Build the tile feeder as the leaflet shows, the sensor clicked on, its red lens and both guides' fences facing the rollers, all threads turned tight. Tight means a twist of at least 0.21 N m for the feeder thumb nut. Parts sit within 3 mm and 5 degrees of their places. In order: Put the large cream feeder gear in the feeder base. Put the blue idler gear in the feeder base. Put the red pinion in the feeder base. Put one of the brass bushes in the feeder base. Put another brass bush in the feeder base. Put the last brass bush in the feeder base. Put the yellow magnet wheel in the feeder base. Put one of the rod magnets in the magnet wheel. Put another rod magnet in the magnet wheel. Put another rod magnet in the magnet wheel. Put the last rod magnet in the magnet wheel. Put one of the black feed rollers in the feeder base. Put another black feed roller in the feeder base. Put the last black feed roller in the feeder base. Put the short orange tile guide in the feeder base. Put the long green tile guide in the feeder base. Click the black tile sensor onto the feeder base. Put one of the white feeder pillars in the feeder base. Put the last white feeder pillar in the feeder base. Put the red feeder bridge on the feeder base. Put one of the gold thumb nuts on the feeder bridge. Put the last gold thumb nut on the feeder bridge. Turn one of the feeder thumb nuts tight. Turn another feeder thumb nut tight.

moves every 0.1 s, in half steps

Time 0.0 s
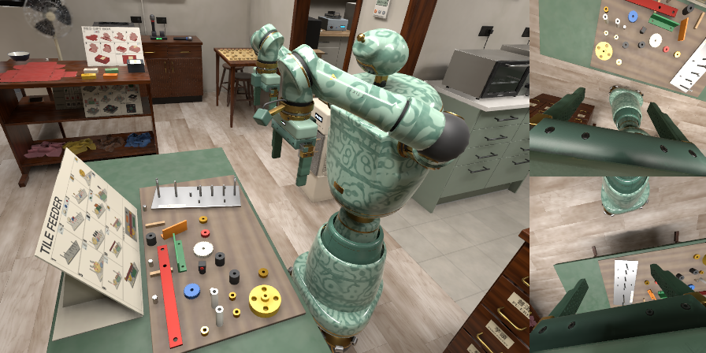C533 R505599502500600500542500409110e502561573 L519594402501600500458500591110e586559387

R502498501 L502498501
R502494501 L502494501
R504482502e507478503 L504482502e507472508
R504468502499500502500e515458505 L504466502499500502500e511452514
R505454502e518448504 L505452502e510444518
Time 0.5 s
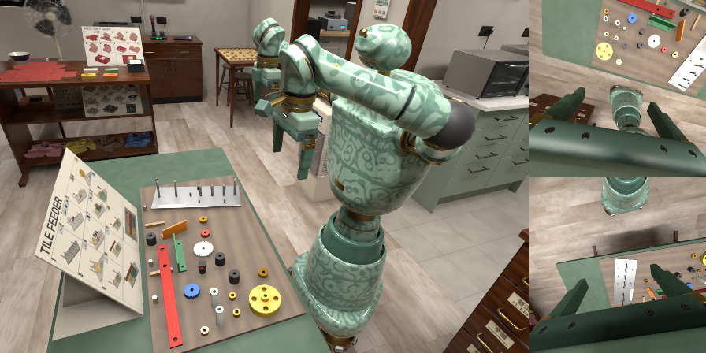C533 R505594503499600500542500409110e504556574 L520589403500600500458500591110e588554388

R504450502e517448501 L504448502e507446519
R500450500e517448501 L500450500e503448517
R500458500e513454501 L500458500e503456512
R500458500e513454501 L502458501e503456512
R502462501e511456500 L502460501e501458512
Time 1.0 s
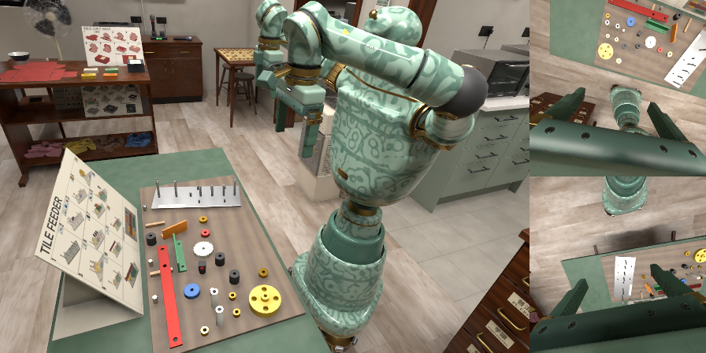C533 R505581503499600500542500409110e509542574 L520576403500600500458500591110e589540393

R502460501e511456500 L500462500e501460512
R500462500e511458500 L500464500e500460509
R498460499e511456500 L500460500e500460509
R500460500e511456500 L500460500e500460511
R500464500e509458500 L500464500e498464510
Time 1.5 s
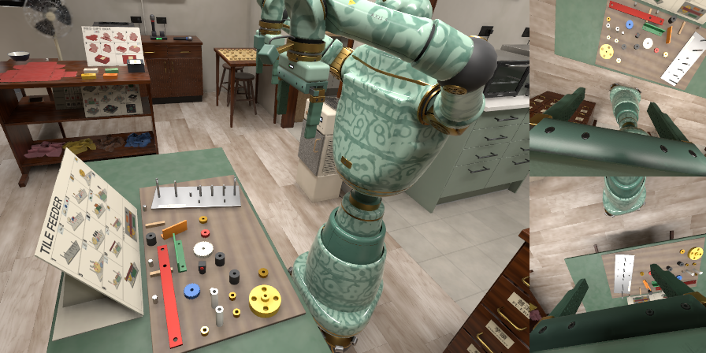C533 R505570502499600500542500409110e512530574 L520566403500600500458500591110e589529396

R500474500e506464501 L498474499e498470505
R498488499501500498500e502478501 L498488499500500500500e499480502
hold
hold
hold
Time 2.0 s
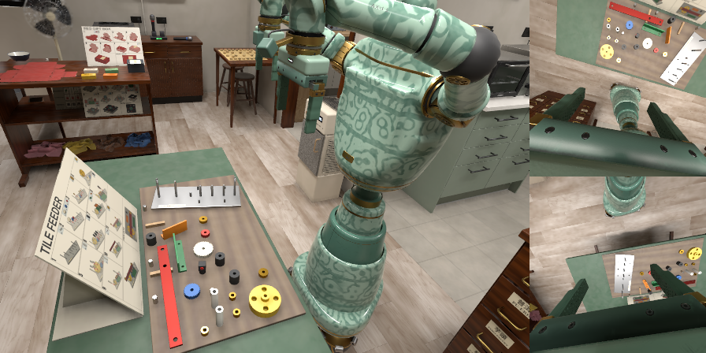C533 R505568502500600500542500409110e512525574 L519564402501600500458500591110e589525396

hold
hold
L502500501500502500500
L501510503503506499500
L503526508506512496500
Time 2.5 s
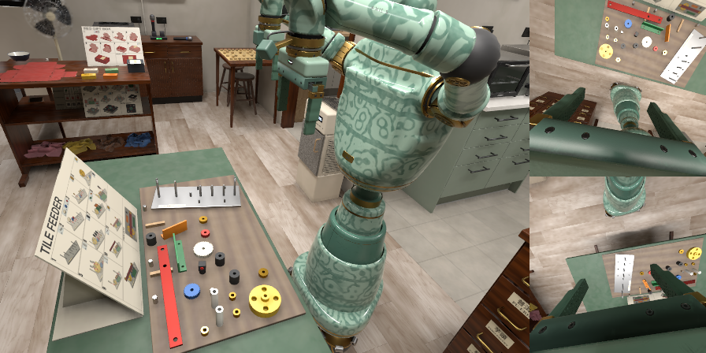C533 R505568502500600500542500409110e512525574 L519565403501600501461499592110e589525396

L506540511509520495500e496536480
L507552514511528496500e494552473
L510560516514532498500e498560471
L517568516516536498500e504570467
L521572516519540502500e509576465
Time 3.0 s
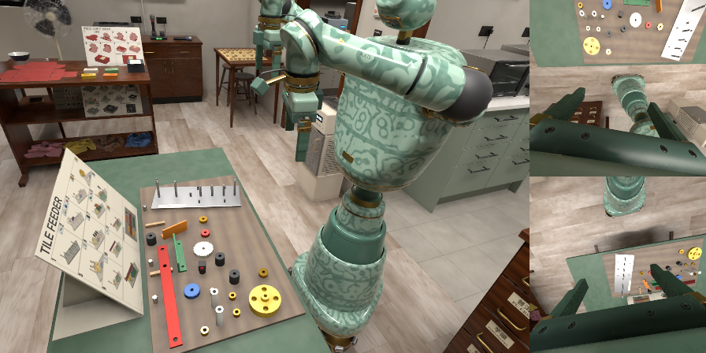C533 R505568502500600500542500409110e512525574 L522582407506599513490488599110e589540389

Re500500500 L527572512520542505500e516586465
L532572506519542506500e524590467
L538568499517542510500e531592470
L543564493516540514500e545592472
L547560484512536517500e557588475
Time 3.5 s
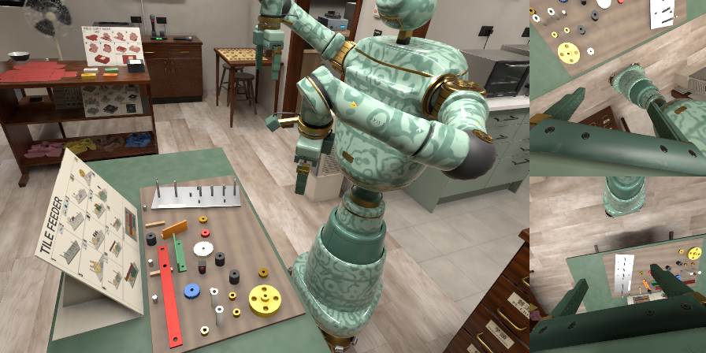C533 R505568502500600500542500409110e512525574 L532601407504596527530474592110e597564380

L552554477507532519500e564580481
L555548470501528518500e568568485
L556540464497526516500e571556488
L557534462493524515500e571546493
L557528462489522515500e570536496
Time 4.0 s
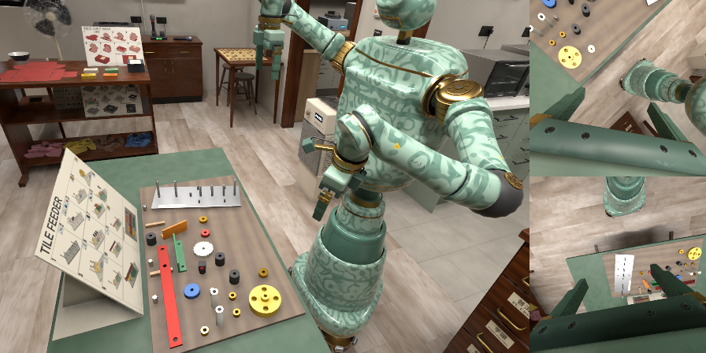C533 R505568502500600500542500409110e512525574 L547612398495597525557482581110e616582376

L554522463486520511500e564526498
L551516466485518509500e557518500
L544510470486516507500e548510500
L538506473487512505500e539504500
L530502478488510501500e530500501
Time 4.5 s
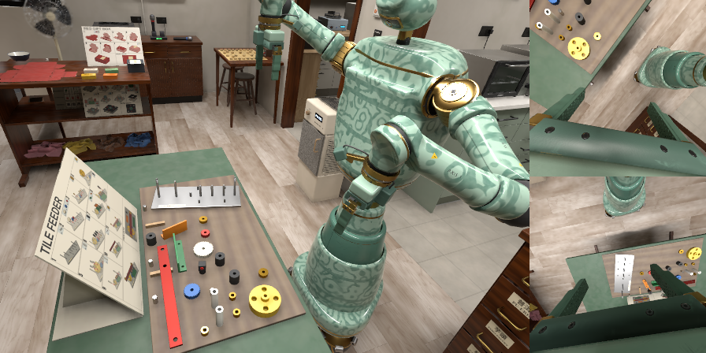C533 R505568502500600500542500409110e512526574 L560616389490599513569497572110e631587376

L522500486491508500500e520498500
L512500492494504499500
hold
L500500500500500500500
hold
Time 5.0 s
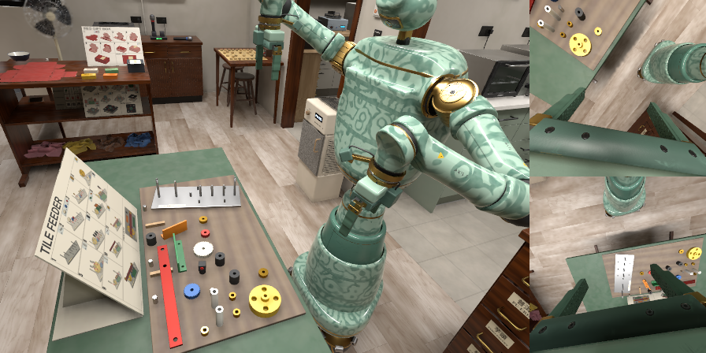C533 R505568502500600500542500409110e512525574 L562616388490599510571500570110e634586376

hold
L502498501
R502500501
R506502496496500498500
R511504490492502494500
R514504484489504491500e497506503
R521504479487506485500e498506505
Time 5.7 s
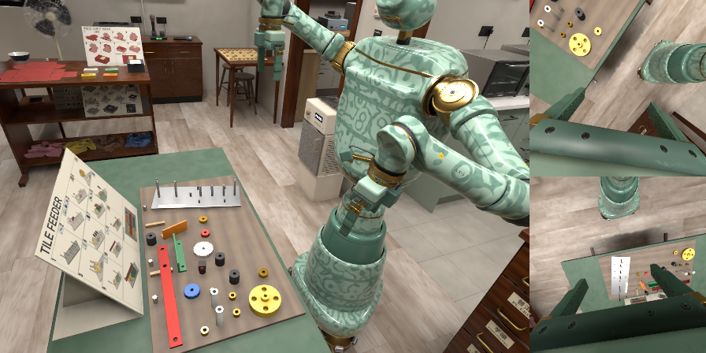C533 R507569500504600495541494409110e512527574 L562616388490599510571500570110e634586376

R528504473484508482500e496510505
R533504467479510478500e490522507
R539500463475514473500e491524511
R544492456473518468500e491524511
R548484452472520461500e491526511
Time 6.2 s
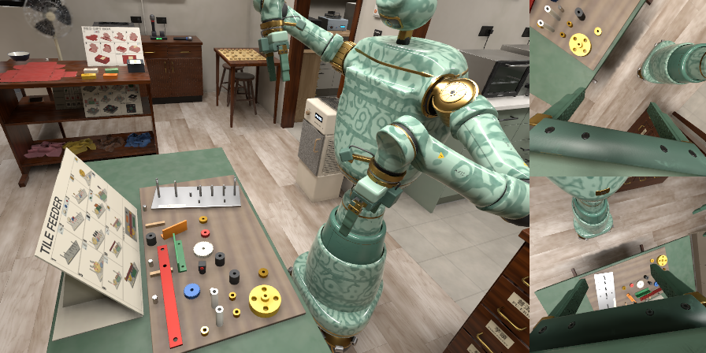C533 R516569490525594474526468409110e510532576 L562616388490599510571500570110e634586376

R552474449469524453500e490532513
R550460448470530445500e489538515
R545444448469534438500e491536516
R538430449470538430500e491542520
R528416453475542420500e492542518
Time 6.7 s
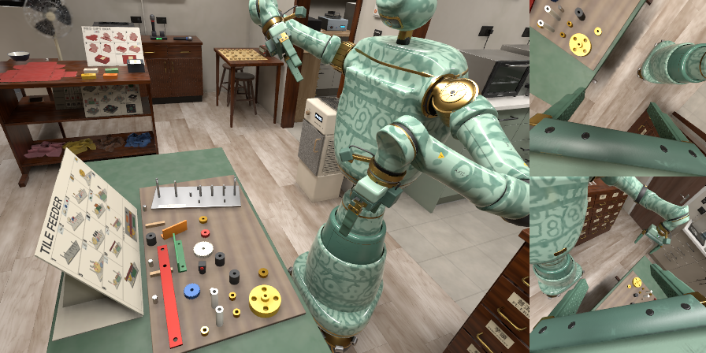C533 R529557476554560441475444421110e507541579 L562616388490599510571500570110e634586376

R508406458479544411500e494542519
R485400465480544403500e495544520
R460398473484546394500
R433404483488544387500
R408416496493542380500
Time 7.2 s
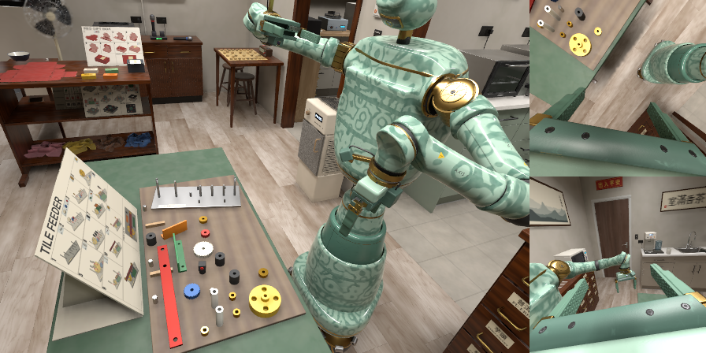C533 R523531467549497413413493451110e506552585 L562616388490599510571500570110e634586376

R384438505495540375500
R368468515497538371500
R359502526498538369500
R357534534499536372500
R367568543503536376500
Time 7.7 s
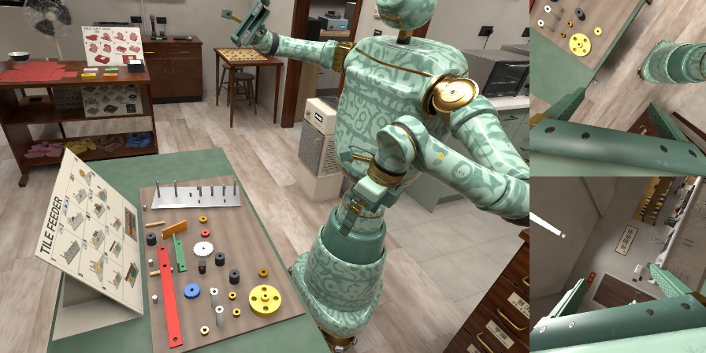C533 R487526472491471405453586479110e508563592 L562616388490599510571500570110e634586376

R381598549508536381500e515534531
R403624555511534389500e514540526
R429644560516532397500e516534527
R454650567521532404500e519524531
R483654571527528411500e520520529
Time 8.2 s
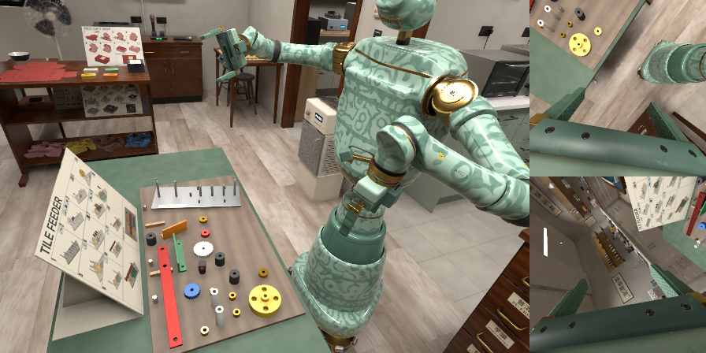C533 R463560487452516414546588491110e512571600 L562616388490599510571500570110e634586376

R507652578532522420500e522516530
R525644586537520427500e522512530
R539630592541516433500e521510527
R548610594542512442500e520508524
R550588593539508452500e520504524
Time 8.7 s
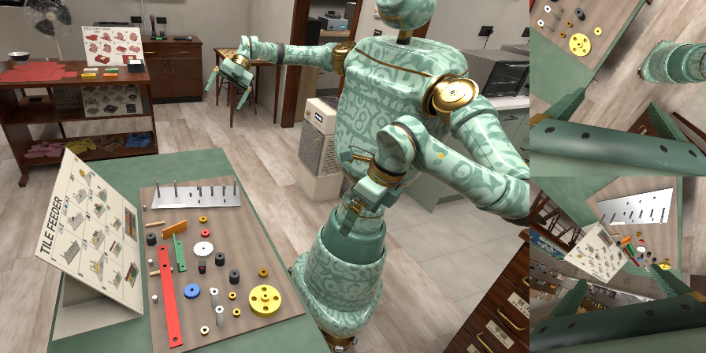C533 R470597510467571437590543501110e519575608 L562616388490599510571500570110e634586376

R548570592538506460500e517502521
R544556588536506468500e516502518
R539544584534504474500e515504516
R535532577532502477500e513500515
R530524570529500480500e510498511
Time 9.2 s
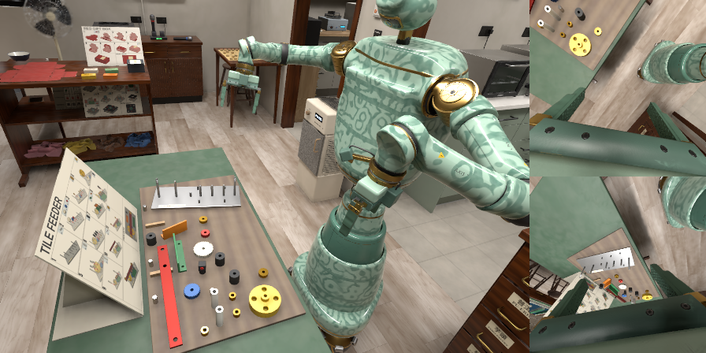C533 R481612533489593465599514505110e523575614 L562616388490599510571500570110e634586376

R524518564524498485500e510498511
R521514556523498488500e507500508
R516510547519498491500e507502508
R511506538514498493500
R509504528511500494500
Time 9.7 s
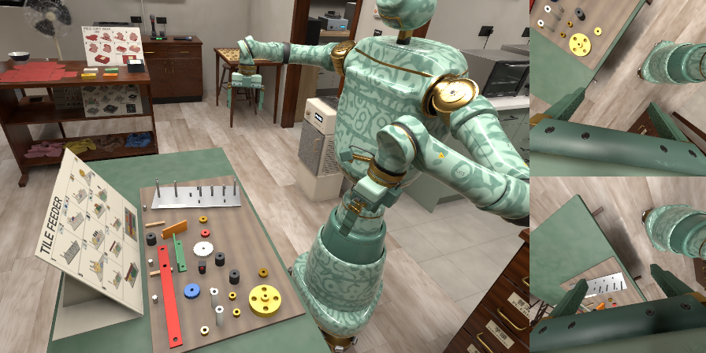C533 R486615547499598482600502508110e526574617 L562616388490599510571500570110e634586376

R507500519508500497500
R504500511505500498500
hold
hold
hold
B501500500
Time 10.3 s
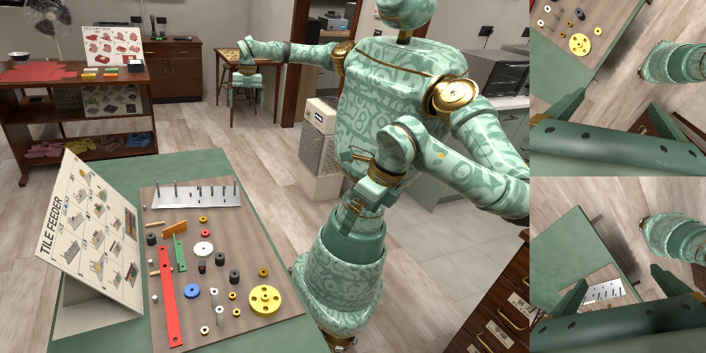C533 R487616550501599486600500508110e526574617 L562616388490599510571500570110e634586376

B503499500
B507497499
B510495499
B513494498
B516494498
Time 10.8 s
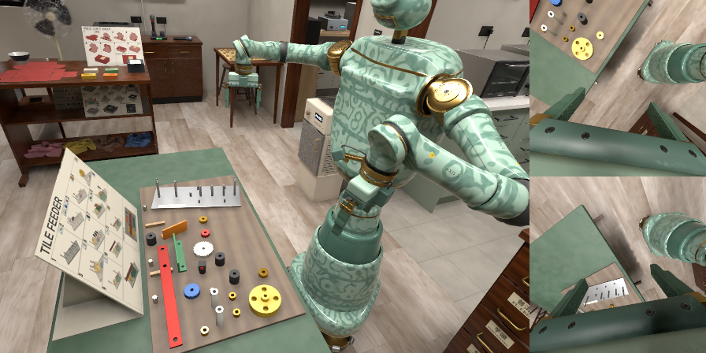C533 R483616550501599486600500507110e522574617 L557616388490599510571500570110e629586376

B519493498
B522491498
B524490497
B526489497
B527488497
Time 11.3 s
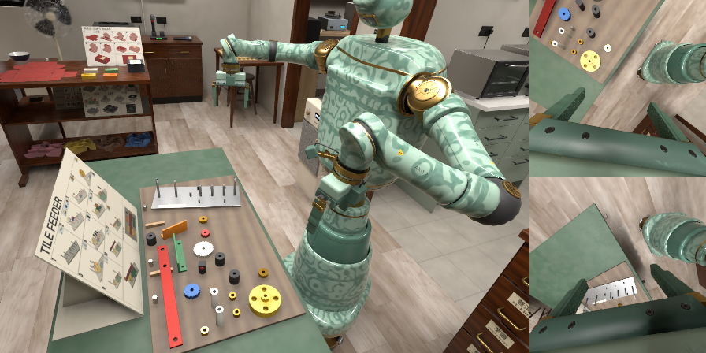C533 R470616551501599486600500507110e510574618 L542615388490599510572500569110e615586375

B529488496
B530488496
B530487497
B531487497
B531487496
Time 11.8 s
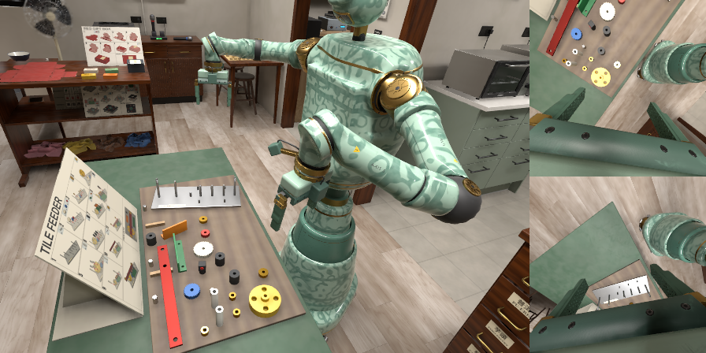C533 R453616552501599486600500505110e493574618 L523615389490599510573500568110e595586375

B530488496
B529488497
B527488497
B526489497
B524490497
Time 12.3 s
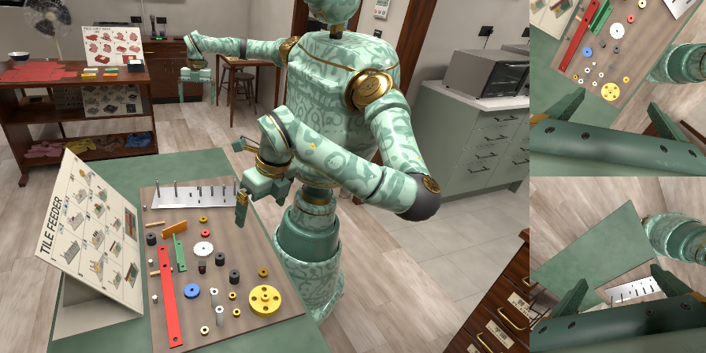C533 R437616554501599486600500504110e478574620 L504615389491599510574500567110e577586374

B522491497
B519492498
B516494498
B513495498
B510496499
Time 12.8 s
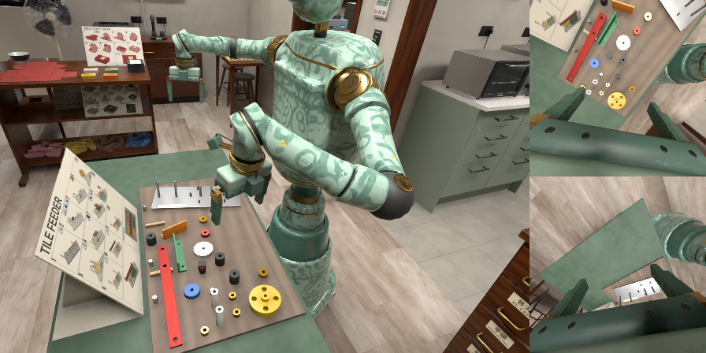C533 R426616555501599486600500503110e468574620 L493616390491599511574500567110e565586374

B507497499
hold
hold
hold
hold
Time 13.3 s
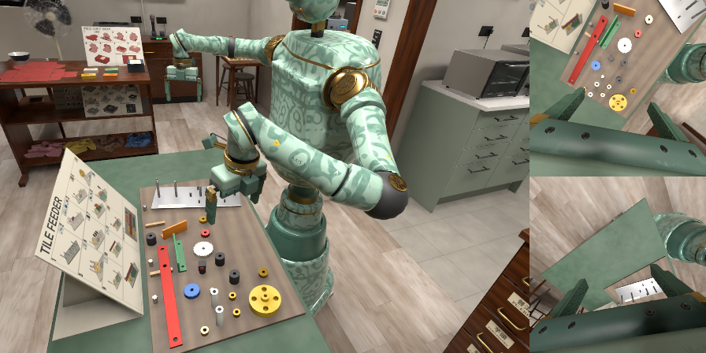C533 R425616555500599486600500503110e467574620 L491615390491599511575500567110e563586374

hold
hold
hold
hold
E500508
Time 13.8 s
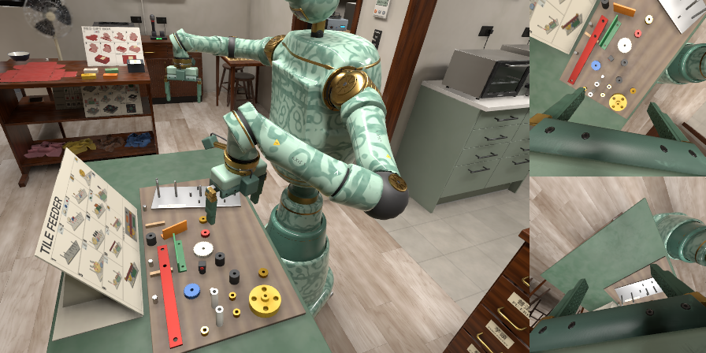C533 R425616555501599486600500503110e467574620 L491616390491599511575500567110e563586374

E500524
E500537
E500535
hold
hold
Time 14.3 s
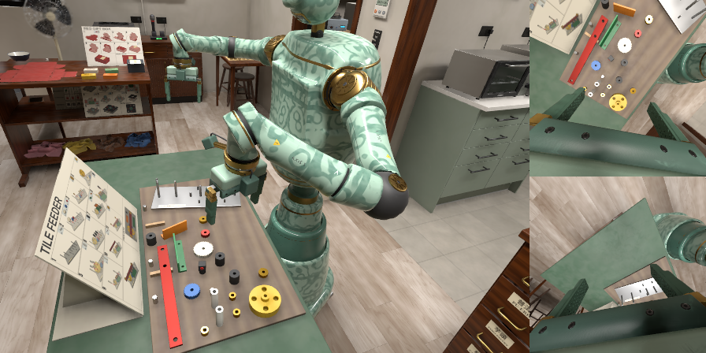C533 R425616555501599486600500503110e467574620 L491616390491599511575500567110e563586374

hold
hold
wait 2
L499502502
L495512507
L488526515498500499492
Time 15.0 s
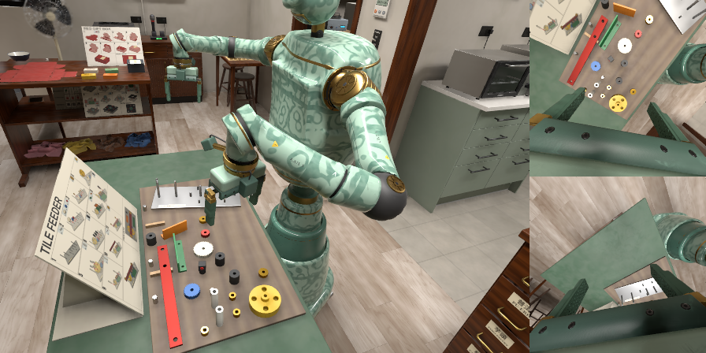C533 R425616555500599486600500503110e467574620 L490618391491599510575500567106e562587375

L478546528497498497500
L470564538495498496493
L463578546495498496500e456562530
L459588550495498496492e450572540
L455592553493496495500e449572549
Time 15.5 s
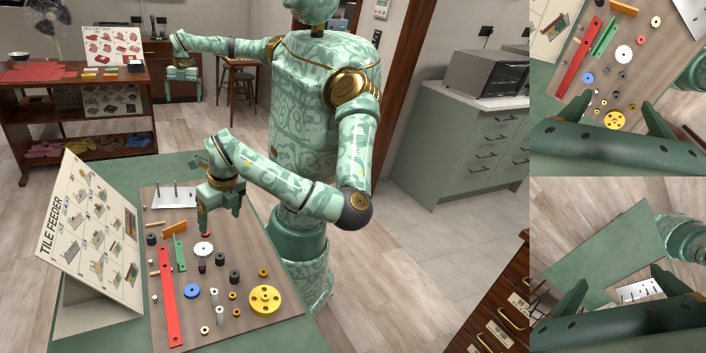C533 R425616555501599486600500503110e467574620 L480638402495600506573499568087e552601381

L455592553493496495493
L457594554493498495500
L458592552494498498495
L462584547494498498500
L469574541494498498500e470544559
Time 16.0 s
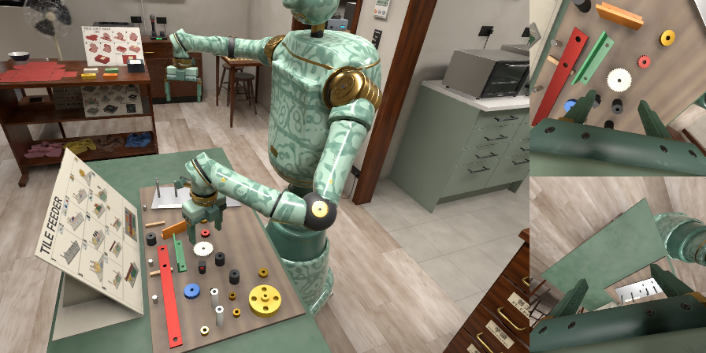C533 R425616555500599486600500503110e467574620 L469662416500600501572499570075e539617397

L480556524
L492538510
L500520500
hold
L500500500
hold
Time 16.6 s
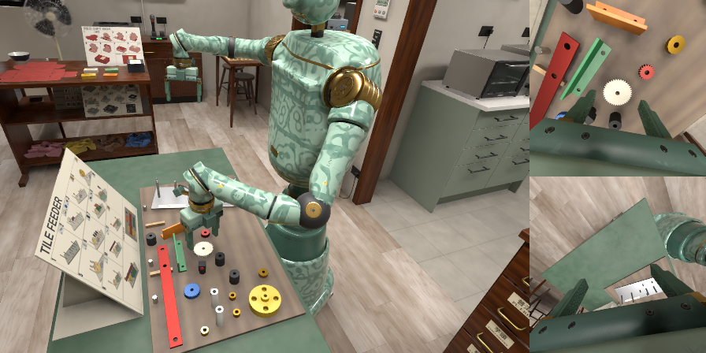C533 R425616555501599486600500503110e467574620 L467670418500600500571500570075e537621403

hold
hold
L500508500
L500520500501500498500
L500532500
L500538500
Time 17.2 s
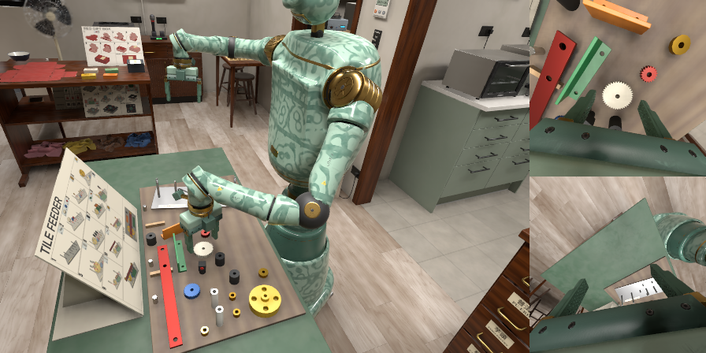C533 R425616555501599486600500503110e467574620 L467674418501600500571499570075e537622404

L501532498
L500522500
L502512501
hold
hold
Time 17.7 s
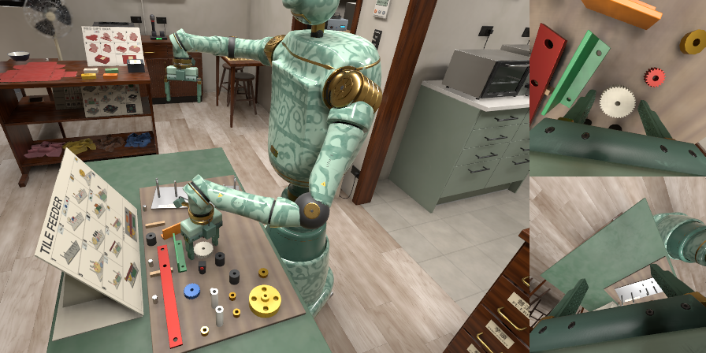C533 R425616555501599486600500503110e467574620 L467679418500600500571499570075e538624406

hold
L500498500500500500471
hold
hold
hold
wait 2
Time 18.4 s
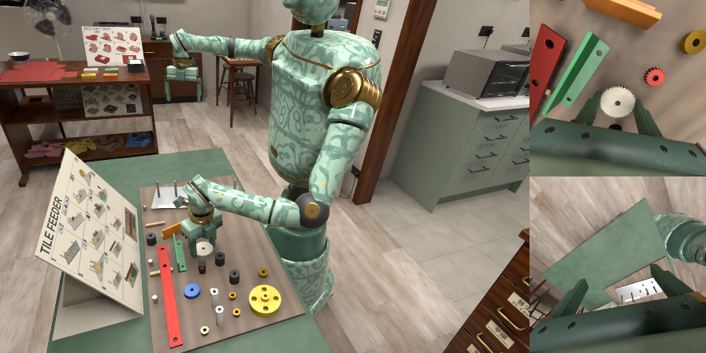C533 R425616555501599486600500503110e467574620 L467679418501600500571499570055e538624406

L500484500
L499464504
L492444516500498500500
L482436536500496500500
L463448567501494498500
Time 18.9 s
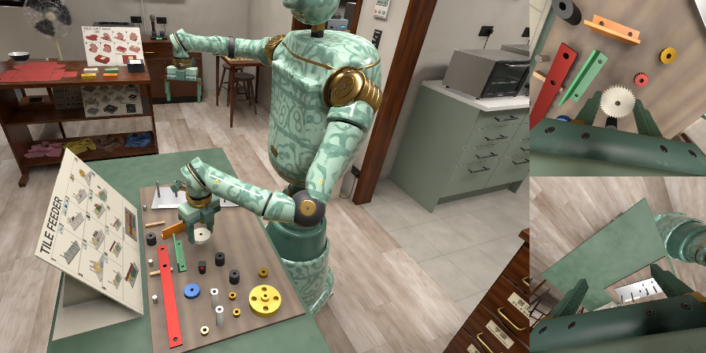C533 R425616555500599486600500503110e467574620 L464667423500600500570500572055e534621404

L446466595501492498500e426496552
L439472605500492500500e422496566
L441474606500492500500e425490570
L443474607500492500500e428482573
L441474606499492502500e431476578
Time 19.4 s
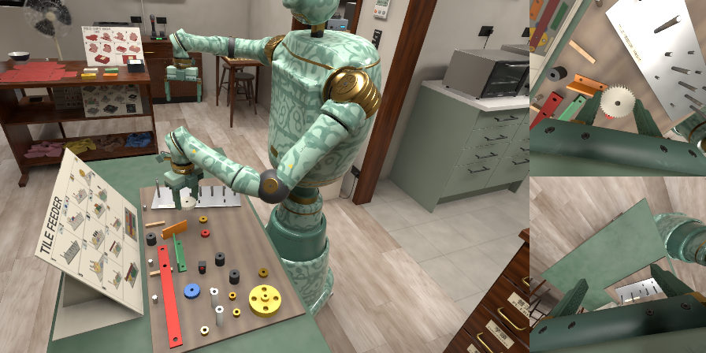C533 R425616555500599486600500503110e467574620 L447660452501600500564499577055e513618422

L441474606499492502500
L442474604501492503500
L447476597501492503500
L454480583501492503500
L471500551
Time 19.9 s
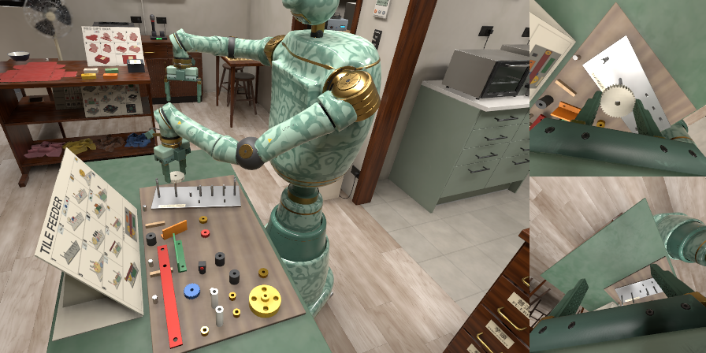C533 R424616555501599486600500503110e467574620 L433655477501600500558500581055e497607444

L487518521
L497518503
hold
hold
L502500501
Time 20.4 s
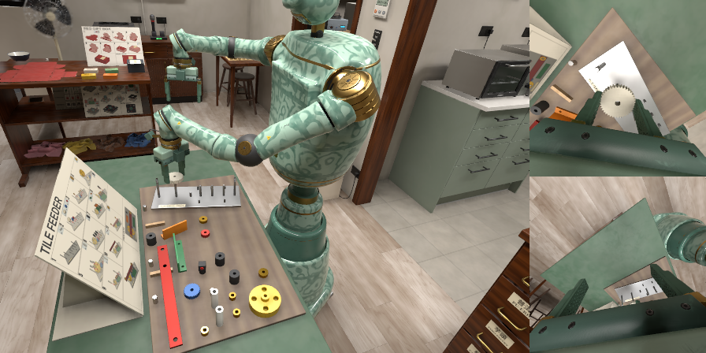C533 R425616555501599486600500503110e467574620 L432658478500600500558500581055e497606447

hold
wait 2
L500500500
L500504500501500498500
L500508500
L500508500
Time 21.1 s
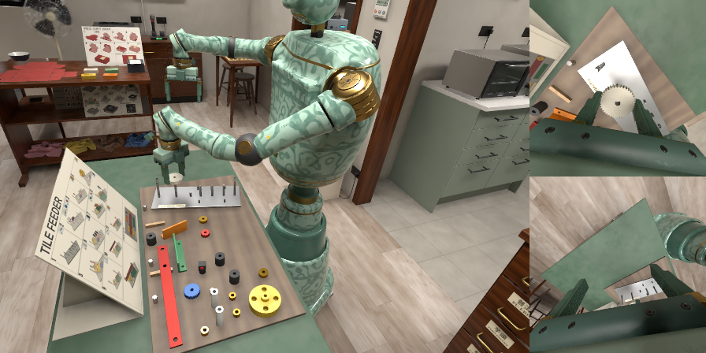C533 R425616555501599486600500503110e467574620 L432659478501600501558499581055e496606447

L502508501
L502510501
L500508500
hold
hold
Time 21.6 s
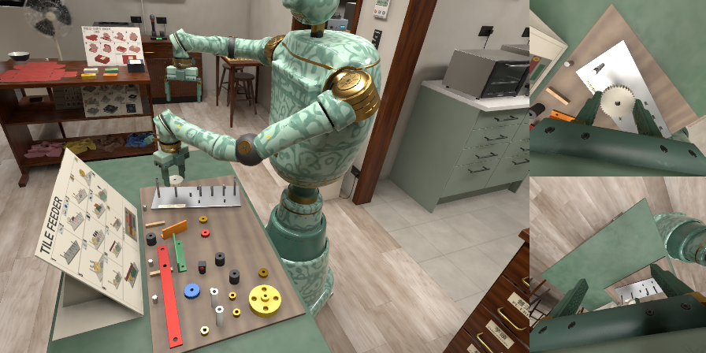C533 R425616555501599486600500503110e467574620 L432661478501600501558499581055e497606448

hold
hold
L501508498
L501520498
L502532501
L502542501
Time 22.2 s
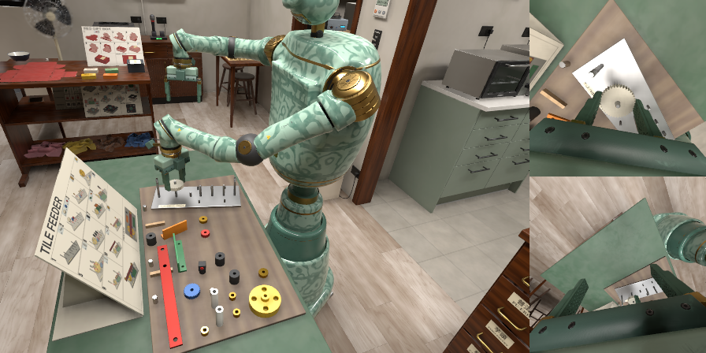C533 R425616555501599486600500503110e467574620 L432667478501600501558499581055e497607448

L500548500
L501546498
L501536498
L500524500
L500510500
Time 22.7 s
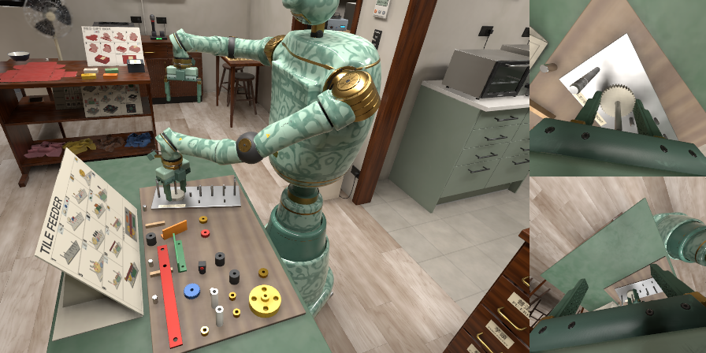C533 R425616555501599486600500503110e467574620 L432677478501600501558499581055e497607452

L501502498500498500511
hold
L501500498500500500500
L500498500
hold
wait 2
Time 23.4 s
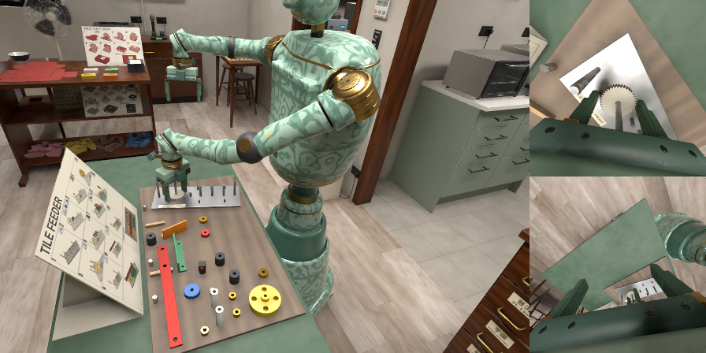C533 R425616555501599486600500503110e467574620 L432677478501600501558499582066e497607452

L500482500
L501464496
L509450478500498500500
L518446453
L530466417500496500500
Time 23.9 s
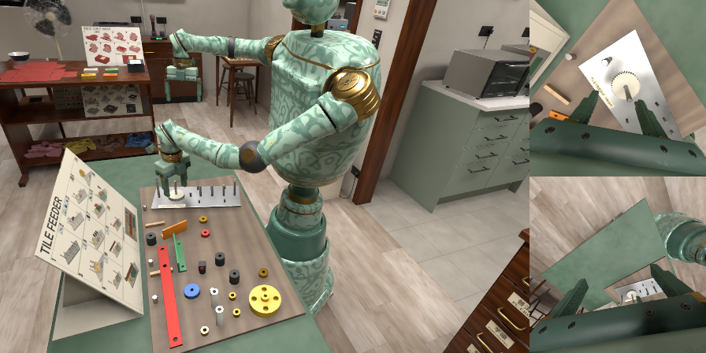C533 R424616555501599486600500503110e467574620 L434666471500600501557499582066e499610444

L539488391500494500497
L543500379501494498500
L544502378499494497500
L544502378498494499500
L543502379500494500500
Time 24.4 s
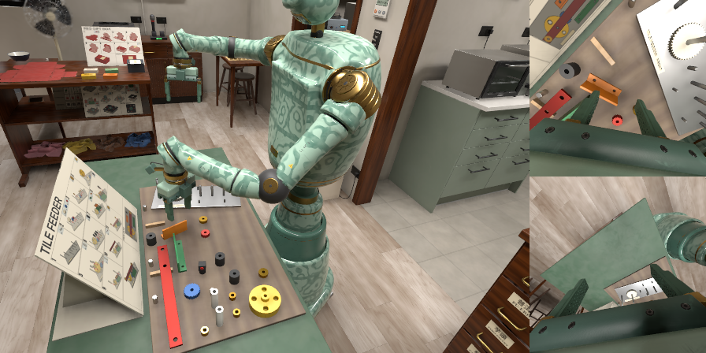C533 R424616555501599486600500503110e467574621 L446665439500600501552500585063e513618421

L544502378501494498500
L543500379499492497497
L543500379498492499500
L543500379500494500500
L542500381500494500500
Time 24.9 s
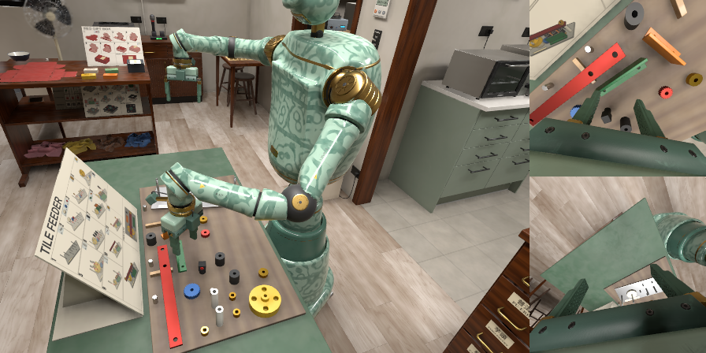C533 R425616555501599486600500503110e467574621 L458666406500600501547499588060e528616403

L542500383498494499500
L539500391498494499500
L534502404
L522514440499498502500
L510524474
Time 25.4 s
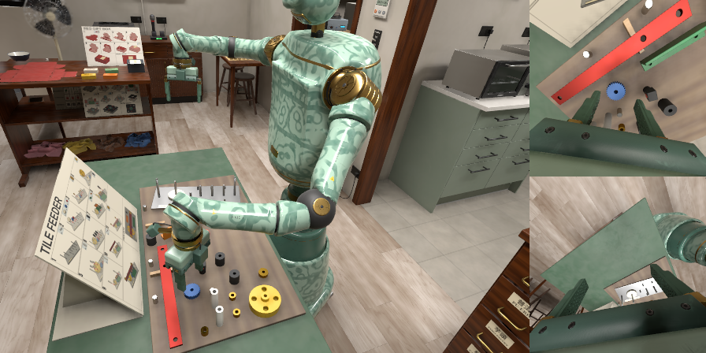C533 R425616555500599486600500503110e467574621 L466668382500600500543500590060e537612394

L503518493498498499500
hold
hold
hold
hold
L501510503
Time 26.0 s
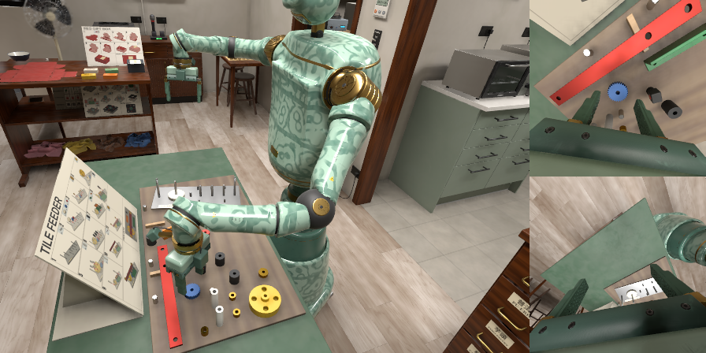C533 R425616555501599486600500503110e467574620 L466669382500600500543500590060e537613394

L499520502
L500532500502500501500
L500538500
L502534501
L502524501
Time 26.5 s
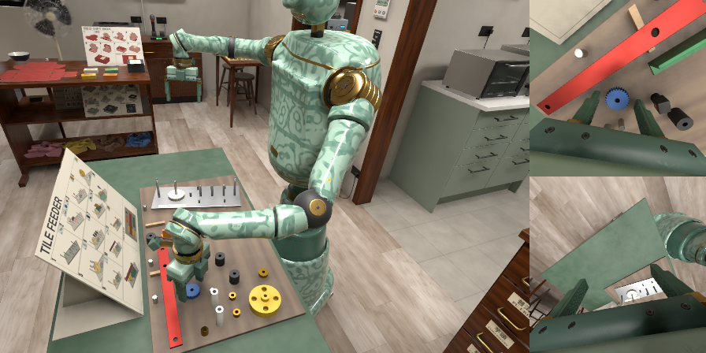C533 R425616555501599486600500503110e467574620 L466678382500600501543499590060e536615396

L500514500
hold
hold
L502498501500500500470
hold
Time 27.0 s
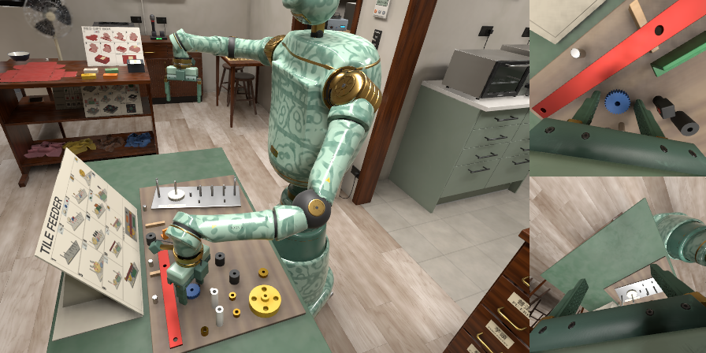C533 R425616555501599486600500503110e467574620 L466679382500600501543500590052e536615397

hold
hold
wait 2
L500480500
L499460502
L497436514500498500500
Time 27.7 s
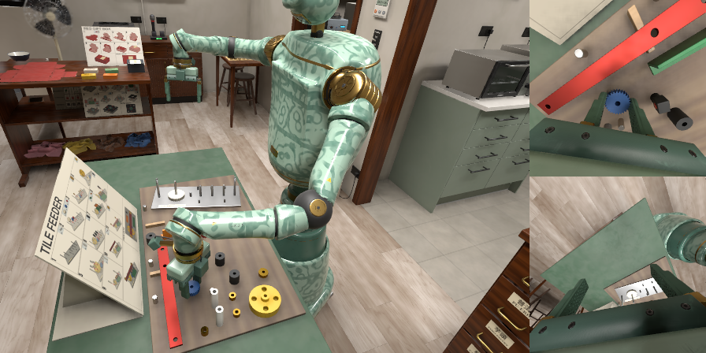C533 R425616555501599486600500503110e467574620 L466675382500600500543500590039e536615396

L494424532500494500500
L487448572500486500500
L479480608501478498500
L474498625503476499500e469524541
L471500628502474501500e464526548
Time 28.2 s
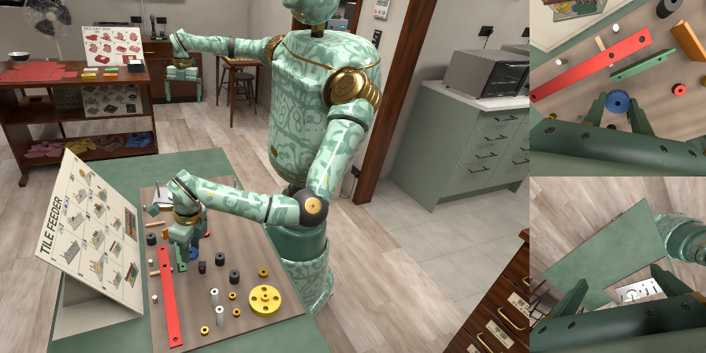C533 R425616555501599486600500503110e467574620 L461665403499600500529500596039e533616399

L474502627502474501500e461522551
L474502625500476500500e457518554
L474500625500474500500e455514560
L474500627502474501500e455512566
L474502627502476501500
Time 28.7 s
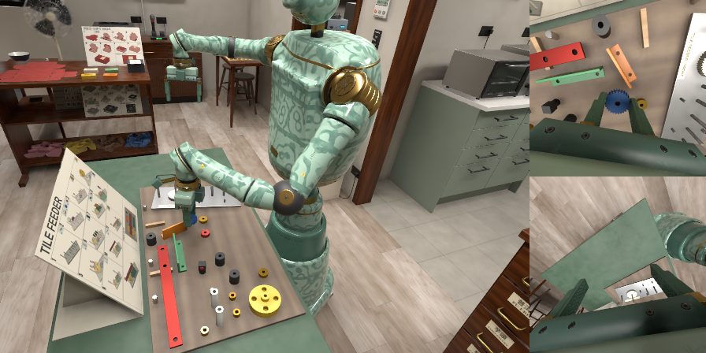C533 R424616555501599486600500503110e467574620 L453665438499600500504500600039e521620415

L474502625502476501500
L474500625502474501500
L475500623502474501500
L478500616499476502500
L479502602499480502500
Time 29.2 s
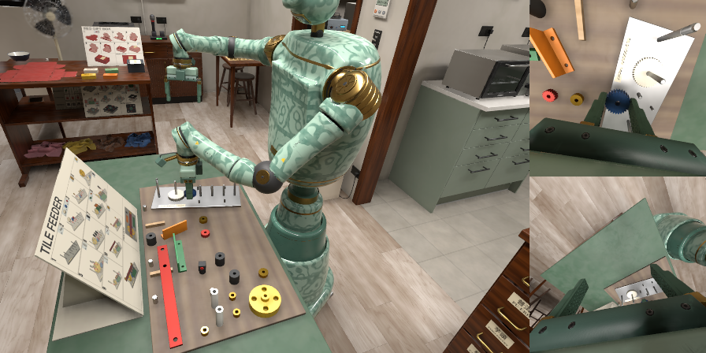C533 R424616555501599486600500503110e467574620 L446666472499600500480500598039e509620437

L486514563501488503500
L494524526
L500518504502498501500
hold
hold
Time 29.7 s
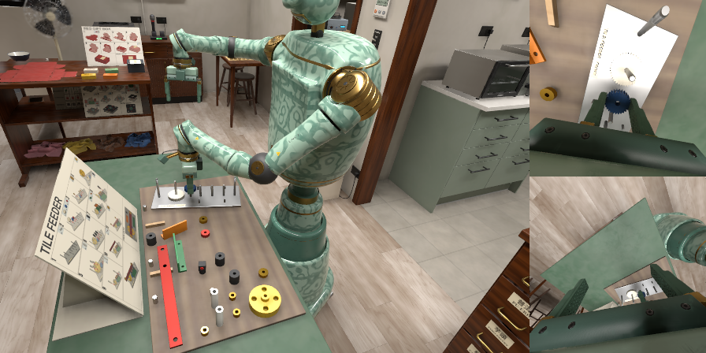C533 R425616555501599486600500503110e467574620 L444670480498600500474499597039e507619444

hold
hold
hold
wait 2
L500502500
L501504498
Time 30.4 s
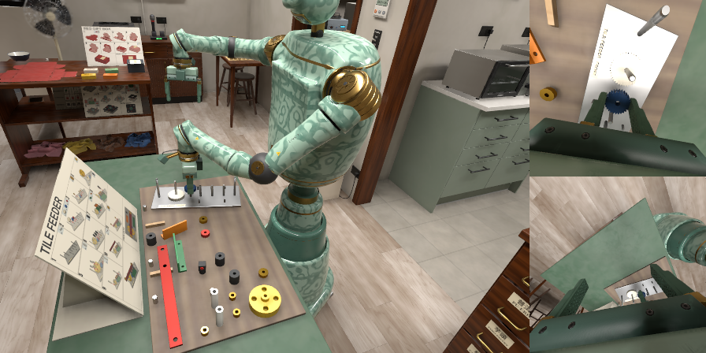C533 R425616555501599486600500503110e467574620 L444670480499600500475499597039e507619444

L501506498
L502508501
L502510501
L500508500
L501508498
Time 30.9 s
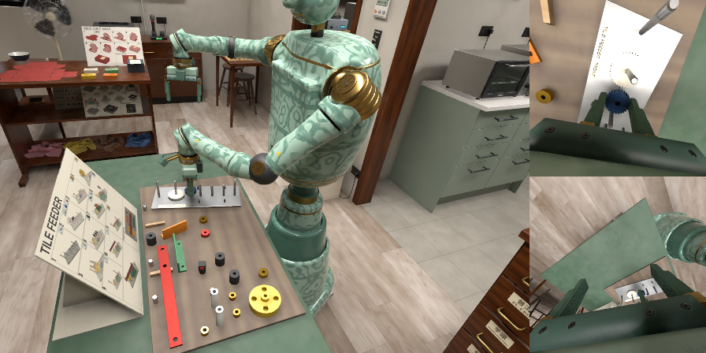C533 R425616555501599486600500503110e467574620 L444672480499600500475499597039e507619444

L501510498
L502512501
L502510501
L500510500
L500510500
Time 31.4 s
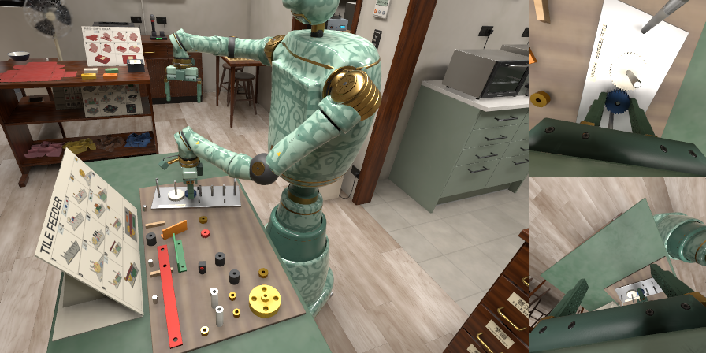C533 R425616555501599486600500503110e467574620 L444676480499600500475499597039e508619444

L500508500
hold
L502502501500500500511
hold
hold
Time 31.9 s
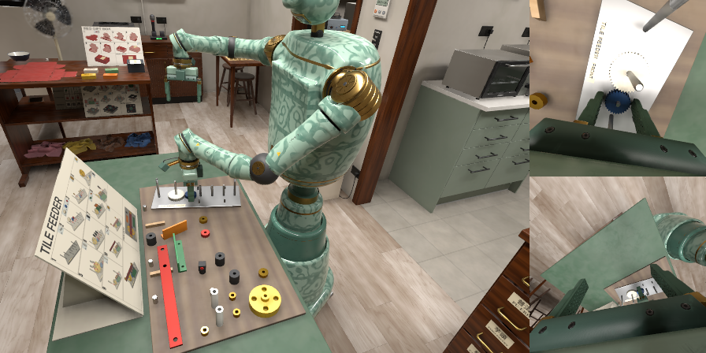C533 R425616555501599486600500503110e467574620 L444677480499600500475499597050e508619445

hold
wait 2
R506504485 L501480498
R511512468500500500493 L502462494500502500500
R518522443 L511446478500506500500
R526532422500498500487 L522440455500510500500
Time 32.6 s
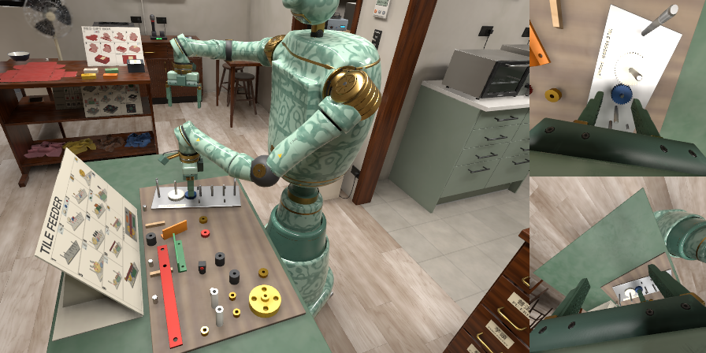C533 R427620546501599486600500503096e464577617 L446668477498600500478499597050e508620442

R533538405 L538452420501518498500
R535540395499498502494 L550472395499526497500
R535542389 L556482385499528497500
R536544392498500499493 L556482385499528497500
R535544394498498499500 L556482385499528497500e560496412
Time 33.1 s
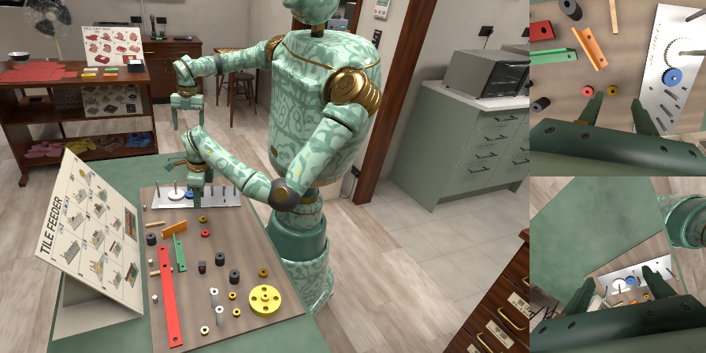C533 R437631517501599486600499504083e452588598 L459660449498600500501500600050e521622419

R536542392497498501494 L554482384499528497500e565492418
R536542392 L555482382499528497500e568486421
R536544392499498502493 L557480383499528497500e570482426
R536544392 L557482383499528497500e571478433
R534544393498498499493 L557482383499528497500e572476442
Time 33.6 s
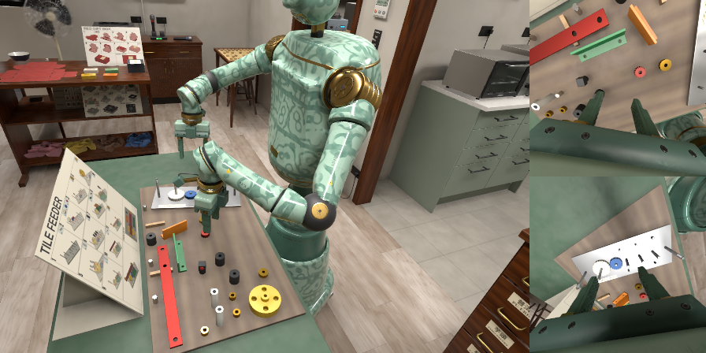C533 R447644487501599486600500506063e448599570 L474655417499600500528500596050e539619399

R534544393 L557480383500528500500e573476451
R535544394497500501494 L556480385500528500500e570474459
R535544394 L554482384498528499500e563474465
R535544394497498501493 L554482386498528499500e559474471
R535546394 L552482394498526499500e549478479
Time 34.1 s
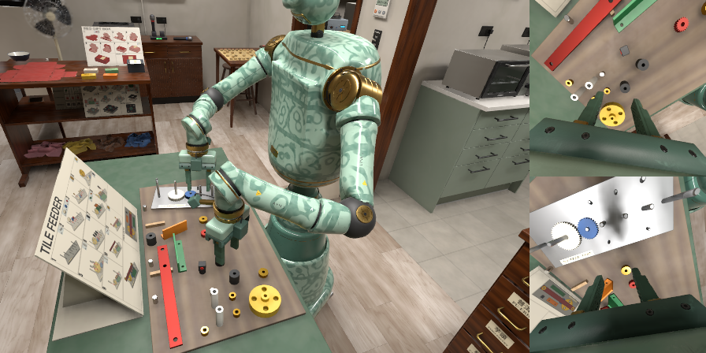C533 R457656458502599485600499507050e455607541 L489649386499600500552500585050e558612388

R534544393497498501495 L546482406498522499500e538480485
R530540402 L534488430498516499500e525486491
R526538418 L522492455498512499500e515492495
R516538448 L512496481
R505532476 L504498495
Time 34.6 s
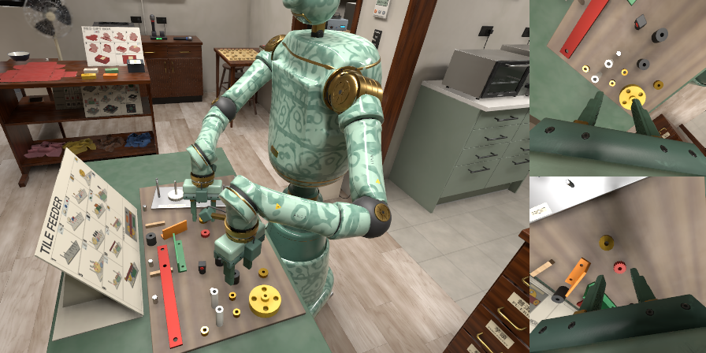C533 R464666436502599485600499508045e469607518 L496647372500600500562500579050e565609386

R500520496
hold
hold
hold
hold
R503508497
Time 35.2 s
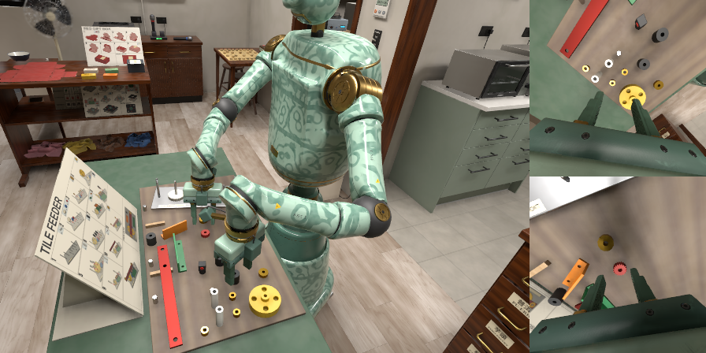C533 R464668436501599484600500508045e470607517 L496647372500600500562500579050e565609386

R505518493
R505530493500498500500
R505538493
R502534494
R501526498499500502500
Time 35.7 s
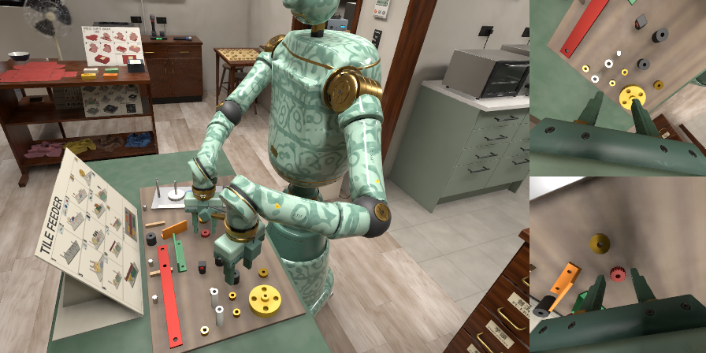C533 R465676434502599485600499508045e475608513 L496647372500600500562500579050e565609386

R501512498
R500502500
hold
hold
hold
R500500500500500500471
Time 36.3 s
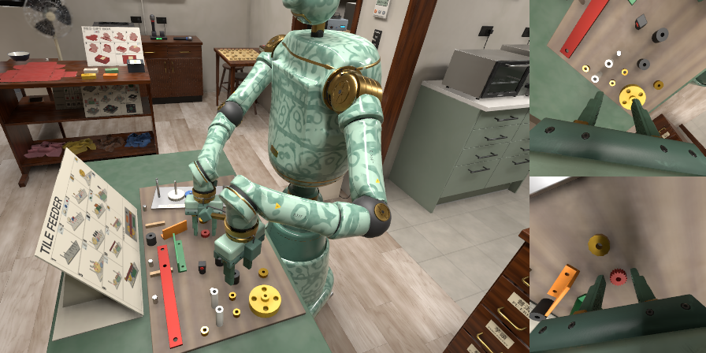C533 R465678434501599484600500509045e475608513 L496647372500600500562500579050e565609386

hold
hold
hold
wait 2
R501484503 L494502493500512500500
R500468506500496500500 L484508485500526500495
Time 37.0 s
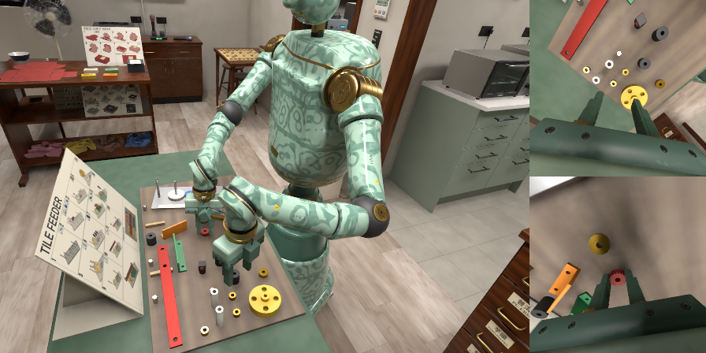C533 R465676434501599484600501509026e475608513 L495648371500600500567500575047e564609386

R494458526500480500500 L473514476500544500500
R487456549500460500500 L464520466498562499495e444526523
R482462573503438499500 L454524458497576501500e431526529
R480470589503424499500 L449526454497582501496e426514525
R477474596503418499500 L453526456497578501500e431500516
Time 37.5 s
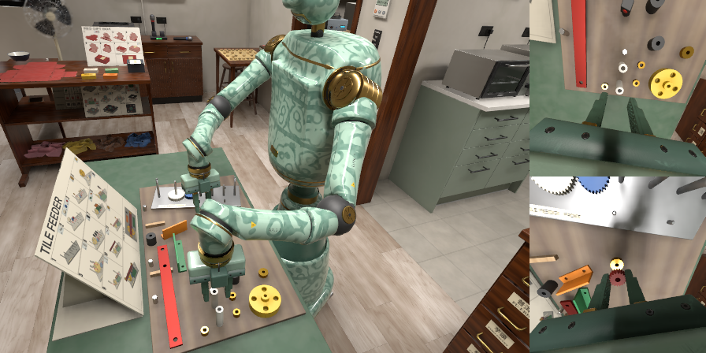C533 R461666451507599486583502556026e463610529 L484654360501600501598499520036e548614391

R476474598503416499500 L459526462497568501500e445492508
R478474599503416499500 L473528475497546503500
R479476597503418499500 L488528487497522503500
R480478589501426498500 L495518496497508501500
R481484574501438498500
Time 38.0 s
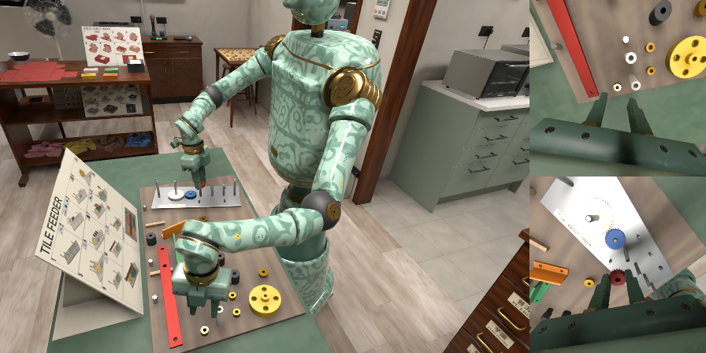C533 R454659476514599495524502597026e454608550 L479661356501600500600499491036e540613393

R487502549503460499500
R496518522502480501500
R500516506500492500500 L503500499
hold
R499500502
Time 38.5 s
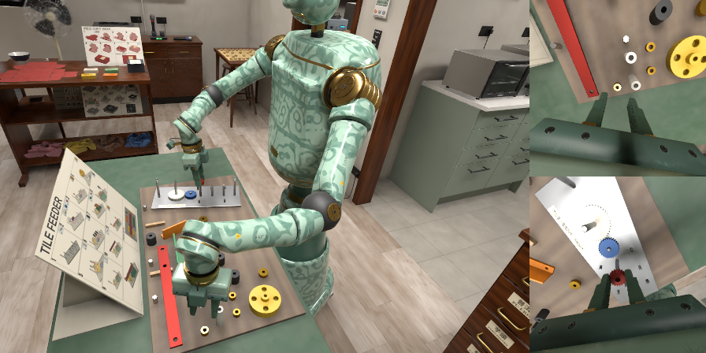C533 R453662481515599497509501600026e453608555 L479661355500600500600500491036e540613393

hold
hold
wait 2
R500500500
R500504500502500501500
R500506500
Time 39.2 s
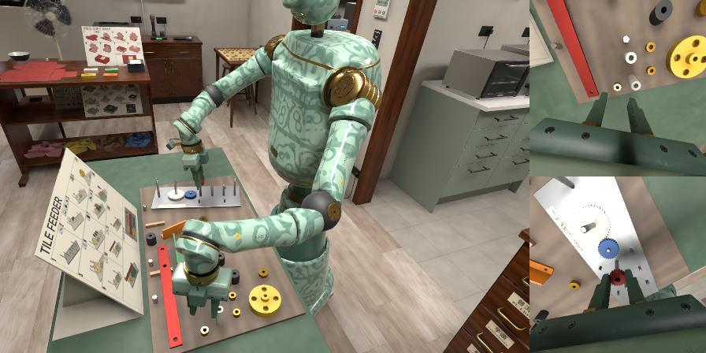C533 R453662481514599498509501600026e453608555 L479661355500600500600500491036e540613393

R500508500
R502508501
R502508501
R500508500
R500504500
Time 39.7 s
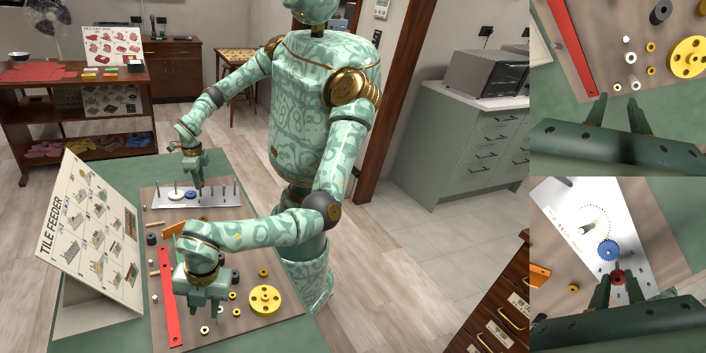C533 R453665481514599498509500600026e454609554 L479661355500600500600500491036e540613393

hold
hold
hold
R502510501 L501510498
R502522501 L501524498
R500532500 L501538498
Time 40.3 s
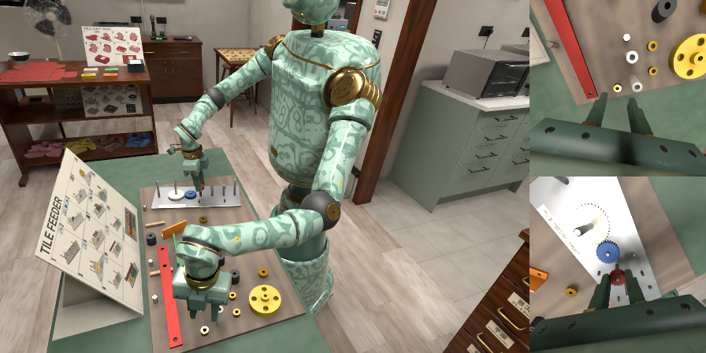C533 R453668481514599498509500600026e455611554 L479664355500600500600500491036e540613393

R500538500 L500550500
R502536501 L500554500
R502526501 L500552500
R500514500 L500542500
R500504500500500500510 L499530502
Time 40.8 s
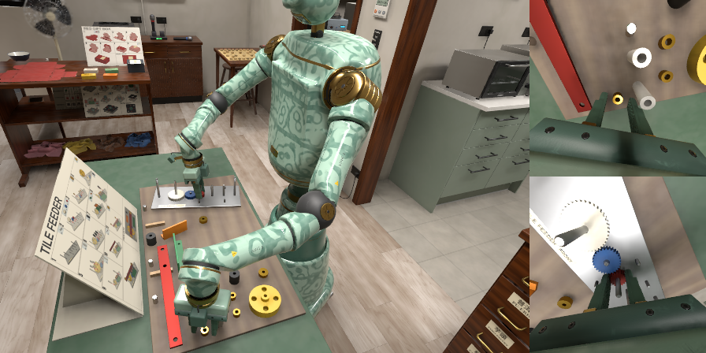C533 R453675481514599498509500600026e458614553 L479678355501600500600500491036e538615395

hold
L502502501
hold
hold
L500498500500500500473
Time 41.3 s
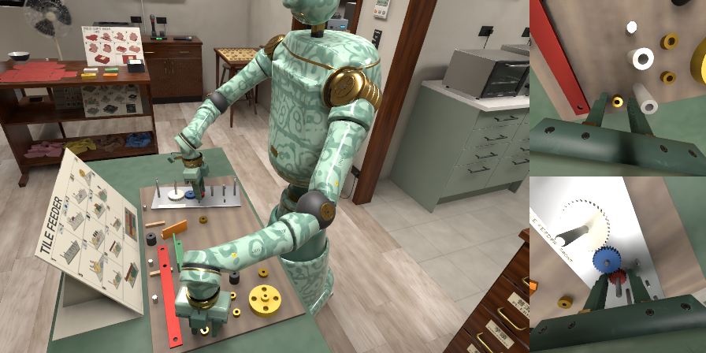C533 R453675481515599498509500600036e458614553 L479679355500600500600500491035e538615396

hold
hold
hold
hold
hold
R499482502 L500482500
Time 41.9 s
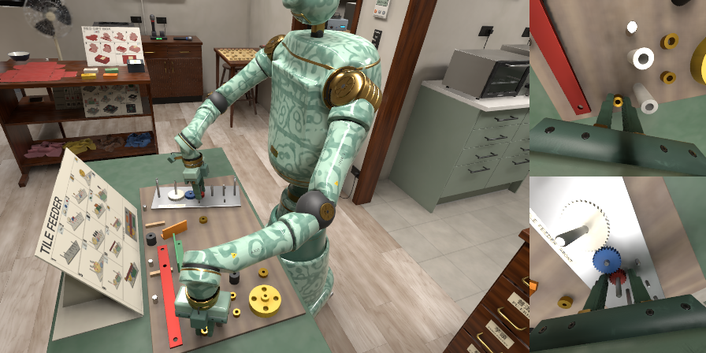C533 R453675481515599498509500600036e458614553 L479678355500600500600500491016e538615396

R495462502 L500460500
R490434505 L499428502
R485414511500506500500 L500404504502500501500
R474422545501524503500 L494390521
R463442582501542503500 L485392544
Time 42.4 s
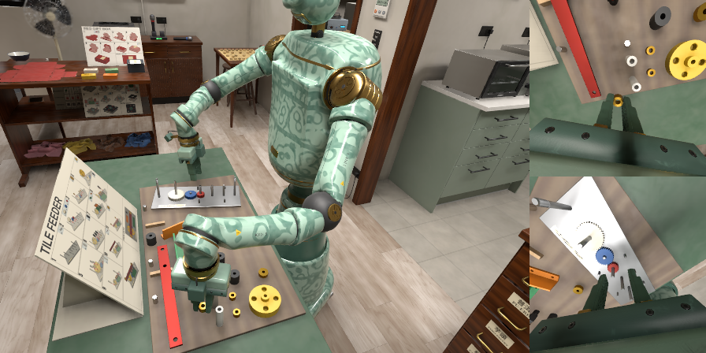C533 R448657488512599496521501598036e451605559 L477656358499600500600501491016e540613393

R458464606501554503500e494476609 L472422577
R456482616503558503500 L461458605e486498503
R458490619505560504500 L456488618e482502508
R457490621505562504500 L454502622e477500510
R457490621505562504500 L455506624e469498514
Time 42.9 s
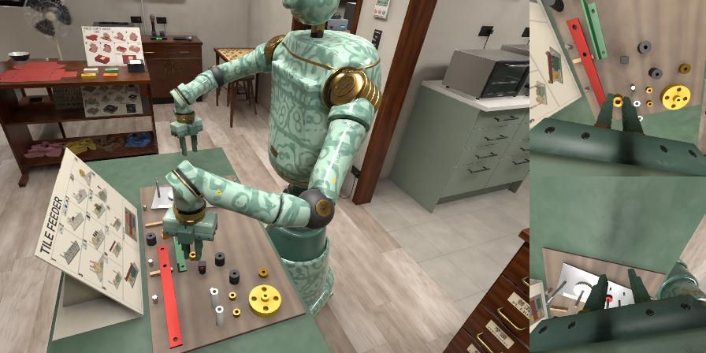C533 R436652519505600493570501571036e453598590 L466648387500600499600500491016e536613394

R457488621506560502500 L455506626e460504525
R458488619506560502500 L455506626e450510539
R458488619506560502500 L455506624e448510546
R458488619506560502500 L456506622e445508553
R459488619506560500500 L454506622e442506561
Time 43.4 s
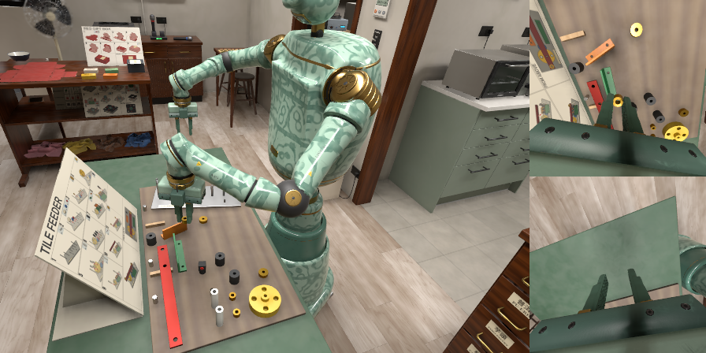C533 R423649551500600496598500521036e462587612 L454650421500600500600500491016e523614404

R461490609506556500500 L456508622500500500500e442504565
R466492596506548500500 L457506621e444502572
R476492572504536500500 L455506620e445500579
R486494546502524501500 L455506620e447492585
R494496521502512501500 L457506621e450486588
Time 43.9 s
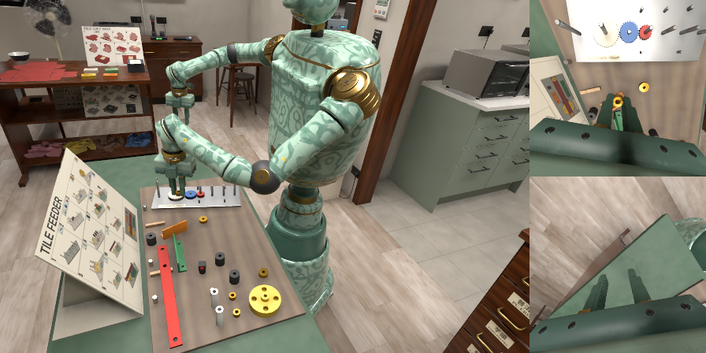C533 R416647572500600500599500486036e469580621 L441653454501600500600499491016e507614425

R498498506 L458504619e454478589
L461506611e457472586
L464508598e465470579
L477518564
L488526530
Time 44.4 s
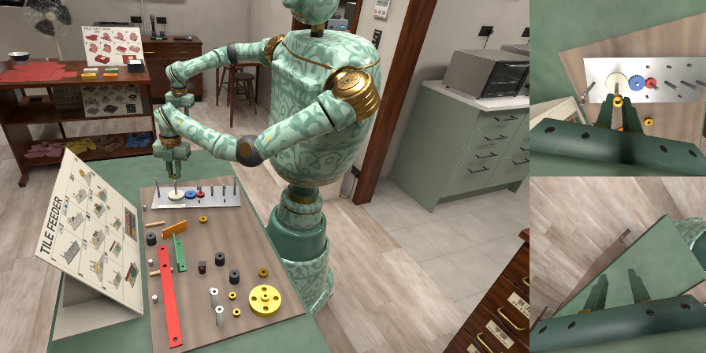C533 R416647572500600500599500485036e469580621 L432656478500600500600500491016e497607447

L495518507
hold
hold
hold
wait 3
L503500499
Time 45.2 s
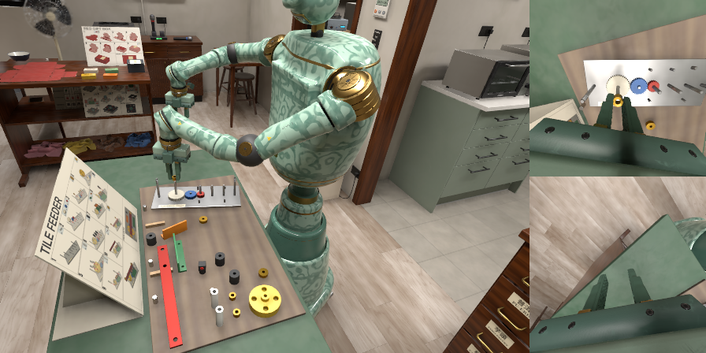C533 R416647572500600500599500485036e469580621 L432658478500600500600500491016e497607448

L501504498501502498500
L501506498
L500506500500500500500
L500508500
L500510500
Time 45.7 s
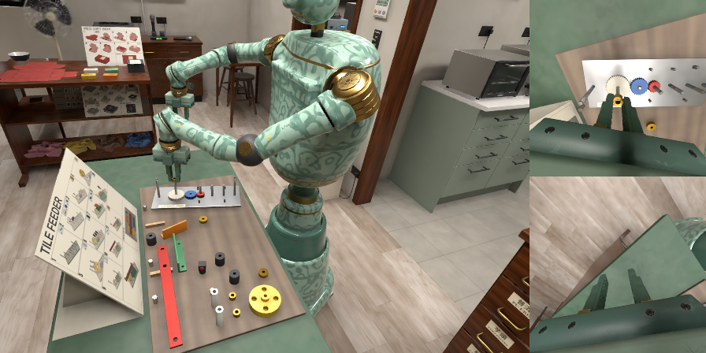C533 R416647572500600500599500485036e469580621 L432660478501600500600499490016e497607448

L503508499
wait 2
L500498500
hold
L500502500
L500510500
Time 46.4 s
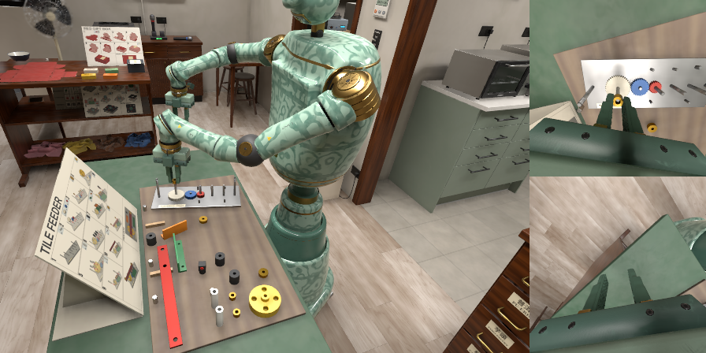C533 R416647572500600500599500485036e469580621 L432661478500600500600500490016e497607448

L502520501
L502530501
L501536498
L501538498
L500534500
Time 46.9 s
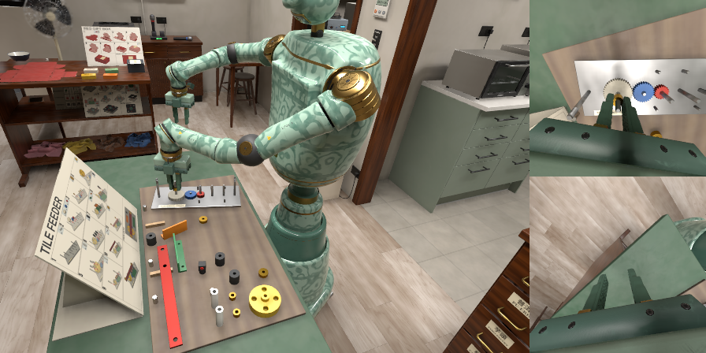C533 R416647572500600500599500485036e469580621 L432670478501600500600499490016e498608450

L500524500
L502514501
hold
L501500498500500500511
hold
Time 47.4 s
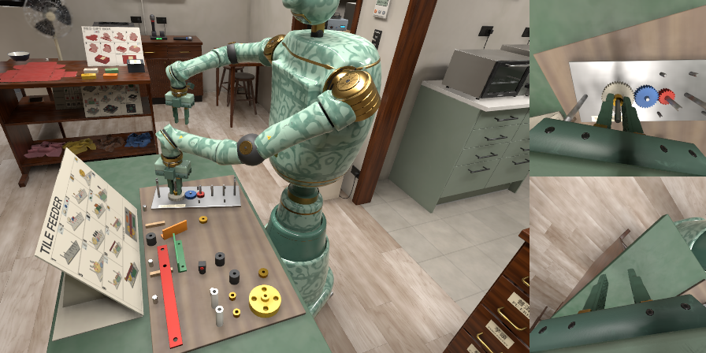C533 R416647572500600500599500485036e469580621 L432673478501600500600499490026e498608451

hold
hold
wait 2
L502484501
L502462501
L500436500
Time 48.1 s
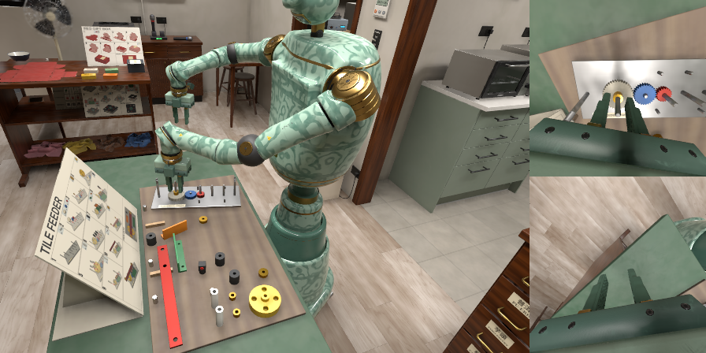C533 R416647572500600500599500485036e469580621 L432669478500600501600500490027e498608450

L504414495
L517410472
L533422444e514514443
L547458418
L557492400499500497503
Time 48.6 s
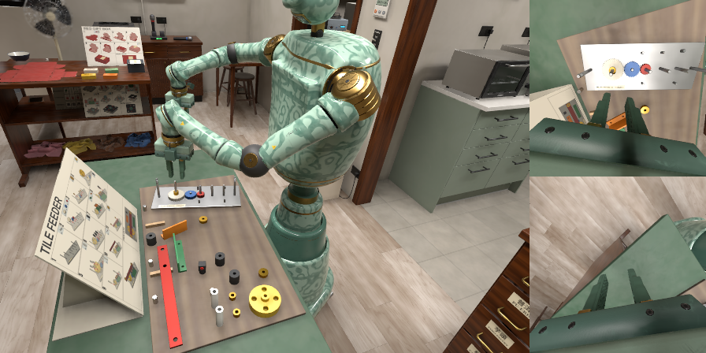C533 R416647572500600500599500485036e469580621 L438650467499600500600501490027e502612437

L562508391e554524396
L562512391e558512392
L564514392e566510403
L564512392501500498500e573512419
L564512392e576510427
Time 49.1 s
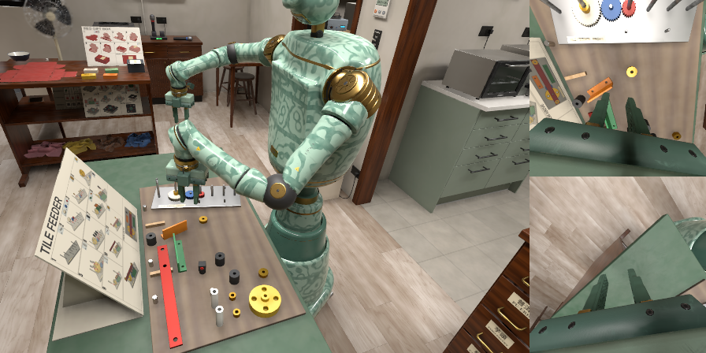C533 R416647572500600500599500485036e469580621 L455652438500600500600500490030e519617411

L564512392e578504434
L562512391e580502443
L564512392500498500503e580498450
L564514392e580496456
L563512394e577492464
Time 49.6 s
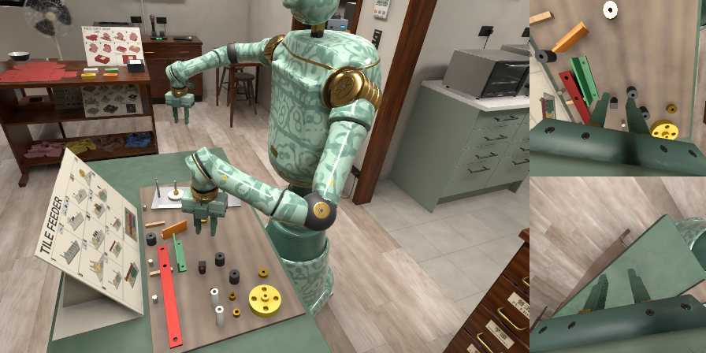C533 R416647572500600500599500485036e469580621 L472656409499600501600501491030e541617396

L561512393e573490468
L561512393e569488473
L563512394e564486478
L563510396e559484482
L557510404498500499500e548486487
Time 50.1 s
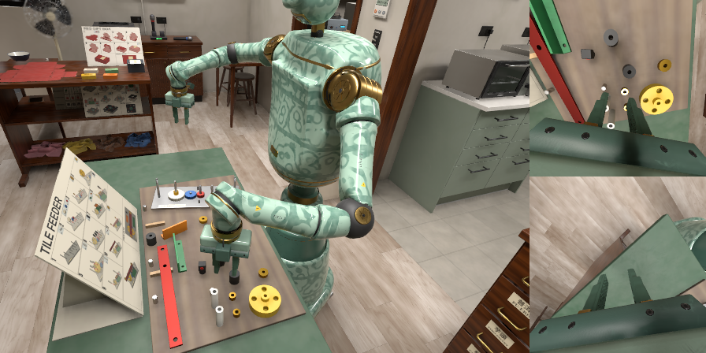C533 R416647572500600500599500485036e469580621 L489659380500600501600500491033e560614390

L549510418498500499503e536490491
L531520450
L513526479
L502518494
L500506500
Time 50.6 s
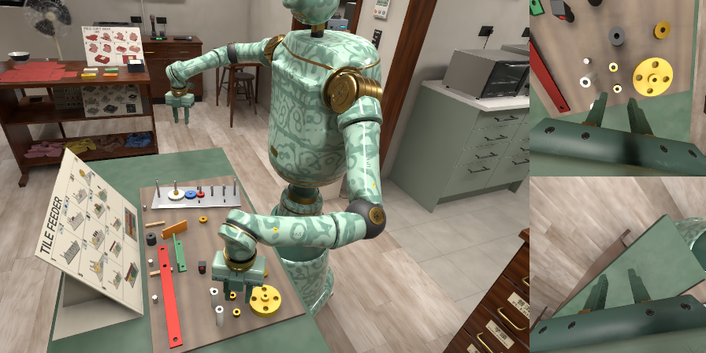C533 R416647572500600500599500485036e469580621 L496664368500600500600500491036e565614389

hold
hold
hold
L500508500
L500520500
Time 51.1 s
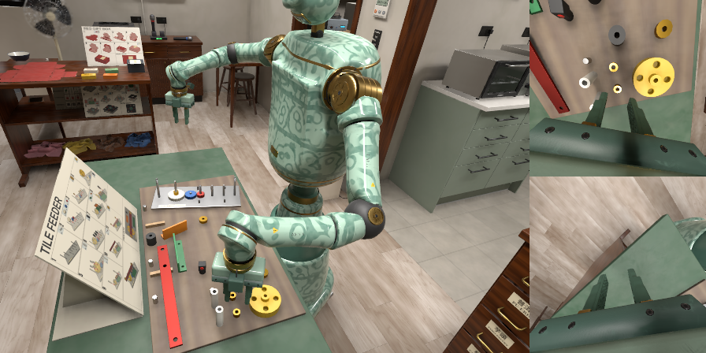C533 R416647572500600500599500485036e469580621 L496665368500600500600500491036e565614390

L500532500
L500542500
L500546500
L500544500
L502534501
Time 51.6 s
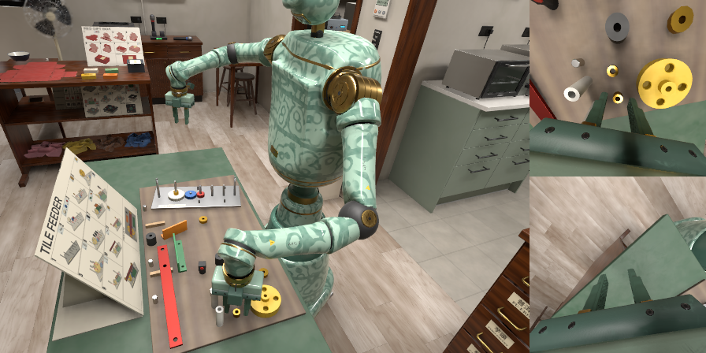C533 R416647572500600500599500485036e469580621 L496677368500600500600500491036e563618393

L502524501
L500512500
hold
hold
L502500501500500500472
hold
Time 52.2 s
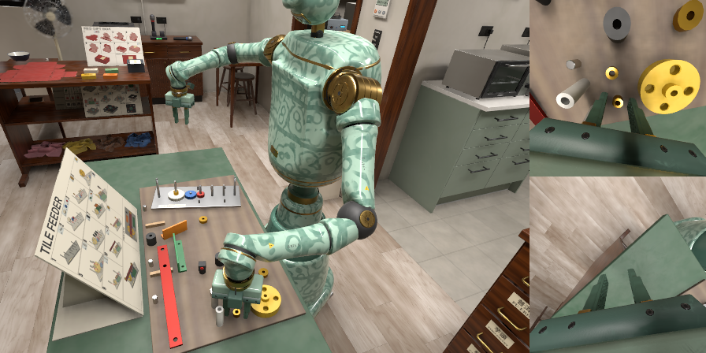C533 R416647572500600500599500485036e469580621 L496679368500600500600500491025e563619394

hold
hold
L500498500
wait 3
L500482500
L500462506
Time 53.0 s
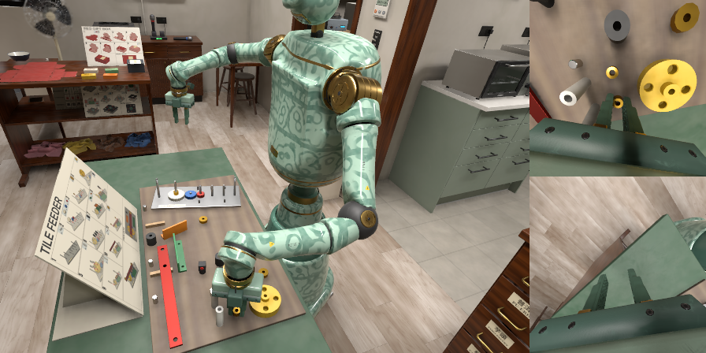C533 R416647572500600500599500485036e469580621 L496676368500600500600500491017e563619394

L493446529500498500500e507494494
L485442561
L474458593500496500500
L468480614503494499500
L466490624503494499500e467522524
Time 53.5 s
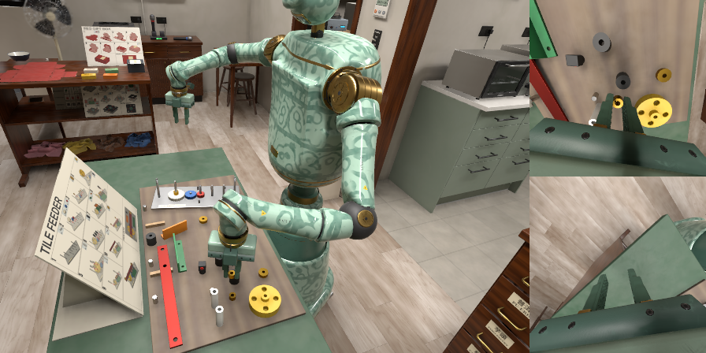C533 R416647572500600500599500485036e469580621 L490666390500600500600500495017e562619394

L464490625e459526529
L465490626502496501500e452522530
L465490626502494501500e446520533
L465488626502494501500e439518536
L466490624501494498500e435516541
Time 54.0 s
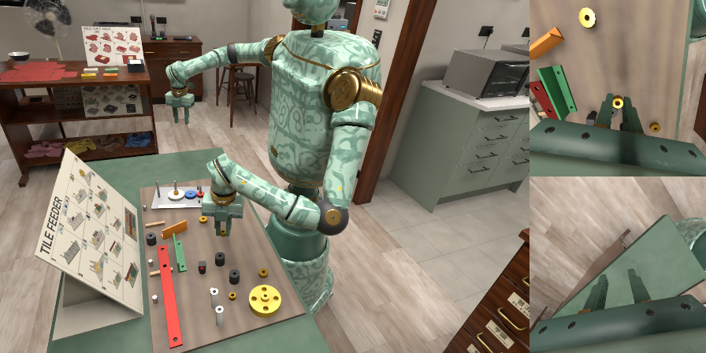C533 R416647572500600500599500485036e469580621 L480664424500600500600500499017e549625402

L467490622501494498500e430512546
L466488624e428506547
L466488624502496501500e422492540
L466490624502494501500
L467490622502494501500
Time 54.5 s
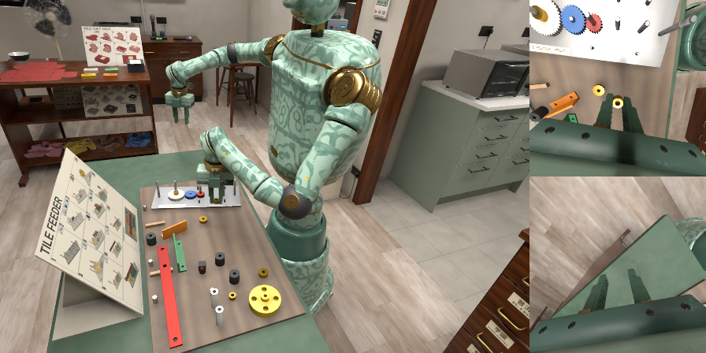C533 R416647572500600500599500485036e469580621 L471661458501600500600499504017e528625415

L467488622502494501500
L470488615502494501500e431482565
L473494601502496501500
L483510566
L492522531
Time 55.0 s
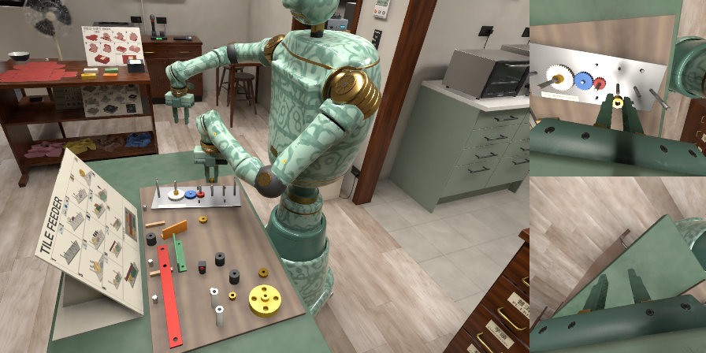C533 R416647572500600500599500485036e469580621 L464661483501600500600499508017e513622432

L499516508
hold
L500500500
L500500500
hold
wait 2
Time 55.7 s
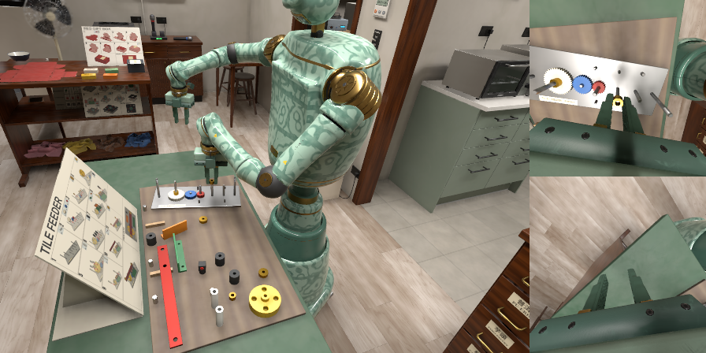C533 R416647572500600500599500485036e469580621 L463663483500600501600500508017e514623434

L500502500500498500500
L501506498
L503508499
L503508499
L500508500
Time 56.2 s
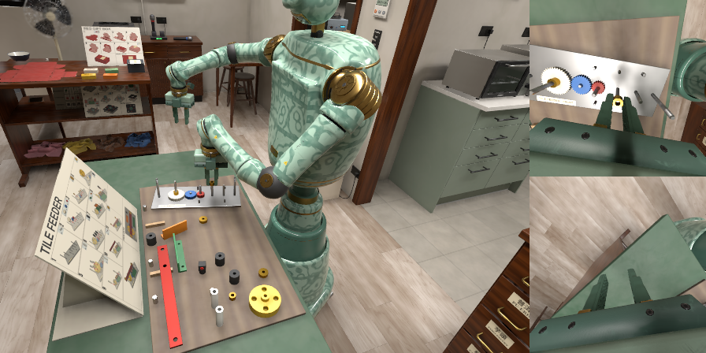C533 R416647572500600500599500485036e469580621 L464665483500600501600500509017e514624434

L500510500
L502508501
L502502501501500503500
hold
L501498498500500500500
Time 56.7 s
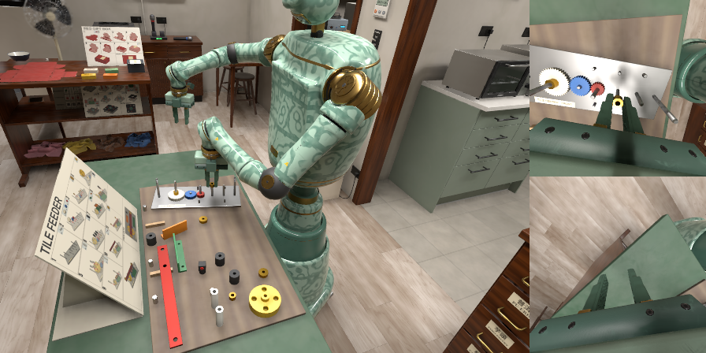C533 R416647572500600500599500485036e469580621 L464666483499600501600501509017e515624434

hold
hold
L500510500
L500522500
L500534500
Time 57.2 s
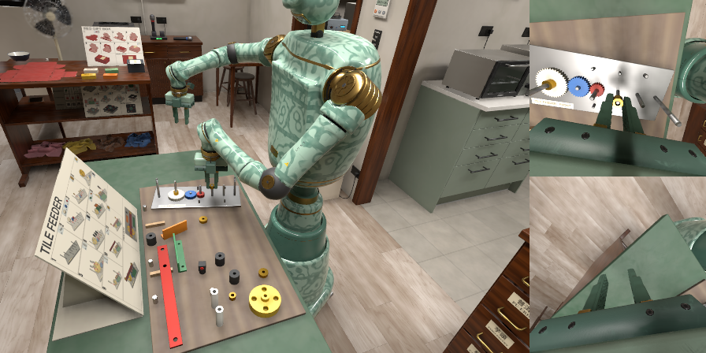C533 R416647572500600500599500485036e469580621 L463669483500600501600500509017e516625434

L500540500
L501536498
L501526498
L501514498
L501504498499500502510
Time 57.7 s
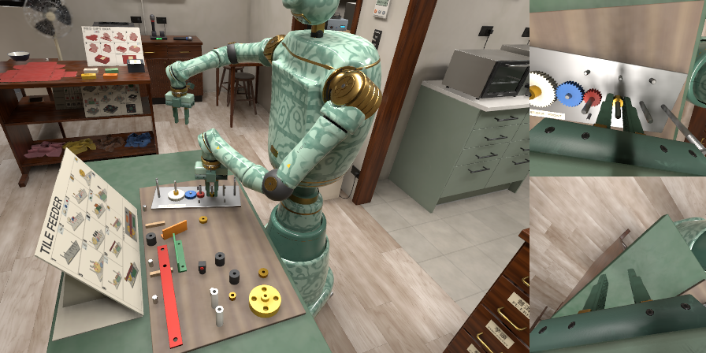C533 R416647572500600500599500485036e469580621 L463677483500600501600500509017e518627435

hold
hold
hold
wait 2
L502484501
L503466499
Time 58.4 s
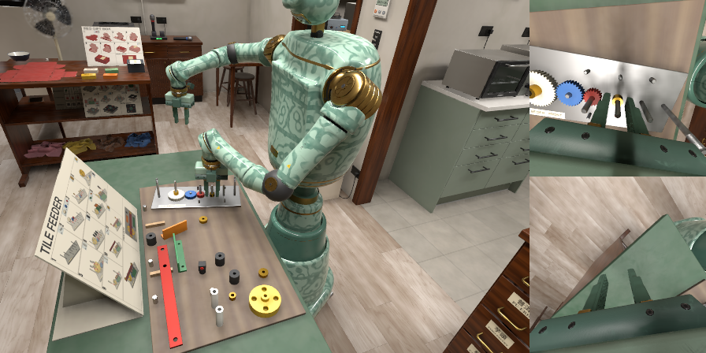C533 R416647572500600500599500485036e469580621 L464675483499600501600501509027e518627435

L505450483
L511442461e500492468
L520458428501500498500e518494443
L529482398499500497503e539496423
L533494384e551494415
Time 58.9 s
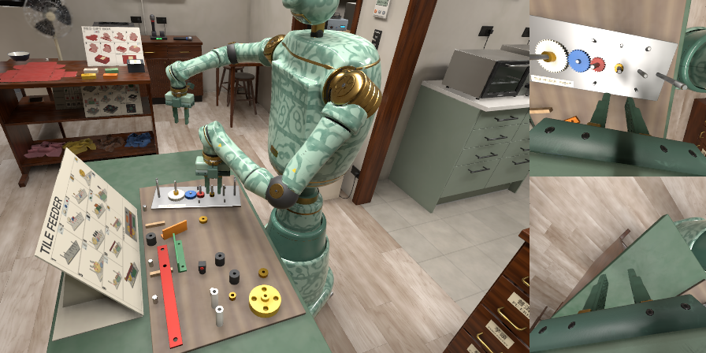C533 R416647572500600500599500485036e469580621 L468665468499600501600501509030e522625423

L533496382e556492417
L533494384e560488423
L533494384e563482428
L532496381e563478432
L533496382500500500503e565478439
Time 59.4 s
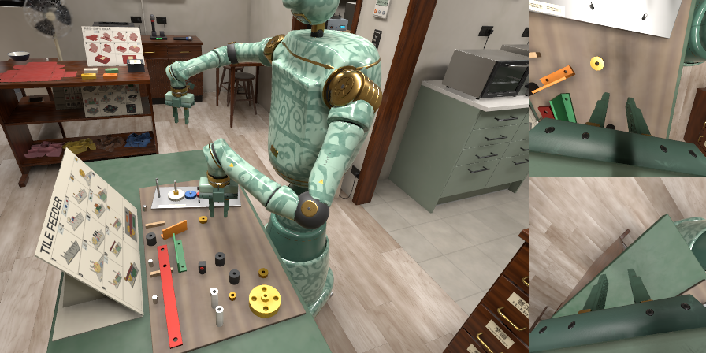C533 R416647572500600500599500485036e469580621 L477663437500600501600500508030e539621402

L533494384e564474446
L533494384e561470453
L533494384498500499500e557470458
L533494384e553470463
L532494386e549468468
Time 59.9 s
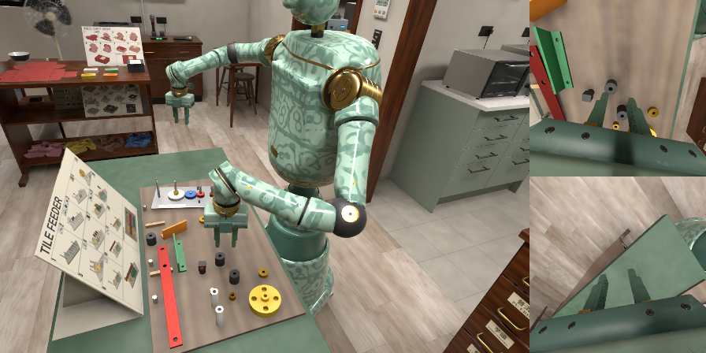C533 R416647572500600500599500485036e469580621 L486662405500600500600500508033e556614389

L531494388498500499503e544468474
L530494396e536472480
L526498411e527480485
L515510446
L506522479
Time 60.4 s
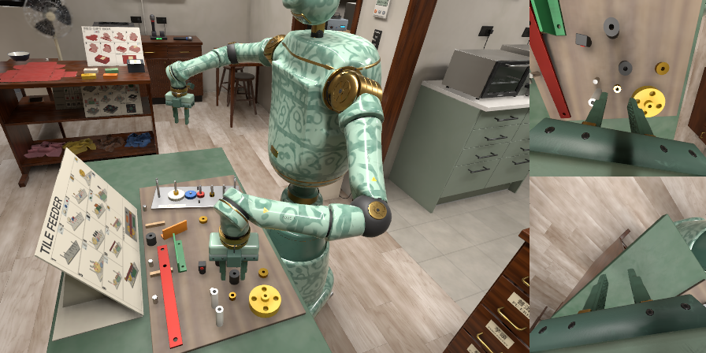C533 R416647572500600500599500485036e469580621 L493662380500600500600500508036e564608385

L501518496
hold
hold
hold
hold
L500508500
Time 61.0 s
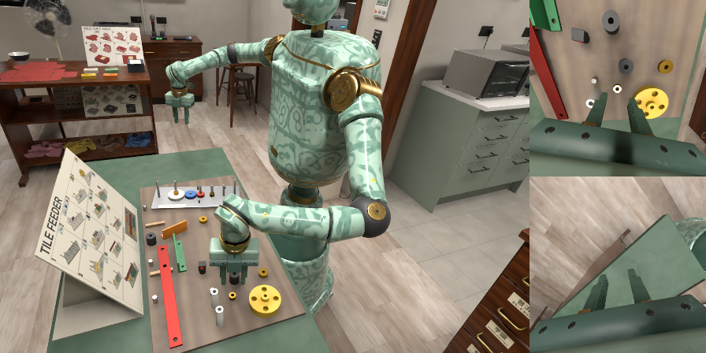C533 R416647572500600500599500485036e469580621 L493664380500600500600500508036e565609385

L501520498
L501534498502500501500
L500542500
L500546500
L500544500
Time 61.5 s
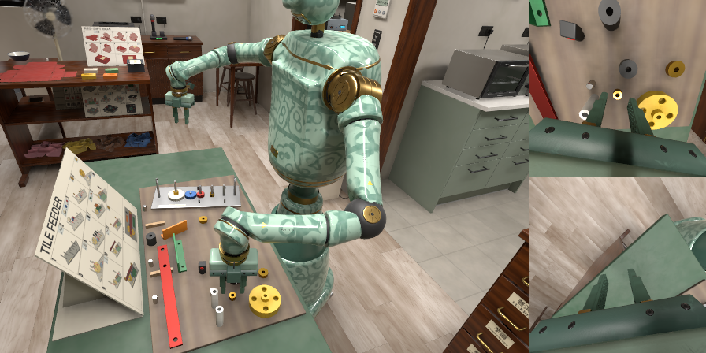C533 R416647572500600500599500485036e469580621 L493673379500600501600500508036e564613388

L500536500
L502524501
L502512501
hold
hold
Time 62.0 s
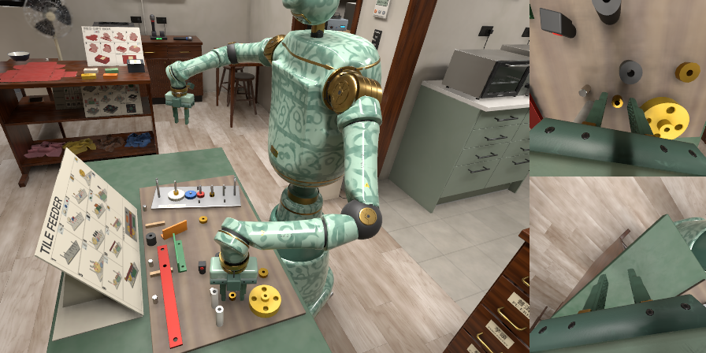C533 R416647572500600500599500485036e469580621 L493679380500600501600500508036e563615390

L500498500500500500473
hold
hold
hold
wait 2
L500484500
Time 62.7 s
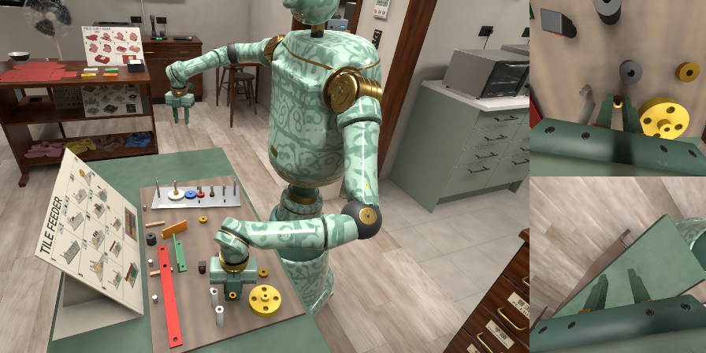C533 R416647572500600500599500485036e469580621 L493679379500600501600500508017e563615390

L499464502
L498442516
L496430537e501482486
L490444569e491494496
L482466600e476508506
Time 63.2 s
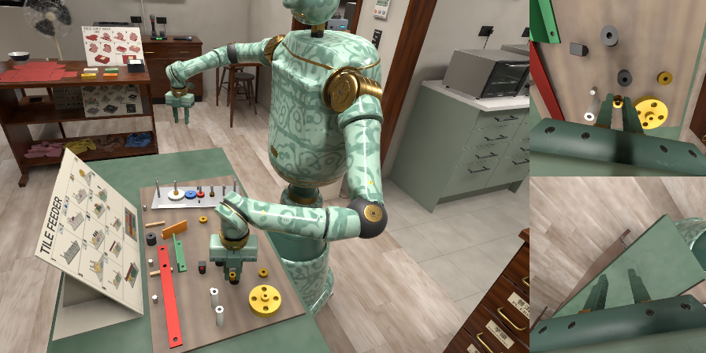C533 R416647572500600500599500485036e469580621 L491665388500600500600500508017e563611387

L480482617e466518515
L479490619e459524523
L481492619e452526529
L481494619e447526531
L479494619e440526537
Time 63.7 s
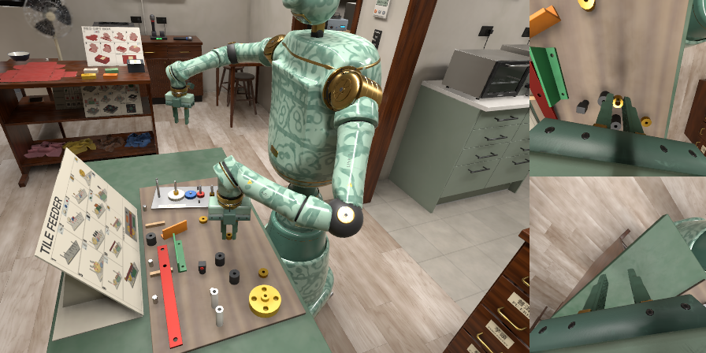C533 R416647572500600500599500485036e469580621 L486662420500600500600500508017e552617393

L479492619e436524542
L481492619e434520547
L482494617e432518553
L480494617e430514558
L479494619e429510565
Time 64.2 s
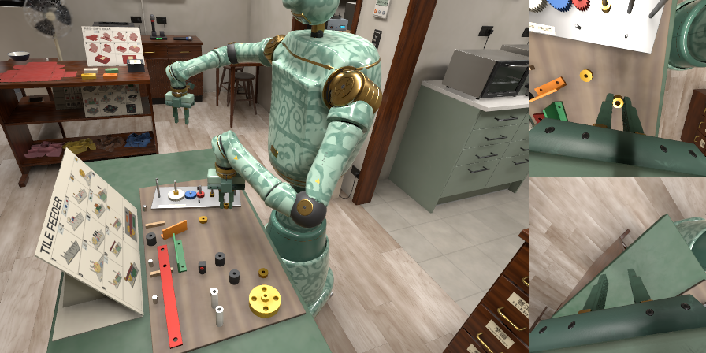C533 R416647572500600500599500485036e469580621 L480661452500600500600500508017e533623407

L481492619e434506571
L482492616e438504575
L484494606e447502574
L486498591e460502568
L491510557e487510551
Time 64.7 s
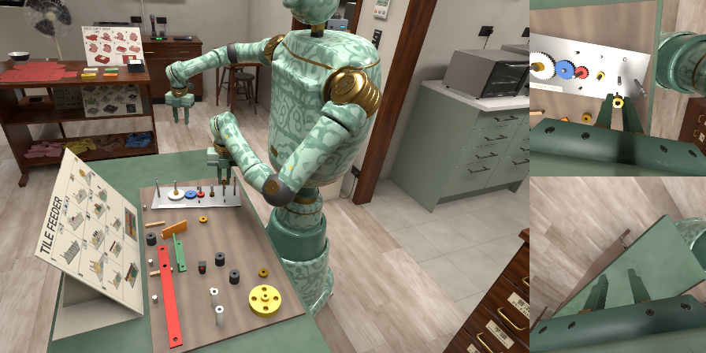C533 R416647572500600500599500485036e469580621 L474660482500600500600500508017e517623427

L497520525
L502516507
L500506500
hold
hold
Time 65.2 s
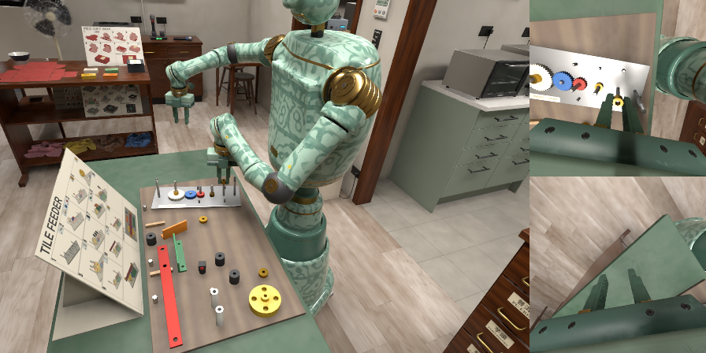C533 R416647572500600500599500485036e469580621 L474663485500600501600500508017e518625430

hold
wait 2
L502500501
L503504499501500498500
L503506499
L501508498
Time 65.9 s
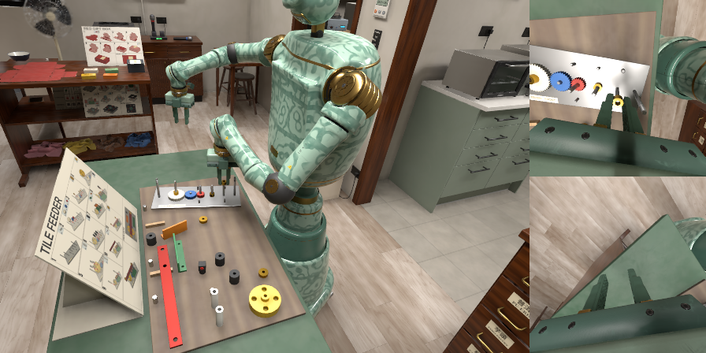C533 R416647572500600500599500485036e469580621 L474664485501600501600499508017e519626430

L501510498
L500510500
L500506500
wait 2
L502500501
hold
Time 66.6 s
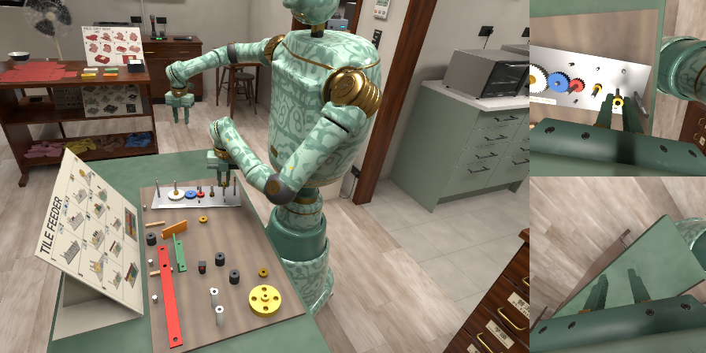C533 R416647572500600500599500485036e469580621 L474666485500600501600499508017e520627431

L502504501
L500514500
L501528498
L501540498
L500540500
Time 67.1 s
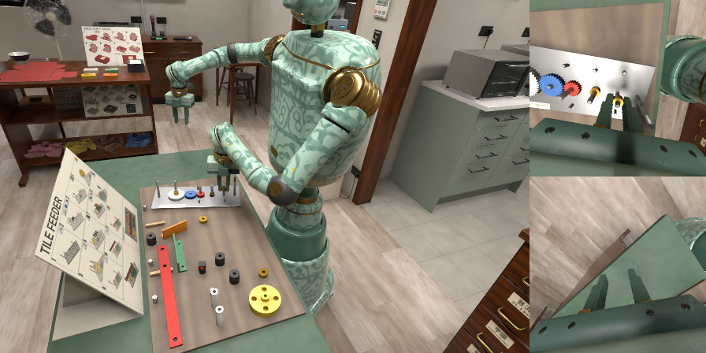C533 R416647572500600500599500485036e469580621 L474672485501600501600499508017e522628432

L502532501
L500520500501500503500
hold
L503500499500500500510
hold
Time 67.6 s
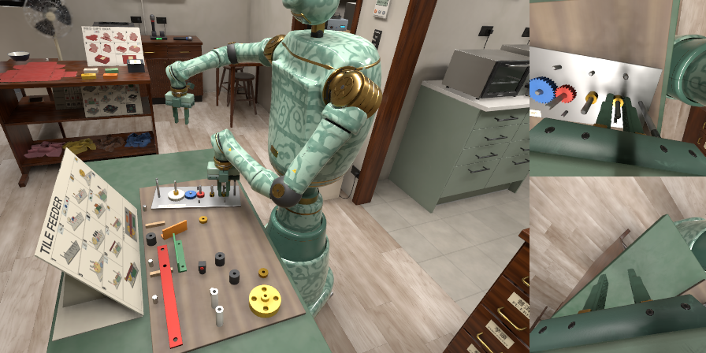C533 R416647572500600500599500485036e469580621 L474677485500600501600500508017e524630432

hold
hold
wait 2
L500482500
L500462500e494496500
L501436498
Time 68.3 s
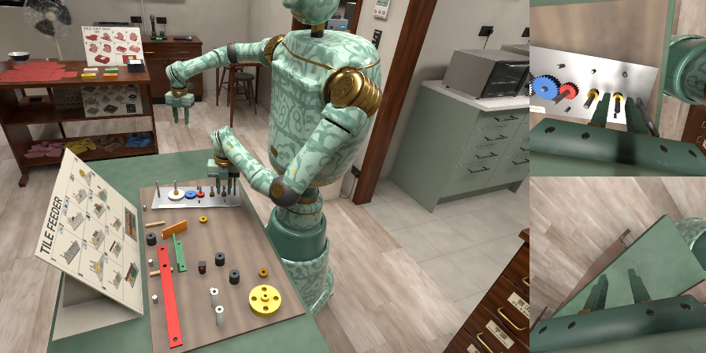C533 R416647572500600500599500485036e469580621 L474673484500600501600500508027e523629432

L502414494
L510410469e454444437
L522420440500500500503e466436407
L533454410e513460402
L541490391499500497504e557486409
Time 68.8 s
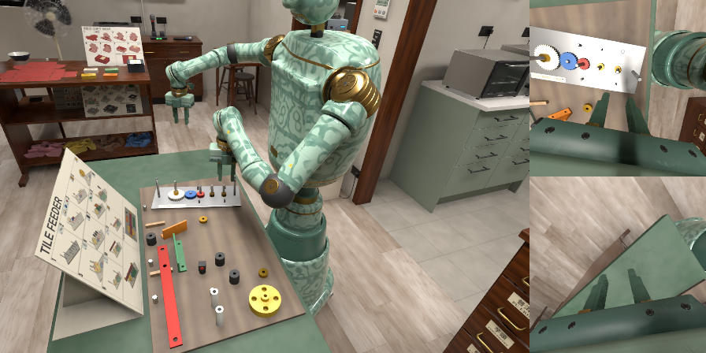C533 R416647572500600500599500486036e469580621 L478653473499600501600501508030e518618415

L544506384e582496416
L544510382e593496423
L544512382e598494431
L542512381499500497503e600488438
L542510381498500499500e601478445
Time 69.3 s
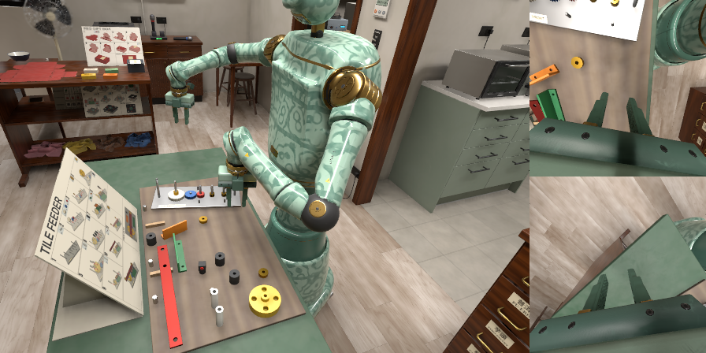C533 R416647572500600500599500485036e469580621 L490655441500600501600500508034e543617395

L544510382e601472451
L544510384e598464459
L544510384e591458465
L542508383e585452469
L544510384498500499504e577448474
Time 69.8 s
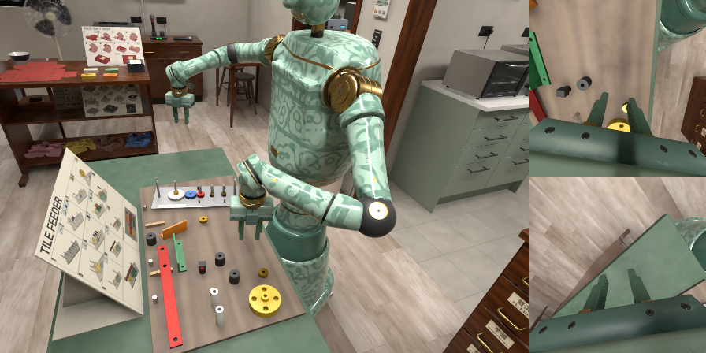C533 R416647572500600500599500485036e469580621 L502658409500600501600500508034e569606384

L544510384
L543508386497500501500
L537506394
L533508410
L522518444e517490500
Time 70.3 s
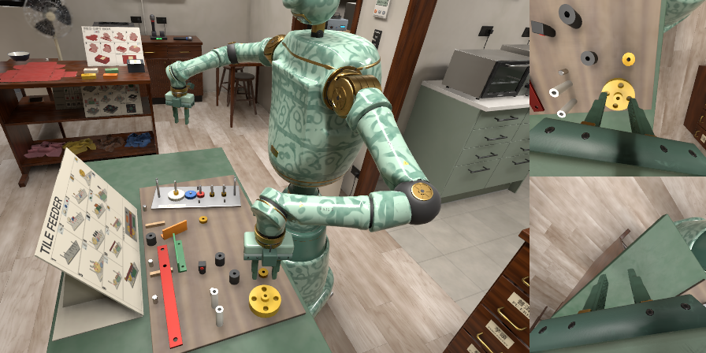C533 R416647572500600500599500485036e469580621 L513660380500600500600500508038e583591379

L510526476
L502520494
hold
hold
hold
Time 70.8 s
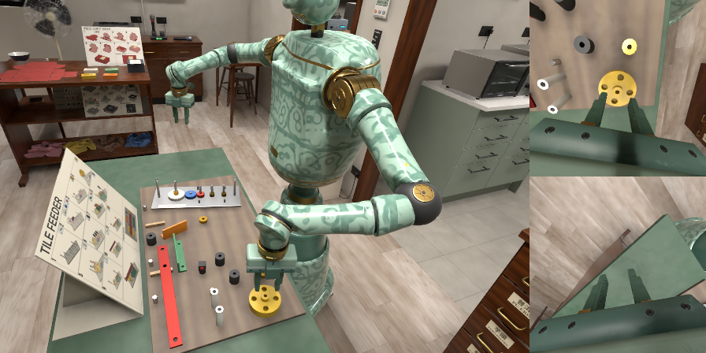C533 R416647572500600500599500485036e469580621 L514664377500600500600500508038e584594380

hold
L499510502
L499520502
L499532502500498500500
L500538500
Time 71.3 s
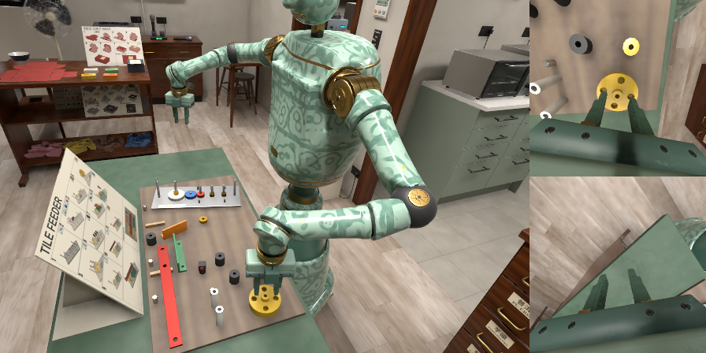C533 R416647572500600500599500485036e469580621 L513670377500600500600500509038e584597382

L500536500500500500500
L500526500
L500512500
hold
hold
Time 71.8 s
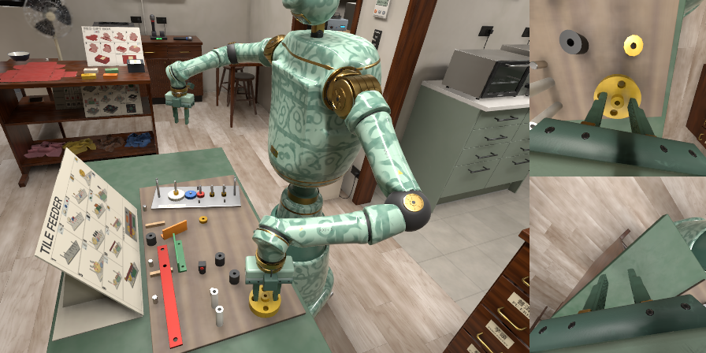C533 R416647572500600500599500485036e469580621 L513674377500600500600500509038e583601384

L500500500500500500473
hold
hold
hold
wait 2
L501482503
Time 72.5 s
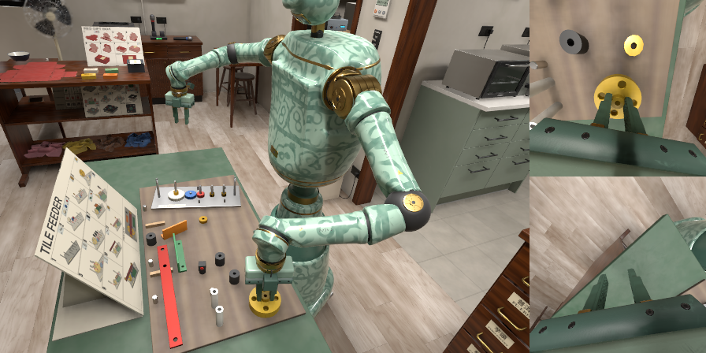C533 R416647572500600500599500485036e469580621 L513674377500600500600500509021e583601384

L498462506
L483446521
L465438544
L444454571500498500500
L428474590e429556517
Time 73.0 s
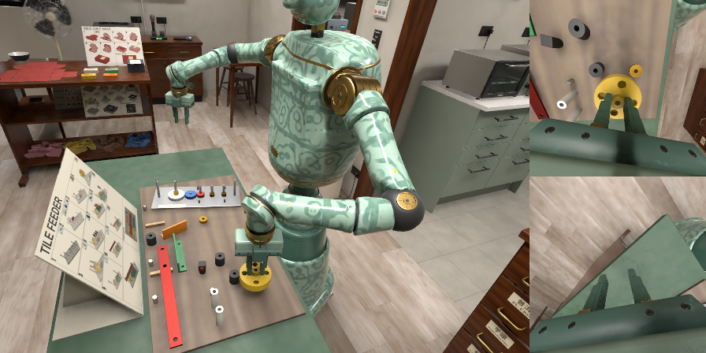C533 R416647572500600500599500485036e469580621 L504662389500600500600500510021e578599381

L421484598e413564526
L421484598502498501500e405552527
L423484598e402542530
L423484598502498501500e398534535
L423486598e396524541
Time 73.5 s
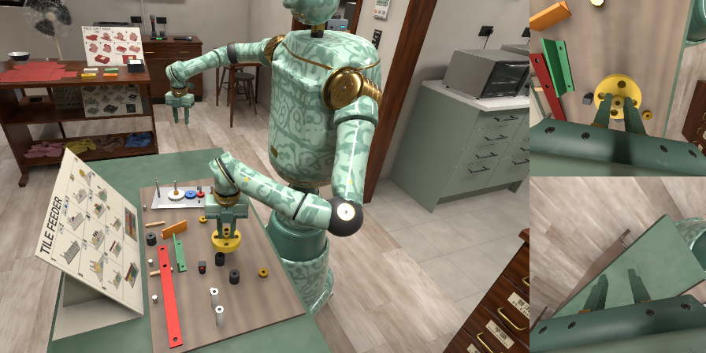C533 R416647572500600500599500485036e469580621 L482658416500600500599500511021e552613389

L423486598500498500500e396516547
L424484599e397510554
L424484599501498503500e401504560
L423484599501498503500e405498566
L423484597e409494574
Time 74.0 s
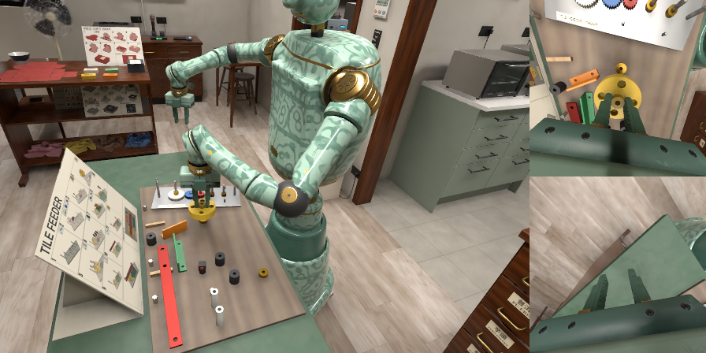C533 R416647572500600500599500485036e469580621 L461654442500600500599500513021e523615405

L424484599502498501500e415490580
L424484599e420484589
L423484597501498503500e426478596
L425486597501498503500
L430488591501498503500
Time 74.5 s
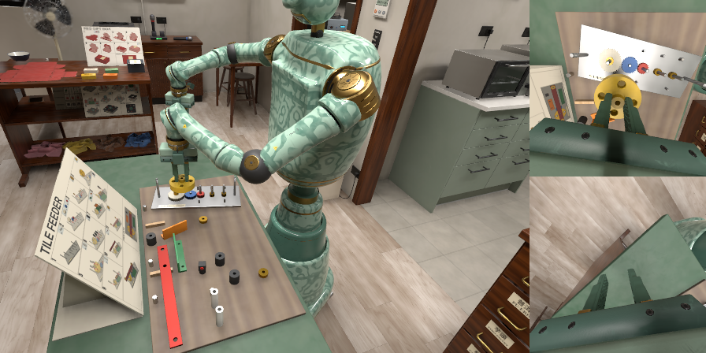C533 R416647572500600500599500485036e469580621 L439651469501600500599499515021e501609430

L440490577
L461506549501498503500
L482520523
L495518507
hold
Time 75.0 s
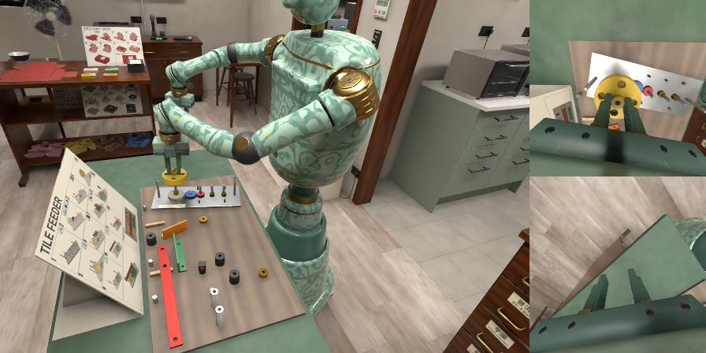C533 R416647572500600500599500485036e469580621 L432653479500600500599500516021e495603444

L501502498
hold
hold
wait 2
L501502498
L501506498500502500500
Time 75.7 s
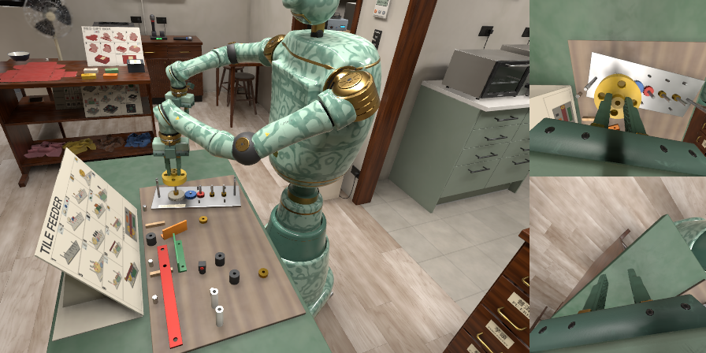C533 R416647572500600500599500485036e469580621 L432654478500600500599500516021e495603444

L500508500
L500508500
L502508501
L502508501
hold
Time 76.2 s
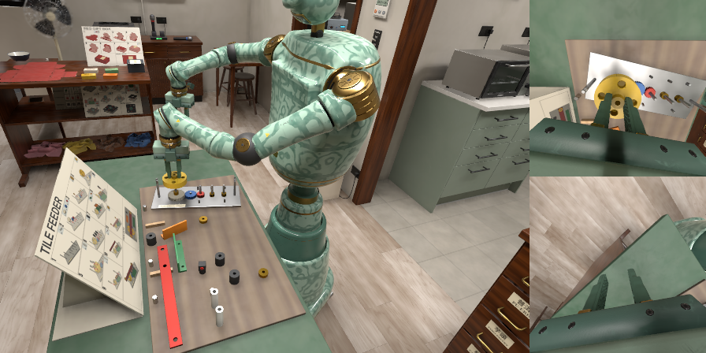C533 R416647572500600500599500485036e469580621 L432656478500600500599500515021e495604444

L500500500
hold
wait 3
L501508498
L501520498
L502530501
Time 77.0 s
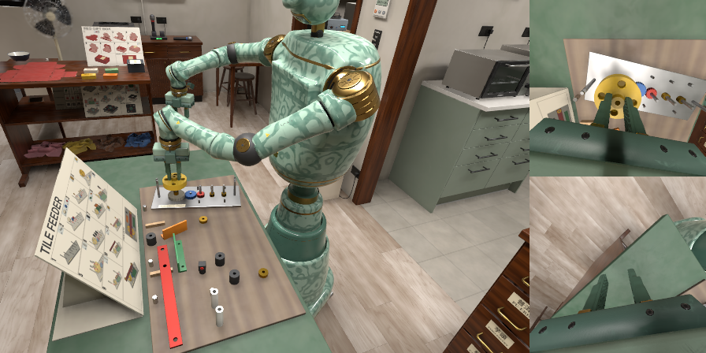C533 R416647572500600500599500485036e469580621 L432659478500600500599500515021e496605444

L502536501
L500532500
L500524500
hold
L503502499499500502510
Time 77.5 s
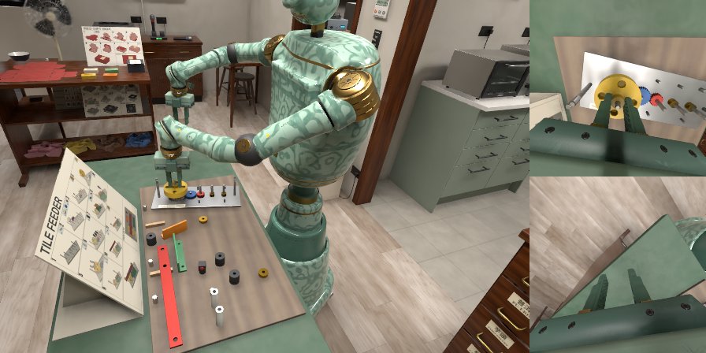C533 R416647572500600500599500485036e469580621 L432666478500600500599500515021e496606446

L501500498
hold
hold
hold
hold
L502480501
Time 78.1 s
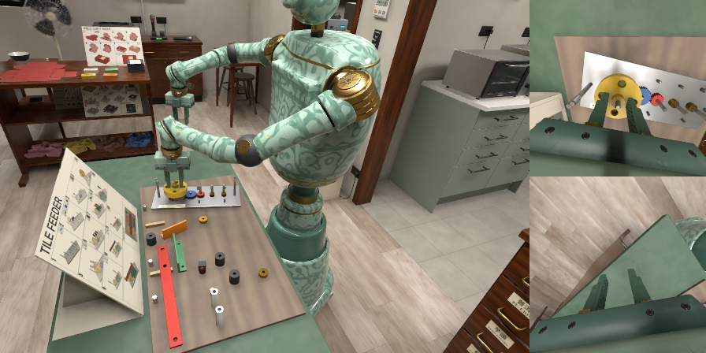C533 R416647572500600500599500485036e469580621 L432666478499600500599501515031e497606446

L504462495
L517452468
L531452437
L545474408501502498500
L554498390
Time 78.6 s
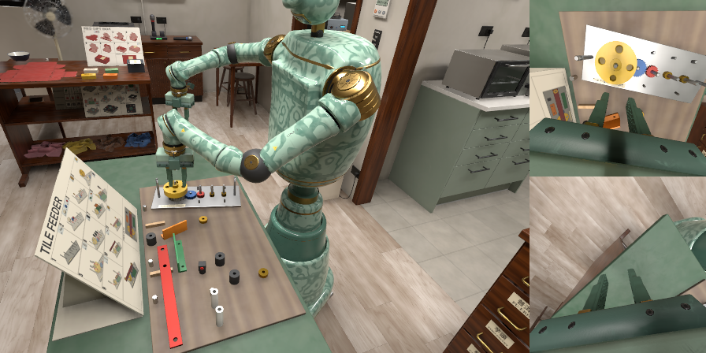C533 R416647572500600500599500485036e469580621 L439656463499600500599501514031e501610432

L557510383499502497500
L559512382499502497500
L559510382501502498500
L558510381501504498500e573508423
L558510379e575506430
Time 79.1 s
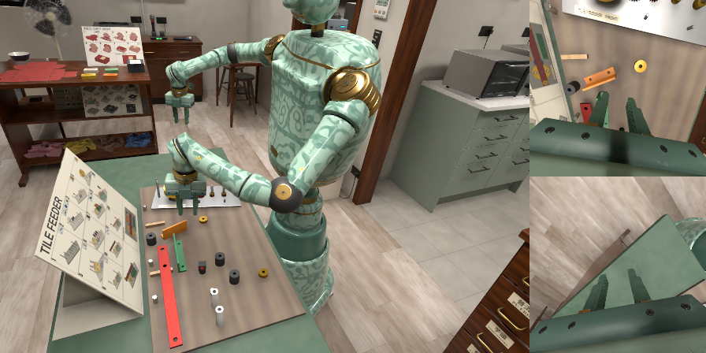C533 R416647572500600500599500485036e469580621 L455658431499600500599501511031e520614407

L559512382e575500435
L559512382498502499500e575492441
L558510381498502499497e574488449
L557508383500502500500e571486455
L558510385500502500500e567484460
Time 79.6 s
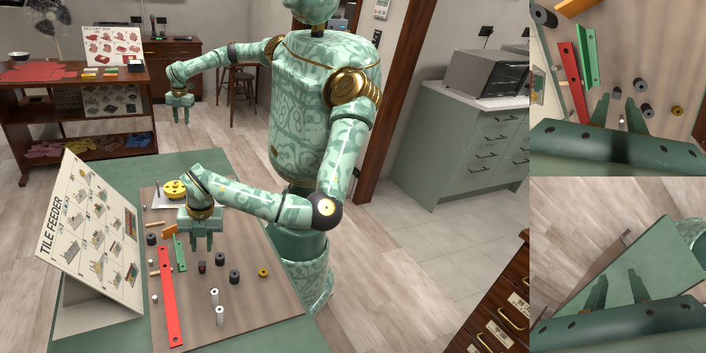C533 R416647572500600500599500485036e469580621 L471661399499600500600501510028e541612392

L553508392e560482468
L546510404498502499500e548484476
L531520437e530496490
L515526472
L506518491
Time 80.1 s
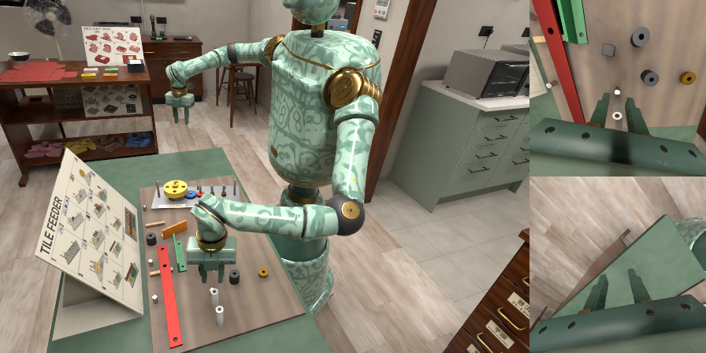C533 R416647572500600500599500485036e469580621 L480666381500600500600500508028e551610387

hold
hold
hold
hold
L500510500
L498522499
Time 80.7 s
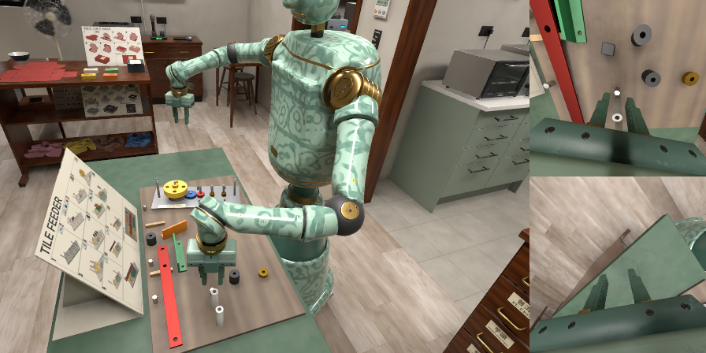C533 R416647572500600500599500485036e469580621 L480668381500600500600500508028e551611388

L498532499
L499540502502502501500
L501536503
L500524500500500500500
L500512500
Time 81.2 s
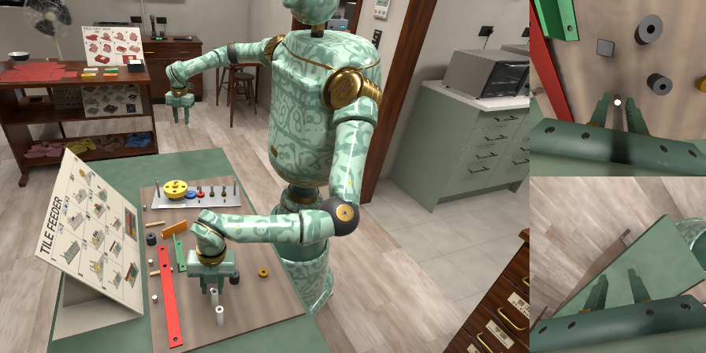C533 R416647572500600500599500485036e469580621 L479676381500600501600500508028e550614391

hold
hold
L500498500500500500472
hold
L502500501
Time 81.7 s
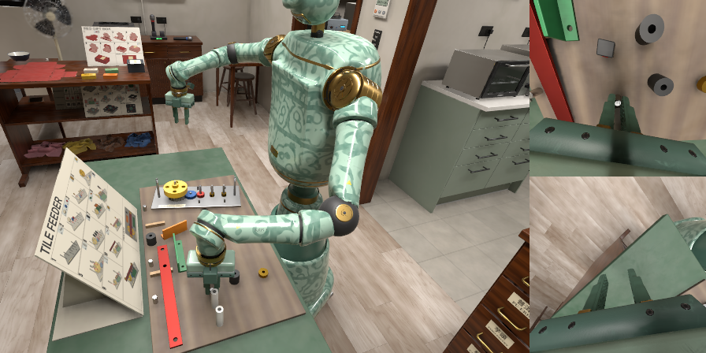C533 R416647572500600500599500485036e469580621 L479677381500600501600500508011e550614391

hold
hold
hold
L500482500
L499462504
L490438520
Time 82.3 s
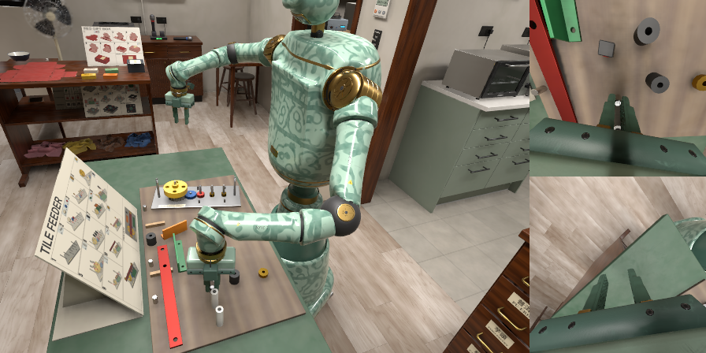C533 R416647572500600500599500485036e469580621 L479673381500600500600500508011e551613389

L479428541
L463444572
L450468599
L445484614e433518538
L444490615e430520548
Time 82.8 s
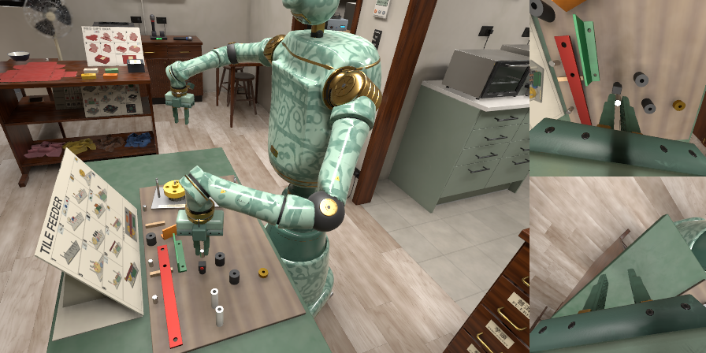C533 R416647572500600500599500485036e469580621 L468661402500600500600500508011e539612392

L442494615e428514551
L443494613e427510555
L445494614e427506559
L445492614e429502567
L445492614e430498574
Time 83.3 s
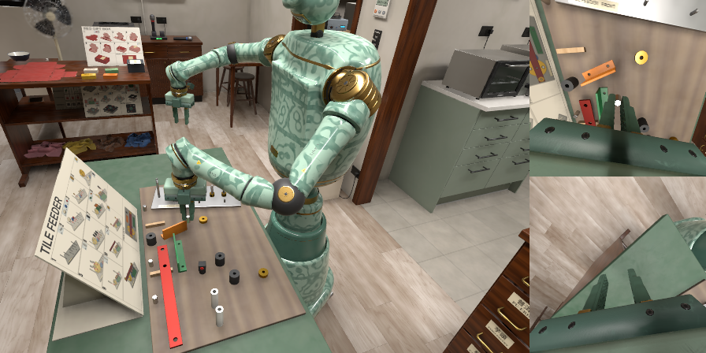C533 R416647572500600500599500485036e469580621 L453659433500600500600499508011e519614408

L445492614e432494579
L445494614
L443494611
L448494604
L456496590
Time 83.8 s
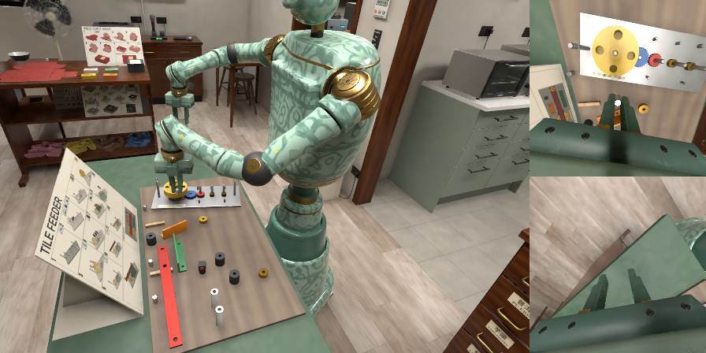C533 R416647572500600500599500485036e469580621 L437658463501600500600499508011e501610432

L473510558
L487522527
L495518507
hold
hold
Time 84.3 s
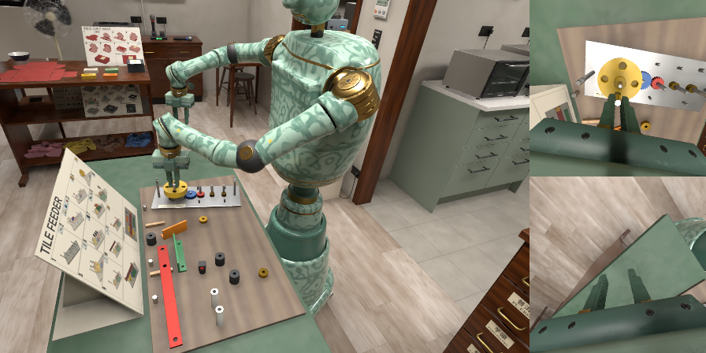C533 R416647572500600500599500485036e469580621 L433661472500600501600500508011e498607440

hold
hold
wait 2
L500502500
L500506500
L501508498503498499500
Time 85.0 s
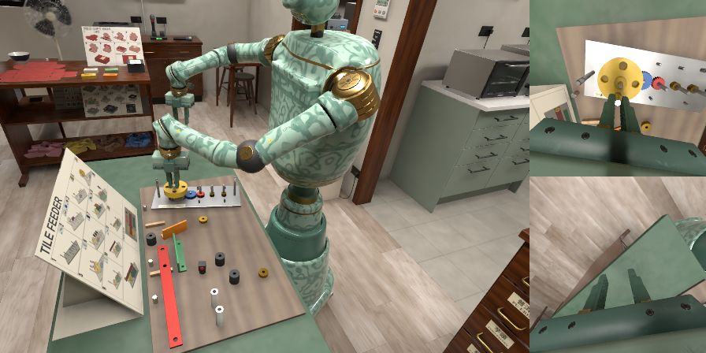C533 R416647572500600500599500485036e469580621 L433662472500600501600500508011e498607440

L501508498
L500508500500500500500
L502508501
L502510501
L502510501
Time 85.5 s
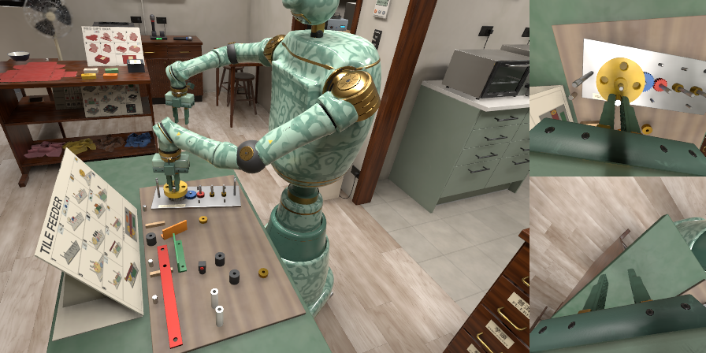C533 R416647572500600500599500485036e469580621 L433665471500600501600499509011e498608441

L502510501
hold
L500500500500500500510
hold
hold
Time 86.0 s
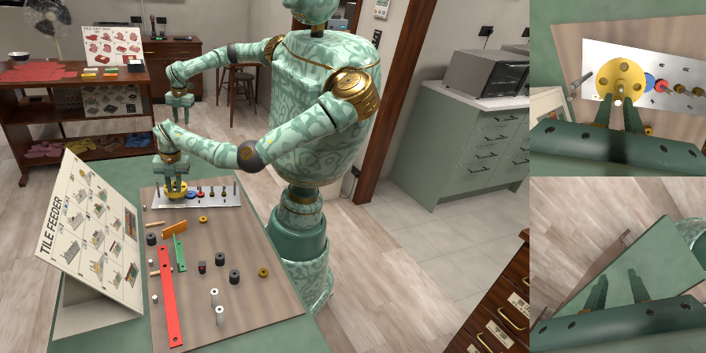C533 R416647572500600500599500485036e469580621 L433666471500600501600499509021e498608441

hold
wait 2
L503484499
L503470493500498500500
L505466465502484501500
L510472435504466501503
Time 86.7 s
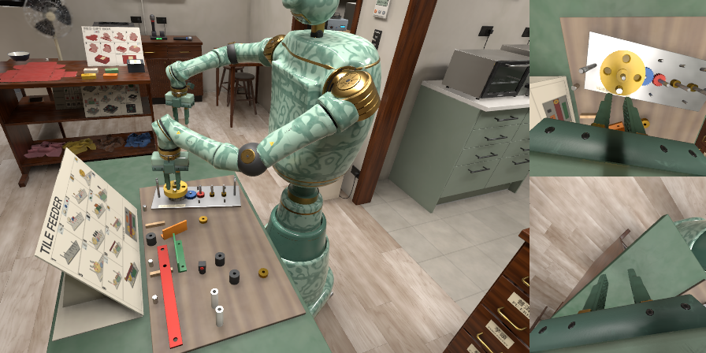C533 R416647572500600500599500485036e469580621 L434660466500600502599500517022e499608437

L515486407504452500500
L516498388504444500500
L518504383504440501500
L518504383506438502500
L516504382505438504500
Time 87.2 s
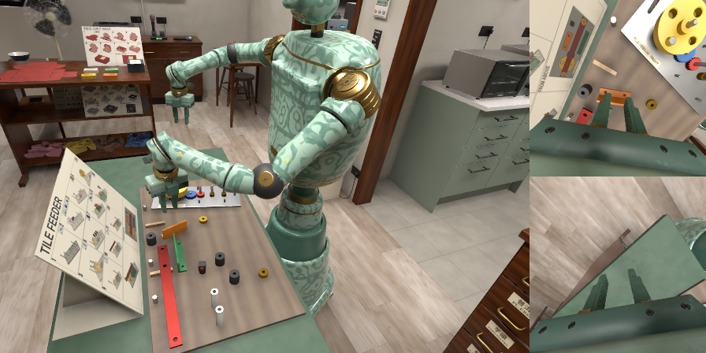C533 R416647572500600500599500485036e469580621 L438660436495600506575500566024e509612418

L518506384503440503503
L518504384503440503500
L516504382503440503500
L517504380502440505500
L517504380500440504500
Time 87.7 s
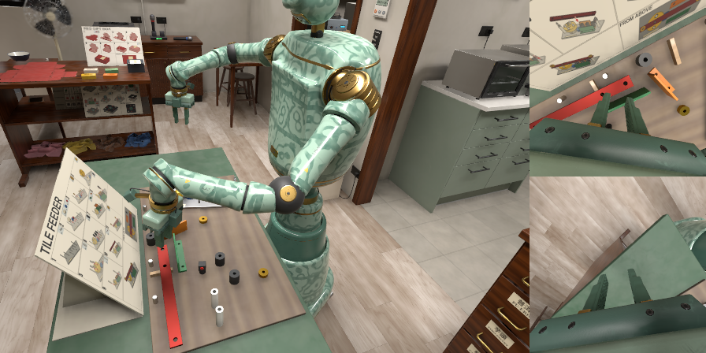C533 R416647572500600500599500485036e469580621 L443661404489599503526500596027e520612404

L518504383500440504500
L518504384500442504503
L516504393500446504500
L513506406499454504500
L506516442497470503500
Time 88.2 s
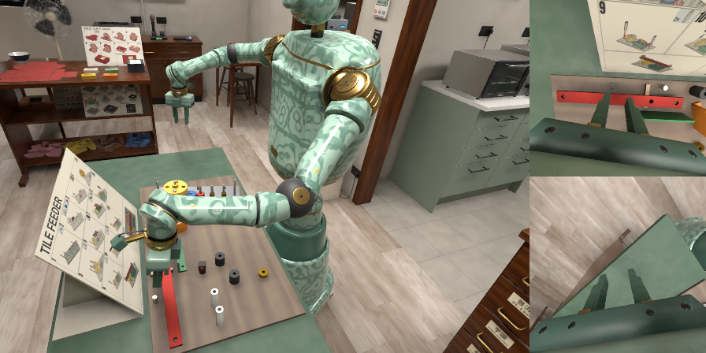C533 R416647572500600500599500485036e469580621 L447663375485599497477499597027e525608397

L499522476497488501500
L498516495
L500506500499500502500
hold
R502498501
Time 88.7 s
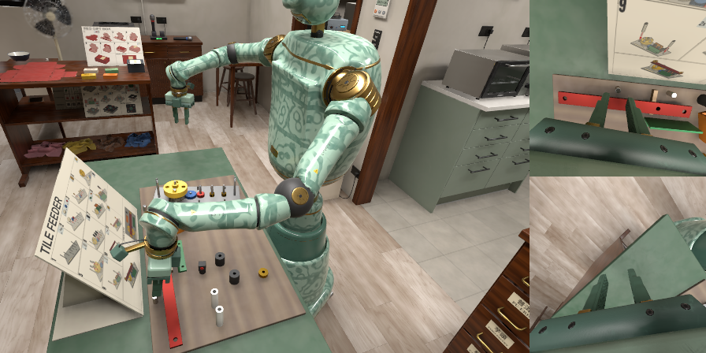C533 R416647572500600500599500485036e469580621 L447666374484599496474500597030e524608397

hold
hold
L500498500
L500498500
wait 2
L498508499
L494520498501500498500
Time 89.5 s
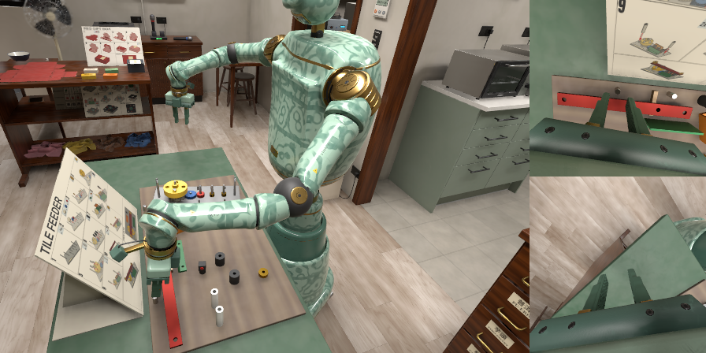C533 R416647572500600500599500485036e469580621 L446667373485599496475500597030e524608398

L494532498
L494538498498500499500
L494534500
L496524499
L498512499
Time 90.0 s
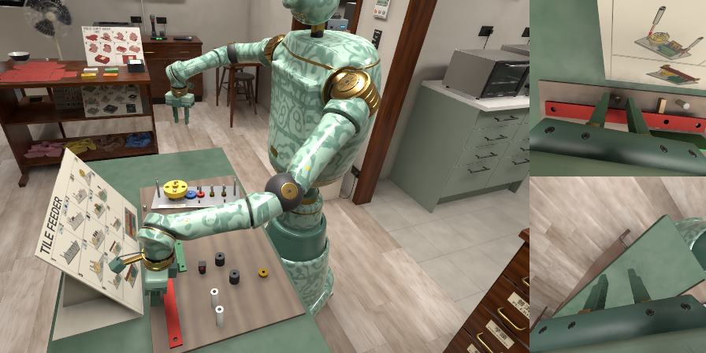C533 R416647572500600500599500485036e469580621 L445676373486599496475500597030e519608401

hold
hold
L502500501500500500470
hold
hold
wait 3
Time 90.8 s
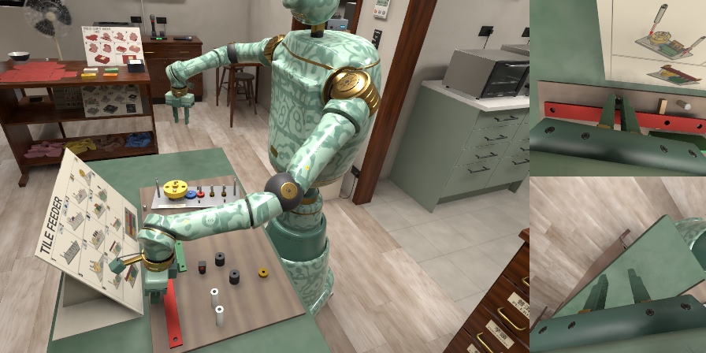C533 R416647572500600500599500485036e469580621 L445676373485599496475500597011e519608401

L500484500
L501466503
L500448515
L498440538
L497456574
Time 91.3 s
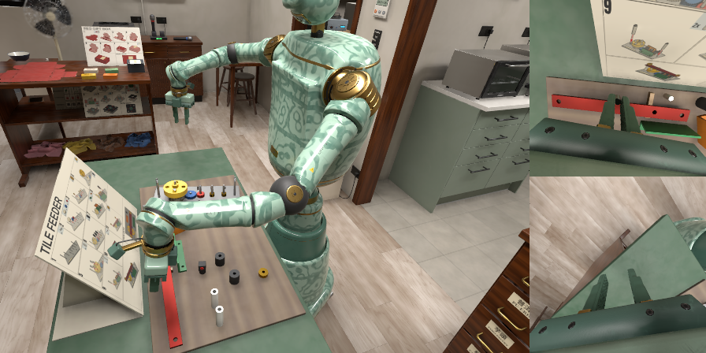C533 R416647572500600500599500485036e469580621 L444666377485599495475501597011e522608399

L495480606
L494490618
L494490620
L495492623
L495492623
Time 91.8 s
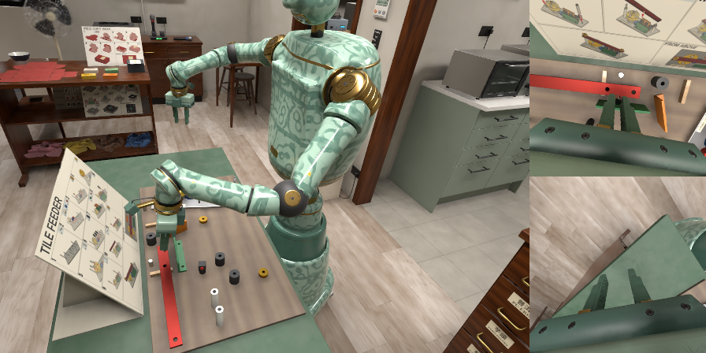C533 R416647572500600500599500485036e469580621 L443662407485599495475501597011e523616406

L495492623
L494490620
L494490620
L494490620
L494490618
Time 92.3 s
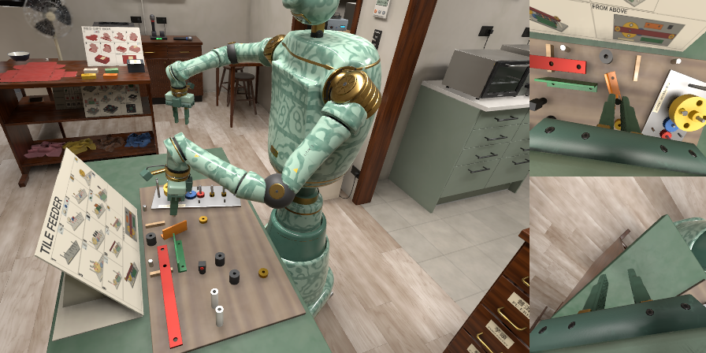C533 R416647572500600500599500485036e469580621 L441660440485599495474501597011e516620420

L494490618
L494490618
L495490616
L496490608
L496496591
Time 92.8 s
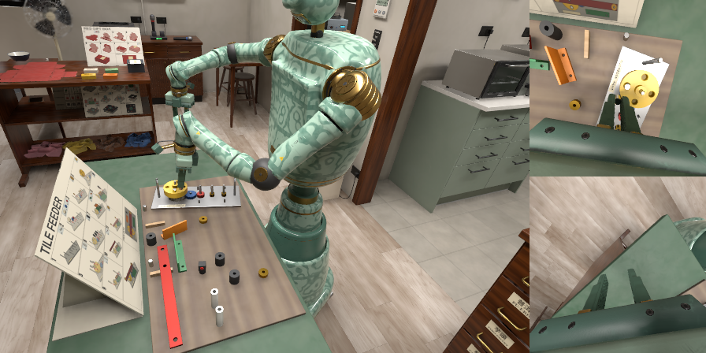C533 R416647572500600500599500485036e469580621 L439658472485599495474501597011e508619439

L498510555
L500522522
L502518505
hold
hold
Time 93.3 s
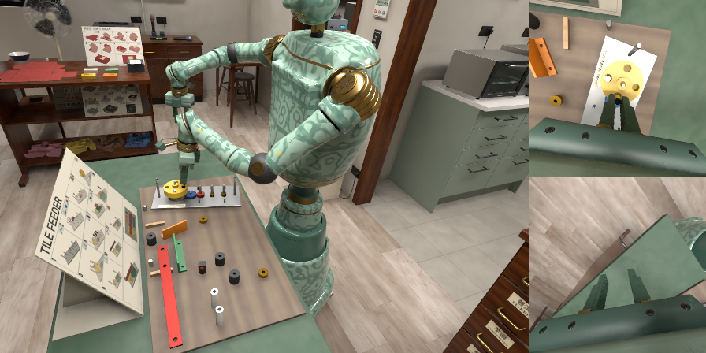C533 R416647572500600500599500485036e469580621 L439661479485599496475500597011e507619444

hold
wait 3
L501500498
L499504497501502498500
L498508499
L498508499
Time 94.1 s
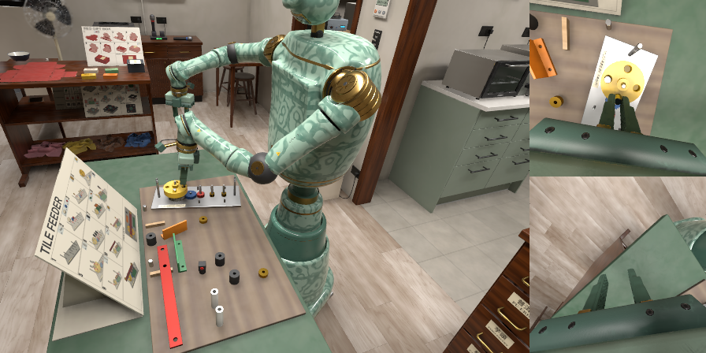C533 R416647572500600500599500485036e469580621 L438662479486599496475500597011e507619444

L500508500
L502508501
L502512501
L500516500
L500510500
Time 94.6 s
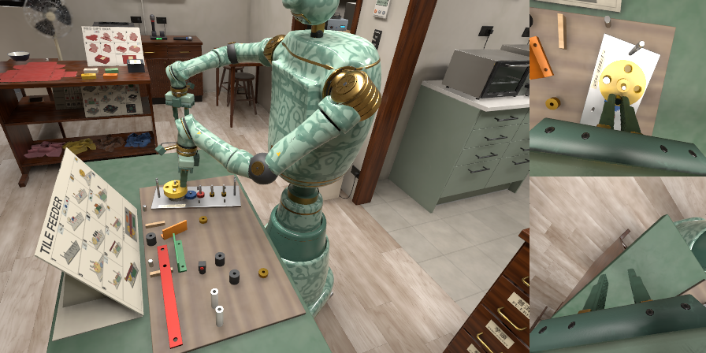C533 R416647572500600500599500485036e469580621 L438665479486599496475500597011e507619444

hold
L500500500502500501510
L500500500
hold
hold
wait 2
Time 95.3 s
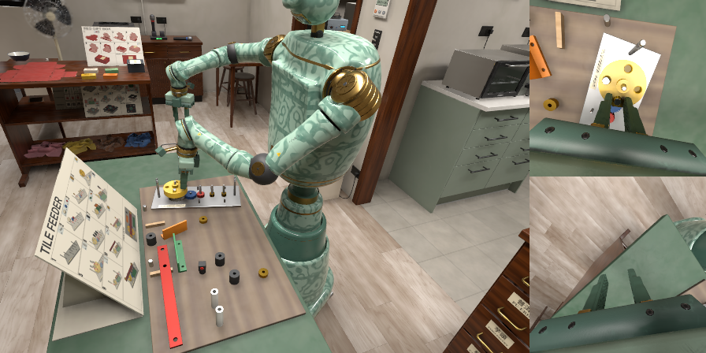C533 R416647572500600500599500485036e469580621 L438665479486599497475499597021e507619444

L503484499
L505468498
L506452485
L506448464499500497503
L500470429500500496500
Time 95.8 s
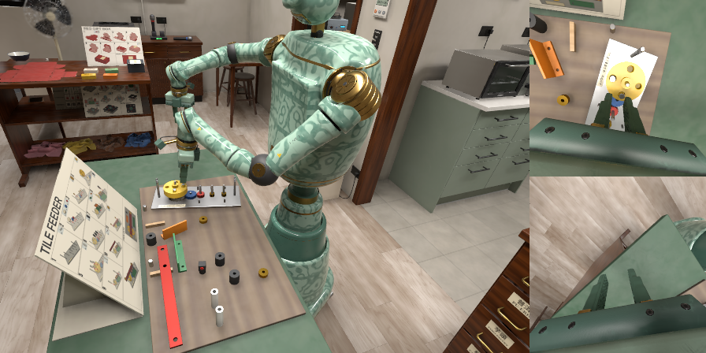C533 R416647572500600500599500485036e469580621 L439656476486599497476500597024e507619441

L493498398500498494500
L490510382500498494500
L490512382502500494500
L490510384502500494500
L490512384500500494503
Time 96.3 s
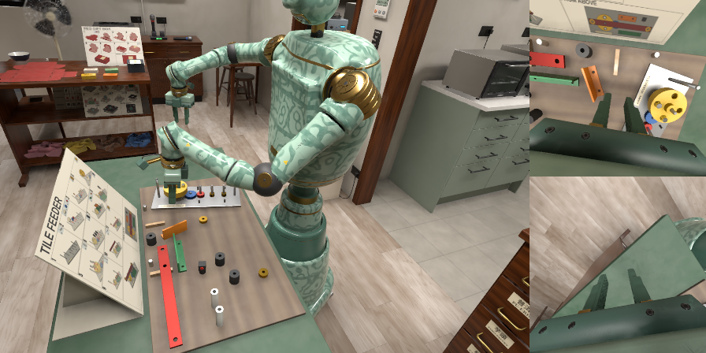C533 R416647572500600500599500485036e469580621 L437658446492600498475499597024e509617426

L490512382500500494500
L492510383500500494500
L492510385502500494500
L490510389501498496500
L491510398500498496500
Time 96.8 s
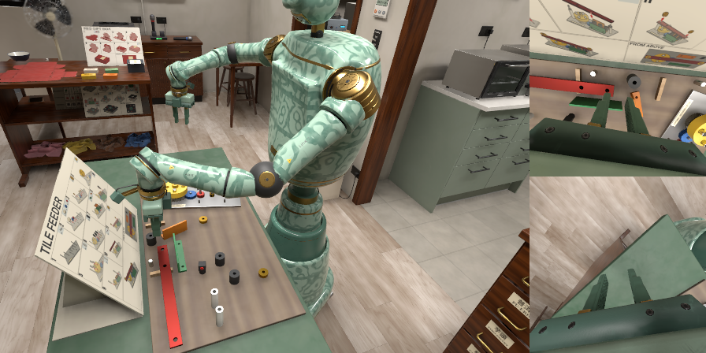C533 R416647572500600500599500485036e469580621 L434661414498600500475499597027e508609415

L494510412500500496503
L495518447
L497526480
L499518497
hold
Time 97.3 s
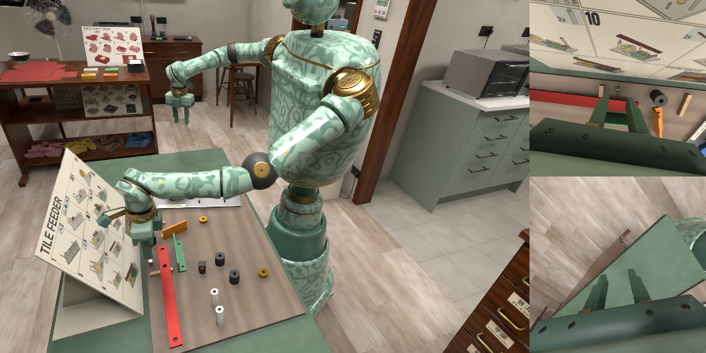C533 R416647572500600500599500485036e469580621 L433666401500600500475500597030e504602414

hold
L502500501
hold
hold
hold
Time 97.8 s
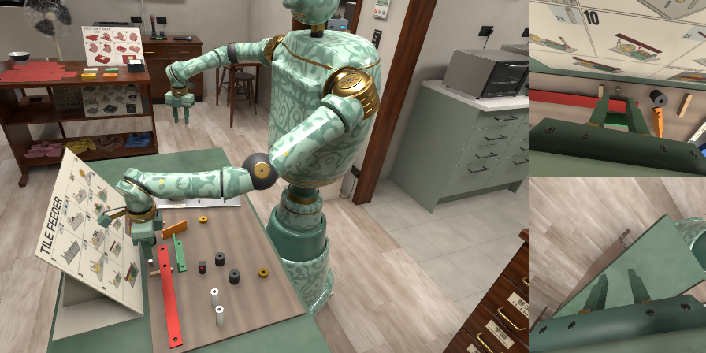C533 R416647572500600500599500485036e469580621 L433666401500600500475500597030e504603414

L500510500
L500522500
L499534502
L500540500
L500534500
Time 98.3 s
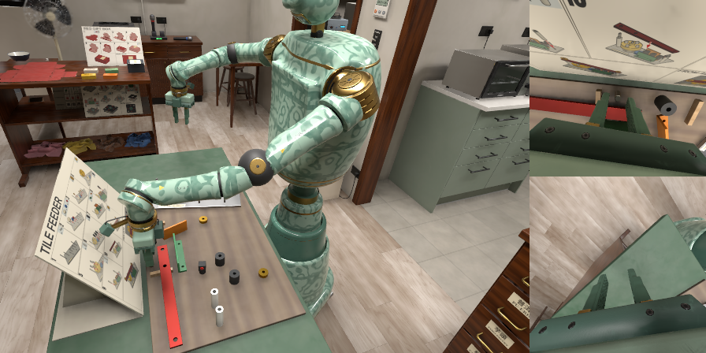C533 R416647572500600500599500485036e469580621 L433674401500600500475500597030e502602417

L499524502
L500512500
L502504501
hold
hold
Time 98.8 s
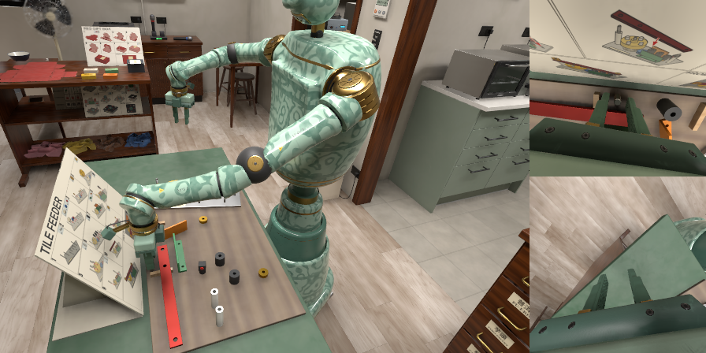C533 R416647572500600500599500485036e469580621 L433677401500600500475500597030e500601419

hold
L500500500500500500470
hold
L500498500
hold
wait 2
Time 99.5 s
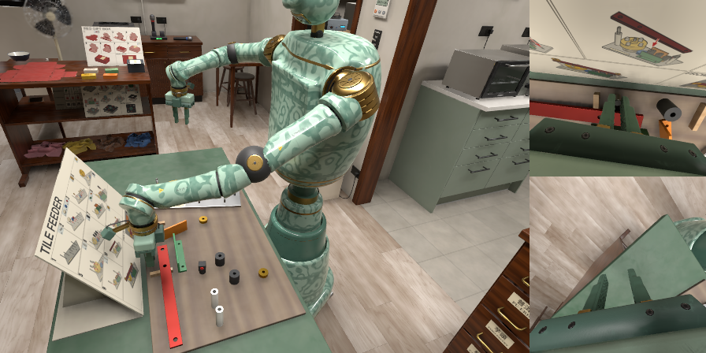C533 R416647572500600500599500485036e469580621 L433677401500600500475500597011e500601419

L502484501
L501466503500502500500
L501444513500508500500
L501428530500514500500
L500434565501530498500
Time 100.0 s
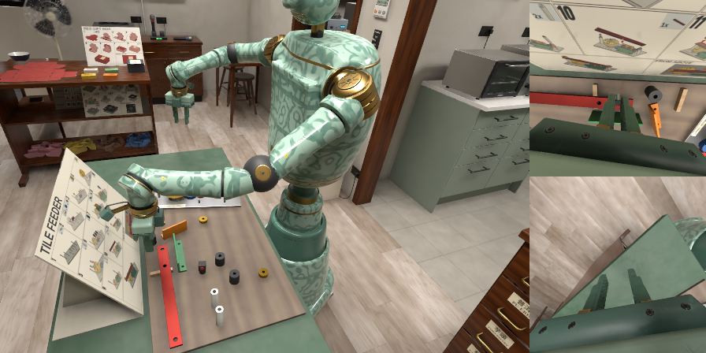C533 R416647572500600500599500485036e469580621 L433664406499600500483500599011e505605415

L499448594501544498500
L499464611501552498500
L499474618501556498500
L498478620501556498500e482502540
L496478619501556498500
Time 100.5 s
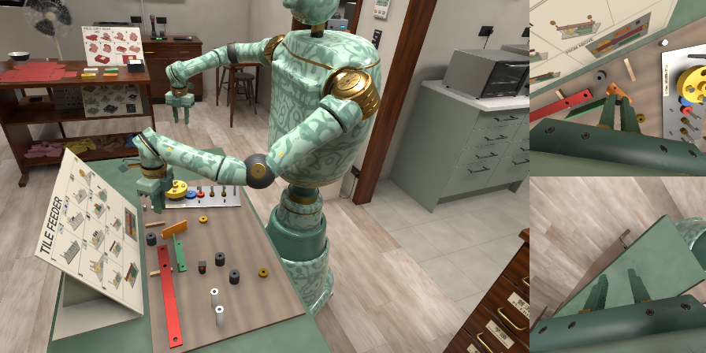C533 R416647572500600500599500485036e469580621 L432655436500600500532500595011e503608423

L496476619501556498500
L499478618500556500500
L499478618500556500500
L499478618501556498500
L498484615501554498500
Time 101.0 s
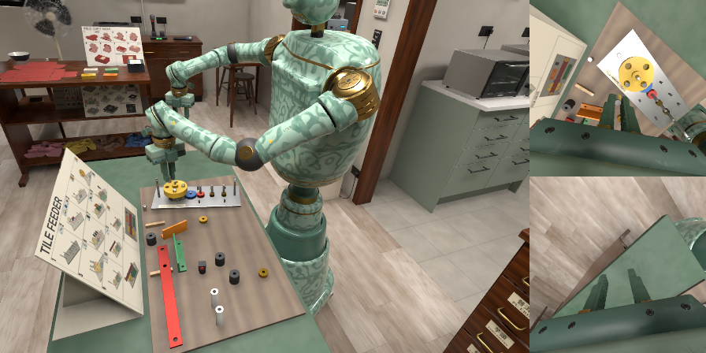C533 R416647572500600500599500485036e469580621 L431650469501600500576499565011e497605439

L498498609502552501500
L499528585502540501500
L500554556500526500500
L499556525499512502500
L500540506501504503500
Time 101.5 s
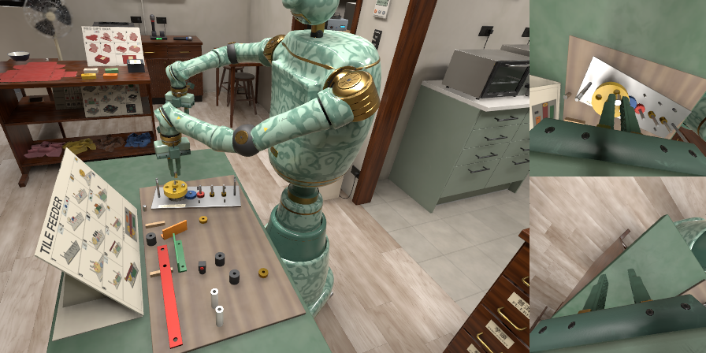C533 R416647572500600500599500485036e469580621 L431660486502600499591499542011e494602454

L501522498
hold
hold
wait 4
L500500500
L500504500
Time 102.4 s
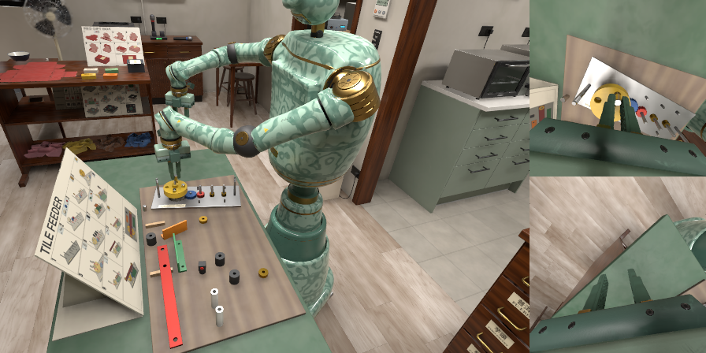C533 R416647572500600500599500485036e469580621 L431662485501600500591499542011e495603454

L501508498
L501510498
L500508500
L500508500
L500510500
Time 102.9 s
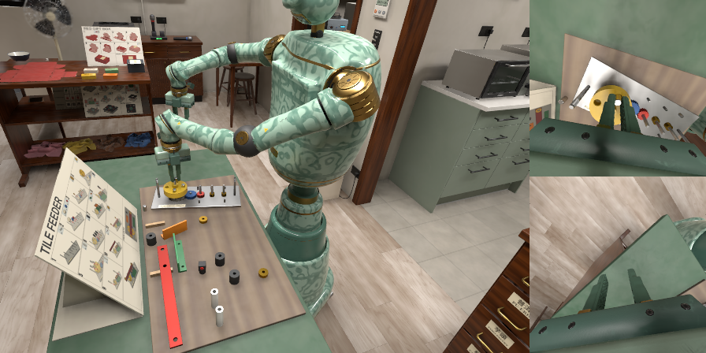C533 R416647572500600500599500485036e469580621 L430664485501600500591499542011e495603454

L502510501
L502508501
hold
L500502500500500500510
hold
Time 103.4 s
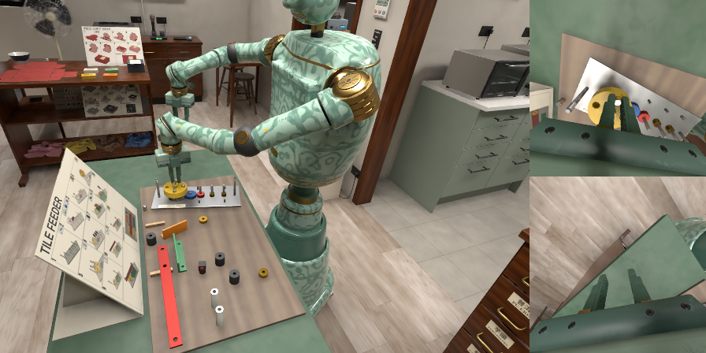C533 R416647572500600500599500485036e469580621 L430666485502600500591499542011e495603455

hold
hold
hold
hold
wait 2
R501500481498502499500 L503482499
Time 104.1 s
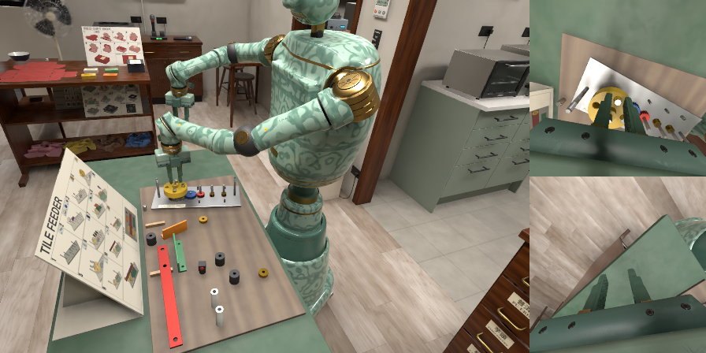C533 R416647571500600500599500485036e469580621 L431666485502600500591499542021e495603455

R500500457497504501500 L504462495
R499498426495510502500 L510440480500498500500
R498498400493514502497 L522428461500494500500
R497498381490514503500 L540446432500492500500
R499498371490516505500 L554472405501488498500e538540408
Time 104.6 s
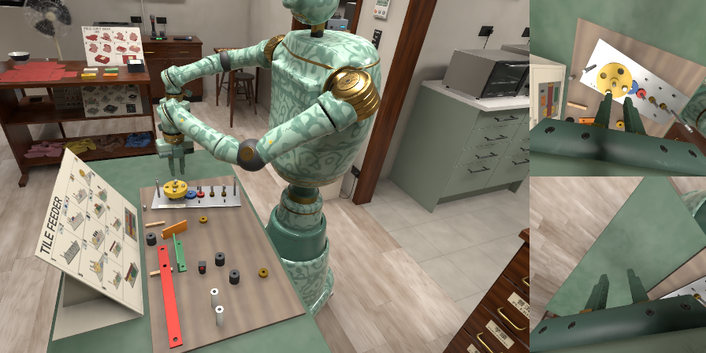C533 R416647546498600493597500475033e461586611 L437651474500600500589500546021e498609444

R499498366490518505500 L562488391501486498500
R499498366490516505500 L564494387499488497500
R498498368488516504500 L563496389499488497500e552498379
R496496367488518504497 L564498392501486498500e556486378
R496498367490518505500 L565498390501486498500e566490397
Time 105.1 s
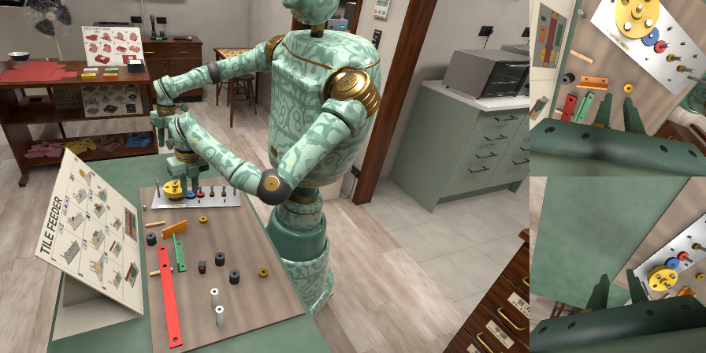C533 R415647510494599485591499459030e450594587 L454650444499600500582501557021e513613413

R498498368491516507500 L565498388501486498500e573494413
R498498368489516506500 L565496390501486498500e578492423
R496502369489516506500 L565496390501488498500e580488433
R491516374491516507500 L563498389501488498500e584486440
R490536382491514507500 L565498390501486498500e583484447
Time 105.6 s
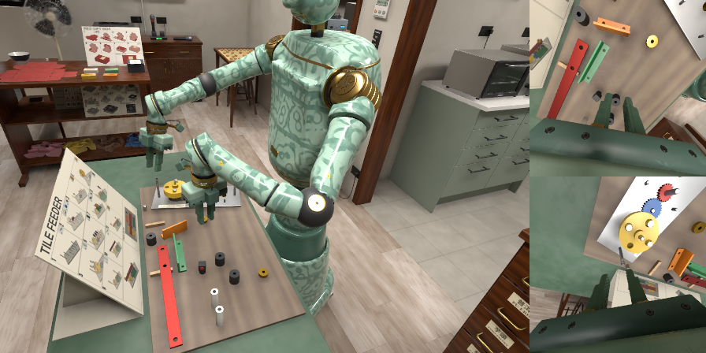C533 R414649474486597478584500446030e447598557 L471649414500600501575500566021e535611393

R487560407493510506500 L565496390499486497500e583480453
R484576436496506505500 L562496391498486499500e582478461
R485568466 L561496393500488500500e582476468
R491548486 L563496394500488500500e577472472
R494526498 L558496400498488499500e566472479
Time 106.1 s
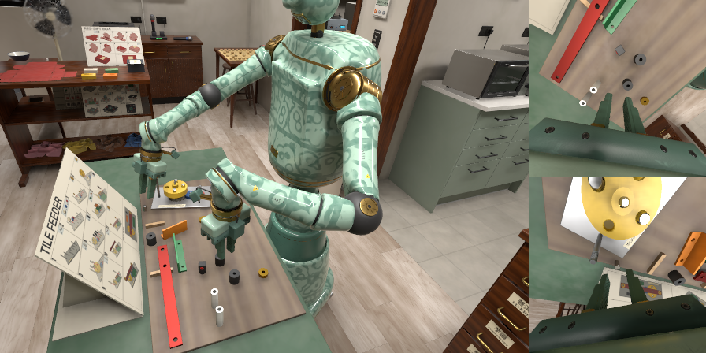C533 R411665461484596477582500442030e453602538 L489648385500600500566500575021e558605383

L551496413498488499500e553476484
L538498436500492500500
L525498458500496500500
L513498479
L504498495498498499500
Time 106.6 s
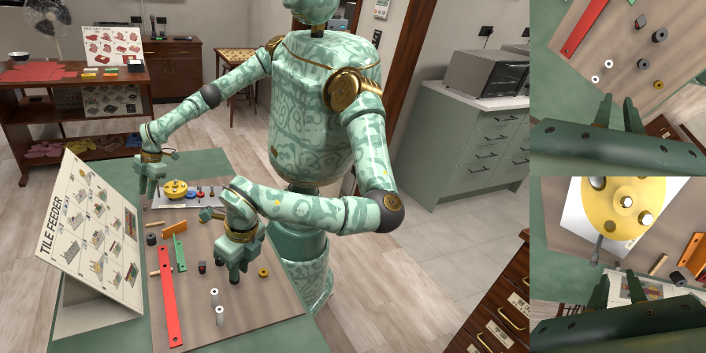C533 R411665461483596476582500442030e453603538 L496647372500600500562500578021e567600380

hold
hold
R499508497
R498520495500502500500
R495530491
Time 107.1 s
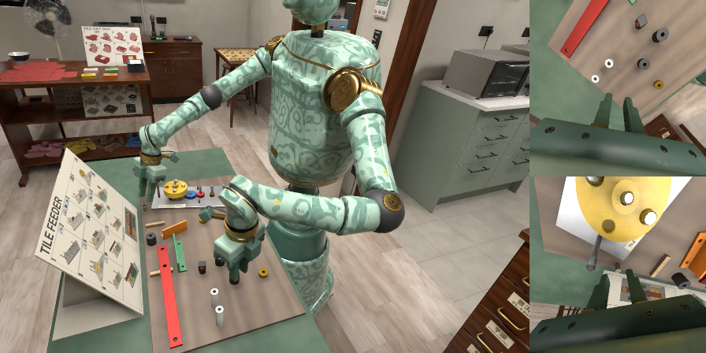C533 R410668460483596477581500442030e454603537 L496647372500600500562500579021e567600380

R493536491
R492532493
R496524494
R499512497
hold
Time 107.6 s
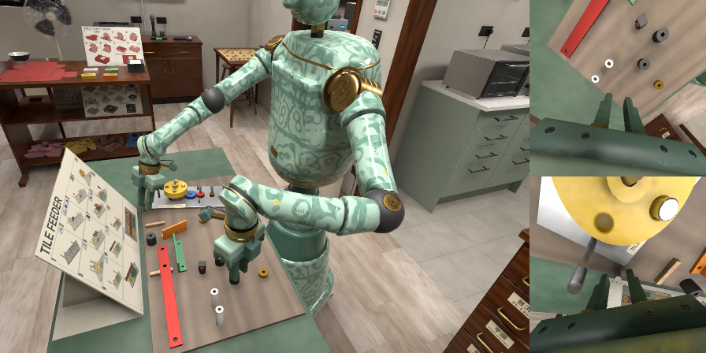C533 R409675459483596477581500442030e458603530 L496647372500600500562500579021e567600380

hold
hold
R500498500498500499470
hold
hold
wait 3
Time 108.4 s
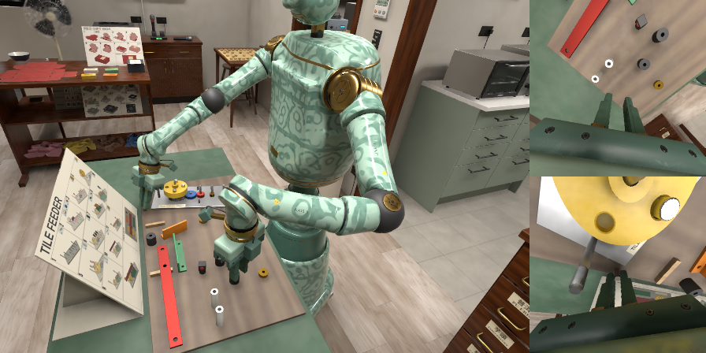C533 R409675459483596476581499442011e457603530 L496647372500600500562500579021e567600380

R502482501 L499508513500502500504
R502462501 L495522528500506500514
R501434503500502500500 L492538553500508500500
R506412507500508500500e471476536 L490552569500512500509
R525408529501532498500 L489558577500514500500
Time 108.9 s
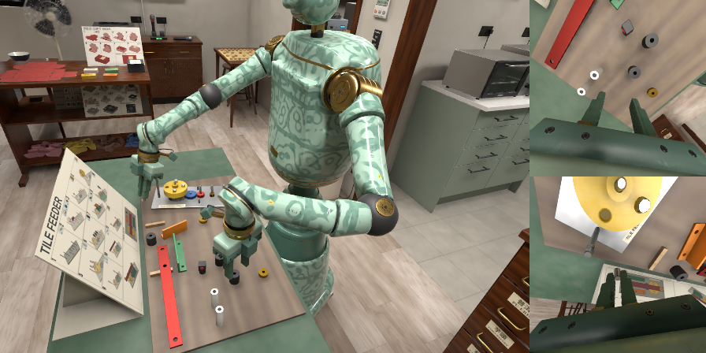C533 R410661459482595476580500439011e453601537 L494655382500600500567500575044e566606383

R546418552501558498500 L490558574500512500500e491550535
R560436571501576498500 L494548549500508500500
R565462575501580498500 L498536521
R548512553501560498500 L500520504
R526554527503534499500 L500506500
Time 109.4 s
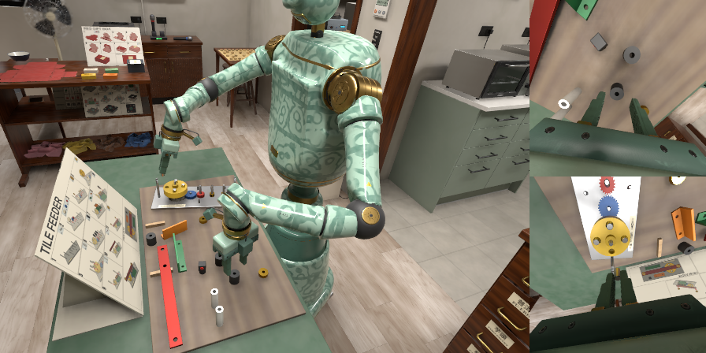C533 R423649475472595489531498405011e450602553 L493667393500600500571500570044e564614390

R511560511503514499500
R505544504 L500500500
R501522503
hold
R500500500
hold
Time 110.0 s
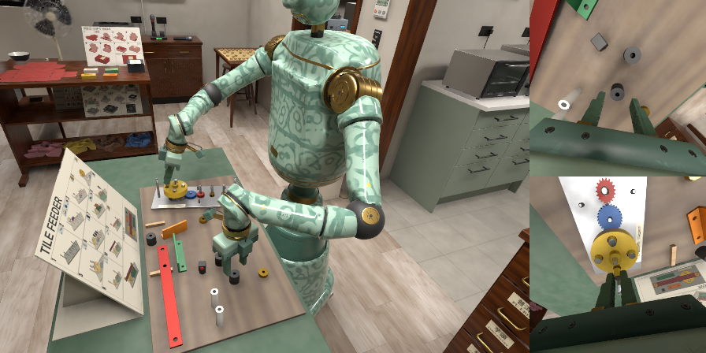C533 R424659477472596492525499403011e452606553 L493667393500600500571500570044e564614390

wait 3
R500500500
R499504502498502499500
R499508502
R498510499
R500510500
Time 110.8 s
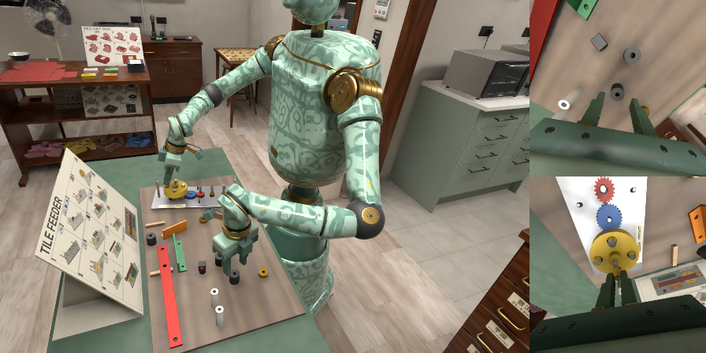C533 R424661477472596492524499403011e453607553 L493667393500600500571500570044e564614390

R502508501
R502506501
hold
hold
hold
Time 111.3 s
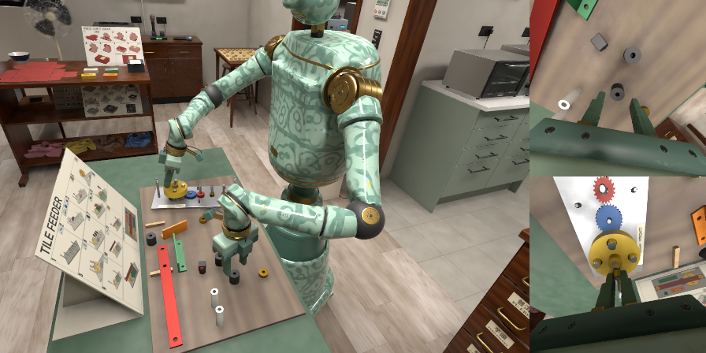C533 R424663476472596491525498403011e453608553 L493667393500600500571500570044e564614390

R500506500 L500508500
R499510502 L500520500
R501508503 L500532500
R502502501500500500510 L499538502
L501534503
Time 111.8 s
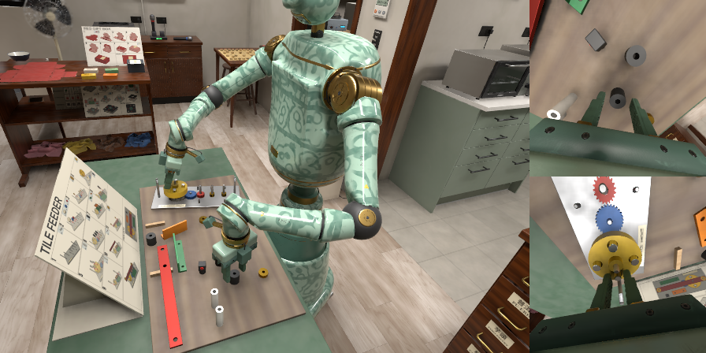C533 R424664477472596492525499403021e453608553 L492674393500600500571499570044e564617392

L502524501499500502500
L500512500
hold
hold
L502498501500500500473
hold
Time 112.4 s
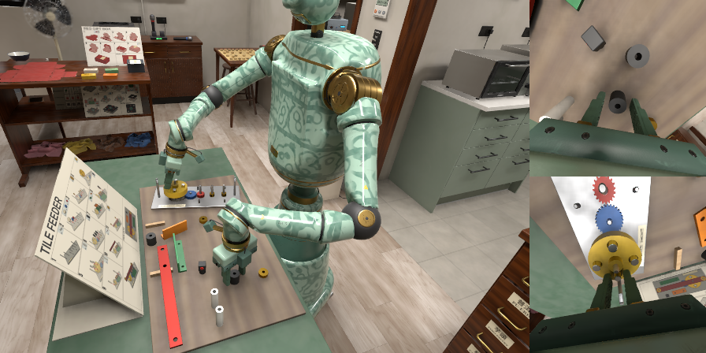C533 R424664477472596492525499403021e453608553 L492677393500600500571500570042e565618393

hold
hold
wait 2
R506482502 L500484500
R510462508501498498500 L499464504
R514440529501492498500 L498442516e494486487
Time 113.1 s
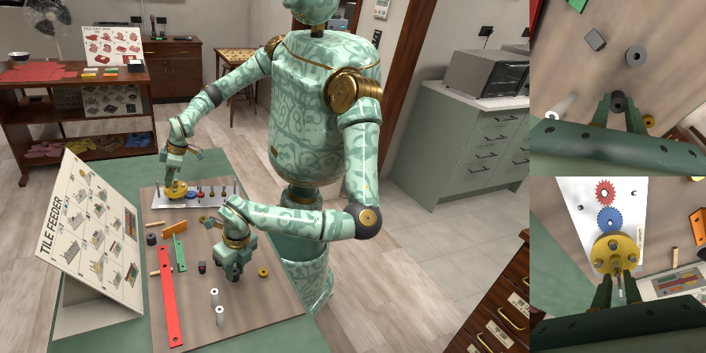C533 R425660477473596491525498403021e453607554 L492673393499600500571500570025e565617392

R515430555501482496500 L495430535
R503448589503470493500 L487442570
R493474617506458490500 L480464600
R487490630507454488500 L476480615e447520520
R487494632509454488500 L477488618e443526531
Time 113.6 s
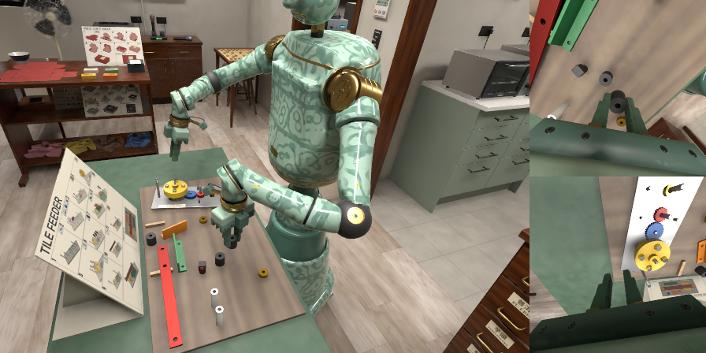C533 R425649502482598487553499415021e451600580 L488661414500600500571501571025e556617392

R487496632509452488500 L477492618e437524535
R487496632508452490500 L477492618e433520540
R485496632510452491500 L477492618e429518545
R484496633512452492500 L477492618e426514551
R484496633511454494500 L478492616e427512555
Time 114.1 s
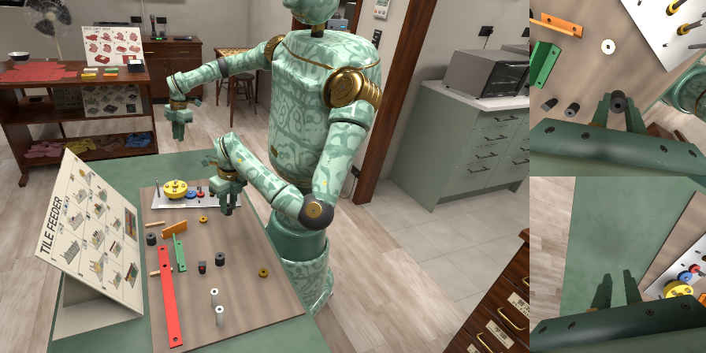C533 R421648538495599491585500447021e459591606 L482659446499600500571501571025e537622404

R485494632510454495500 L479492619e425504559
R486496623510456495500 L479492619e420490555
R487496611510462495500 L479492614
R489496582510472497500 L481494604
R492496553506480500500 L484498590
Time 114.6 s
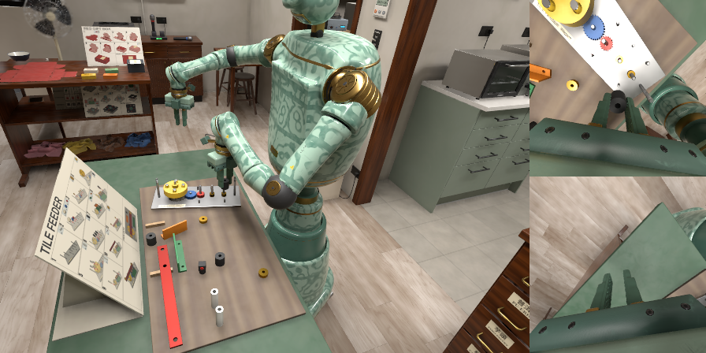C533 R417647568500600499598500481021e468582620 L476657477500600499571501571025e517620421

R497498525 L491510557
R502498507 L497520525e510520530
L500516506
R501498498 L500506500
hold
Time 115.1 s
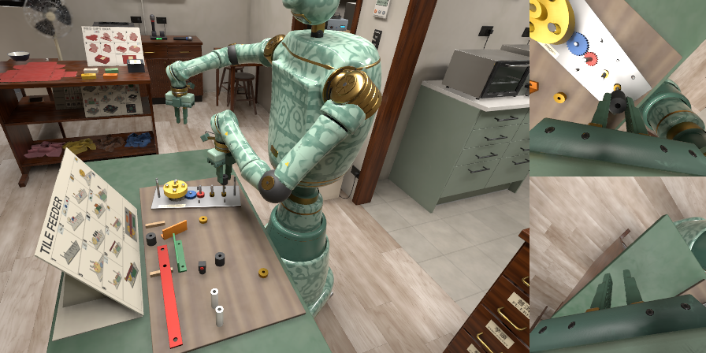C533 R416647572500600500599500485021e469581621 L474660485499600500571500571025e516623428

hold
hold
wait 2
L500502500
L498504499500502500500
L498506499
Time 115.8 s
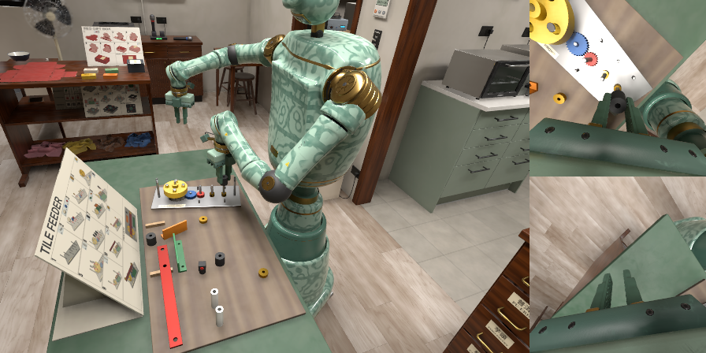C533 R416647572500600500599500485021e469581621 L474661485499600500571500570025e516623428

L500508500
L502508501
L500508500
L500510500
L500510500
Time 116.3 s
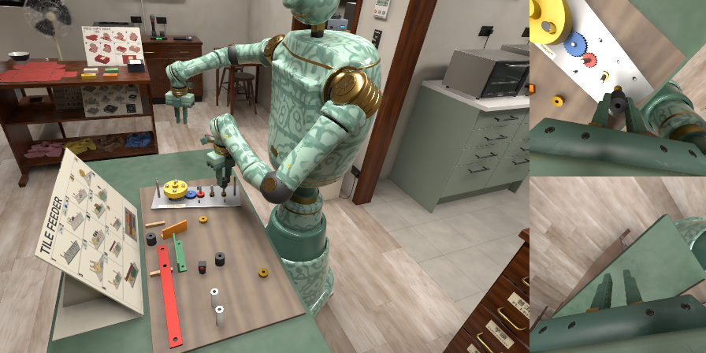C533 R416647572500600500599500485021e469581621 L474664485499600500571500570025e517624429

L501512498
L501512498
L500510500
L500510500
L500510500
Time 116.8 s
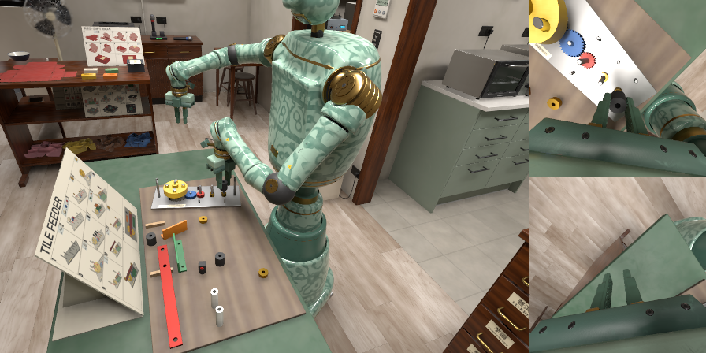C533 R416647572500600500599500485021e469581621 L474667485499600500571500570025e519626430

L500510500
L500510500
L500512500
L500510500
L500510500
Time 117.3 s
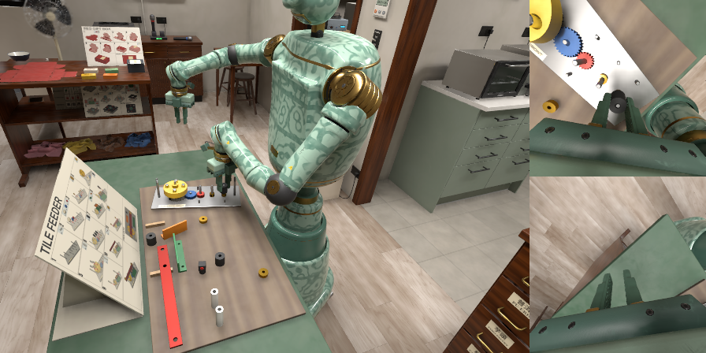C533 R416647572500600500599500485021e469581621 L474670485500600500571500570025e520627430

L500508500
L501504498
L501502498502500501512
L500500500
hold
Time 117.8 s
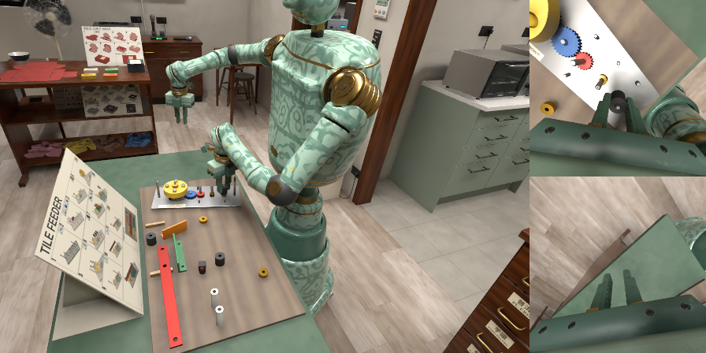C533 R416647572500600500599500485021e469581621 L474671485499600501571500570025e521627430

hold
hold
hold
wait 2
L502484501
L503462499e490492498
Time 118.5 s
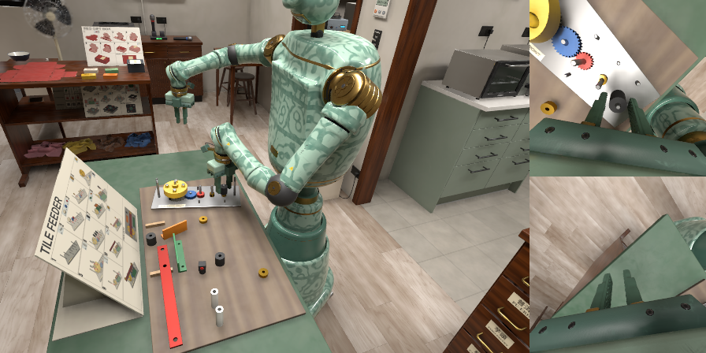C533 R416647572500600500599500485021e469581621 L474670485499600501571500570037e520627430

L501434496
L502418490
L506434453498500499500e466446433
L508460413498500499503
L510488388
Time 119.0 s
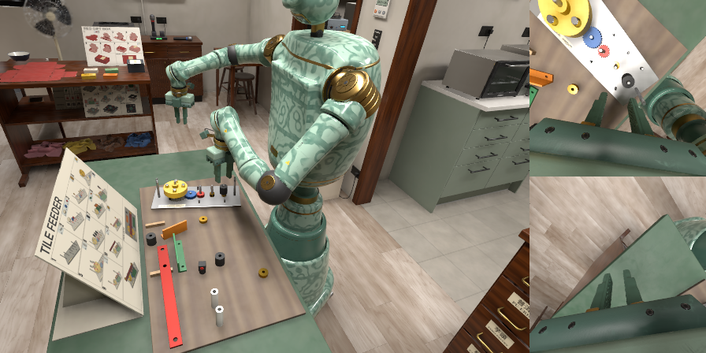C533 R416647572500600500599500485021e469581621 L475654475498600500571501570037e515617417

L511510380501500498504
L512520378e576504433
L512520378e576504444
L512518378e574498449
L510518377498498499500e570492454
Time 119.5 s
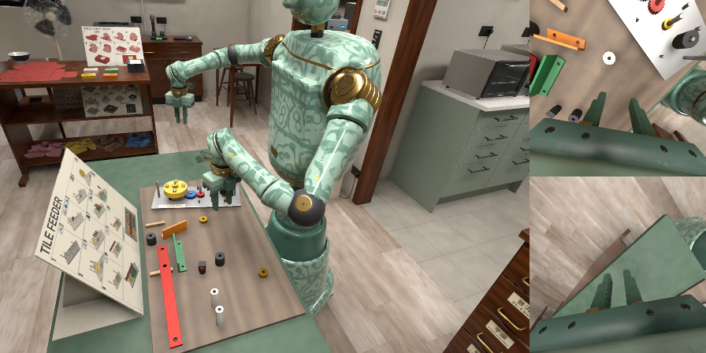C533 R416647572500600500599500485021e469581621 L478658442499600501572500570041e535617399

L510518377e563488460
L511518380498500499504e559486465
L511518390e550486472
L509516405e538488480
L506522440
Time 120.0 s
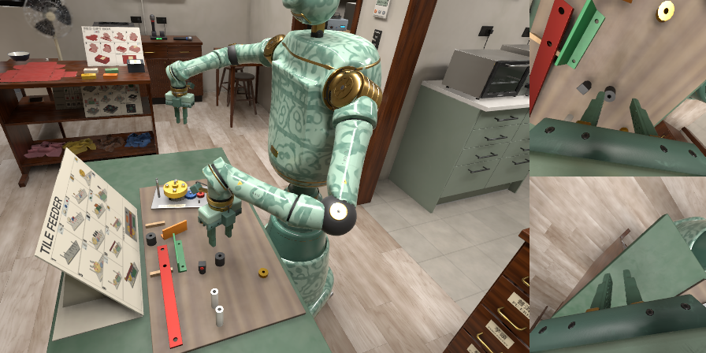C533 R416647572500600500599500485021e469581621 L481663411500600501571499570045e549613390

L501528475
L500520496
hold
hold
hold
hold
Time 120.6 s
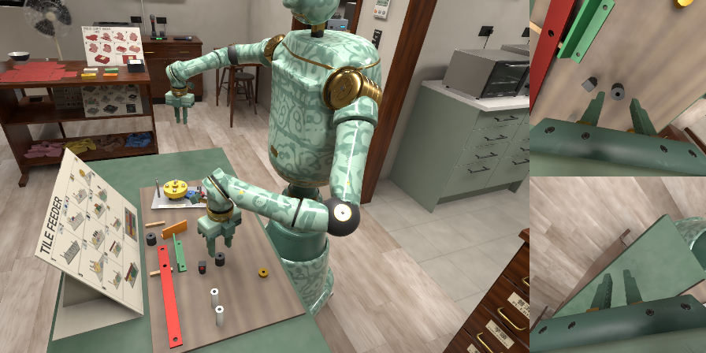C533 R416647572500600500599500485021e469581621 L481667408500600500571500570045e551615391

L501510503
L501520503
L500532500
L500540500
L500534500
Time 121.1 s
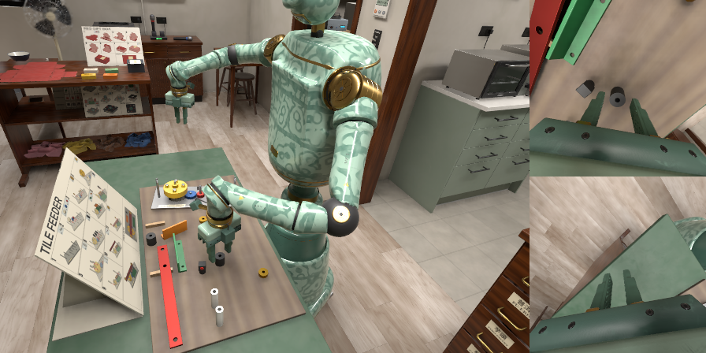C533 R416647572500600500599500485021e469581621 L481674408500600500571500570045e551617393

L500524500
L500512500
hold
hold
L502500501500498500472
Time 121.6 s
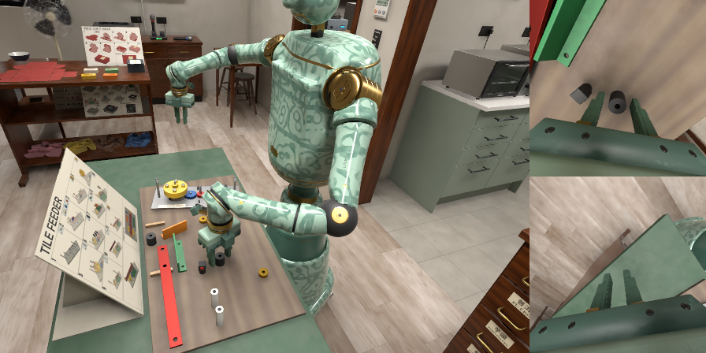C533 R416647572500600500599500485021e469581621 L481677408500600500571500570045e551618395

hold
hold
hold
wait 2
L499484504
L497470514
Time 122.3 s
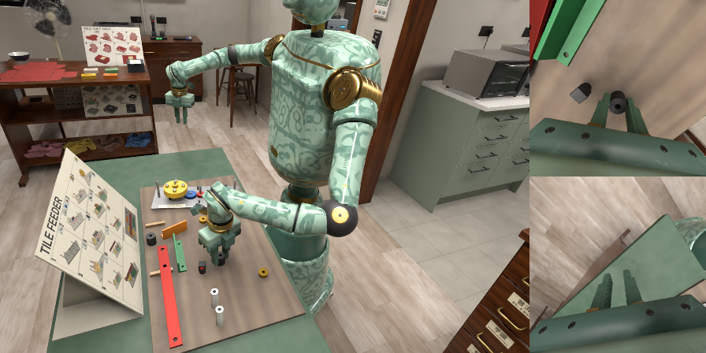C533 R416647572500600500599500485021e469581621 L481676408500600500571500571027e551618394

L491468546500498500500
L483474581500494500500
L476476605500492500500e451520537
L474476615500492500500e442522544
L475474619500494500500e436516548
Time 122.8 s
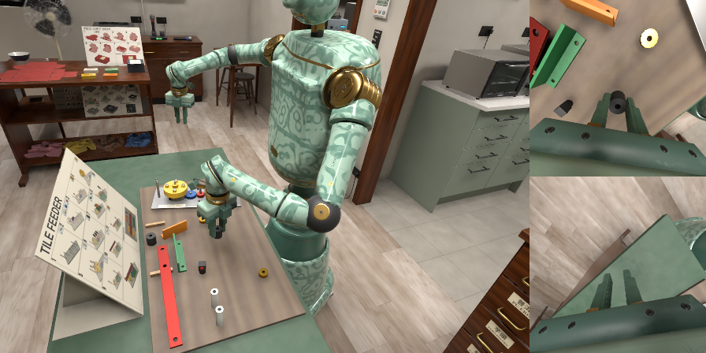C533 R416647572500600500599500485021e469581621 L475669430499600500567501574027e541621401

L475474619501494498500e432510553
L475472619503492499500e429504556
L475474619502492501500e429500560
L475474617500492500500e431496567
L475474617500492500500e433492572
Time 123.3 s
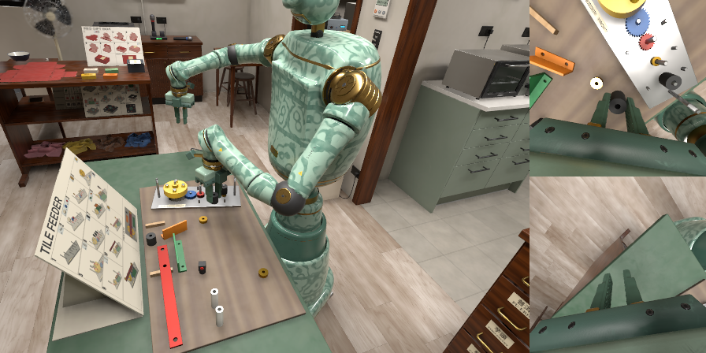C533 R416647572500600500599500485021e469581621 L468662463500600500561500579027e521622417

L476476609502494501500e440488571
L480480593502494501500e453490565
L487498559
L495518528
L499516508
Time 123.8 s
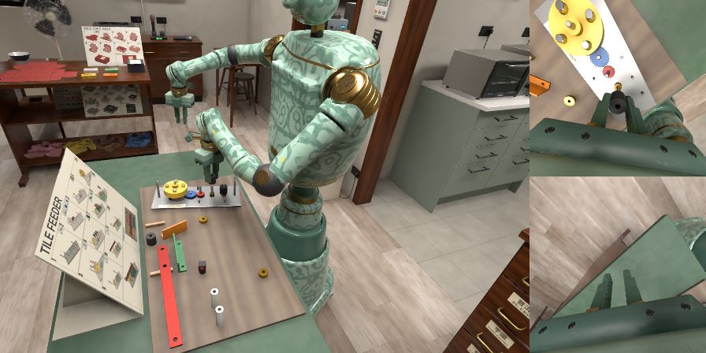C533 R416647572500600500599500485021e469581621 L463660483500600500558500581027e511621432

hold
hold
hold
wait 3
L502502501
L502506501500498500500
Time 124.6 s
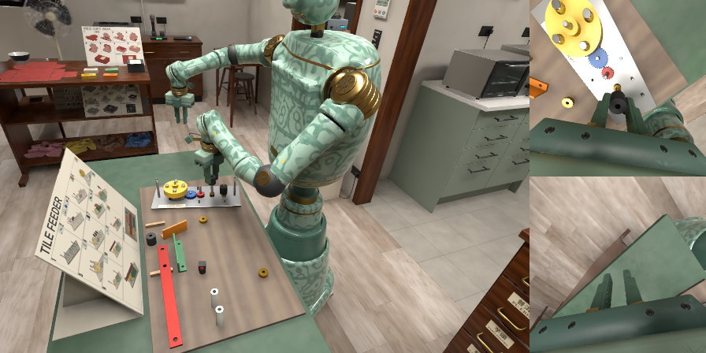C533 R416647572500600500599500485021e469581621 L463661483500600500558500581027e512621432

L500508500
L500508500
L500508500
L503508499
L501510498
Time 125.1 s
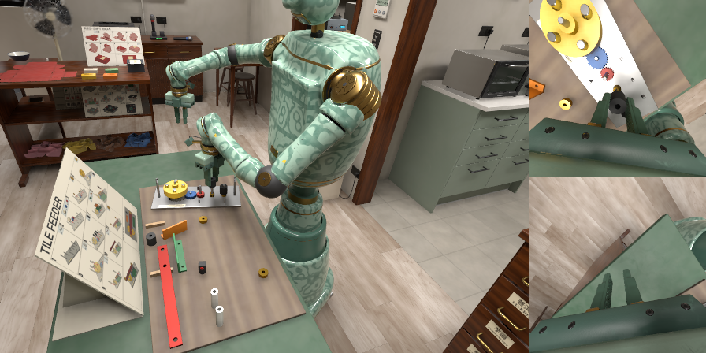C533 R416647572500600500599500485021e469581621 L463663483500600500557500582027e513622433

L500510500
L502510501
L502510501
L500510500
L500510500
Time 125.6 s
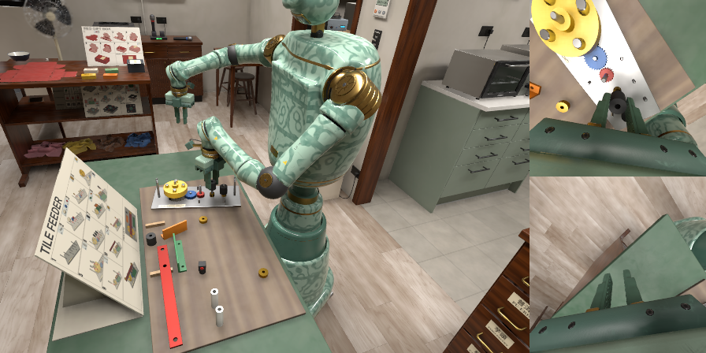C533 R416647572500600500599500485021e469581621 L463667483500600500557500582027e514623433

L500510500
L501510498
L502510501
L502512501
L500512500
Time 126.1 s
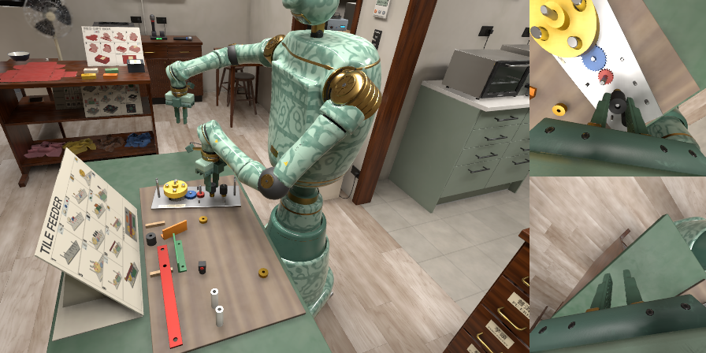C533 R416647572500600500599500485021e469581621 L463670483500600500557500582027e515624434

L500510500
L500506500
hold
L501500498500500500510
hold
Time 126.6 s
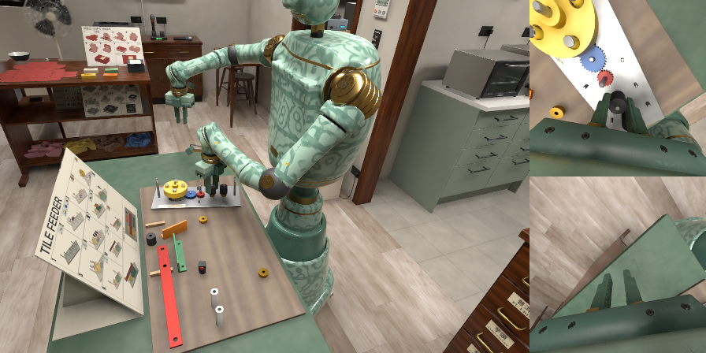C533 R416647572500600500599500485021e469581621 L463671483500600500557500582036e515625434

hold
L502500501
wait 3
L500482500
L499462497
L495438490
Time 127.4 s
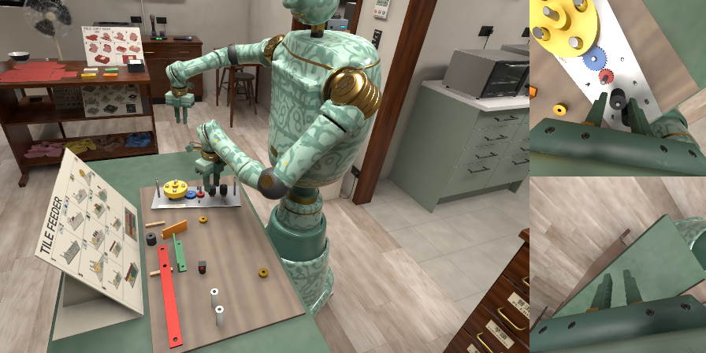C533 R416647572500600500599500485021e469581621 L463668483500600500557500582037e514623433

L488426476502496501503e479474477
L467452442503490503500e493482467
L448488409504484506500
L440508390504482506500
L438510390503482508500
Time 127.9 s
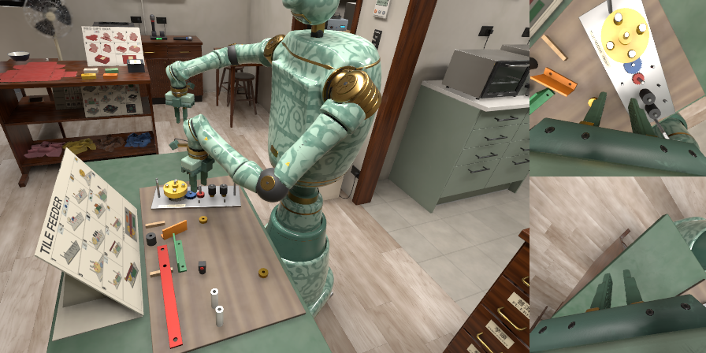C533 R416647572500600500599500485021e469581621 L453659465496600503549499587040e513619424

L437510392503482508500
L437510392503482510504
L436512389501482509500
L438512390501482509500
L443510398501484509500
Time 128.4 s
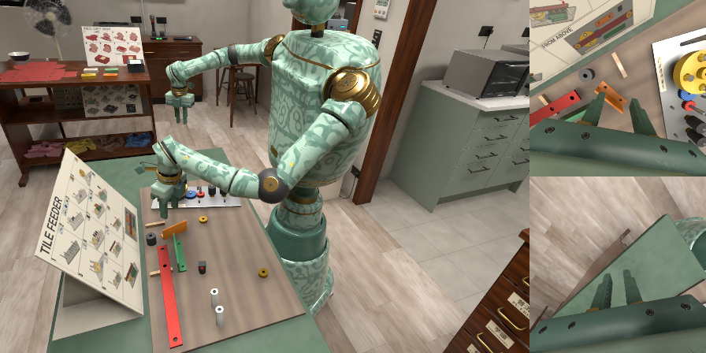C533 R416647572500600500599500485021e469581621 L436662435489599504533499594044e512614416

L451510412501486509500
L467518446
L483526478499496504500
L493518495
hold
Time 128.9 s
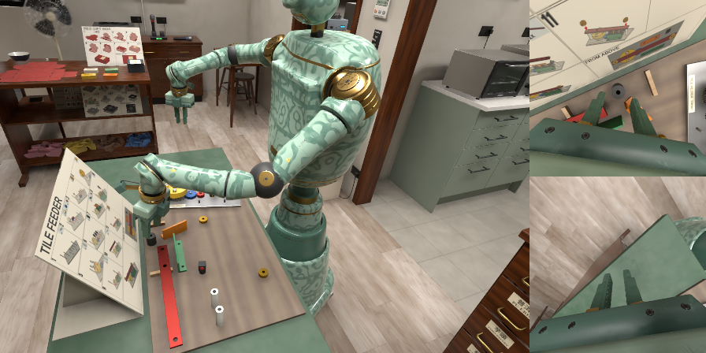C533 R416647572500600500599500485021e469581621 L428667422485599504527500596044e509610416

L500500500
hold
hold
L499508502502500501500
L497520501
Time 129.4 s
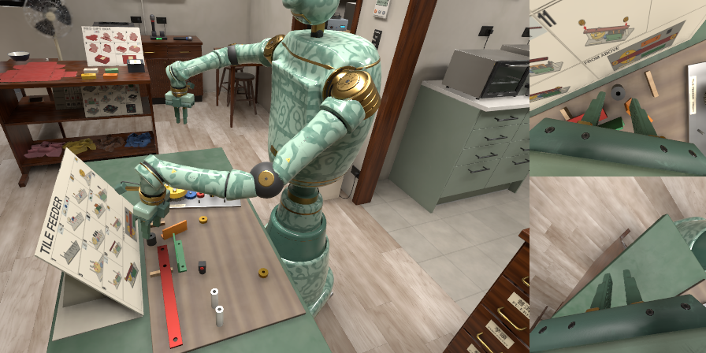C533 R416647572500600500599500485021e469581621 L428668423485599504526500596044e509610416

L495534502
L492540503
L493534502500500500500
L496524500
L500512500
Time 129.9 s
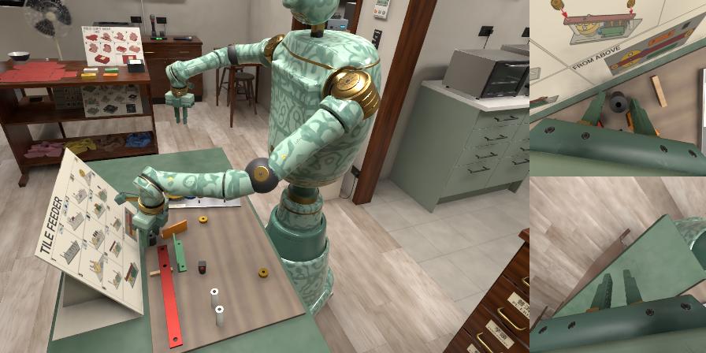C533 R416647572500600500599500485021e469581621 L426677423485599505527499596044e506610421

hold
hold
hold
L500500500500500500473
hold
hold
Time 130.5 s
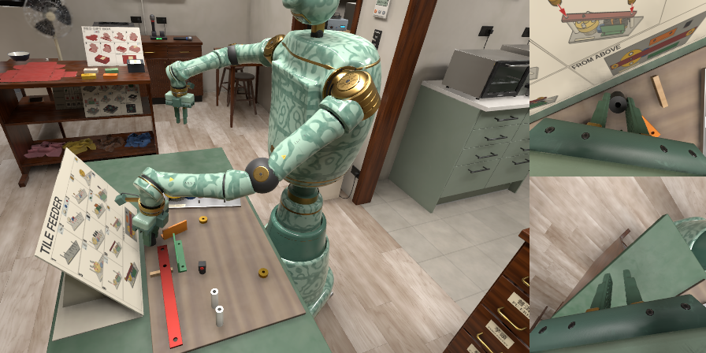C533 R416647572500600500599500485021e469581621 L426677423485599505527500596027e506610421

hold
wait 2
L502482501
L502462501
L502434501
L505416510500496500500
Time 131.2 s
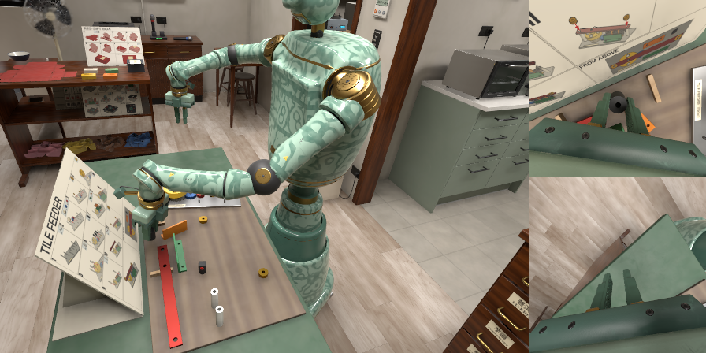C533 R416647572500600500599500485021e469581621 L427669423484599504526500596027e507610418

L521424545501480498500
L538448579501466498500
L547472600501458498500
L551490610501454498500
L552500615501452498500
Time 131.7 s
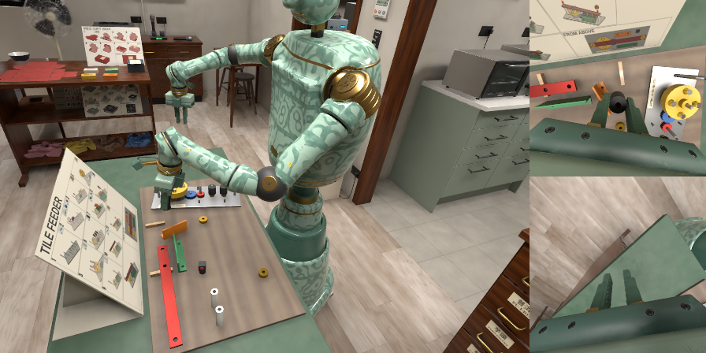C533 R416647572500600500599500485021e469581621 L436657444483599499496500600027e512617421

L552500613501452498500
L554500614500452500500
L554500614500452500500
L549498605503456499500
L542500590500462500500
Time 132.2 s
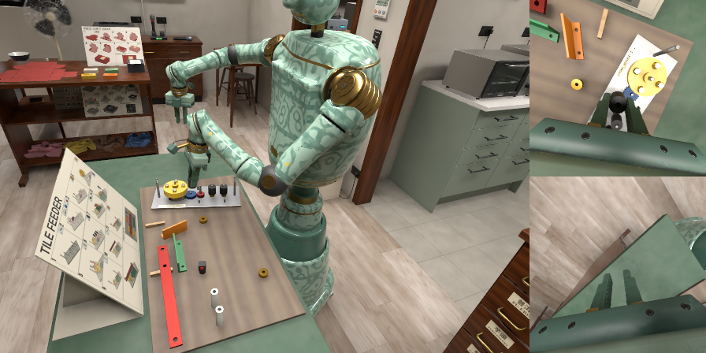C533 R416647572500600500599500485021e469581621 L450657474485599493453499588027e515625440

L527514556500476500500
L510524523500490500500
L502520505
hold
hold
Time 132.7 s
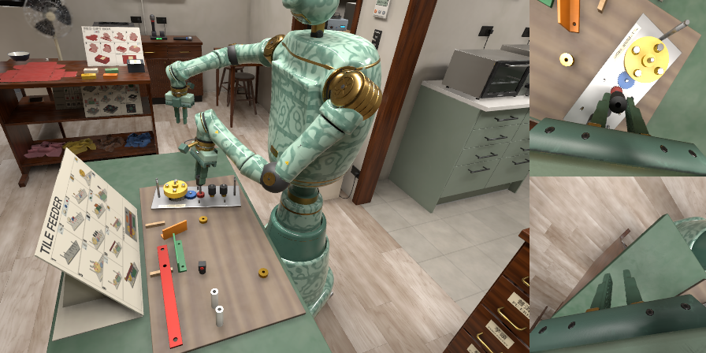C533 R416647572500600500599500485021e469581621 L453661481486599491443500582027e516627445

hold
hold
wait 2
L502500501
L501504503
L501506503503500499500
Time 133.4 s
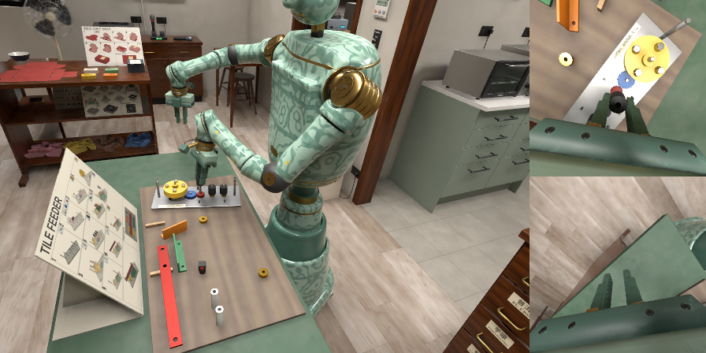C533 R416647572500600500599500485021e469581621 L453661482486599491443500582027e516627445

L500506500
L501508498
L500510500
L502510501
L502510501
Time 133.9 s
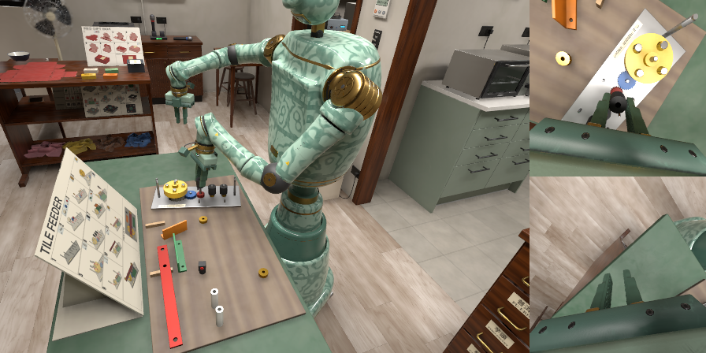C533 R416647572500600500599500485021e469581621 L453664482486599492443499582027e517627445

L502510501
L502510501500500500500
L502512501
L500512500
L500510500
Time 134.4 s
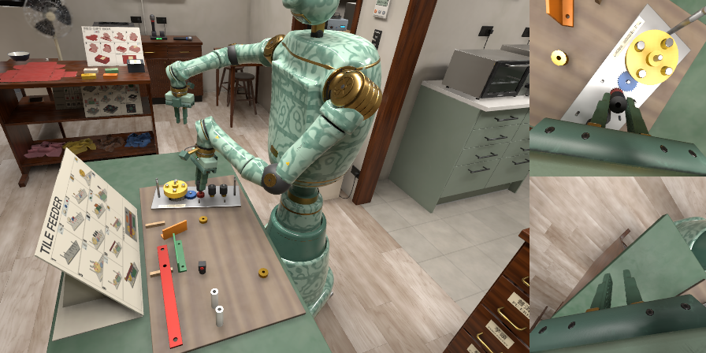C533 R416647572500600500599500485021e469581621 L453667482486599492443499582027e517627444

L502510501
L502510501
L500510500
L500510500
L502510501
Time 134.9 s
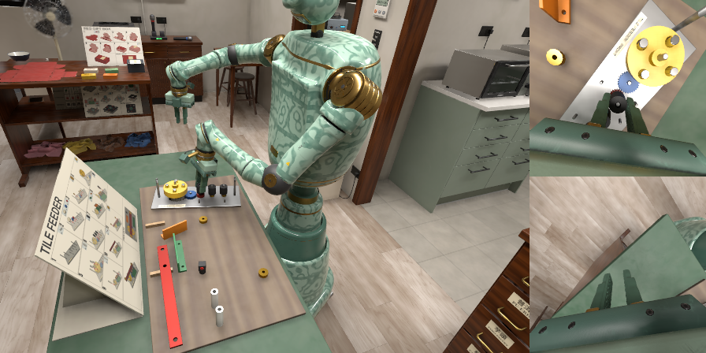C533 R416647572500600500599500485021e469581621 L453670482486599492443499582027e517627444

L502508501
hold
L500500500500500500510
hold
hold
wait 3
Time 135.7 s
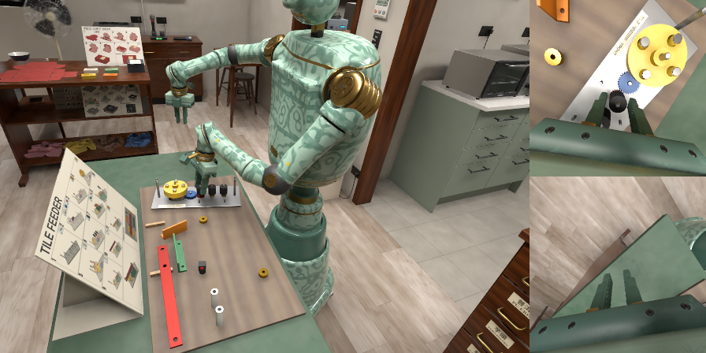C533 R416647572500600500599500485021e469581621 L453671482486599491443499582037e517627444

L504484501
L506466502
L509442499
L507430488501498498496
L495452448502496494500e493494484
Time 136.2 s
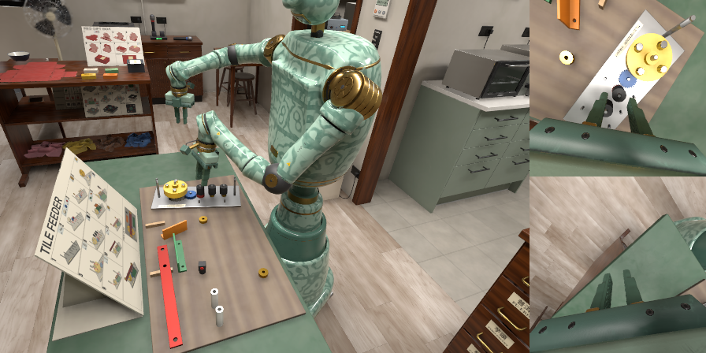C533 R416647572500600500599500485021e469581621 L454660481486599492443499582033e518628446

L482482409506494491496
L475500389506492490500
L472506386506492491496
L473508388506492491500
L474508391506492491497
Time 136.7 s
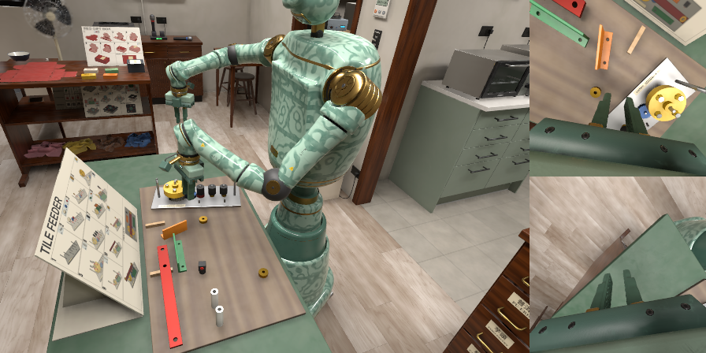C533 R416647572500600500599500485021e469581621 L448659453495600497438499578025e516624432

L476506398505492493500
L480508415504494495500
L488518448
L497524480500498500500
L501518496
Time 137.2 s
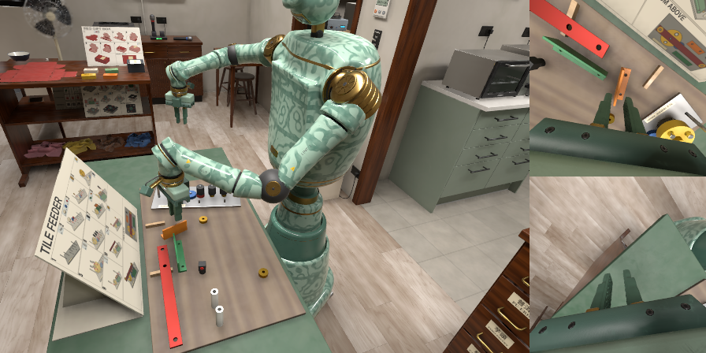C533 R416647572500600500599500485021e469581621 L444663434500600500434500575022e514620424

hold
hold
hold
hold
L500508500
L500520500
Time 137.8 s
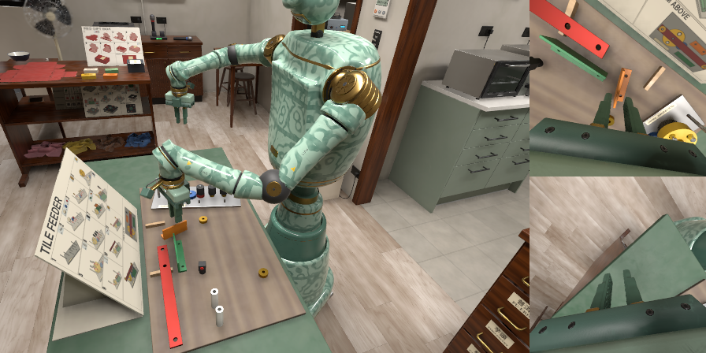C533 R416647572500600500599500485021e469581621 L444665434500600500434500575022e514620424

L499532502501502498500
L499540502
L500534500
L503524499
L501512498
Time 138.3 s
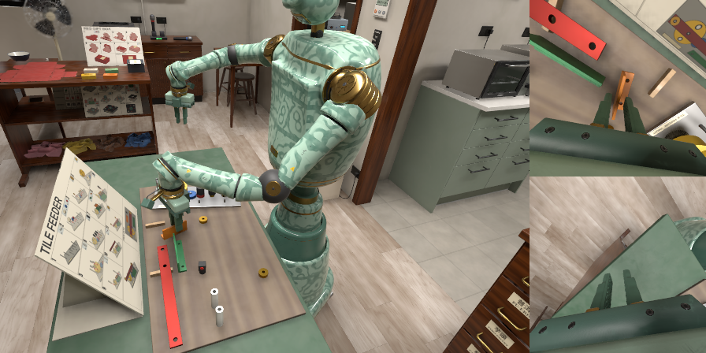C533 R416647572500600500599500485021e469581621 L443674434501600500435500576022e515621425

L500504500
hold
hold
L500498500500500500478
hold
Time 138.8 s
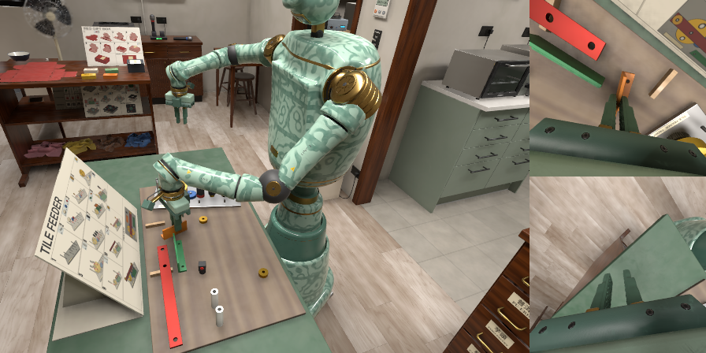C533 R416647572500600500599500485021e469581621 L443674434501600500435500576004e514621425

hold
hold
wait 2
L503484503
L505468510500502500500
L511462539500512500500
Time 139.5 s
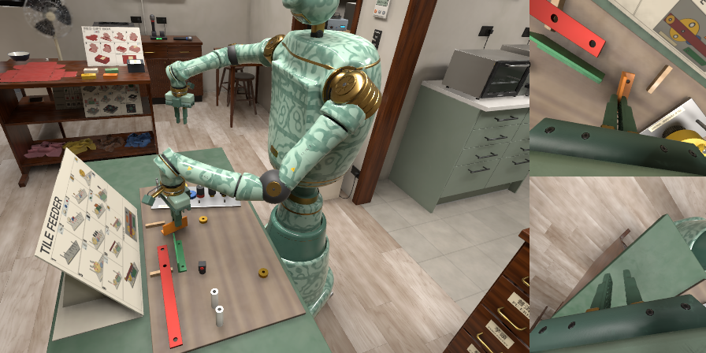C533 R416647572500600500599500485021e469581621 L444670436500600500436500577004e515621425

L519462572500522500500
L525458594498528499500
L529454606499530497500
L528452610501532498500e485498537
L527452612501532498500e470478510
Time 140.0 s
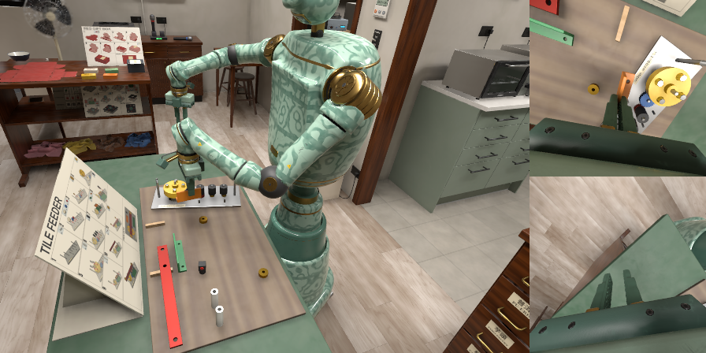C533 R416647572500600500599500485021e469581621 L450658463500600500459500591004e514623434

L527450612501532498500e451454487
L530458609501532498500e444444489
L528486597501530496500e465468518
L524518582501526496500
L514548551
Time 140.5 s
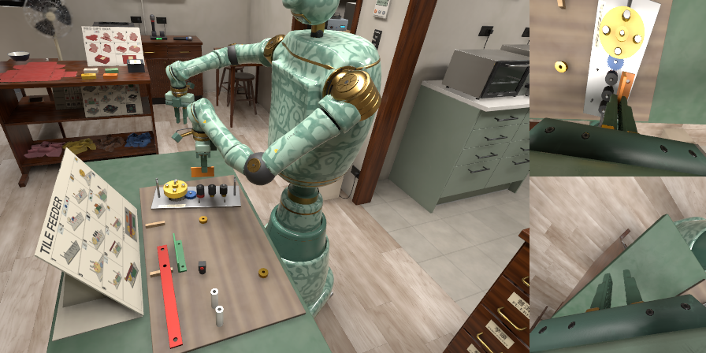C533 R416647572500600500599500485021e469581621 L457655489502600499484501599004e505615437

L506566517502504501500
L502560501
L501542498
L501520498499500502500
L500506500
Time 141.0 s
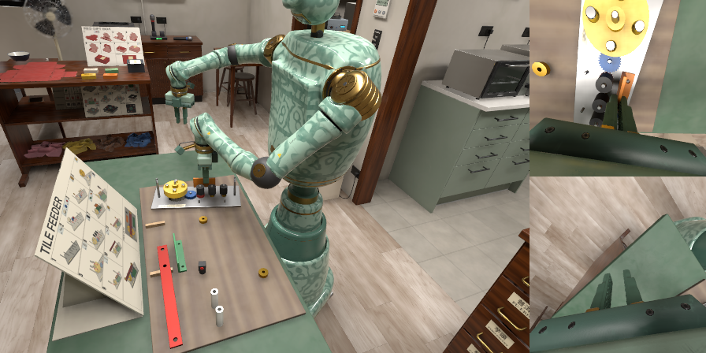C533 R416647572500600500599500485021e469581621 L457666489501600500485501599004e509621441

L500500500
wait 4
L501500498
L501504498
L502508501
L502508501
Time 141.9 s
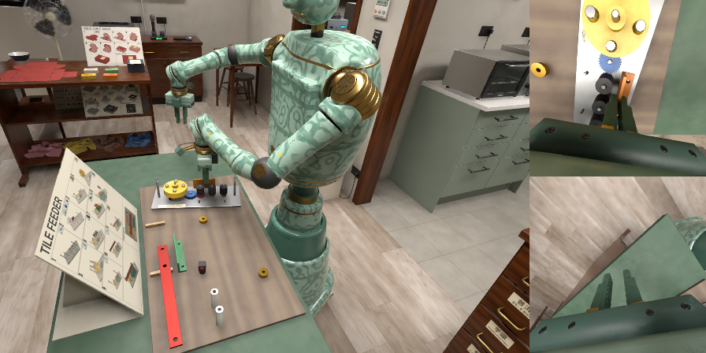C533 R416647572500600500599500485021e469581621 L457668489501600500485501599004e509621441

L500508500
L500508500
L502510501
L502510501
L500510500
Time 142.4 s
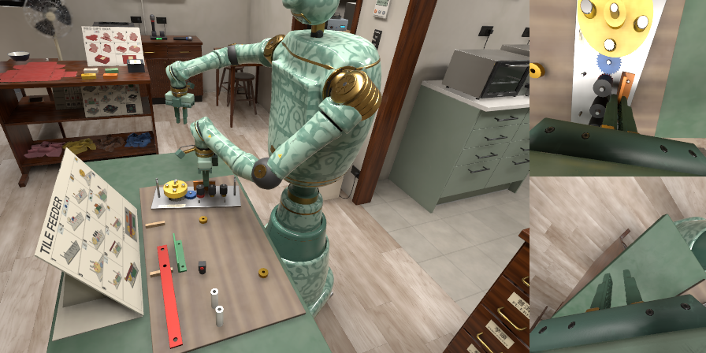C533 R416647572500600500599500485021e469581621 L457670489501600499485501599004e510621442

hold
L503502499500502500510
hold
hold
L500498500
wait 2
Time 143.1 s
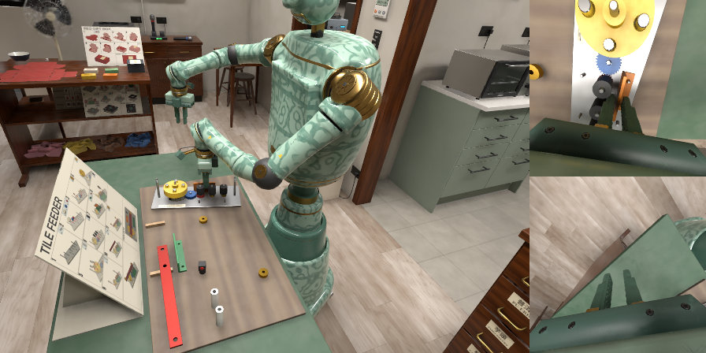C533 R416647572500600500599500485021e469581621 L457671489501600499486501599014e510622442

hold
L500482500
L500460500
L500430496
L498412484501506498500
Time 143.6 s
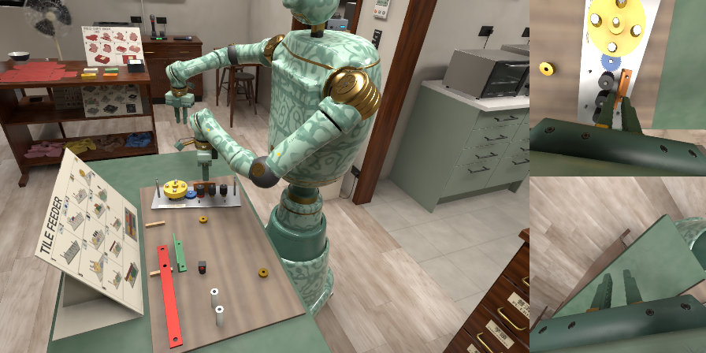C533 R416647572500600500599500485021e469581621 L457660489501600500486500599014e508620440

L494430444501528498500
L491464402500548500503e500476418
L491492376500556500500
L489506369500560500500
L492514372500560500500
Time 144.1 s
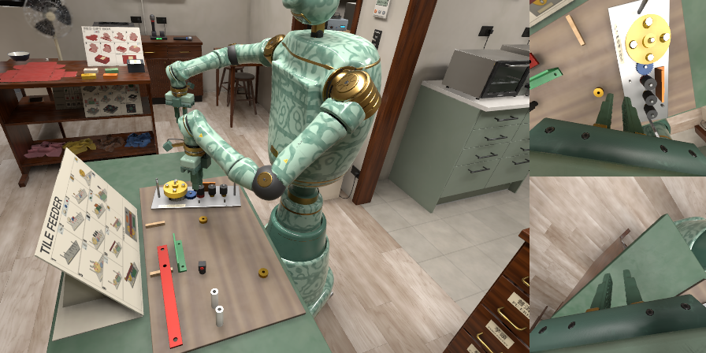C533 R416647572500600500599500485021e469581621 L455654460501600500533500595017e510615421

L490514373497560501500e541510450
L490514372497560501500e538508459
L491514370500560500504e533500459
L491514370500560500500e528494462
L490514373499560502500
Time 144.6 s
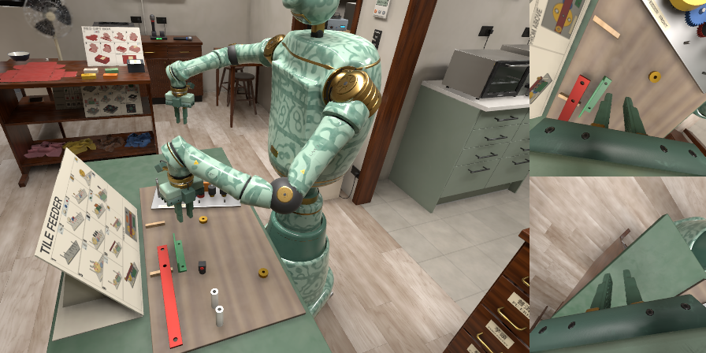C533 R416647572500600500599500485021e469581621 L452658425501600501579499562021e520616409

L490512382499556502500
L493512396499550502500
L496520434497532501500
L498526471497514501500
L498520493
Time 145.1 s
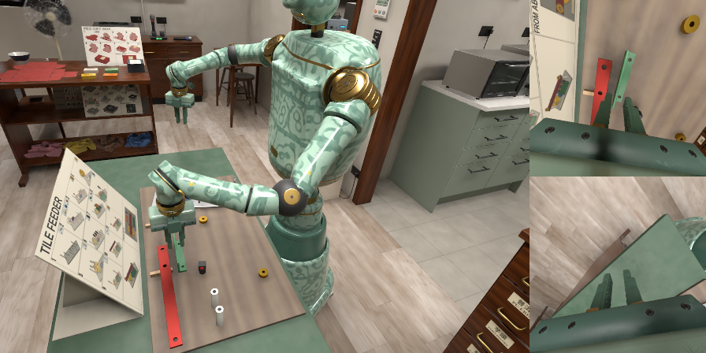C533 R416647572500600500599500485021e469581621 L451663406501600500594499535021e522614404

hold
L499500502499500502500
hold
hold
L501508503
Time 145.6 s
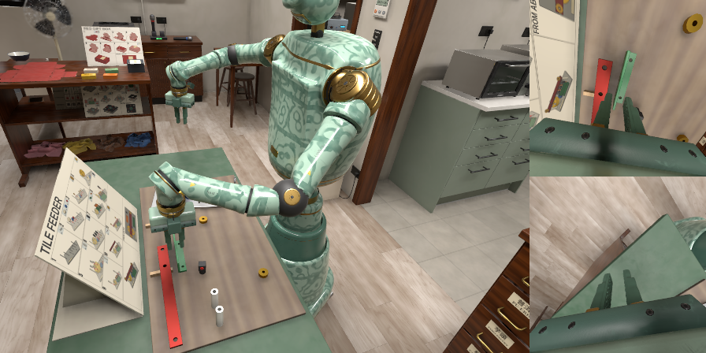C533 R416647572500600500599500485021e469581621 L451664406500600500594500535021e523614404

L499520504
L499532504
L499540502
L500536500500500500500
L502526501
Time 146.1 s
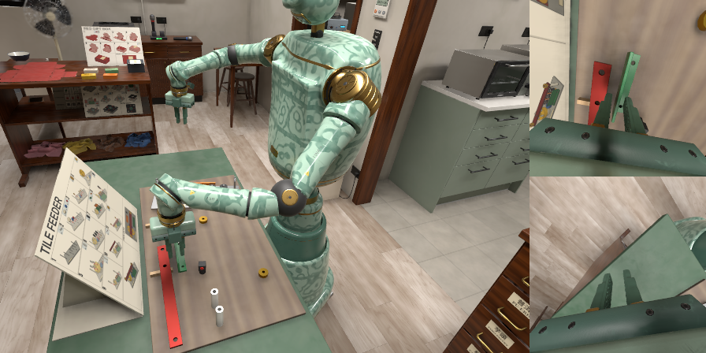C533 R416647572500600500599500485021e469581621 L450673406500600500594500535021e522616407

L502512501
hold
hold
L500498500500500500479
hold
hold
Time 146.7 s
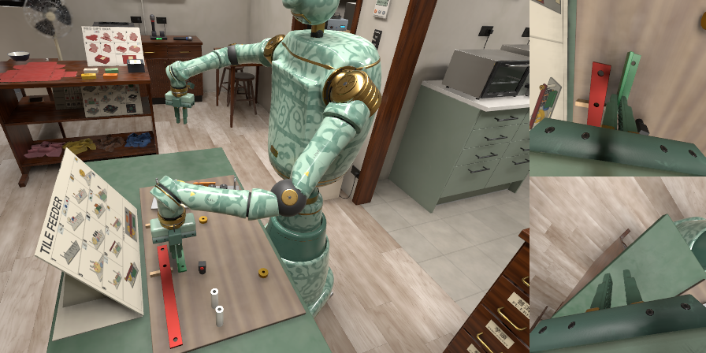C533 R416647572500600500599500485021e469581621 L450674406500600500594500535004e522616407

hold
hold
hold
L502484501
L502470507500504500500
L505464530500522500500
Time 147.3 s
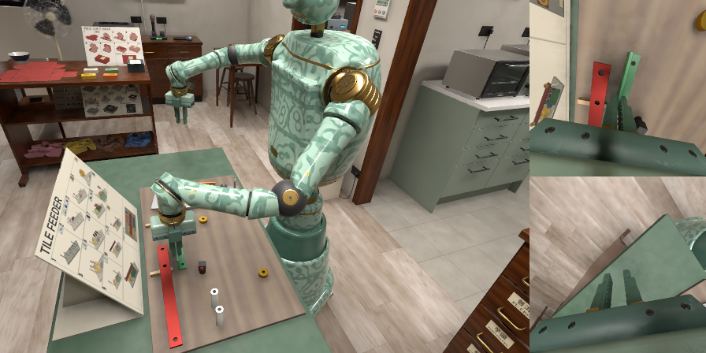C533 R416647572500600500599500485021e469581621 L450671407500600500594500533004e522616406

L509464559500544500500
L514476589501566498500
L516488607501580498500
L517492616500584500500e491518533
L517492616500584500500e487518538
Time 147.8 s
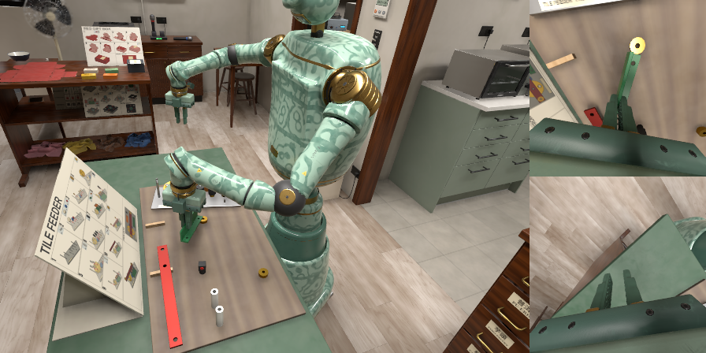C533 R416647572500600500599500485021e469581621 L454665431500600500596500473004e522619411

L517494616501584498500e482514540
L517494614501584498500e479510543
L516492614501584498500e477506547
L516492612500584500500e476504551
L515494603500576500500e478504551
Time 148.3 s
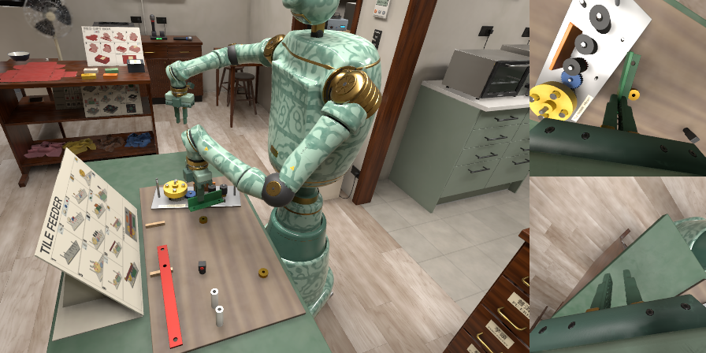C533 R416647572500600500599500485021e469581621 L458663462501600499546499411004e516621423

L513498587501564498500
L508512555501540498500
L503522525502516501500
L502516507502504501500
hold
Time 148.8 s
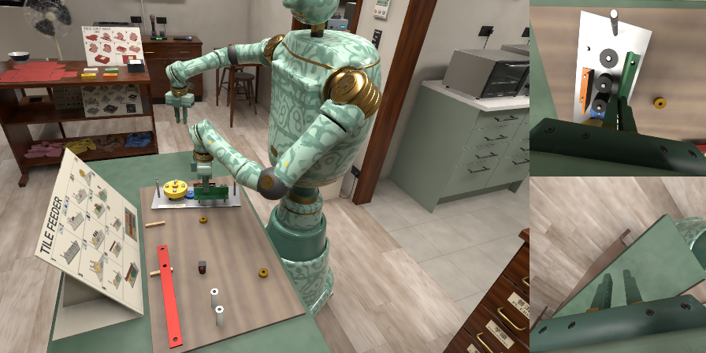C533 R416647572500600500599500485021e469581621 L459666475501600499515499401004e514623431

hold
hold
L501500498
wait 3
L502500501
L503504499502502501500
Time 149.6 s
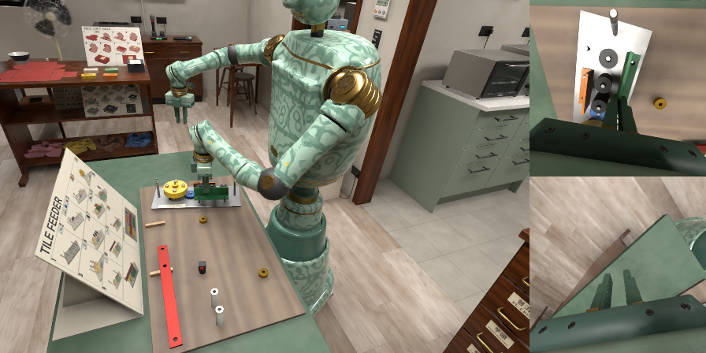C533 R416647572500600500599500485021e469581621 L460667475501600500515500401004e514623431

L503506499
L502508501
L502508501
L502508501
L503510499
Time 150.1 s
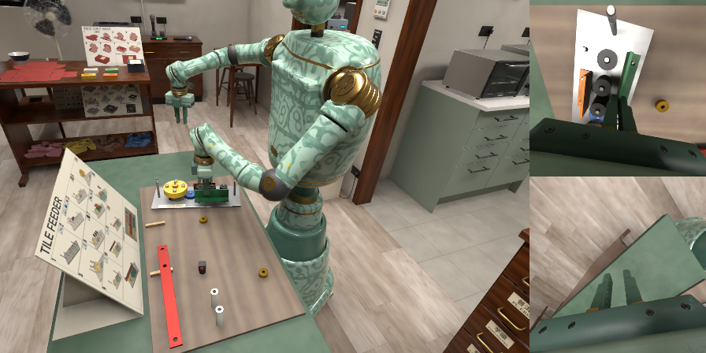C533 R416647572500600500599500485021e469581621 L460669475501600500515500401004e515623431

L501510498
L500510500
L500506500
L500502500499500502510
hold
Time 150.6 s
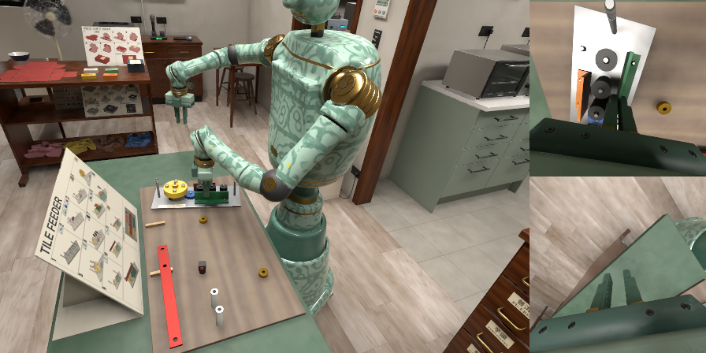C533 R416647572500600500599500485021e469581621 L460671475500600500515500401014e516624431

hold
hold
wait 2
L503480499
L502462494500498500503
L504450474500484500500
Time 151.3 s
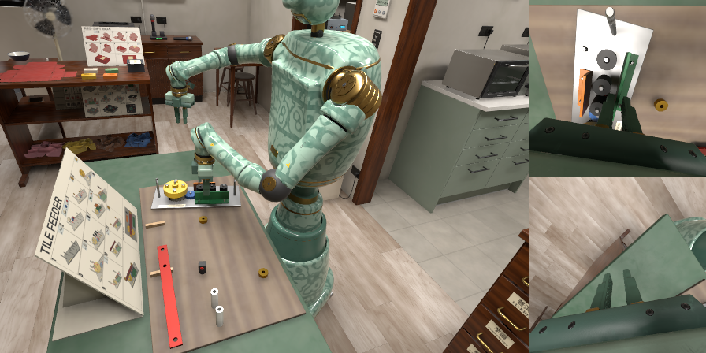C533 R416647572500600500599500485021e469581621 L460667475500600500515500401014e515623430

L507448445501466498506
L510466409500446500500e521490435
L514490383500430500511e542496426
L518502372501422498500e552494424
L518504367501422498504e555488427
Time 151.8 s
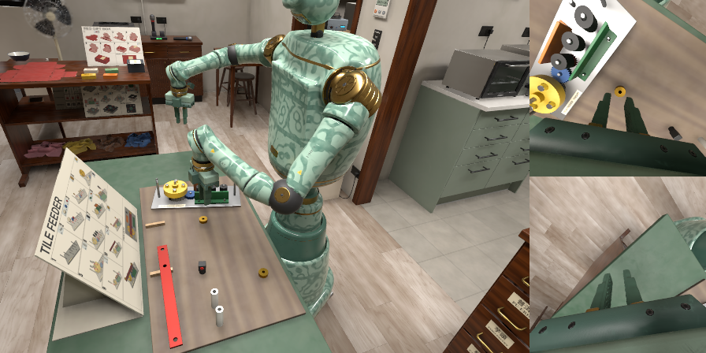C533 R416647572500600500599500485021e469581621 L463660450500600501563501423025e523620412

L517502369500422500500e553486435
L516502371498422499504e551484443
L516502371498422499500e546482447
L516502371500424500504e544480453
L515502379500430500500e538482463
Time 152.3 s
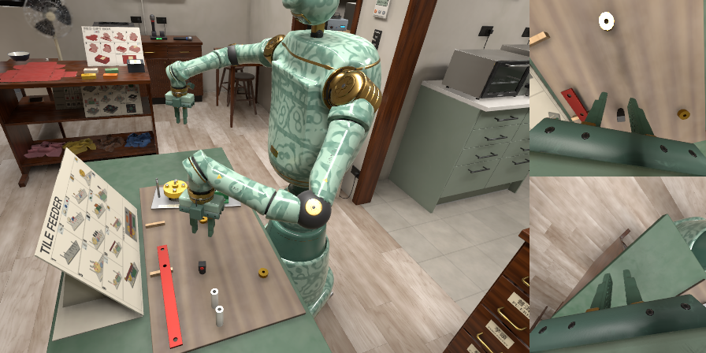C533 R416647572500600500599500485021e469581621 L468661414500600500599501486037e537616397

L516504394500438500500
L511516433500460500500
L505526472498482499500
L500518494
hold
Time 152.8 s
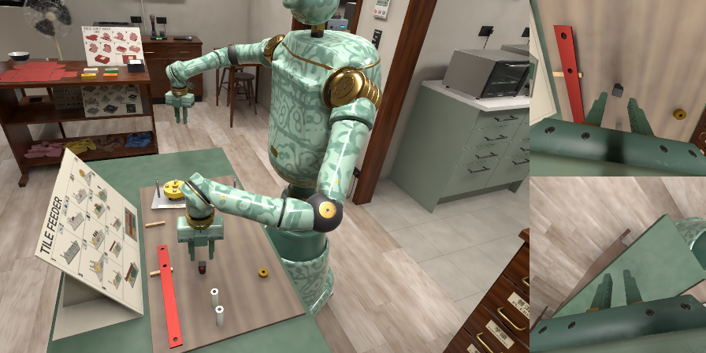C533 R416647572500600500599500485021e469581621 L470665398500600500598500519037e542615394

hold
hold
L500500500
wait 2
L500508500502502501500
L499520502502506501500
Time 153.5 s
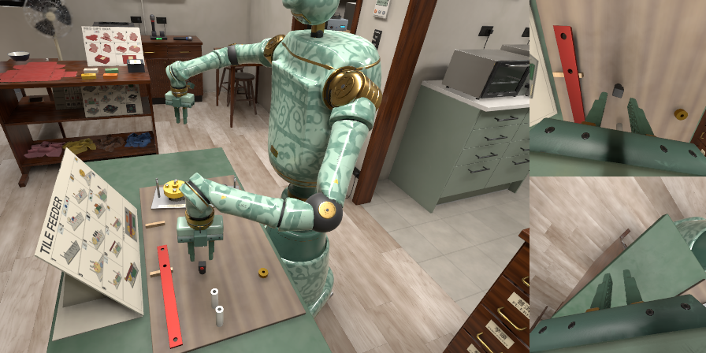C533 R416647572500600500599500485021e469581621 L470666398500600500598500518037e542615394

L501532503500506500500
L501538503500504500500
L500534500
L500524500
L502512501
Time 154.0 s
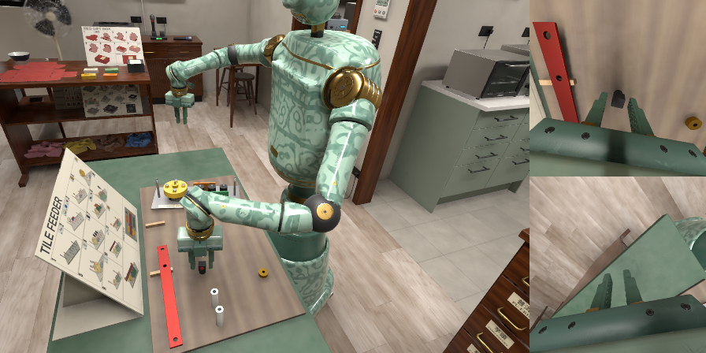C533 R416647572500600500599500485021e469581621 L470675399500600501599500514037e542618397

L502504501
hold
hold
L500498500500500500472
hold
hold
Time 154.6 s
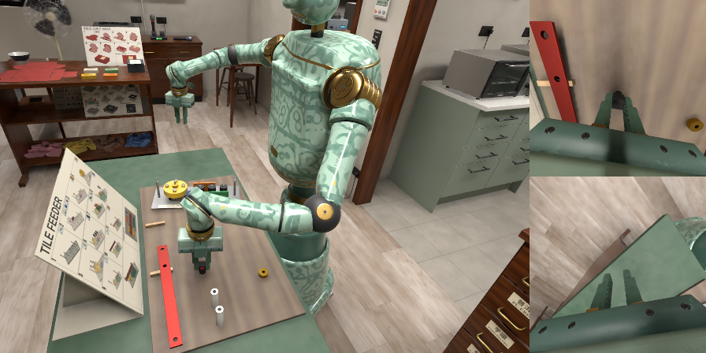C533 R416647572500600500599500485021e469581621 L470675399500600501599500514019e542618397

hold
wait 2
L500484504
L501470513
L503470548
L505476586
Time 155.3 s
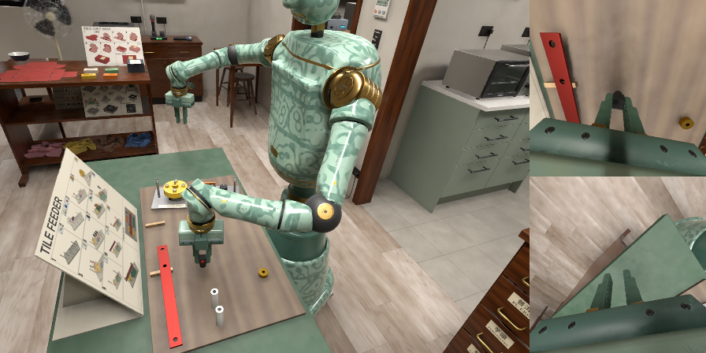C533 R416647572500600500599500485021e469581621 L470670403499600500599501514019e542618396

L506478610e486518525
L506478621501500498500e477518532
L506476627e468514533
L506474627e460510536
L506476627e454508540
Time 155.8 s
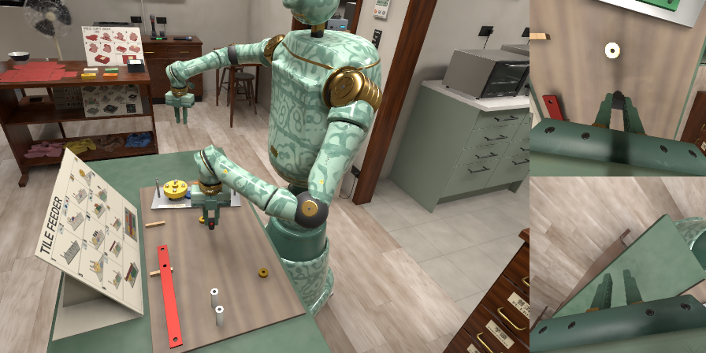C533 R416647572500600500599500485021e469581621 L471664436500600500599500515019e535621404

L506476627e448506544
L507474625e444502549
L507474625e440496554
L507476625e438492559
L507476625
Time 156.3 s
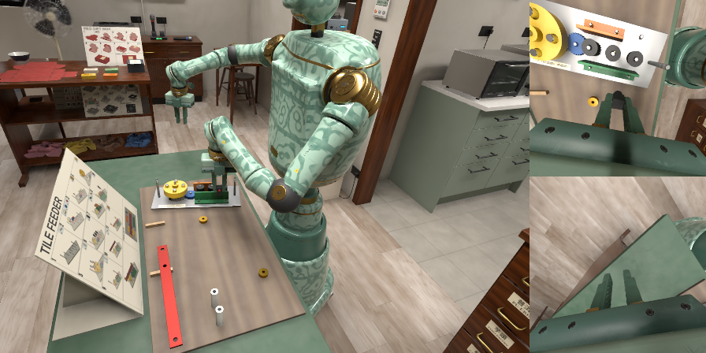C533 R416647572500600500599500485021e469581621 L472658470500600500599500515019e519621418

L507478625e432474564
L506488616e444478571
L505524581
L503560542502498501500
L503564514
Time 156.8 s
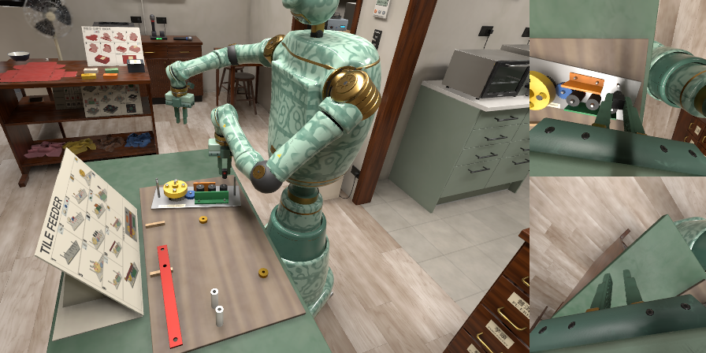C533 R416647572500600500599500485021e469581621 L473661495500600500599500515019e511621435

L500546500
L499524497
hold
hold
hold
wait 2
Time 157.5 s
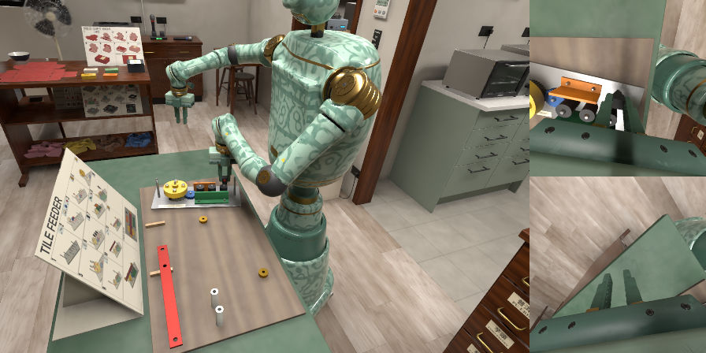C533 R416647572500600500599500485021e469581621 L473668495500600501599500515019e514624436

hold
L502502501
L502504501501502498500
L502506501
L500508500
L500510500
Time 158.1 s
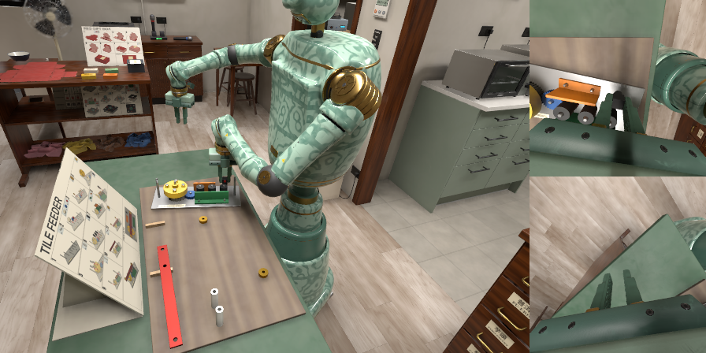C533 R416647572500600500599500485021e469581621 L474669496501600501599499514019e514624437

L500510500
L502506501
L502502501
hold
L500500500502500501500
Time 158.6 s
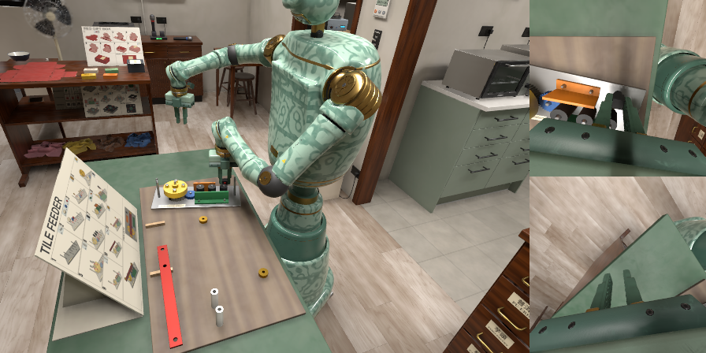C533 R416647572500600500599500485021e469581621 L474671496500600501599499514019e515625437

hold
hold
L502506501
L502512501
L500512500
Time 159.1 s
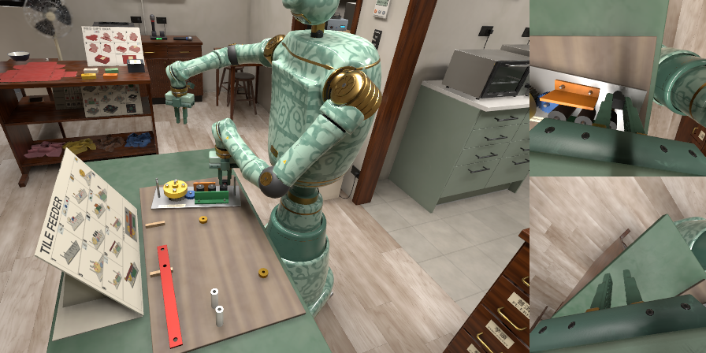C533 R416647572500600500599500485021e469581621 L474672496500600501599500514019e516625437

L500510500
L500514500
L500518500
hold
hold
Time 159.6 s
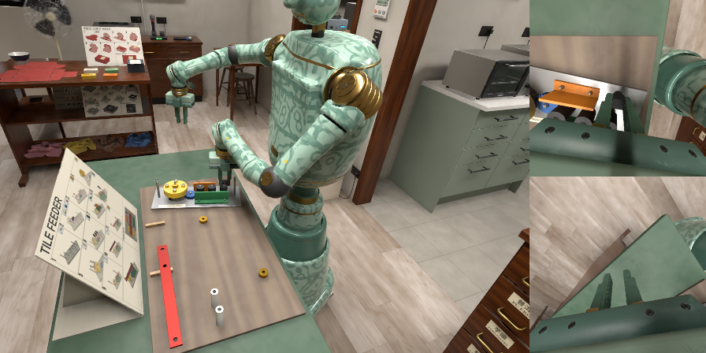C533 R416647572500600500599500485021e469581621 L474672495500600501599500514019e516625437

L502510501
L502502501
L502498501e505504504
L502494501
hold
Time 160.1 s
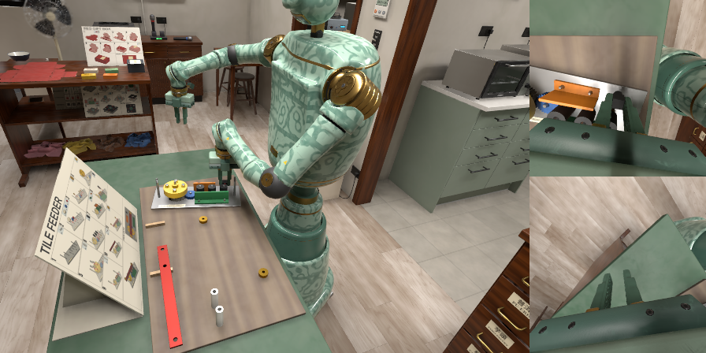C533 R416647572500600500599500485021e469581621 L474672495500600501599500514019e516626437

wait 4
L502496501
L502498501500500500510
hold
L500500500
hold
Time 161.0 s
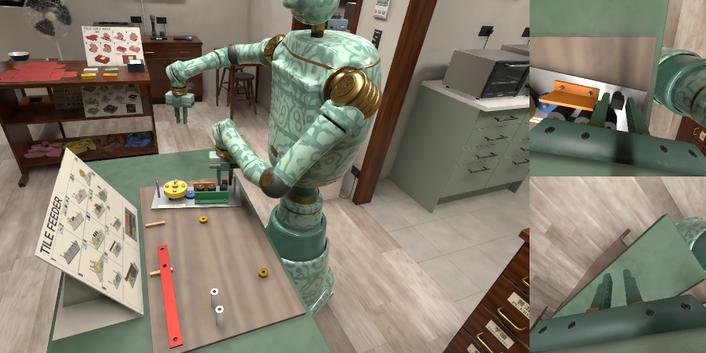C533 R416647572500600500599500485021e469581621 L474672496500600501599500514029e516626438

hold
hold
L503482499
L501460498
L500434494
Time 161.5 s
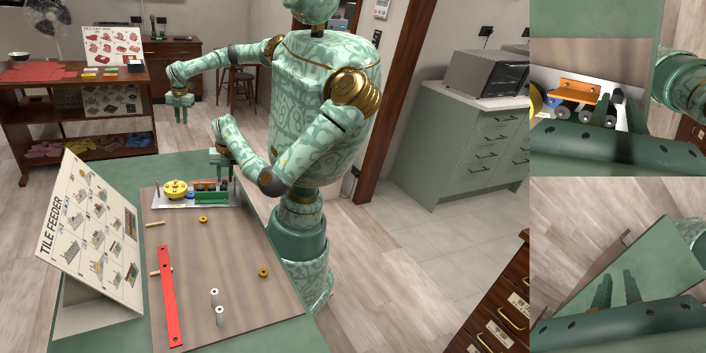C533 R416647572500600500599500485021e469581621 L474666495500600502599500514029e515625437

L502414484
L506412453498508499500
L508426419498514499500
L510458392499518497500
L512488378499520497500
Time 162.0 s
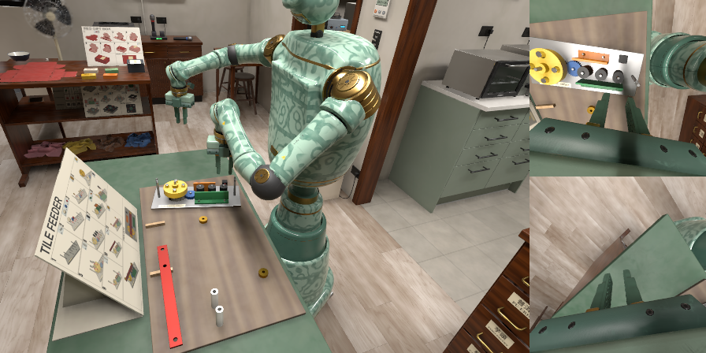C533 R416647572500600500599500485021e469581621 L475649476500600501600500504029e510613419

L513504374499520497500e566502414
L513510374498520499503e579508426
L514510372498520499500e582506433
L513510370498520499500e581504442
L512510371498522499500
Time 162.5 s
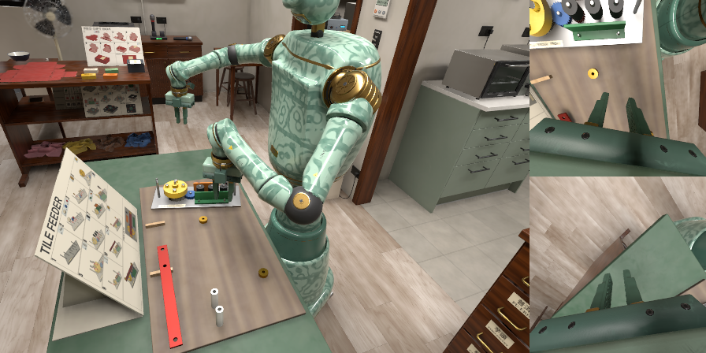C533 R416647572500600500599500485021e469581621 L479651442500600501599500485032e531615399

L512510371498522499500
L514510372499520502500e573496467
L514510372499520502500e568498475
L514510372497520501500e556494479
L513510374497520501500e545492483
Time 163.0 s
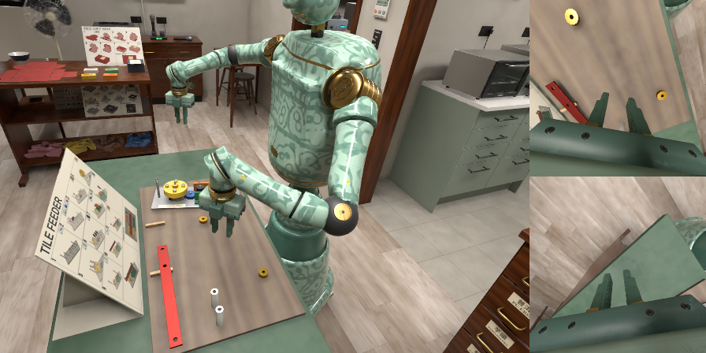C533 R416647572500600500599500485021e469581621 L482653407500600501594500465032e549613390

L513510374498520499500e537492487
L514510372497520501503e528490489
L513510374497520501500e518492492
L512510376497520501500e507492494
L511508384497518501500e498494495
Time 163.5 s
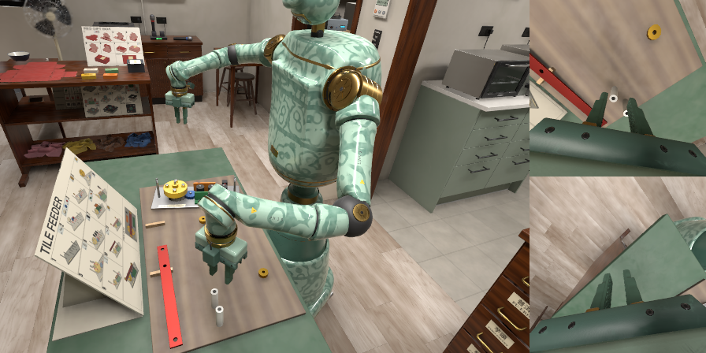C533 R416647572500600500599500485021e469581621 L486656373500600501585500448035e556611387

L509510400497516501500
L506520436497510501500
L503526471497506501500
L501518492
L501506498
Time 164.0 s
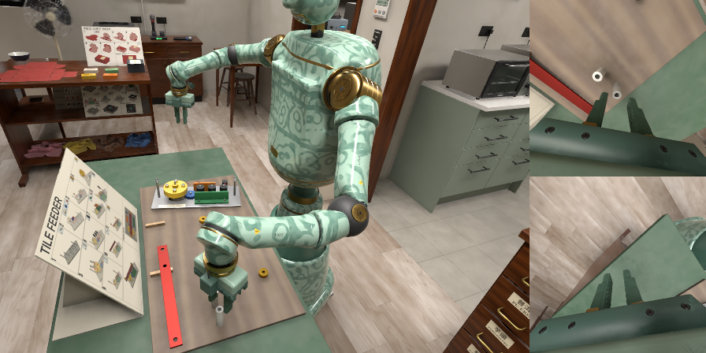C533 R416647572500600500599500485021e469581621 L487661361500600500581500442035e554611388

hold
hold
hold
L499510502501498498500
L497524501
L498536499
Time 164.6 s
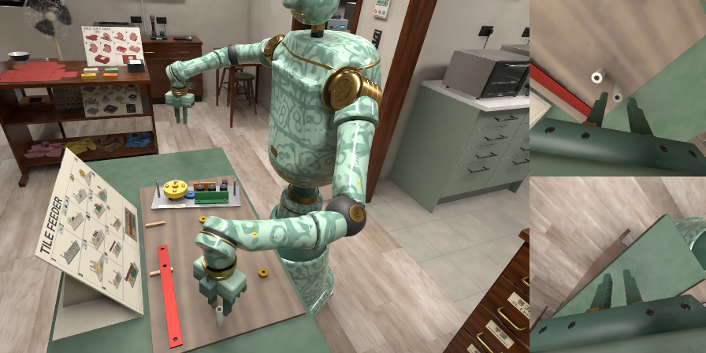C533 R416647572500600500599500485021e469581621 L487664361500600500582500443035e553612388

L500544500
L500540500
L500528500
L500514500
hold
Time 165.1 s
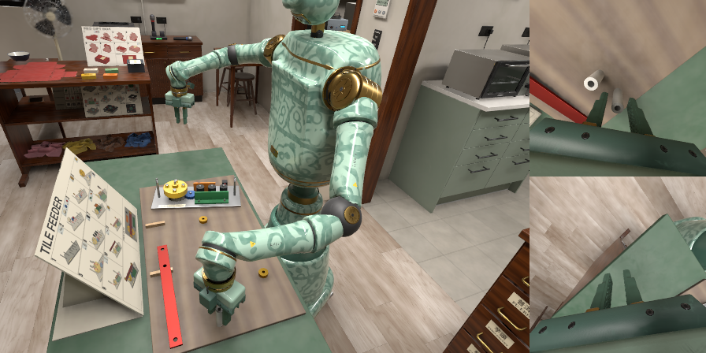C533 R416647572500600500599500485021e469581621 L486672361500600500582500443035e552615391

hold
L502498501500500500473
hold
hold
hold
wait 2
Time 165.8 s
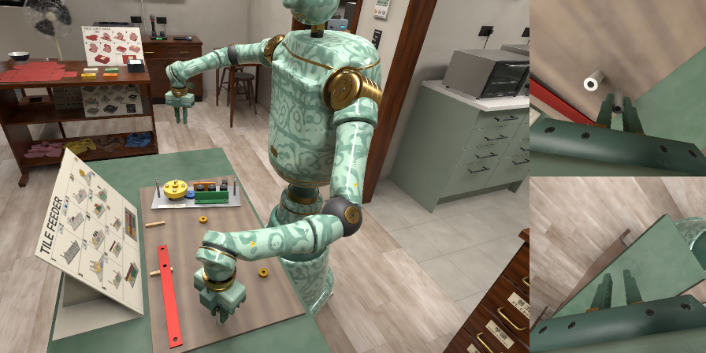C533 R416647572500600500599500485021e469581621 L487672361500600500582500443017e552615391

L500482500
L500458500
L500428504
L502408518
L500406549
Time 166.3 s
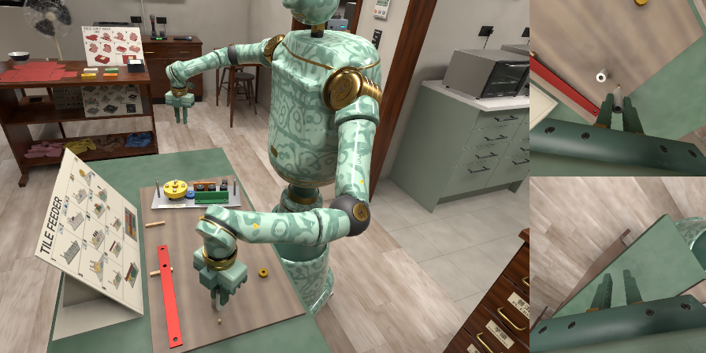C533 R416647572500600500599500485021e469581621 L486655364500600499582500443017e554610387

L499420584e512476481
L500450610e508486490
L499480624e501496498
L498492630e490502503
L497496632e478506506
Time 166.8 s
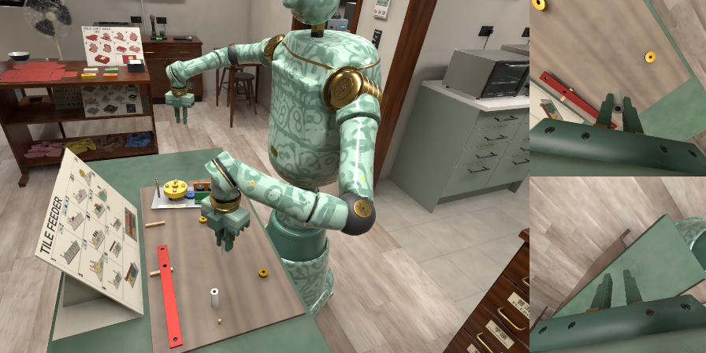C533 R416647572500600500599500485021e469581621 L486646395500600499582499443017e556607385

L497496632e466508510
L499496633e457510515
L499496633e447512520
L499496633e435512524
L497496632e426510531
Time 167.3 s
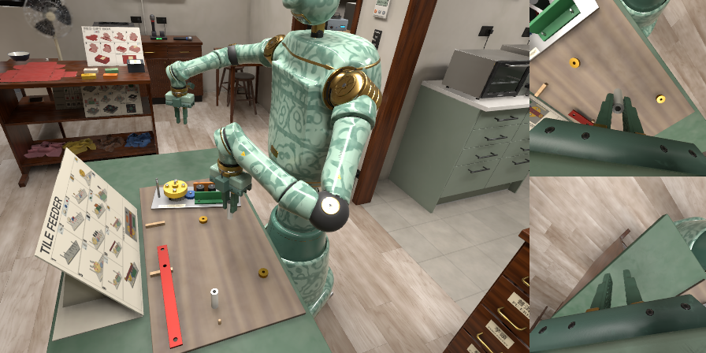C533 R416647572500600500599500485021e469581621 L485645431500600500582500443017e543610389

L497496632e419508541
L499496633e416506551
L499496635e407494556
L499494635e402484563
L498494630e411488574
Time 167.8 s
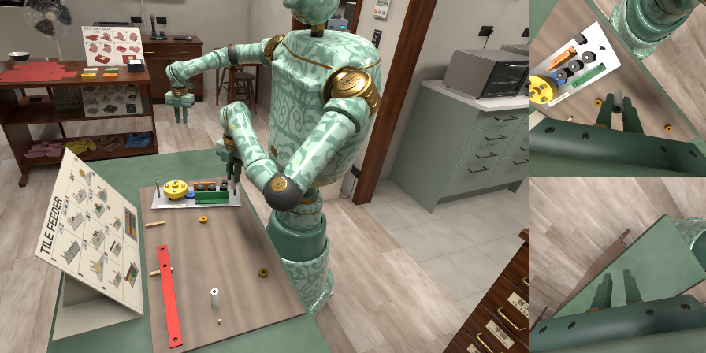C533 R416647572500600500599500485021e469581621 L484645466500600500582500443017e518609403

L499496622e425496582
L501500608e443502581
L500512571e475514559
L501522535
L501518513
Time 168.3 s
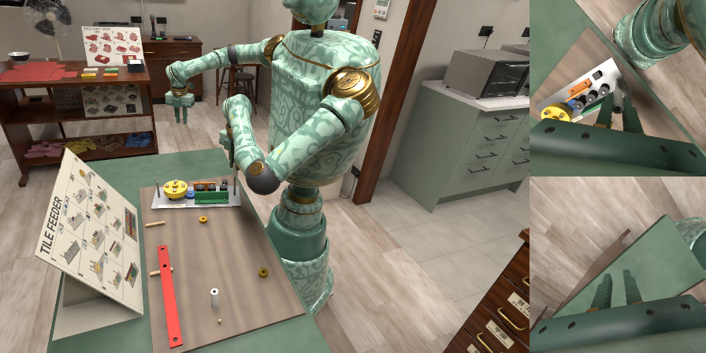C533 R416647572500600500599500485021e469581621 L484648486500600500582500443017e507610420

hold
hold
hold
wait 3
L500500500500502500500
L498502499
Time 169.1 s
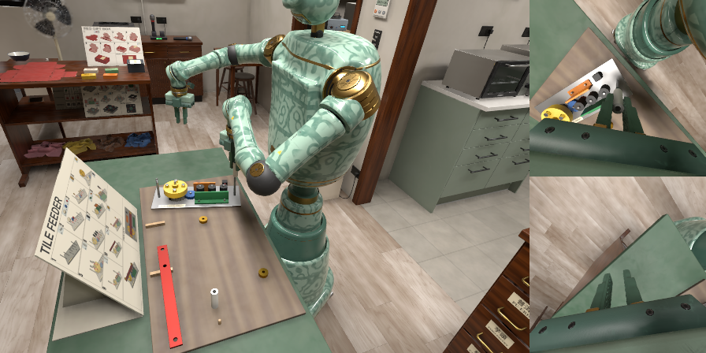C533 R416647572500600500599500485021e469581621 L484648486500600501582500442017e507611420

L498504499
L500508500
L500508500
L500508500
L502508501
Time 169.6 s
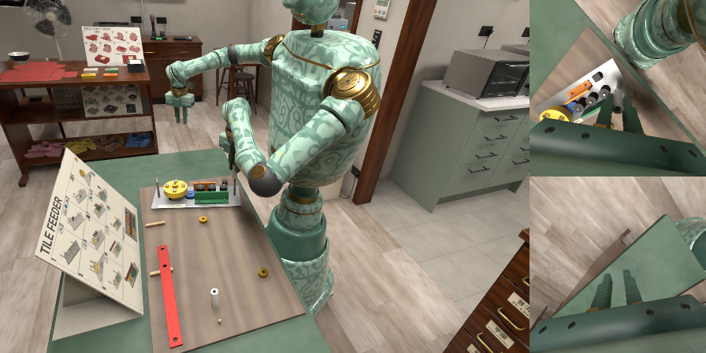C533 R416647572500600500599500485021e469581621 L484650486500600501581500442017e508613421

hold
L501500498
hold
hold
L500510500
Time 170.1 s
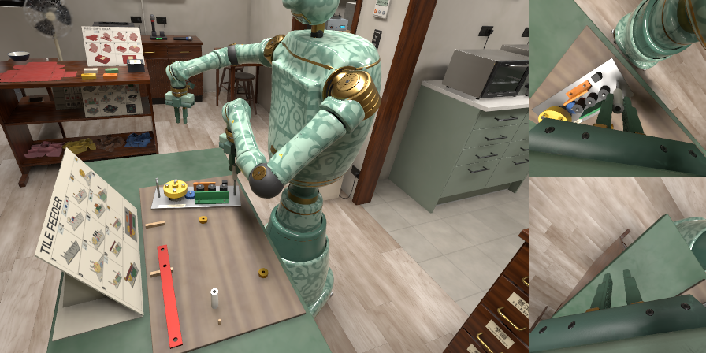C533 R416647572500600500599500485021e469581621 L484651486500600501581500442017e509613421

L500524500
L502540501e532536511
L500552500e542544514
L500560500e545546516
L500556500
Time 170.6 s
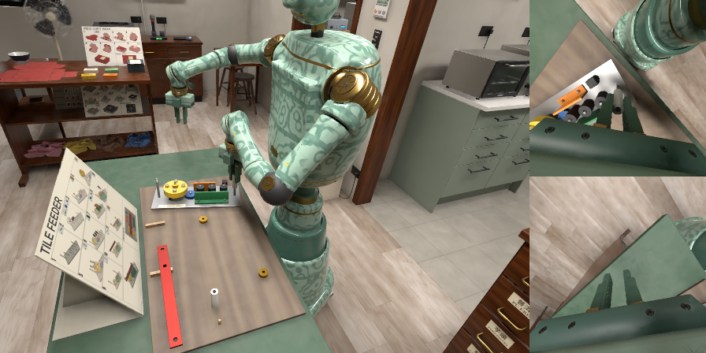C533 R416647572500600500599500485021e469581621 L484662486501600501581500442017e517622424

L501544498
L501530498
L501516498
L501504498500500500510
hold
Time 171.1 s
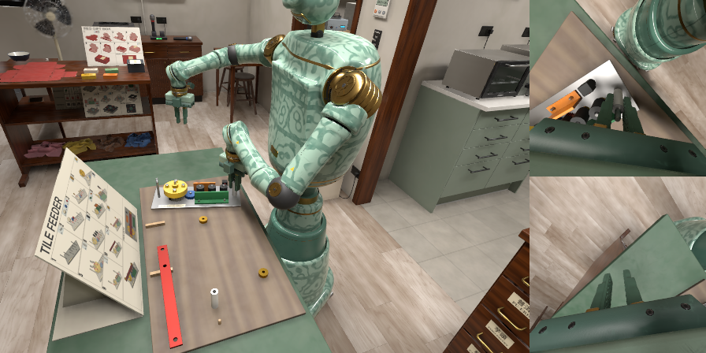C533 R416647572500600500599500485021e469581621 L484669486500600500581500442026e521626425

hold
hold
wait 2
L502484501
L502464501
L500436500
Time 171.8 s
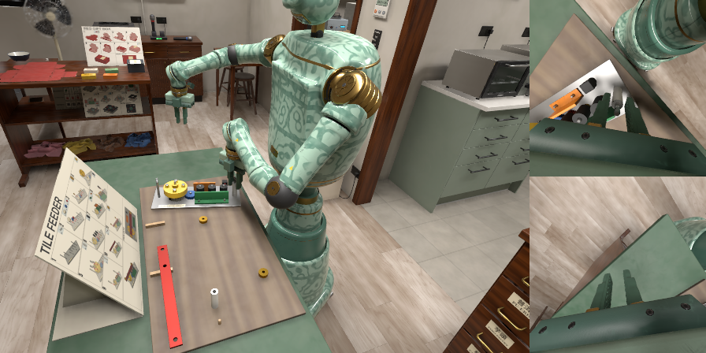C533 R416647572500600500599500485021e469581621 L484666486500600500581500442027e519624425

L500416496
L501410470500506500500e457440457
L502420441498512499503e477440437
L502456408497516501500e514458420
L502492387497520501500e550476410
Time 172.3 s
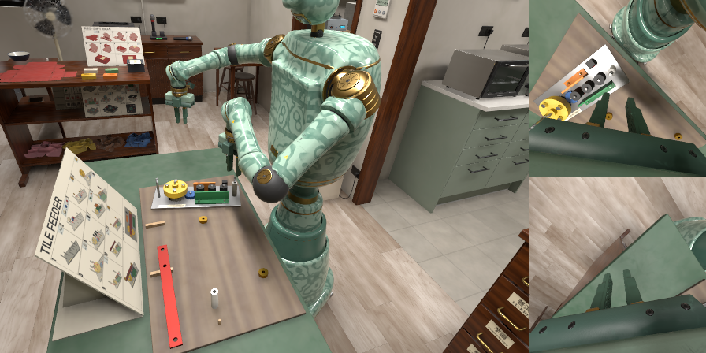C533 R416647572500600500599500485021e469581621 L484646474498600500577501436030e513610411

L501510378497522503500e573494417
L502512376495522502500e587504431
L502514376495520502500e591506443
L502514376496520505500e592504452
L501514376496522505500e589502460
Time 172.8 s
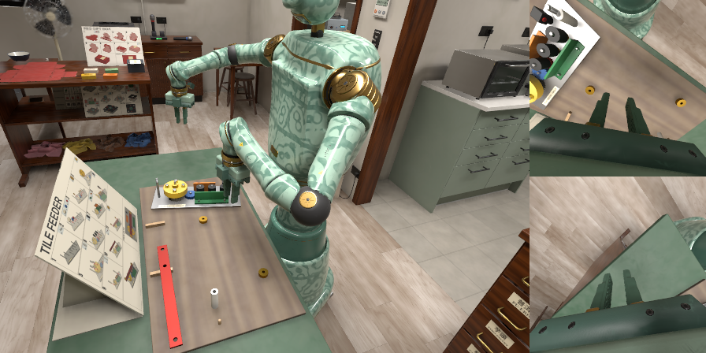C533 R416647572500600500599500485021e469581621 L484649441495600498562501422030e536611392

L501514376494522504503
L501514378494522504500
L501514378496522505500
L501514378495520507500
L501514378495520507500e555484485
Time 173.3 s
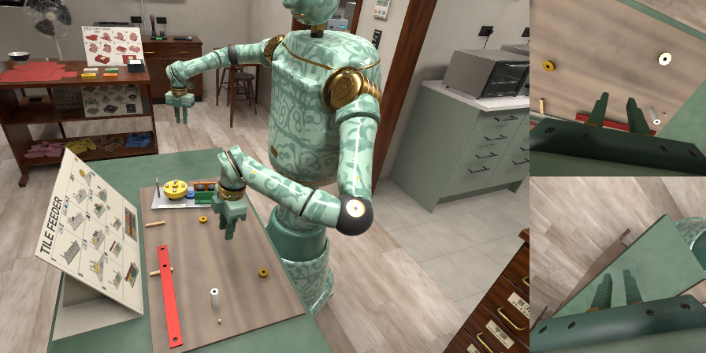C533 R416647572500600500599500485021e469581621 L484653407491599495545500411033e556607384

L501512378498522506500e545486490
L500512380498522506503
L500512390498520506500
L501514406498516506500
L499520442497510503500
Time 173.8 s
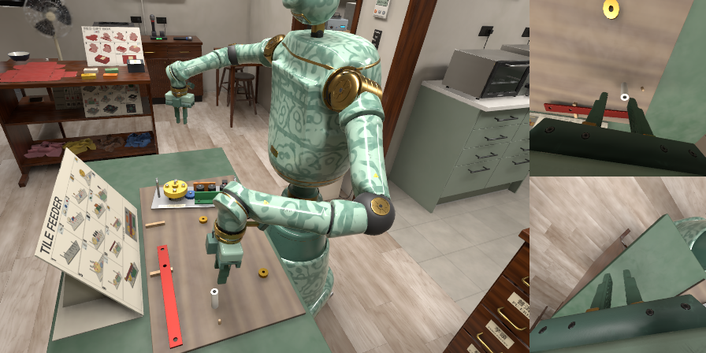C533 R416647572500600500599500485021e469581621 L484657376485599497527501404036e564603382

L498526478497504501500
L497520497
hold
hold
hold
hold
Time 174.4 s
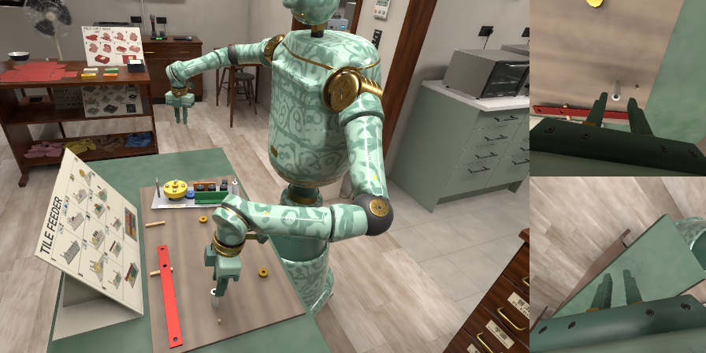C533 R416647572500600500599500485021e469581621 L484661373485599496526500403036e564605383

L497510501
L495522502
L493534502
L491542501
L494538500
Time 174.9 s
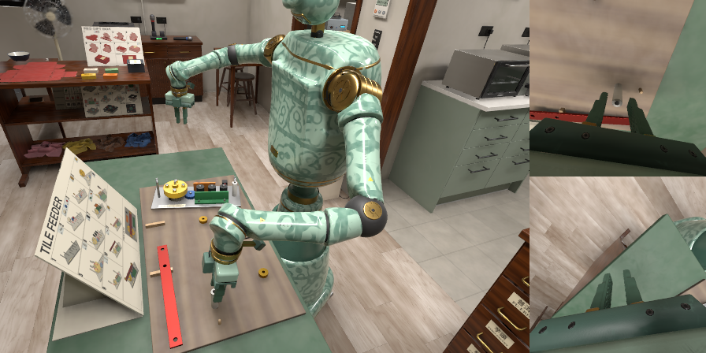C533 R416647572500600500599500485021e469581621 L483668373485599496526500403036e562609385

L496528499
L498514499
hold
hold
L502498501500502500473
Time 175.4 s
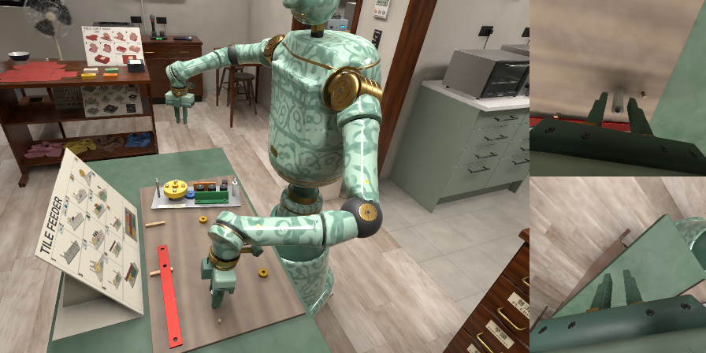C533 R416647572500600500599500485021e469581621 L482672373485599496526500403036e561610387

hold
hold
L500500500
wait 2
L500482500
L497464503
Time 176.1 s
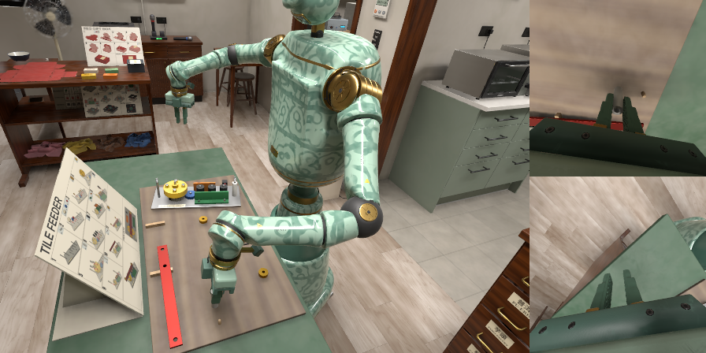C533 R416647572500600500599500485021e469581621 L482670373485599496525500403017e561610386

L481456531500502500500
L462458564502506501500e469508507
L446466588500508500500e448520518
L436474602500510500500e431522527
L432476607500510500500e423520532
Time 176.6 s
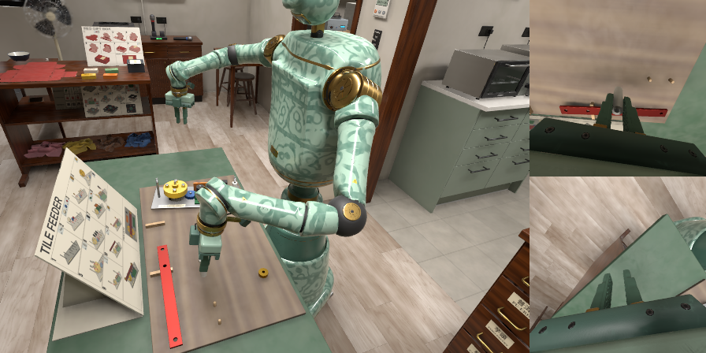C533 R416647572500600500599500485021e469581621 L471661391485599497519500402017e551612389

L433476609502510501500e419516537
L433478609502512501500e417512542
L433478609500512500500e414508550
L433478609500510500500e414504554
L433476609500510500500e415498559
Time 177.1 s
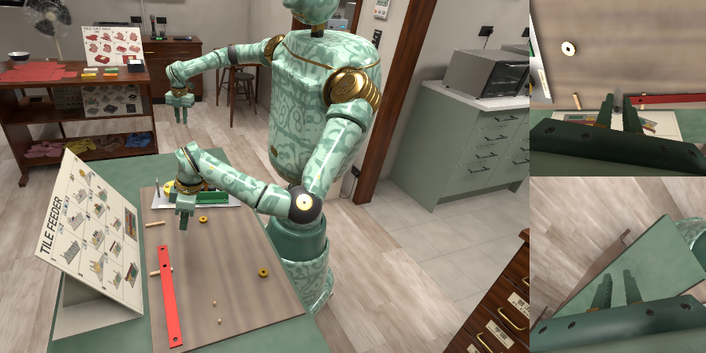C533 R416647572500600500599500485021e469581621 L452655421485599499510500400017e528615401

L434476607500512500500e416492566
L434476607500512500500
L433476609501510503500
L433476609501510503500
L436478608501510503500
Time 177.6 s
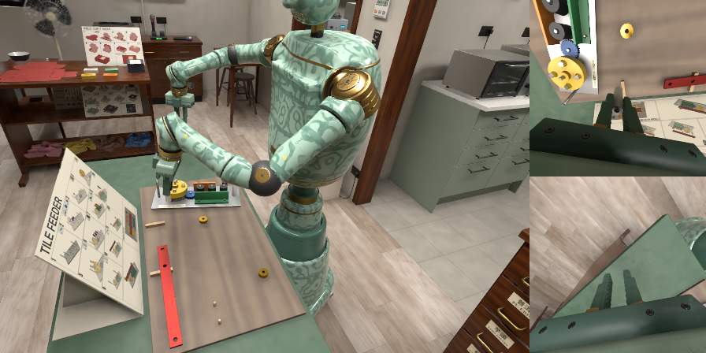C533 R416647572500600500599500485021e469581621 L433649450485599500499500400017e505609421

L437478606499510502500
L439478601499510502500
L446482588501510503500
L465502557
L483518526501502503500
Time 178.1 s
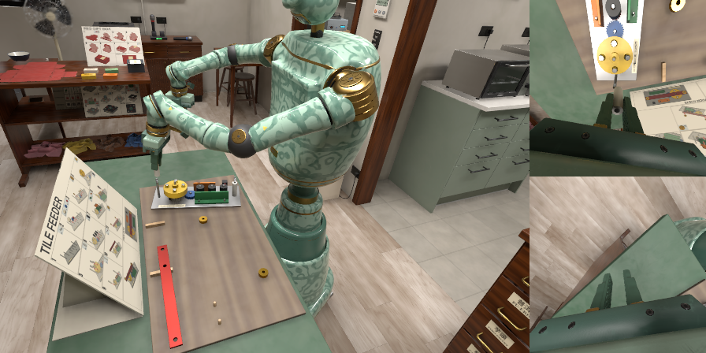C533 R416647572500600500599500485021e469581621 L418645475485599501491500400017e492597444

L493516506
L498508499
hold
hold
hold
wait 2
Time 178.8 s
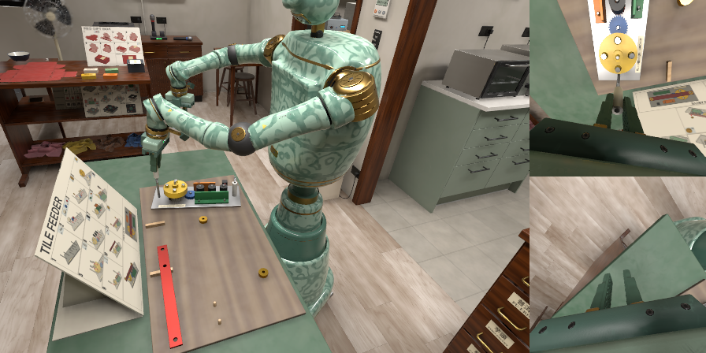C533 R416647572500600500599500485021e469581621 L417647476484599502491500400017e491597445

L502500501
L501504503501500498500
L501508503
L499508502
L500508500
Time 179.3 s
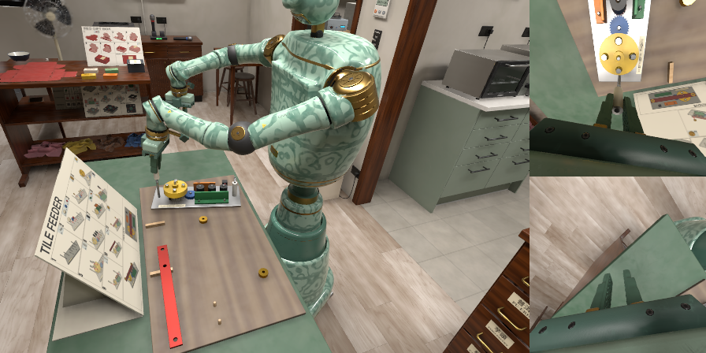C533 R416647572500600500599500485021e469581621 L417649476485599502491501400017e491597446

L503508499
L503508499
hold
hold
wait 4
L503498499
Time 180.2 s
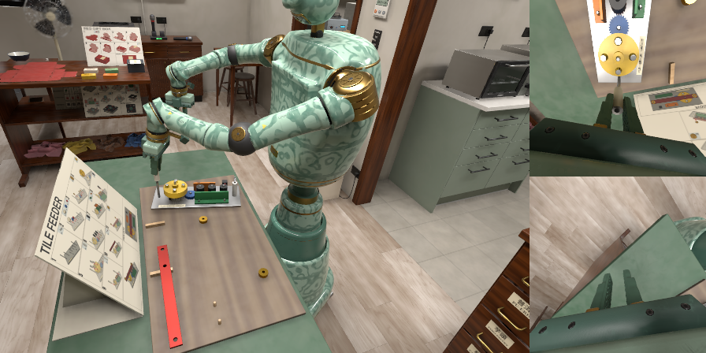C533 R416647572500600500599500485021e469581621 L417651476485599502491501400017e492598446

hold
hold
L503510499
L503522499
L503540499
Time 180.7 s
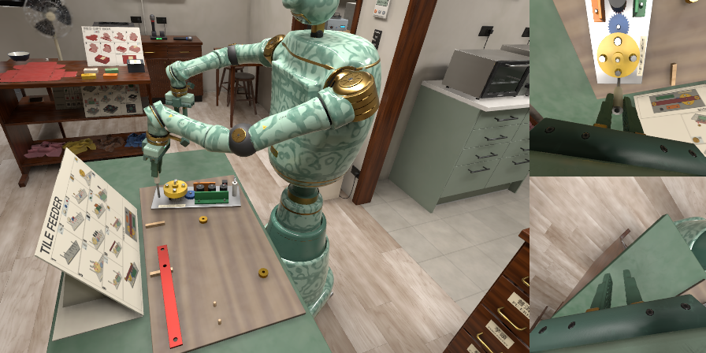C533 R416647572500600500599500485021e469581621 L417654476485599502491501400017e492598446

L502554501
L503560499
L503556499
L503544499
L503530499
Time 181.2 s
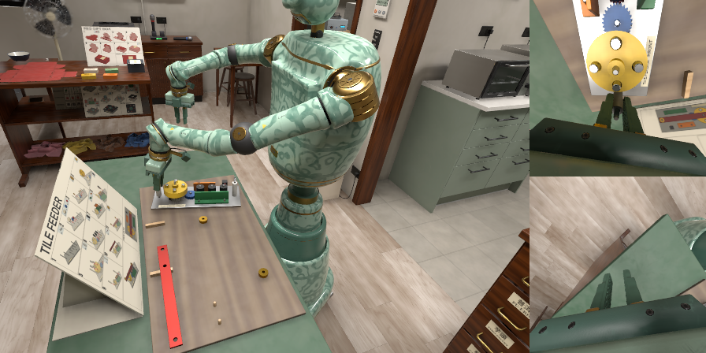C533 R416647572500600500599500485021e469581621 L417668476485599502490501400017e493600451

L503516499
L503506499500500500510
hold
hold
hold
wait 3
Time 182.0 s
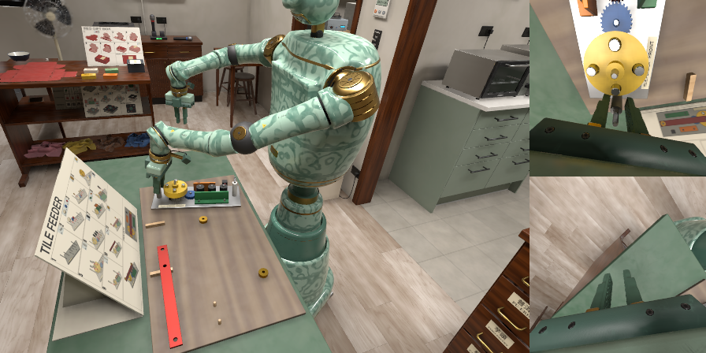C533 R416647572500600500599500485021e469581621 L417669476485599502491501400027e493600452

L503482499
L507460498
L512434496500498500500
L517416490501488498500
L521430469501458498500
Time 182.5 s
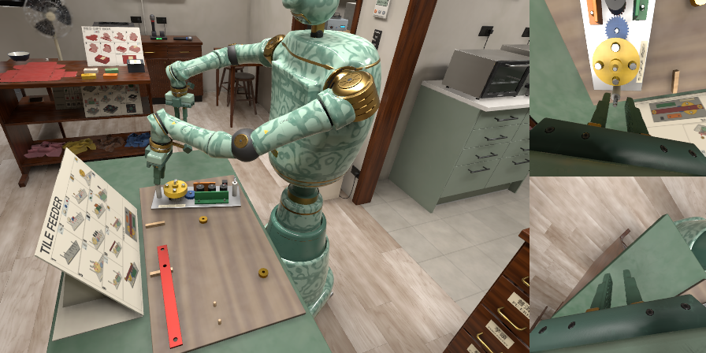C533 R416647572500600500599500485021e469581621 L420656475485599502494501400027e494602444

L522458449500426496503
L523484440500412496500
L522502440501408496503
L522508440501408496500
L522508440501408496500
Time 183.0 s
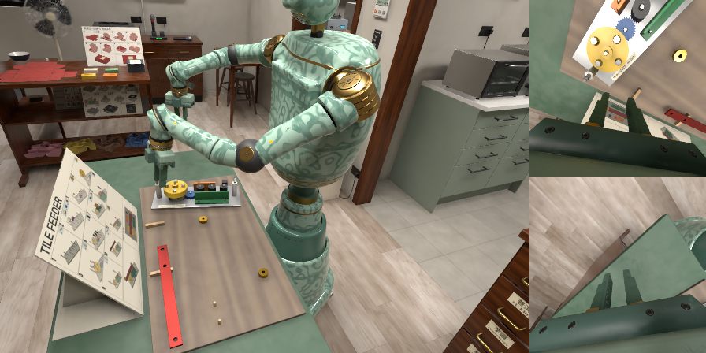C533 R416647572500600500599500485021e469581621 L425652460490599492567501425031e498606437

L522508440501408496500
L521510442503408497500
L523510442503410499503
L523508442503410499500
L520508443503410499500
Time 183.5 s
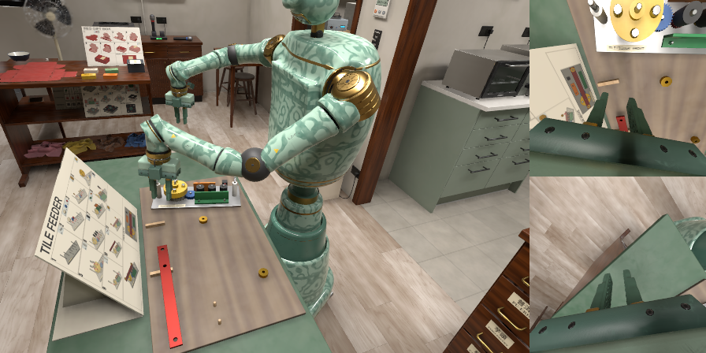C533 R416647572500600500599500485021e469581621 L431654443499600490600501503034e501610433

L519508445503410499500
L519508445502410501500
L520508443502410501503
L520508443502410501500
L519508445502408501500
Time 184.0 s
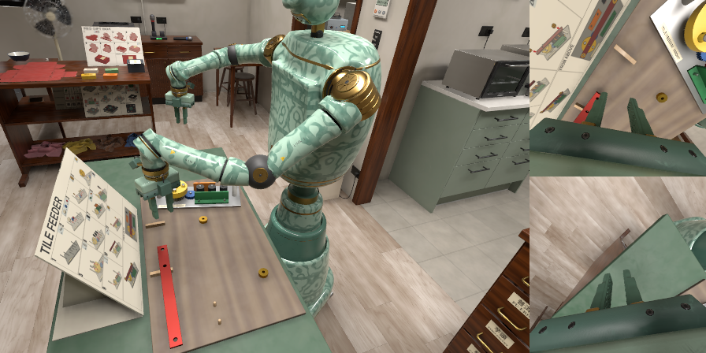C533 R416647572500600500599500485021e469581621 L436656428505600495563501578037e505613428

L519508445502408501500
L519508445501410503500
L518508445499410502500
L518508443499410502503
L518508445499410502500
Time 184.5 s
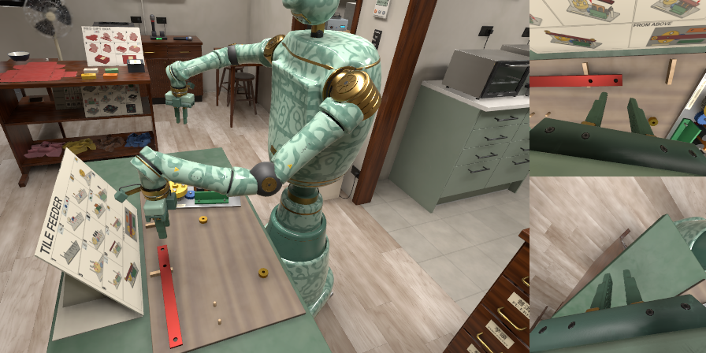C533 R416647572500600500599500485021e469581621 L441659413505600501481500598039e509615424

L518508445499410502500
L518508443499410502500
L518508443499410502503
L518508445497410501500
L516508444497410501500
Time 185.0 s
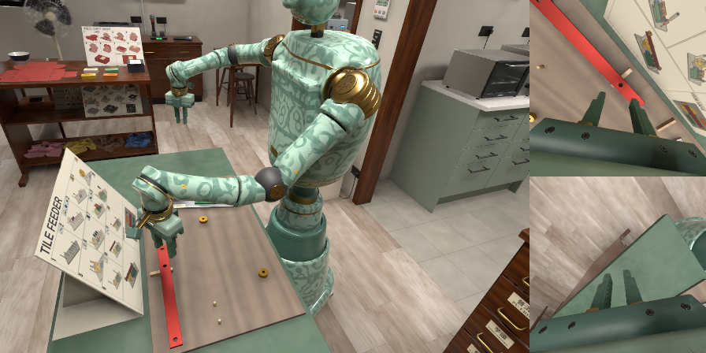C533 R416647572500600500599500485021e469581621 L446661397502600503413500549043e512617421

L516506442497410501500
L518506443496412500500
L517508446496418500500
L514508454497428501503
L509518471498454499500
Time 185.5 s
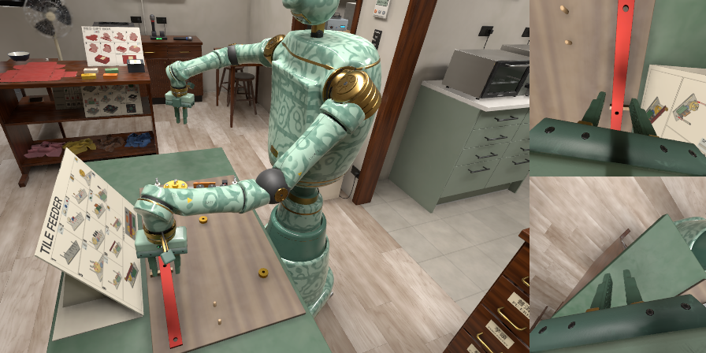C533 R416647572500600500599500485021e469581621 L451664382500600500404500472043e513616418

L505526487498480499500
L501518496
hold
hold
hold
hold
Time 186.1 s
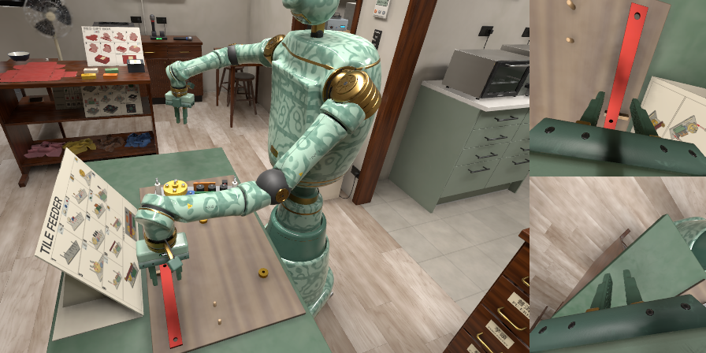C533 R416647572500600500599500485021e469581621 L451667381500600500407500464046e513616417

L500508500
L500520500502498501500
L501532498
L501538498
L500534500
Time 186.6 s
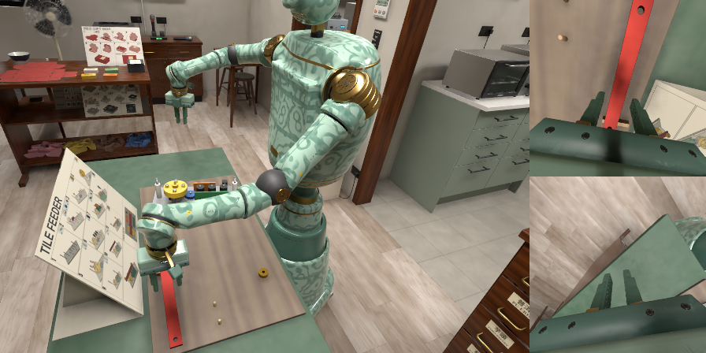C533 R416647572500600500599500485021e469581621 L451674380500600500407500463046e513615416

L500524500
L500512500
hold
hold
L502500501500500500471
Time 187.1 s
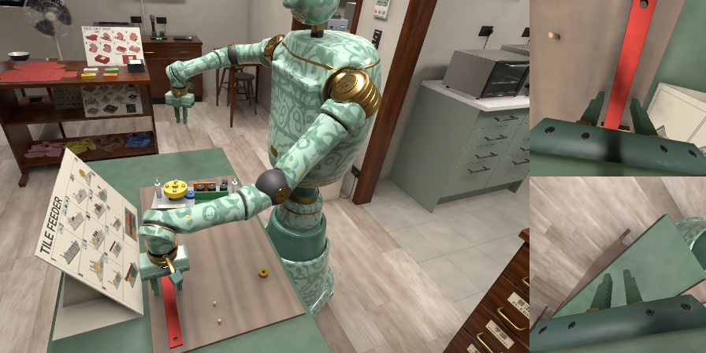C533 R416647572500600500599500485021e469581621 L451677380500600500407500463046e513615416

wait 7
L499500502
hold
hold
hold
L500482500
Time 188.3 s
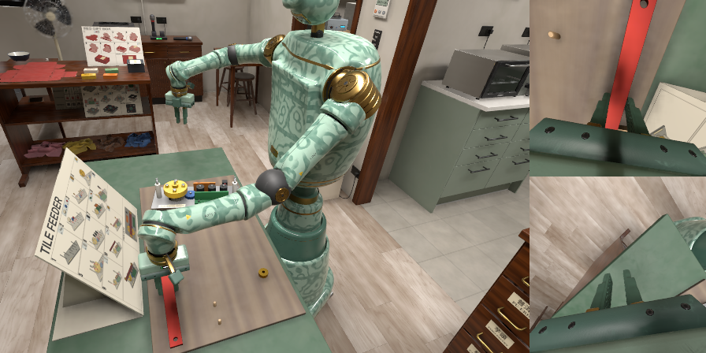C533 R416647572500600500599500485021e469581621 L451677381500600501407500463027e513615416

L499460502500502500500e504502500
L500430506500508500500
L501410513500518500500
L502410533500546500500
L501426552498576499500
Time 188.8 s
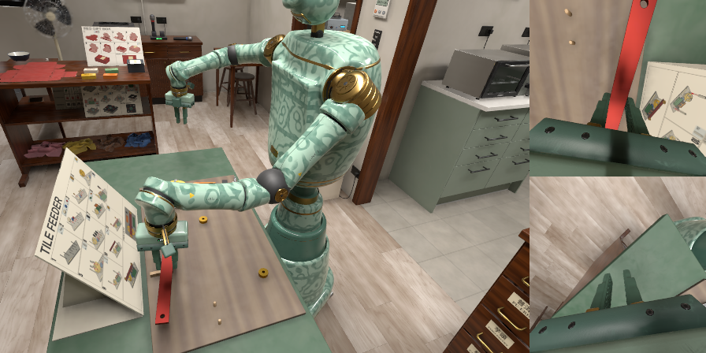C533 R416647572500600500599500485021e469581621 L451657386499600500401499488027e513617420

L501452563498588499500e496512531
L500474565499592497500e502514527
L500488565499592497500e506516524
L500496565500592500500
L500496565500592500500
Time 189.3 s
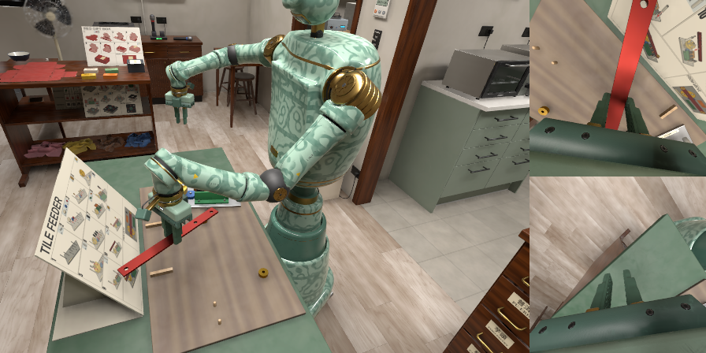C533 R416647572500600500599500485021e469581621 L451652403499600499427500568027e514621427

L500498566500592500500
L500498566500592500500
L500498565500592500500e510510508
L499496564499590502500e512504485
L501498563499590502500e514496460
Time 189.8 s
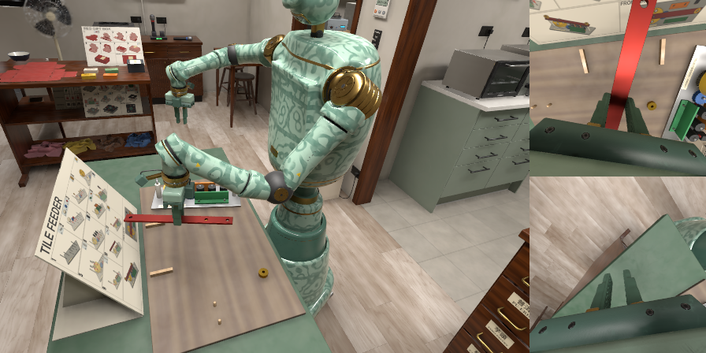C533 R416647572500600500599500485021e469581621 L450652421498600499505501600027e517624429

L500498565502590501500e509486445
L500498565503590499500e500478446
L500498565503590499500e492472454
L500498565502590501500e488468461
L501496563502592501500e482470474
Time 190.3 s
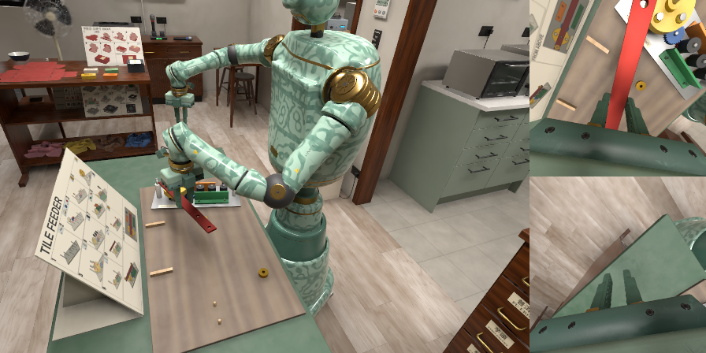C533 R416647572500600500599500485021e469581621 L450652439499600501580500560027e517619417

L503496563502592501500e482484502
L500498565502590501500
L500498566502590501500e480496524
L500498565500590500500e477490521
L501496563500590500500e478494530
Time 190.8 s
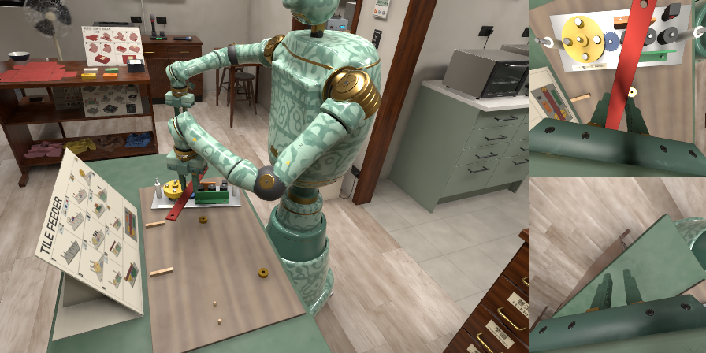C533 R416647572500600500599500485021e469581621 L450652457501600502597499477027e511616421

L501496563502590501500e479494532
L502498565502590501500e476488527
L503498563500590500500e478490534
L501496563500590500500e482498547
L501498558500584500500
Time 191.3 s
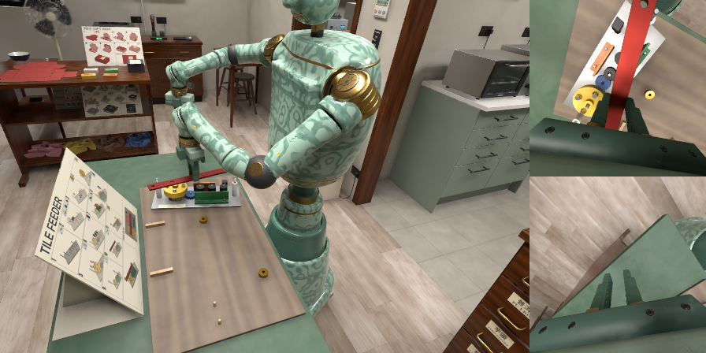C533 R416647572500600500599500485021e469581621 L450652474504600501546499411027e505614431

L501502552500572500500
L501512535502548501500
L502522518502526501500
L502516507
L501504503500502500500
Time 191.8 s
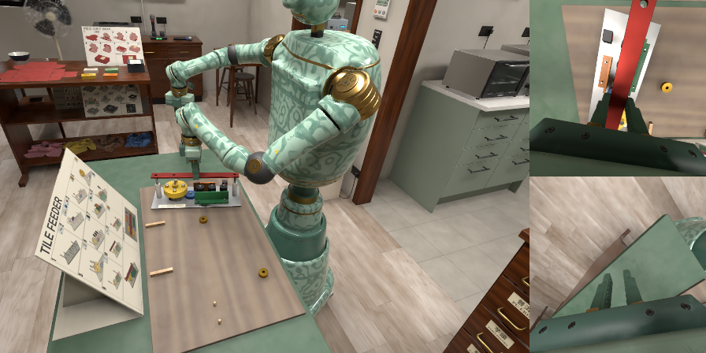C533 R416647572500600500599500485021e469581621 L450655481504600500515500401027e504615439

hold
L501498498
hold
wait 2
L502500501
L503504499
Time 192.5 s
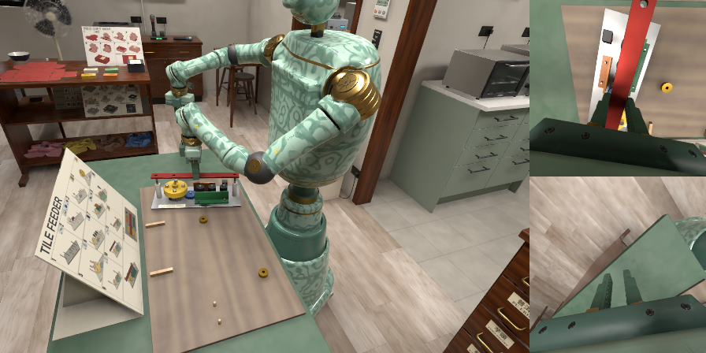C533 R416647572500600500599500485021e469581621 L450656481504600500515499401027e504615439

L503506499
L500506500
L500508500
L500508500
L500506500
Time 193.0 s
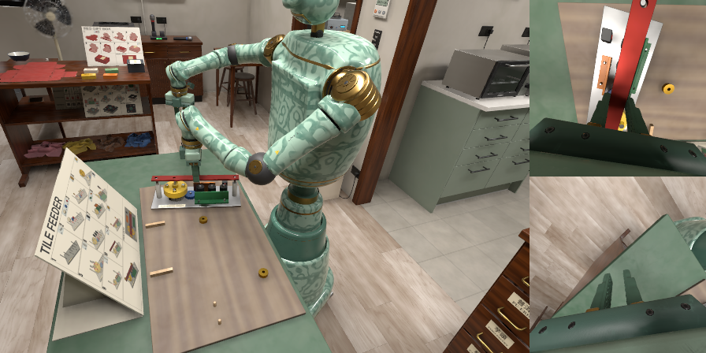C533 R416647572500600500599500485021e469581621 L450658481504600500515499401027e505616439

hold
hold
hold
L501508498
L501516498
L500520500
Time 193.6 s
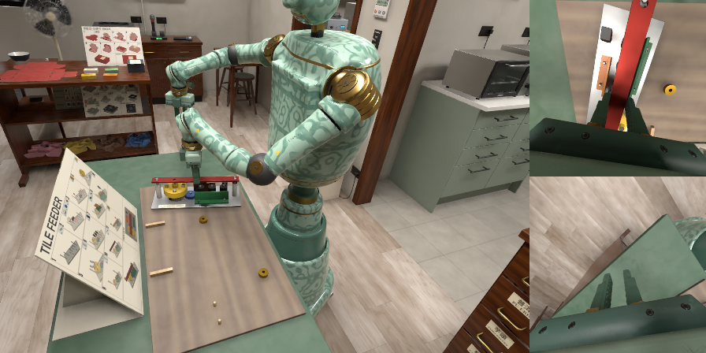C533 R416647572500600500599500485021e469581621 L450660481504600500515500401027e506617440

L500520500
R500500500 L501516498
hold
hold
hold
hold
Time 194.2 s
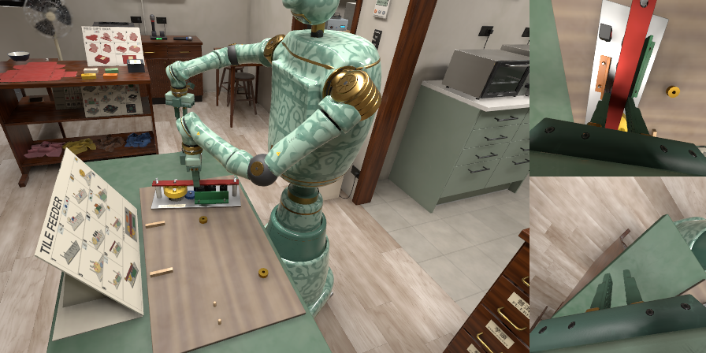C533 R416647572500600500599500485021e469581621 L450663481505600500515499401027e507618440

L500500500499500502510
Le505506504
hold
hold
hold
hold
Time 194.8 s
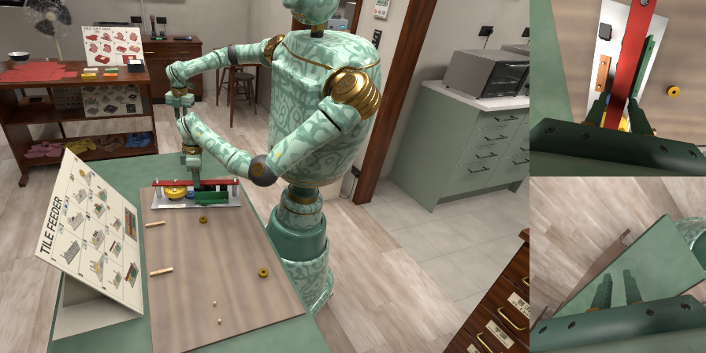C533 R416647572500600500599500485021e469581621 L450663481504600500515499401037e507619441

R506500485500494500500 L501482498
R514502465500486500503 L503466493500496500500
R522504438500476500500 L513462466500480500500
R531506416500468500500 L525466437500460500500
R538508399500462500500 L536476409500444500500e528494401
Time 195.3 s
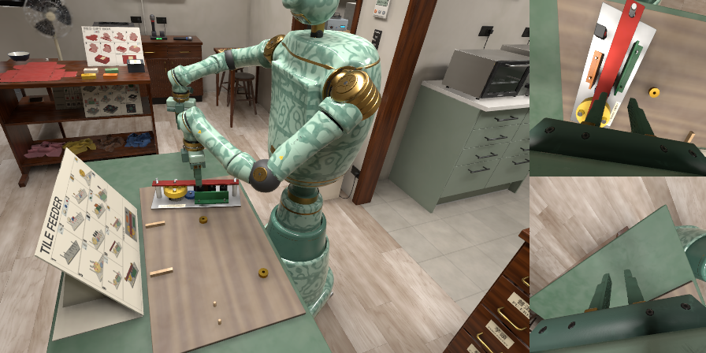C533 R422648557500600500600500506024e466585616 L454655471503600501535500406037e508618433

R540508387500458500505 L544486393500436500500e543492390
R542508383500456500500 L549492386501432498500e557492393
R542508383500456500500 L549492386501430498500e562490402
R541508385500456500500 L549492386500428500500e568486409
R543508386500456500505 L547492385500430500500e572480415
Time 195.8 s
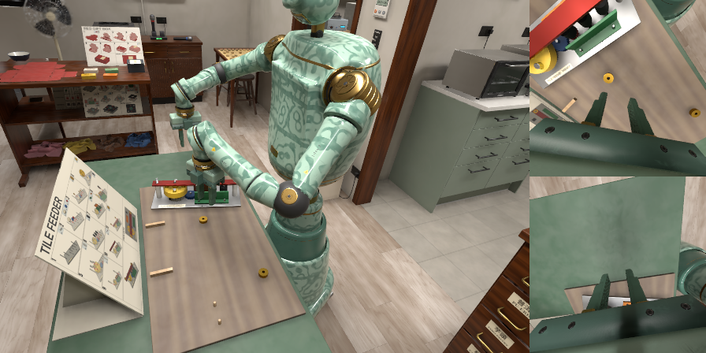C533 R433651525500600500589500546034e456596597 L467652441500600502585501447037e524616405

R544508384500456500500 L547492385501430498500e575476424
R542508383500456500500 L550492384499430497500e576474431
R541508385498458499500 L550492384498430499500e578470438
R541508385498458499504 L548492388498430499500e579466447
R543508386500456500500 L547490387499430497500e576462455
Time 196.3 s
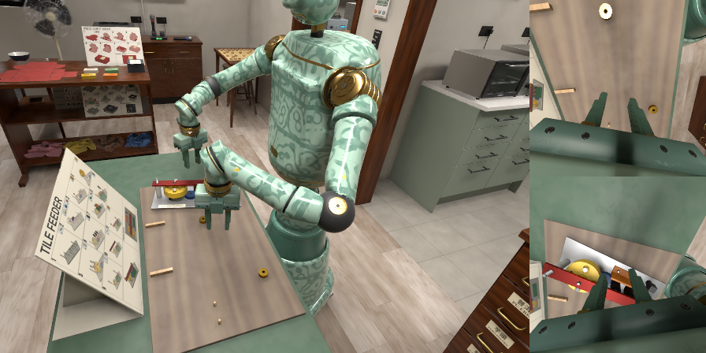C533 R445653493500600501563499578038e450604568 L480650410499600501599500511037e546608387

R543508386499456502503 L547490385499432497500e574460460
R541508385497456501500 L549492386498432499500e571460466
R542508383498456499500 L548492390498432499500
R542510383498456499500 L542490398500438500500
R539514389497458501504 L538492410500446500500
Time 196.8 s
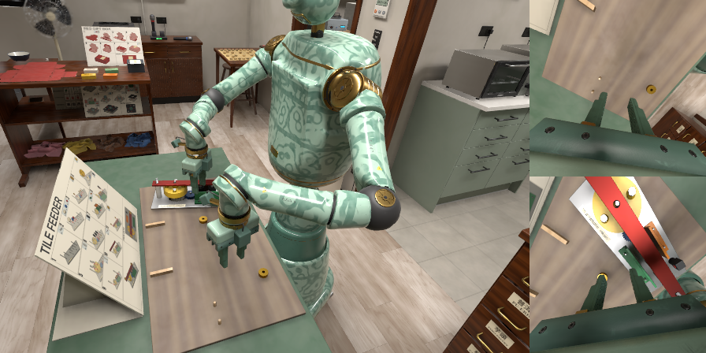C533 R456656461500600501525499597045e456606536 L492648380499600500574500567037e564597378

R533534410497466501500 L530494434498460499500
R523552436497476501500 L519494458498474499500
R511554468497488501500 L508496480
R502542490497496501500 L502498494500496500500
R500524500
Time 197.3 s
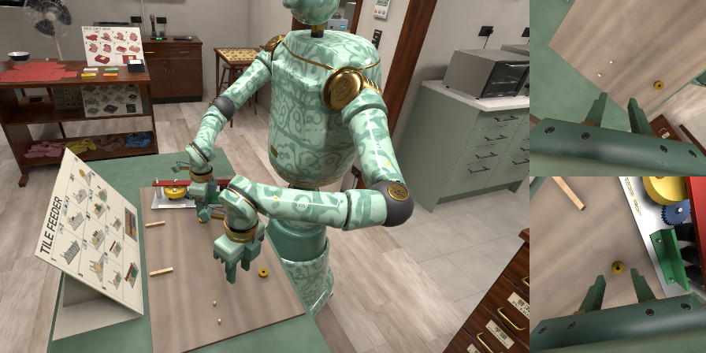C533 R461667449500600501509499600045e467608521 L496647372500600500561500579037e568592377

R499508502
hold
R499500502
hold
hold
R499510502
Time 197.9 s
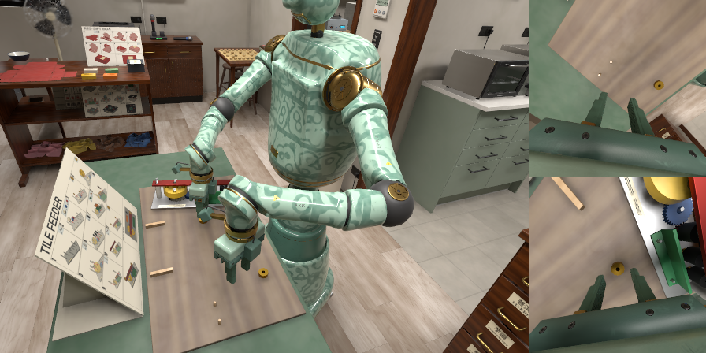C533 R461668449500600500509500600045e467608522 L496647372500600500561500579037e568592377

R499520502
R500532500501500498500
R502538501
R502534501 L502500501
R499524502
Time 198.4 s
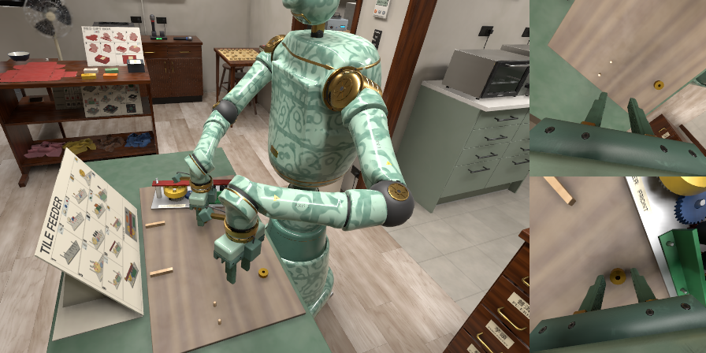C533 R461677449501600501509499600045e470610520 L496647372500600500561500579037e568592377

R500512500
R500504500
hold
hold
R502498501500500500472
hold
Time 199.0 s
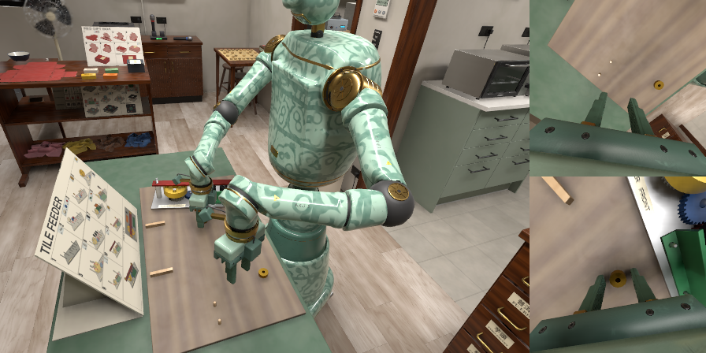C533 R461678449501600500510500600041e471611520 L496647372500600500561500579037e568592377

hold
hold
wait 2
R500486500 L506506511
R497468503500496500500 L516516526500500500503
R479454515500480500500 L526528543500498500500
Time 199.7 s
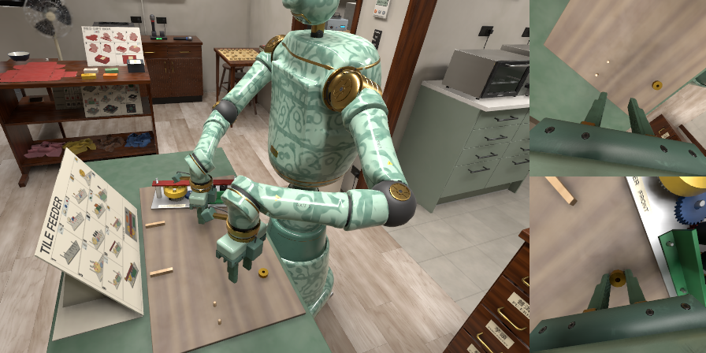C533 R461675449500600500508500600027e469610521 L498649375500600500561500579040e570592377

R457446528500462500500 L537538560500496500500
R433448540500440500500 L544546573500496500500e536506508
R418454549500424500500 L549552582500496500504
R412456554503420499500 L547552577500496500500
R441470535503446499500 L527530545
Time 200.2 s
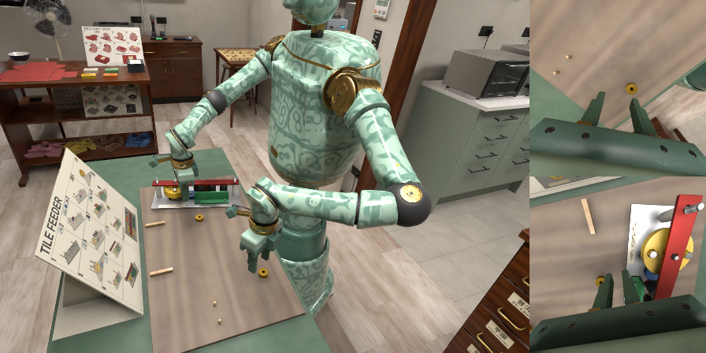C533 R442661460500600500452499588017e458605531 L509662394499600499558501581044e579593379

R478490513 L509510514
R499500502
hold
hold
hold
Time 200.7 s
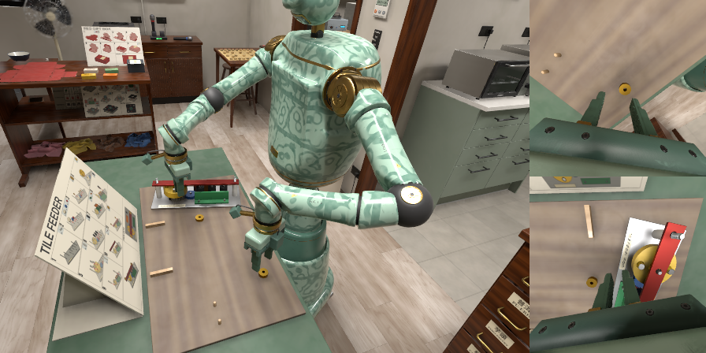C533 R439660462500600501445499584017e457604532 L510663395500600500558501581044e579594379

hold
hold
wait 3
R511500494500500500504 L494490489
R525504486500498500516 L483480472500502500500
R544510474 L470466452
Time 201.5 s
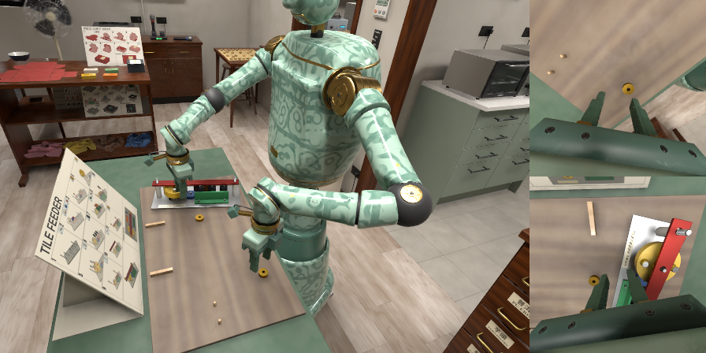C533 R442661460500600501445499583033e457604531 L508661392500600500559501581044e578593379

R559514465498498499511 L457454434500504500500
R565516461 L452446425500504500500
R561518464499498502500 L455448429500504500500
R541522477 L466460446500504500500
R516524491 L478474463
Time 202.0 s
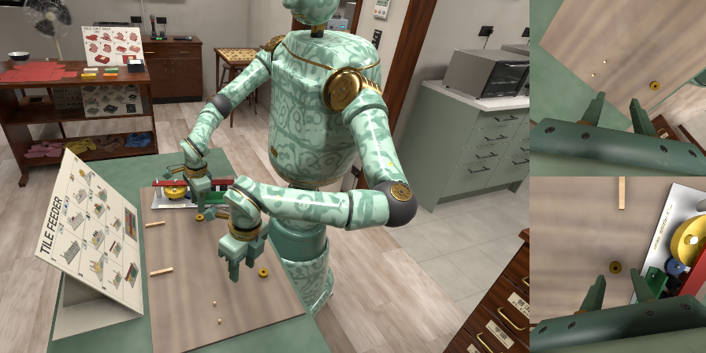C533 R457666452499600500443499582044e464607524 L497649374500600500562500579044e569592377

R503516499 L490486483
hold
R502500501498500499500
hold
hold
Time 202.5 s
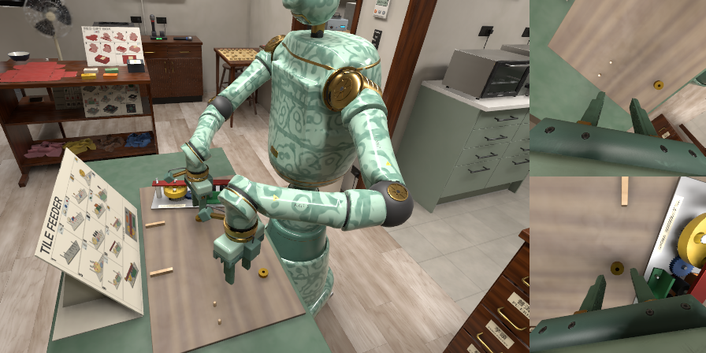C533 R457668451500600500443500582044e465608524 L496647372500600500562500579044e568592377

hold
R500508500
R503518499
R503530499501498498500
R503538499
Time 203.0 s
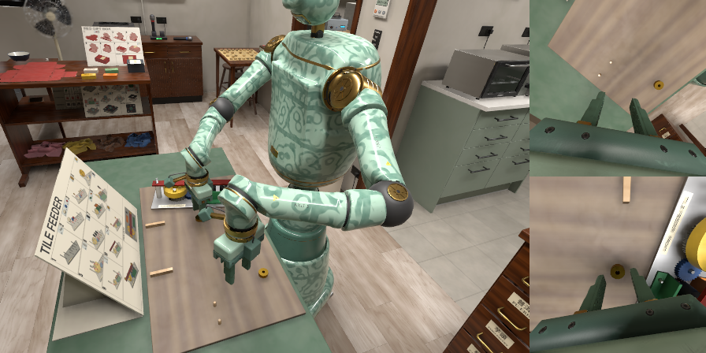C533 R458673451501600500443500582044e466609523 L496647372500600500562500579044e568592377

R500534500
R500524500
R500512500
hold
hold
R501498503500500500473
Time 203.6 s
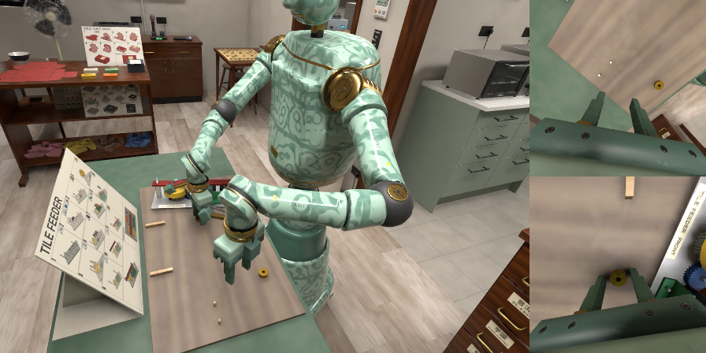C533 R458678451501600500443500582044e469610522 L496647372500600500562500579044e568592377

hold
R500500500
hold
hold
hold
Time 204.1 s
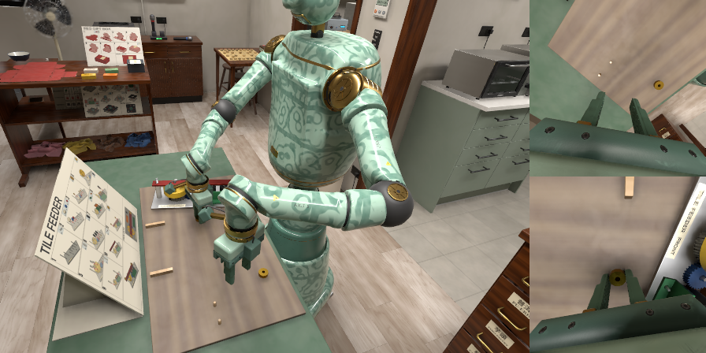C533 R458678451501600500443500582027e469610522 L496647372500600500562500579044e568592377

R500482500 L506506511500496500500
R497460503499498502500 L514516525500490500500
R476438516500488500500 L526528543500482500500
R452428530503478499500 L539538560500474500500
R424434545503464499500 L546546574500468500500
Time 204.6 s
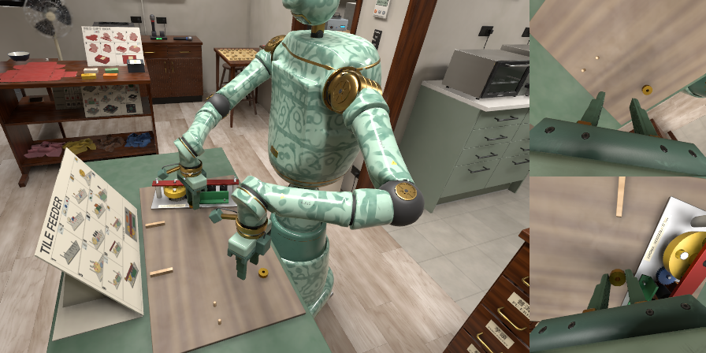C533 R450664455500600500433500574027e462607526 L503654383500600499548501588044e573592377

R404446559500454500500 L549552582500466500500e533508509
R395452566500450500500 L547550577503468499500
R395456564500448500500 L539544565503474499500
R401458560500452500500 L523540539500484500500
R415466553502458501500 L511534517
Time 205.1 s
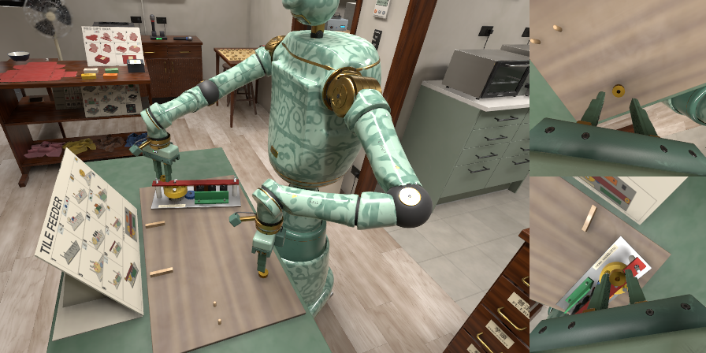C533 R423652472500600500407500536027e451599538 L512667399500600499527501596044e580595380

R443490536502472501500 L505518504
R471512519500486500500
R491514507499494502500
L500500500
hold
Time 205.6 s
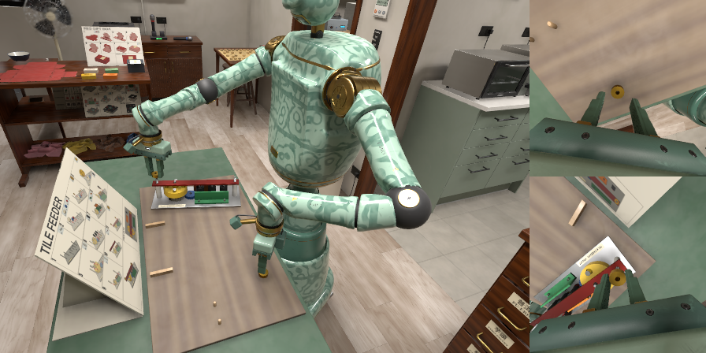C533 R417653475499600500404499526027e450598540 L512669399500600500527500596044e580596380

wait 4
R499500502
R501504503503500499500
R501508503
R502508501
R499508502
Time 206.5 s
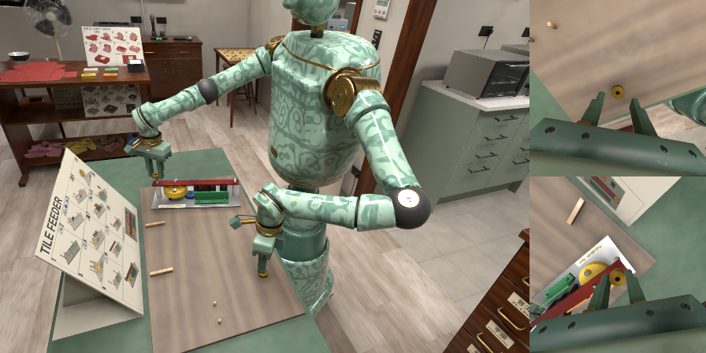C533 R417655476500600501404499526027e450599539 L512669399500600500527500596044e580596380

R499508502
R502508501
hold
R500500500
hold
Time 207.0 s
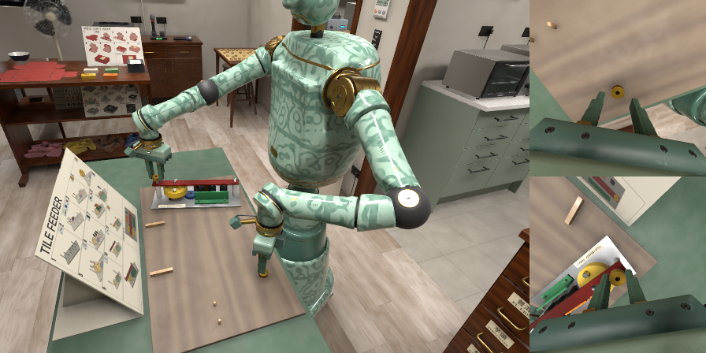C533 R417656476500600501404499526027e451599539 L512669399500600500527500596044e580596380

hold
R502504501 L500508500500498500500
R502510501 L500520500
R500508500 L500532500
R500504500500500500510 L499540502502500501500
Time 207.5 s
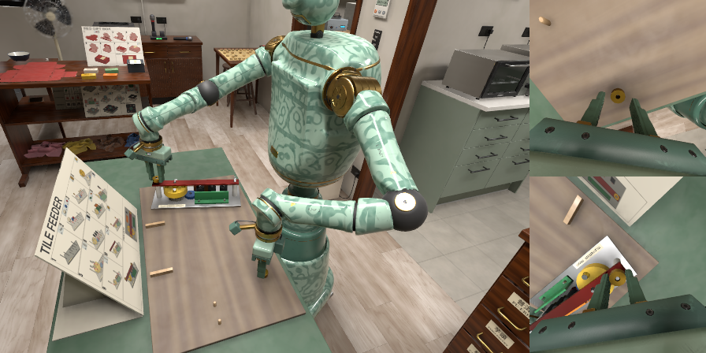C533 R417658476500600501404500526027e451600539 L512674399500600500526500597044e579599381

L499534502
L502524501500500500500
L502512501
R502498501
L500500500
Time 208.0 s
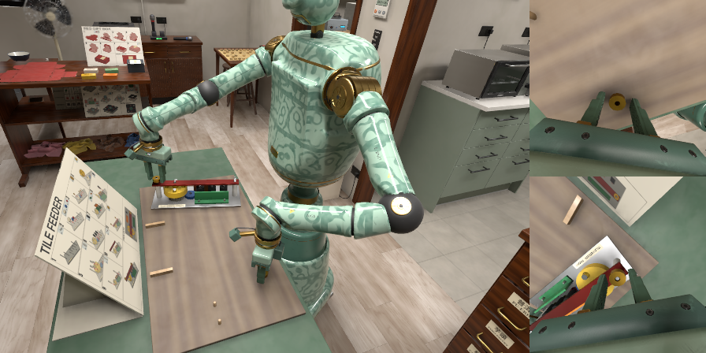C533 R417658476500600501404499526037e451600539 L512679399500600500526500597044e579602383

hold
hold
L500498500500500500472
hold
hold
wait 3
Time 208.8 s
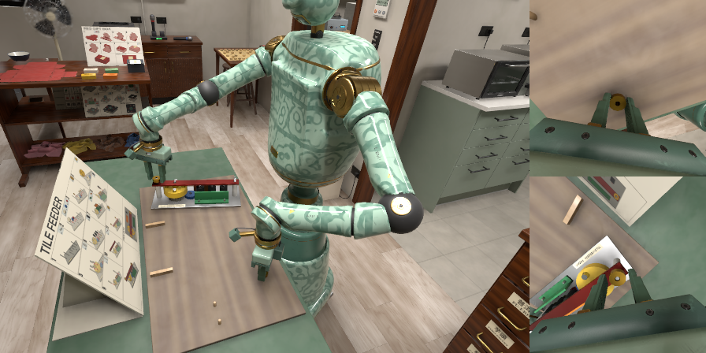C533 R417658476500600501404499526037e451600539 L512679399500600500526500597026e579602383

R500500500500496500500 L500484506
R500500500500494500500 L495468517500496500500
L485466548500488500500
L475470580500482500500
L466470603500478500500
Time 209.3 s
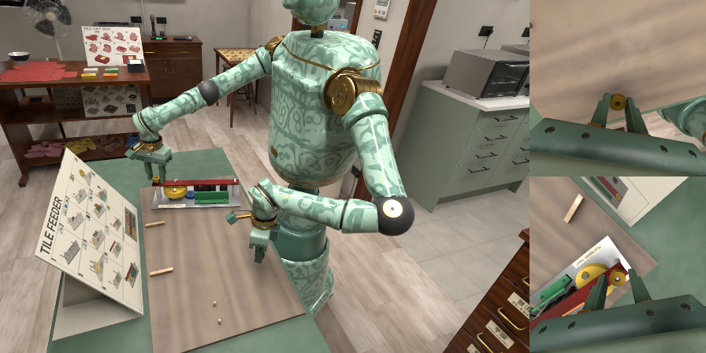C533 R417658476500600502403499524037e451600539 L508671412500600500516500599026e576605384

L464468613501476498500e439562536
L465466617501474498500e426562542
L464466619502472501500e414552544
L462466618502472501500e403542546
L463466616500474500500e394530551
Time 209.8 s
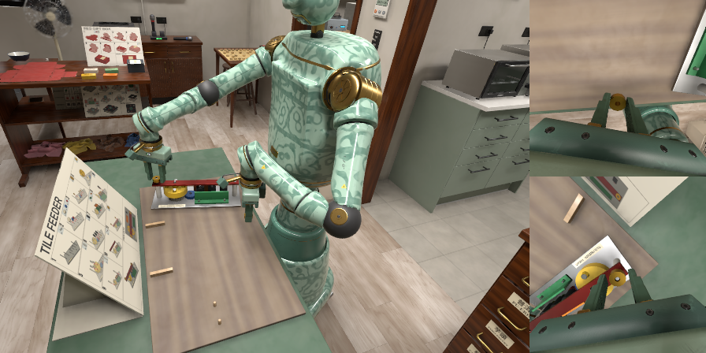C533 R417658476500600502403499524037e451600539 L498662444500600500491500600026e554620395

L463468616500474500500e387516552
L465466617500472500500e383502557
L465464617503472499500e379484558
L465466615503474499500e379466558
L468468608502476501500
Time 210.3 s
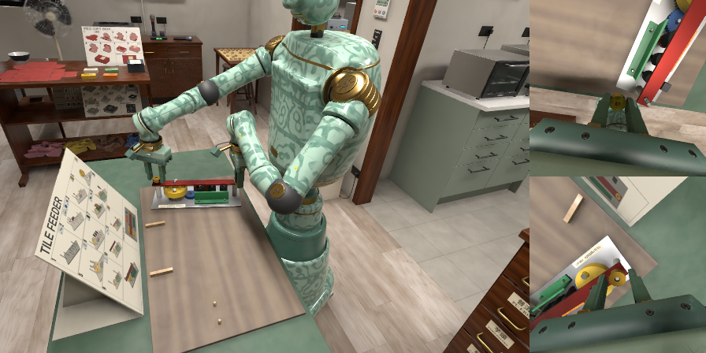C533 R417658476500600502403499524037e451600539 L487654475500600499467501595026e520618411

L472474594502478501500e412460560
L482496562502484501500e453478542
L491516529503492499500
L498514510
L501506503502498501500
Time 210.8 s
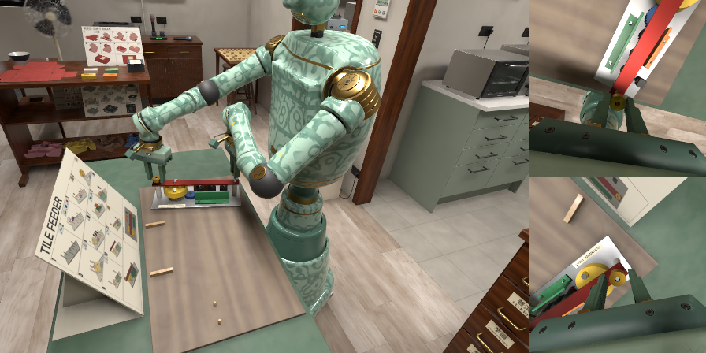C533 R417658476500600502403499524037e451599539 L484654486500600500459500591026e509614421

hold
hold
hold
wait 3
L501504498
L501506498
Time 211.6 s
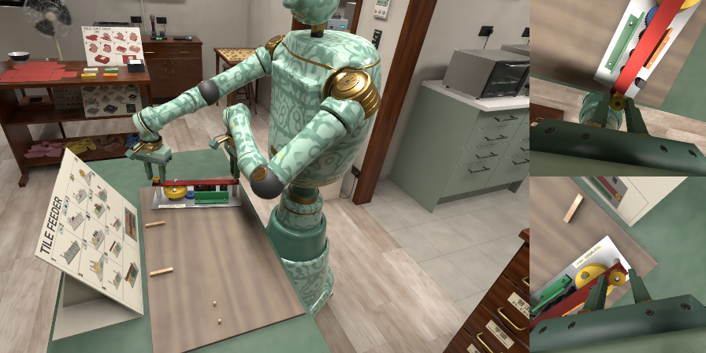C533 R417658476500600501403499524037e451599539 L484655486500600500458500591026e510614421

L501508498
L502508501
L502508501
L500510500
L500510500
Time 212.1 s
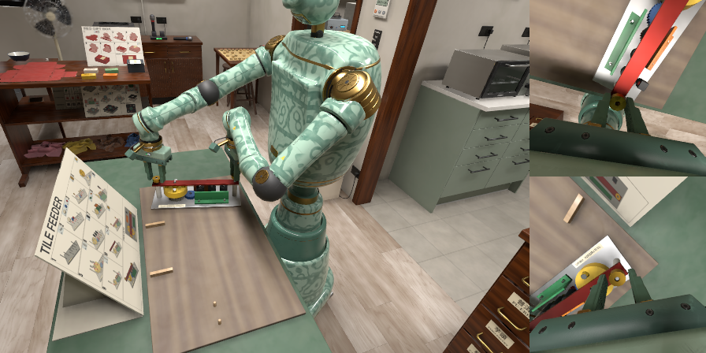C533 R417658476500600501403499524037e451599539 L484658486500600500458500591026e511616421

L500510500
L502510501
hold
hold
R502498501500500500481
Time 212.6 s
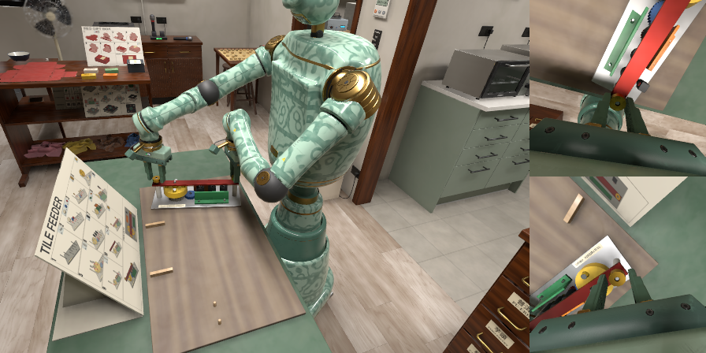C533 R417658476500600501403499524037e451599539 L484659486499600500458500591026e512617421

hold
R500500500
hold
R500500500500512500500 L502500501500512500500
R500500500499552502500 L502500501500550500500e507510503
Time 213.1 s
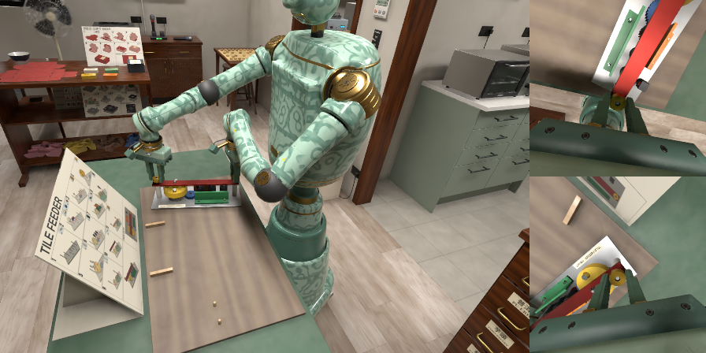C533 R417658476500600501405499532027e452599539 L484659486499600500466500594026e512617421

R500500500499588502500 L500500500500586500500
R500500500499602502500 L500500500500600500500e509512506
R500500500501604503500 L500500500500600500500
R499500502501604503500 L500500500499600502500e509510506
R499500502501604503500 L500502500499600502500
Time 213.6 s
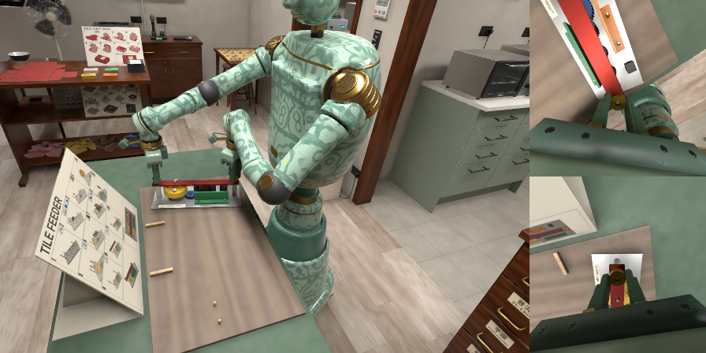C533 R417658475501600501472499596027e451600539 L484659486500600501556500583025e515620423

R497500501501604503500 L500502500499600502500e510510508
R497500501501604503500 L500502500497600501500e512512509
R499500502501604503500 L500502500497600501500
R499500504503604503500 L500502500499600502500e508510507
R499500504501604503500 L500502500499600502500e510514508
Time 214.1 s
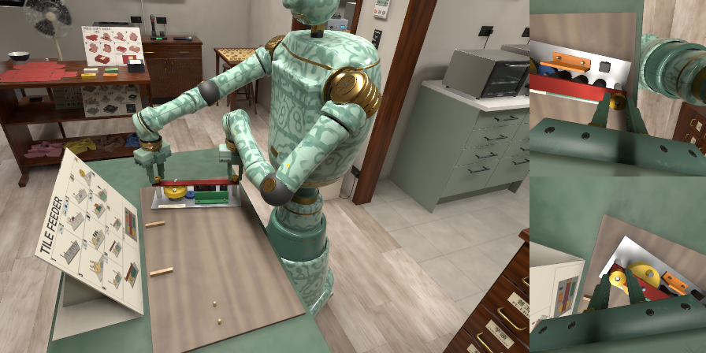C533 R417658475500600501565499576027e452600539 L484659486500600501600500503025e517622424

R499500504501604503500 L500502500499602502500e498500499
R499500504501604503500 L500502500499602502500
R499500504501604503500 L500502500499600504500
R500500504501604503500 L500502500499600504500
R500500504501604503500 L500502500499600502500e512510507
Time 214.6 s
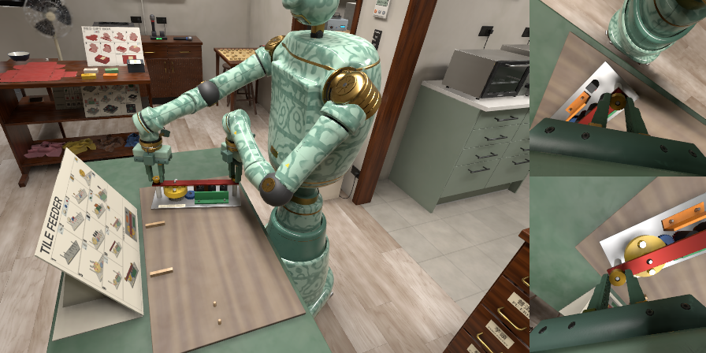C533 R417658475500600500599500487027e452600539 L484659486500600501560501420025e516622424

R500500504501604503500 L500502500499600502500e502500501
R500500504502604501500 L500502500499600502500
R500500504502604501500 L500502500499600502500
R500500504501604503500 L500502500499600502500
R500500504501604503500e497494503 L500502500499602502500e512512507
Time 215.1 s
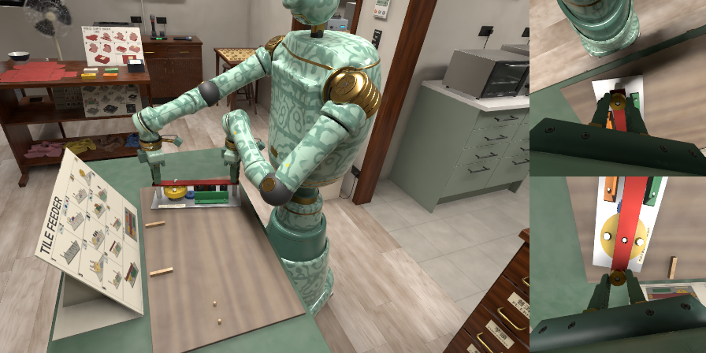C533 R416658475500600500544500410027e452600539 L484659486500600501469501405025e516622424

R501500503502604501500 L500502500499602502500e503502499
R503500503502604501500 L500502500499600502500
R501500503501604503500 L500502500499600502500
R501500503501604503500 L500502500499600502500
R501500503501604503500 L500502500499600502500e510510506
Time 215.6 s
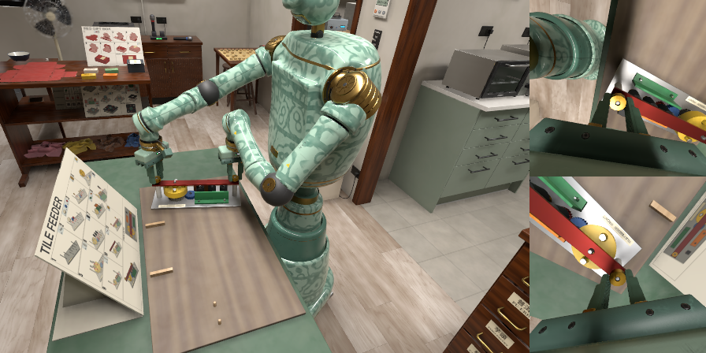C533 R417658475500600501449501414027e451600539 L484659486500600501405500470025e517623425

R501500503502604501500 L501502498499600502500
R502500501500590500510 L501502498499588502511e512512507
R502500501499550502509 L501502498499550502500
hold
R500500500500502500500 L499498502500502500500
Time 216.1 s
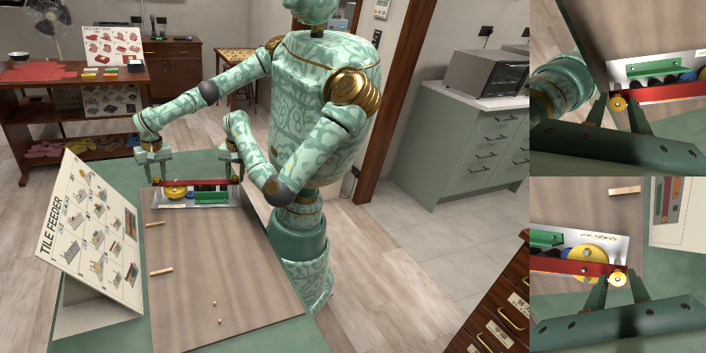C533 R417658476500600501413500451036e451600539 L484660486500600500402500520036e519625426

R500500500500488500500 L499498502500486500500
R502498501500446500500 L502500501500446500500
R502498501501408498500 L502500501500410500500e494494493
R500498500501394498500 L500498500500396500500
R500498500501394498500 L500498500500392500500e494492493
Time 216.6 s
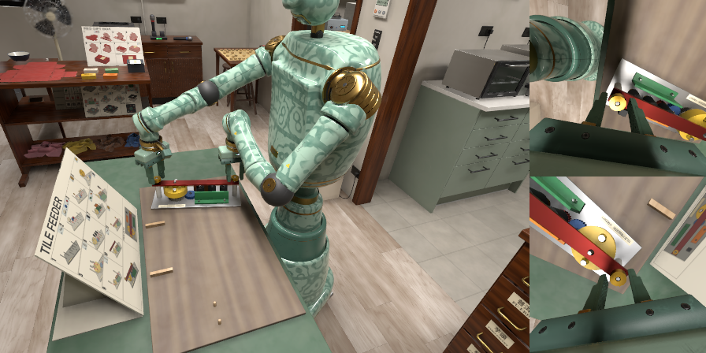C533 R417658476500600501463501407036e451600539 L484660486500600500411500455036e517623425

R500500500501394498500 L500500500502392501500
R502500501501392498500 L502500501502394501500
R502500501501392498500 L502498501501394498500e492490493
R500500500501394498500 L500498500501394498500
R500498500501394498500 L500500500500392500500e493492495
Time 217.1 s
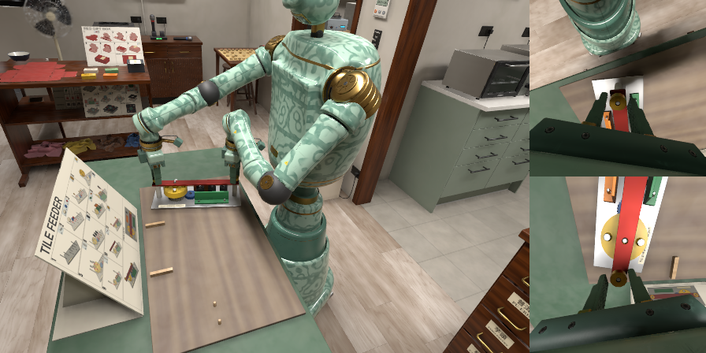C533 R417659476500600501559501419036e452600539 L484660486499600500492500400036e515620423

R500498500499394497500 L501500498500392500500
R502498501499394497500 L502500501501394498500e493494495
R502500501501392498500 L502498501501394498500
R500500500501392498500 L500498500500394500500e493492495
R500498500501394498500 L500500500500394500500
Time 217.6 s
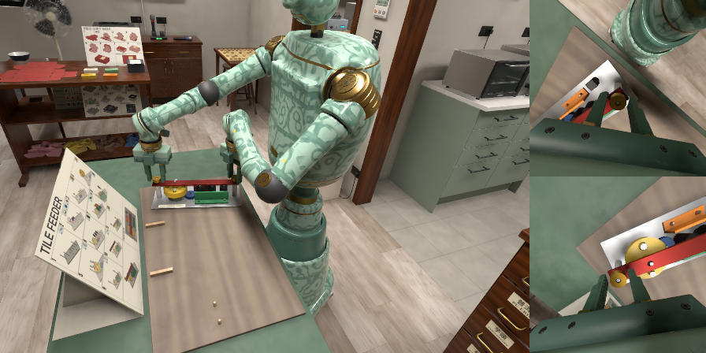C533 R417659476500600501600500508036e452600539 L484660486500600500580500440036e513618421

R503498499500394500500 L502500501502392501500
R502500501498394499500 L502498501502392501500e495494496
R500500500501394498500 L500498500501394498500
R500498500501392498500 L499500502501394498500e494494498
R500498500501392498500 L500500500501394498500
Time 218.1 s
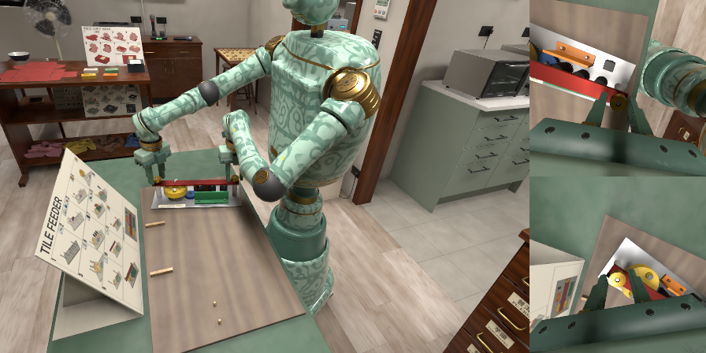C533 R417658476500600501545499589036e452600539 L484660486500600500593500537036e511616420

R500500500501394498500 L502498501501394498500e495492496
R500500500499394497500 L502498501500392500500
R502498501499394497500 L502500501502392501500e495494496
R502498501501394498500 L500500500502394501500
R500498500500392500500 L500498500501394498500e495494496
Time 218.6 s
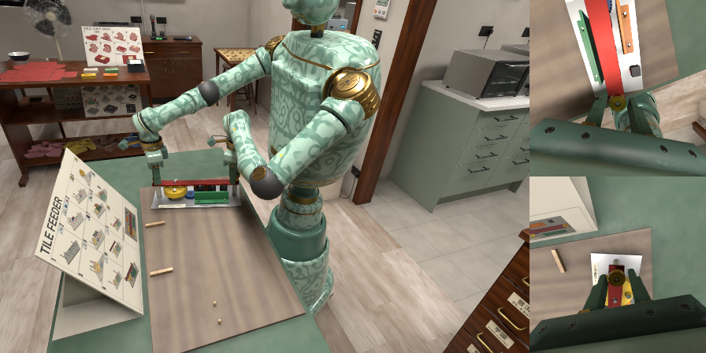C533 R417658476500600502448499586036e452600539 L484660486499600500517500598036e510614419

R500500500498392499500 L500498500501394498500
R502500501499394497500 L502500501502394501500e497494497
R500498500501394498500 L502500501502394501500
R500498500501406498500 L500498500501406498500e496494499
R500500500501448498500 L500498500501446498500
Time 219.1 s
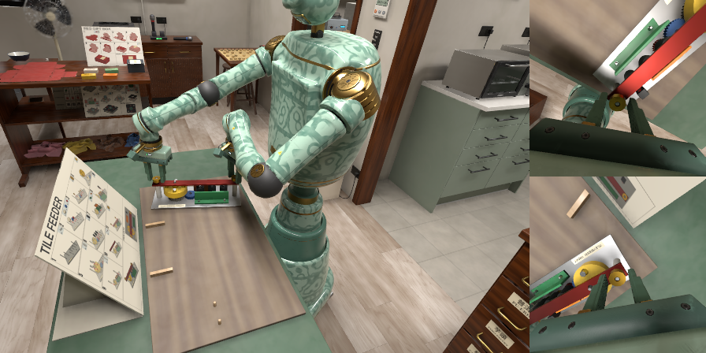C533 R417658476500600502401500511036e452600539 L484660486500600500432500573036e508612419

R500500500500484500500 L502500501
hold
hold
hold
R502498501500500500482 L500500500500500500482
hold
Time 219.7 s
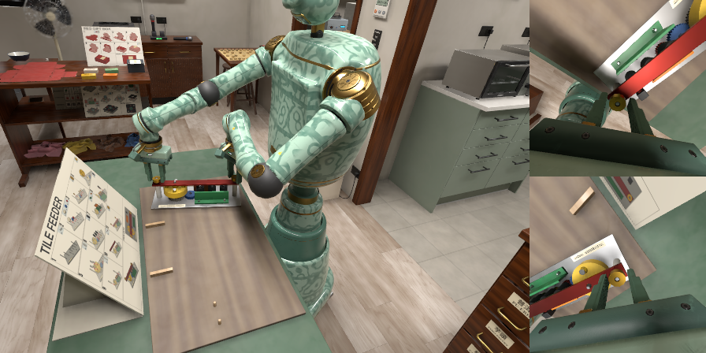C533 R417658476500600501400500508027e452600539 L484660486500600501430499572036e508612418

hold
hold
R500498500500502500500
R500498500500534500500 L502498501499532502500
R500500500499576502500 L502498501499576502490
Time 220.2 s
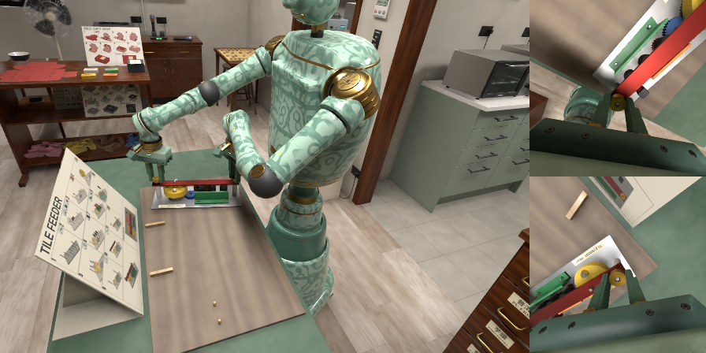C533 R417658476500600501403500526027e452600538 L484660486499600500444499583025e509612418

R500500500499600502500 L502498501500600500500e505508504
R499500502499608502500 L502498501500606500500
R499500502501608503500 L502498501497606501500e505508504
R499500502500608504500 L502498501497606501500
R499500502500608504500e495496502 L503498499499606502500
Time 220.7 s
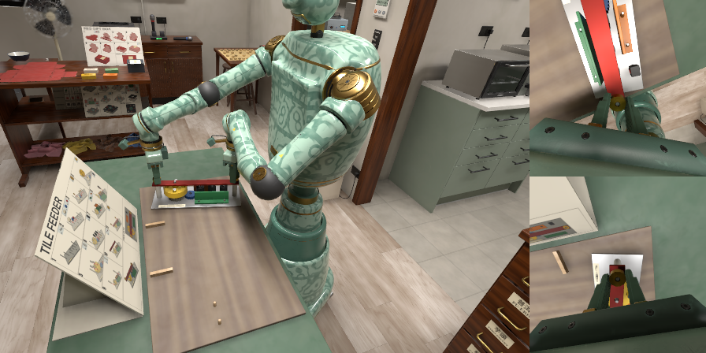C533 R417659475500600500470500595027e452601539 L484660486500600501539499592025e510614419

R499500502501608503500 L503500499497606501500e507510503
R499500502501608503500 L501500498497608501500
R499500502501608503500 L501500498497608501500e505508504
R499500504502608501500 L501500498497606501500
R499500504502608501500 L501500498497606501500e505508504
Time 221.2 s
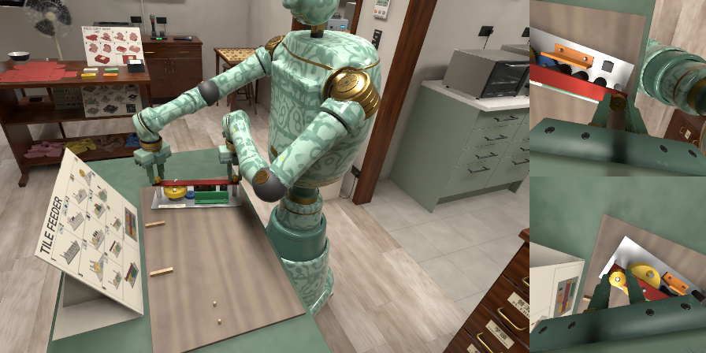C533 R417659475500600501565499576027e451600539 L484660486500600501599500515025e511616420

R499500504501608503500 L501500498497606501500
R499500504501608503500 L501500498499606504500e507508505
R499500504501608503500 L499500497499606504500
R500500504501608503500 L499500497499608504500e509510506
R500500504501608503500 L499500497499608504500
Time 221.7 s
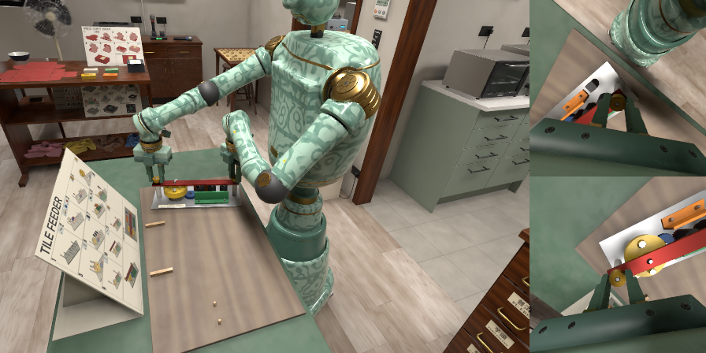C533 R417659475500600500599500484027e452600539 L484660486500600501565501424025e513618421

R500500504502608501500 L499500497499606504500e509510506
R501498503502608501500 L498500499499606504500
R501498503501608503500 L498500499499606502500e508510507
R501500503501608503500 L498500499499606502500
R501500503501608503500 L498500499499606504500e510510506
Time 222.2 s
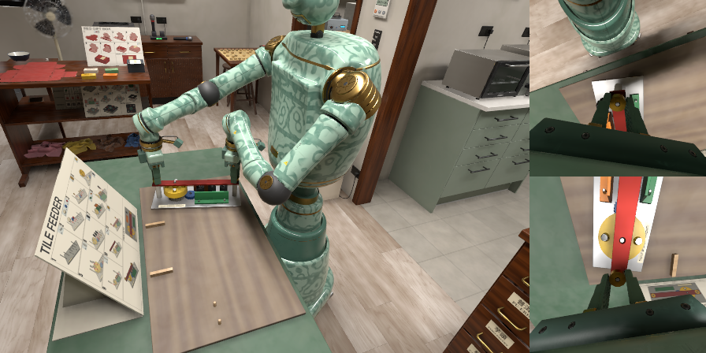C533 R417659475500600501538501408026e452600539 L484660486500600501471501404025e515620423

R501500503502608501500 L498500499499606502500
R501500503500608500500 L498500499499606502500e510512508
R501500503501608503500 L500500500499606502500
R501500503501606503500 L500500500499606502500e510512508
R501500503499606502500 L500500500499606502500
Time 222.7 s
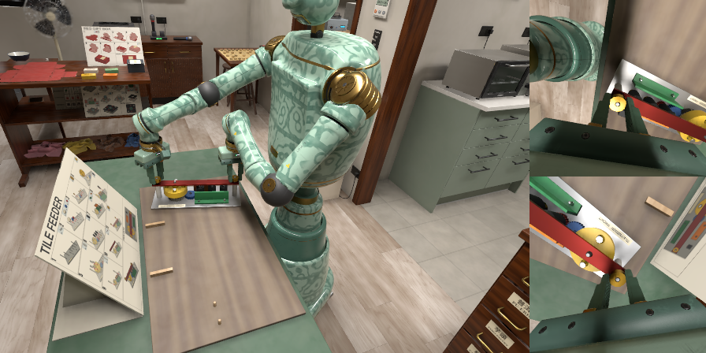C533 R417659475500600501441501419026e452601539 L484660486500600500404501474025e517623425

R501500503499606502510e497494503 L500500500499606502511
R501500503501576503500 L500500500499576502500
hold
R503498499501474498500 L499498502502474501500
R501498498499424497500 L499498502502424501500e497498497
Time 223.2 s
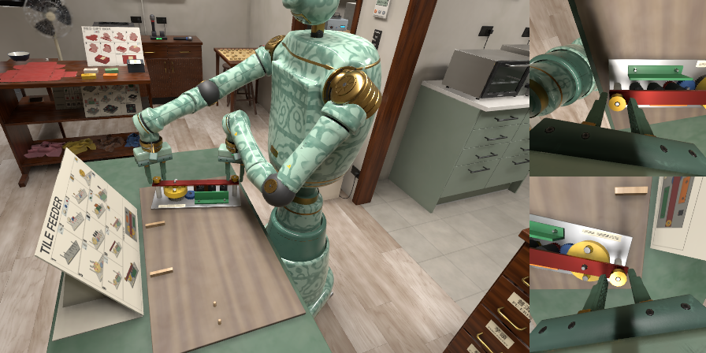C533 R417659476500600501422501438036e452600539 L484660486500600501400500500036e518624425

R500498500499398497500 L502500501500398500500
R501500503501394498500 L502500501500394500500e492492493
R500500500501394498500 L500498500500394500500
R501500498501392498500 L501498498501392498500e493492495
R500498500499392497500 L501500498501392498500
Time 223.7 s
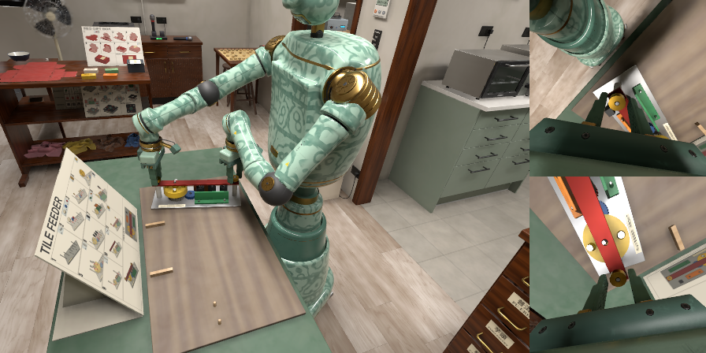C533 R417659476500600501512501401036e452600539 L484660486500600500447500415036e516621424

R502498501499394497500 L502500501500394500500
R502500501501394498500 L502498501500394500500e493494495
R500500500500394500500 L502498501502392501500
R500498500501394498500 L500500500503392499500e495494496
R502498501501392498500 L500500500501394498500
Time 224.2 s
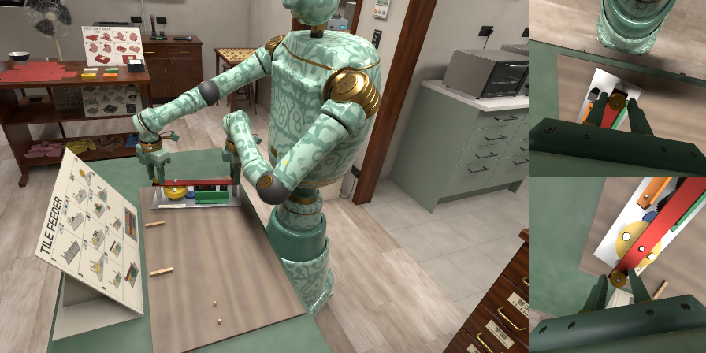C533 R417659476500600501590501457036e452600539 L484660486500600501545501411036e514619422

R502498501501392498500 L500498500501394498500e494492498
R500500500501394498500 L500498500500394500500
R500498500499394497500 L502500501500394500500
R500498500499394497500 L502500501501394498500e494494498
R500500500500394500500 L499498502501392498500
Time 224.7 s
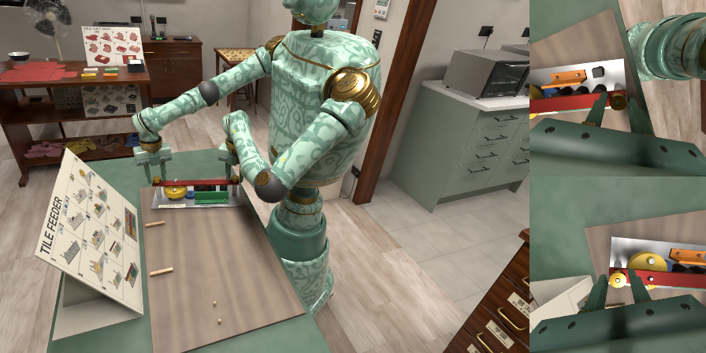C533 R417659476500600501584499554036e452600539 L484660486500600501600500490036e512617421

R502500501500392500500 L501500503500392500500e494494498
R502500501501392498500 L502500501500394500500
R500498500501394498500 L502498501503394499500e495494496
R500498500499394497500 L500498500503394499500
R500498500499394497500 L500500500501394498500e495494496
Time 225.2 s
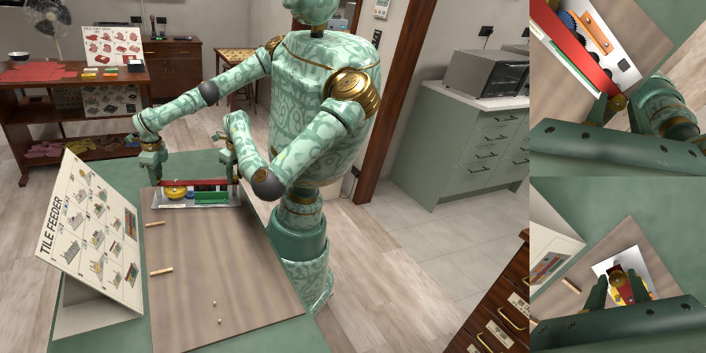C533 R417659476500600501498499600036e452600539 L484660486500600501561500580036e511615420

R500498500501394498500 L500500500500392500500
R502498501500392500500 L502498501500392500500e496494499
R502500501498392499500 L501498498501394498500
R500500500499394497500 L500500500501394498500
R500500500501394498500 L500500500500394500500e497496497
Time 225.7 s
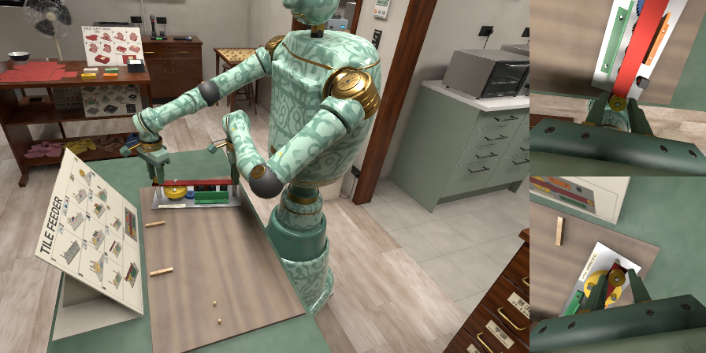C533 R417659476500600501414500551036e452600539 L484660486500600500464500593036e509612419

R500498500501394498500 L502498501502394501500
R502498501501426498500 L502498501502426501500
R500498500500470500500 L500498500500470500500
R500500500
R502500501500500500500 L502500501500500500500
hold
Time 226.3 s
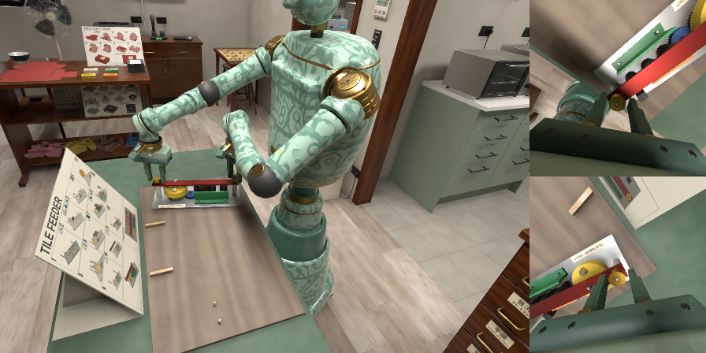C533 R417659476500600502400500509036e452600539 L484660486500600500428499569036e508612419

hold
hold
R500498500500500500482 L500500500500500500482
hold
hold
R500500500
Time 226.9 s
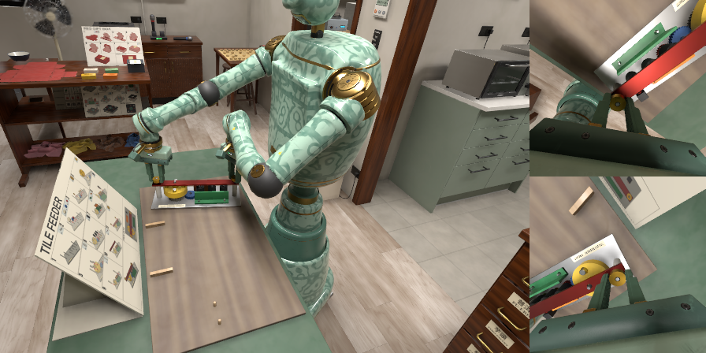C533 R417659476500600502400500509026e452600539 L484660486500600500428499569025e508612418

R500500500500514500500 L500498500500514500500
R500500500499554502500 L500498500500554500500e506508502
R500500500499590502500 L500498500500590500490
R500500500499604502500 L500500500499604502500
R500500500501608503500 L500500500499606502500e505508504
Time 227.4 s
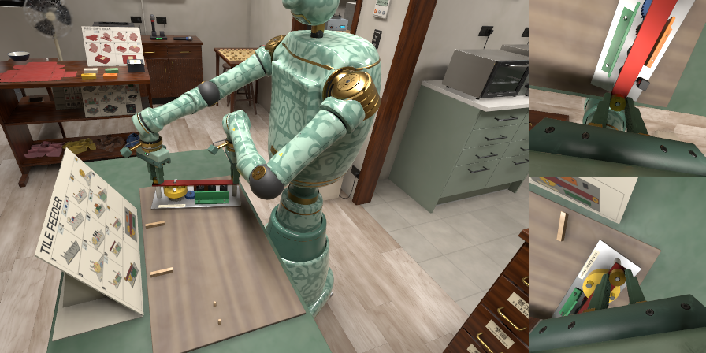C533 R417659476501600501421500562026e452600539 L484660486500600501477499597025e509613419

R499500502500608504500 L500500500497608501500
R497500501500606504500e497494503 L500500500497608501500e507508505
R497500501501606503500 L500500500497606501500
R497500501501608503500 L501500498497606501500e505508504
R499500502501608503490 L501500498499608502500
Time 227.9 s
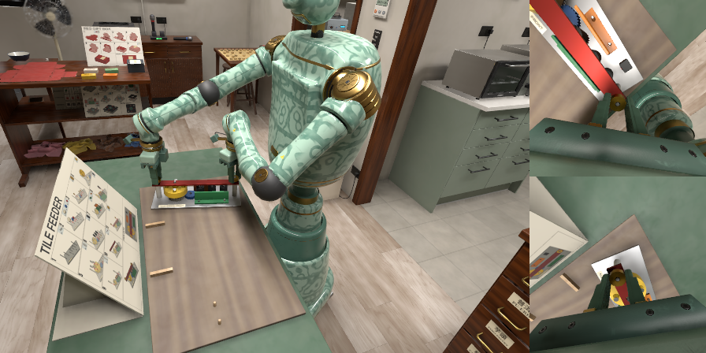C533 R417659475500600501511499599026e452600539 L484660486500600501571499571025e511615420

R499500502501606503500 L501500498499608502500e505508504
R499500502501606503500 L501500498497606501500
R499500502501608503500 L501500498499606504500e507508505
R501500503499608502500 L501500498499608504500
R501500503499606502500 L501500498499608502500e509508506
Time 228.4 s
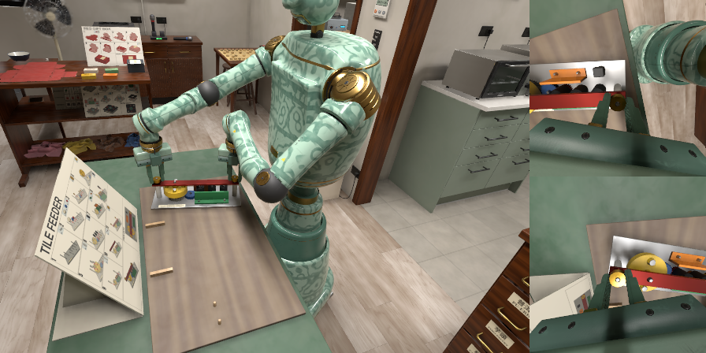C533 R417659475500600501591500542026e452600539 L484660486500600501597500477025e512617421

R501500503501606503500 L501500498499608502500
R501500503501606503500 L501500498499606504500e507510505
R499500502501606503500 L498500499499606502500
R499500502501606503500 L498500499499608502500e509510506
R499500502501608503500 L498500499499608502500
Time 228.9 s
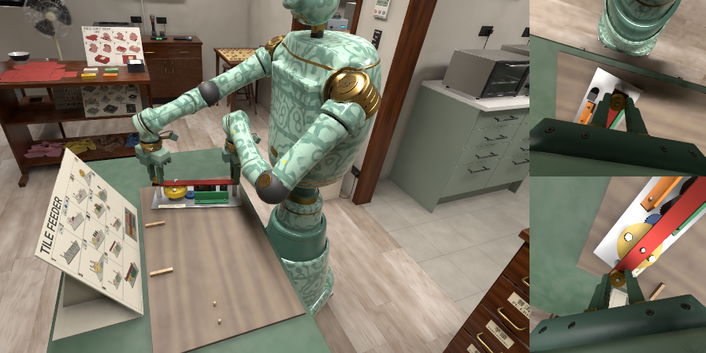C533 R417659475500600501584500446025e452600539 L484660486500600501531500405025e514619422

R501500503501608503500 L500500500499606502500e509510506
R501500503501606503500 L500500500499606502500
R501500503501606503500 L500500500499608502500e510510506
R499500502501606503500 L500500500499608502500
R499500502501606503500 L500500500499606502500
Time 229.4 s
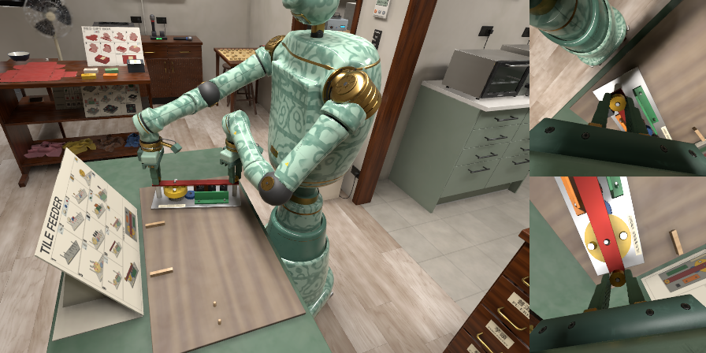C533 R417659475500600500499500400025e452601539 L484660486501600500435501424025e516621424

R499500502501608503500 L500500500501606503500e510512506
R501500503501608503500e495496502 L500500500501608503500
R501500503501606503500 L500500500499608502500
R501500503501592503511 L500500500499594502511
R501500503501554503500 L500500500499552502500e509508506
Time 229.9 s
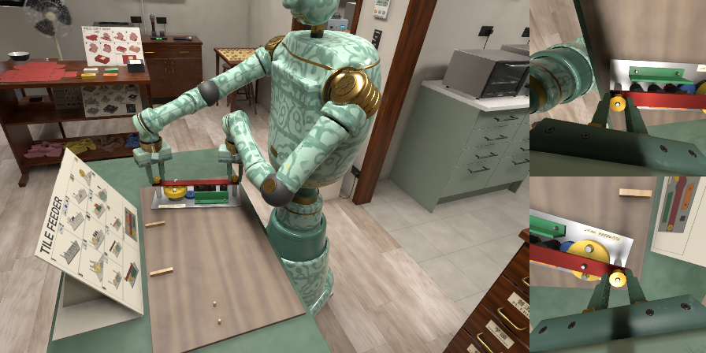C533 R417659476500600501416501445037e452600539 L484660486500600501401500511035e517623425

L500500500499516502500
R500498500
R500498500500486500500 L502498501500486500500
R500498500501446498500 L501498503500446500500
R500500500501408498500 L502500501500410500500e494494493
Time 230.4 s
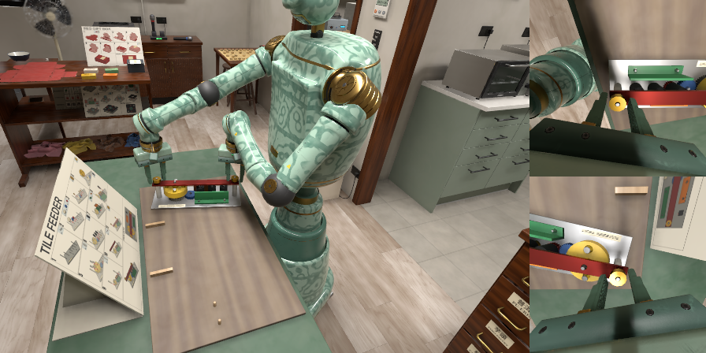C533 R417659476500600501422501437036e452600539 L484660486500600500400500500036e517623425

R501500498499394497500 L500500500502394501500
R502500501499394497500 L500500500502392501500e496494494
R502498501501394498500 L500498500501394498500
R502498501501392498500 L502498501501394498500e493492495
R500498500501392498500 L502500501500392500500
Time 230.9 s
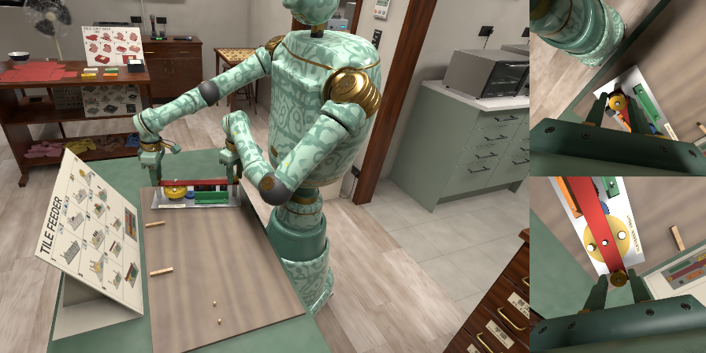C533 R417659476500600501512501401036e452600539 L484660486500600501447500415036e516621423

R500500500501394498500 L502500501500392500500e495494496
R500500500501394498500 L500498500500394500500
R500498500499394497500 L500498500500394500500e493492495
R500498500499394497500 L500500500501394498500
R502500501501392498500 L502500501503392499500e495494496
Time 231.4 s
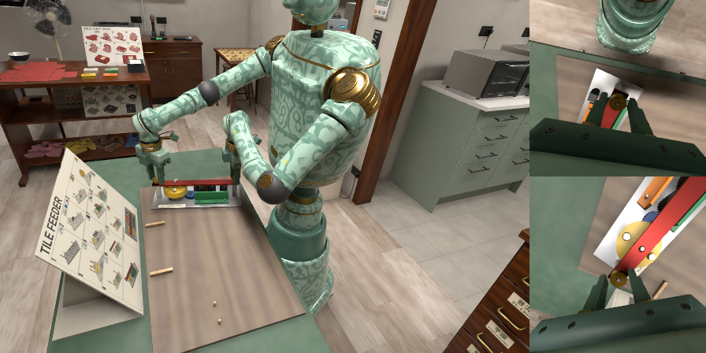C533 R416659476500600501591500458036e452600539 L484660486500600500544500410036e514619422

R502500501501392498500 L500498500500392500500
R500498500501394498500 L500498500500394500500e494494498
R500498500500394500500 L500500500500394500500
R502500501498394499500 L502500501501394498500
R502500501499394497500 L502498501503394499500e495494496
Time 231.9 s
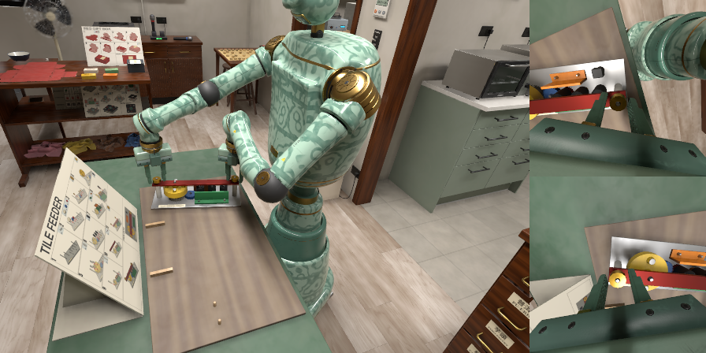C533 R417659476500600501584500555036e452600539 L484660486500600500599500490036e512617421

R500498500501392498500 L500498500502392501500
R500498500501392498500 L500500500500392500500e496496499
R500498500501394498500 L500500500501394498500
R500500500500394500500 L502498501501394498500e497494497
R500500500498394499500 L502498501500394500500
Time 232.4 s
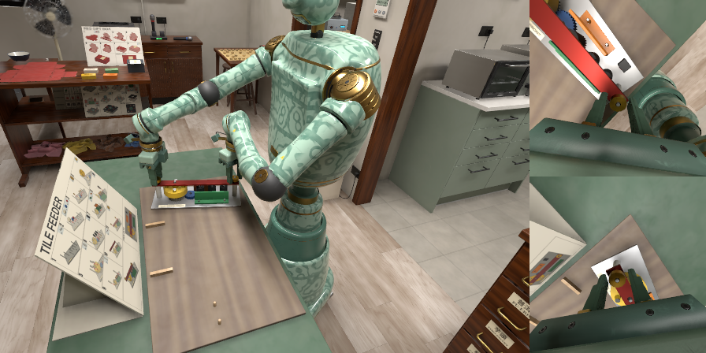C533 R417659476500600501497499600036e452600539 L484660486500600500561500579036e511615420

R502500501499394497500 L502500501500394500500
R502498501501392498500 L500500500503394499500e497496497
R500498500501392498500 L500498500503392499500
R500498500501394498500 L502498501500392500500e497496497
R502498501499394497500 L500500500500394500500
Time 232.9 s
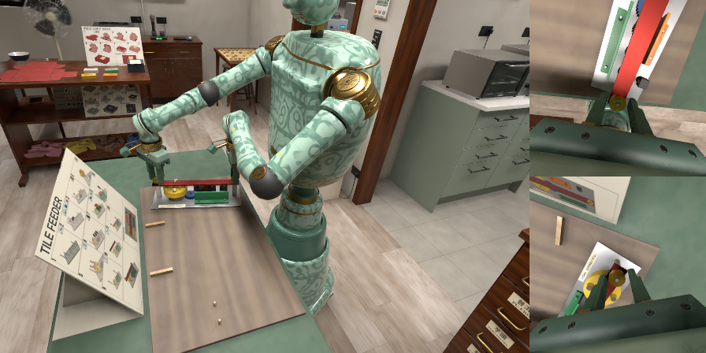C533 R417659476500600502414499550036e452600539 L484660486500600500464500593036e509613419

R502500501499406497500 L502500501503408499500
R500500500500448500500 L500498500502446501500
R501500498500484500500
L502500501
L502500501
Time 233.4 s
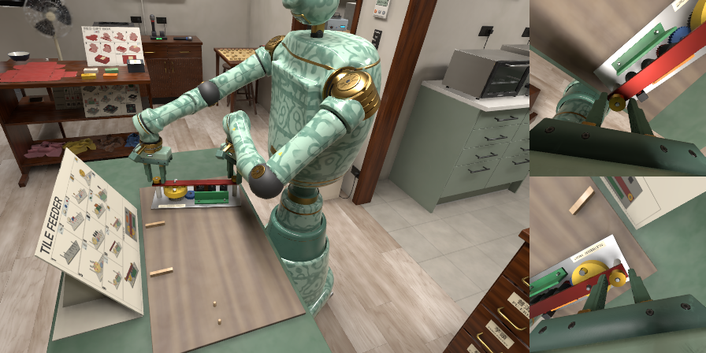C533 R417659476500600501400500508036e452600538 L484660486499600501428499569036e509612419

hold
R500498500500500500482 L500498500500500500482
hold
hold
hold
R500498500500502500500 L500500500500502500500
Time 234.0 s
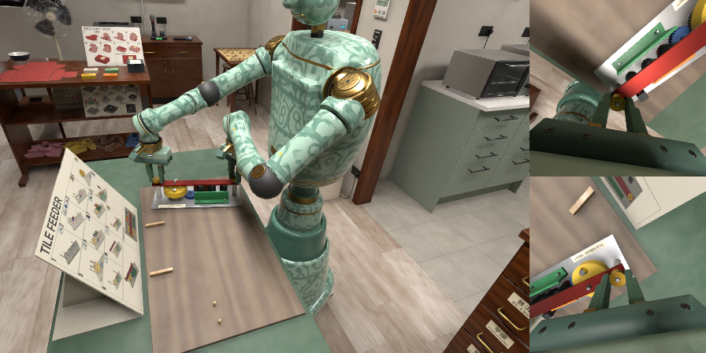C533 R417659476500600501400500508026e452600538 L484660486499600501428499569025e509612418

R500498500499534502490 L500500500500532500490e503506503
R500498500499576502500 L502500501498576499500
R500498500501600503500 L502500501498600499500e505508504
R499498502500606504500 L502500501500606500500
R499498502500608504500 L502500501500606500500
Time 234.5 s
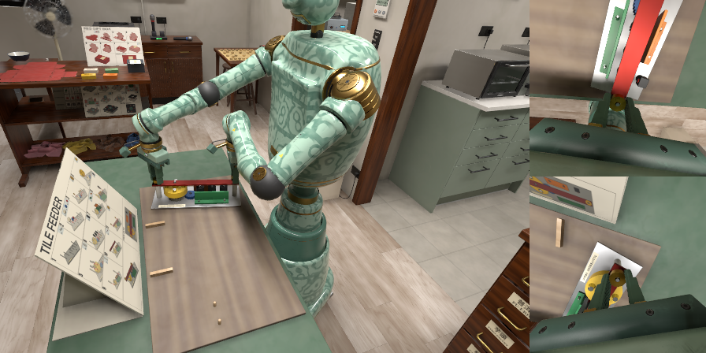C533 R417659476501600501428500569025e452600539 L484660486500600501488499599025e510614419

R499498502501608503500e497494503 L502500501499606502500e507508505
R499498502501606503500 L500500500499606502500
R499498502503606503500 L501500498497608501500e507510505
R499498502503608503500 L501500498497608501500
R499498502503608503500 L501500498497606501500
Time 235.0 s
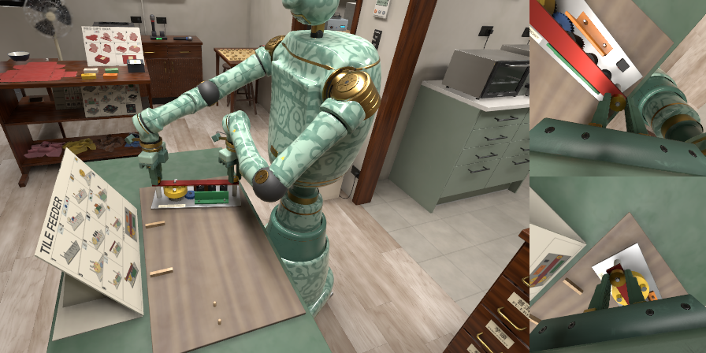C533 R417659475501600500521500598025e452600539 L484660486500600501578499563025e511616420

R499498504503606503500 L501500498497606501500e505508504
R499498504503606503500 L501500498499608502500
R499498504503608503500 L501500498499608502500
R499498504501608503500 L501500498499606504500e507506505
R499498504501606503500 L501500498499606504500
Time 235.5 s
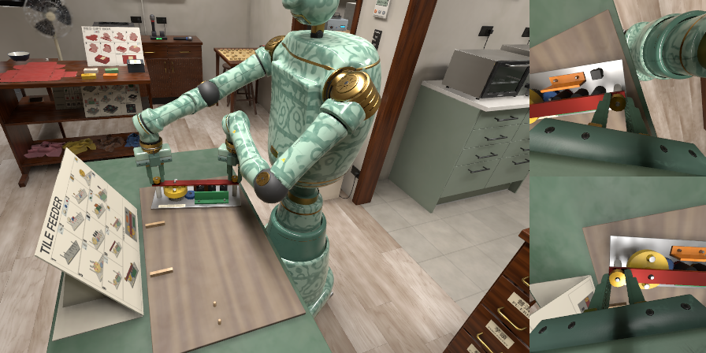C533 R417659475500600501594499533025e452600539 L484660486500600501594500467025e513618421

R500498504501608503500 L499500497499606504500e507508505
R500498504501608503500 L499500497499606504500
R500498504501606503500 L499500497499608504500e509510506
R500500504501606503500 L498500499499608504500
R500500504501608503500 L498500499499606504500e509510506
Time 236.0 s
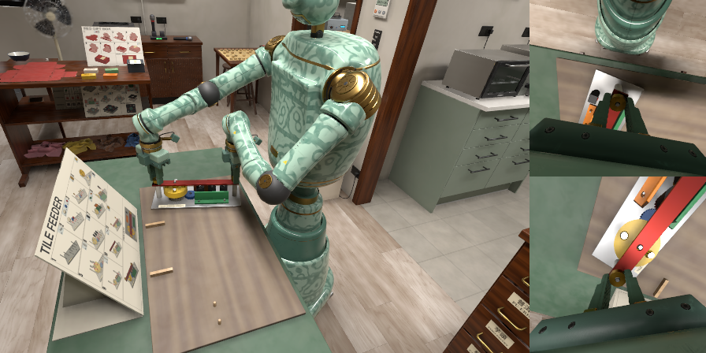C533 R417659475500600500578500437025e452601539 L484661486500600501522501402025e514619422

R501500503501608503500 L498500499499606502500
R501500503503606503500 L498500499499606502500e509510506
R501500503501606503500 L500500500499606502500
R501500503501608503500 L500500500499608502500
R501500503502608501500e497494501 L500500500499608502500e510510506
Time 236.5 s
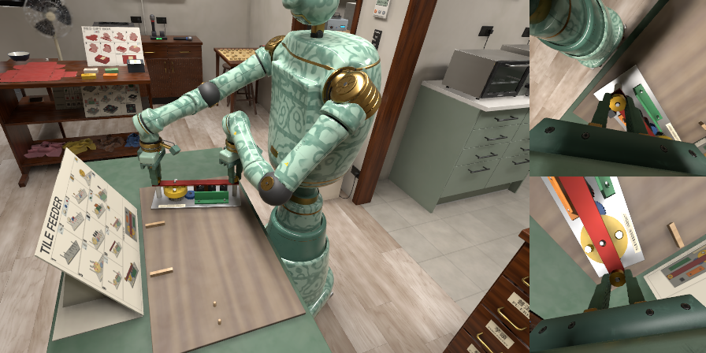C533 R417659475500600501487501401025e452601539 L484661486500600500429501430025e515621423

R501500503501606503500 L500500500499606502500
R501500503501606503500 L500500500499606502500
R501500503501606503511 L500500500499606502511e510510506
R501500503501576503500 L500500500499574502500
R502500501502532501500 L500500500499532502500
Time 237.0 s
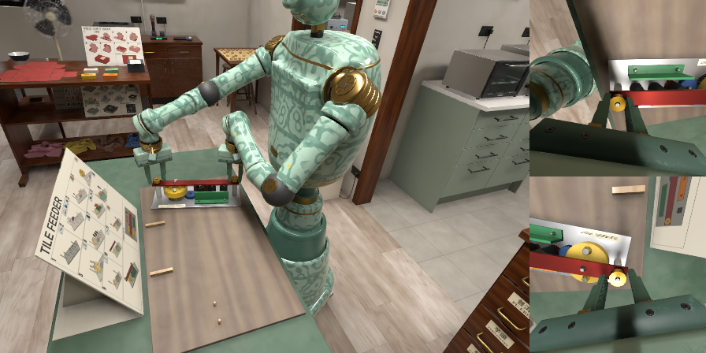C533 R417660476500600501413500450036e452600539 L484661486501600500401500514025e518623425

R501498498500506500500
hold
hold
R502498501500498500500 L502500501502498501500
R502498501500470500500 L502500501502468501500
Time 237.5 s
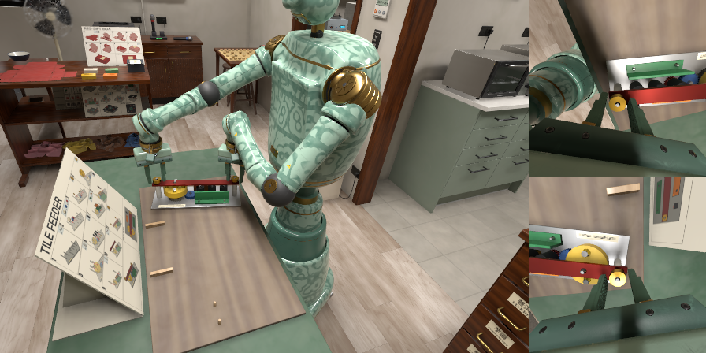C533 R417659476500600501412501452036e452600539 L484661486500600501401500517036e518624425

R500500500500430500500 L500498500500426500500
R500500500501406498500 L500498500500402500500e491494496
R502500501501400498500 L500500500500396500500
R502498501501400498500 L502500501500396500500e495494496
R500498500501402498500 L500498500500396500500
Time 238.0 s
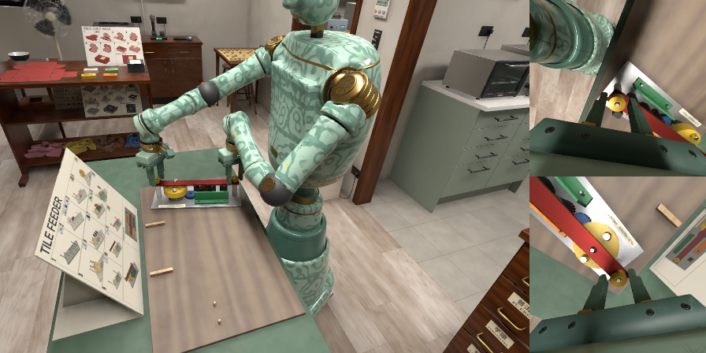C533 R417660476500600501475501403036e452601539 L484661486499600500423500437036e516622424

R500498500499402497500 L500498500501396498500e495494496
R500500500499400497500 L500500500503398499500
R500500500501400498500 L502500501502398501500
R503498499501402498500 L502498501500396500500e493492497
R502498501501402498500 L502498501501396498500
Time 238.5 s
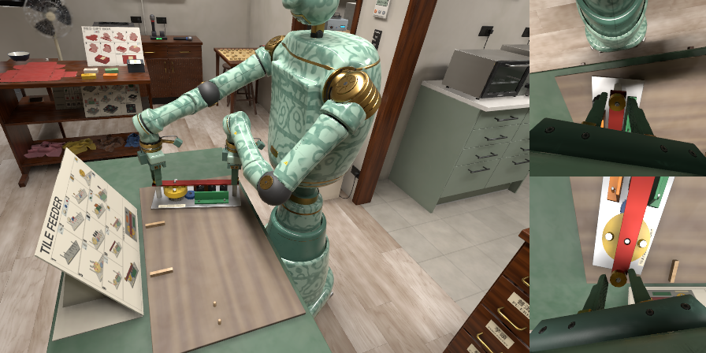C533 R417659476500600501563501423036e452600539 L484661486499600501510501401036e515620422

R499500502501400498500 L500500500501396498500e494494498
R500500500500400500500 L500500500500398500500
R501498498500402500500 L500498500500398500500e494494498
R502498501501402498500 L502498501501396498500
R502498501501400498500 L502500501501396498500e494494498
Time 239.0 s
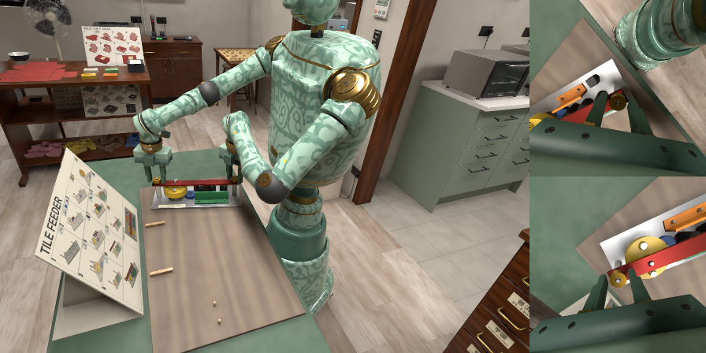C533 R417659476500600501600500506036e452600539 L484661486500600501588500453036e513618421

R500500500499400497500 L500500500500396500500
R500500500501402498500 L500498500500396500500e496494499
R502498501501402498500 L500498500500398500500
R502498501501402498500 L502500501503398499500
R500500500499400497500 L502500501503396499500e497496497
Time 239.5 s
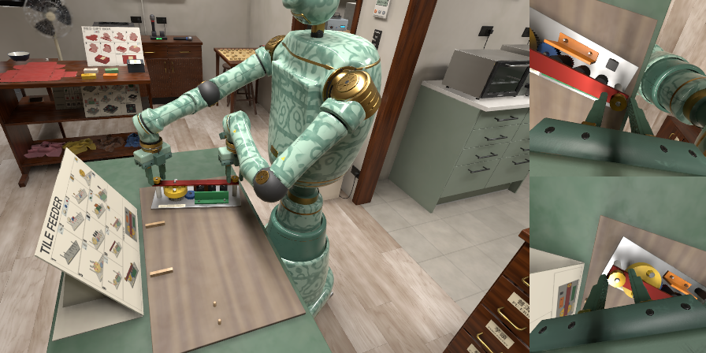C533 R417659476500600502554499584036e452600538 L484661486499600501588500548036e512616420

R500500500499400497500 L500498500501396498500
R500498500500402500500 L500498500500396500500e494496500
R500498500500402500500 L500500500500396500500
R502500501501400498500 L502500501501398498500
R500500500499400497500 L502498501503398499500e498494499
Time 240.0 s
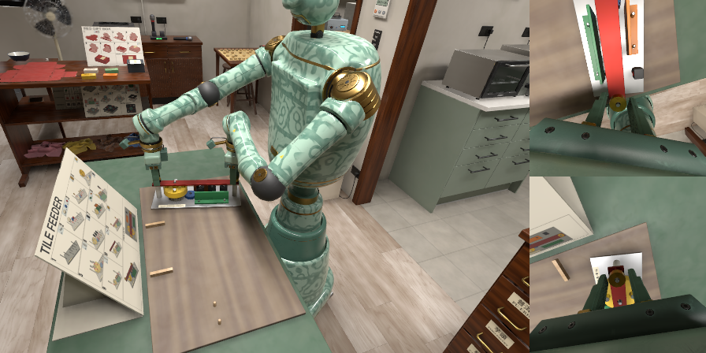C533 R417659476500600502463498593036e452600538 L484661486500600500509500600036e510614419

R500500500499402497500 L500498500502396501500
R502498501500404500500 L500500500500398500500e498496499
R502498501500430500500 L502500501500428500500
L502500501500470500500
R500498500500494500500
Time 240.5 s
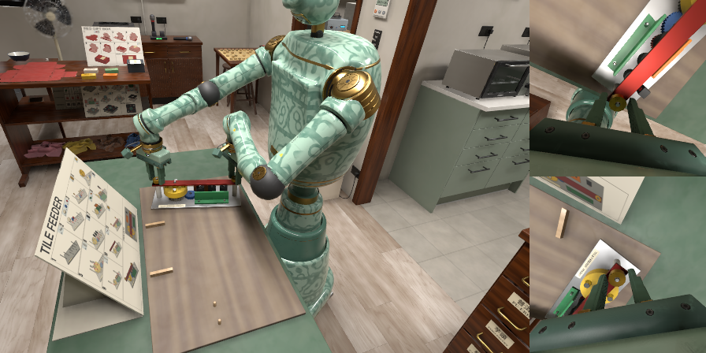C533 R417659476500600501413499548036e452600539 L484661486499600500441500581036e510613419

hold
hold
R502500501500502500482 L502498501500500500482
hold
R499500502500500500500
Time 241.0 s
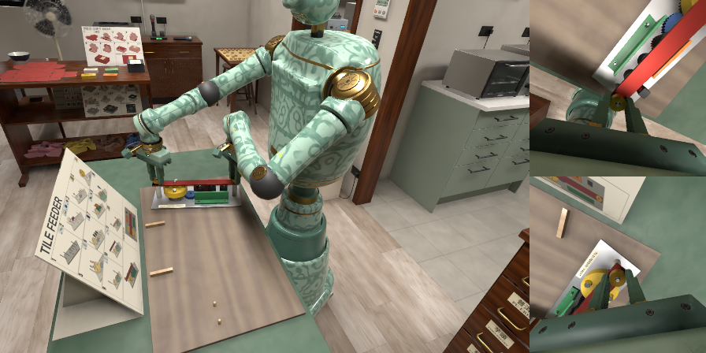C533 R417659476500600501413499548027e452600539 L484661486499600500441500580025e510613419

hold
R500500500500502500500
R500500500500530500500 L500500500500532500500
R499500502499570502500 L500500500500574500490
R499500502499594502500 L500500500500596500500e506510502
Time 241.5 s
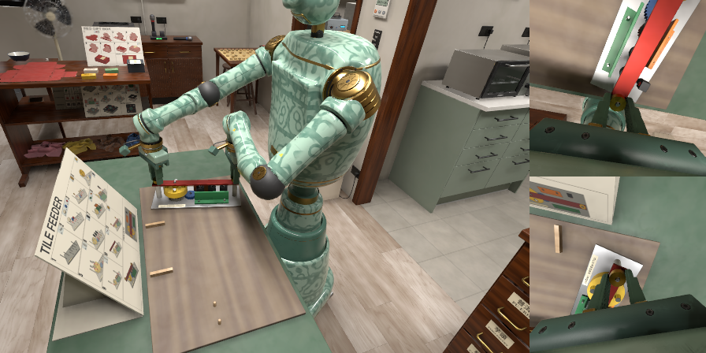C533 R417659476500600501434499575027e452600539 L484661486500600500473499596025e510613419

R499500502501598503500 L500500500500602500500
R499500502501598503500e497494501 L500500500500604500500e507508503
R499500502501600503500 L500500500499604502500
R499500502501600503500 L500500500499604502500e505508504
R499500502501600503500 L500500500497604501500
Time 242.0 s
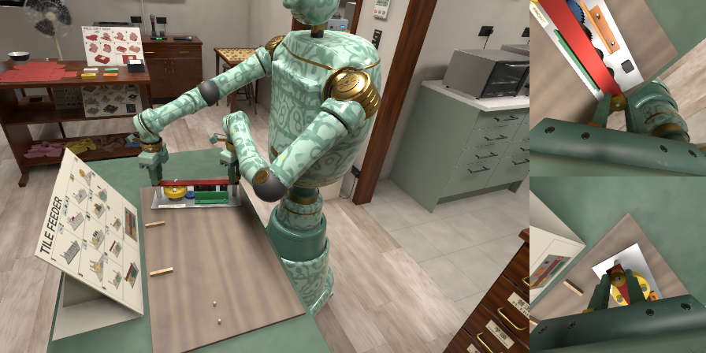C533 R417659475500600501522499597027e452600539 L484661486500600501565499576025e511616420

R499500502501600503500 L500500500497604501500e505506504
R499500504501598503500 L500500500499604502500
R499500504501598503500 L501500498499604502500e506508502
R499500504501600503500 L501500498497602501500
R499500504501600503500 L501500498497602503500e505506504
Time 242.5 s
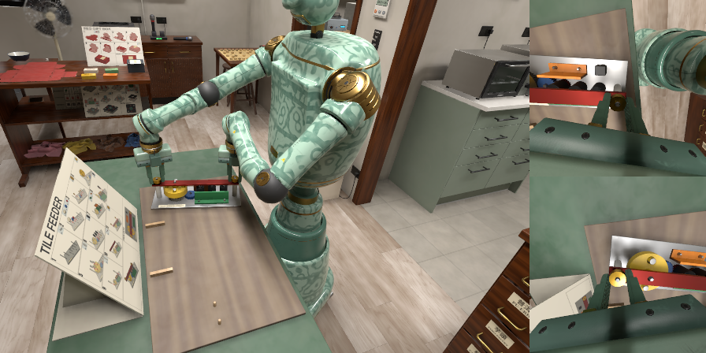C533 R417660475500600501592500539027e452600539 L484661486501600501599500488025e512617421

R499500504501600503500 L500500500499604504500
R500500504501600503500 L500500500499604502500e507508503
R500500504501600503500 L500500500499604502500
R500500504501598503500 L500500500499604502500e507508503
R500500504501598503500 L500500500499604504500
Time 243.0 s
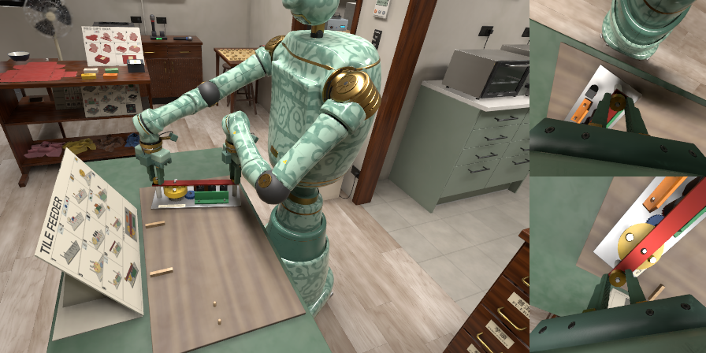C533 R417660476500600501586501449028e452600538 L484661486501600500544500410025e514619422

R501500503499600502500 L498500499499604504500e509508504
R500500500499600502500 L500500500499602502500
R497500501501580503500 L500500500500582500500
R497500501501554503490 L500500500500556500500
R500500500500488500500 L500500500500488500500
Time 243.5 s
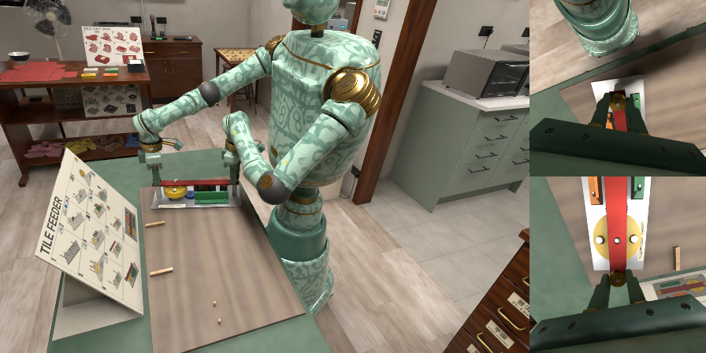C533 R417660475500600501536501407027e452601538 L484661486500600500478500402026e515620423

hold
hold
hold
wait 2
R502500501500506500500
R502500501500544500500
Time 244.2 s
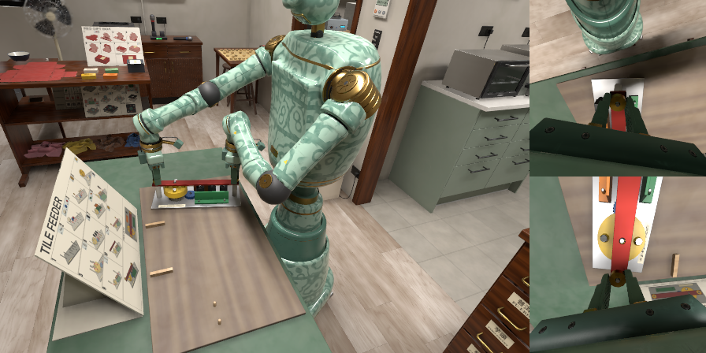C533 R417660475500600501542500409026e452601539 L484661486500600500489500401025e514619422

R502500501500580500500
R500498500500476500490 L500500500500500500500
hold
hold
hold
hold
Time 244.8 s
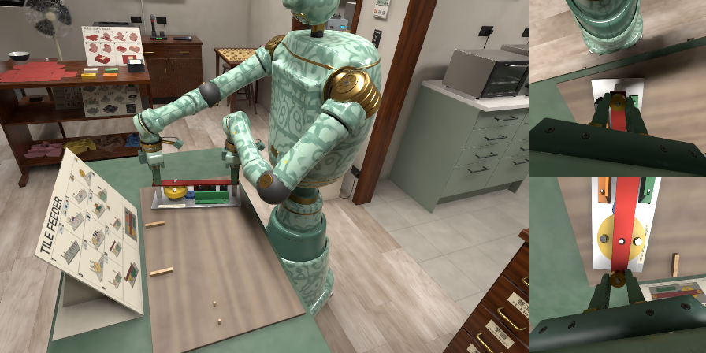C533 R417660476500600500545500411026e452601539 L484661486500600500489500401025e514619422

R500500500500514500500 L500500500500512500500
R500500500500526500500 L500500500500526500500
R500500500500532500500 L502500501500532500500
R500500500499530502500 L502500501500530500500
R500500500499520502500 L502500501500520500500
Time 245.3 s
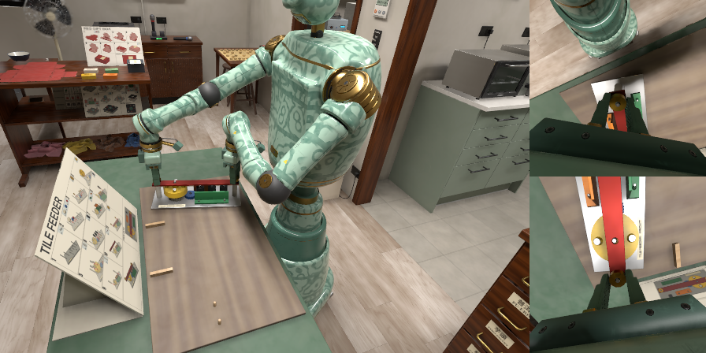C533 R417660475500600500527500404027e452601539 L484661486500600500471500404027e514619422

R502500501500508500500
hold
hold
R502498501502514501500 L502498501500514500500
R502498501502526501500 L502498501500528500500
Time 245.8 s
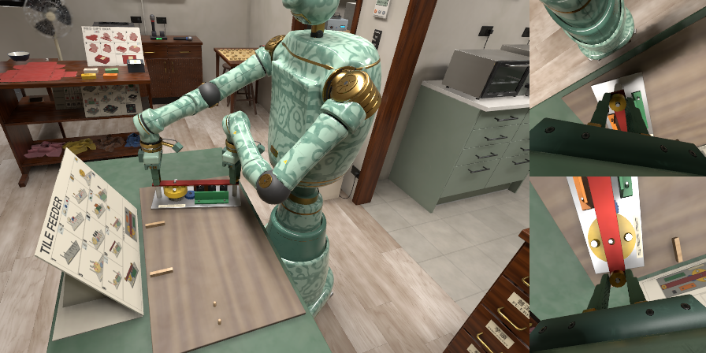C533 R417660475500600501518501402027e452601539 L484661486500600500462500408027e514619422

R500500500500530500500 L500500500500532500500e506506502
R500500500500530500500 L500500500500530500500
R500500500500518500500 L500500500500518500500
R500500500500506500500
hold
hold
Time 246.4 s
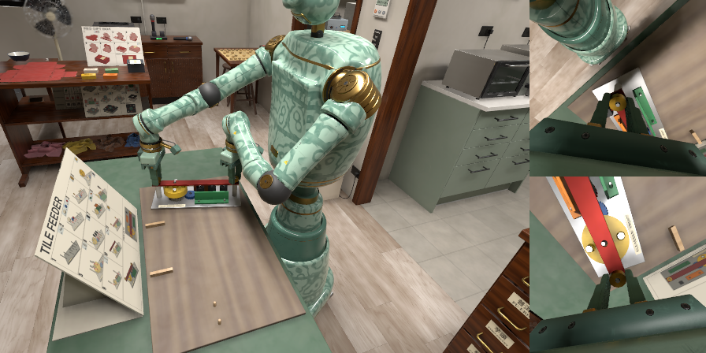C533 R417660475500600501501501400027e453601538 L484661486500600500447500415027e515620423

R500500500500514500500 L502500501500514500500
R500500500500526500500 L502500501500526500500
R500500500499530502500 L500498500500530500500
R502498501499528502500 L500498500500528500500
R502498501500518500500 L500498500500518500500
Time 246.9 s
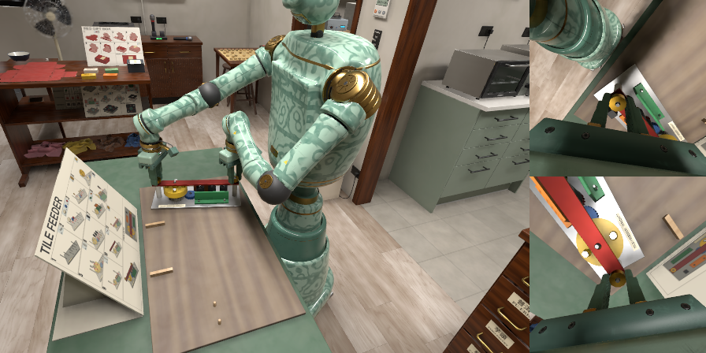C533 R417660475500600500481500402026e453601539 L484661486500600500431500427027e515620423

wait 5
L503498499
hold
hold
R501496503500512500500 L503498499500512500500
R501496503500524500500 L503498499500526500500e506506502
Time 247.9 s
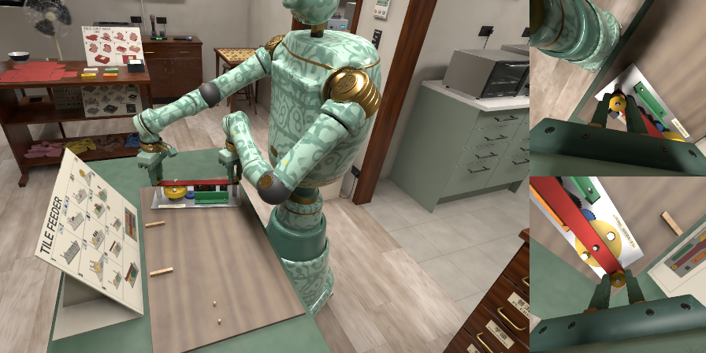C533 R417660475500600500475500403026e453601539 L484661486500600500427501432026e515620423

R499496502502530501500 L501498498499530502500
R499496502501530503500 L500498500499528502500
R499498502499520502500 L500498500500518500500
hold
hold
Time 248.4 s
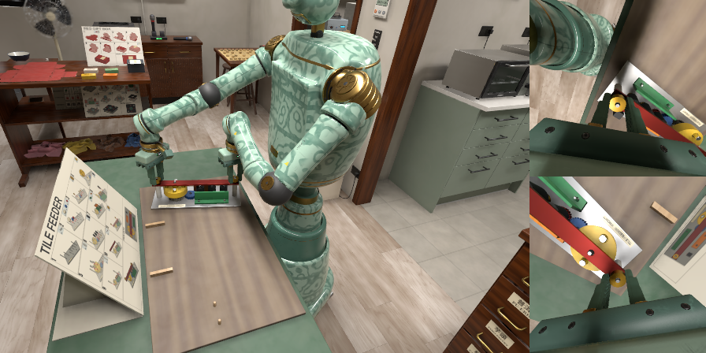C533 R417659475500600500458500409027e453602539 L484661486500600500416500446026e516621423

R501498503502504501514 L500498500500504500514
hold
hold
L502500501500500500500
R501496498 L502498501
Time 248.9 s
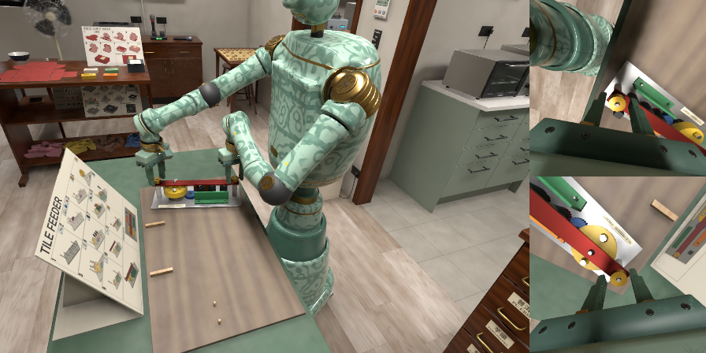C533 R417659476500600501457501410041e453602539 L484661486500600500415500447040e515621423

R501484498 L502484501
R501468503500498500500 L501466496500498500500
R502450518501492498500 L502450477500490500500
R501442535501482498500 L505444450500480500500
R500460571500466500500 L509462417500468500500e519464424
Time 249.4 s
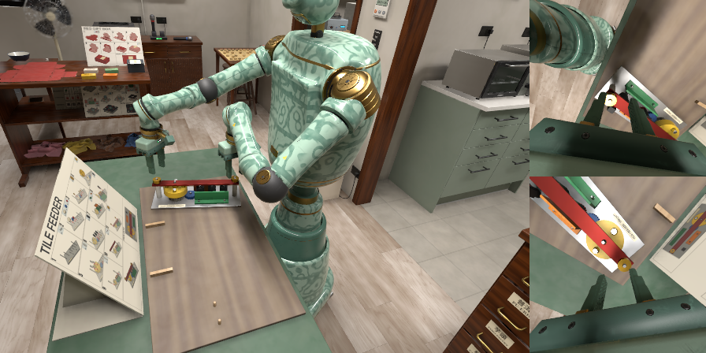C533 R417648481499600500466500406041e450599544 L484650478499600501421500439040e511613416

R502484604501452498500 L511484390500458500500e552480411
R504496620501446498500 L511496380501452498500e570484409
R504500622501444498500 L512498378501450498500e579480415
R502498621501444496500 L512498378498452499500e583476425
R504498622501442496500 L512498376498452499500e584472434
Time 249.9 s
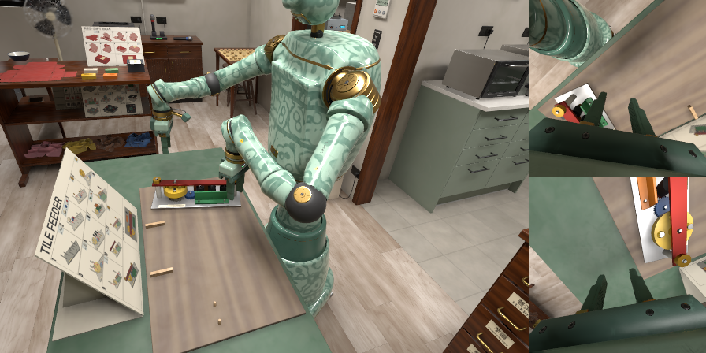C533 R417647513500600500517500401041e450602574 L488649446499600501455500410040e531607393

R504498622501442498500 L510498377498452499500e585468441
R504500622501444498500 L510498377500452500500e582466451
R502498621503444499500 L512496378500452500500e579464458
R502498621503444499500 L512496378498452499500
R502498621501444498500 L511496380498452499500
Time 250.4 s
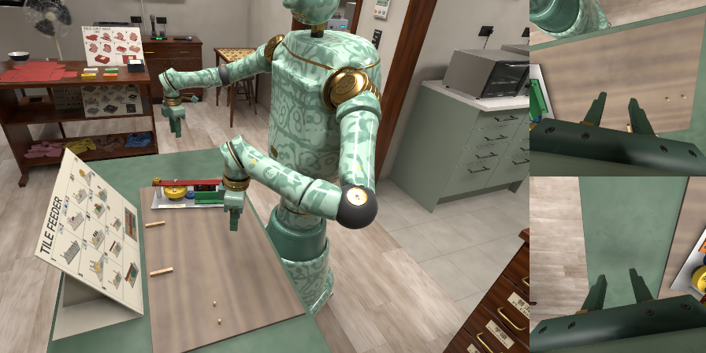C533 R417647546499600500564500424041e460600601 L490648412500600500500500400040e553598379

R503498619501444498500 L511498380500452500500
R502496608503450499500 L512498378500452500500
R502496593503456499500 L511496380500454500500
R502498567501468498500 L509496390500458500500
R502498544501480498500 L508498404498462499500
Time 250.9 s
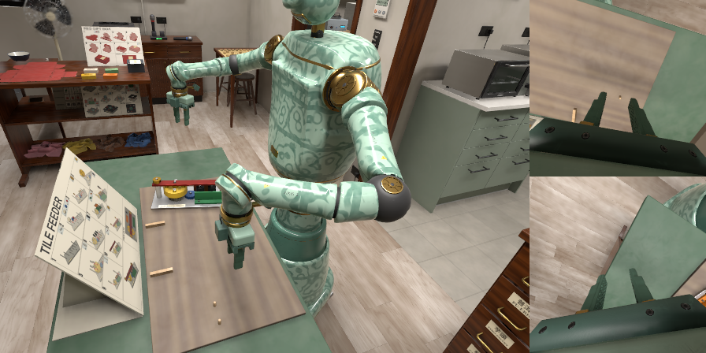C533 R417646570500600500589500455041e471592618 L493647381500600501542501409040e565588375

R500498522500490500500 L506498429497472501500
R499500508 L505498455497482501500
L504500478498492499500
L500498494
L499498502500500500500
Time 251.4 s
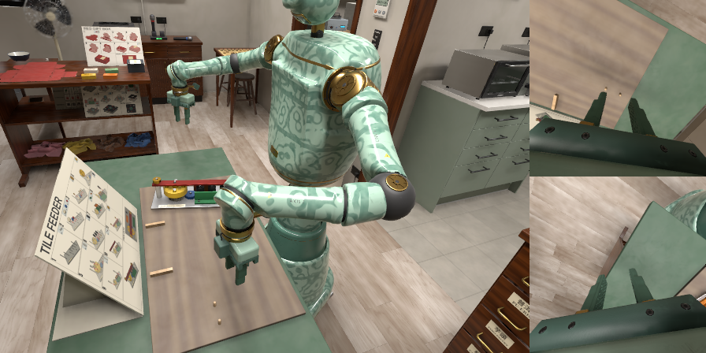C533 R417646572500600500590500457041e472590620 L494647372500600500553500415040e566586374

hold
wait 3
R503500499 L500502500
hold
L502500501
R500500500
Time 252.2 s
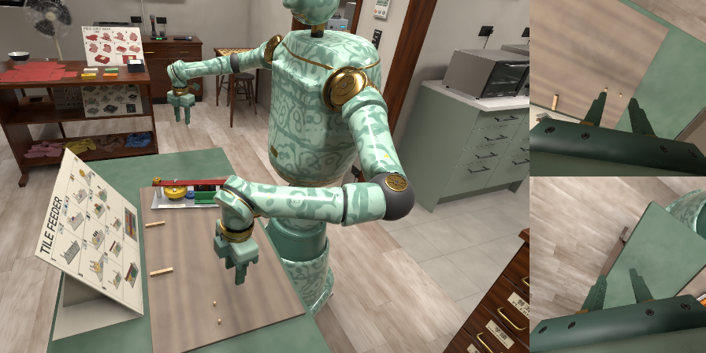C533 R417646572500600500590500457041e472590620 L494647372500600500552500415040e566587374

hold
hold
hold
hold
hold
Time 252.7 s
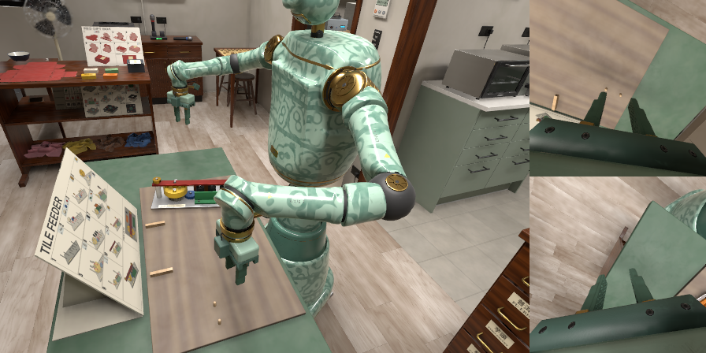C533 R417647572500600500590500457041e472590619 L494647372500600500553500415040e566587374

done
